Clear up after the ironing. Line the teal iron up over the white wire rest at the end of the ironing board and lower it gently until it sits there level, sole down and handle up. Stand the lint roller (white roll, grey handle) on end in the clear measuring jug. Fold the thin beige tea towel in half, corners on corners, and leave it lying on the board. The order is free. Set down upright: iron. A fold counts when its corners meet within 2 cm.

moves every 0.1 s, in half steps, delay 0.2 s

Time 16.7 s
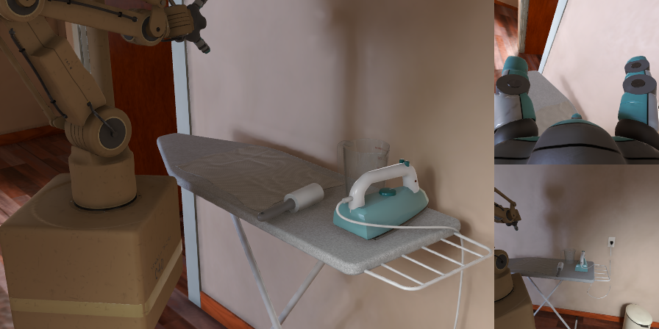C519 R458576762509518598600499491133t500420620i570540620m430540620e378539635

hold
R500504500
R500518500e500518500
R500536500e500536500
R500550500e500546500
R500552500e502544503
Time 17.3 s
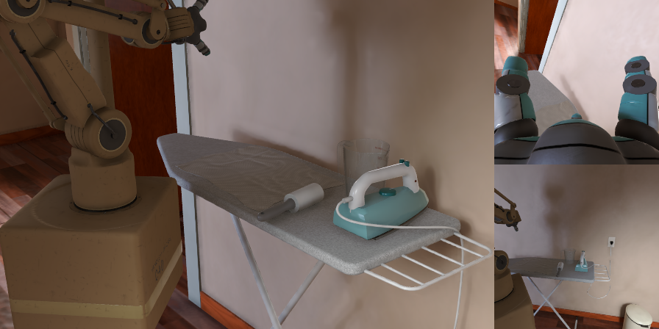C519 R458580762509518598600499491133t500420620i570540620m430540620e379542636

R500550500e501544502
R500540500e499546498
R499524498e495542496
hold
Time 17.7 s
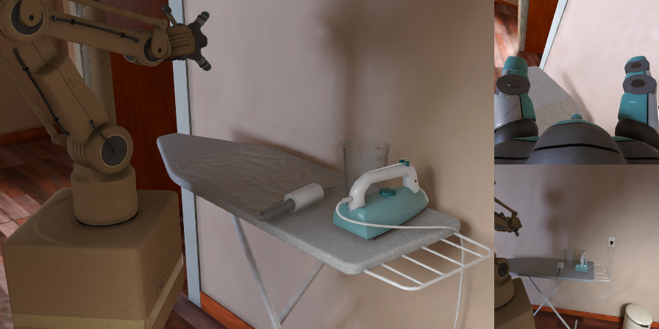C519 R458590762509518598600499491133t500420620i570540620m430540620e379552636

hold
hold
hold
R500500500
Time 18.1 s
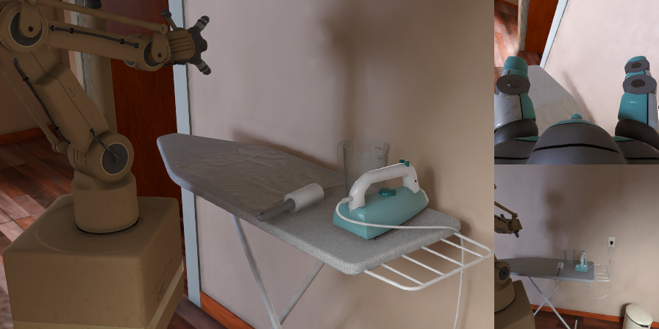C519 R458591762509518598600499491133t500420620i570540620m430540620e378555635

R510504493498502504500t500503500i497498500m503498500
R526510481494506512500t500507500i494497500m506497500
R549518462489510523500t500510500i492495500m508495500
R570526444484514532500t500511499i491495499m509495499
R586532432479520535500t500511499i491495499m509495499
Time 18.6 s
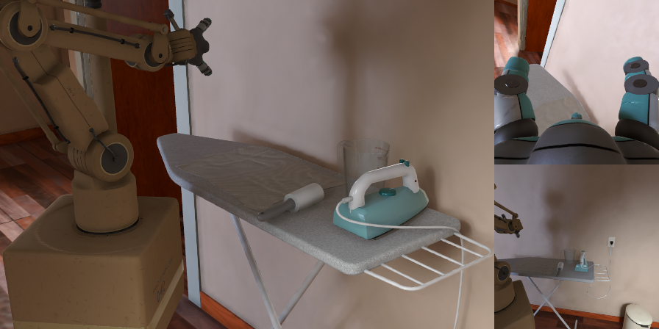C519 R461593759510522597599504489130t500425620i565537620m435537620e377554638

R593536427476526538500t500511499i491495499m509495499
R594538426471530538500t500511500i491495500m509495500
R596536425467532536500t500506500i490494500m510494500
R597536426465534533500t500506500i495497500m505497500
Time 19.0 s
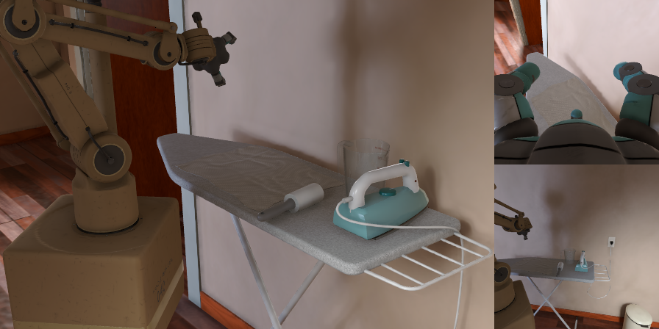C519 R479600745516538591592526472104t500438619i554531619m446531619e377551650

R594536426461536528500t500505500i496497500m504498500
R593534427458536524500i497498500m503498500
R593534427454536519500t500508500i491495499m510495499
R592534430453538514500t500501500i499499500m501499500
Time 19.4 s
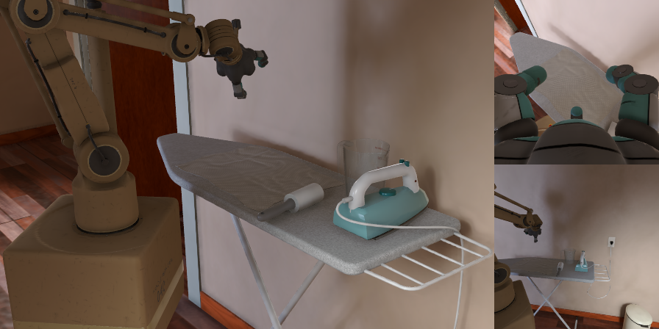C519 R498607730524563573575535445089t500446619i547527620m452527620e386547658

R591534431454538511500
R590532429453538510500
R592534430453540507500
R592534430455542506500
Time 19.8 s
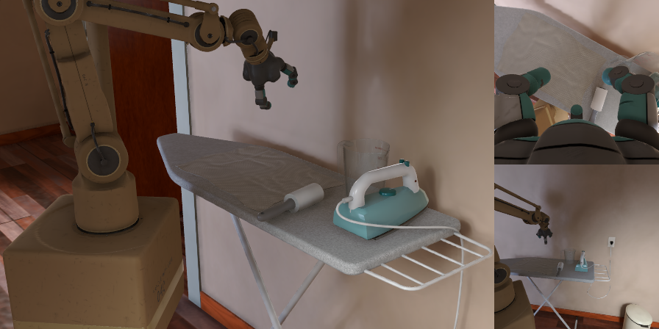C519 R516614715531585543555521419083t500448619i545526619m455526619e400545662

R592534430459544505500
R594534429462548503500
R596536428467552499500
R596536428472554496500
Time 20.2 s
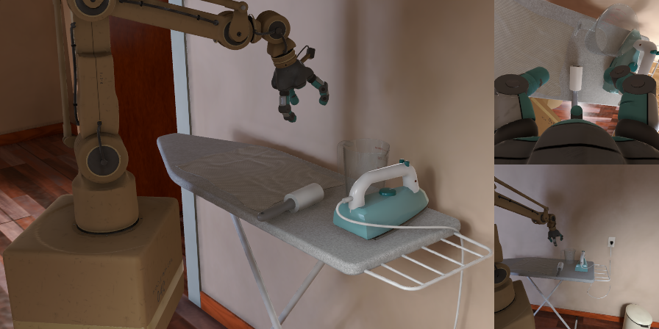C519 R535622700534594507527497404085t500447619i545526620m454526620e419545668

R596536428478554494500
R594536429481554491500
R592536430485554486500
R581532438488548487500
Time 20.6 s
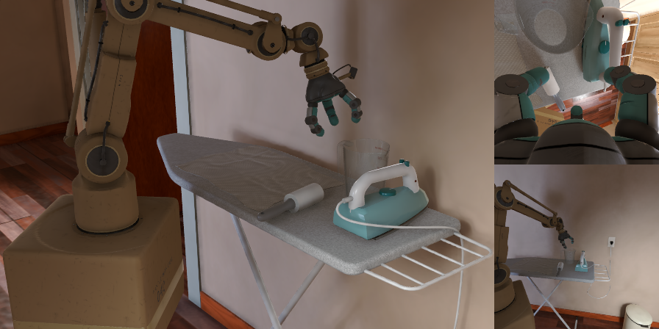C519 R555629685532592477490480403085t500447619i545526620m454526620e439550672

R563524451492536489500
R540514470494522492500
R518506487498510494500
hold
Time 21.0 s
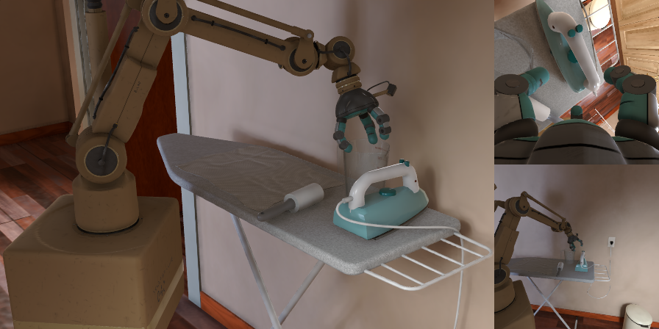C519 R570635673529587461459475412085t500447619i545526620m454526620e453557674

hold
hold
hold
R506518491
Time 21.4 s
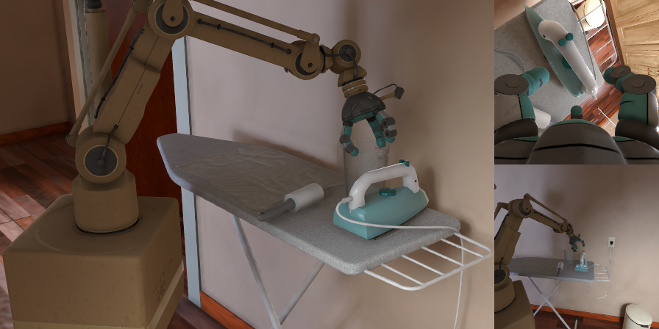C519 R571636672530587460457475413085t500447619i545526620m454526620e454557674

R512540479
R519558471500502500500
R520564470
R520562470
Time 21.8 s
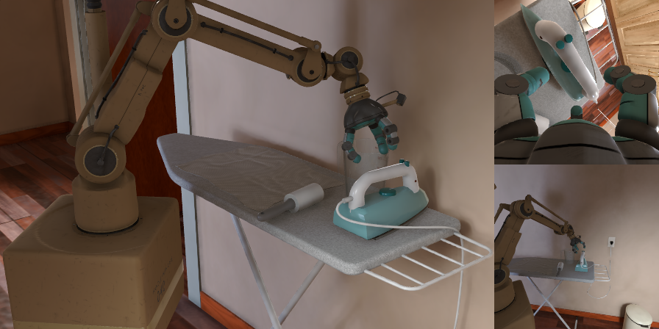C519 R573643669530587460456475413085t500447619i545526620m454526620e458559673

R518554474
R515542479
R511532485
R506518491
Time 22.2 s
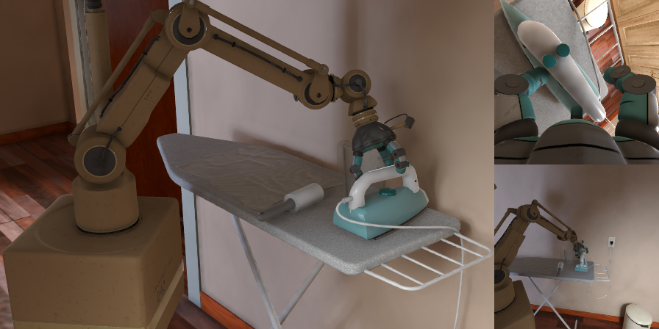C519 R577654663530587460456475414085t500447619i545526620m454526620e465564672

hold
hold
hold
hold
hold
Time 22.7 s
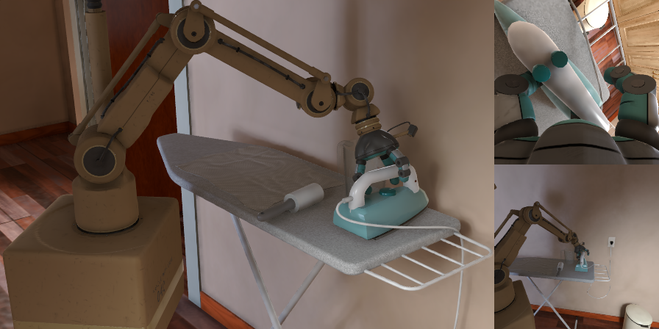C519 R578657662530587460456475414085t500447619i545526620m454526620e466565672

Rt500504500i497498500m503498500
Rt500507500i494496500m506496500
Rt500510500i491495500m509495500
Rt500511500i490494500m510494500
Rt500512500i490494500m510494500
Rt500512500i489494500m511494500
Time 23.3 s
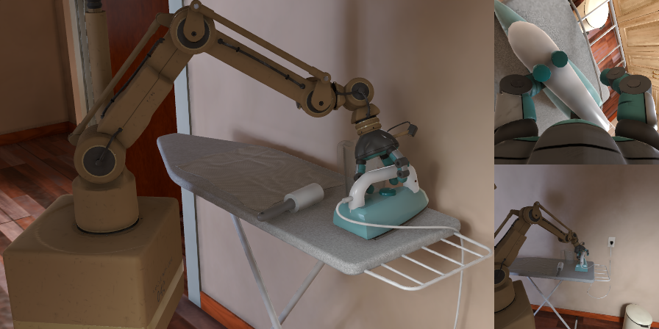C519 R578657662530587460456475414067t500457619i538522620m462522620e466565672

Rt500512500i489494500m511494500
Rt500511500i489494500m511494500
Rt500511500i489494500m511494500
Rt500509500i489494502m511494502
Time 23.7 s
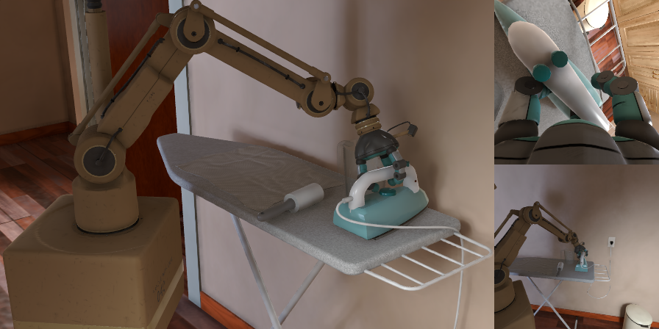C519 R578657662530587460456475414041t500470620i527516620m473516620e466565672

Rt500506497i492495496m508495496
Rt500515492i483490487m517490487
Rt500516491i483490485m517490485
Rt500511495i491495493m509495493
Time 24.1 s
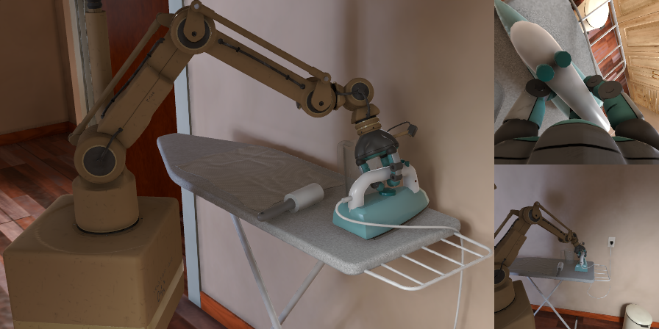C519 R578657662530587460456475414018t500478619i516509618m484509618e466566672

R497484500t500508495i490494492m507496495
R496470501t500505497i491495493m505497497
R496458501m504498497
R496454501t500504498i492496494m503498497
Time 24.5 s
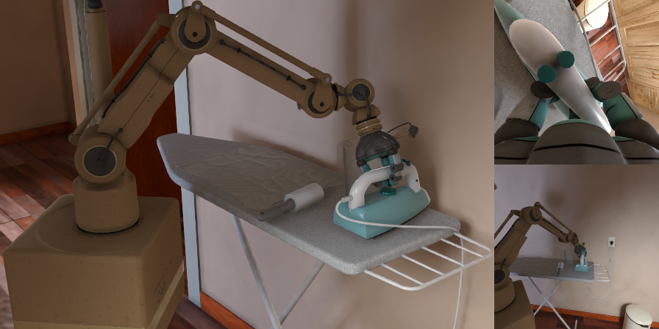C519 R578656662530587460456475414008t500485616i514508617m490506614e466565672

R494454502i493496495m503498498
Rt500503498m503499498
Ri494496495
R498492501t500502499i494496496m502499499
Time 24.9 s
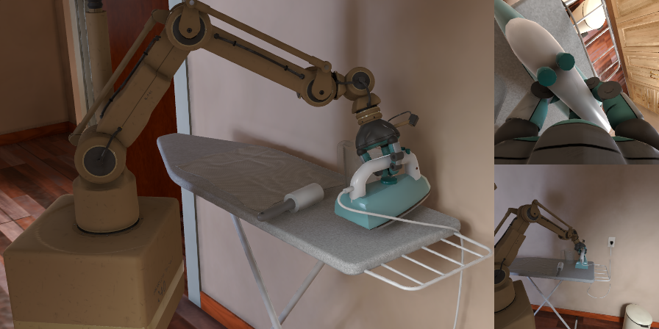C519 R578649662530587460456475413009t500485616i514508617m489506615e463563671

Ri494497496
R500490490
R508488470t500502499i495497496m502499499
R515488449m501499499
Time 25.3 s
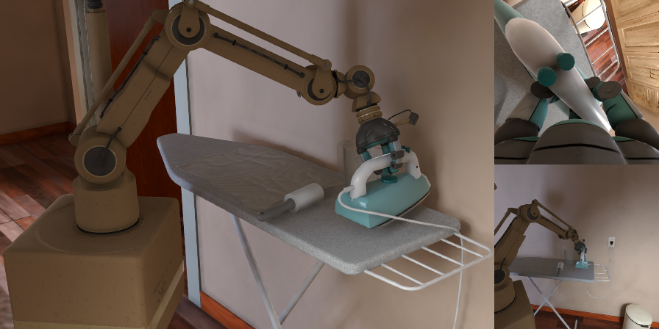C519 R579649662530587460456475414010t500484617i515509618m488507616e463563671

R520488436t500501499
R522490432i495497497m501500499
R522490429i496497497
R522490429
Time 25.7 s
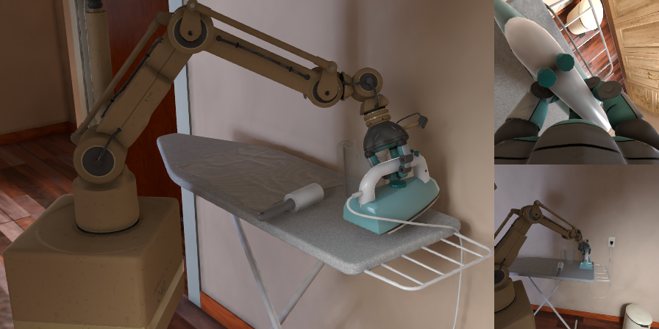C519 R583649649530587460456475414011t500484617i515509618m488507616e466565667

R522490429499498498500
R524490431
R522492429497496500500i494497496m503498498
R524492431
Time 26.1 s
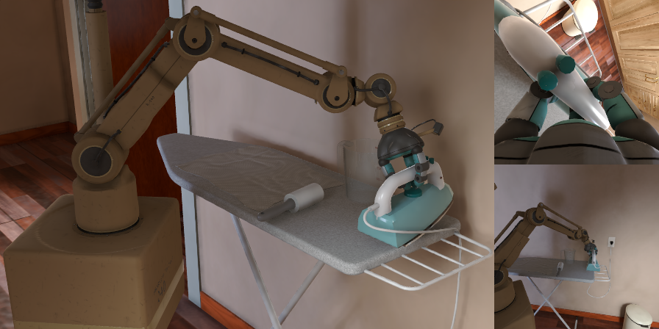C519 R589649635530587460457475413012t500484617i516509618m487507616e470568662

R522492432499496498500t500502499i494496495
R520498436
R516506441499498498500
R512516459499498498500
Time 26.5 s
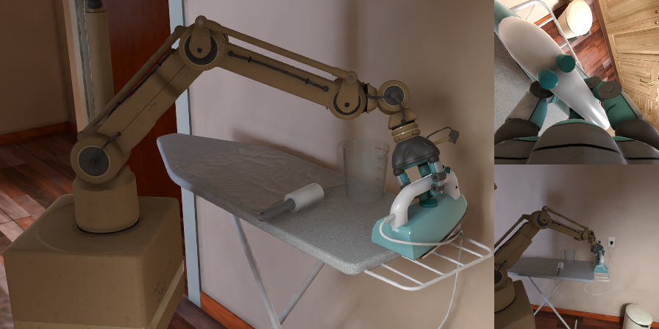C519 R594650620531586460459475412012t500484617i516509618m487507616e474573656

R504524482
R499520498
R495506504
hold
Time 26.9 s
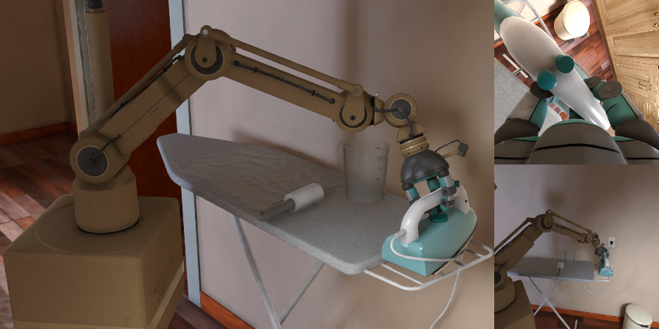C519 R596655615532586460460474412012t500484617i516509618m487507616e477577653

hold
hold
hold
hold
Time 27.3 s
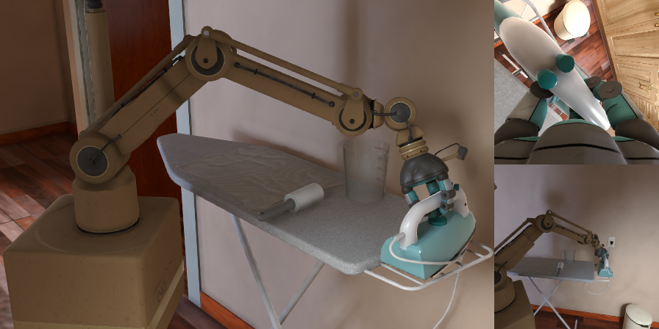C519 R596656615532586460460474412012t500484617i516509618m487507616e477577653

R496488501
R494488502
hold
hold
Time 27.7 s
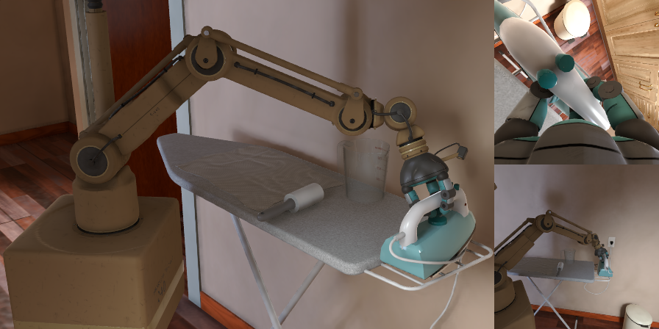C519 R596656615532586460460474412012t500484617i516509618m487507616e477576653

hold
hold
hold
hold
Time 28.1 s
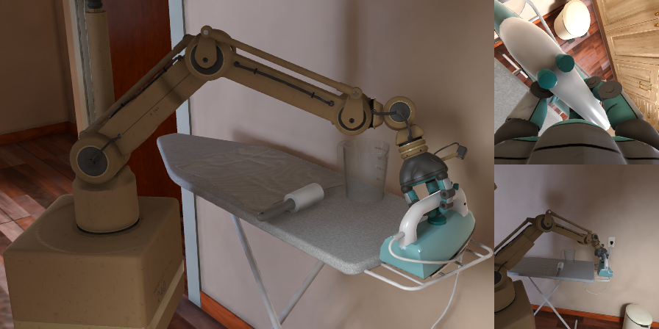C519 R596656615532586460460474412012t500484617i516509618m487507616e477576653

R492502503
R491514504
R491516504
R494512505
R495506504
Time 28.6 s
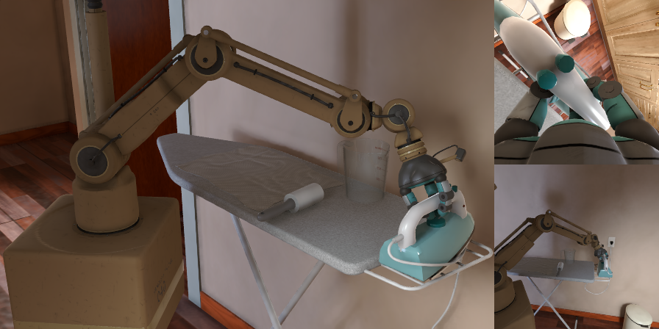C519 R595659615532586460460474412012t500484617i516509618m487507616e477577653

R495506504
R496506501
R496508501
hold
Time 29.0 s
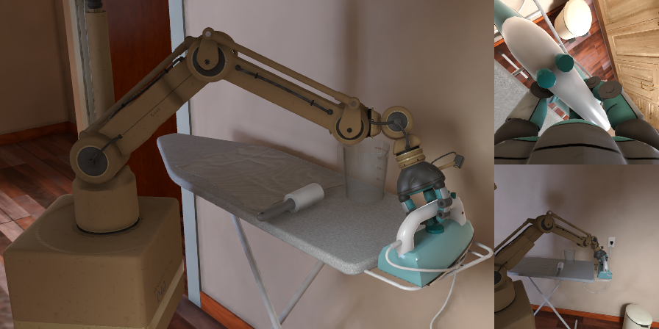C519 R595662616532586460460474412011t500483617i515509618m488507616e478578653

Rt500502499i495497497
hold
hold
hold
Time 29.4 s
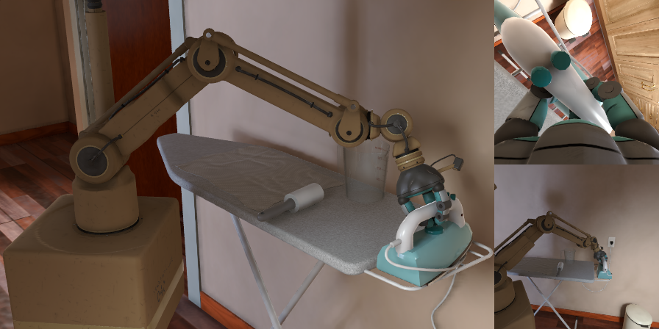C519 R594663616532586460460474412008t500485616i514508617m490506615e478578653

hold
hold
hold
hold
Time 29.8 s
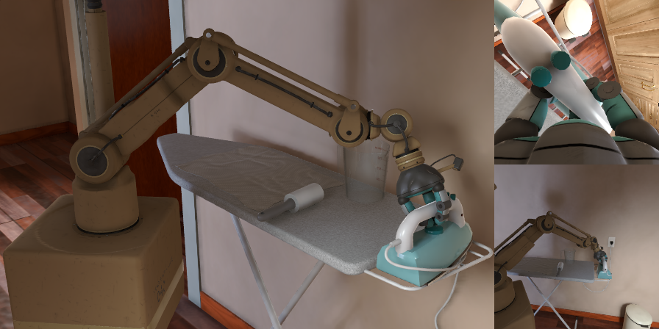C519 R594663616532586460460474412008t500485616i514508617m490506615e478578653

Rt500501500i497498498m499500500
hold
hold
hold
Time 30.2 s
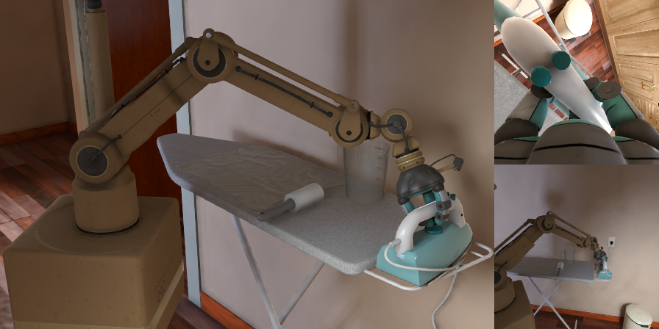C519 R594663616532586460460474412009t500484617i514508617m489506615e478578653

Rm499500501
hold
Ri498499499
hold
Rt500501500
Rt500500501m499500501
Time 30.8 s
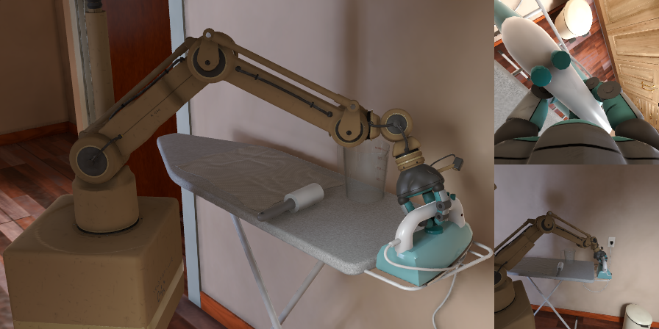C519 R594663616532586460460474412010t500484617i514508617m488507616e478578653

R499504498t500499500i499499499m498501501
Rt500490502i507504502m490506503
Rt500476503i520512503m478513504
Rt500470503i525515503m475515503
Rt500473502i522513501m478513501
Rt500475501m486508500
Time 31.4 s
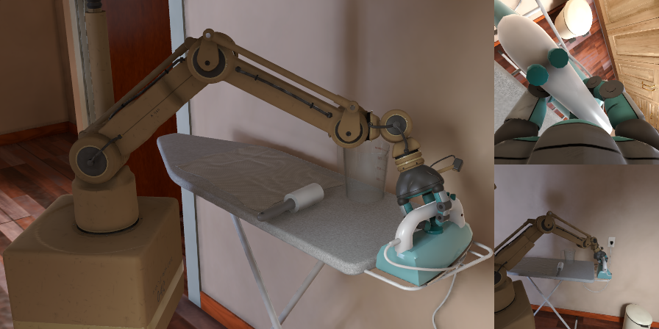C519 R594663615532586460460474412031t500476618i523513619m477513619e478578653

R504508502t500475501
Rt500475501
Rt500492501m498501500
R500502500t500503501
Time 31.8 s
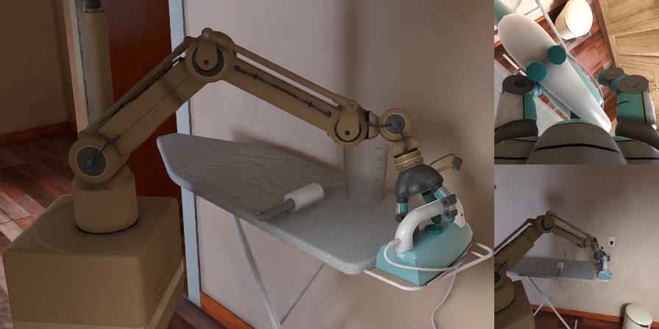C519 R594663616532586461460475412074t500450618i540523620m460523619e478578653

Rt500508501m497501500
Rt500504501
Rt500504500i494496499m505497499
Rt500508499i488493497m511494498
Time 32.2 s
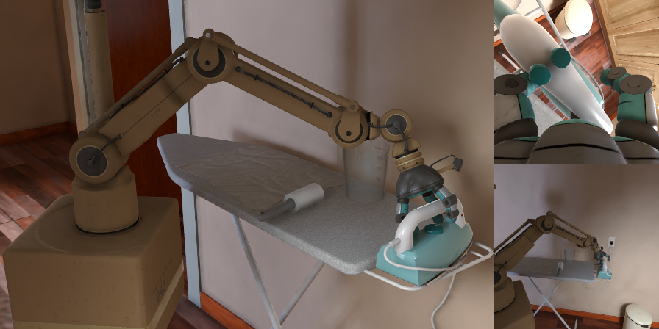C519 R594663616532586460460474412077t500448619i541524619m460523619e478578653

R497498500t500510498i487492496m513493497
R490482507t500503500i505503501m495503501
R483464520t500499501i509505502
R474446532
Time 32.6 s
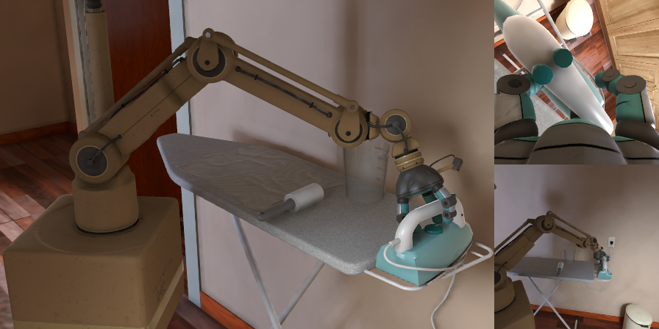C519 R594663616532586461460475412058t500455618i531518617m469518617e477577654

R472440533
R474446529
R481460524
R491478514
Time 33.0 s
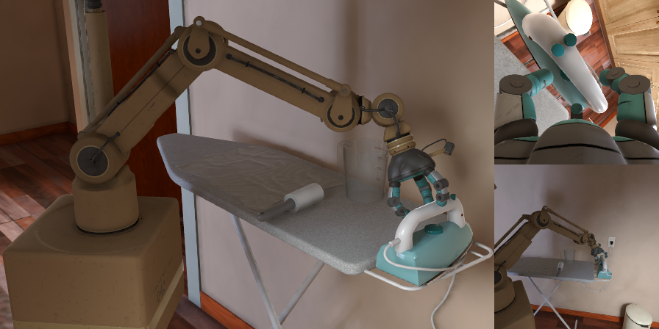C519 R589652622532586460460475412074t500453620i541523619m459524619e470569657

hold
hold
R499500498
hold
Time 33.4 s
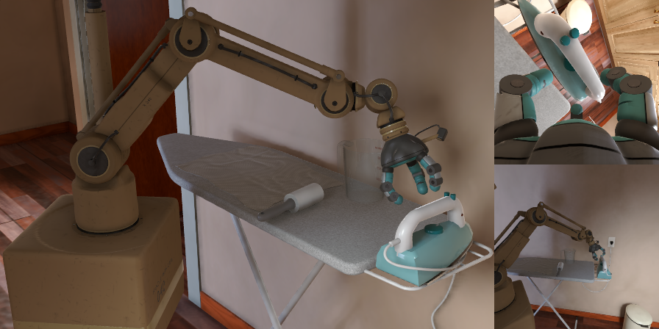C519 R587648625532586460460474412075t500452620i541524619m458524619e468567658

hold
R500502500
R502502499
hold
hold
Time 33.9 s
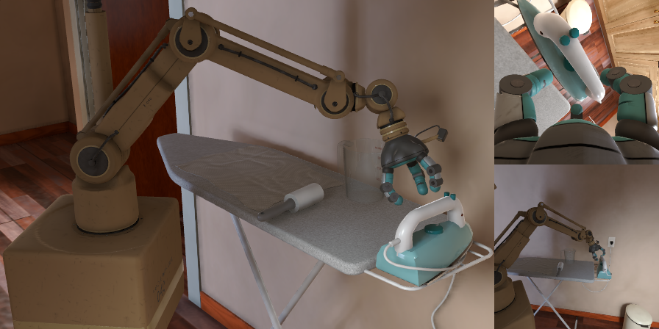C519 R587649624532586460460474412075t500452620i541524619m458524619e469568658

hold
R476502508506502498500t500497500i502501500m498501500
R450506519515502497500
R416508531526504496500i502501500
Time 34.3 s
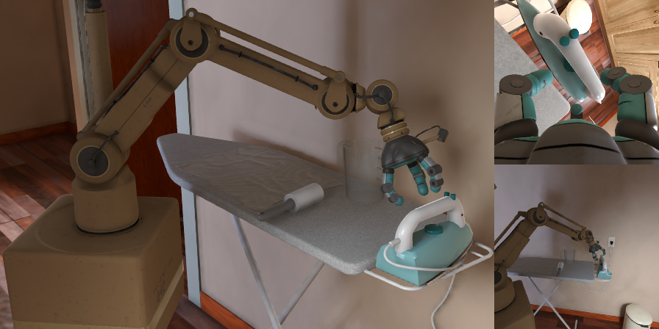C519 R586649625532586461460476412075t500452620i541524619m458524619e468567658

R395514540536508496500
R383516543542510496500
R379516544545512497500
R377516545548512497500
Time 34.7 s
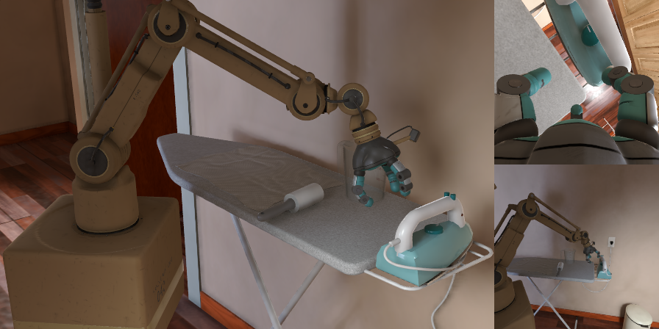C519 R563652633535592483454501411079t500450620i543525619m457525619e453556658

R378518547549512499500
R380518546548512502500
R380518546549512506500
R378516547548512507500
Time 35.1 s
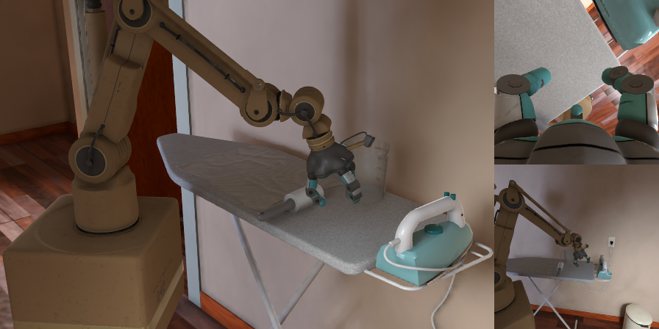C519 R542655642536593507448526419079t500450620i543525619m457525619e437549658

R380516546546510509500
R380516546544508510500
R386516544541506509500
R407514536533504508500
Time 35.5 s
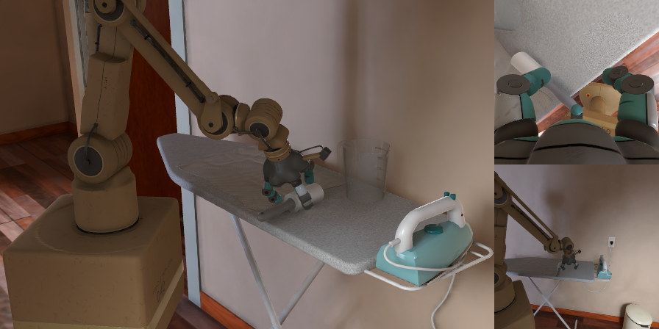C519 R517659652533588534440547435079t500450620i543525619m457525619e425546659

R432510525524502505500
R465506513514502505500
R486502505
hold
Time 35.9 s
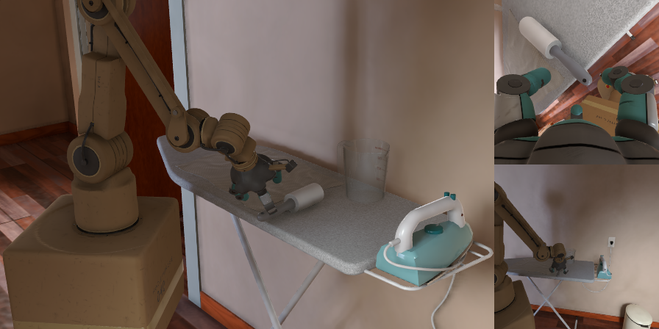C519 R502661657531582548437556446079t500450620i543525619m457525619e421545659

hold
R507514510
R513528521
R518540529
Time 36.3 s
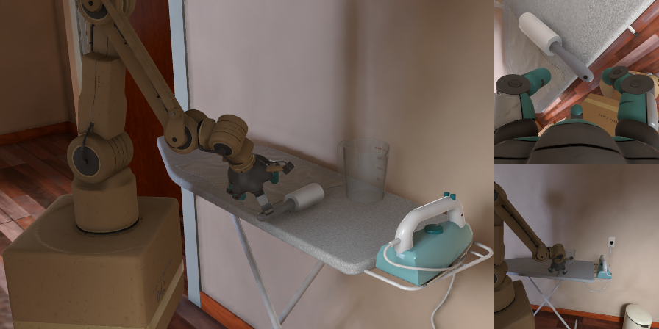C519 R502662658531582549436556446079t500450620i543525619m457525619e423546658

R518544531
R517544530
R515540524
R511532519
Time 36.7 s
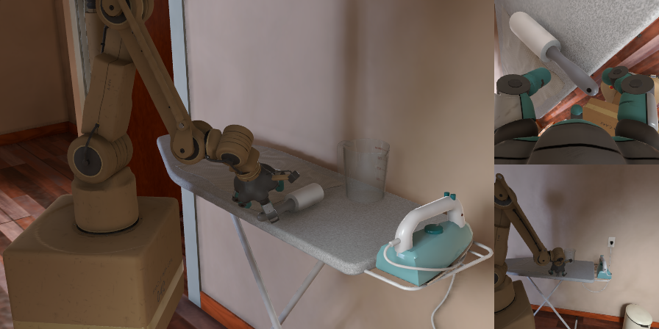C519 R506672665530582549436556446079t500450620i543525619m457525619e435549656

R508524514
R504512509
hold
Ri502501501
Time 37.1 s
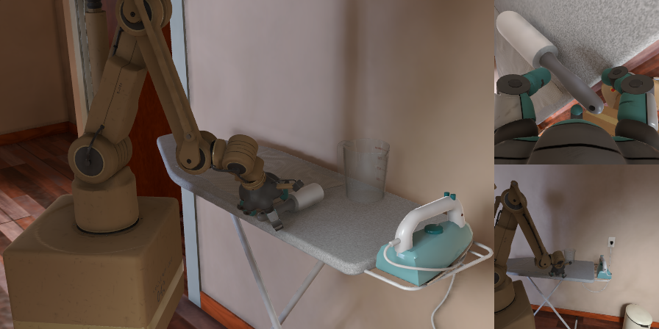C519 R508676667531582548437555446079t500450620i542524619m457525619e442551655

hold
Rt500502500i500500501m501499500
Rt500505500i496498501m504498500
Rt500505500
R500502500t500505500i496498501m504498500
Rt500505500i496498500m504498500
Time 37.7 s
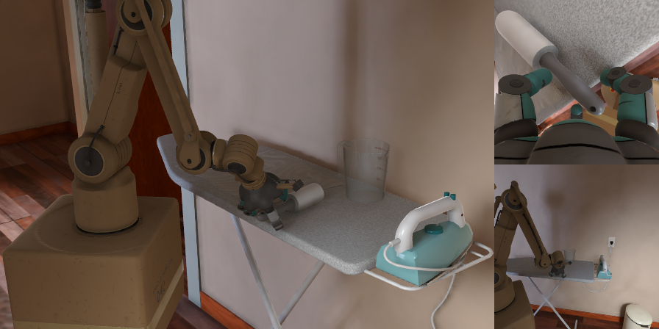C519 R508676667531582548437555446072t500453620i539523619m459524619e442552655

Rt500505500i496498500m504498500
Rt500505500i496498500m504498500
Rt500505500i496498500m504498500
Rt500505500i496498500m504498500
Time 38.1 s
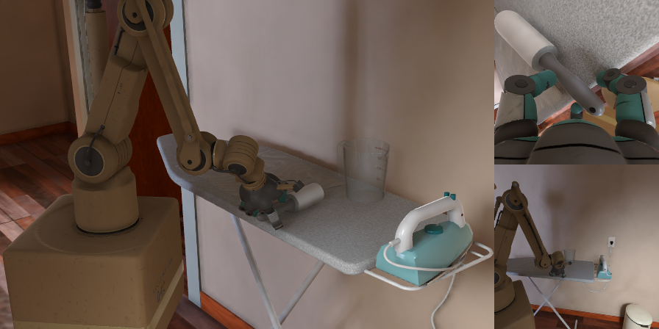C519 R508676667530582549437556446061t500460620i535520619m463521619e443552655

Rt500505500i496498500m504498500
Rt500505500i496498500m504498500
Rt500505500i496498500m504498500
Rt500505500i496498500m504498500
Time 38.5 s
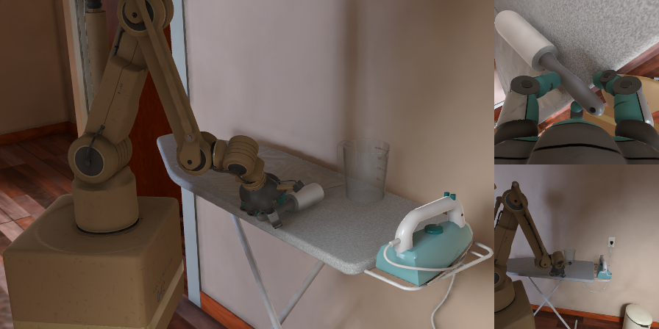C519 R508676667530582549436556446052t500465620i531518619m467519619e443552655

Rt500505500i496498500m504498500
Rt500505500i496498500m504498500
Rt500505500i496498500m504498500
Rt500500499i496498500m504498500
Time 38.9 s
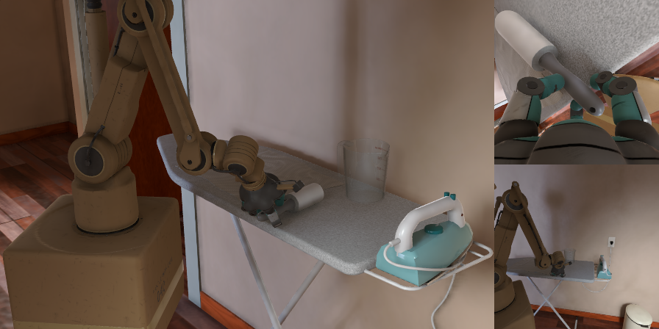C519 R508676667530582549436556446041t500471620i527515620m471516620e443552655

Rt500499500i496497500m504497500
Ri496497500m504497500
Ri495497500m505497500
Rt500501499i499499499m501499499
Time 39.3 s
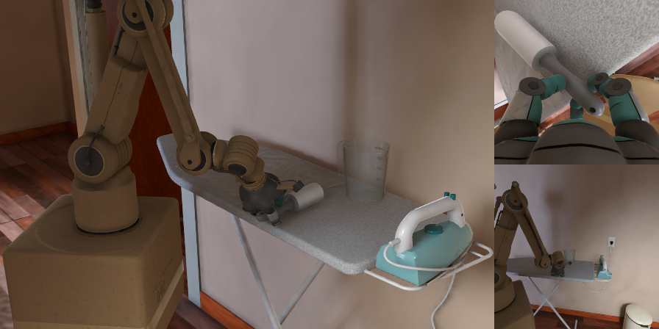C519 R508676667530582549437556446036t500471620i523513620m475514620e443552655

Rt500508496i490494493m510494494
Rt500515491i482489485m518489486
Rt500519488i477487479m523486480
hold
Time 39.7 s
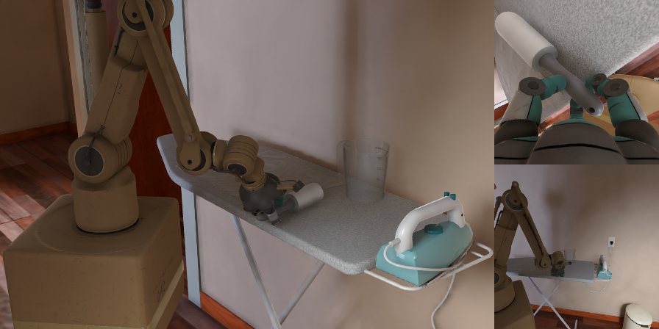C519 R508676667531582549437556446032t500473618i521512619m477513619e443552655

Rt500515491m523487480
R500498500497500502500t500512493
R502482503492500506500t500509495i477487479m523487479
R506460508487500509500
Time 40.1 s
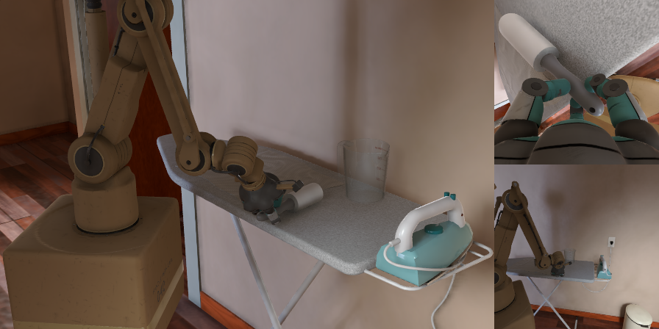C519 R508676667532581549437557447027t500480614i521512619m477513619e442552655

R509438513483500510500t500506497i477488478m524487478
R512424513481500511500
R515414514481500511500t500503499i477488478m524488478
R518410514481500511500t500500501i478489480m523489480
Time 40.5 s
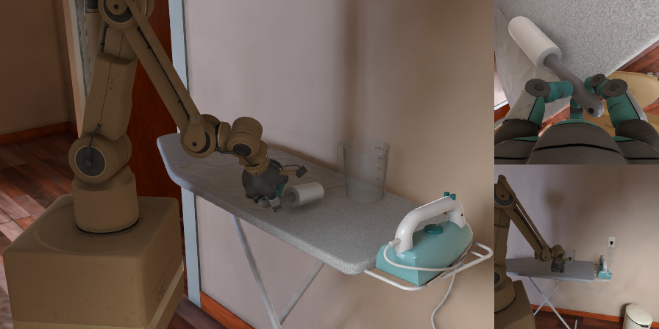C519 R510665669526588541433547442023t500485612i521512619m477513619e427546661

R525402517481500511500i477489480m523489480
R531396519481500511500t500499501i477490479m524489479
R537392520479500513500t500499501i476490479m524489479
R541390519479500513500i476490479m524490479
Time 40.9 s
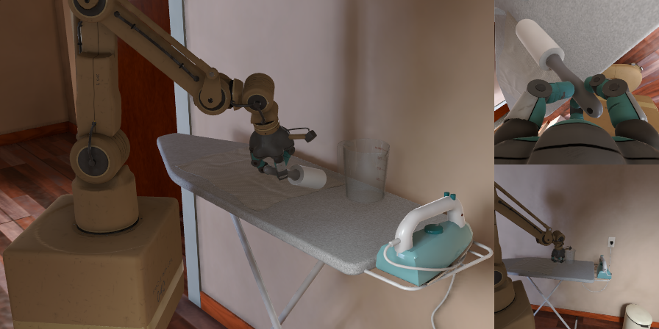C519 R515645672517594528430532436023t500485613i521512619m477513619e412544664

R541390519479500513500i476491479m525490479
R543392521481500511500t500499501i476491479m525490479
R549396523481500511500i476491479m525491479
R557402527483500510500t500499501i476491478m525491478
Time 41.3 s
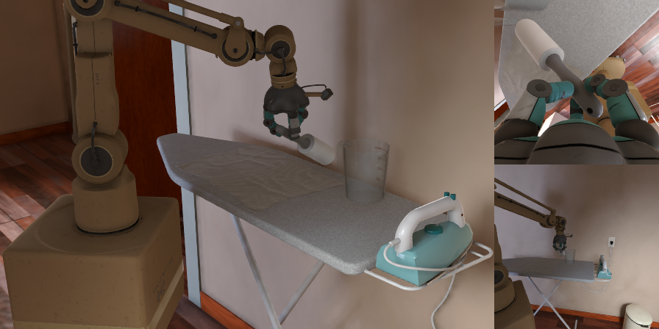C519 R523622676508599513428515433023t500484613i521512619m477513619e413544665

R568416535486500508500i475491478m525491478
R578430542490500507500t500499501i475491478m525491478
R589448547494500505500i475491478m525491478
R594462550495500504500t500499501i475491478m526491478
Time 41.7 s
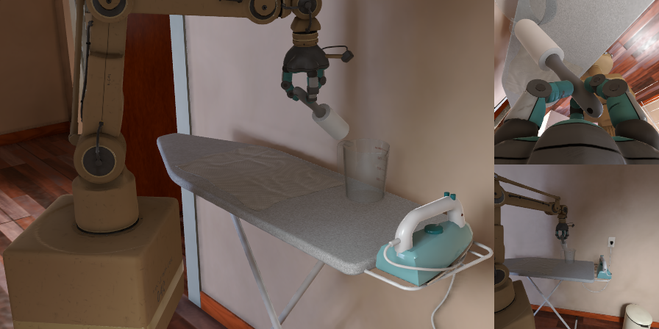C519 R538602684500600501427501432024t500483614i521512619m477513619e427546667

R595474552t500499501i475492478m526491478
R593480553i475492478m526491478
R593484553t500499501i475492478m526491478
R591484550i475492478m526491478
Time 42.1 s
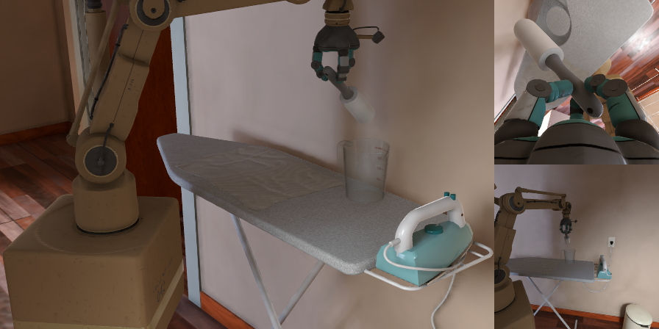C519 R558597695499600499427499432024t500482615i521512619m478513619e450555673

R577488541i475492477m526492477
R554492530t500499500i474492477m526492477
R526494516i474492477m526492477
R509498506t500508493i479488481m522488482
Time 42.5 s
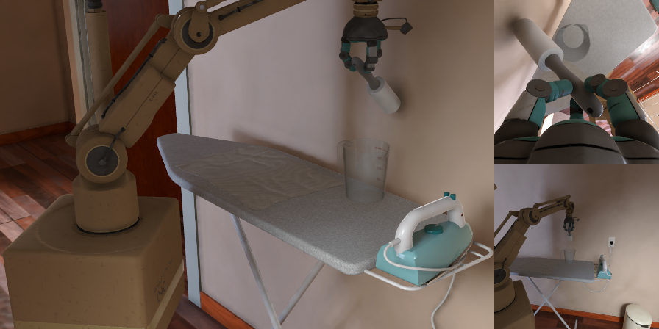C519 R572595703499600500427499432025t500481616i520512618m478513618e470570679

hold
hold
R490498493495488496500t500501499m522487481
R481498487489474495500
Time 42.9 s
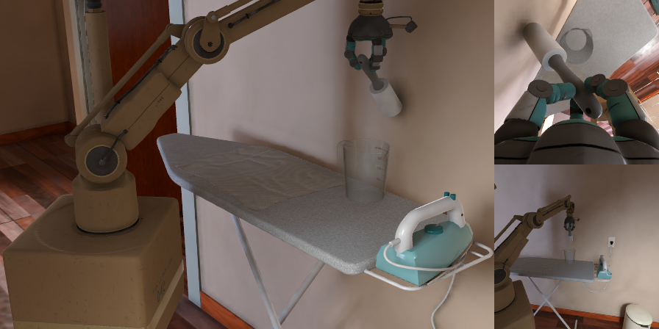C519 R572595703499600500427499432021t500488610i520512618m477513619e473573680

R471496481485462493500t500500501
R471498481482456493500
R481500487481450494500
R492500496478448494500i478488480
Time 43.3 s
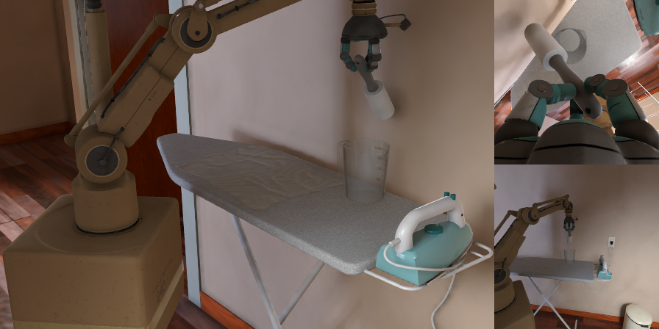C519 R568595700504599490445494417021t500487611i520512618m477513619e463564679

R501500502477446492500
R504500505477444492500
R504500505477444492500i478488480
R506500505477446492500i478488480
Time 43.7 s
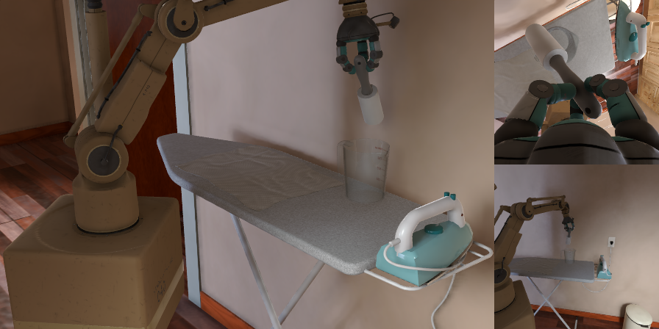C519 R567595700515596478480482404021t500487611i520512618m477513619e456559679

R506500505477446492500i478488480
R505500504478444494500i478488480
R505502504478444494500i478488480m523488480
R506502505477444492500i478488480m523488480
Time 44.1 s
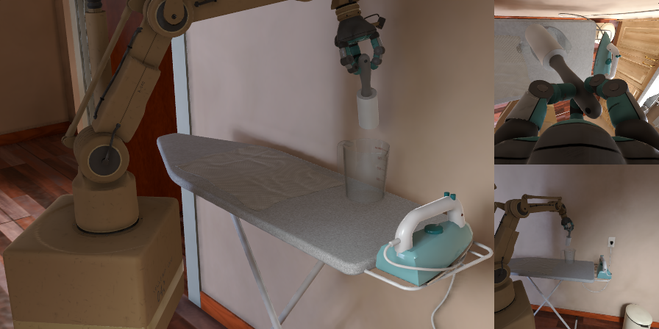C519 R569596700530591472517466408021t500487611i520512618m477513619e450556679

R505500506477444492500i478488480m523488480
R504500505477444492500i478488480m523488480
R505500504477446492500i478488480m523488480
R507500502477444492500i478488480m523488480
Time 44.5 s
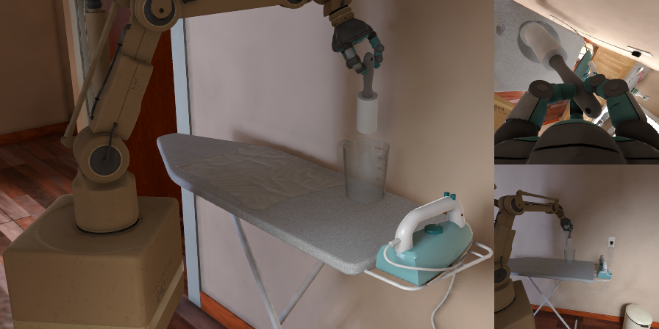C519 R570596702546584472548450428021t500487611i520512618m477513619e443552678

R505500504478444494500t500499500i478488480m523488480
R504502502478446494500i478488480m523488480
R504502502481454494500i478488479m523488480
R504500502486464495500i478489480m523488481
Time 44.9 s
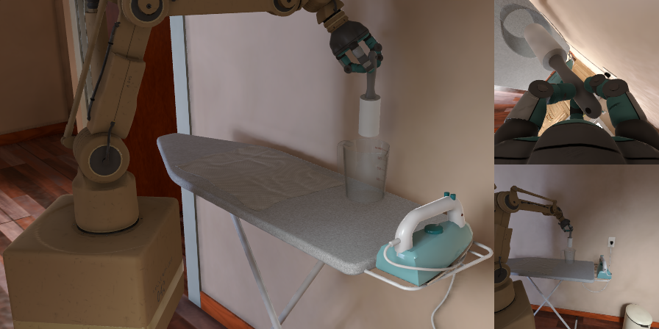C519 R571597702560578480568438461021t500487611i520512618m477513619e437550675

R501500502493480498500i478489480m523488481
R500498500i478489480m523488480
Rt500500501i478489480m523488480
Ri478489480m523488480
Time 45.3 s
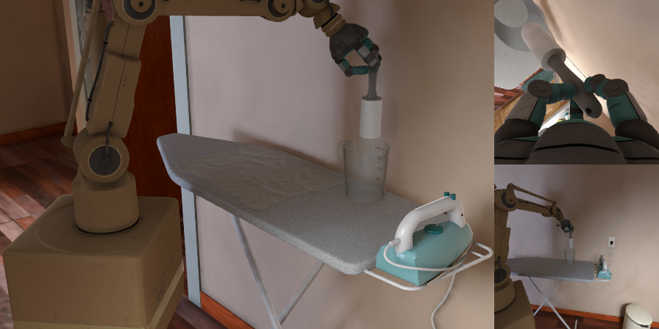C519 R572597703564575485572434477022t500487611i520512618m477513619e435549674

R500502500i478489480m523488480
R500518500501500502500i478489480m523488480
R500536500502500503500i478489480m523488480
R502552499502500506500i478489480m523488480
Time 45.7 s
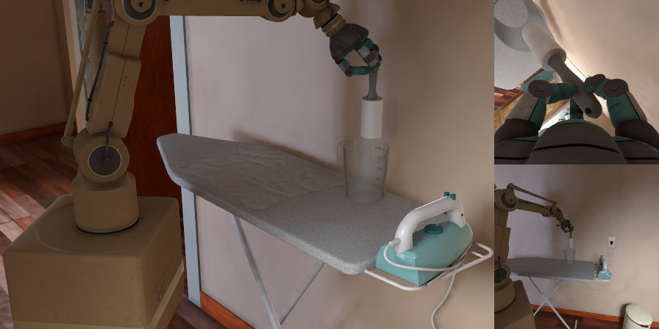C519 R572598703564576485572435477022t500487612i520512618m477513619e435549674

R502560499502500506500i478489480m523488480
R502566499i478489480m523488480
R500566500i478489480m523488480
R499566498i478489480m523488480
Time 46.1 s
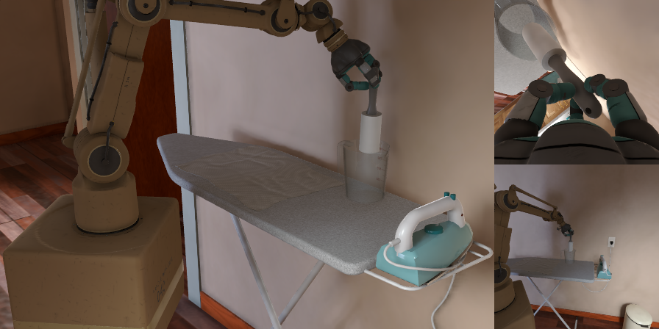C519 R573611703562578486574437476022t500487612i520512618m477513619e438550675

R500566500i478489480m523488480
R500566500i478489480m523488480
R498566501i478489480m523488480
R497558500i477489480m523488480
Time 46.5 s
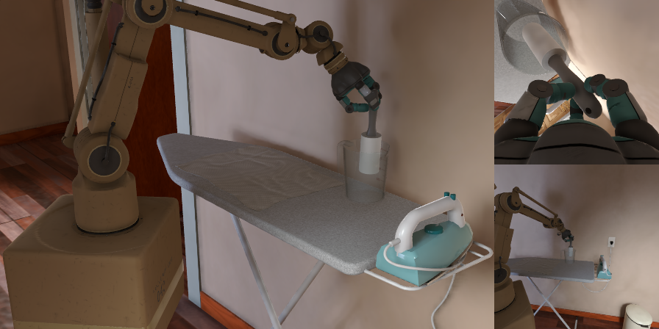C519 R573625703562578486574437476022t500487612i520512618m477513619e442552676

R497546500i477489480m523488480
R499530498i477489480m523488480
R500520500i477489480m523488480
R500514500i477489480m523488480
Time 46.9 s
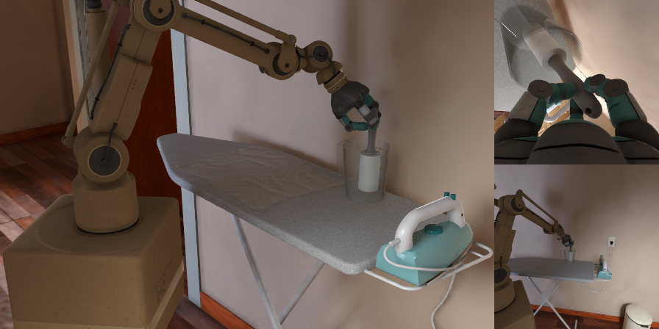C519 R573635703562578486574437476022t500487612i520512618m477513619e445553677

R500512500i477489479m523488480
Ri477489479m523488480
Ri477489479m523488480
R497498500i477489479m523488480
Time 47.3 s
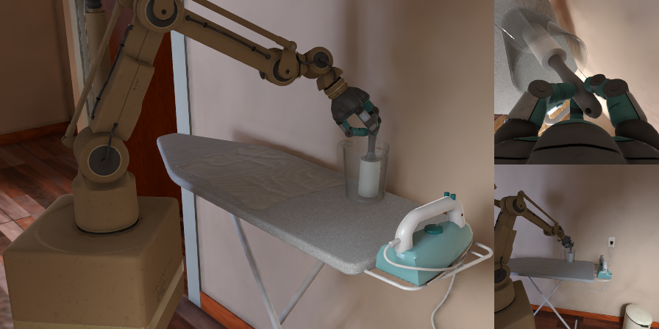C519 R573638703561578486574437476022t500487612i520512618m477513619e447554678

Ri477489479m523488480
Ri477489479m523488480
R500500500i477489479m523489480
R500504500i477489479m523489480
Ri477489479m523489480
Ri477489479m523489480
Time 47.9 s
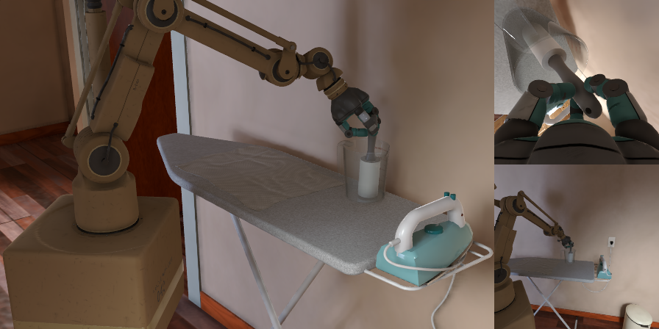C519 R573638703561578486574437476022t500487612i520512618m477513619e447554678

Ri477489479m523489480
Ri477489479m523489480
Ri482491486m519491486
Ri493497496m507497496
Ri499500500m501500500
Rt500499500i500500499m500500499
Rt500498500i500500499m500500499
Ri500500499m500500499
Rt500496501i502501500m498501500
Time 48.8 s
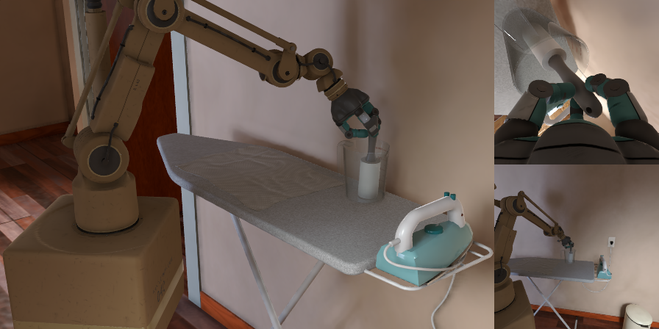C519 R573638703561578486574437476025t500486612i522513619m475514619e447554678

Rt500490504i507504500m494503500
Rt500483506i511507500m490506500
Rt500481505i511507500m490506500
Rt500485504m494503501
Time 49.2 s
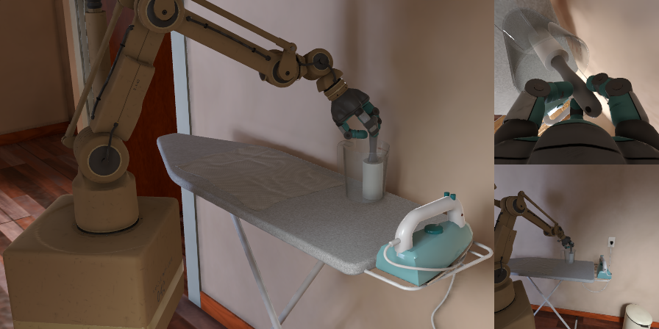C519 R573638703561578486574437476034t500479614i526515619m472516619e447554678

Rt500490502
hold
Rt500497501i500500501
R499498498
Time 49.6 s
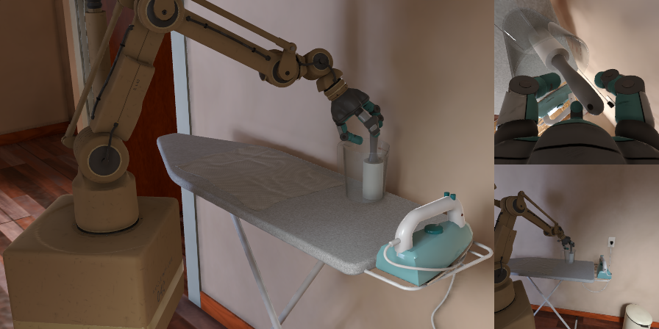C519 R573638703561578486574437476060t500461619i535520619m465520620e447554678

R496486501
R491470501
R487452502
R485442503
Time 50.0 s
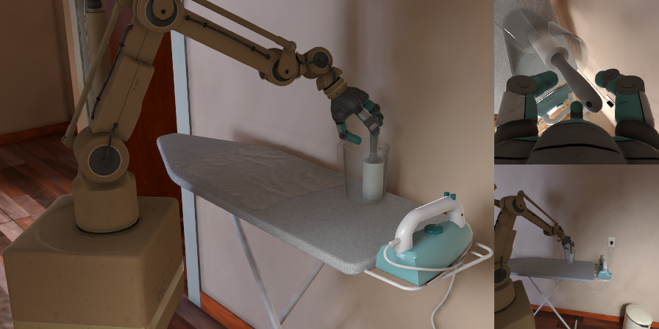C519 R572636703561578486574437476060t500460620i535520620m465520620e445553677

R484436505
R482438503
R485448503
R490460503
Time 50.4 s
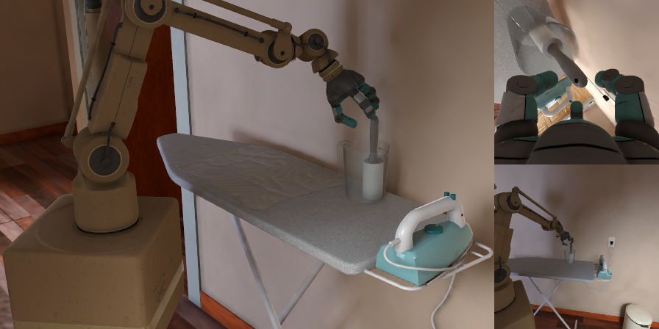C519 R569623704561578486574438476060t500460620i535520620m465520620e438550676

R496478501
hold
hold
R500500500
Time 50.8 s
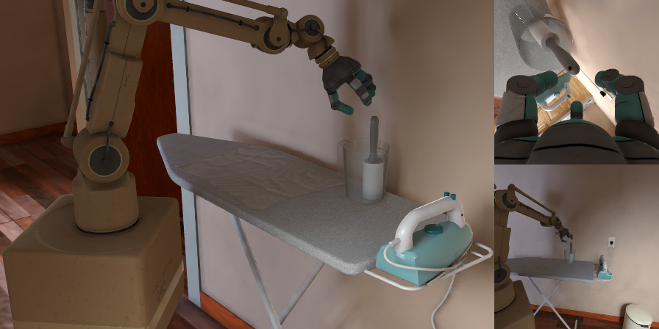C519 R567618704561578486574437476060t500460620i535520620m465520620e436549675

R496502501501502502500t500499500i501501500m499500500
R484516505506506505500t500495500i504502500m496502500
R465534510512514513500i505503500
R445558516519524523500
R428576520524532529500
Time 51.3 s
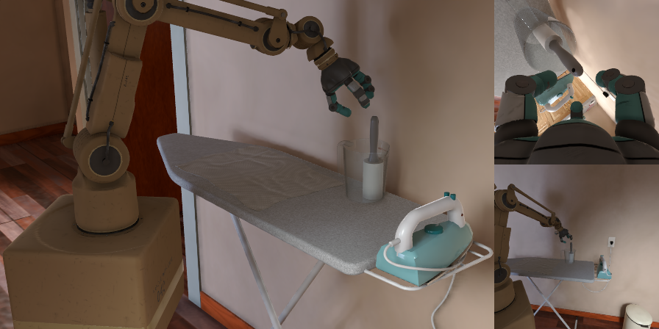C519 R564621705557581487575442470066t500456620i537521620m463522620e435549675

R419588522525536534500
R417592521524536537500
R419594517523536538500
R419594515521538539500
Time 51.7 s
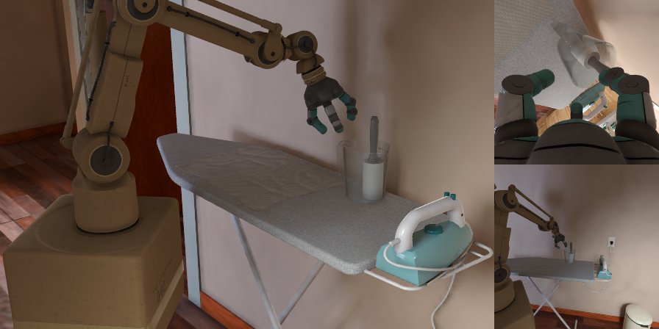C519 R548639709536593491575466443070t500455620i540523620m461522620e437550676

R421596513518538539500
R427592512514534537500
R440576506508528529500
R458554504507520520500
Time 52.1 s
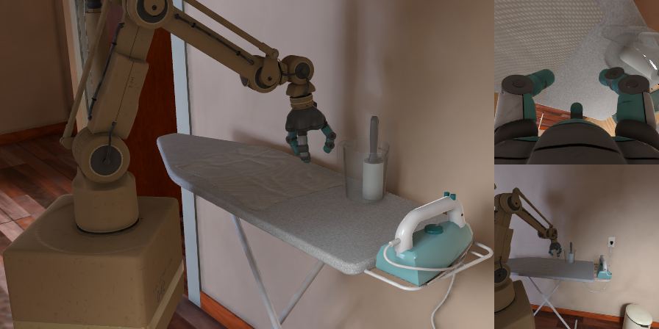C519 R532658712510600497563492423070t500455620i540523620m461522620e443552679

R476530501504510512500
hold
hold
hold
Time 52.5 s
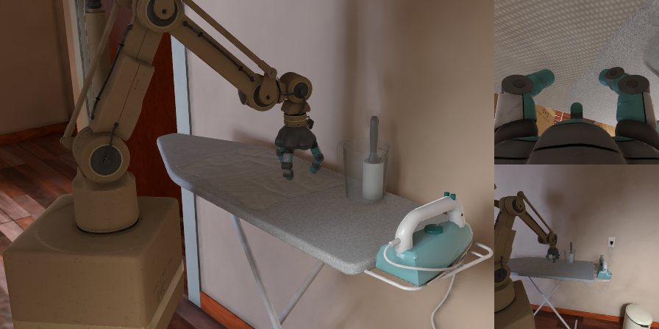C519 R527666712500600500556500417070t500455620i540523620m461522620e446554680

R500516500500504500500
R501536502500506500500
R501548502500508500500
R501548502500508500500
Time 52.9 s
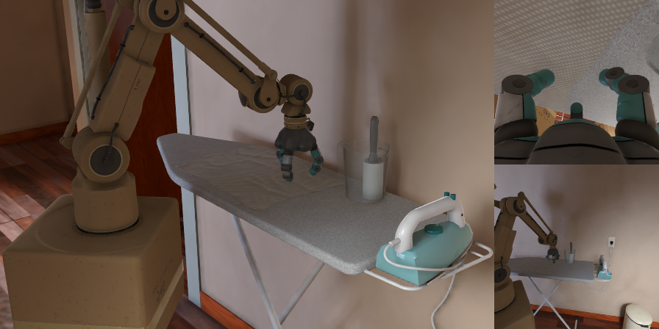C519 R527669713500600500554500416070t500455620i540523620m461522620e448555681

R500544500500506500500
R500536500500504500500
R500526500
R500518500500502500500
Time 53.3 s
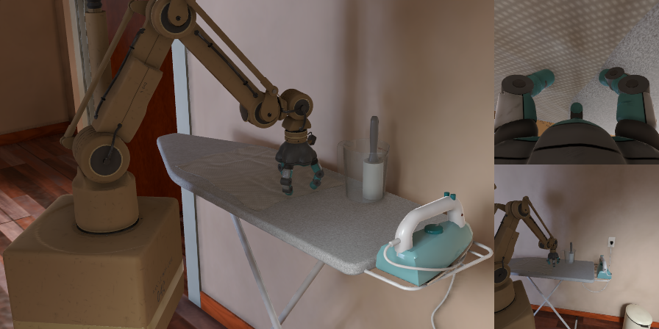C519 R527679713500600500550500414070t500455620i540523620m461522620e454559683

R500510500
hold
Ri499500500
Rm499501500
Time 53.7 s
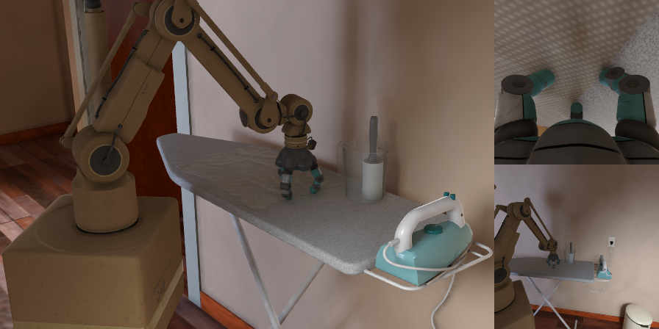C519 R527680713500600500550500413070t500455620i540523620m461522620e455560684

hold
hold
hold
Rt500502500i499499500m501499500
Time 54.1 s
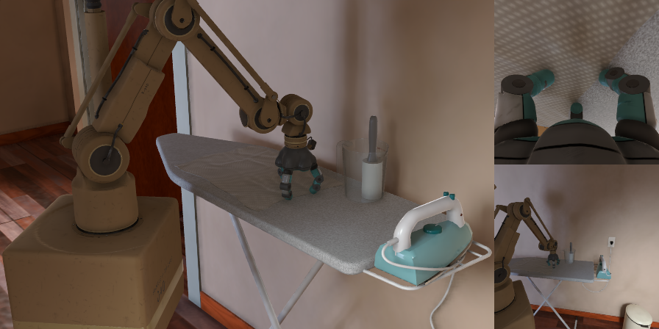C519 R526680713500600500550500413070t500455620i539523619m461522619e455560684

Rt500505500i496498500m504498500
hold
Rt500500501m504498500
Rt500499500i496498500m504498500
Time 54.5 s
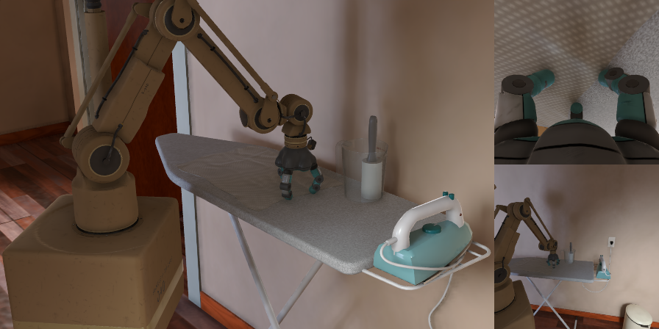C519 R526680713500600500550501413067t500456620i538522619m463521619e455560684

Ri496498500m504498500
Ri496498500m504498500
Ri496498500m504498500
Rm504498500
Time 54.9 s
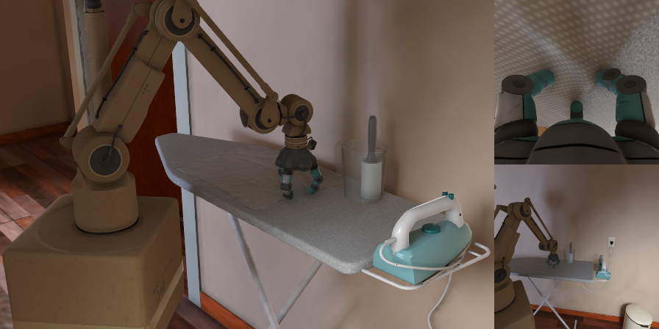C519 R527680713500600500550501413062t500455620i535520619m467519619e455560684

Ri496498500m504498500
Ri496498500m504498500
Rm504498500
Ri496498500m504498500
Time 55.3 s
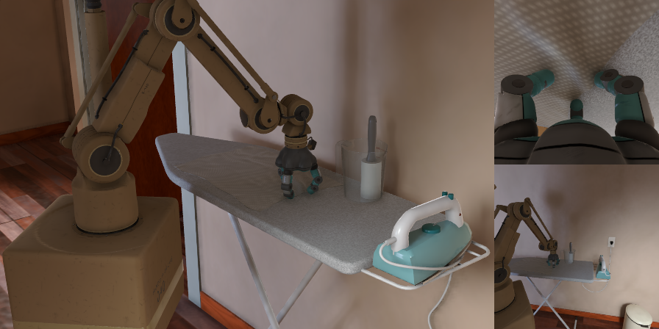C519 R527680713500600500550501413057t500455619i533519619m471517619e455560684

Ri496498500m504498500
Ri496498500m504498500
Ri496498500m504498500
Ri496498500m504498500
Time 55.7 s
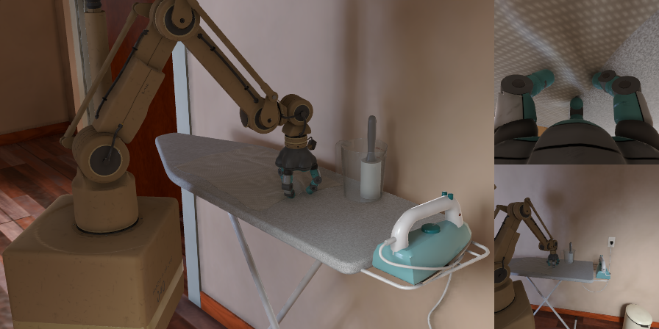C519 R527680713500600500550500413053t500454619i531518619m474515620e455560684

Ri496498500m504498500
Ri496498500m504497500
Ri496498500m504497500
Ri496497500m505497501
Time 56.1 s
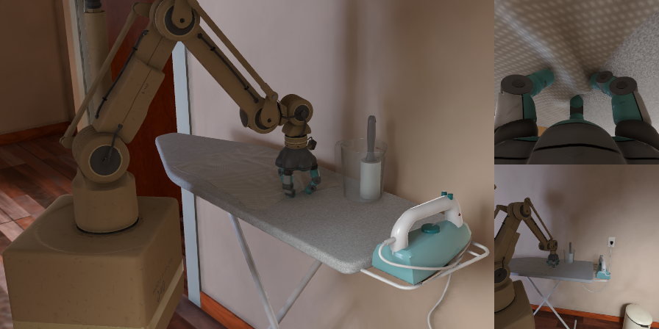C519 R527680713500600500550500413047t500454619i527516620m479512620e455560684

Ri496497500m506497503
Ri495497500m506497502
Ri495497500m505497501
Ri495497500m503498500
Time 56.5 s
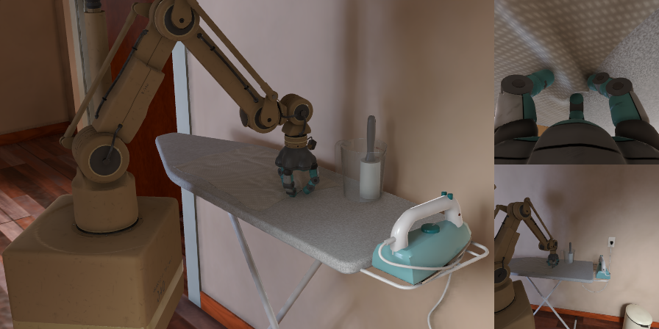C519 R526680712499600499550500413040t500455620i524514620m485509622e455560684

Ri495497501
Ri494496503m502499499
Ri493496501
Ri498499500
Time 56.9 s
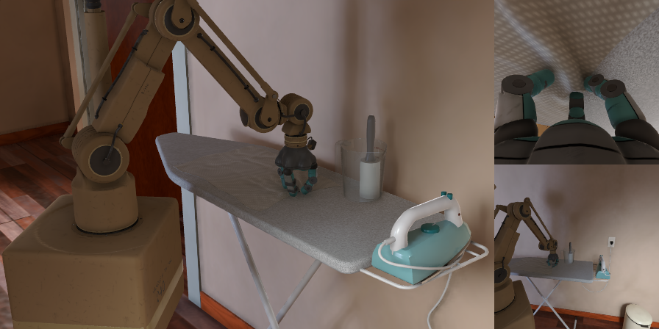C519 R527680713500600499550499413033t500455620i518510621m488507621e455560684

R498512501i503502499
hold
hold
Rt500503499i498499500m499500500
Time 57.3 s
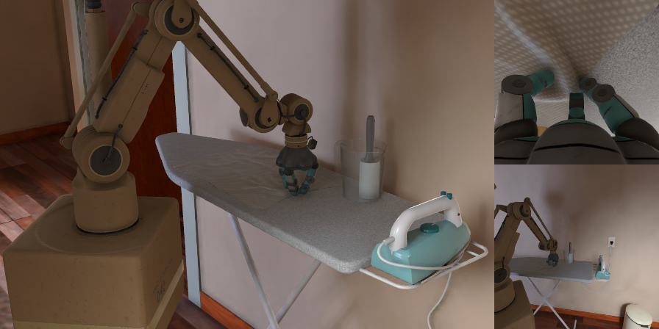C519 R527680713501600500550499413029t500455620i515509621m489506621e455560684

Rt500505499i494496498m503499499
Rt500506498i492495496m505497497
Rt500505499i493496497
Ri494497498
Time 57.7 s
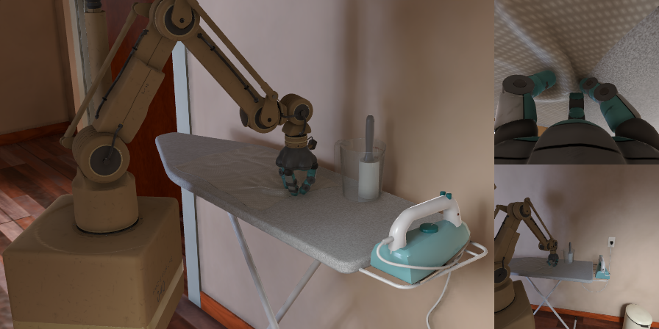C519 R527680713500600500550499413023t500459619i512507620m491505620e455560684

Rt500505500i493496497m505497496
Rm506497496
Ri494496496
Rt500503500i493496496m507496495
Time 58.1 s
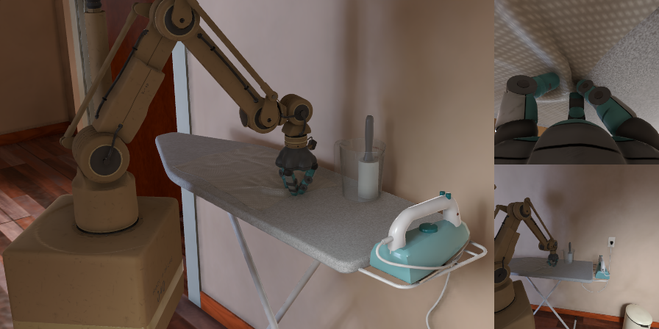C519 R527680713500600500550500413017t500465618i509505620m491505620e455560684

Rt500504498i490495493m510494492
Rt500512495i481489483m519489482
R500504500t500517492i475486473m526485472
R500488503500500500500i475486472m526485471
R498468507497500500500t500508496m526485470
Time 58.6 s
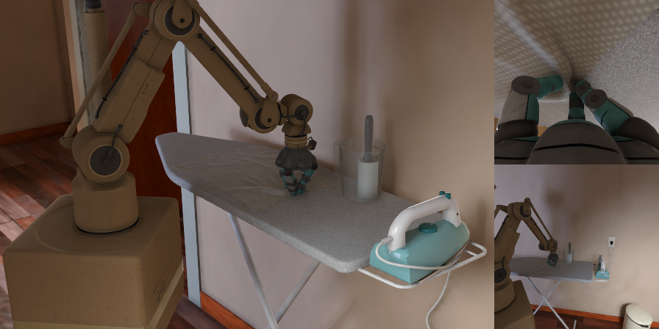C519 R527680713500600499550500413011t500472615i508505619m491505620e455560684

R493448510493500500500t500503500i475486471m526485470
R491442514493500500500t500502501m526485469
R489442523493500500500i476486471
R485446523493500500500t500502499i475486470m527484468
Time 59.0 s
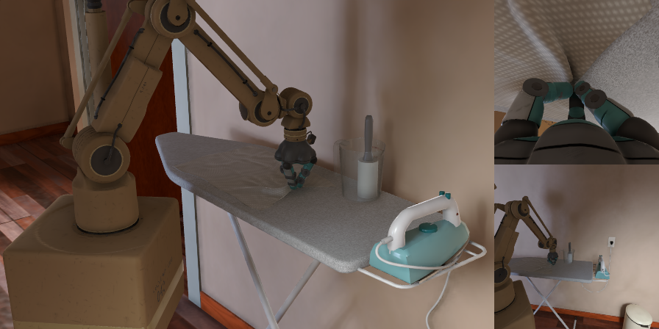C519 R526672715500600496550497413003t500483611i507504619m491505620e450557683

R482450526493500500500
R485460523496500501500
R491476514
Rt500501500
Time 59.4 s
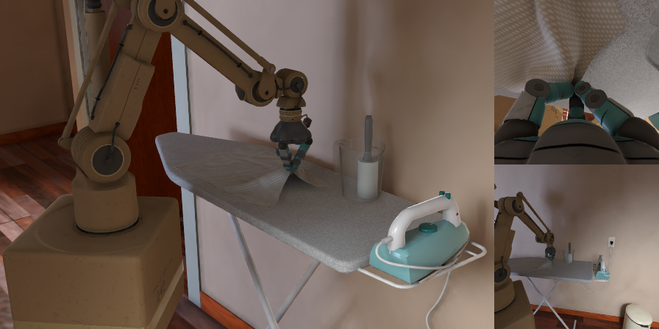C519 R523662719499600492550493413002t500484611i507504618m491505620e443553683

hold
R500500500
hold
Rm527484467
R495492506497500500500
R485478521496500501500
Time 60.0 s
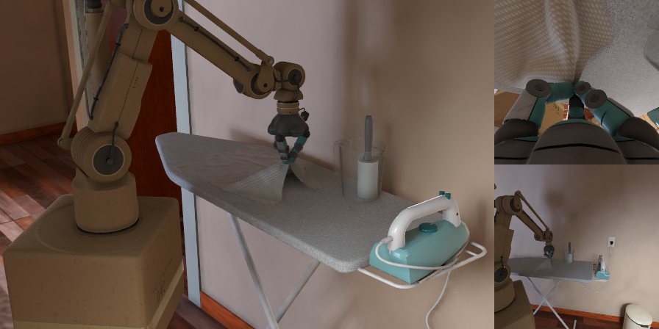C519 R522660720499600491550493414002t500485611i507504618m491505620e443553683

R471462538493500500500
R460452557492500499500
R451450568490500500500
R446458575490500500500
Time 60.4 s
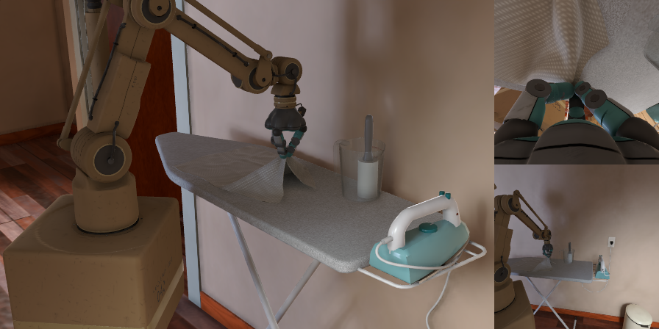C519 R518655726499599487550490414002t500485611i507504618m491505620e438552684

R443468579490500500500
R443478581492498499500
R443488581492498499500t500488508i501500500m502499499
R443500581492500499500t500491508
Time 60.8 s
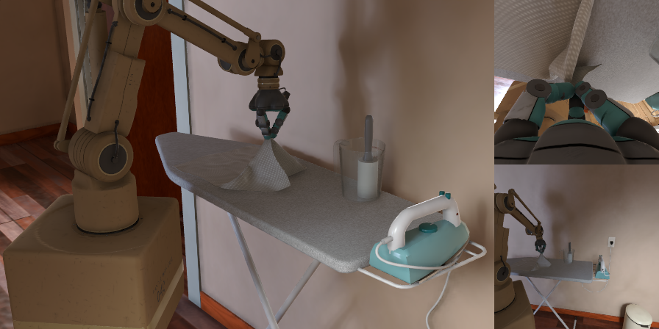C519 R507647742500598480550483415002t500485611i507504618m491505620e434551688

R441512583492500499500
R443522581490500497500t500500503i506504504
R444534576490500497500t500503501
R447544573490500497500t500504501
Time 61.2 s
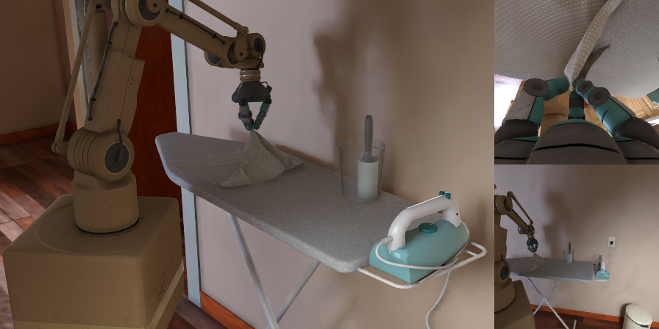C519 R494648761502596473550475417010t500477619i510506620m490506620e433554697

R453554564490500497500t500505500
R460562554490500497500t500505500
R468564541492500499500t500506500
R477554529493500498500t500505500
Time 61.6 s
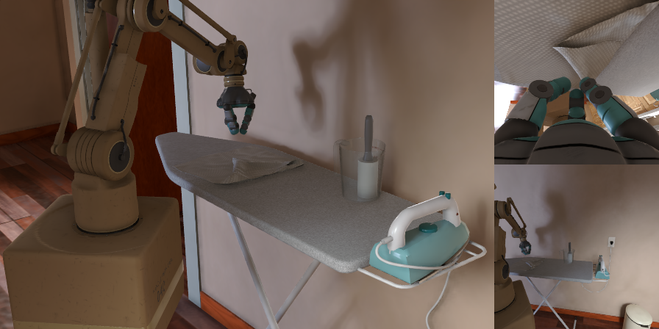C519 R485658773504594467549469419009t500481620i515508622m492505619e434561710

R487536517t500506500
R495516506t500506499
Rt500506498
Ri497498498m503498497
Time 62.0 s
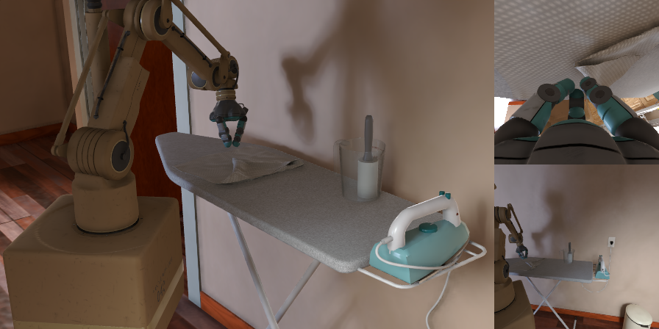C519 R481667778506593463549465420005t500487621i515509623m492504619e435566717

Rt500505497i495497497m503498498
Rt500507496i499499500m500500499
Rt500509494i507504503m494504503
Rt500512492i512507505m483510507
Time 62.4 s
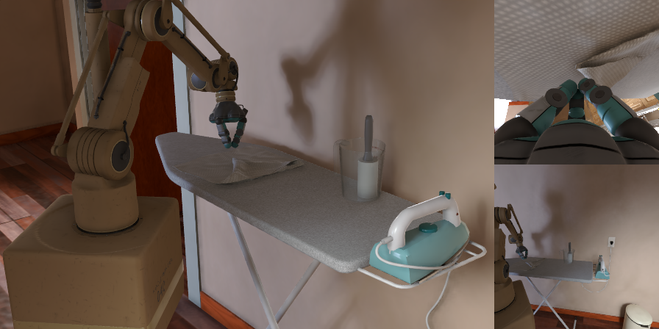C519 R481668778506593463549465420002t500490619i512507621m492505619e435566717

Rt500511493i510506504m481511507
Rt500508494m486508505
Rt500506495i505503501
Rt500505496m495503501
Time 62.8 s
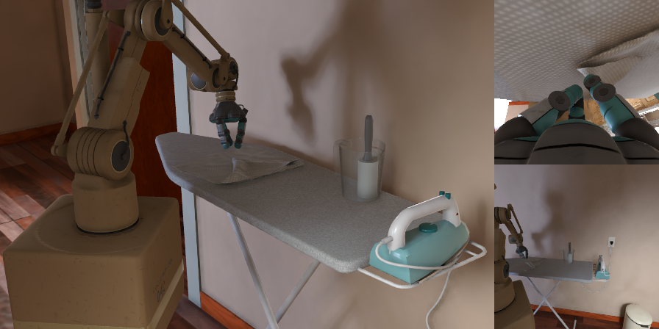C519 R481668778506593463549465420012t500500613i522513625m480511625e435566717

Rt500502499i499499497m498501498
Rt500497503i502501488m496502489
Rt500494505i503502477m493504476
Rt500494505i508505476m490506474
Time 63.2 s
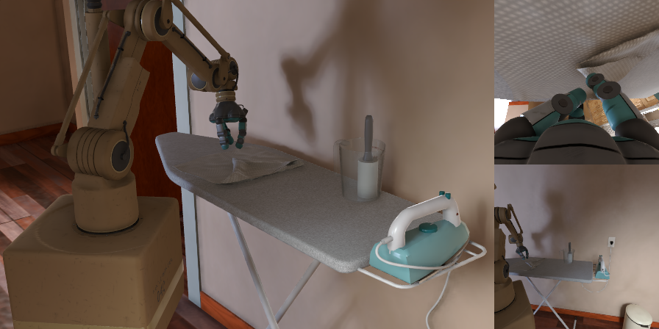C519 R481668778506593463549465420013t500503611i521512622m480511623e435566717

Rm490506481
hold
hold
Ri503502498
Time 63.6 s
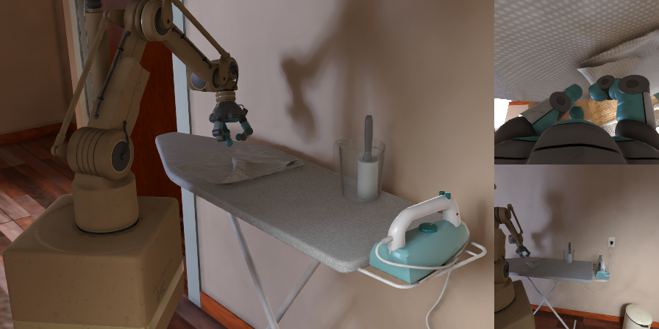C519 R481668778506593463549465420025t500497615i528516598m471517597e435566717

R500498500i502501498
R500486500e500486500
R499468498e500468500
R499452498e499456498
R499446498e498454497
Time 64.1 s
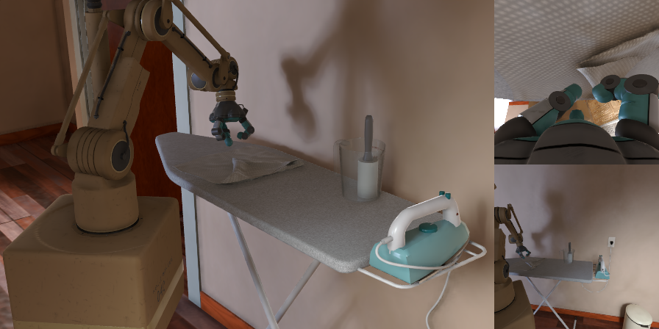C519 R481666778506593463549465420028t500497615i530517596m470517596e435563717

R500450500e499456498
R500458500e500458500
R500462500e502460503
R500470500e502464506
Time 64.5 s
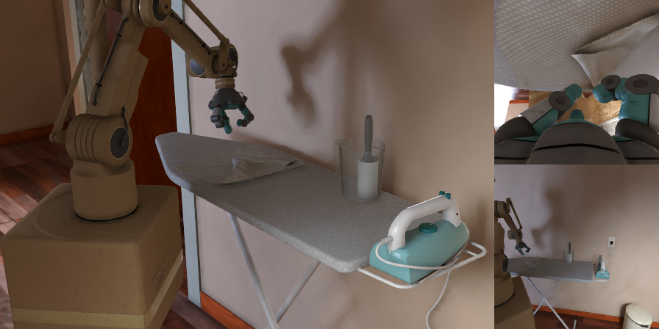C519 R481655778506593463549465420028t500497615i530518596m470517596e435554716

Re502478506
hold
hold
hold
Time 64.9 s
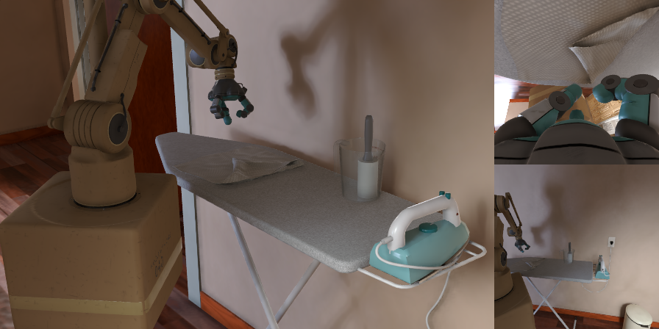C519 R481651778506593463549465420028t500497615i530518596m470517596e436549717

hold
R513508488500508497500
R529518476502518496500
R546528464504528495500
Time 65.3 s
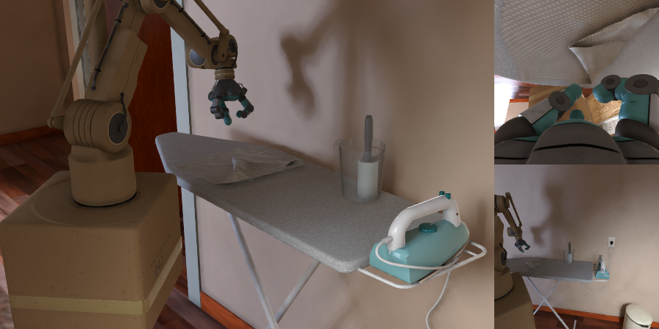C519 R481651778506593463549465420028t500497615i530518596m470517596e436549717

R554532458504534495500
R557534456502536493500
R558534457504534492500
R556534459504534492500
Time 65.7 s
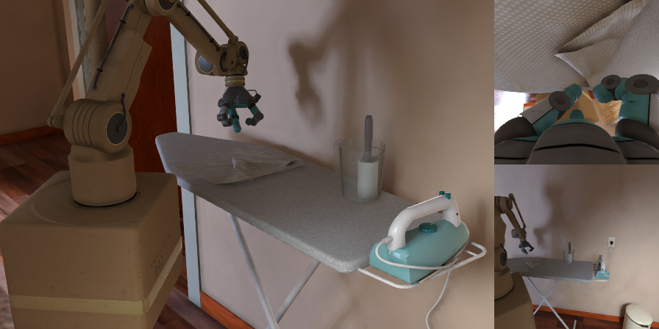C519 R491657771501593464530465411028t500497615i530518596m470517596e443551716

R555534457504536492500
R557536456504536492500
R555536457502534493500
R546542464504528495500
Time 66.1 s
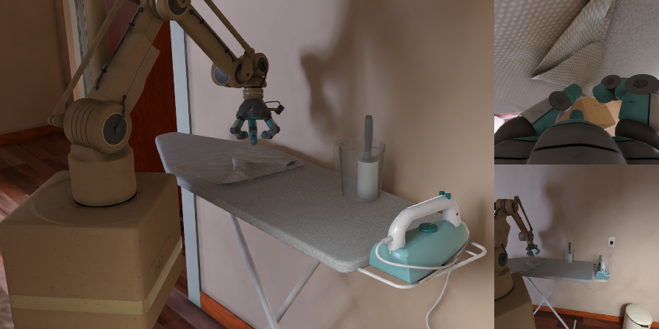C519 R504665761497594467501467405028t500497615i530518596m470517596e450555714

R533548474502520496500
R518548487500510497500
R506544495
R500532500502500499500
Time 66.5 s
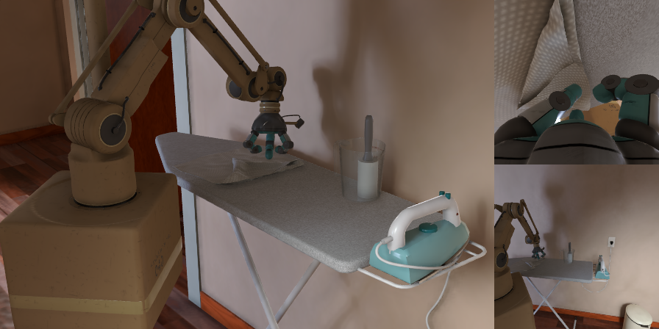C519 R511674755495595469486469406028t500497615i530518596m470517596e457560715

R500520500
R499510498
hold
hold
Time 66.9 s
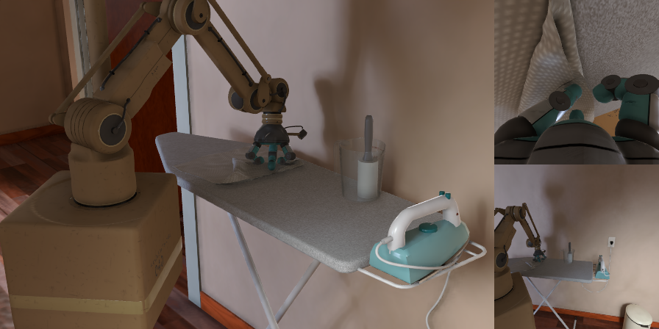C519 R511680755495595470485469406028t500497615i530518596m470517596e459563716

hold
R500500500
R500502500
hold
hold
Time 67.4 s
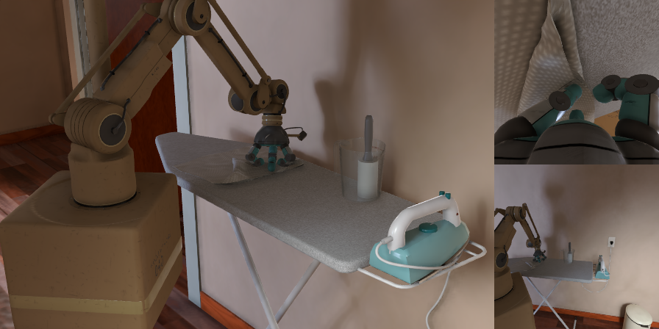C519 R511681755495595470486469406028t500497615i530518596m470517596e459563716

hold
R483500500
R468500501
R458500501
R456500500t500499501
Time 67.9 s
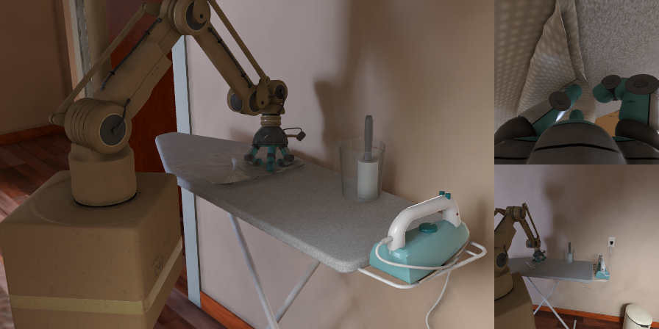C519 R508681755495595470486470406027t500498615i530518596m470517596e458562716

R456500500
R454498501
R451500501
R448500501
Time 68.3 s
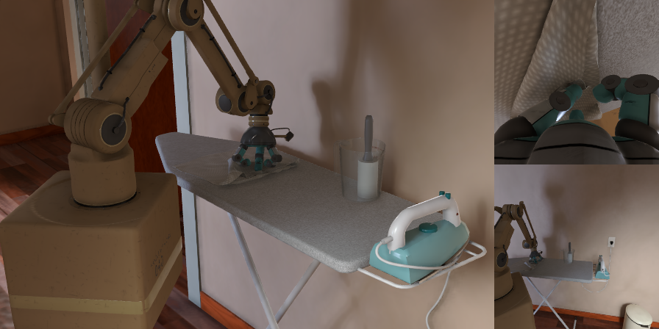C519 R499681755496595470485470406028t500497615i530518596m470517596e454559717

R447500499t500499501
R447500502
R447500502
R447500502
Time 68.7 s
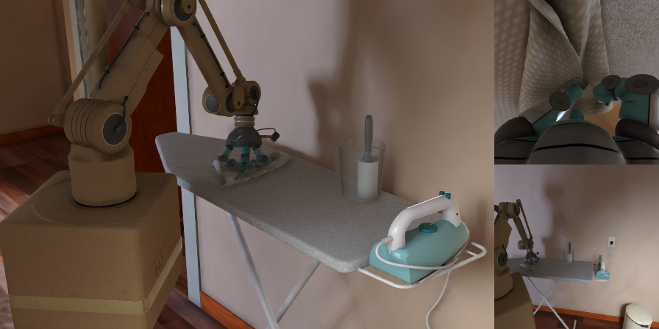C519 R489681756496595470485470406028t500497615i530518596m470517596e449557718

R447500499
R447500499
R447500502
R447500502t500498501
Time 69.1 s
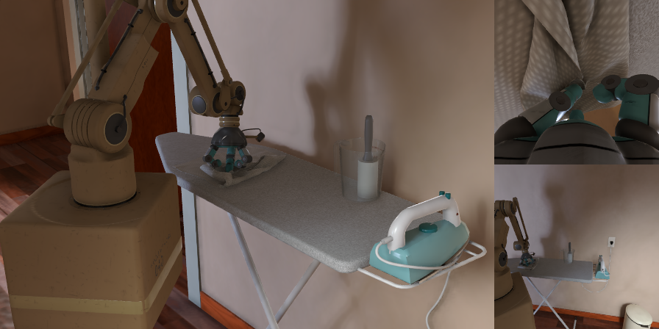C519 R478681756496595470486470406028t500497615i530518596m470517596e444554719

R447500502
R448500501
R448500501
R448500501t500501500
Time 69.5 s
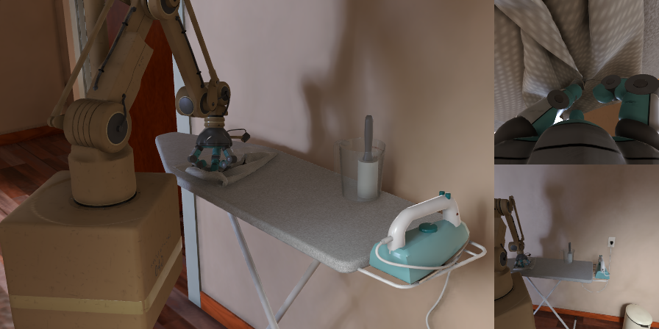C519 R467681756496595470486470406028t500497615i530518596m470517596e439553720

R447500502
R448498501t500500501
R457488499t500498501
R467474499
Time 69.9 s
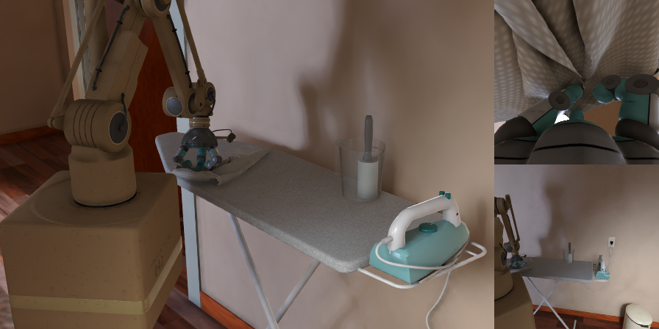C519 R455680757496595470486469406028t500497615i530518596m470517596e434551721

R483458500t500499500
R494454499t500501500
R500468500
hold
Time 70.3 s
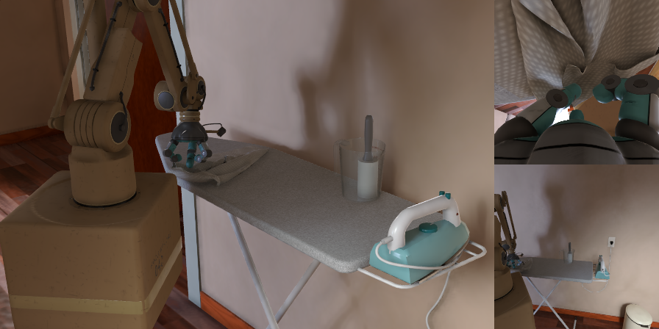C519 R452673757496595470486470406028t500496615i530518596m470517596e430546716

hold
hold
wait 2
R510514503
R518530507
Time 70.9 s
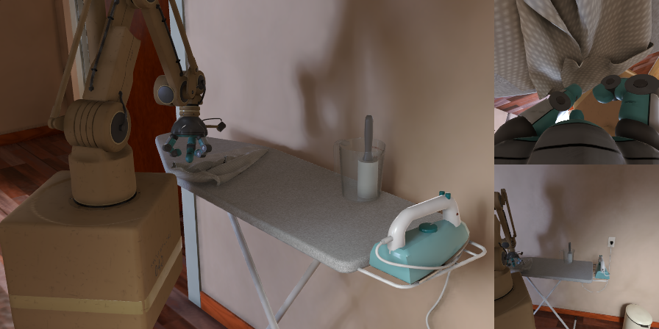C519 R452672757495595470486469406028t500497615i530518596m470517596e430545715

R518536507
R510530503
R508522497
R512516489
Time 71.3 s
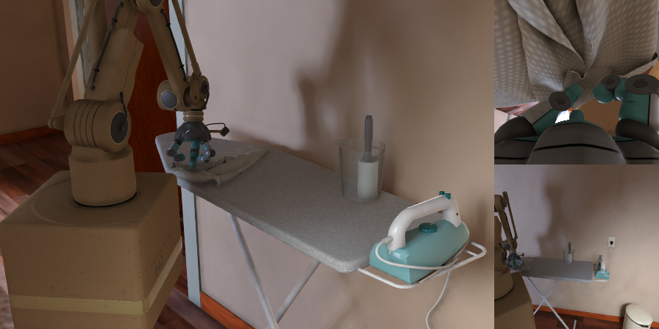C519 R455678758495595470486469406028t500497615i530518596m470517596e433550720

R520508483
R524502475
R527500473
R529500472
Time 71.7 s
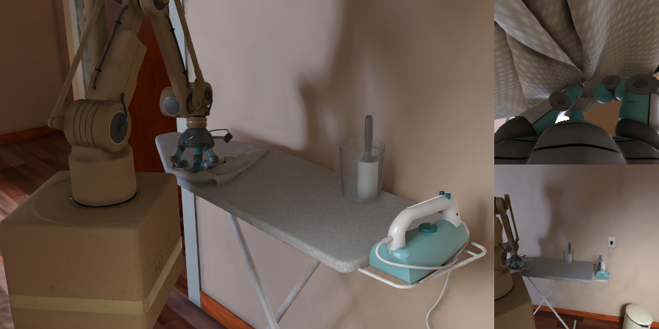C519 R458680756495595470485469406028t500497615i530518596m470517596e435551720

R530500470
R532500466
R534500465
R534500465t500499501
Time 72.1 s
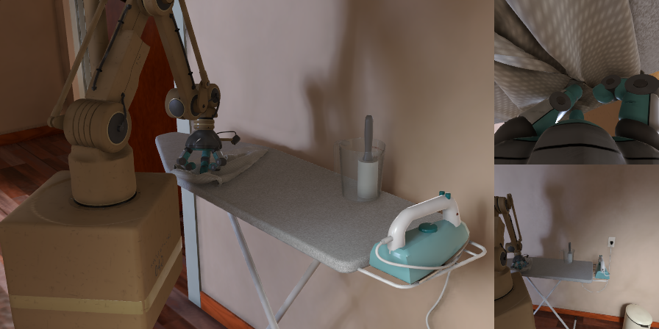C519 R464680750495595470486470406028t500498615i530518596m470517596e439550717

R532500466
R532500466
R535500467
R535500467
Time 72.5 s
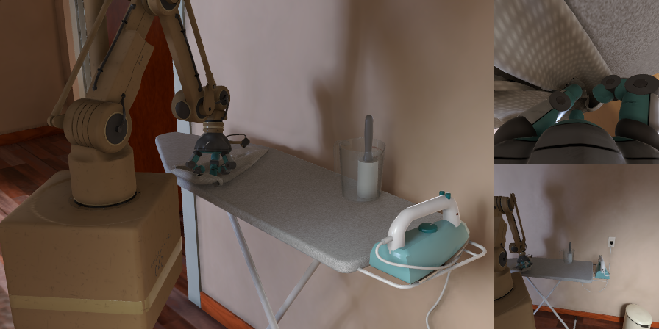C519 R471681742495595470485470406028t500497615i530518596m470517596e443550714

R534500468
R529500472
R519500481
hold
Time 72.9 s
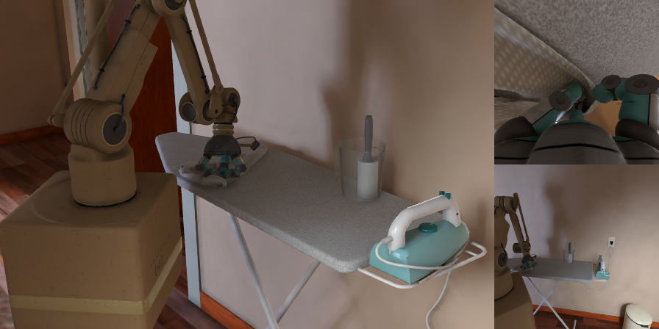C519 R478681736495595470486470406028t500497615i530518596m470517596e447550711

hold
hold
hold
R507500485
R512500472
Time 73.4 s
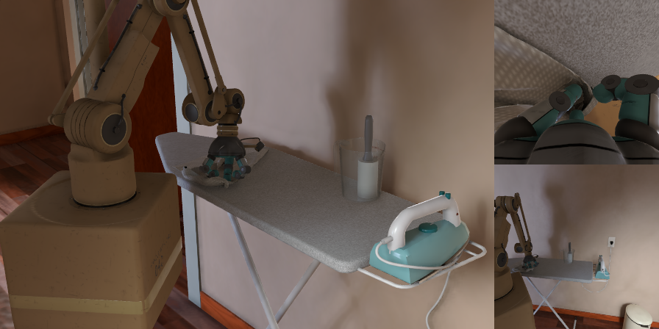C519 R479681734495595470486470406028t500497615i530518596m470517596e447550710

R517500463
R520500463500502500500
R520500463498506501500
R519500461500508503500
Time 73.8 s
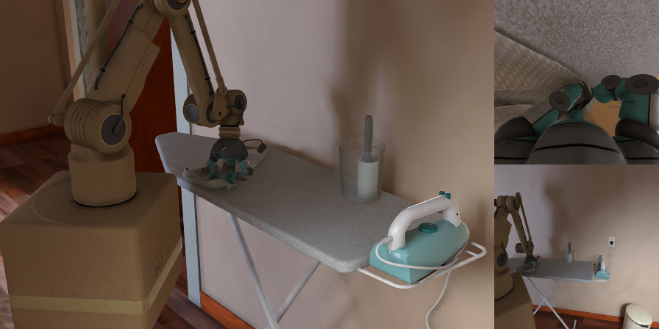C519 R482681729495595470485470406028t500497615i530518596m470517596e449549707

R519500459500510503500
R519500459502514503500
R519502459502516503500
R522502459501516504500
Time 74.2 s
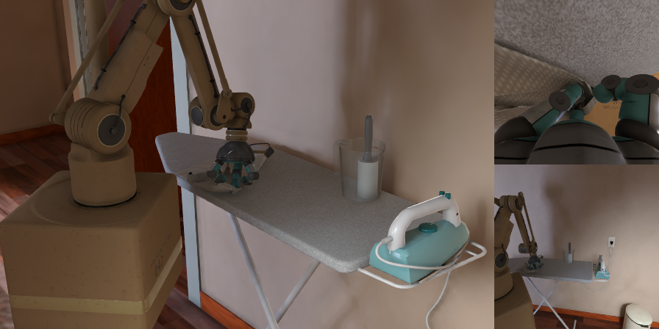C519 R486681721492595470480469407028t500497615i530518596m470517596e453549703

R520500460501516504500
R518500464501516504500
R511500477
hold
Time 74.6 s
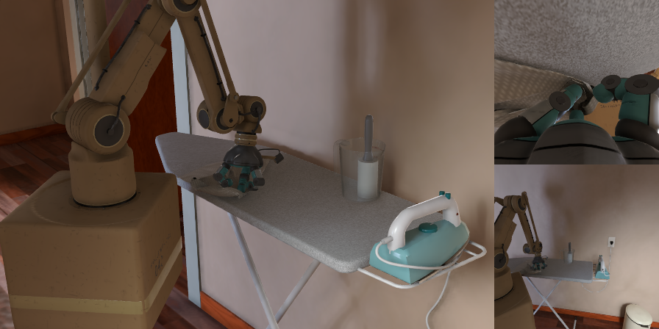C519 R490681713485595473470470409028t500497615i530518596m470517596e457549698

hold
hold
hold
R499478498
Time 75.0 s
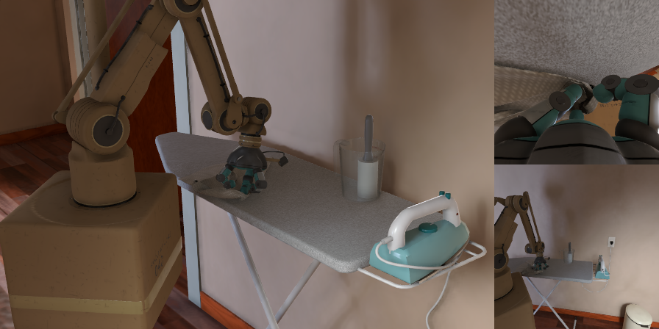C519 R491681711484595474468470410028t500497615i530518596m470517596e458549697

R497458502
R491446521499492498500
R484450546500482497500
R475468578500472497500
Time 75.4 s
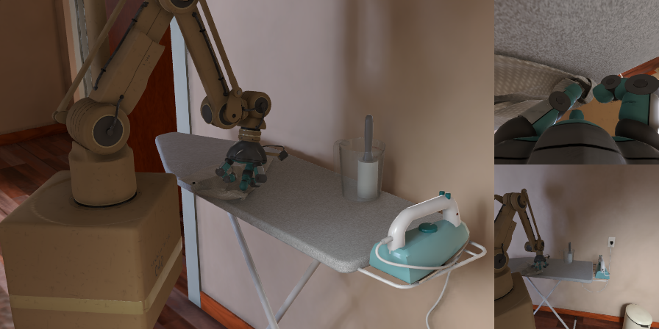C519 R490672714485595473471470409028t500497615i530518596m470517596e452544695

R466488596500466497500
R463500609500462497500
R463502612500460497500
R461502610500460497500
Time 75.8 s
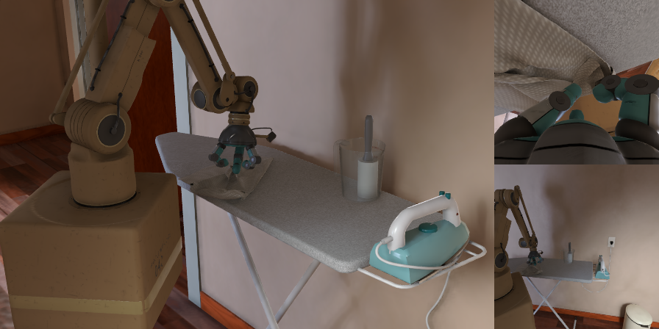C519 R485670731493595470490470405028t500497615i530518596m470517596e444543701

R463502609500460497500
R463502609500460497500
R465504608500462497500
R468516595502466499500
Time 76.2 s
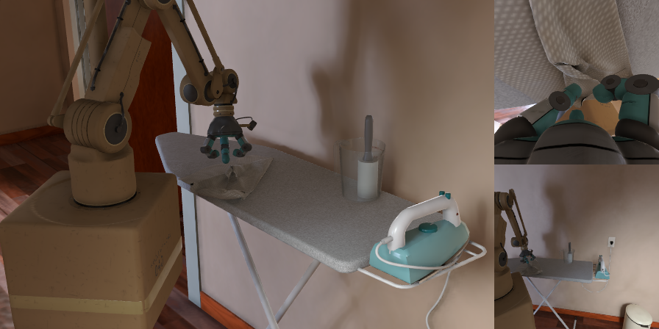C519 R477670753504595469517469406028t500497616i530518596m470517596e438546712

R474530576502472499500
R486540545502484499500
R495544516
R500538500
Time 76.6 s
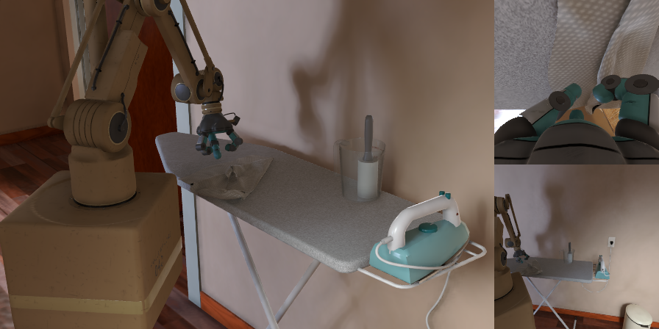C519 R472675769511595471534469411028t500497616i530518596m470517596e435553722

R500524500
R496512515
R494502529
R496500538
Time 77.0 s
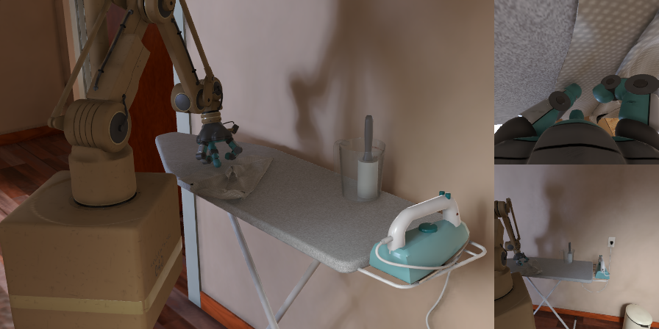C519 R471681770511595471534469411028t500497615i530518596m470517596e437557725

R496500538
R496500538
R494500536
R496500538
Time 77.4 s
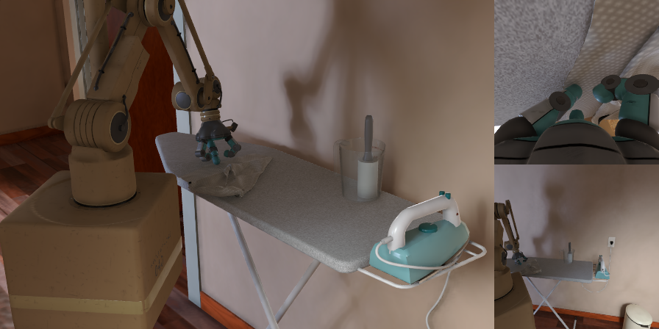C519 R470681779511595471534469411028t500498615i530518596m470517596e436559728

R496500538
R496500538
R493500538
R494500536
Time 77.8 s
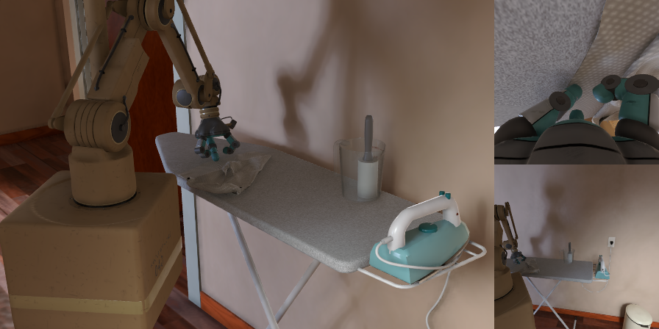C519 R470681786511595471534469411027t500498615i530518596m470517596e435563731

R495500534t500498501
R497500520
R498500507
hold
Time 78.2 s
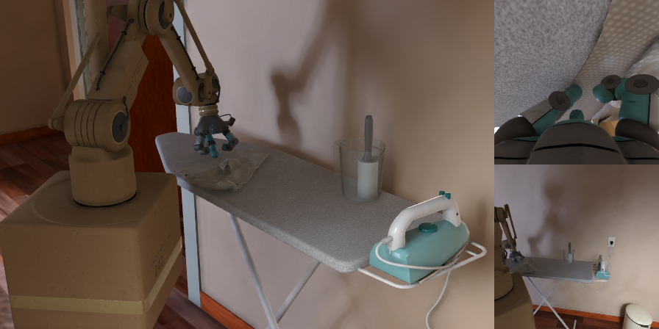C519 R469681792511595471534469411027t500498615i530518596m470517596e434565734

Rt500499501
R500496500
R500486500
R500470500t500498501
R500454500t500499500
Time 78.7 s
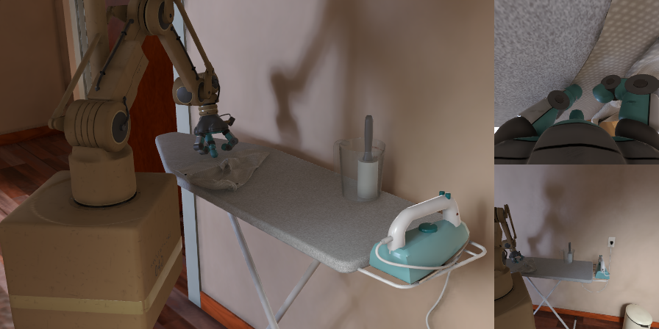C519 R468680793511595471534469411028t500497615i530518596m470517596e434565733

R500444497t500501500
R500448497t500502499
R500460500
R500478500t500501500
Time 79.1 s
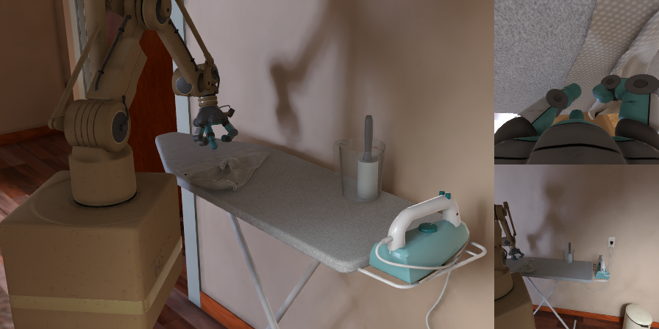C519 R469671793511595471534469411028t500496616i530518596m470517596e433559729

hold
hold
hold
Rt500496503i501500503m499501503
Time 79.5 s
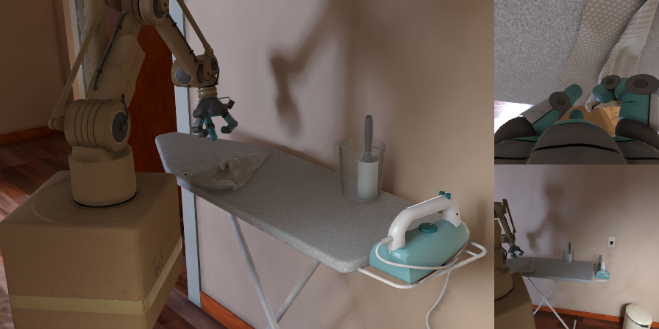C519 R469667793511595471534469411028t500497615i530518596m470517596e432557728

Rt500478511i507504515m493504515
Rt500454512i522512524m478513524
Rt500435504i534520520m465520520
Rt500444496i532519509m467519509
Rm479512500
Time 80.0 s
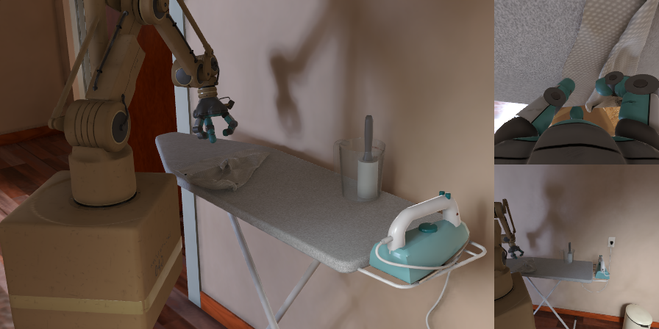C519 R469667793511595471534469411082t500457628i549528619m452528620e432557728

Rt500484494
Rt500492497m497502499
hold
R502500486501496502500t500502499i497498500m503498500
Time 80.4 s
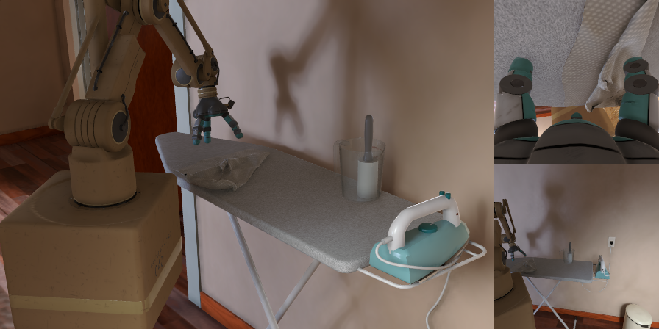C519 R469667793511595471534469411133t500423621i569540620m431540620e432557728

R507500462504490505500t500507500i494496500m507496500
R512500439506484508500t500510500i491495500m509495500
R517498418510480510500t500510499i491495499m509495499
R520500409510478510500t500510499i491495499m509495499
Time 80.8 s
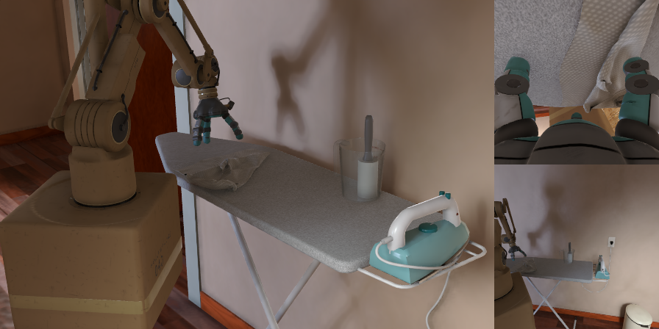C519 R470668788510596473539471412128t500425620i564537620m436537620e433554724

R519500404510476510500t500510499i491495499m509495499
R519500407511478509500t500511500i491495500m509495500
R519500407511480509500t500511500i490494500m510494500
R519500404510482507500t500511500i489494500m511494500
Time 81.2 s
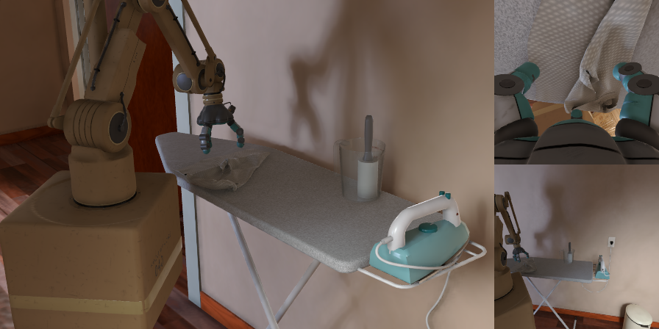C519 R473668769507598482555481418104t500438619i554531619m446531619e435545712

R520500406512482506500t500511500i489494500m510494500
R520500406512484506500t500512500i490494500m510494500
R519500407512488506500t500512500i490494500m510494500
R518500413511490505500t500512500i490494500m510494500
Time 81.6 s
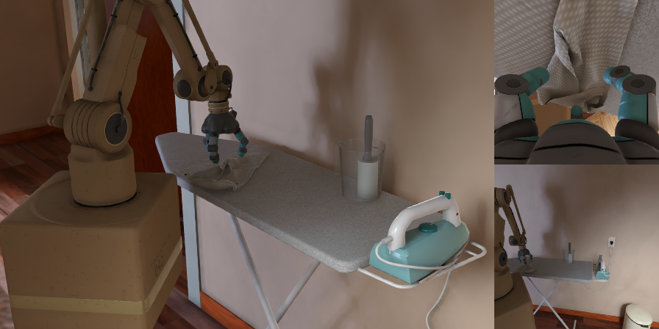C519 R477668750504600492566491425077t500451620i542524620m457525620e437540701

R516500427508492504500t500512500i490494500m510494500
R511500450505494504500t500505500i496498500m504497500
R505500476t500506498i492495497m508495497
R501498494500500500500t500502500i499499500m501499500
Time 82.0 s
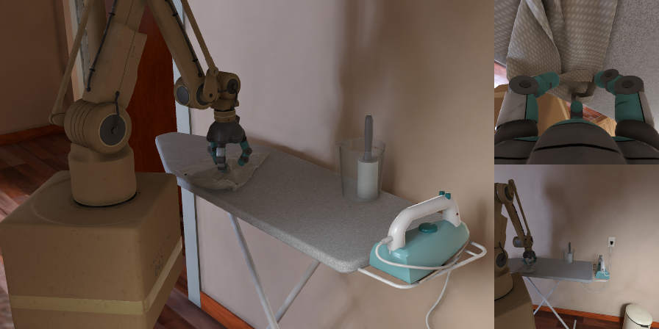C519 R481668733500600500571500430050t500466620i531518620m469518620e438537693

Rt500503500i497498500m503498500
R498500501t500504498i495497498m505497498
Rt500511494i486492492m514492492
R500508500t500500501i499499501m501499501
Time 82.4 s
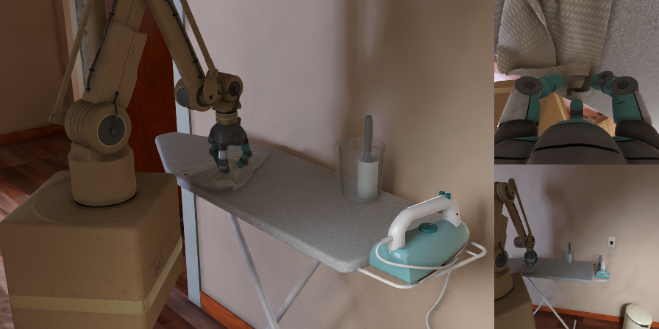C519 R481668732500600500571500430044t500468619i528516619m472516619e438537692

R500520500t500500501i499499500m502499500
R500532500t500504498i494497497m506497497
R500536500t500497501i504502502m496502502
R500534500t500496502
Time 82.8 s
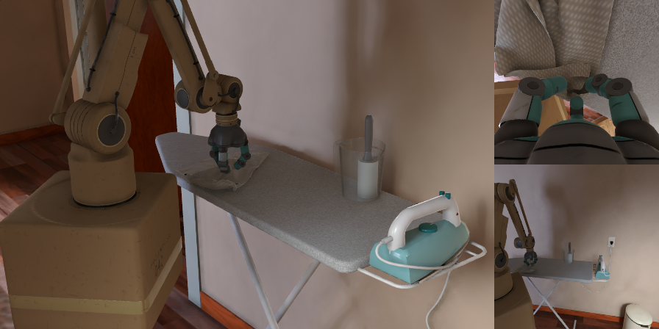C519 R481671732500600500571500430033t500472618i523513617m477513617e441539695

R500526500t500495503
R500518500
R500516500
R499512498
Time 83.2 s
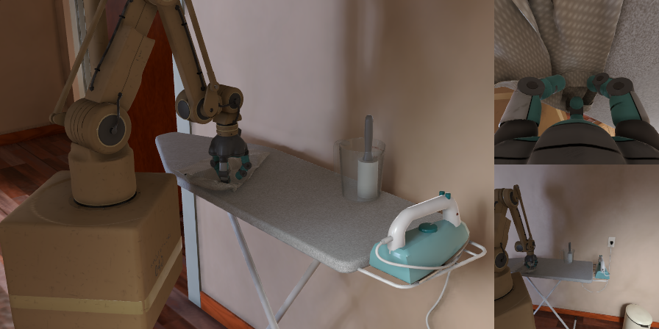C519 R481678732500600500571500430038t500470619i525515619m475515619e446543699

hold
hold
hold
Rt500504500i498499500m502499500
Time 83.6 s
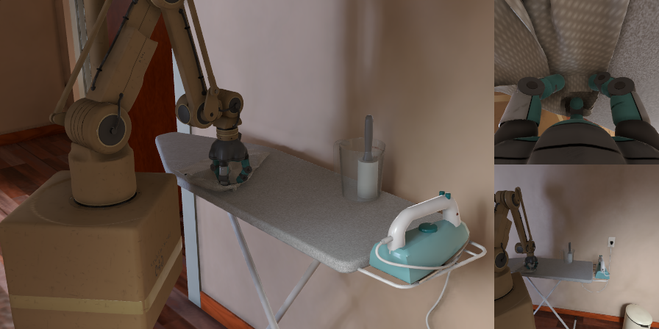C519 R481679732500600500571500430040t500470620i526515619m474515619e447544700

Rt500505500i496498500m504498500
Rt500505500
Rt500505500i496498500m504498500
Rt500505500i496498500m504498500
Rt500505500i496498500m504498500
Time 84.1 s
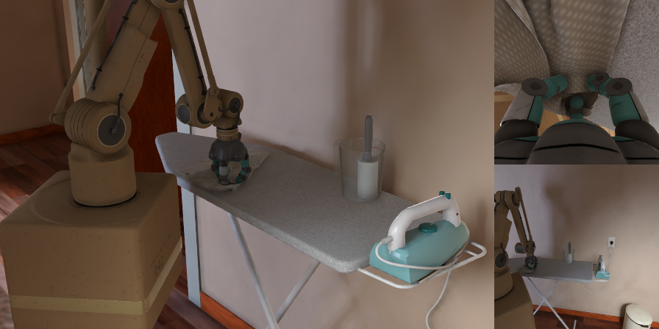C519 R481679732500600500571500430033t500474620i523514619m477513619e447544700

Rt500506500i496498500m504498500
Rt500506500i495497503m505497503
Rt500506500i494497503m506497503
Rt500506500i493496501m507496501
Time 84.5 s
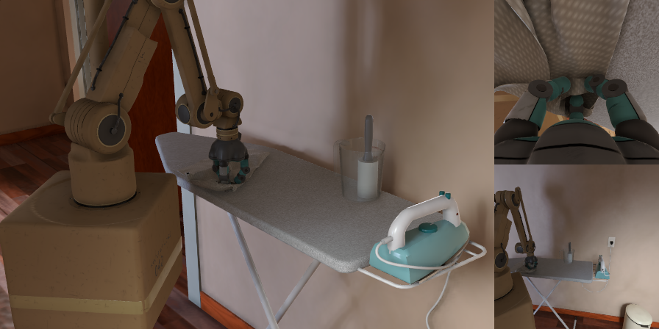C519 R481679732500600500571500430023t500480620i520511620m480511620e447544700

Rt500506500
Rt500506499i496497498m504497498
Rt500506497
Rt500505498
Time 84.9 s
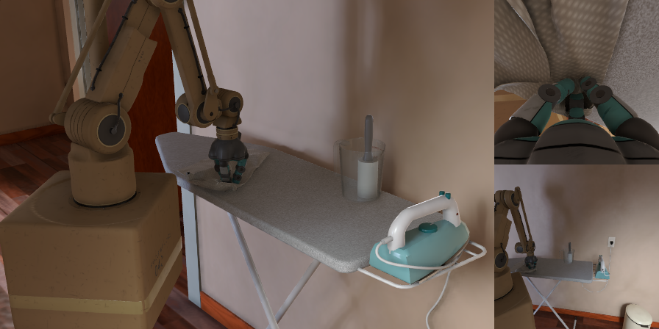C519 R481679732500600500571500430010t500487621i514508623m486508622e447544700

Rt500504498
hold
Rt500501499
Ri501501501m499501501
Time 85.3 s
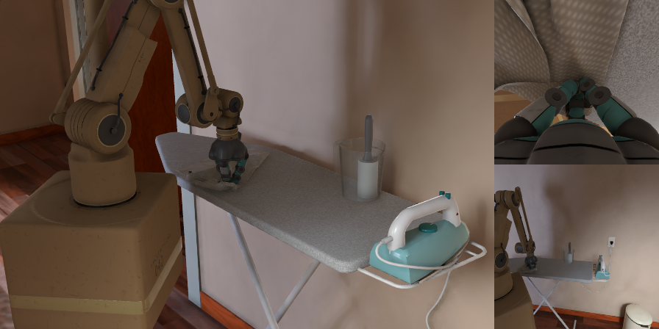C519 R481679732500600500571500430006t500490619i513508622m487508622e447544700

Rt500503498i497498499m503499499
Rt500506496i493496496m506496496
Rt500507496m507496495
Ri493496496m507496496
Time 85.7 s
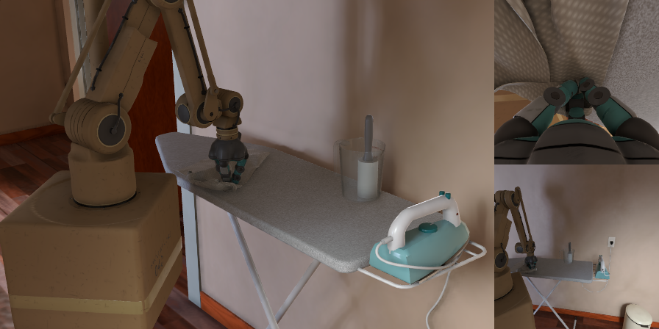C519 R481679732500600500571500430005t500490619i513507622m488507621e447544700

hold
hold
hold
hold
R502488499t500509494i490494493m510494493
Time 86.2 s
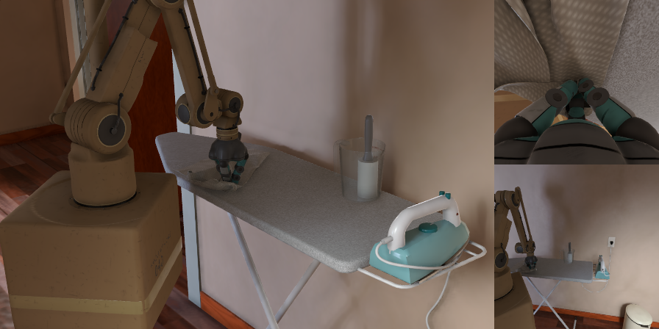C519 R481679732500600500571500430004t500490619i512507621m488507621e447544700

R504476495t500510493i488493491m512493491
R504468492
R504466492t500510493
R504466492
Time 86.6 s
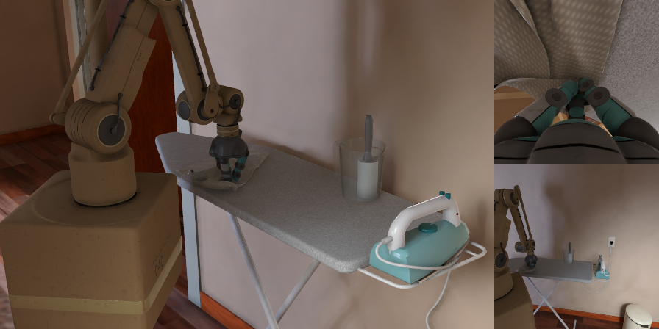C519 R482675731500600500571500430004t500491619i512507621m488507621e444541697

R505470494
R502482496
hold
R500498500
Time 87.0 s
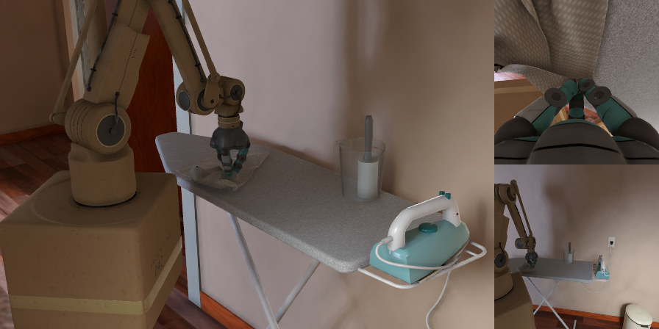C519 R483670730500600500571500430004t500491619i512507621m488507621e440538692

hold
hold
hold
hold
R506490491500512500500
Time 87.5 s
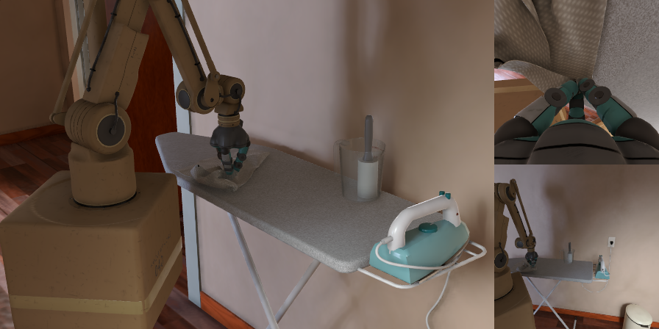C519 R483669730500600500571500430004t500491619i512507621m488507621e440537692

R512480479500526500500
R518468467500538500500
R522462462500546500500
R522460459500550500500
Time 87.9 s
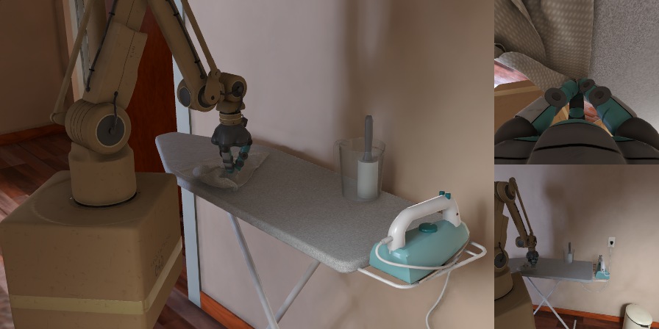C519 R485666726500600500559500420004t500491619i512507621m488507621e438535688

R524464458500552500500
R524472458500552500500
R524482458499552498500
R525494457499552498500
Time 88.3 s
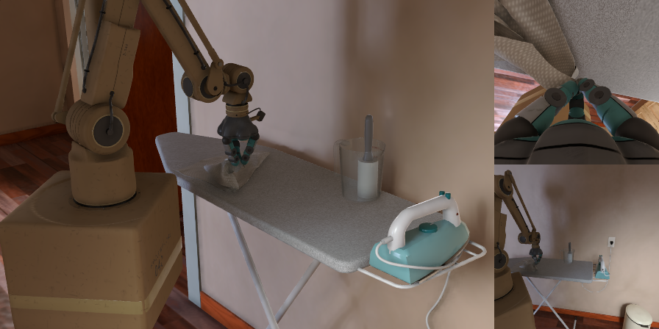C519 R490659718499600500527501404004t500491619i512507621m488507621e433532680

R525504457499550498500
R525510457500550500500
R525514457500550500500
R525514457500552500500
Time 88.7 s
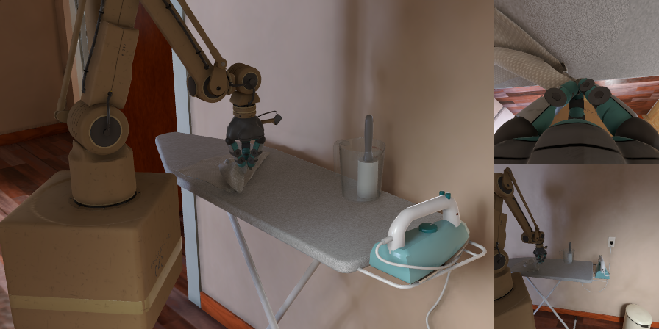C519 R495659709500600500490500400004t500491619i512507621m488507621e434532678

R525514457499552498500
R525514457499550498500
R525518457500548500500
R524524458498544501500
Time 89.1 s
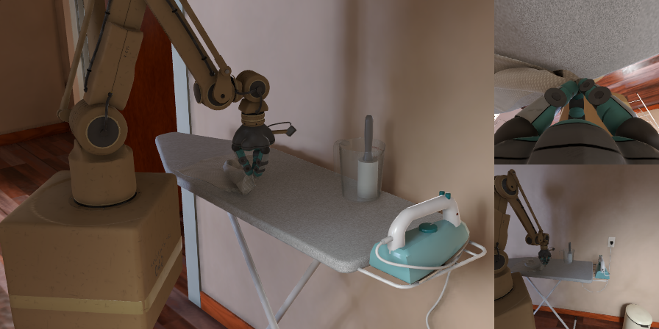C519 R500662700500600500455501411004t500491619i512507621m488507621e439534676

R522530459498536501500
R520534466500526500500
R516536471500520500500
R514536475499516498500
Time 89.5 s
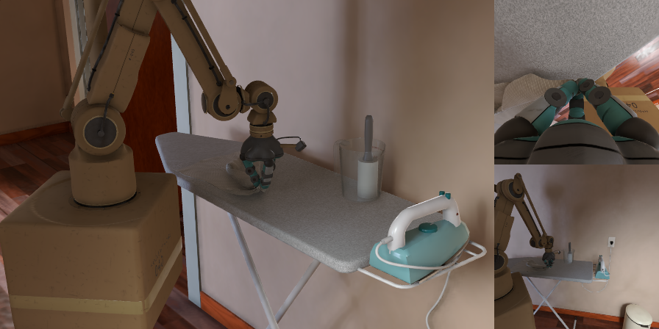C519 R505668692500600501433500426004t500491619i512507621m488507621e448537675

R513534478499512498500
R513532478500510500500
R512530479498510501500
R506518488
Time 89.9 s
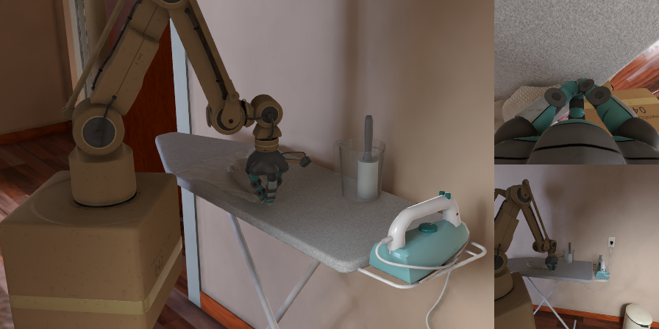C519 R508675687500600501426500433004t500491619i512507621m488507621e456542675

R502506496500504500500
hold
R500498500500500500500
R500500500t500509494m511494492
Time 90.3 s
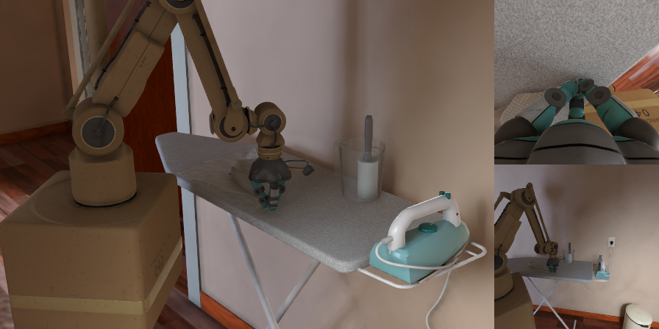C519 R509678685500600500424500435004t500491619i512507621m488507621e459543675

R500504500t500503497i494497495m506497495
R500508500t500489501i505503498m493504500
R500506500t500480501i513508498m486508500
Rt500480501i516509499m485509498
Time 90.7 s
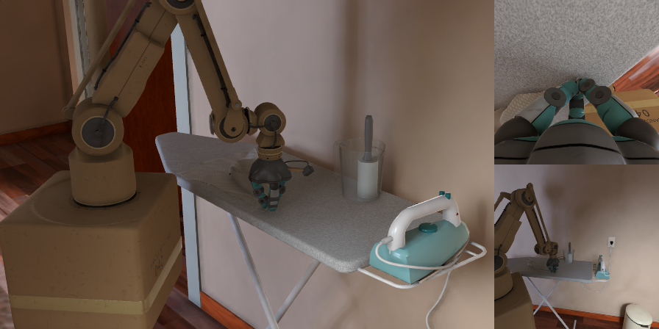C519 R509679685500600500424500435006t500490618i513507621m488507621e460544675

Rt500485500i513507500m488507499
Rt500494500i507504501m493504500
hold
R500496500t500498500i502501500m498501500
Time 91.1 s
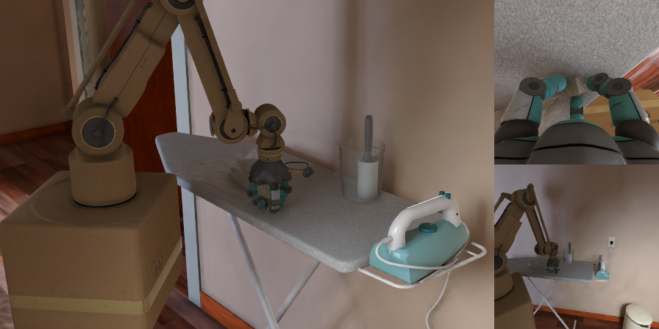C519 R509679685500600500424500435039t500470619i525515619m475515619e460544675

R500480500t500495500i505503500m496503500
R500462500
R497448500
R497442500
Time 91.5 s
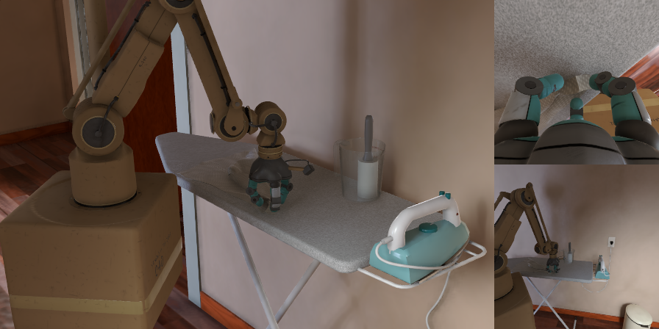C519 R509675685500600500424500435046t500466619i529517619m471517619e456542674

R500444500
R500452500
R500472500
hold
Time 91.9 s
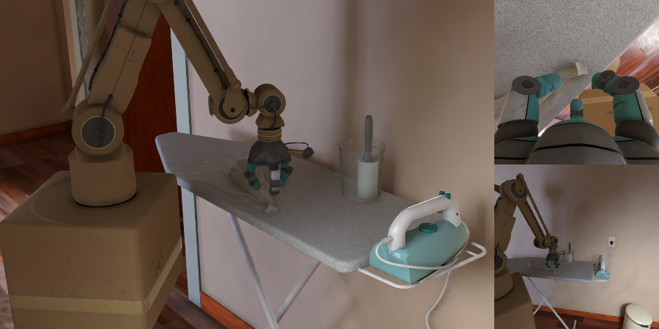C519 R509664685500600500424500435050t500465619i531518619m470517620e445536672

hold
R500500500
R498498501500498500500
R494500509498486501500
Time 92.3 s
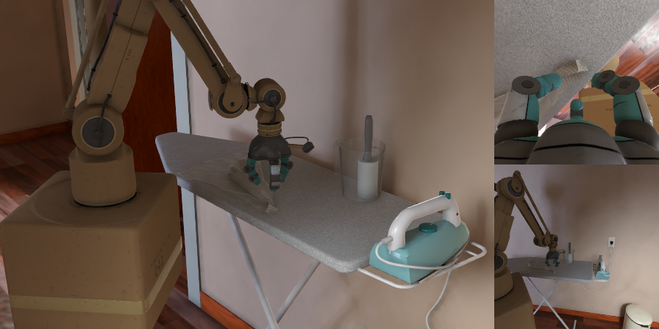C519 R509663685500600500424500435050t500465619i531518620m470517620e444535672

R487502519498472504500
R481502531498458507500
R476502538498448507500
R474504542499442508500
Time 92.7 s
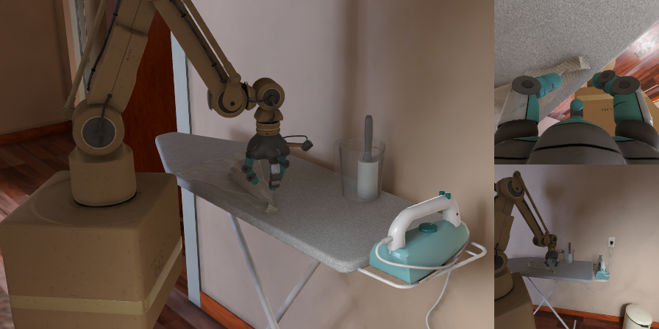C519 R507663689497600498437497423050t500465619i531518620m470517620e444535674

R474504542499442508500
R475504543498442511500
R472504543498442511500
R472504543501442512500
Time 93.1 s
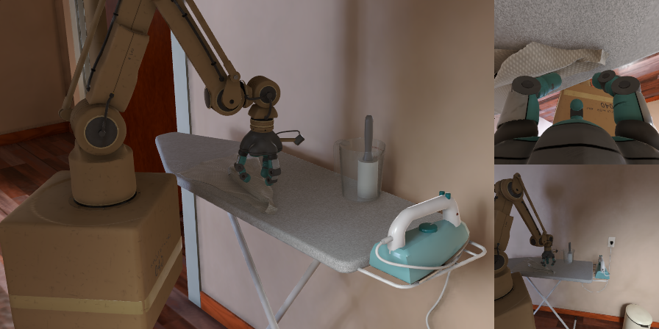C519 R501664697493600495474493404050t500465619i531518620m470517620e444536678

R474504542501442512500
R475502543502442513500
R475504543502444513500
R472504543503444515500
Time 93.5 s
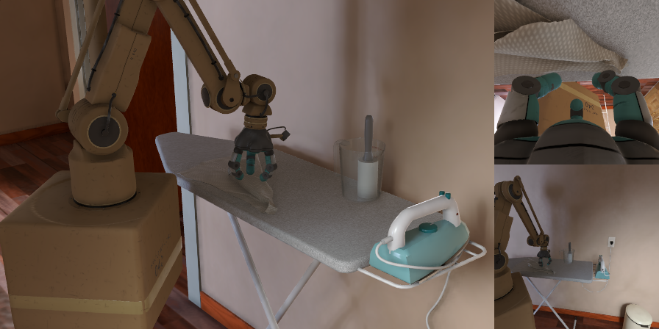C519 R496665706488599491516493402050t500465620i531518620m470517620e445537683

R472504543505442514500
R473502544506442515500
R475504543506444515500
R474504542507444517500
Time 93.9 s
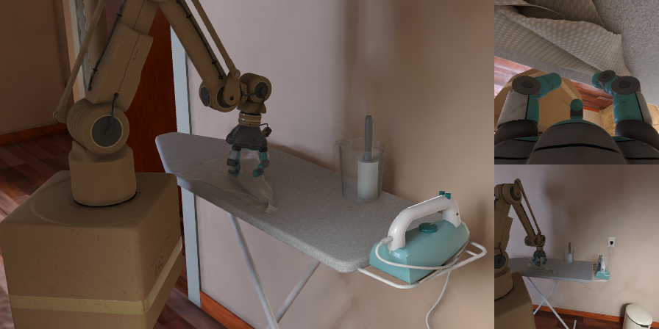C519 R490666716482598487555499416050t500465620i531518620m470517620e445538688

R472504543507446517500
R474508542507446517500
R477518539506450515500
R484532526505468511500
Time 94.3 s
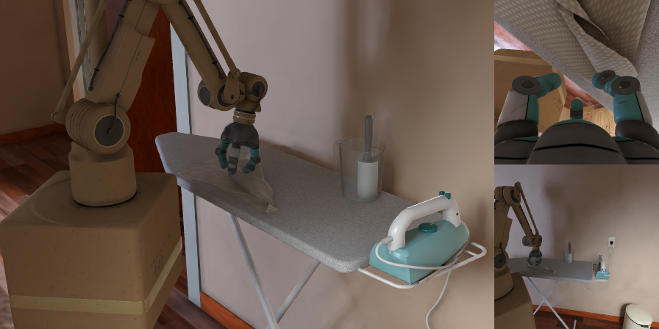C519 R484667724477596483582510444050t500465620i531518620m470517620e446541694

R493542510
R498538501501498502500
R499526498
R492514496
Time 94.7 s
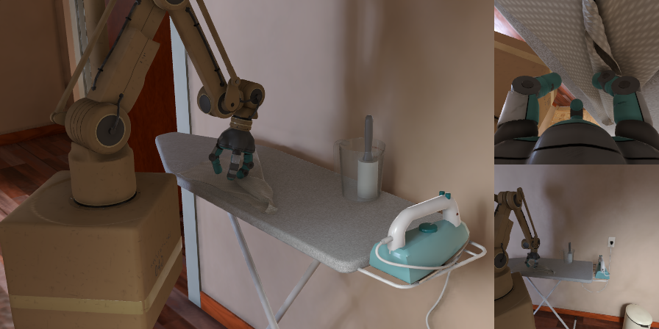C519 R482675728475595482589515457050t500465620i531518620m470517620e451546700

R484508492
R479504491
R475500489
R473500487
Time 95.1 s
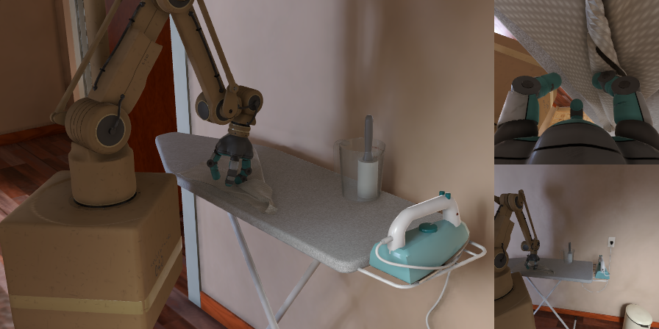C519 R480677727475595482589515457050t500465620i531518619m470517620e451547701

R473500487
R475500489
R476496491
R482480493
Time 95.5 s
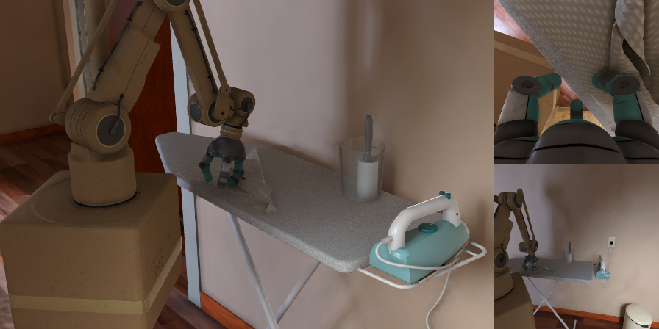C519 R474677724475595482589515457050t500465620i531518619m470517620e449545700

R490462497
R497452500
R499454498
R500472500
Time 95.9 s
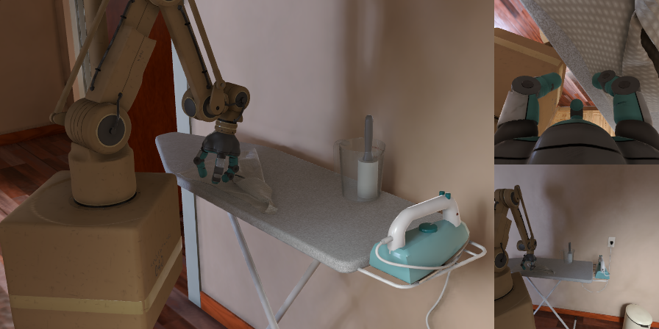C519 R472670723475595482589515457050t500465620i531518619m470517620e444541696

R500490500
hold
hold
R504498519502498496500
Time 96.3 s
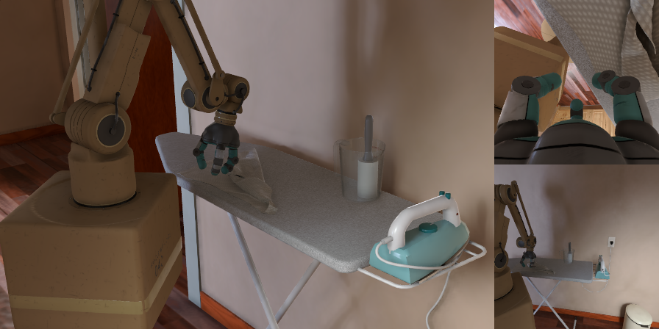C519 R472667723475595482589515457050t500465620i531518619m470517620e441539694

R511498542507494492500
R517500564511490487500
R522502573514490485500
R525500581515490484500
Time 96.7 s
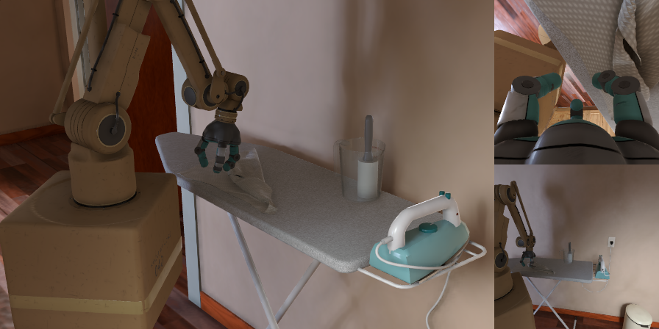C519 R474667731480597485591513461050t500465620i531518619m470517620e440539696

R524500584515488484500
R523500585515488484500
R522500581514488485500
R520500567512490486500
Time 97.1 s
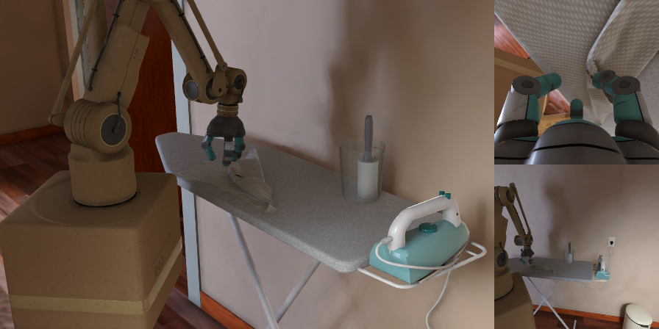C519 R479667748492599494595506469050t500465620i531518620m470517620e439540700

R516500553509492489500
R510500530507496492500
hold
hold
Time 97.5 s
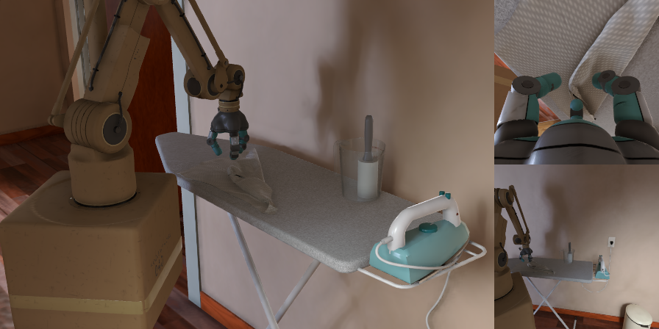C519 R482667759500600499597500475050t500465620i531518620m470517620e439542704

hold
R508500484500490500500t500503500i497498500m503498500
R520500466500478500500t500505500i496498500m504498500
R532502449500468500500i496498500
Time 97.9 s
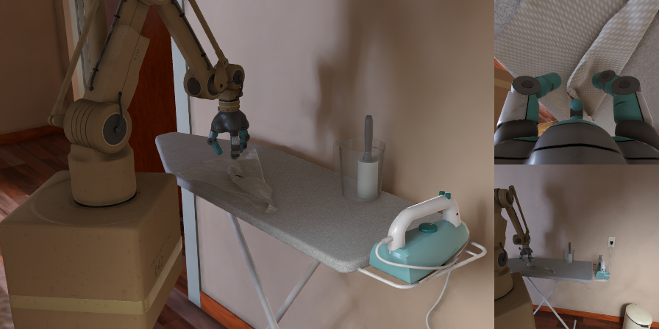C519 R483667758500600500597500477049t500465620i531518620m470517620e439542703

R540502439500460500500t500502499i497498499m503498499
R542504435500458500500t500501500i499499500m501499500
R542502432500458500500t500502499i498499499m502499499
R542502432500456500500t500504499i495497498m505497498
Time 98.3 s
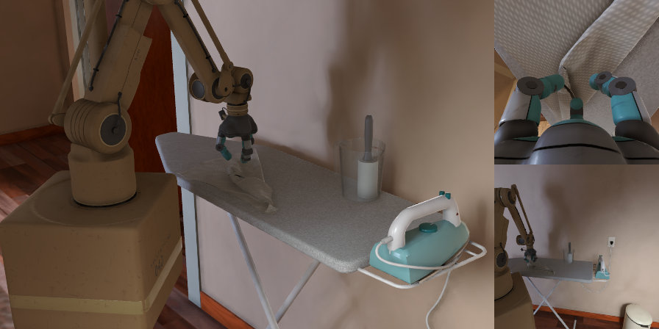C519 R492668745500600501600500507041t500469619i527516619m474515619e442541699

R542504435499456498500t500500501i499500500m500500501
R542504435499458498500t500499501m499501501
R542504435497458500500t500498501
R540502433498456501500
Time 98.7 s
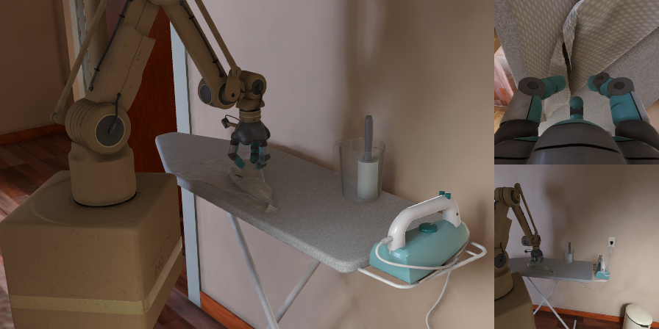C519 R499669733500600501594500534038t500471619i525515619m475514619e446541693

R540502436500458500500
R536502444500464500500
R528502457499472498500
R515502477499484498500
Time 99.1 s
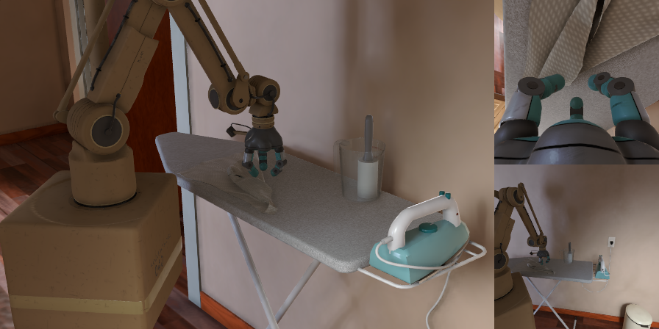C519 R507669720499600501581500559039t500470620i526515619m474515620e451541688

R504500492
hold
hold
R501516494t500497500i503502501m497502500
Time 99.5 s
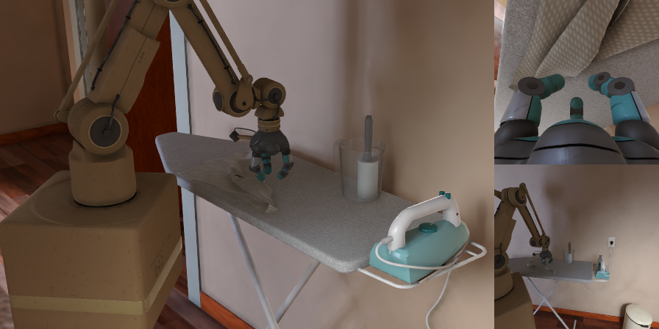C519 R509670717500600500576500565039t500470620i526515619m474515620e451541687

R503534490t500495500i505503501m495503500
R503540490
R502534493i503502500
R499526496m499501500
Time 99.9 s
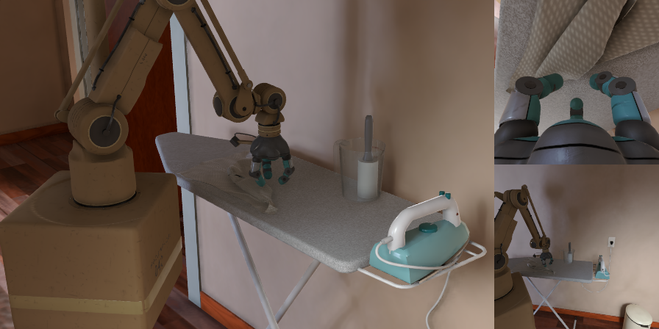C519 R510675716500600500576500565047t500466620i529517620m471517620e456544688

R499520498
R500510500
hold
R500500500
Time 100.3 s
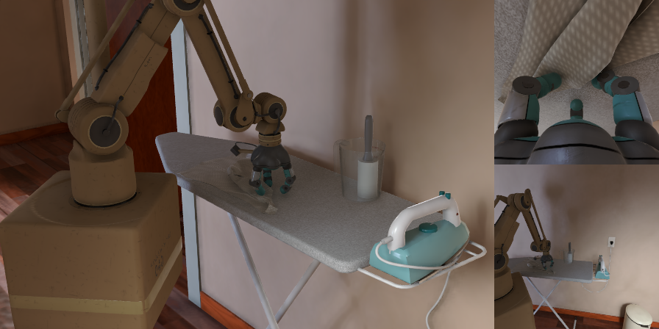C519 R510679715500600500576500565050t500465620i531518620m469518620e459547690

hold
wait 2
R509498499
R519500499
R524500499
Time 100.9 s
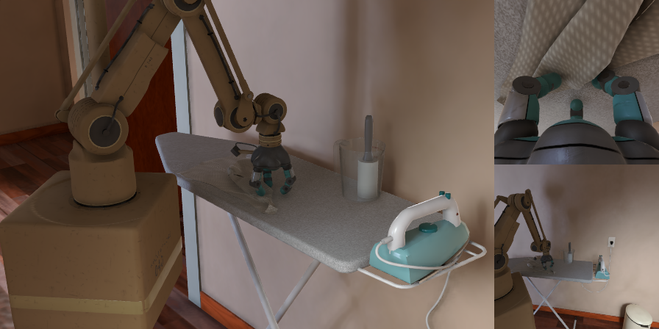C519 R510679715500600500576500565050t500465620i531518620m469518620e459547690

R524502499
R524502499
R524502499
R526502501
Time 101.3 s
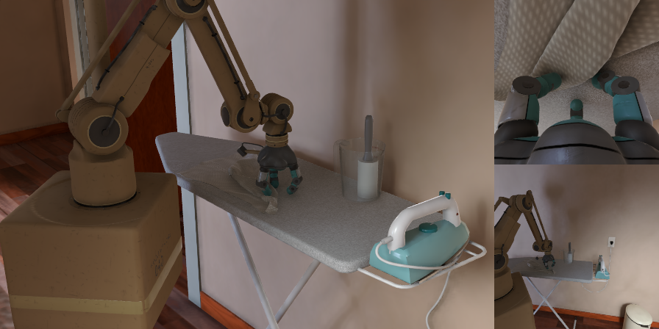C519 R515680715500600500576500565050t500465620i531518620m469518620e462549690

R524502502
R524502499
R524502499
hold
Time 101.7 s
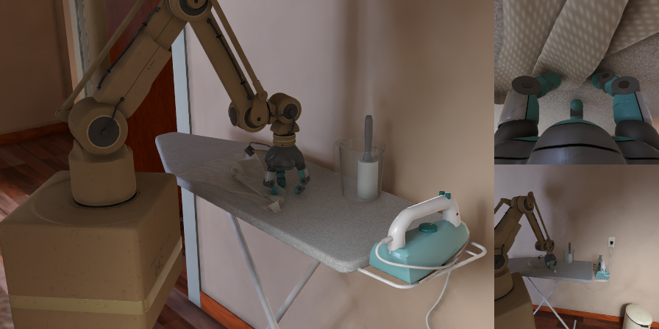C519 R520680715499600500576500565050t500464620i531518620m469518620e463550690

hold
hold
hold
R503480500
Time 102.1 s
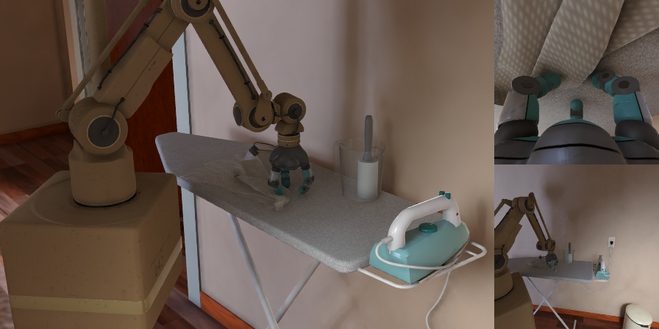C519 R522680715500600500576500565050t500464620i531518620m469518620e464551689

R500458503502496499500
R481448511500484500500
R462454523500468500500
R449472535500456500500
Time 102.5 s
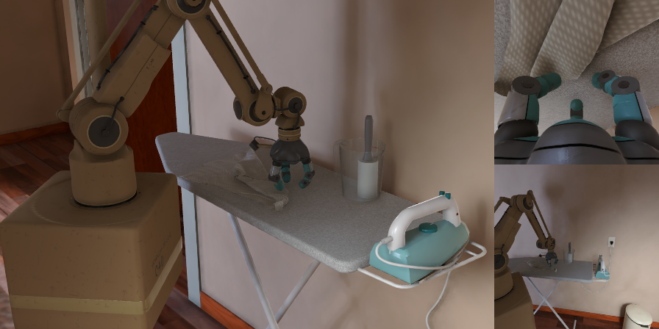C519 R521673716500600500573500568050t500465620i531518620m469518620e459547688

R442488543502448499500
R439496545500446500500
R437496543500444500500
R437496543500444500500
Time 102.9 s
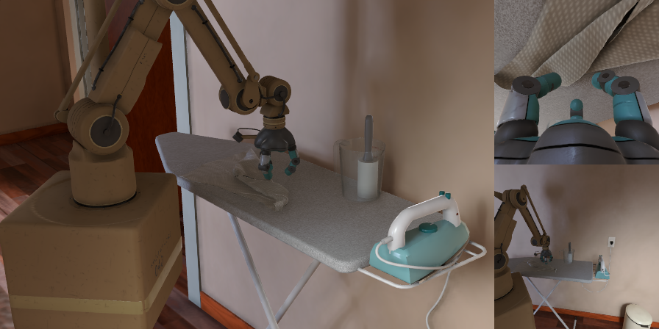C519 R510669724500600500546500589050t500465620i531518620m469518620e452542690

R437496543500444500500
R437496543500446500500
R437498543501446502500
R437498543501446502500
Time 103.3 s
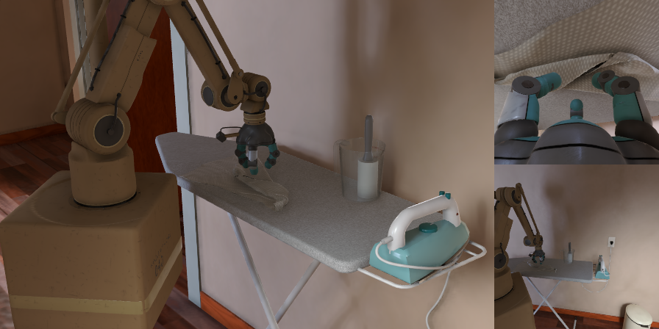C519 R495669734501600500503500600050t500465620i531518620m469518620e445540694

R439496542501446502500
R447496536500454500500
R458498528500464500500
R477498517501478502500
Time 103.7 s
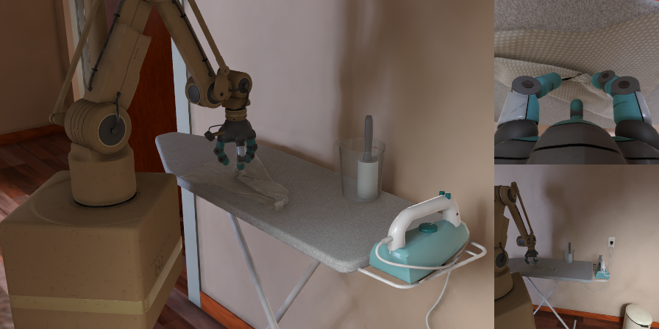C519 R485668742500600500471500596050t500465620i531518620m469518620e440539697

hold
hold
R500500500
hold
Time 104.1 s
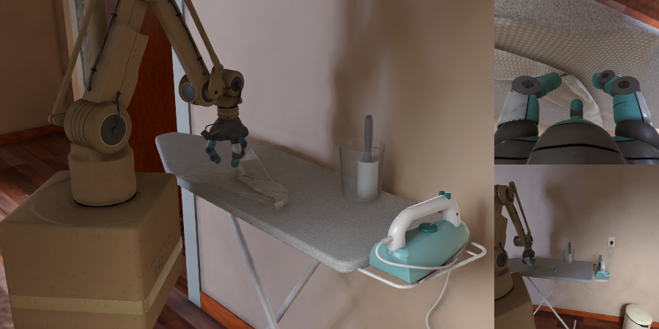C519 R482668744500600500461500592050t500465620i531518620m469518620e439539697

hold
R505508511
R511518522
R517526530
R516530528
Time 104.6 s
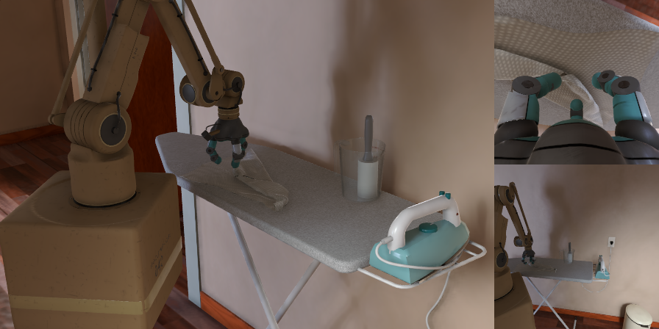C519 R483670746500600500461500592050t500465620i531518620m469518620e440541700

R510532517
R503532508
R501526502
R500520500
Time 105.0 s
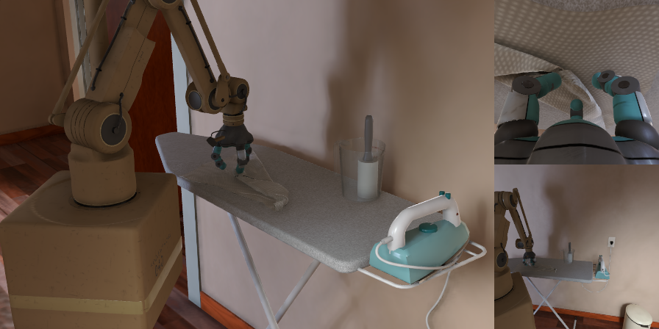C519 R485676750500600500462500592050t500465620i531518620m469518620e445546705

hold
hold
R499500498
hold
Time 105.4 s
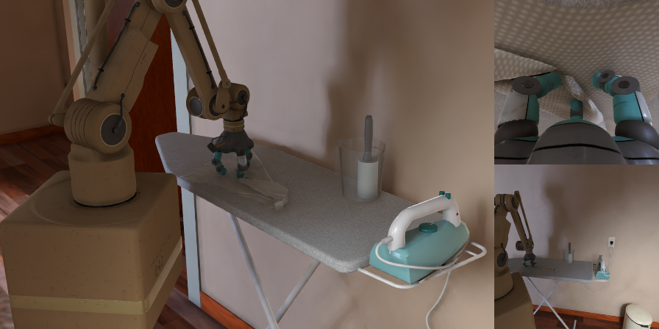C519 R485679750500600500462500592050t500465620i531518620m469518620e447547707

Rt500502500i498499500m502499500
Rt500505500i495497500m505497500
Rt500505500
Rt500505500i495497500m505497500
Rt500505500i495497500m505497500
Rt500505500i495497500m505497500
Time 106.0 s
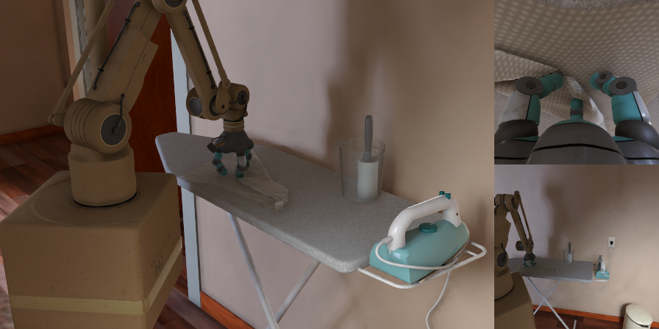C519 R485679750500600500462500592042t500469620i527516620m473516620e447547707

Rt500506500i495497500m505497500
Rt500506500i495497500m505497500
Rt500506500i494497501m506497501
Rt500506499i493496502m507496502
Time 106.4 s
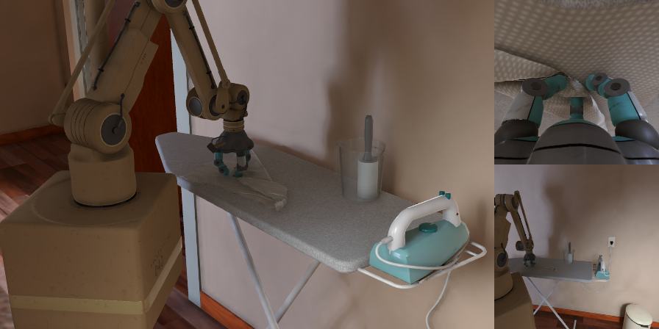C519 R485679750500600500462500592030t500475620i522513620m478513620e447547707

Rt500506499i493496501m507496501
Rt500506499i493496499m507496499
Rt500505500
Rt500505500
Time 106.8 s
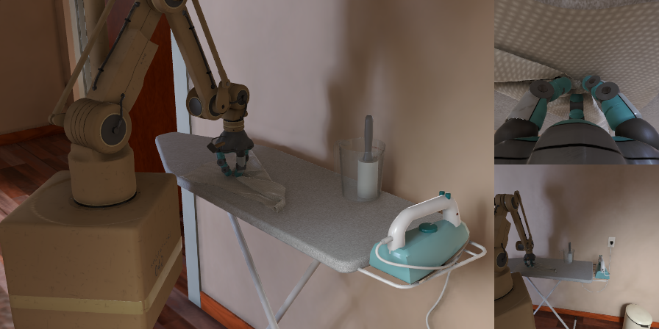C519 R485679750500600500462500592015t500482619i516509623m484509623e446547707

Rt500505500
Rt500505499i498499499m502499499
Rt500505498
Rt500505498
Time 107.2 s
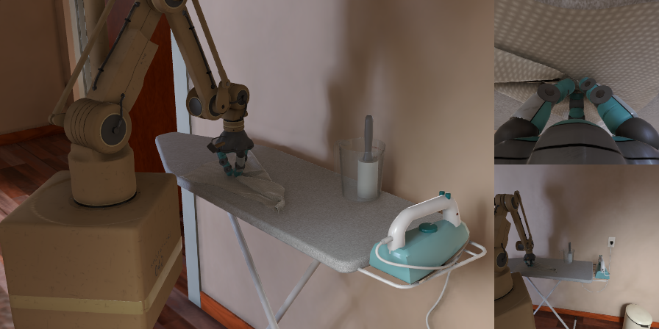C519 R485679750500600500462500592009t500487620i514508622m487507622e447547707

Ri501501501m498501501
Rt500501499i500500501m499501500
Rt500503498i495497497m503498498
Rt500505497i491495495m507496496
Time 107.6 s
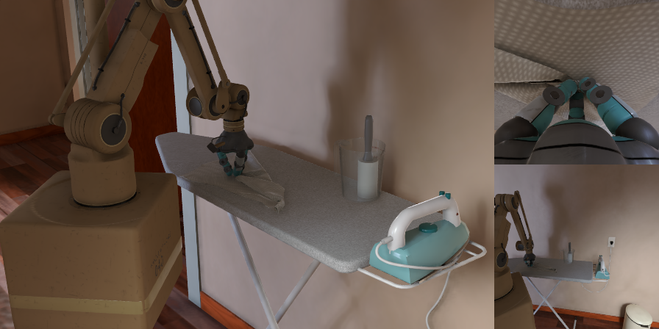C519 R485679750500600500462500592008t500490619i515509623m487508622e447547707

Rm507496496
hold
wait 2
R501484502t500508494i488493492m510494493
R507470502500498500500t500509494i487492491m512493492
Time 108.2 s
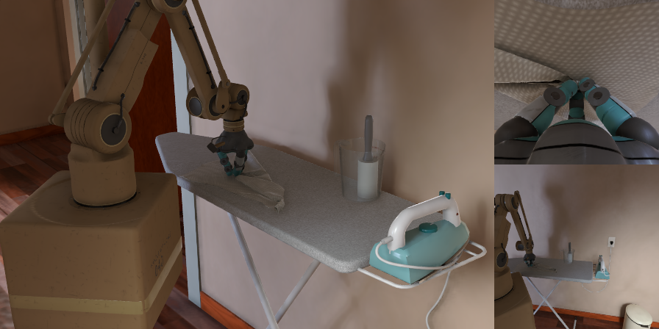C519 R485679750500600500462500592006t500490619i513508622m488507621e447547707

R511460502500492500500
R514456502500486500500t500509494
R517458503500482500500m512493492
R517464503499482498500t500510493i486492490
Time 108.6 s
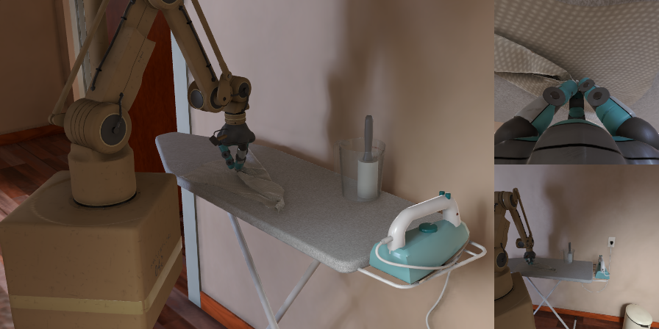C519 R488671751499600500455500589005t500490619i513507622m489506621e443543703

R511478502
R503490500502496499500t500511493
hold
Rm512493491
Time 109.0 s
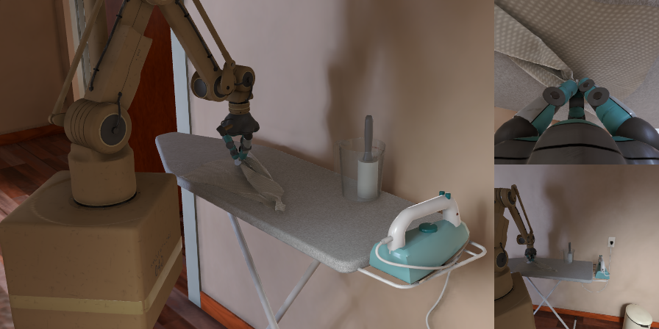C519 R490667751500600500449500586004t500490619i513507622m489506621e442541700

hold
R501498502500498500500
R514490502500492500500
R528480504500484500500
R539472506500478500500
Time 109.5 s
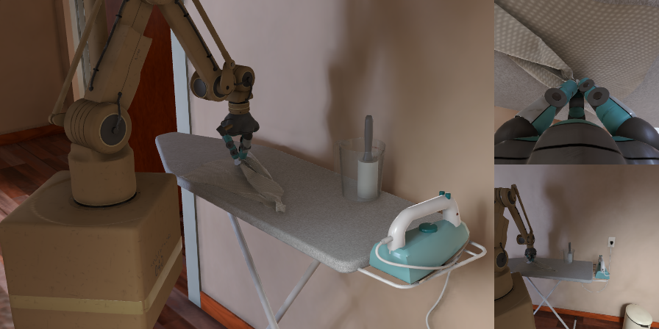C519 R490666751500600500447500585004t500490619i513507622m489506620e442541700

R543472508500474500500
R547476510500474500500
R550480511500474500500
R551486509500474500500
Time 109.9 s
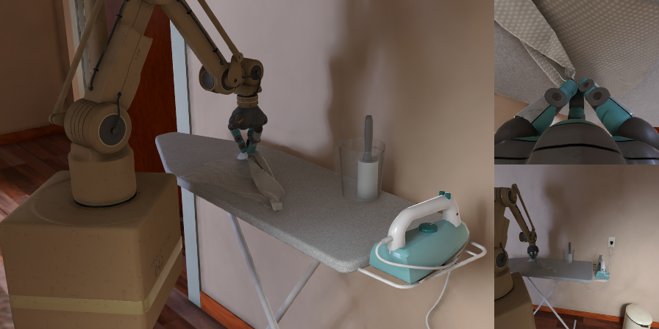C519 R498661753500600500435500576004t500490619i513507622m489506620e443541698

R551490509500474500500
R551498512500476497500
R549504513500476497500
R545506511500476500500
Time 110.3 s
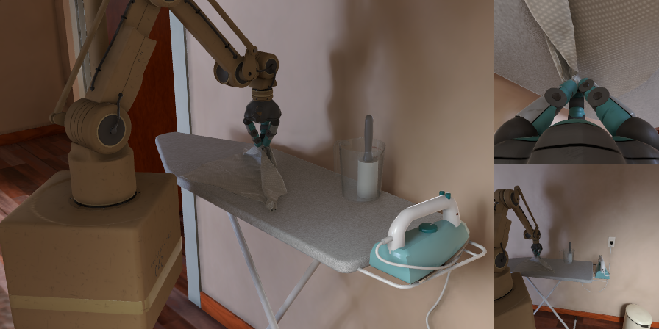C519 R509659755499600500422499563004t500490619i512507622m489506620e448544700

R539506509500478500500
R524504505
R507502502502496499500
hold
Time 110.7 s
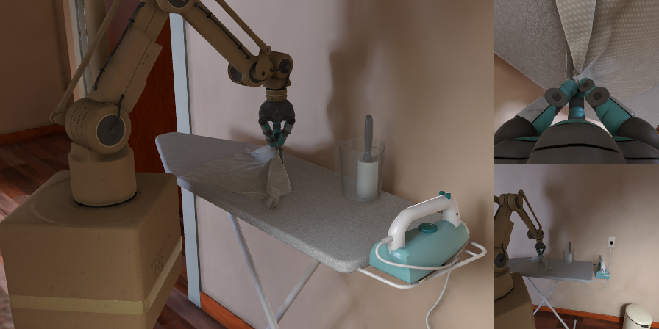C519 R518660757500600500413500550004t500490619i512507621m489506620e452548702

hold
R500498500
hold
R502500499500498500500
R512512503500492500500
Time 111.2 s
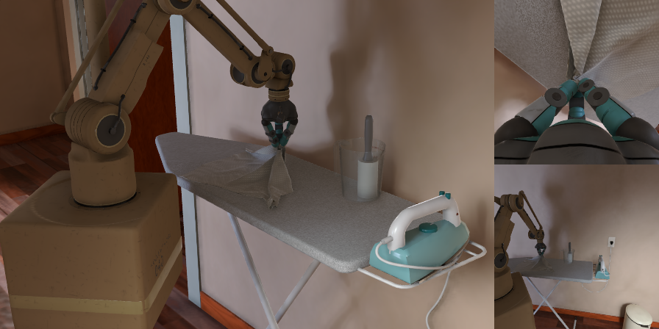C519 R518660757500600500413500549004t500490619i512507621m489506620e452548702

R523524508500486500500
R530532510500484500500
R531534509500482500500
R529534509500482500500
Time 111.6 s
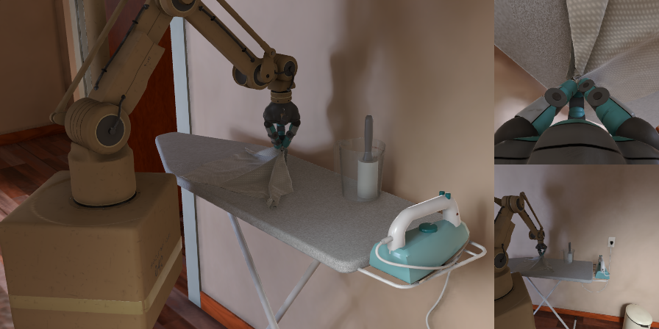C519 R521663758500600500410500543004t500490619i512507621m489506620e456551704

R528536507500484500500
R525534507499486498500
R521532505499488498500
R512520503
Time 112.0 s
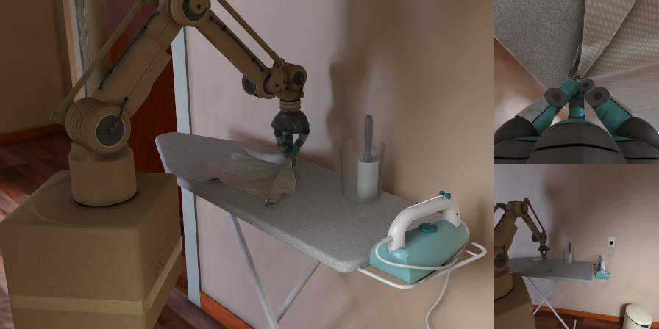C519 R527671760500600500405500533004t500490620i512507621m489506620e462558707

hold
hold
hold
hold
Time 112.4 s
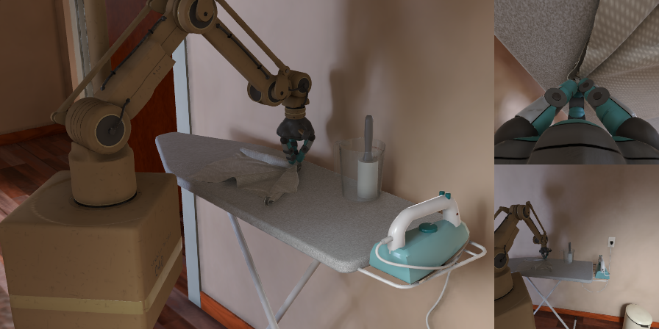C519 R529674761500600500404500529004t500490620i512507621m489506620e463560708

hold
hold
hold
R497508500
R497518500
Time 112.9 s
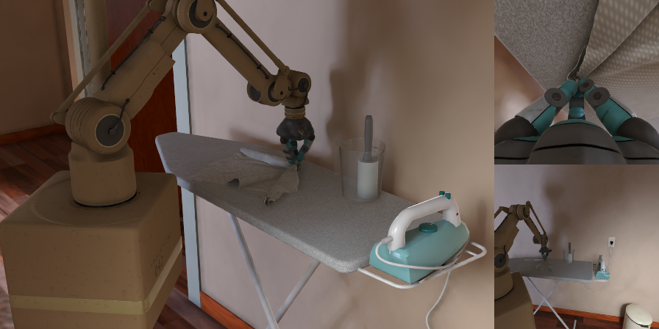C519 R529674761500600500404500529004t500490620i512507621m489506620e463560708

R496522498
R496520498
R497512500
hold
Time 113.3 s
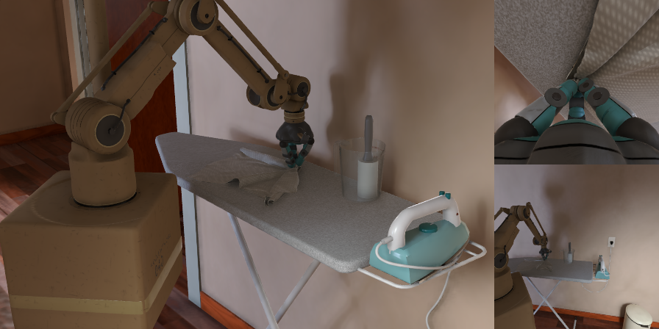C519 R528678760500600500404500529004t500490620i512507621m489506620e464562709

R500504500
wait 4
Rt500502498i494497496m504497497
Rt500488501i509505499m489506500
Rt500476501i519511498m479512499
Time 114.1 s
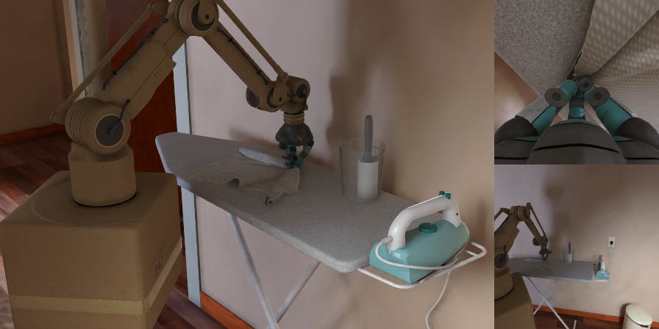C519 R528679760500600500404500529004t500489620i512507622m489506620e464562709

Rt500473500i521512499m478513499
Rt500477498i518511499m480512500
Rt500490499i510506500m490506500
Rt500497500i504502500
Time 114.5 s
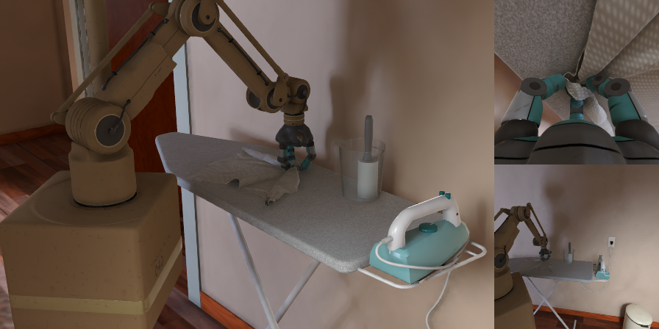C519 R528679760500600500404500529047t500464620i529517620m472516620e464563710

Rt500501500
Rt500501500
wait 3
R500478500
R499456498
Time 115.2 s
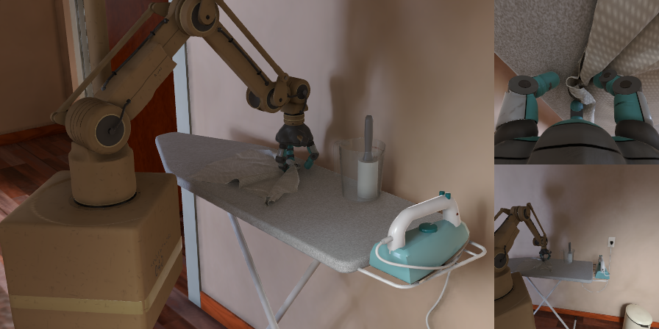C519 R528679760500600500404500529055t500462619i533519620m467519620e464563710

R496438491500506500500
R493432480500516500500
R487440462500532500500
R483454446500546500500
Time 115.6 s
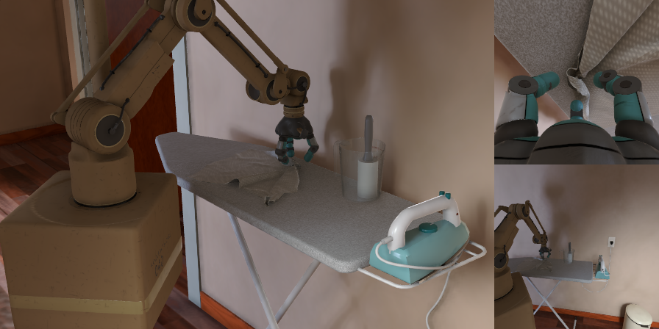C519 R528670759500600500405500531055t500462619i533519620m467519620e460556706

R480464438500554500500
R481466437500554500500
R480466435500554500500
R478466437500554500500
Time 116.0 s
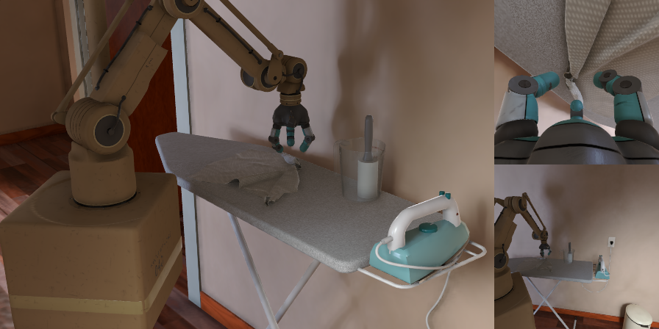C519 R525660749500600500420500560055t500462619i533519620m467519620e454547697

R478468437500554500500
R480468438500554500500
R481466437500554500500
R481466437500554500500
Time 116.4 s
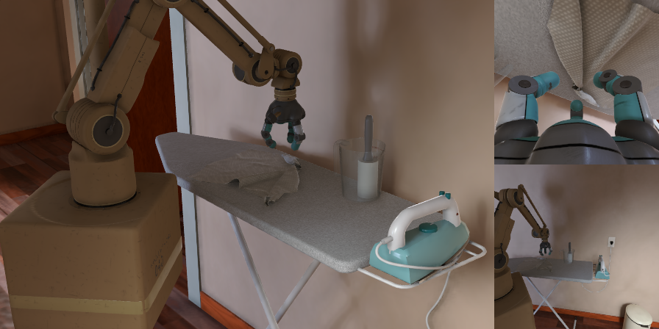C519 R520653734500600500453500589055t500462619i533519620m467519620e447540689

R478468437498554501500
R480468438498554501500
R483472446500546500500
R486478458500536500500
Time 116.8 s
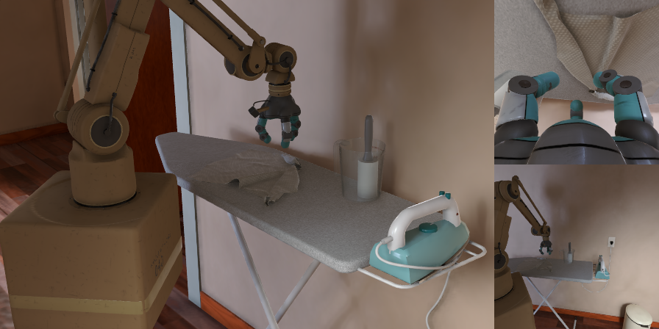C519 R516647722500600500486500599055t500462619i533519620m467519620e439534681

R492488476500520500500
hold
hold
hold
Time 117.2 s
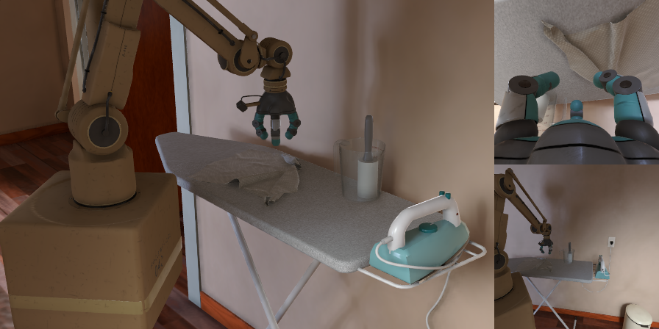C519 R514643715500600500508500600055t500462619i533519620m467519620e435532677

hold
hold
R504506512500488500500
R508514524500476500500
R512522536500462500500
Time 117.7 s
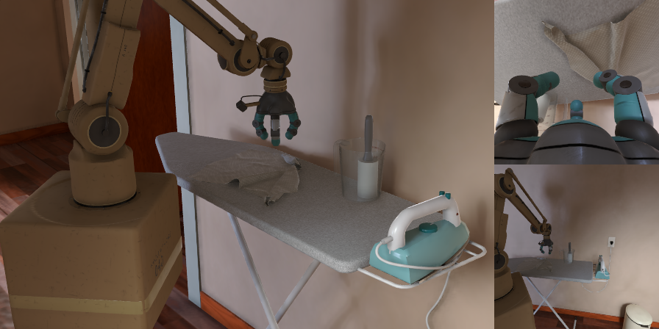C519 R514644716500600500505500600055t500462619i533519620m467519620e436532678

R515526544500454500500
R515528548500450500500
R517528547500450500500
R514528547500450500500
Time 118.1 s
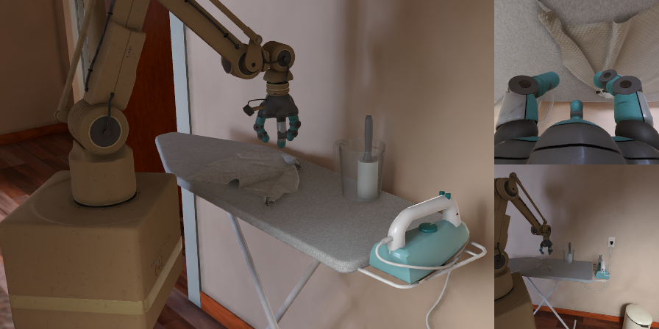C519 R517649724500600500475500597055t500462619i533519620m467519620e442536683

R516528545500450500500
R515528548500450500500
R517528547500450500500
R517528547500450500500
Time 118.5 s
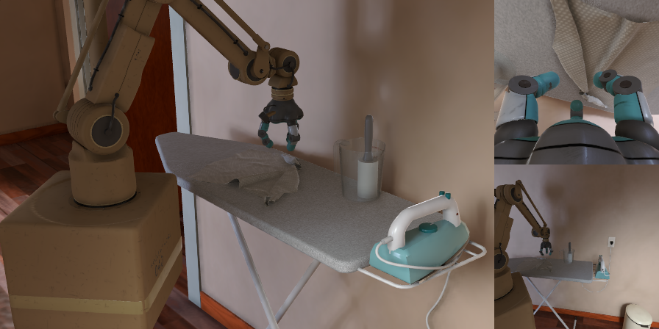C519 R521655734500600500442500582055t500462619i533519620m467519620e449541690

R514528547502450499500
R514530547502450499500
R514530547500450500500
R517528547500450500500
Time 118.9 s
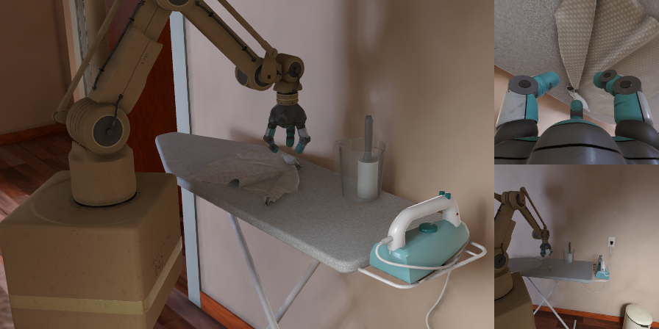C519 R523660743500600500420500559055t500462619i533519620m467519620e455547696

R516526545500452500500
R513522538500458500500
R510518530500466500500
R506510518502482499500
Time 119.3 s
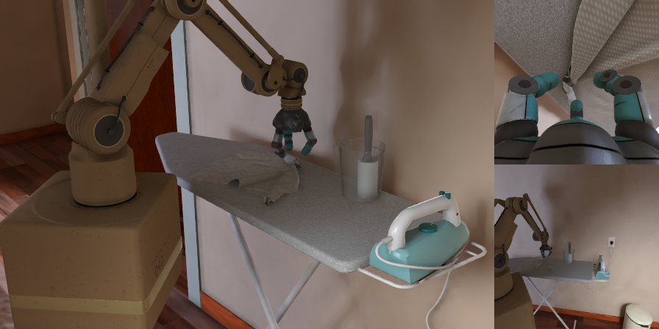C519 R527666752500600499404500528055t500462619i533519620m467519620e459553703

hold
hold
hold
R503502500500512500500t500501500i498499500m502499500
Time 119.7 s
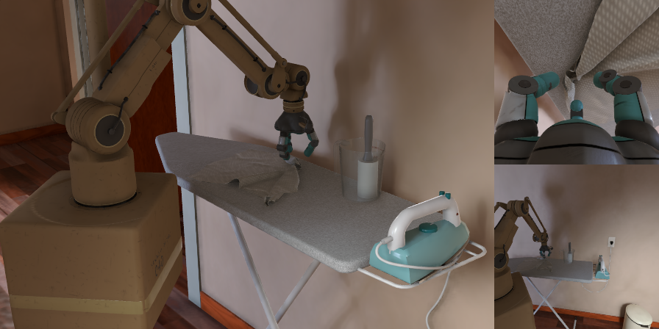C519 R528668755500600500401500516055t500462619i533519620m467519620e460555704

R506504501500524500500t500505500i495497500m505497500
R508508501500536500500t500508500i492495500m508495500
R510510503501542502500t500511500i490494500m510494500
R510510503501544502500t500511500i490494499
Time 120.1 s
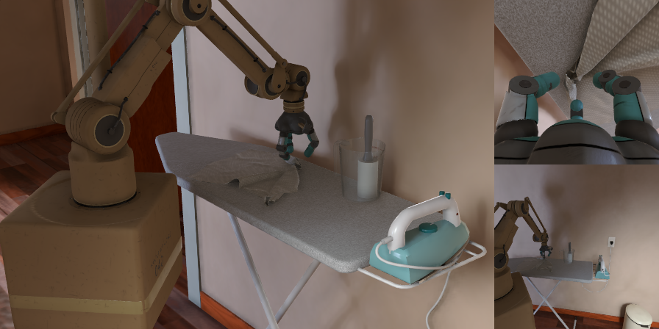C519 R529669756500600500405500531047t500466620i529517620m471517620e461556704

R511508505500546500500t500505500i494497499m506497499
R511508505500546500500t500505500i496498499m505497499
R510510503500546500500t500502499i496498498m505497498
R511510502500546500500t500501500i499499500m502499500
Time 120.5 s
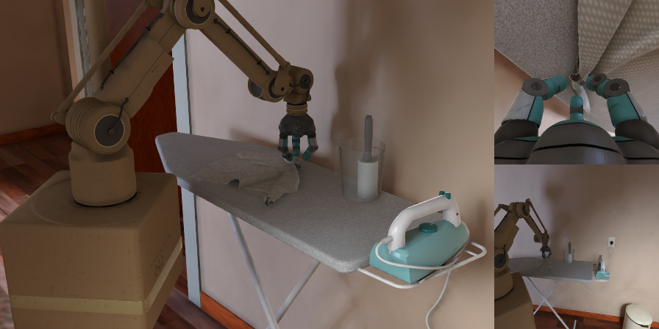C519 R531671757500600500417500556030t500475620i521512620m478513620e463558705

R510510503500544500500t500502499i498499499m502499499
R508516504500534500500t500505498i495497497m505497497
R504520502500522500500t500499500i501500500m501500500
R503520500t500501499i498499499m503498498
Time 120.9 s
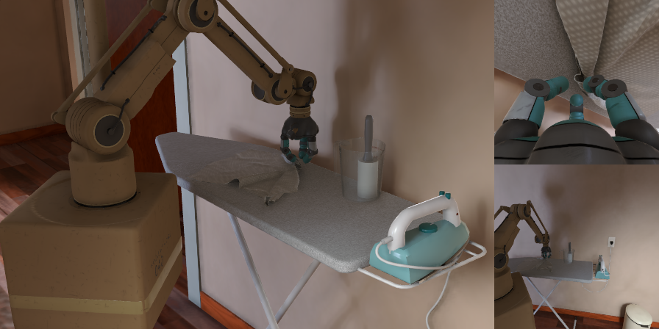C519 R533673757500600500439500580024t500477619i519511619m481511619e465561707

R500518500t500503498i495497497m505497497
R499518498t500505498m506497496
R499516498
R500510500t500501500i498499499m502499499
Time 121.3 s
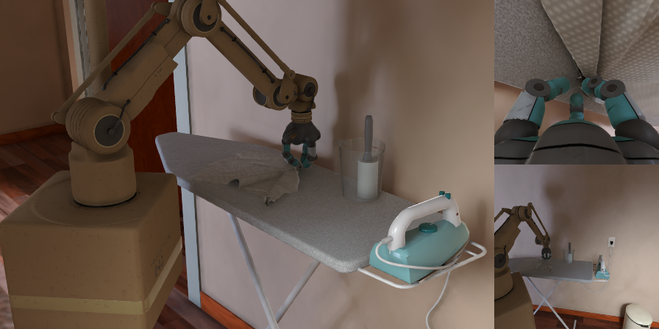C519 R533678757500600500445500583016t500480617i515509617m485508617e466563708

Rt500496503i506504504m493504504
hold
hold
hold
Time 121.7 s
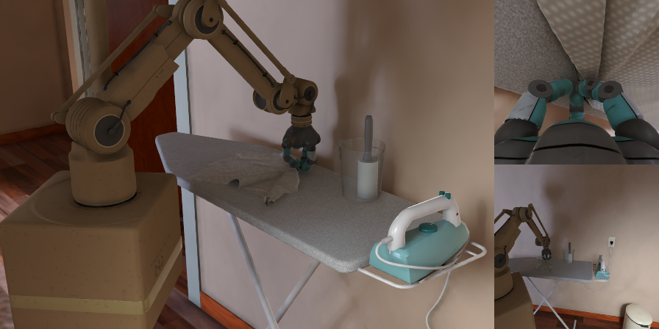C519 R533680757500600500444500583015t500480618i515509617m486508617e467564708

Rm498501501
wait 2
Rt500502500i499500501m501500501
Rt500505500i496498504m504498504
Rt500505500i495497503m505497503
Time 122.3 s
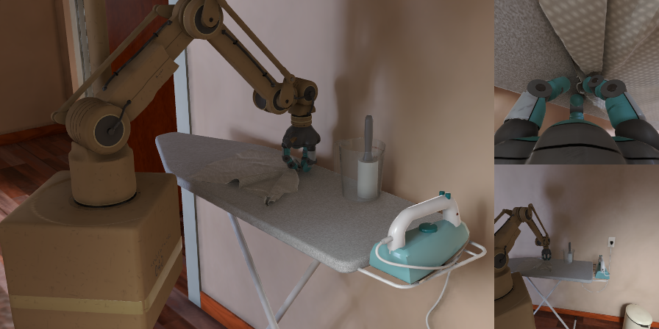C519 R533679757500600500444500583023t500479620i519511620m481511620e467564708

Rt500505500i494497501m507496500
Rt500505500i496498499m507496497
Rt500506500
Rt500506500
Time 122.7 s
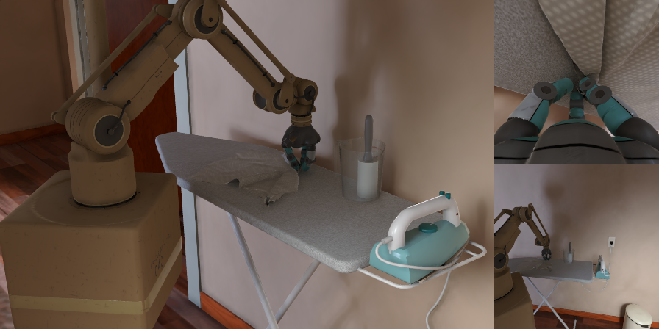C519 R533679757500600500444500583011t500484620i513508622m486508623e467564708

Rt500506498i498499499
Rt500505498
Rt500504498
hold
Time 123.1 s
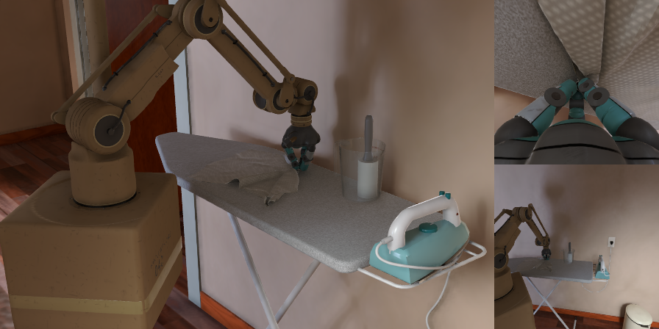C519 R533679757500600500444500583004t500491619i512507621m488507621e467564708

Ri503502501m497502502
Rt500503498
hold
Rt500501499
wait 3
Rt500497501i499499499m502499499
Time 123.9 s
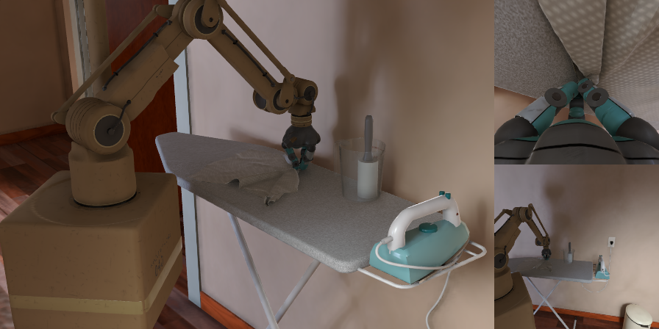C519 R533679757500600500444500583004t500491618i511506621m486508622e467564708

Rt500501500i495497497m506497497
Rt500503498i492495495m509495495
hold
Rt500504498
Rt500505498i493496495m507496496
hold
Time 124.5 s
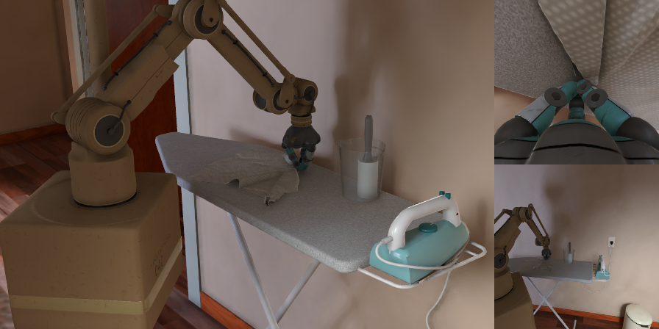C519 R533679757500600500444500583000t500492618i510506620m489506621e467564708

Rt500506496i491495493m508495494
Rt500507495i489494492m510494493
R500496500t500508494i487493490m512493492
R499484498t500510493i484491488m514492489
R498472497i484491487m515492489
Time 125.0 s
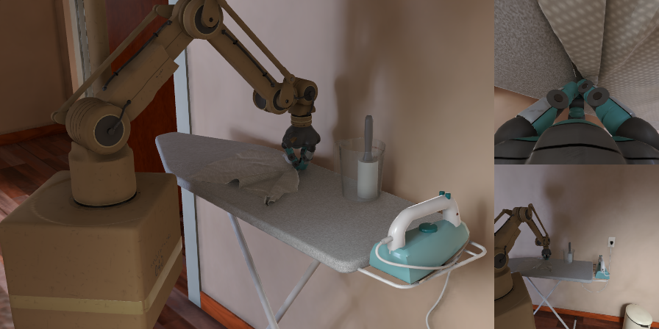C519 R533679757500600500444500583000t500493617i510506620m490506620e467564708

R496462495500494500500t500511492
R495458494500488500500
R495456494500482500500
R494454492500478500500
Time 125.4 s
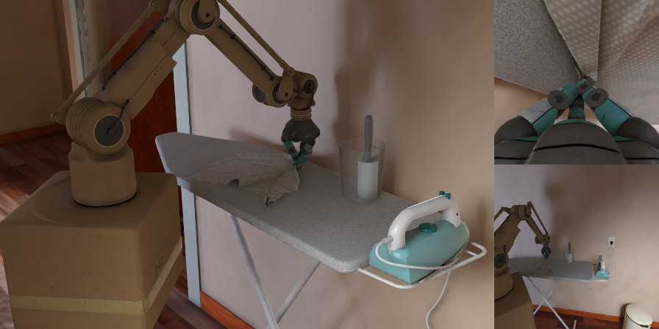C519 R533671757500600500440500580000t500494617i510506620m490506620e464559706

R494458492500478500500
R495466494500482500500
R498480497500488500500
hold
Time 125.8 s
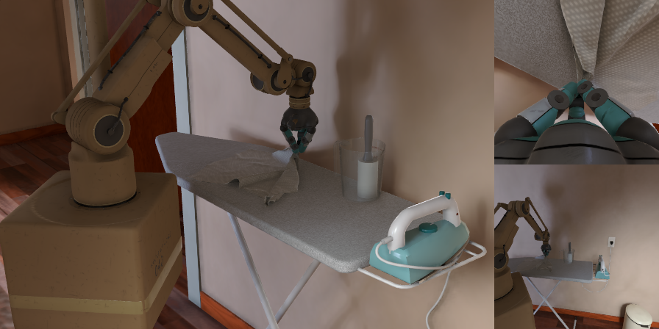C519 R532664755500600500430500572000t500494617i510506620m490506620e461554703

hold
hold
hold
hold
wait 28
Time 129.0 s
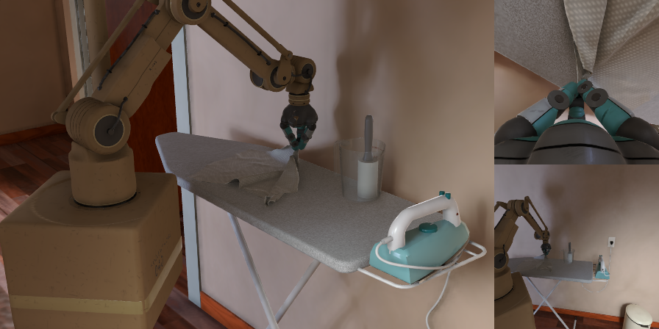C519 R532663755500600500428500570000t500494617i510506620m490506620e460554703

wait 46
R498482497500498500500
R495466494500494500500
R491454491500492500500
R491452491500490500500
R494450492500490500500
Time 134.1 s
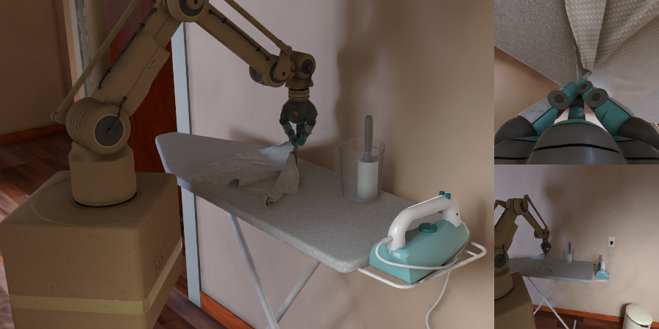C519 R531658754500600500426500567000t500494617i510506620m490506620e458551701

R494448492500488500500
R493448490500488500500
R493450490500490500500
R494454492500490500500
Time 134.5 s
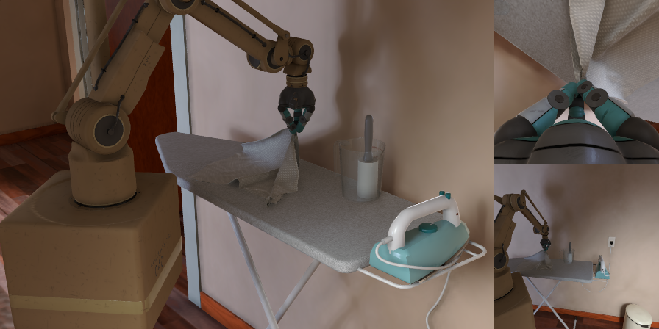C519 R530647753500600500421500561000t500494617i510506620m490506620e453546697

R497462492500492500500
R498476497
R499490498502498499500
hold
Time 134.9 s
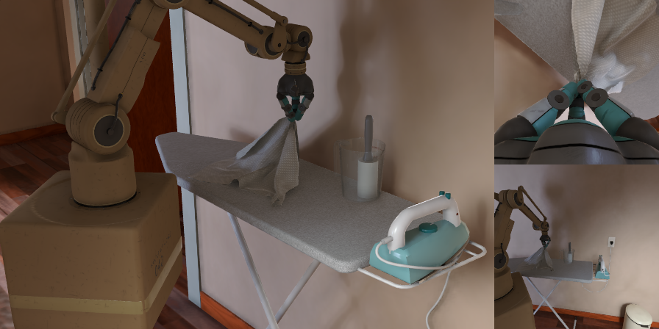C519 R529639751500600500418500557000t500494617i510506620m490506620e450543694

hold
hold
hold
hold
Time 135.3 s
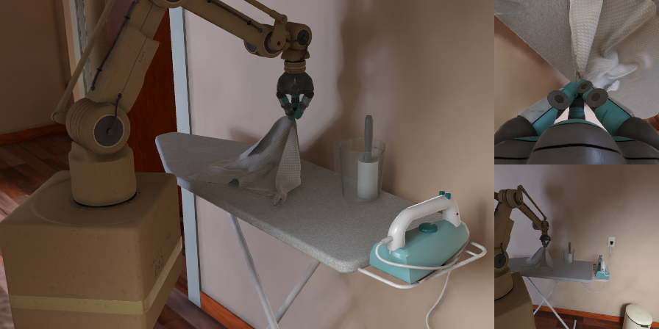C519 R529639751500600501418500557000t500494617i510506620m490506620e449543694

hold
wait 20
R503516508502496493500
R507532517505492486500
R509542523507490480500
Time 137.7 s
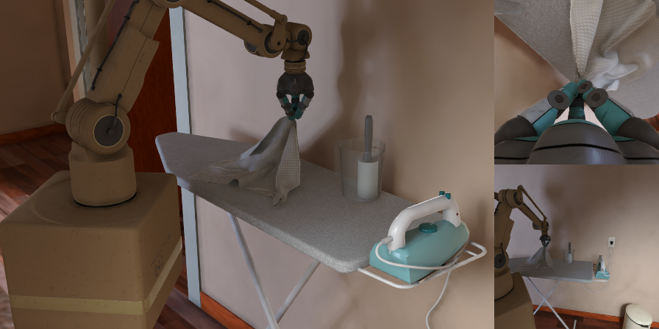C519 R529640752502600501417501556000t500494617i510506620m490506620e450543694

R511544525509488479500
R512544526509488479500
R513544528507488480500
R513544528505486479500
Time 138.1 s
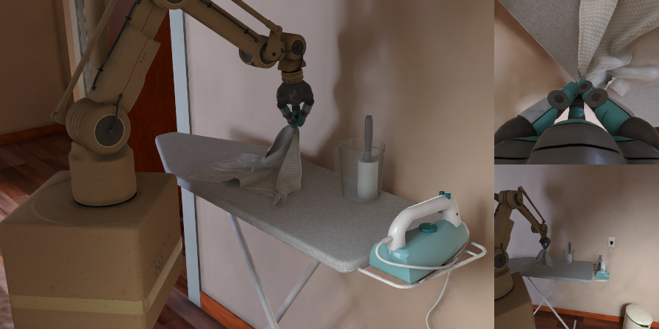C519 R531648756514599507414509550000t500494617i510506620m490506620e451545697

R514544527505486479500
R515542524505488484500
R517542523505490486500
R517540520502490489500
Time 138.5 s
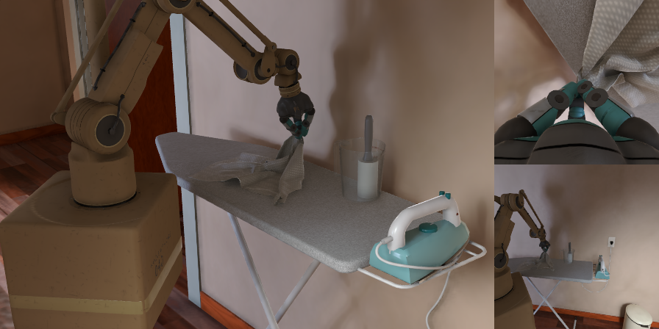C519 R534658762527596512412519542000t500494617i510506620m490506620e454548701

R519538519501492492500
R519534516501494494500
R517532513499496496500
R510520507500496497500
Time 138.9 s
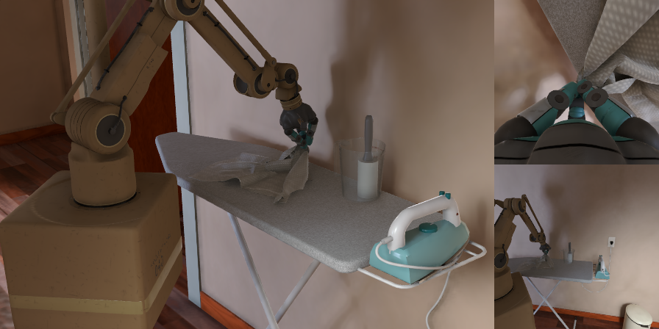C519 R538666766532593516411525537000t500494617i510506620m490506620e458554706

hold
hold
hold
hold
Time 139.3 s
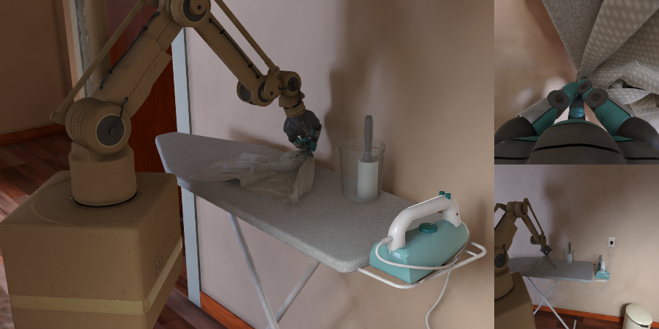C519 R540670767534593517410526535000t500494617i510506620m490506620e460556707

hold
hold
R507510492496500505500
R515524487494500509500
R520530483494500512500
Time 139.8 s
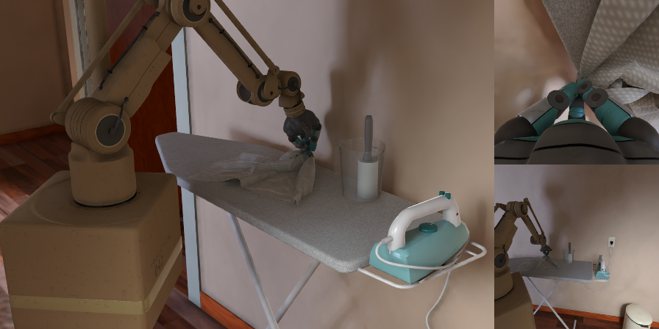C519 R540670767532593516410525535000t500494617i510506620m490506620e460557707

R517530483497502510500
R511528485
R506526488498500501500
R504516492
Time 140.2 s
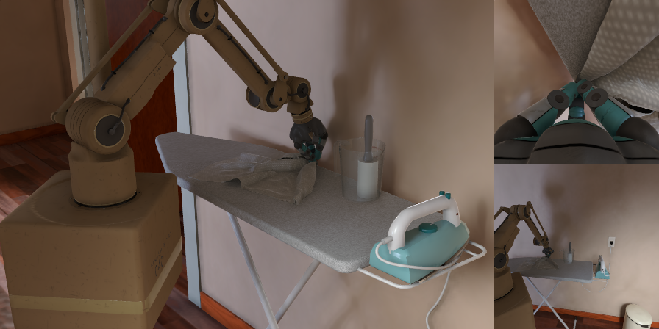C519 R544677764527595513409521535000t500494617i510506620m490506620e465562708

hold
hold
hold
hold
hold
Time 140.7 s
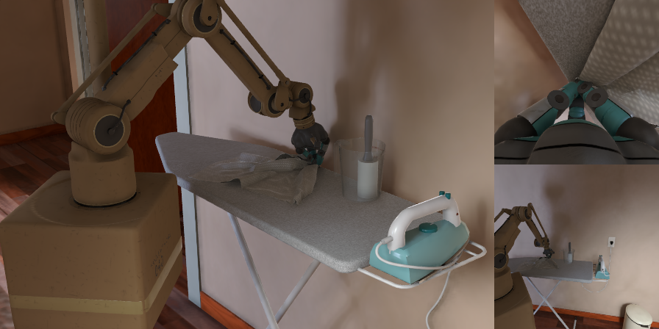C519 R544679763527596512409521535000t500494617i510506620m490506620e466563708

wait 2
Rt500502497i492495493m507496494
Rt500490502i505503499m494503499
Rt500480503i513508500m490506499
Ri516509501m485509501
Rt500485502i513507501m487507501
Rt500493499
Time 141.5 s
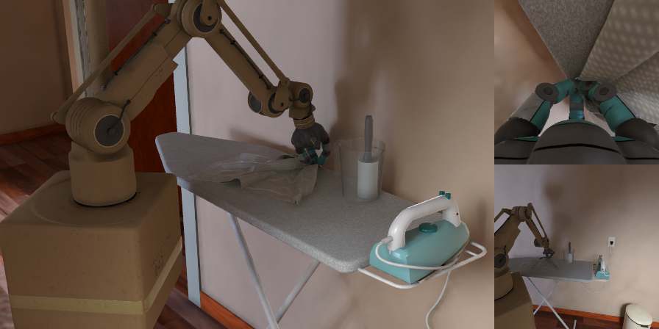C519 R544679763527596512409521535024t500477620i519511619m481511620e466563708

Ri506503501m497502500
Rt500499500i505503501
Ri505503501
hold
hold
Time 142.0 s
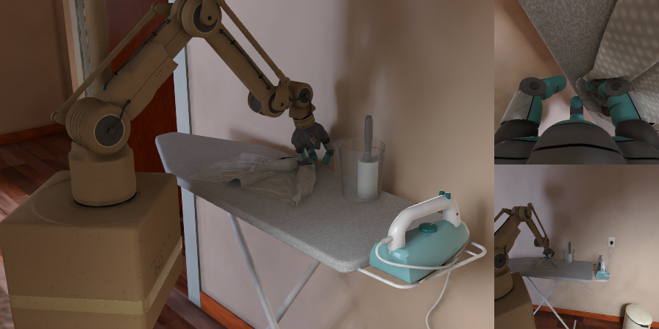C519 R544679763527596512409521535035t500472620i523513618m476514620e466563708

Ri504502502
R499496498t500498500i506504502m498501500
R496480498i507504502
R496462498m498501500
R496446498i502501501
R492440499i498499500
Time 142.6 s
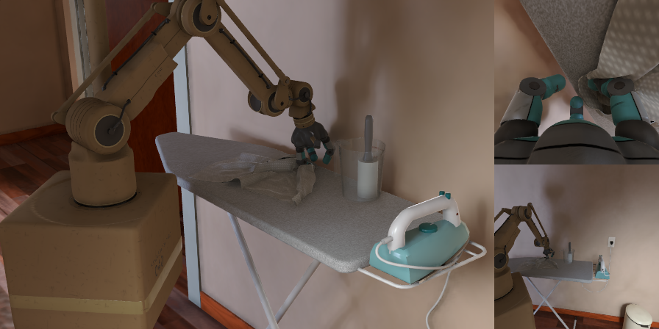C519 R544676762526596512409521535040t500470620i528516620m475514620e464560707

R480438503499504506500
R461444508497512510500
R435460520495520516500
R412476529494528522500i499499500
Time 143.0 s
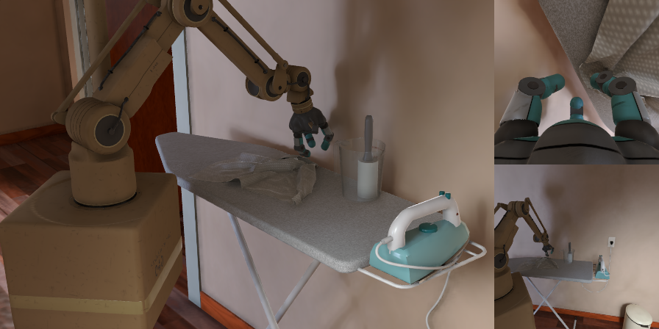C519 R541664763524596511409519537041t500470620i528516620m474515620e458553704

R403486534494532526500
R403492536494534526500
R405498540494534522500
R407504543496532518500
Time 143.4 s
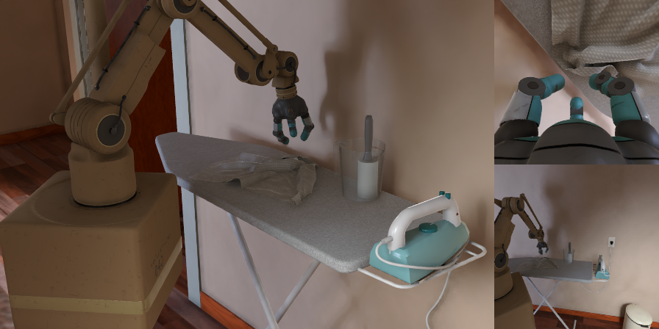C519 R521659769509600503418506556040t500470620i527515620m474515620e452550706

R413512547498532511500
R417518549500534507500
R421522551500534503500
R424522548500532503500
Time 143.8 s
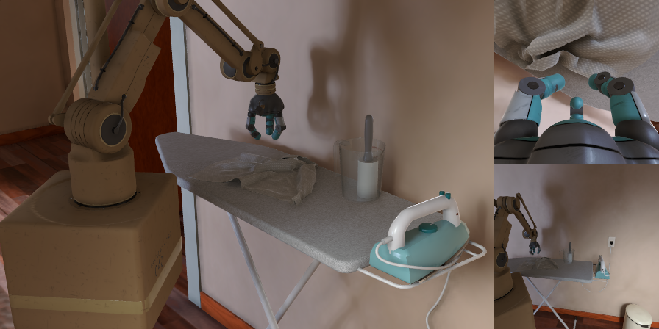C519 R505661777501600500430501572040t500470620i527515620m474515620e447550711

R438520540501526502500
R455514530501518502500
R476506515
R491502504500502500500
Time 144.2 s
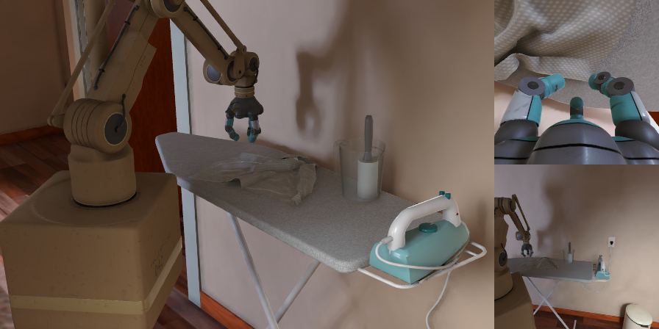C519 R491665787500600500447500585040t500470620i527515620m474515620e443552716

hold
hold
hold
Rt500506500i500500501m500500502
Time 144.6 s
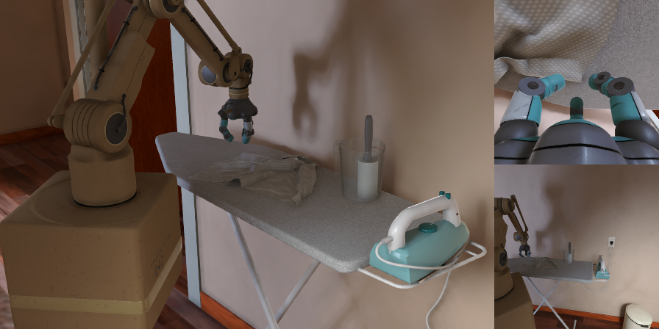C519 R489666788500600500449500586040t500470620i527515620m474515620e442552717

Rt500518498i499500503m500500503
Rt500529492i499500505m496502506
Rt500530488i501501505m499500505
Ri500500503
Ri498499501m503498500
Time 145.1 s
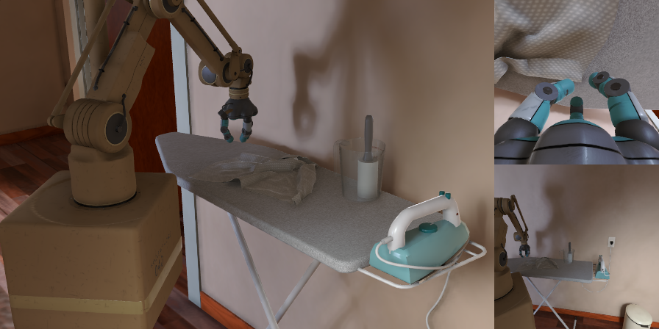C519 R489666788500600500449500586027t500495615i528516625m471517626e442552717

hold
Rt500499500i497499497m503498497
Rt500496503i499499489m501499489
Rt500493505i500500478m500500478
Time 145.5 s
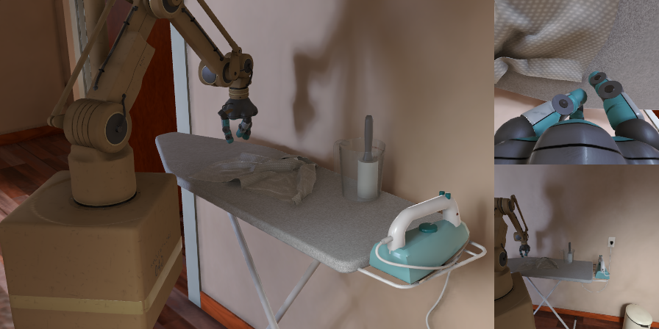C519 R489666788500600500449500586023t500505609i526515626m474515625e442552717

Ri506504474m494504474
Ri507504482m493504482
Rm494504492
hold
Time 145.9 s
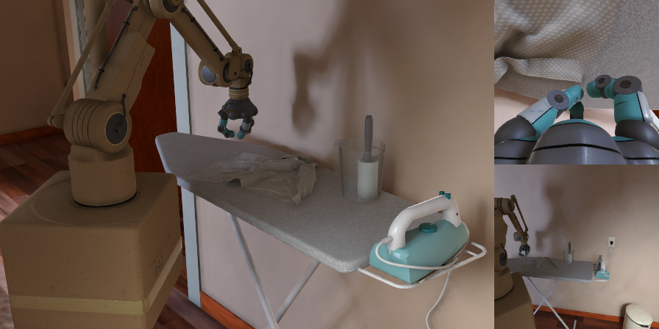C519 R489666788500600500449500586020t500499613i526515601m474515600e442552717

Ri503502498m497502498
R500498497500504500500i502501498
R503500490504516499500m499501498
R507504482509528499500
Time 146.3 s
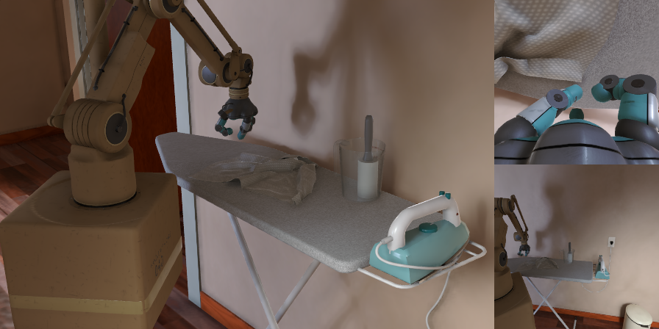C519 R489666788500600500450500586027t500498614i530517597m470517597e442552717

R508506474512540499500
R510506470514548499500
R511508467516552498500
R512508466516552498500
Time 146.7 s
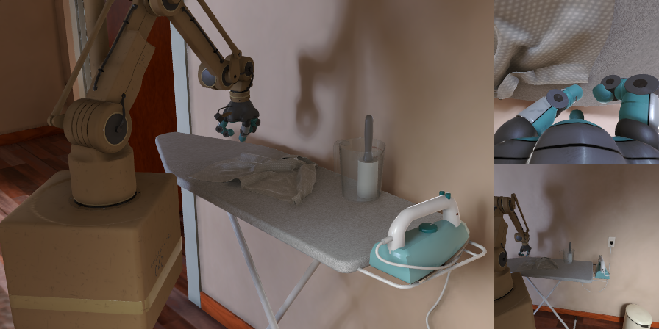C519 R491667783502600508474493596027t500498614i530518596m470518596e443550713

R512508466516552498500
R511506467515552497500
R510506466515552497500
R511508467516552498500
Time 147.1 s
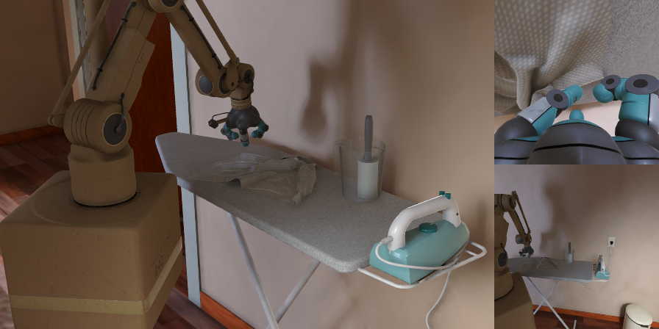C519 R493669777508598517511482598027t500498614i530518596m470518596e443547709

R511508467516552498500
R512512472513548498500
R510526483509534499500
R508540494504518499500
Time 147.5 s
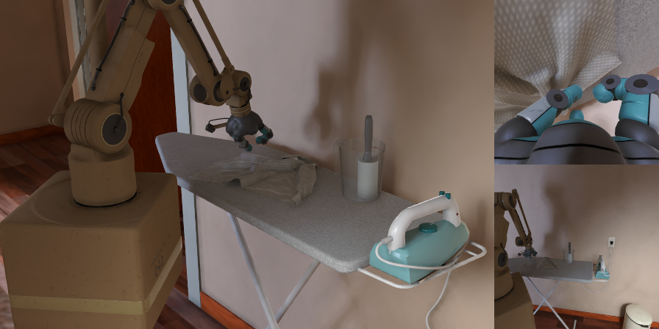C519 R496670770517596523544471585027t500498614i530518596m470518596e443545706

R507544502
R508540507
R512526516
R518514524
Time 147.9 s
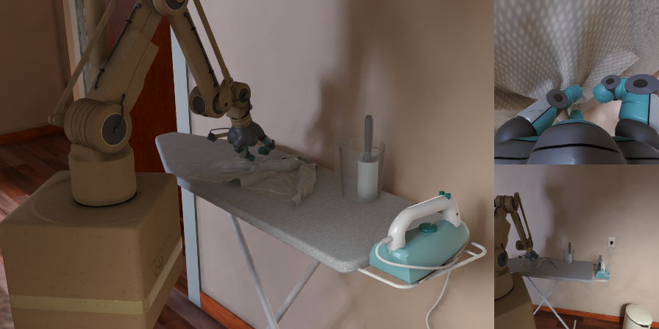C519 R497679770520595524551469581027t500498614i530518596m470518596e448551711

R518504529
R520500530
R521498532
R522496531
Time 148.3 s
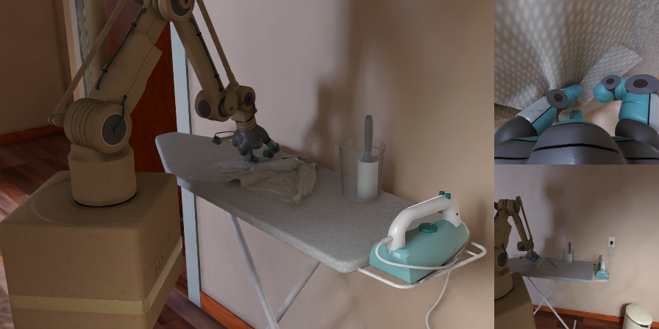C519 R501681775519595523551470581027t500498614i530518596m470518596e450554714

R522494533
R522492533
R522488533
R522484533
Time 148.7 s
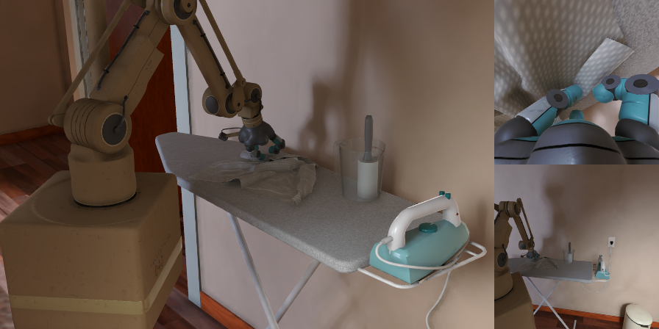C519 R506680782519595523551470581027t500498614i530518596m470518596e451557716

R522480533
R521476532
R521472532
R520468530
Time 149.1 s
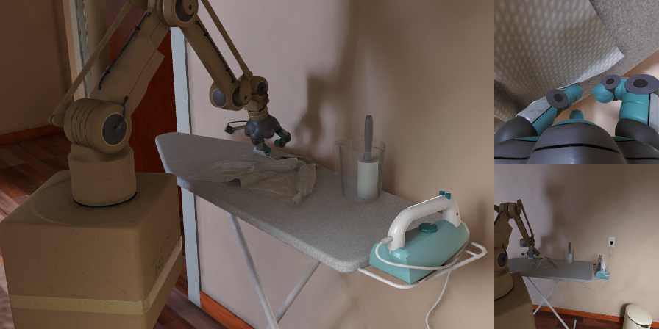C519 R511676789519595523551470581027t500498614i530518596m470518596e451558717

R517462527
R515456524
R511452519
R509458516
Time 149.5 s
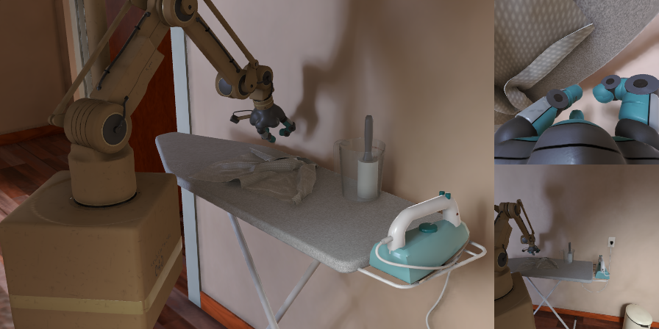C519 R514669795519595523551470581027t500498614i530518596m470518596e451557717

R506474508
hold
hold
hold
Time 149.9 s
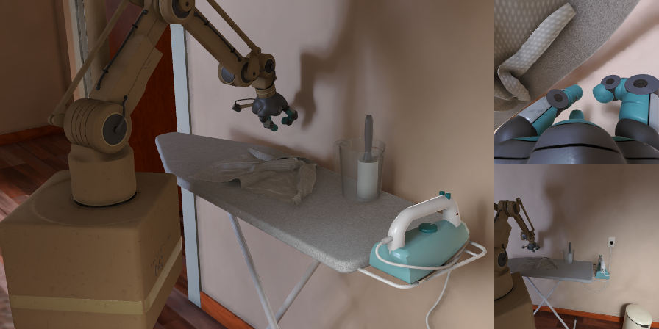C519 R516663797519595523551470581027t500498614i530518596m470518596e450555716

hold
R496502498
R478506497498494501500
R458512494497488502500
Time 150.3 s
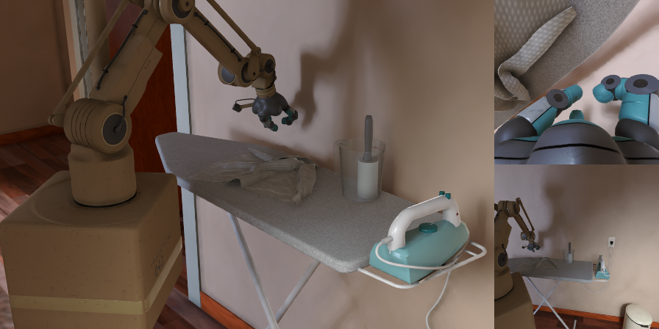C519 R515663797520595524551470581027t500498614i530518596m470518596e450555716

R436520490492482503500
R422526488491478504500
R417528489489478505500
R425530488492480506500
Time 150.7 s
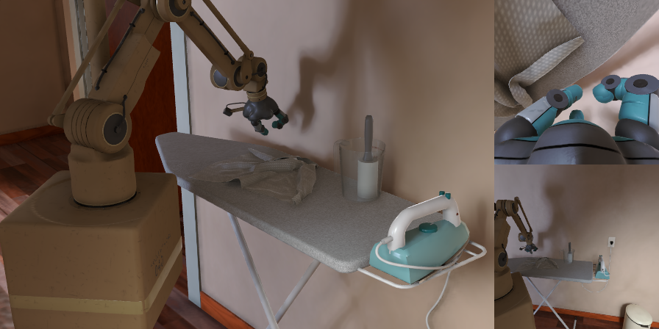C519 R504667795515597521541474587027t500498614i530518596m470518596e446554717

R451536494494486505500
R476542501497492502500
R494544505
R502540506
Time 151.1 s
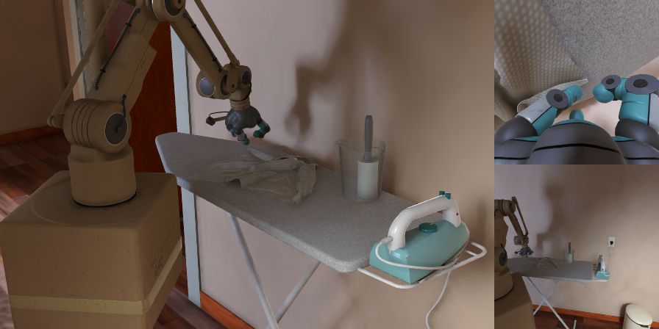C519 R493676794511598519532479592027t500498614i530518596m470518596e444555720

R510526510
R519514519
R522506523
R523502525
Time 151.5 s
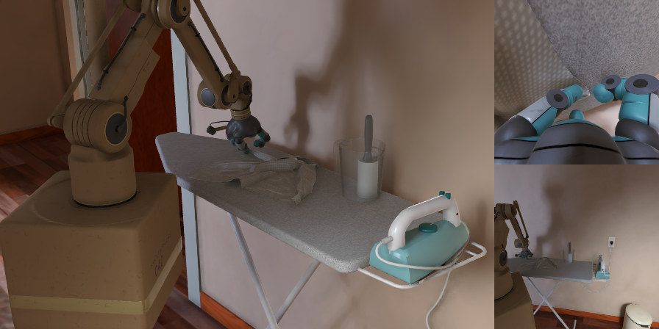C519 R494681797510598518532479592027t500498614i530518596m470518596e447560723

R521500525
R518500521
R509500523
R501500529
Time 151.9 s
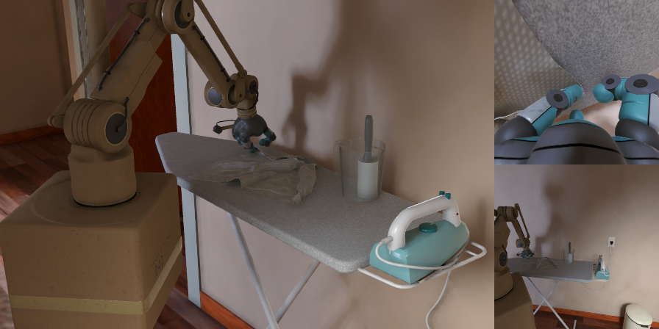C519 R499681802510598518532479592027t500498614i530518596m470518596e449564725

R495500534
R490500534
R489498533
R490498530
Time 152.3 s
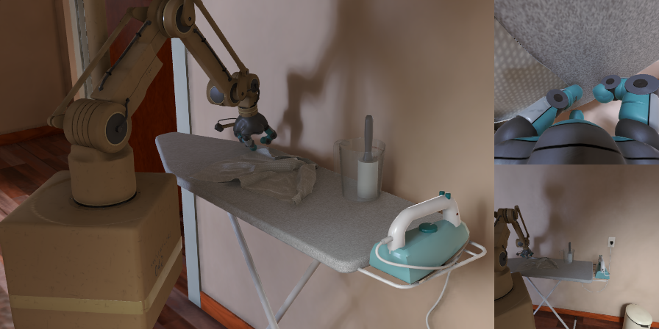C519 R498681809510598518532479592027t500498614i530518596m470518596e448567728

R494498519
R498500507
R498500501500500500500
hold
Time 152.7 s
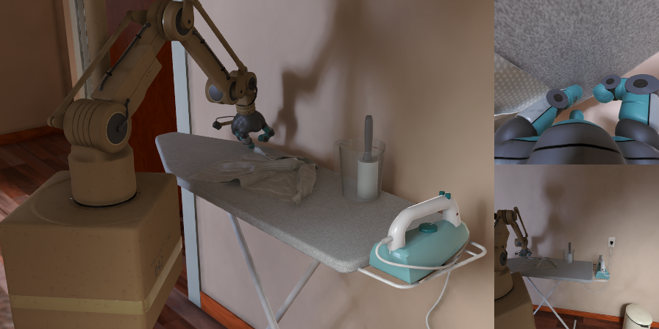C519 R497681812510598518532479592027t500498614i530518596m470518596e448569730

hold
R499498498
hold
hold
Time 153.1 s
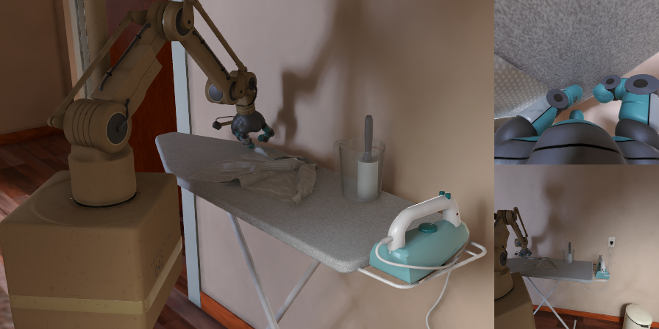C519 R497681812510598518532479592027t500498614i530518596m470518596e448569730

hold
R501482492
R503466483
R505462466
R509472454
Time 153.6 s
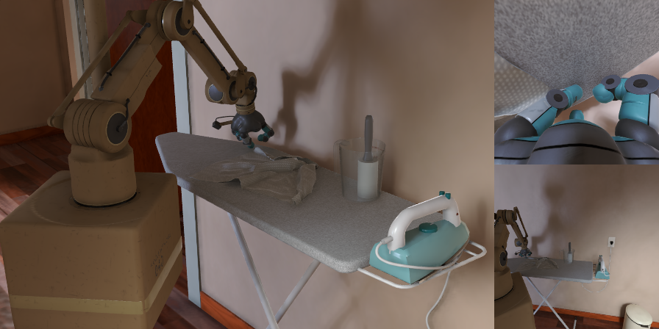C519 R497678811510598518532479592027t500498614i530518596m470518596e447566728

R508490447
R508506450
R506522468
R502530486
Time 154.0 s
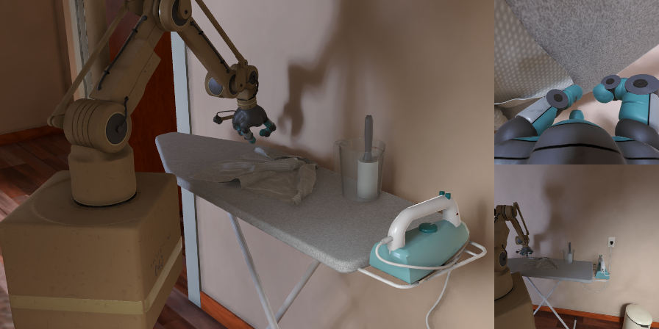C519 R498675802510598518532479592027t500498614i530518596m470518596e447560723

R499530498
R498522501
R500510500
hold
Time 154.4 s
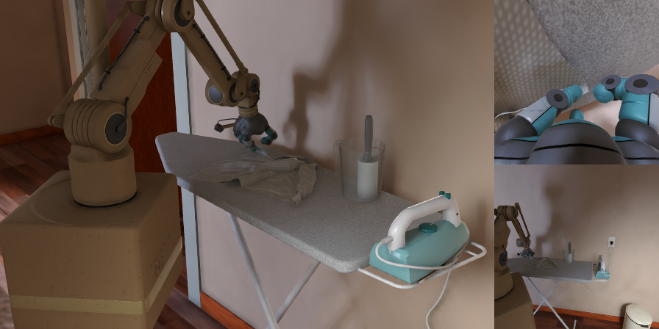C519 R499681799510598518532479592027t500498614i530518596m470518596e449563724

hold
Rt500500501
R498500501
R497500512
R493500525t500498502
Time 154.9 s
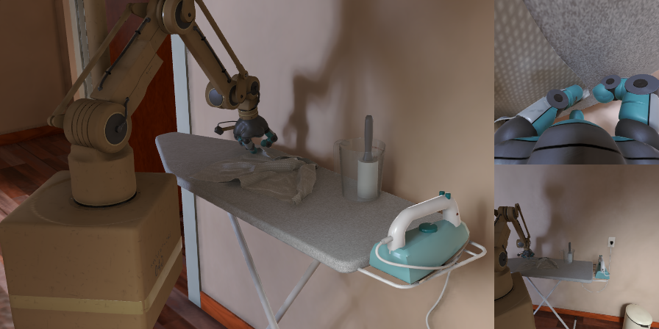C519 R499682799510598518532479592027t500499614i530518596m470518596e449563725

R490500534t500497502
R489500535
R489500535t500497502
R489502533
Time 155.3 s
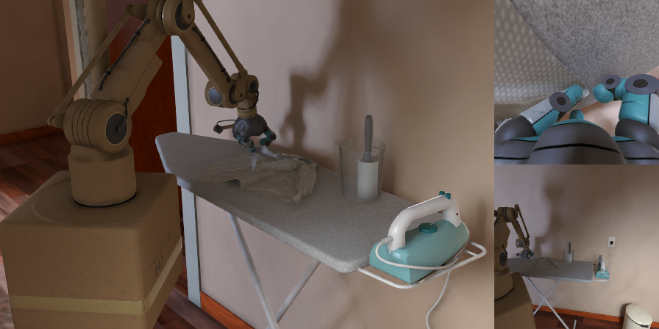C519 R498681804510598518532480592027t500498614i530518596m470518596e448565727

R494502522
hold
hold
Rt500497501
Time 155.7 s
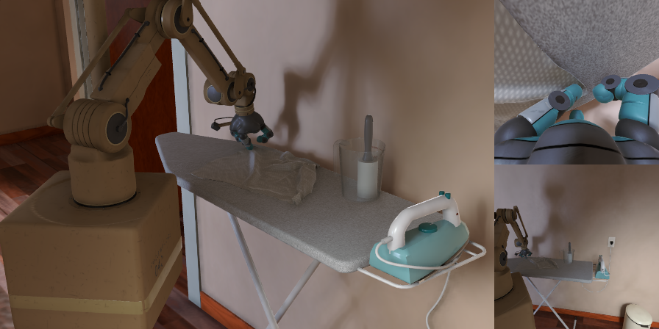C519 R496681810510598518532480592028t500497615i530518596m470518596e447567729

hold
R500498500
R500480500t500497502
R500458497t500496503
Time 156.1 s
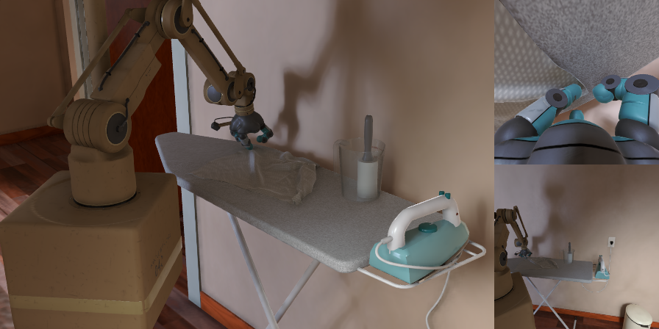C519 R496681810510598518532480592029t500496615i530518596m470518596e447567729

R503438483498500501500t500501500
R506432464497502502500t500500501
R514442431495504504500t500501500
R520456399492504506500t500503498
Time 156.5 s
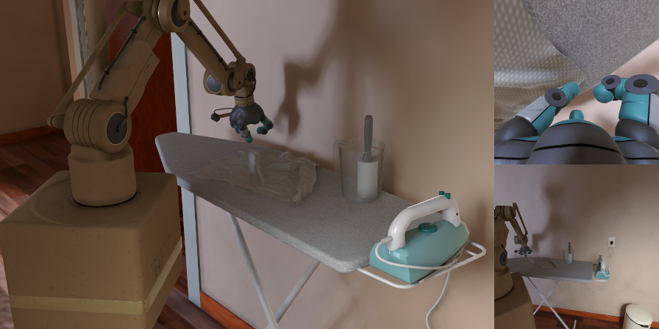C519 R497669805509598517533481592030t500494617i530518596m470518596e445560724

R524464381489504505500t500503498
R525466378489504505500
R523468379489506505500
R523468379488506507500
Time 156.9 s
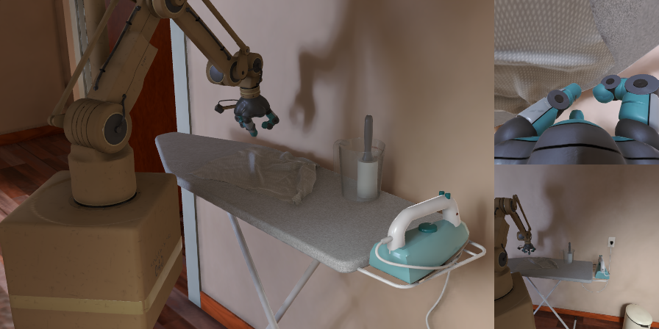C519 R501662784506599511536488592028t500497615i530518596m470518596e445549711

R525472378488504507500
R527476378490504507500
R527486378492504506500
R529494380492504503500
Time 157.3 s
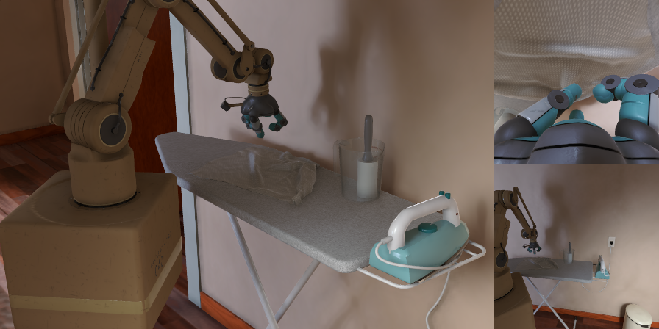C519 R506656759502600504540496592028t500497615i530518596m470518596e444542699

R530504382
R531512383
R531518386
R532522388
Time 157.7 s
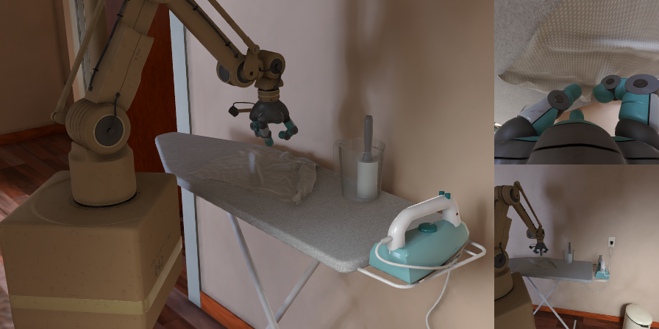C519 R513657732500600501541499591028t500497615i530518596m470518596e445539690

R533524389
R533524389
R533524389
R531522393
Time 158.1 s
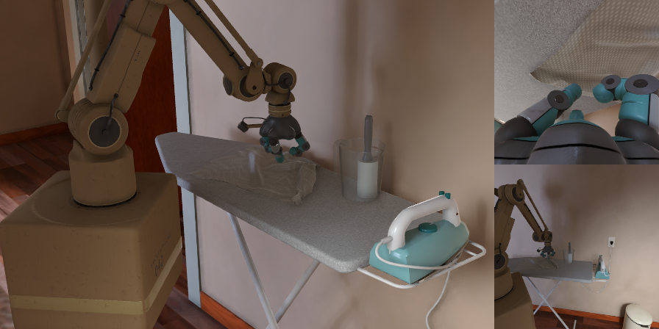C519 R518661712500600501541499591028t500497615i530518596m470518596e449539682

R527520411
R519514434
R510508466
hold
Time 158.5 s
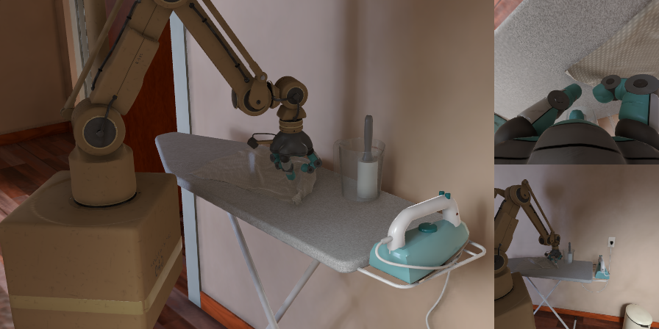C519 R524665693500600501541499591028t500497615i530518596m470518596e454541676

R500500500498500501500
hold
hold
hold
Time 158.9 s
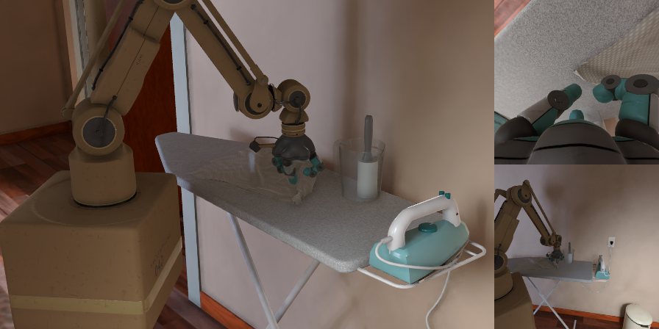C519 R524666692500600500541500591028t500497615i530518596m470518596e455541676

hold
Rt500496503i501500503m499501503
Rt500478510i507504514m493504514
Rt500454512i522512524m478513524
Rt500435503i534520520m466520520
Rt500445496i532519510m468519510
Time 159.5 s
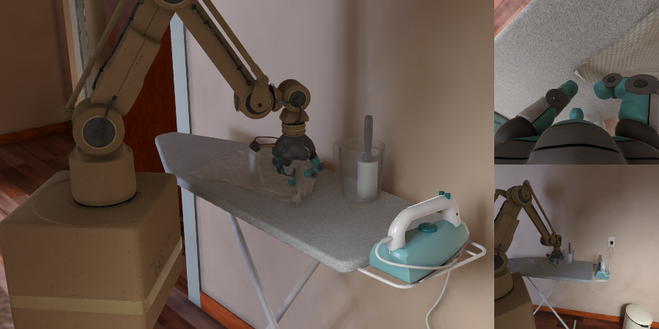C519 R524666693500600500541500591051t500477625i537521610m463521610e455541676

hold
Rt500483494i509505498m491505498
Ri503502499
hold
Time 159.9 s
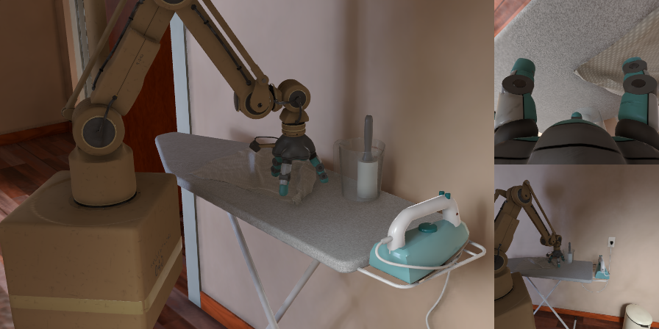C519 R524666693500600500541500591133t500424621i568539620m431540620e455541676

R501504502500502500500t500502499i497498500m502499500
R501514504500506500500t500506500i494496500m506497500
R503522508500510500500t500509500i491495500m508495500
R501524509500510500500t500510499i492495499m509495499
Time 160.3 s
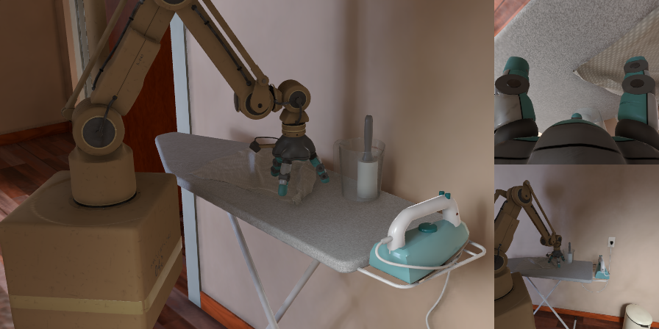C519 R524667693500600500543500590132t500423620i566538621m434538620e456542676

R501524509500508500500t500510499i492495499m508495499
R500522507500506500500t500510499i492495499m509495499
R501522504500504500500t500511500i491495500m509495500
R500522500t500511500i490494500m510494500
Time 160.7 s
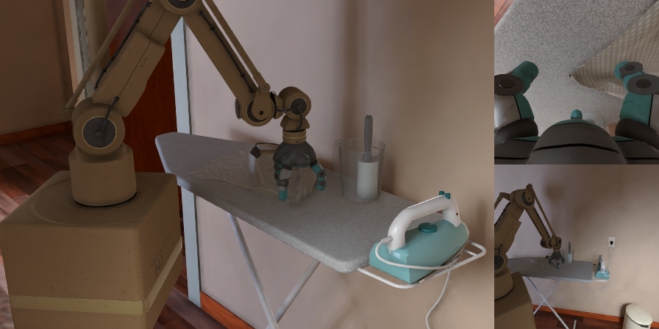C519 R525672695500600500549500587108t500436619i556532620m444532620e460545678

R500522500t500512500i490494500m510494500
R500520500t500512500i490494500m510494500
R500518500t500512500i490494500m510494500
R500518500t500512500i490494500m510494500
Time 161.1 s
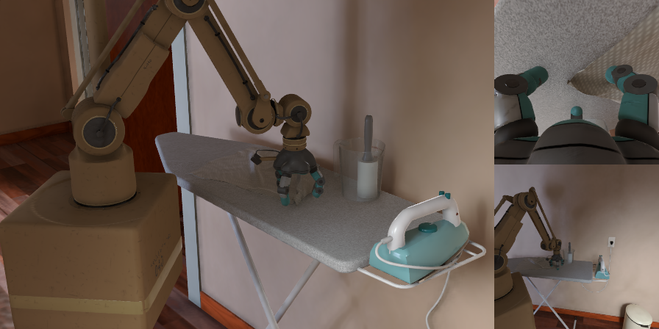C519 R525677695500600500549500587082t500450619i545526620m455526620e464547679

R499516498t500511500i489494500m511494500
Rt500511500i489494500m511494500
Rt500506500i491495500m509495500
Rt500504499i495497498m505497498
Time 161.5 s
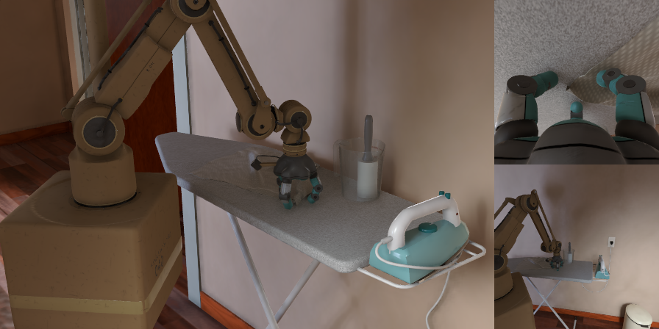C519 R525680695500600500549500587053t500465620i532519620m468519620e466549679

Rt500501500i498499500m501499500
Rt500504500i497498500m503498500
Rt500502499i497498499m503498499
Rt500506497i491495496m509495496
Rt500502500i498499500m502499500
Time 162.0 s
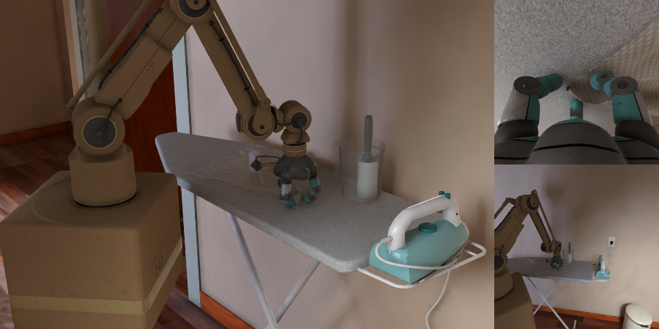C519 R525680695500600500549500587044t500468619i528516620m472516620e466549679

Rt500502501i498499501m502499501
Rt500501502i499499502m501499502
Rt500503501i497498501m503498501
Rt500504500i496498500m504498500
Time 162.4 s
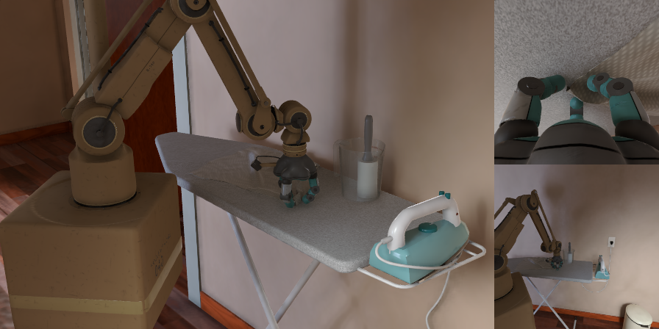C519 R525680695500600500549500587036t500471619i524514619m476514619e466549679

Rt500505500i495497500m505497500
Rt500505500i495497500m505497500
Rt500505500i494497503m506497503
Rt500505500i494496502m506497502
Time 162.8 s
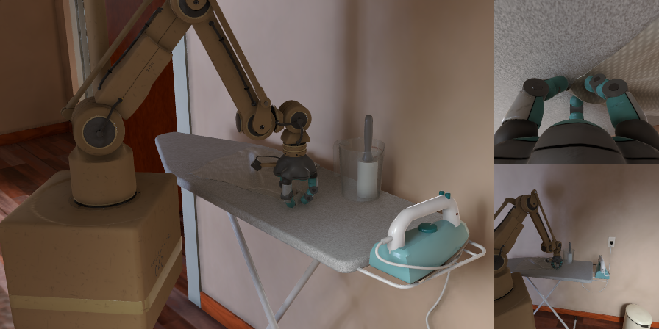C519 R525680695500600500549500587026t500476620i520512620m480512620e466549679

Rt500505500i494496500m507496500
Rt500505500i495497499
Rt500505500
Rt500506500m503498499
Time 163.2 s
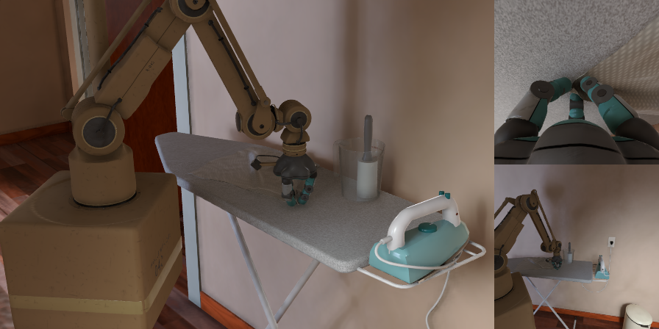C519 R525679695500600501549500587014t500482620i515509622m485508622e466549679

Rt500506500
Rt500506499i498499499
Rt500506498
Rt500505497m497502501
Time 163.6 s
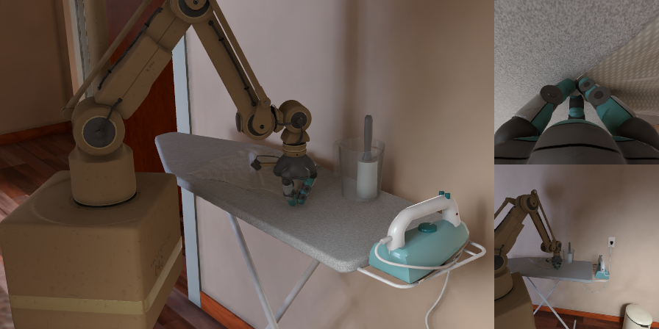C519 R525680695500600500549500587007t500488620i513508622m488507621e466549679

Ri502501501
hold
hold
hold
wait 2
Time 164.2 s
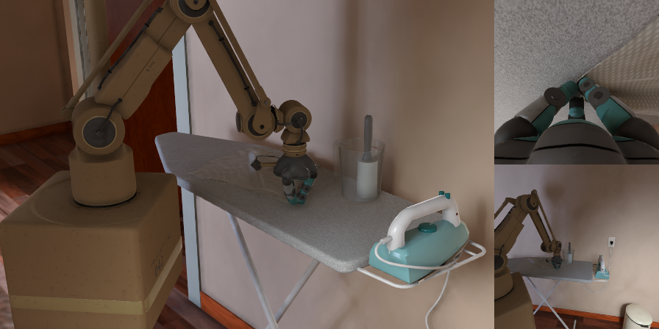C519 R525680695500600500549500587005t500491619i513508622m487507622e466549679

Rt500499500i499500499m502499499
Rt500502499i496497498m505497497
Rt500504498i493496496m508495495
Ri493496496
R500500500
Rt500505497
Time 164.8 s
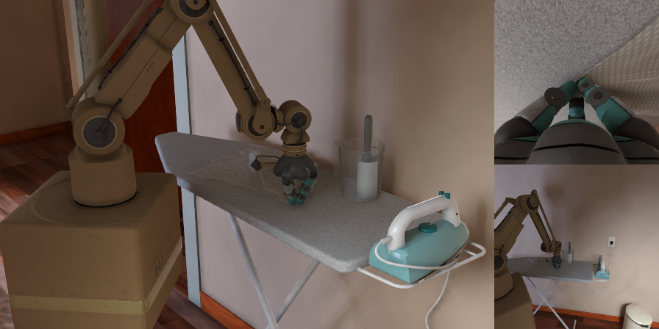C519 R525680695500600500549500587003t500491619i511507621m488507621e466549679

Rt500507496i493496495m509495494
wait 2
Rm509495494
Ri492495495m510494494
R498490501t500510493i488493491m514492490
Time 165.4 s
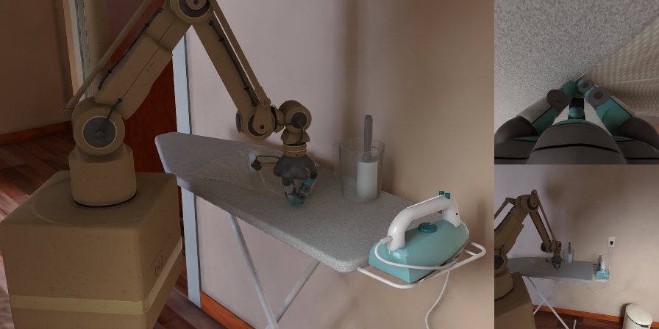C519 R525680695500600500549500587002t500491619i511506621m489506621e466549679

R497476502t500511493i487492491m515491489
R492464506501496502500
R489458508502492503500
R485456511504486505500t500511492i486492490m516491488
R483454515503482508500
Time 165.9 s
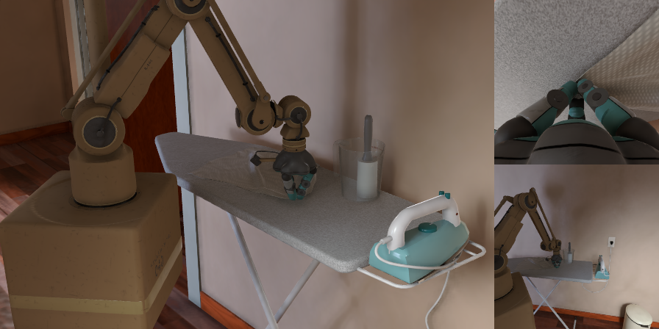C519 R523673696499600501547500588001t500492619i510506620m489506621e461545679

R482456516504482509500
R483462515505484506500
R490474510504488505500
R495488504
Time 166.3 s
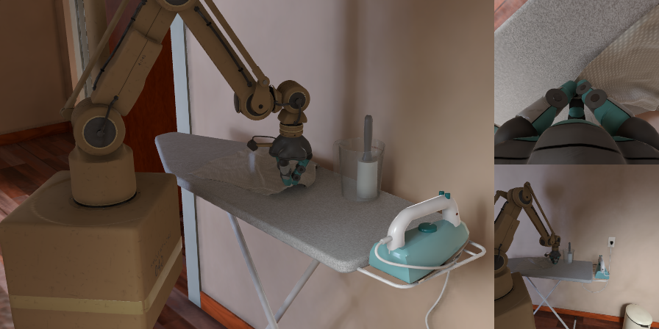C519 R520665699493600503536499593001t500491619i509505620m489506621e454541678

hold
hold
R489482508504490502500
R479464518508478504500
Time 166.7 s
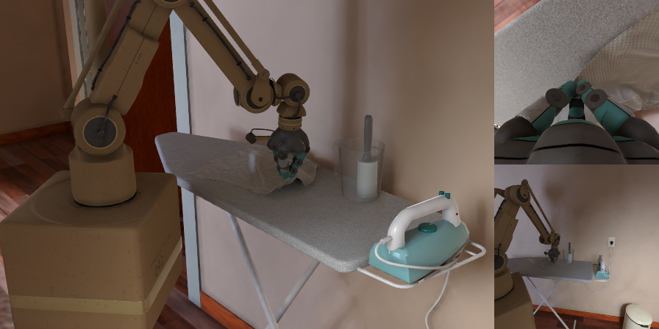C519 R520663699492600504533499594001t500491619i509505620m489506621e453540677

R466452528510466507500
R460448534513460508500
R456452537515456507500
R452460540516456505500
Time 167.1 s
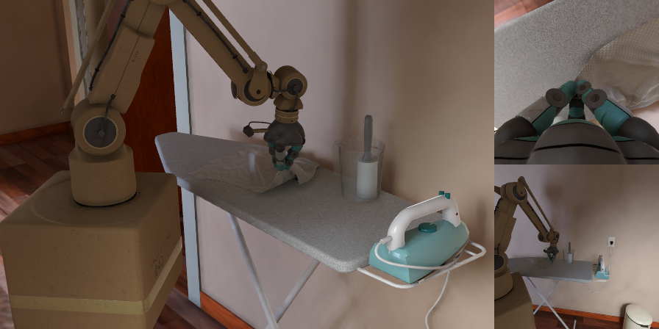C519 R515656704487599507516495599001t500491619i509505620m489506621e446536676

R449468542516458505500
R449476545519458506500
R447488549519456506500
R443498551518456507500
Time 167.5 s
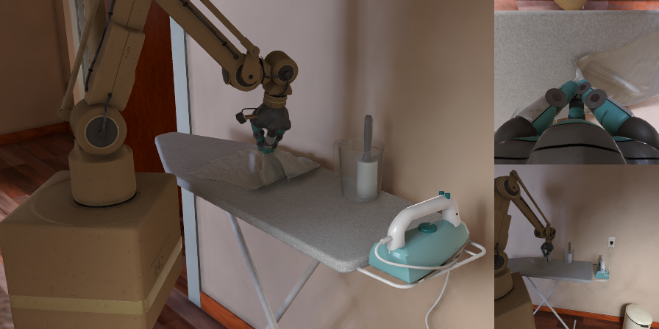C519 R505648712480597513486484598001t500491619i509505620m489506621e438533676

R442506553516460505500
R442514553514462505500
R445520550512464503500
R448526548510468503500
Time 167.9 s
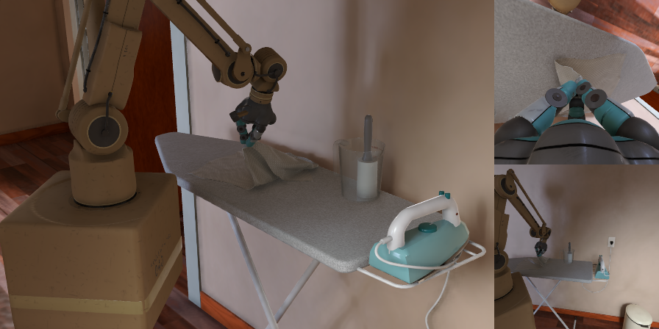C519 R493648723472594518459472587001t500491619i509505620m489506621e437533679

R452530543504472502500
R455532540501476502500
R462530536500480500500
R468526528502484499500
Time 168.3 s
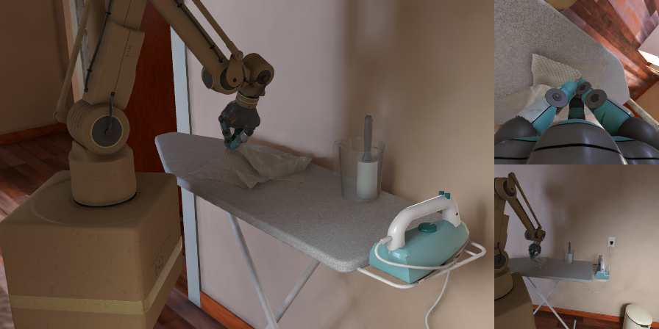C519 R481654734467593514440467573001t500491619i509505620m489506621e439535685

R482516516
R494506505500496500500
hold
R500498500500500500500
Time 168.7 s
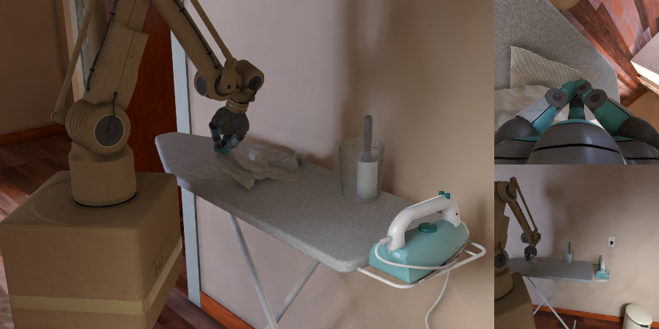C519 R477658738466593512434467568001t500491619i509505620m489506621e440536689

hold
hold
hold
R491512509499496498500
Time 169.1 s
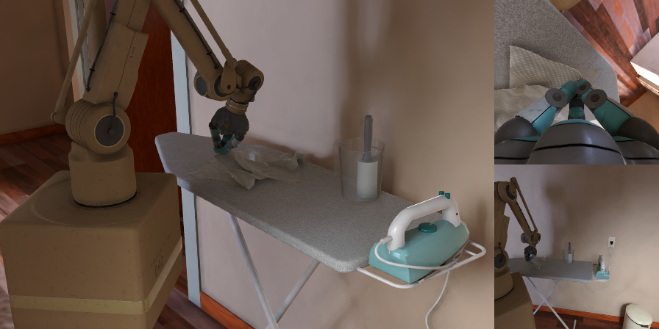C519 R477658738466593512434467568001t500491619i509505620m489506621e440536689

R481526519498494497500
R474534526495490496500
R473536527494490495500
R474536529495490494500
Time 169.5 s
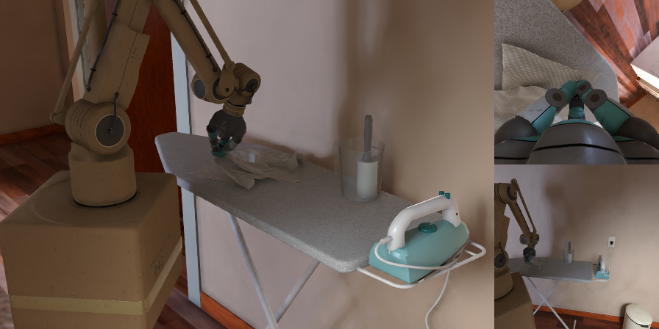C519 R474663741467594509431470566001t500491619i509505620m489506621e441538693

R476536528495490494500
R479534525495490494500
R479532523495492494500
R481528521495494494500
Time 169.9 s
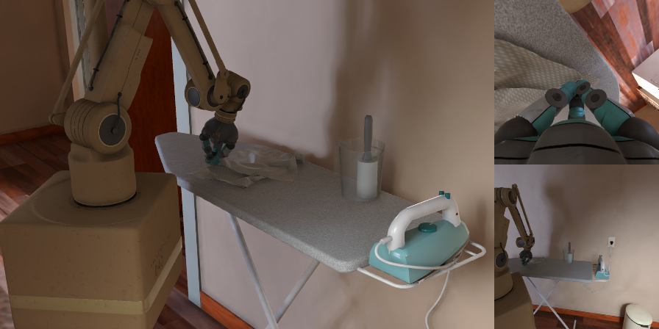C519 R469671747472596503425476561001t500491619i509505620m489506621e443542701

R484526519496496495500
R487524517499498496500
R491520511
R495512506
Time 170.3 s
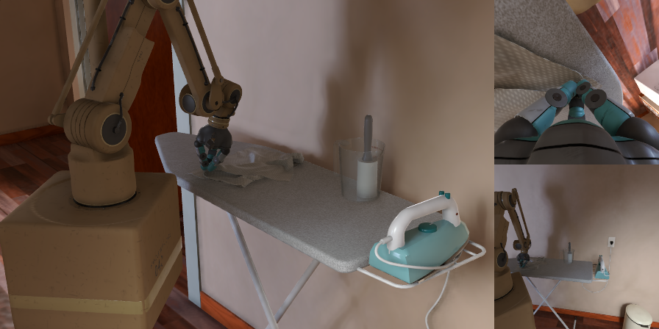C519 R466676750475597500422480560001t500491619i509505620m489506621e443546707

R497504502499498498500
hold
R499498498500500500500
hold
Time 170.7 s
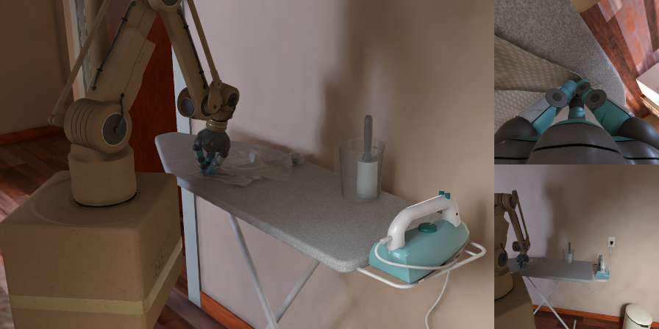C519 R465678751476597500422481559001t500491619i509505620m489506621e443547708

Ri488493491
Rt500504496i494497495m509495493
Rt500490501i507504500m495503499
Rt500481501i516509501m486508500
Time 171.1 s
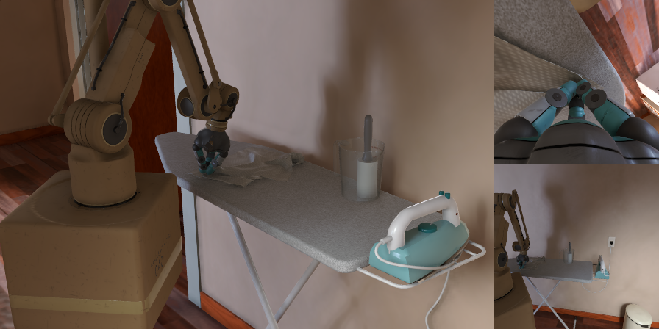C519 R465678751476597500422481560001t500491619i509505620m489506621e443546708

Rt500479501i518510500m485509498
Ri518510501m484509499
Rt500493500i509505500m491505500
hold
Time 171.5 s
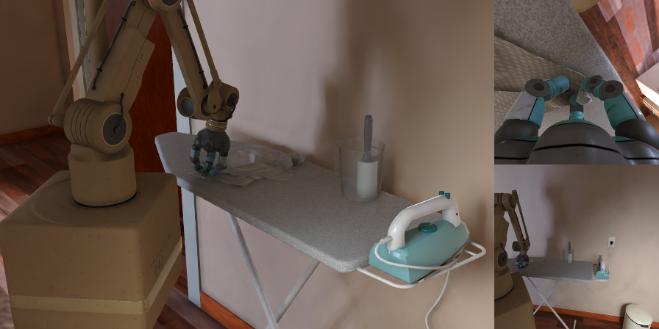C519 R465678751476597500422481559033t500472619i523513620m478513619e443546708

hold
hold
hold
R506478501t500496500i503502500m497502500
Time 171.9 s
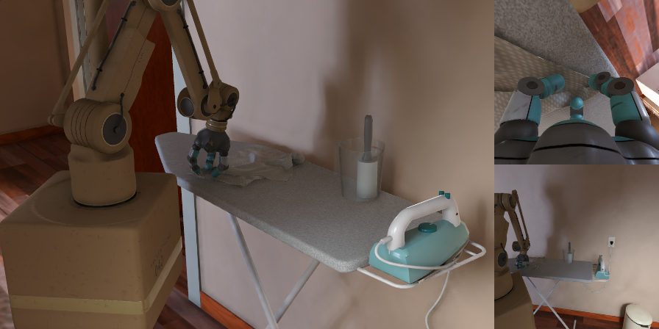C519 R465678751476597500422481559041t500470620i527515620m474515620e443546708

R510456500t500495500i504502500m496502500
R518440497500504500500
R528438494499510498500
R546450489498526497500
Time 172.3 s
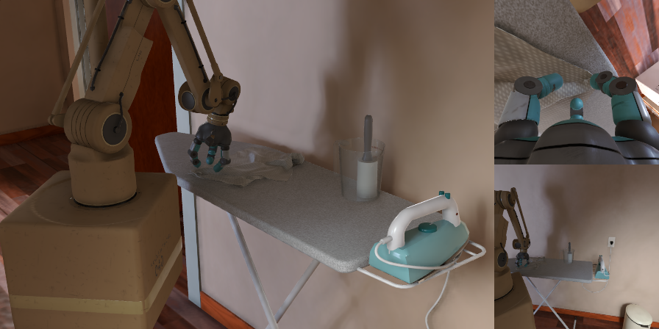C519 R467670751476597500423481560048t500466620i529517620m471517620e440542703

R562466480495540496500
R569478476494548495500
R572482477494548495500
R572486477492550493500
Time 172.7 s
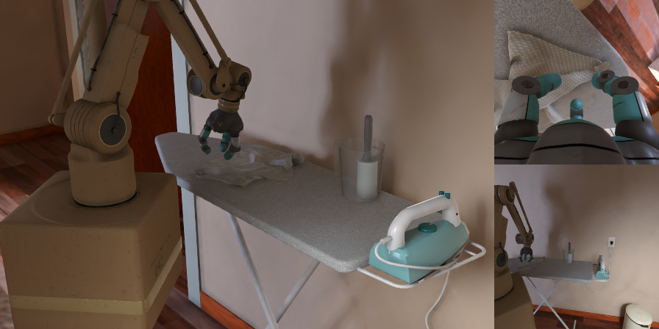C519 R480662747479598503443485581050t500465620i530518620m470517620e440539696

R572490477494550492500
R572500480493552490500
R573506481493552490500
R574512486492552489500
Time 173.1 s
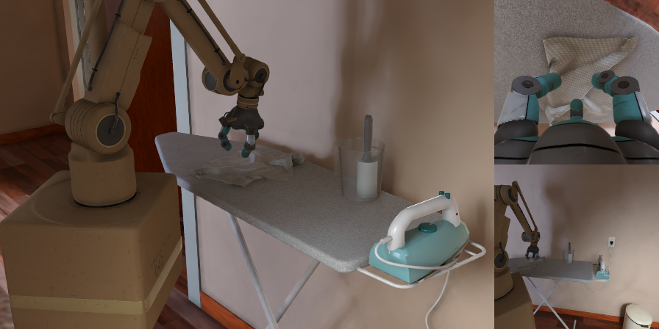C519 R494660743484599505470491595050t500465620i530518620m470517620e443539693

R574514486492554489500
R575516487492554489500
R572516487493552488500
R563514488493546488500
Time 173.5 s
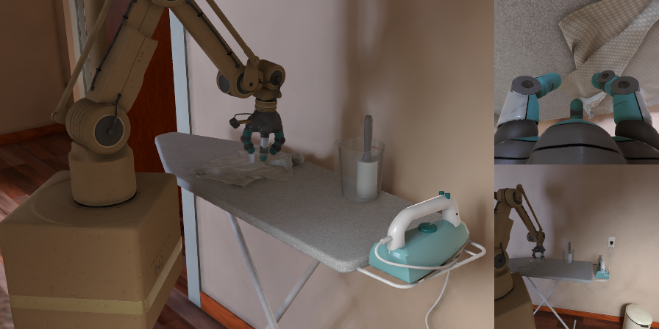C519 R509663740493600503508497600050t500465620i530518620m470517620e450543694

R550510491493536490500
R526504496496520495500
R509502499
hold
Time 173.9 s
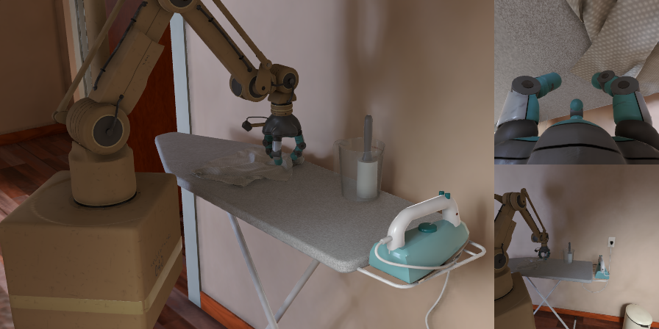C519 R520666738500600500533500594050t500465620i530518620m470517620e454546695

hold
R498504501500486500500t500499500i501501500m498501500
R498510504500472500500t500495500i504503500m495503500
R498516507500462500500
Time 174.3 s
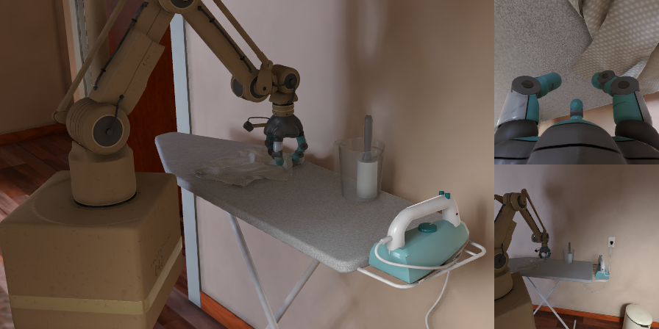C519 R520666738500600500530500595050t500464620i531518620m469518620e455546695

R496518508500456500500
R496520508500452500500
R495520506500450500500
R495520506500450500500
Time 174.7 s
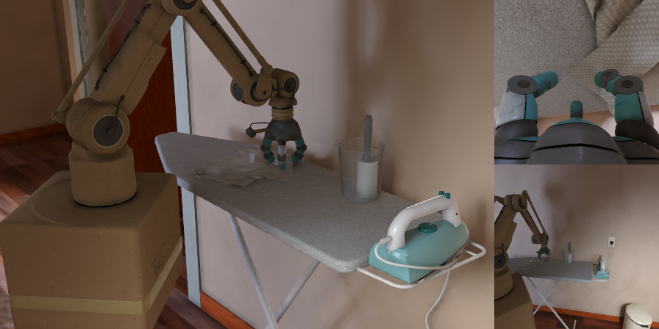C519 R519670740500600500500500600059t500460620i534520620m465520620e456548697

R496520508500452500500
R496520508500454500500
R496520505500458500500
R497522502500472500500
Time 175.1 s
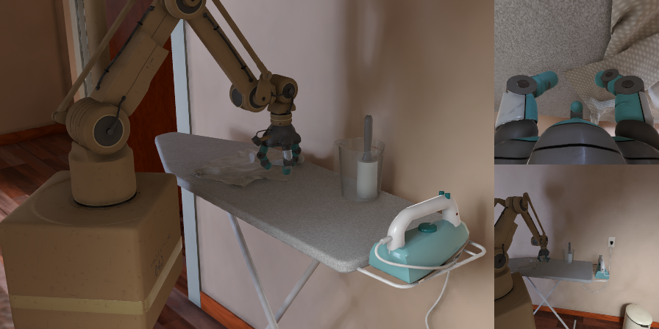C519 R518674741500600500466500594060t500460620i535520620m465520620e458551700

R498524501500486500500
R498522501
R500518500
R500510500
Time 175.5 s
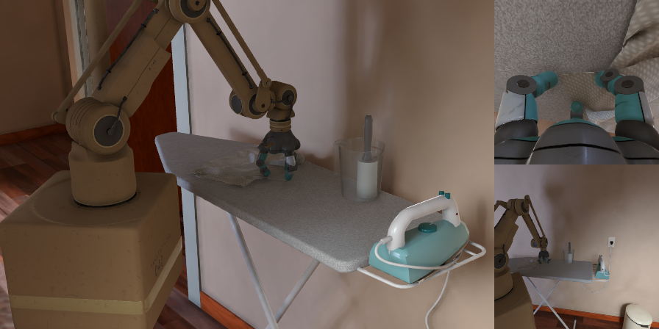C519 R518679742500600500453500589060t500460620i535520620m465520620e461554702

hold
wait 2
Rt500502500i498499500m501499500
Rt500505500i496497500m504498500
Rt500505500
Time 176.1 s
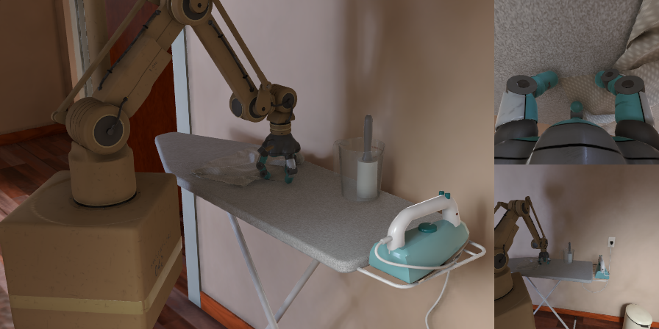C519 R518680742500600500454500589060t500460620i535520620m465520619e461554702

Rt500505500i495497500m504498500
Rt500505500i495497500m504498500
Rt500505500i495497500m504498500
Rt500505500i495497500m504497500
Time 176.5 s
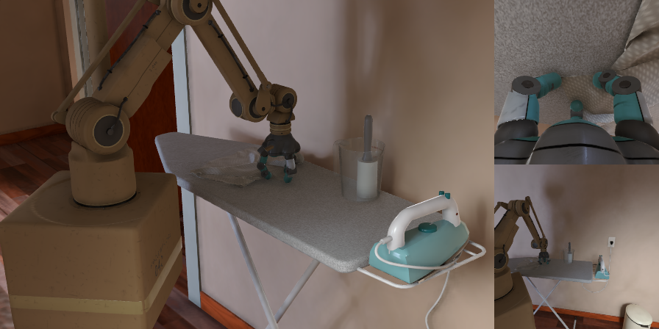C519 R518680742500600500454500589050t500466620i531518620m468518620e461554702

Rt500505500i495497500m504497500
Rt500505500i495497500m505497500
Rt500505500i494497499m505497500
Rt500505500i494497499m505497500
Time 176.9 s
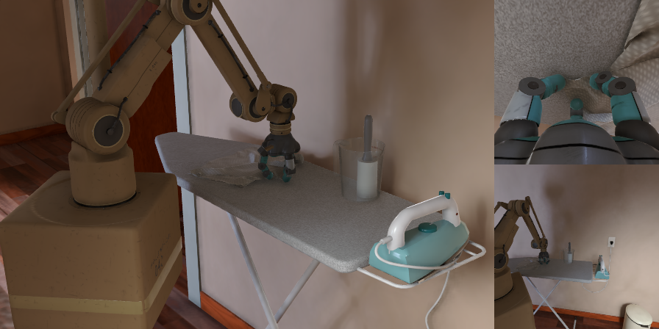C519 R518680742499600500454500589040t500472620i527516620m472516620e461554702

Rt500505500i494497500m505497500
Rt500506500i495497500m505497500
Rt500506500i495497500m505497500
Rt500506499i493496502m506497499
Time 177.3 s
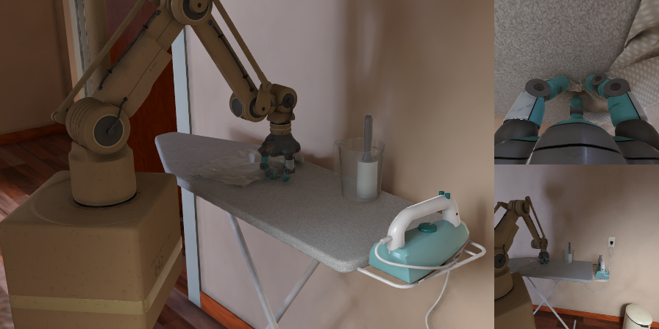C519 R518680742500600500454500589027t500479620i521512620m477513620e461554702

Rt500506500i493496502m507496503
Rt500506500i496498501m507496502
Rt500505500i501501497m507496500
Rt500506499m505497498
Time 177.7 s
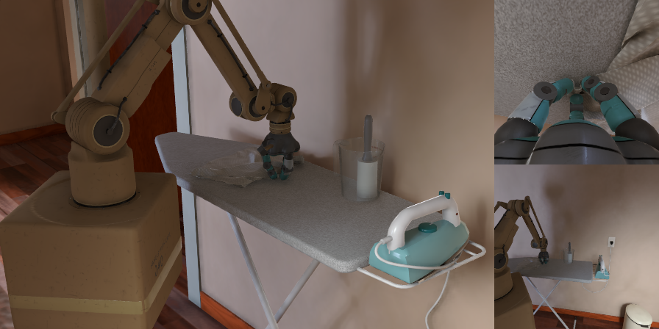C519 R517679742499600500454500589015t500485620i516509623m483510623e461554702

Rt500505498m501500500
Rt500505498
hold
hold
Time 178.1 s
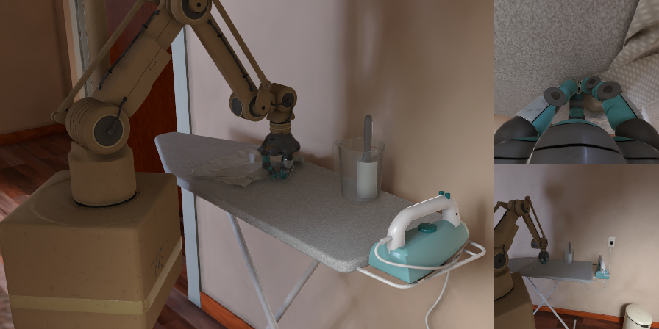C519 R518680742500600501454499589010t500491619i517510619m486508622e461554702

hold
Rt500501499
hold
hold
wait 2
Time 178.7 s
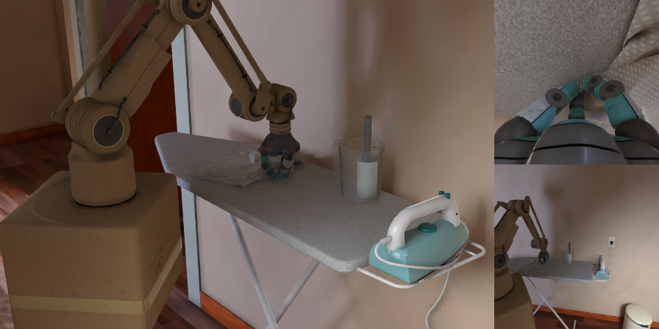C519 R518680742500600501453499589009t500493618i518511620m486508622e461554702

Rt500497501i498499499m501499499
Rt500499500i495497497m505497497
Rt500503498i492496495m508495495
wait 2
Ri497498498
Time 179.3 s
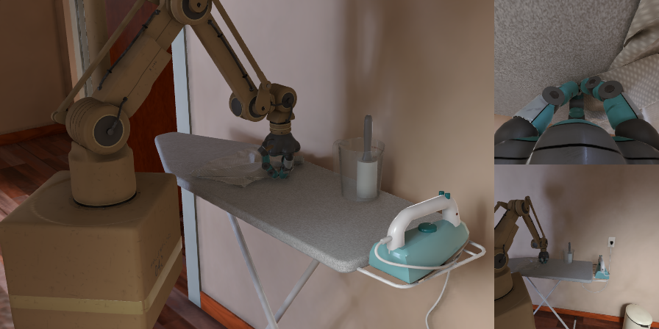C519 R518680742500600501454499589006t500492618i514508617m487507622e461554702

hold
R499496498t500506496i494496495m512493492
R497480500t500508494i491495492m515491489
R495460506502502499500i491495492
R493446515506504498500t500508494
R492440523510506497500
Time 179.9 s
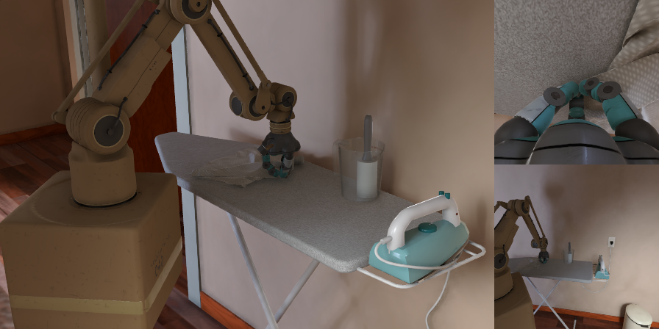C519 R518676743500600501454500589004t500492617i513507616m488507621e459552701

R491438531515508497500
R485438541518510497500
R481440551520512497500
R478448561520514497500
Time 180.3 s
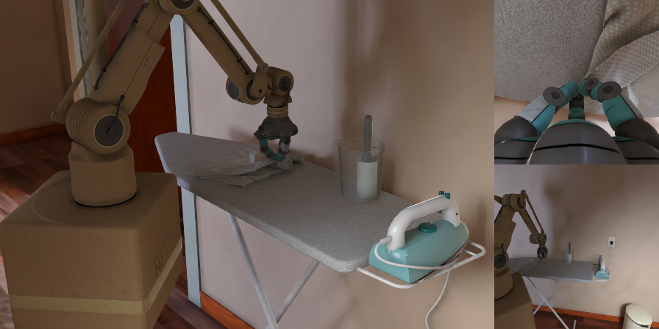C519 R516665748502600508458493591003t500492617i513507616m488507621e451544697

R475458568523514498500
R474470573523516498500
R474482576523516501500
R473498579520516503500
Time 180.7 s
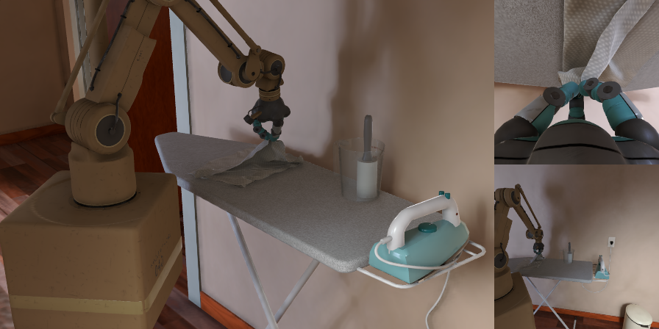C519 R511655761505597523467480592003t500492617i513507616m488507621e444541696

R473510579516516505500
R475522578512516506500
R477530574509514506500
R480534567506512505500
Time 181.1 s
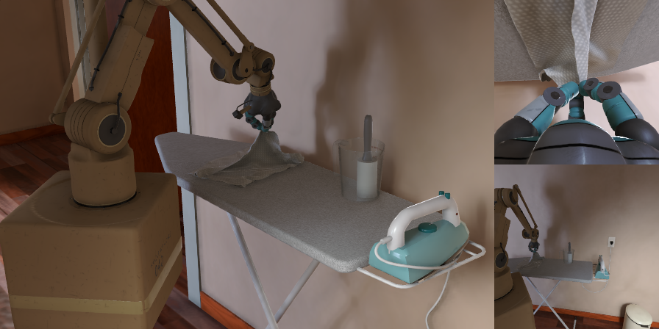C519 R506655777506594534478468592003t500492617i513507616m488507621e444543701

R483536557503510508500
R484534549500508507500
R487532539499508506500
R490524527
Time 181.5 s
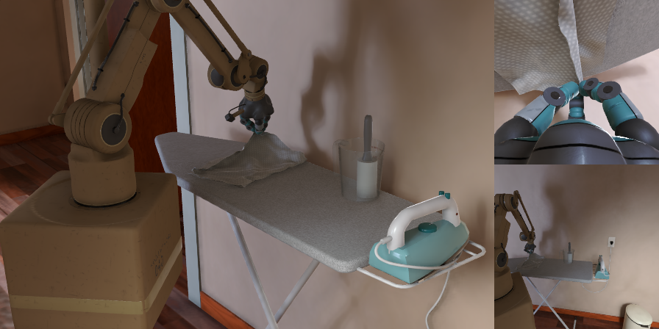C519 R502662790505593536488465593003t500492617i513507616m488507621e447549710

R494512512500502503500
hold
hold
hold
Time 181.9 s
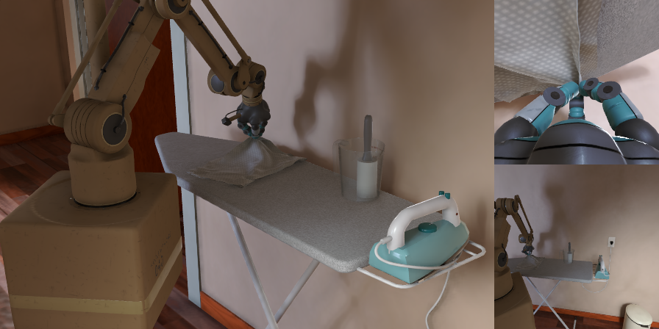C519 R500666795504593535492465593003t500492617i513507616m488507621e448552713

hold
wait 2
R498512511498502501500
R495524524497504502500
R492532530494504502500
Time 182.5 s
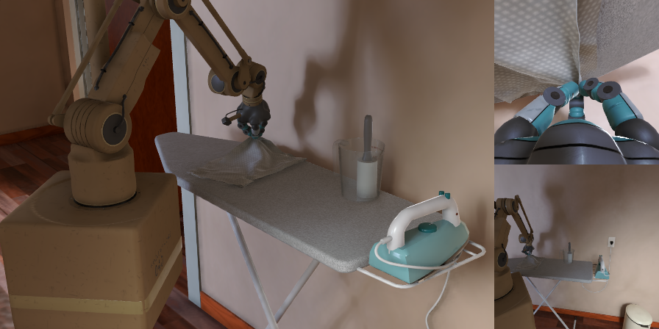C519 R500667796504594535492465593003t500492617i513507616m488507621e448553714

R491530529492502503500
R492528523492502503500
R497526520494502502500
R495524516496500501500
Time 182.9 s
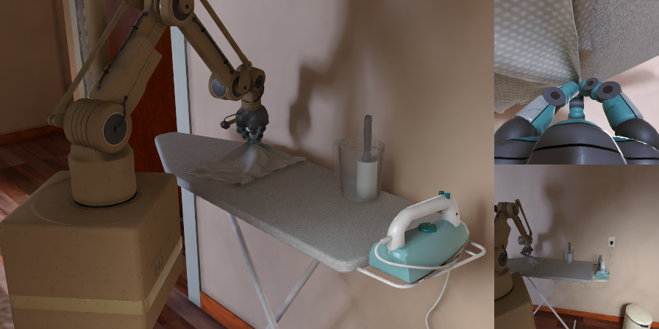C519 R499674802502595530495470595003t500492617i513507616m488507621e449559720

R495520514496500501500
R496512508
R500504503
R500500500
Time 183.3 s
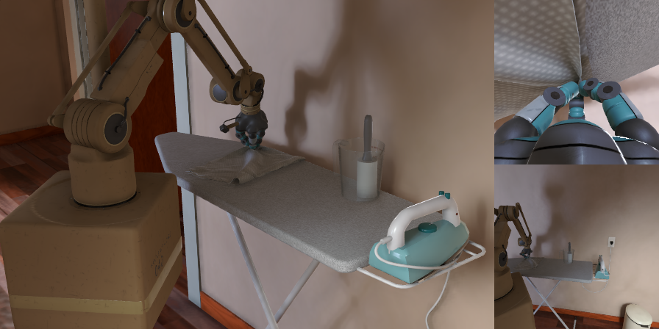C519 R498678805502596528495473596003t500492617i513507616m488507621e450563723

hold
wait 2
R495498494500496500500
R493500488500490500500
R491500484500488500500
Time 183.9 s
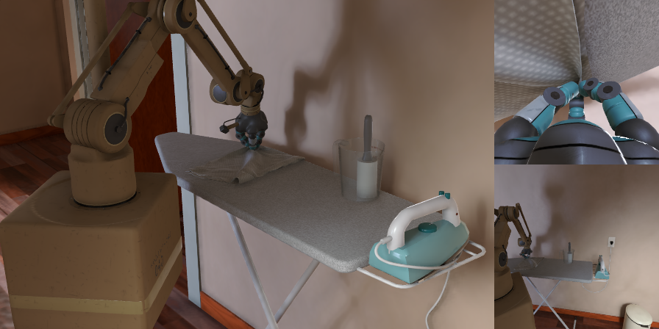C519 R498678804502596528494473596003t500492617i513507616m488507621e450563723

R492500486500488500500
R494500492
hold
hold
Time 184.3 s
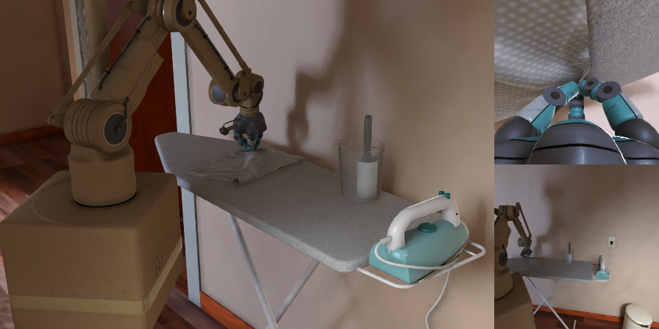C519 R496678802500596528487472595003t500492617i513507616m488507621e450562722

hold
R502500503500504500500
R505500511500510500500
R508502514500512500500
R507502512500512500500
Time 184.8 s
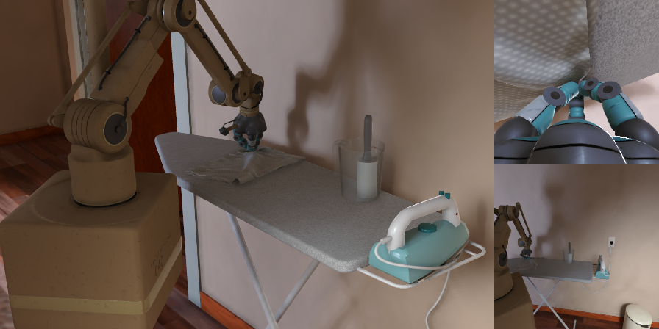C519 R497678803501596528490473596003t500492617i513507616m488507621e450562723

R505500506
hold
hold
hold
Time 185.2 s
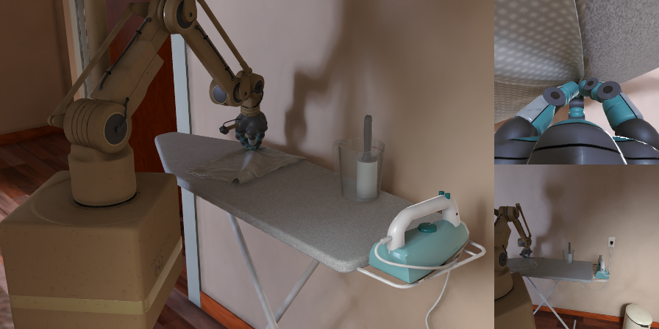C519 R498679804502596528495473596003t500492617i513507616m488507621e450563724

Rt500505496i494496495m512493491
Rt500494501i502501500m501499497
Rt500480503i512507503m488507500
Rt500477503i516509504m483510500
Rm480511501
Rt500488500m489506499
Rt500490500m495503499
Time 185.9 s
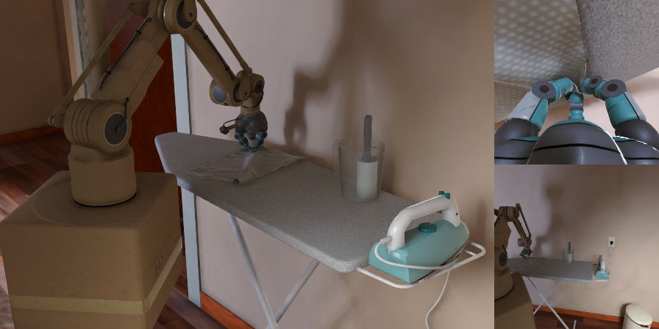C519 R498678805502596528495473596033t500474619i524514619m476514621e450563724

Rt500491500
Rt500492501
Rt500493502
hold
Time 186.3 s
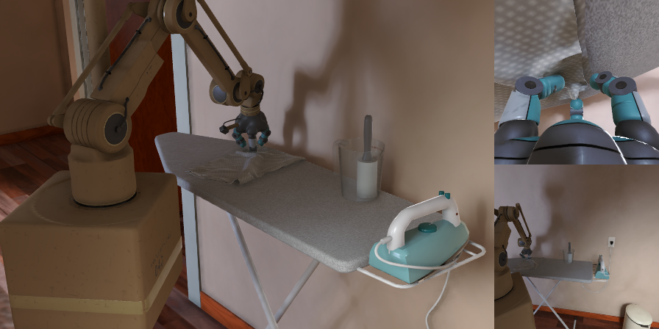C519 R498678805502596527495473596045t500467618i528516620m472516620e450563724

hold
R500502503t500494503
R499502508
R498502511
R498504514
R497504517t500497502
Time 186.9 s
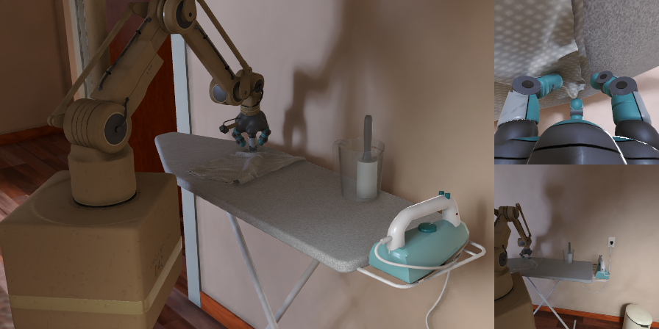C519 R498678805502596527495473596046t500465619i529516620m472516620e450563724

R497506517t500499502
R497508512t500501501
R499508508t500502501
Rt500503500
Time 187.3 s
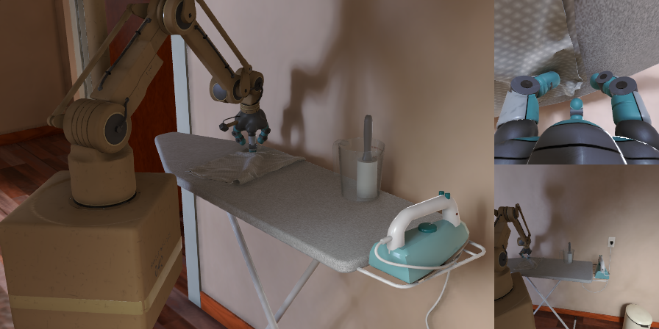C519 R498677807502596526495474596048t500462621i529516620m472516620e450564725

Rt500503500
hold
R498506504t500502500
hold
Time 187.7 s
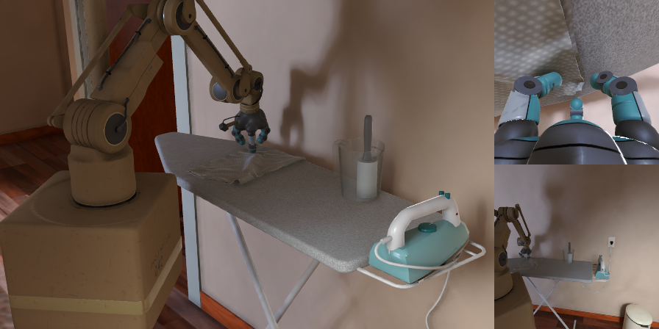C519 R497678808502596526495474596046t500466621i529516620m472516620e450564725

Rt500501499
Rt500500499
hold
Rt500499500
R498500501t500497501i501501500m499501500
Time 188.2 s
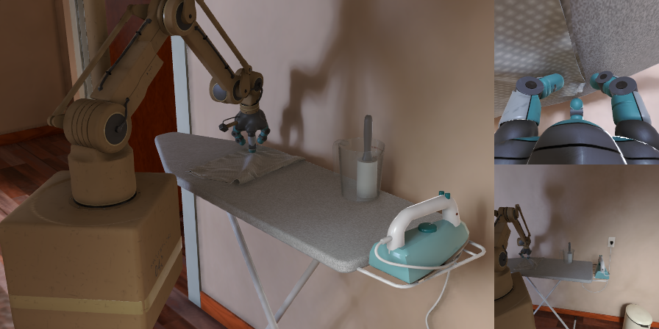C519 R497678808502596527495473596044t500468619i529516620m472516620e450564725

R498486501t500493501i504502500m496503500
R499470498t500489500i506504500m494504500
R495458484500496500500t500492500
R490456465500492500500t500497500
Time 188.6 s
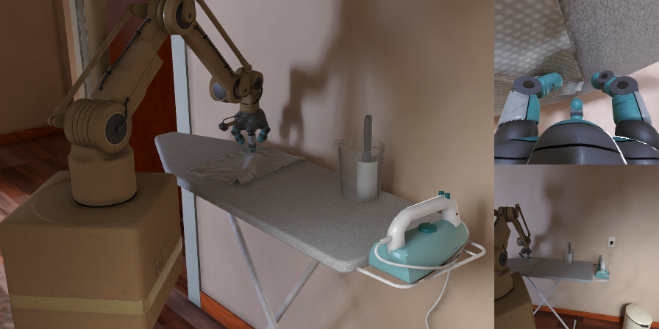C519 R497675808502596527495473596053t500462620i531518620m469518620e449563724

R481468437501486502500
R476484413501480502500
R474494403500478503500
R474496403498476501500
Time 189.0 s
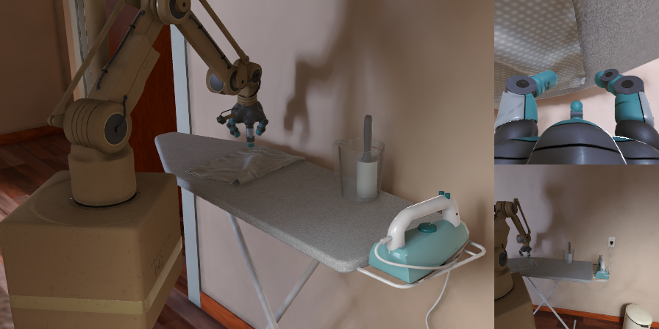C519 R493669794498596528484472595060t500459620i535520620m465520620e446554716

R474494403498476501500
R472494401498476501500
R472494401500476503500
R474496403500476503500
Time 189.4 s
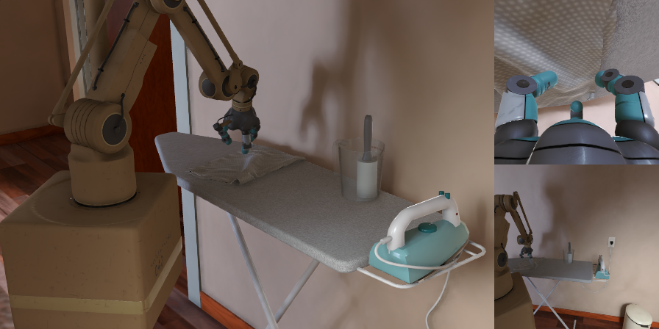C519 R488668777494596527471472592060t500459620i535520620m465520620e444546707

R474494403498478501500
R473494406497478502500
R477496421497480502500
R484498440498486501500
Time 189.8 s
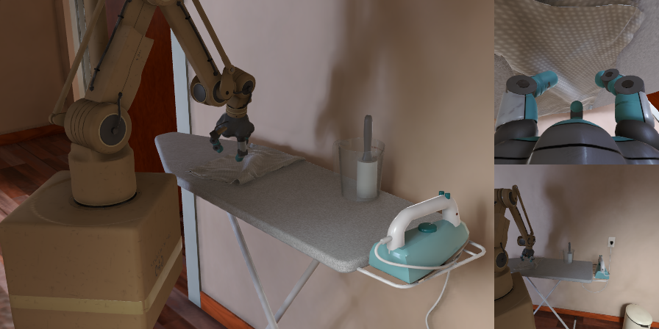C519 R482667755488596525455472585060t500459620i535520620m465520620e442541698

R491498467498492501500
hold
hold
R500500500500500500500
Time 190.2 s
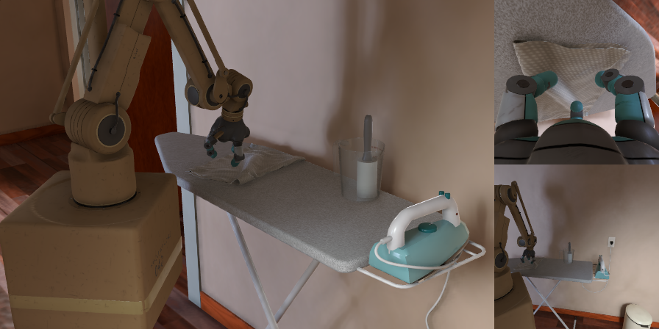C519 R480666749486596524451472583060t500459620i535520620m465520620e441539694

R499502498
R494516499
R489530498
R484538499
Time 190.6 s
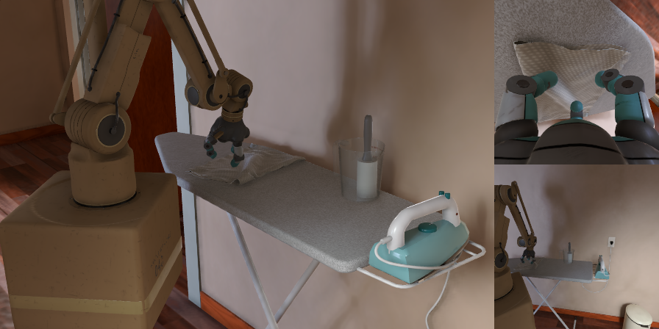C519 R480668749486596524451472583060t500459620i535520620m465520620e442539695

R483538497
R489530498
R496518498
R500510497
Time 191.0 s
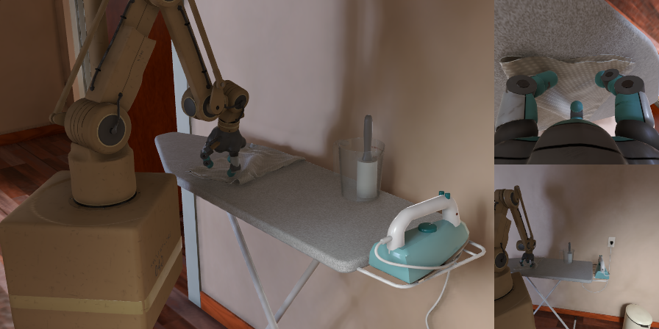C519 R477675748486596524451472583060t500459620i535520620m465520620e446543700

R504508495
R504504492
R506500488
R507500485
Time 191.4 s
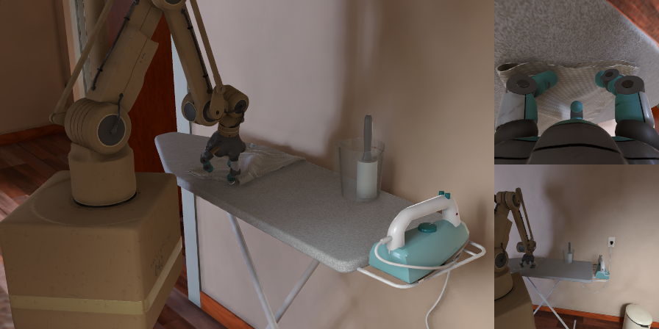C519 R478677747486596524451472583059t500460620i535520620m465520620e448545701

R508500487
R504500492
hold
hold
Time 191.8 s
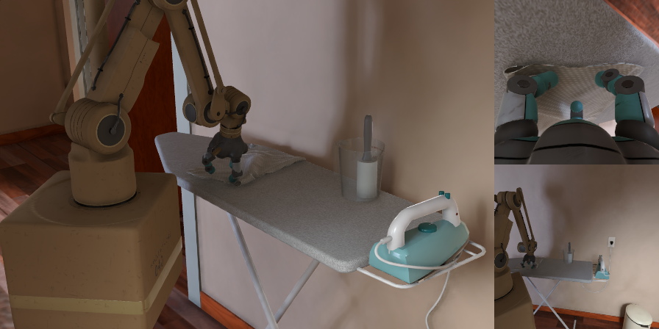C519 R479677745486596524451472583059t500460619i535520620m465520620e449545699

hold
R505498496
R509498496t500498500
R511500495
R511500495t500499500
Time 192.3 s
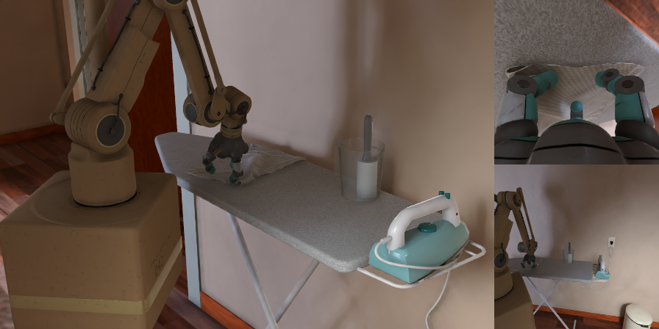C519 R480677744486596524451472583060t500459620i535520620m465520620e449544699

R510500493t500501500
R510500493
R506500495
hold
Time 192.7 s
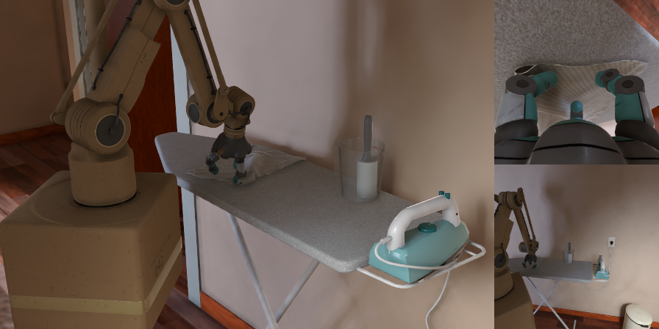C519 R482677743486596524451472583060t500460619i535520620m465520620e450545698

Rt500499500
hold
R500496500
R500482500
R501466504
R504462529
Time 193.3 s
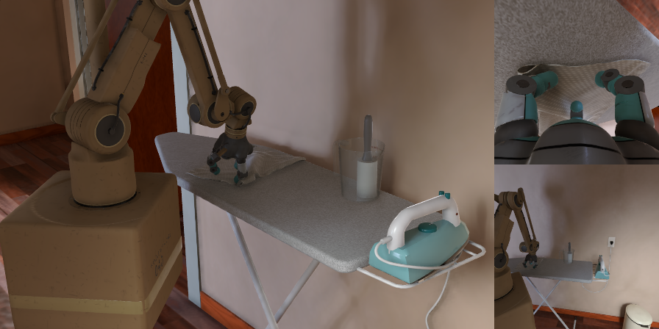C519 R482677743486596524451472583060t500460619i535520620m465520620e449544697

R505468558500502500500
R510480585503504500500
R512488598503504500500
R514494604503504500500
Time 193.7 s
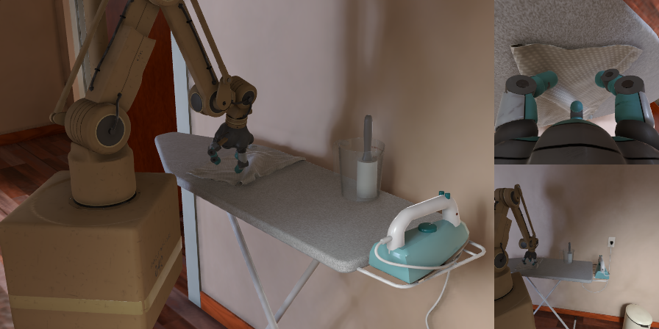C519 R483670751486596524452473583060t500459619i535520620m465520620e445542698

R514496607503504500500
R514496607503506500500
R512496605503506500500
R512496605503504500500
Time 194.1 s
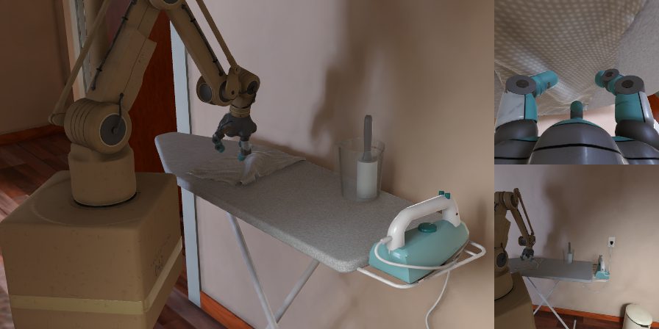C519 R486668772486596525454471584060t500459619i535520620m465520620e446547707

R514496604503504500500
R514498604503504500500
R512502598503504500500
R511514576503504500500
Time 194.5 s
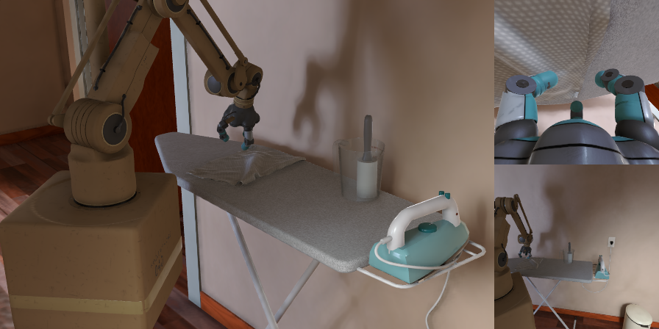C519 R489668794486596526457470585060t500459619i535520620m465520620e447554716

R509526553
R508530531
R505528521
R503518510
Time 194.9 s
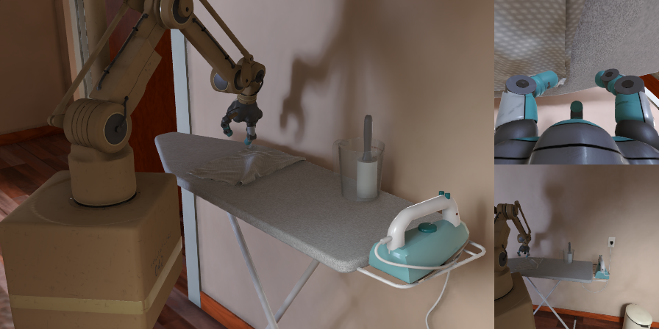C519 R491671809487595527459469586060t500459619i535520620m465520620e449562723

hold
hold
hold
R501504504
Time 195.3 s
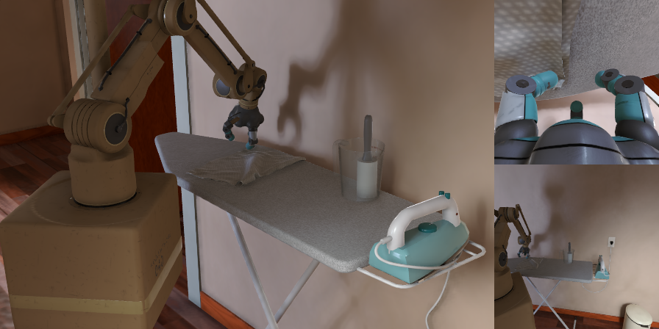C519 R492674811487595528459469586060t500459619i535520620m465520620e450564725

R501508509
R502510513
R501506514
R501504514
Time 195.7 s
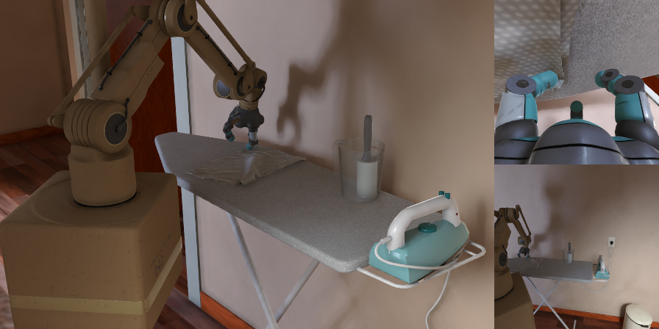C519 R492676812487595528459469586060t500459619i535520620m465520620e450566726

R501500514
R503498515
R503498515
R502500516
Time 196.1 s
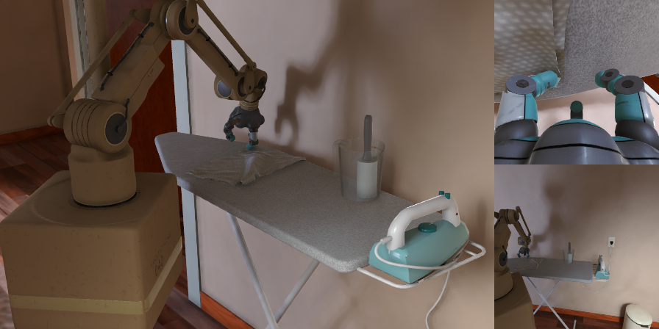C519 R492676815487595528459469586060t500459619i535520620m465520620e451568728

R501500514
R501500509
hold
hold
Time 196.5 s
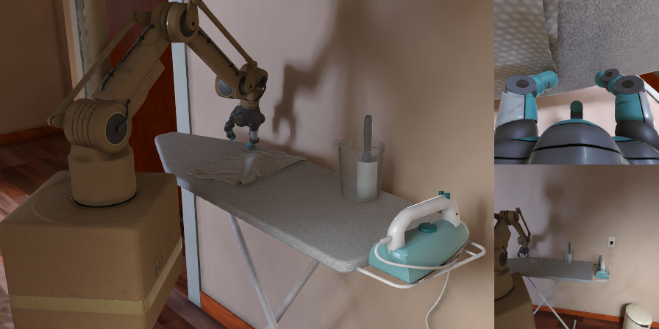C519 R493676818487595528459469586060t500459619i535520620m465520620e451570729

hold
R500500503
R501502504
R500502507
R500502507
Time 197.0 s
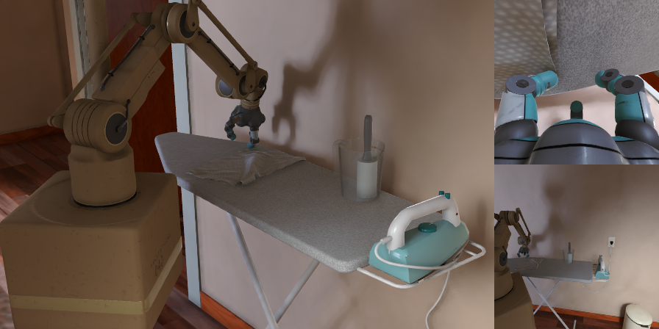C519 R493677819487595528459469586060t500459619i535520620m465520620e451570729

R500500507
R502496506
R499488498
R498480487
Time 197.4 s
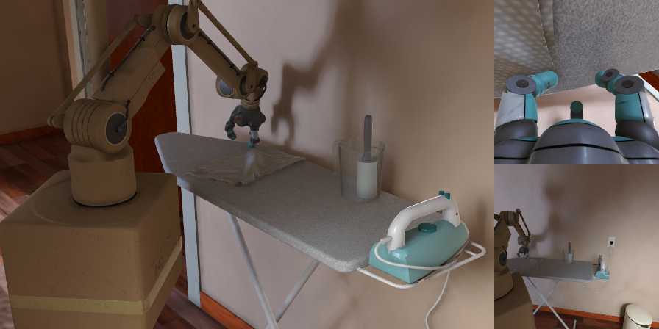C519 R493677820487595528459469586060t500459619i535520620m465520620e451571730

R496474471
R496470461
R495470456
R494474462
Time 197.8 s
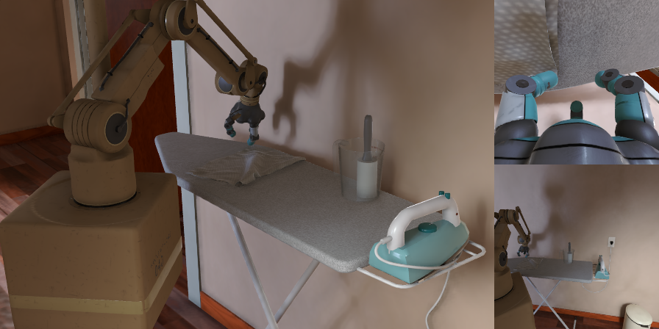C519 R492671814487595528459469586060t500459619i535520620m465520620e450566726

R496484478
R499494491
hold
hold
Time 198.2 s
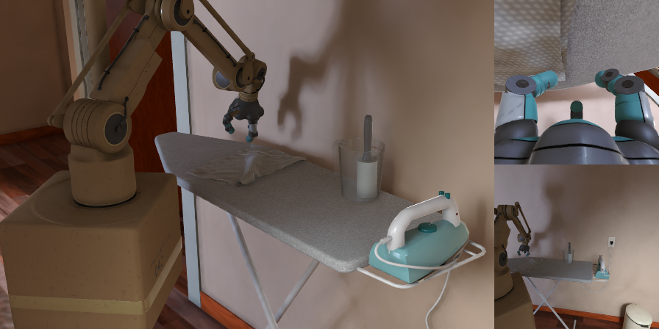C519 R492668810487595528459469586060t500459619i535520620m465520620e449561723

R503490483t500498500i502501500m498501500
R508478464t500495500i505503500m495503500
R512466442t500492500i508504500m492504500
R514460431t500490500i509505500m491505500
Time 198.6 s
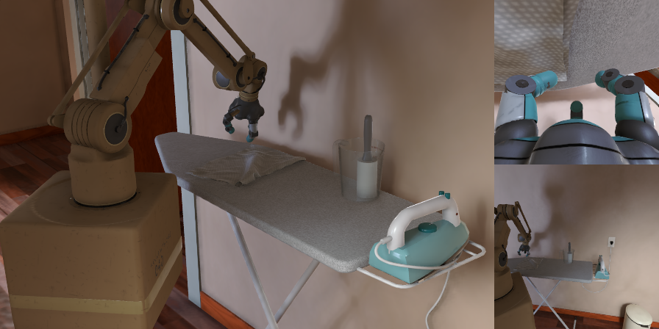C519 R493667807487595528459469586064t500458619i536521620m464521620e448559720

R513456423t500490500i510505500m490506500
R515456419502500499500m493504500
R513456413
R511458407503500498500t500498500
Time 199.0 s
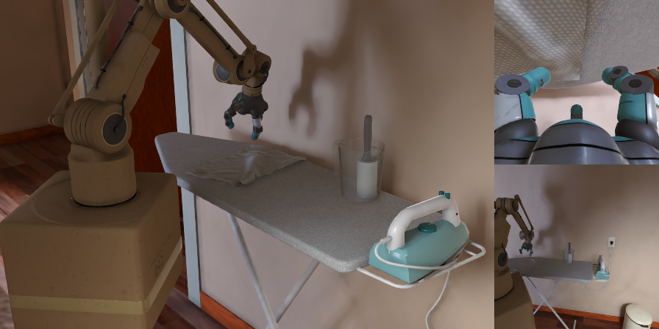C519 R496657790487595529459468586087t500446619i547527620m454527620e447549710

R512460402503500498500
R514460401503500498500
R512460402503500498500
R511460400505502496500
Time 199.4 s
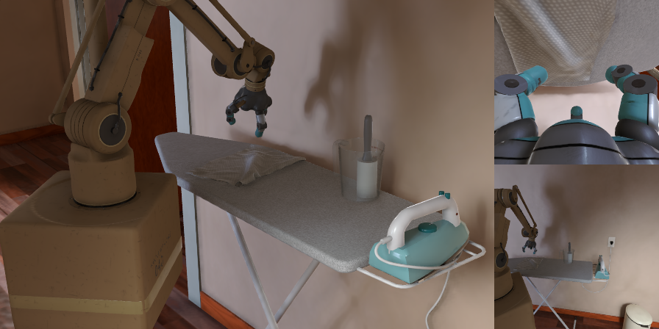C519 R499648769489594531459467585089t500445619i548528620m453527620e442540696

R511460400505502496500
R513460399505500496500
R512462402503500498500
R511464407503502498500
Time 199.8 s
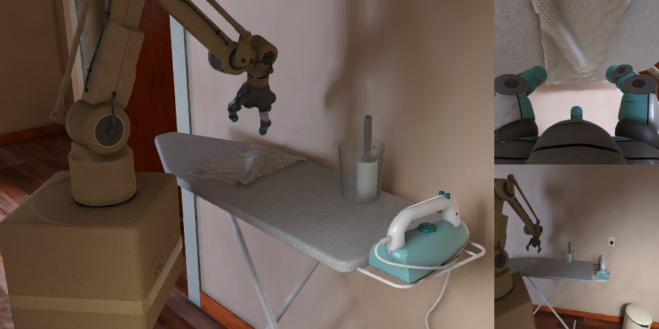C519 R501641751491593535458465584090t500445619i548528620m452527620e435533683

R509470424502502496500
R507478445
R503488473
R501496492500500500500
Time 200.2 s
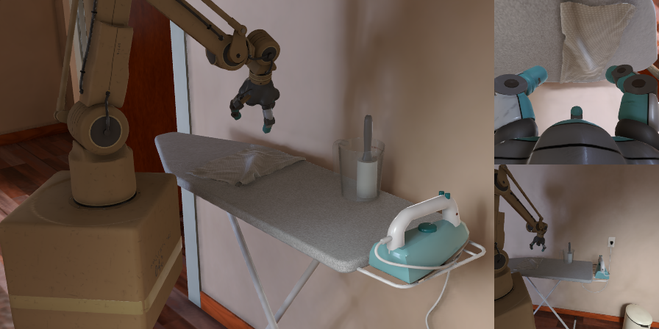C519 R503635735493593537458464583090t500445619i548528620m452527620e427530675

hold
hold
hold
hold
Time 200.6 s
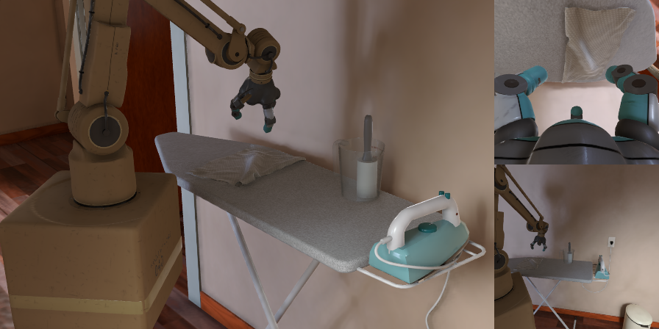C519 R503635734493593537458464583090t500445619i548528620m452527620e427530674

hold
hold
hold
hold
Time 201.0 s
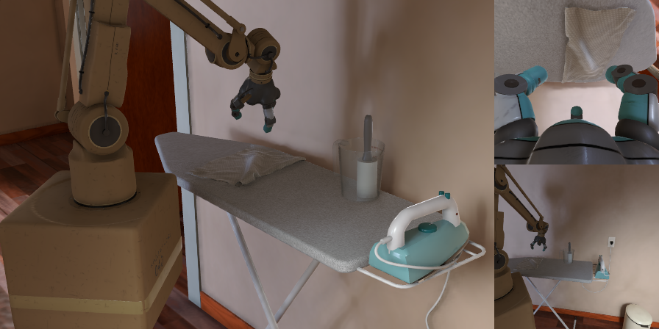C519 R503635734493593537458464583090t500445619i548528620m452527620e427530674

hold
hold
hold
hold
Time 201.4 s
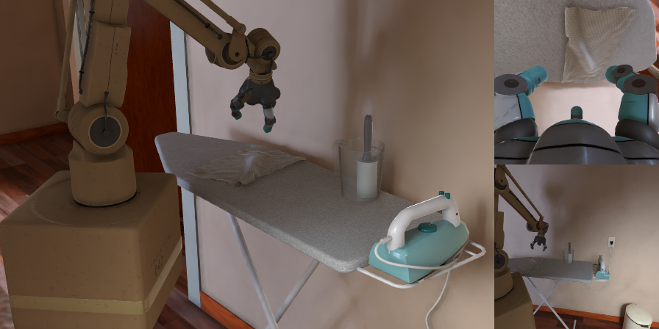C519 R503635734493593537458464583090t500445619i548528620m452527620e427530674

done
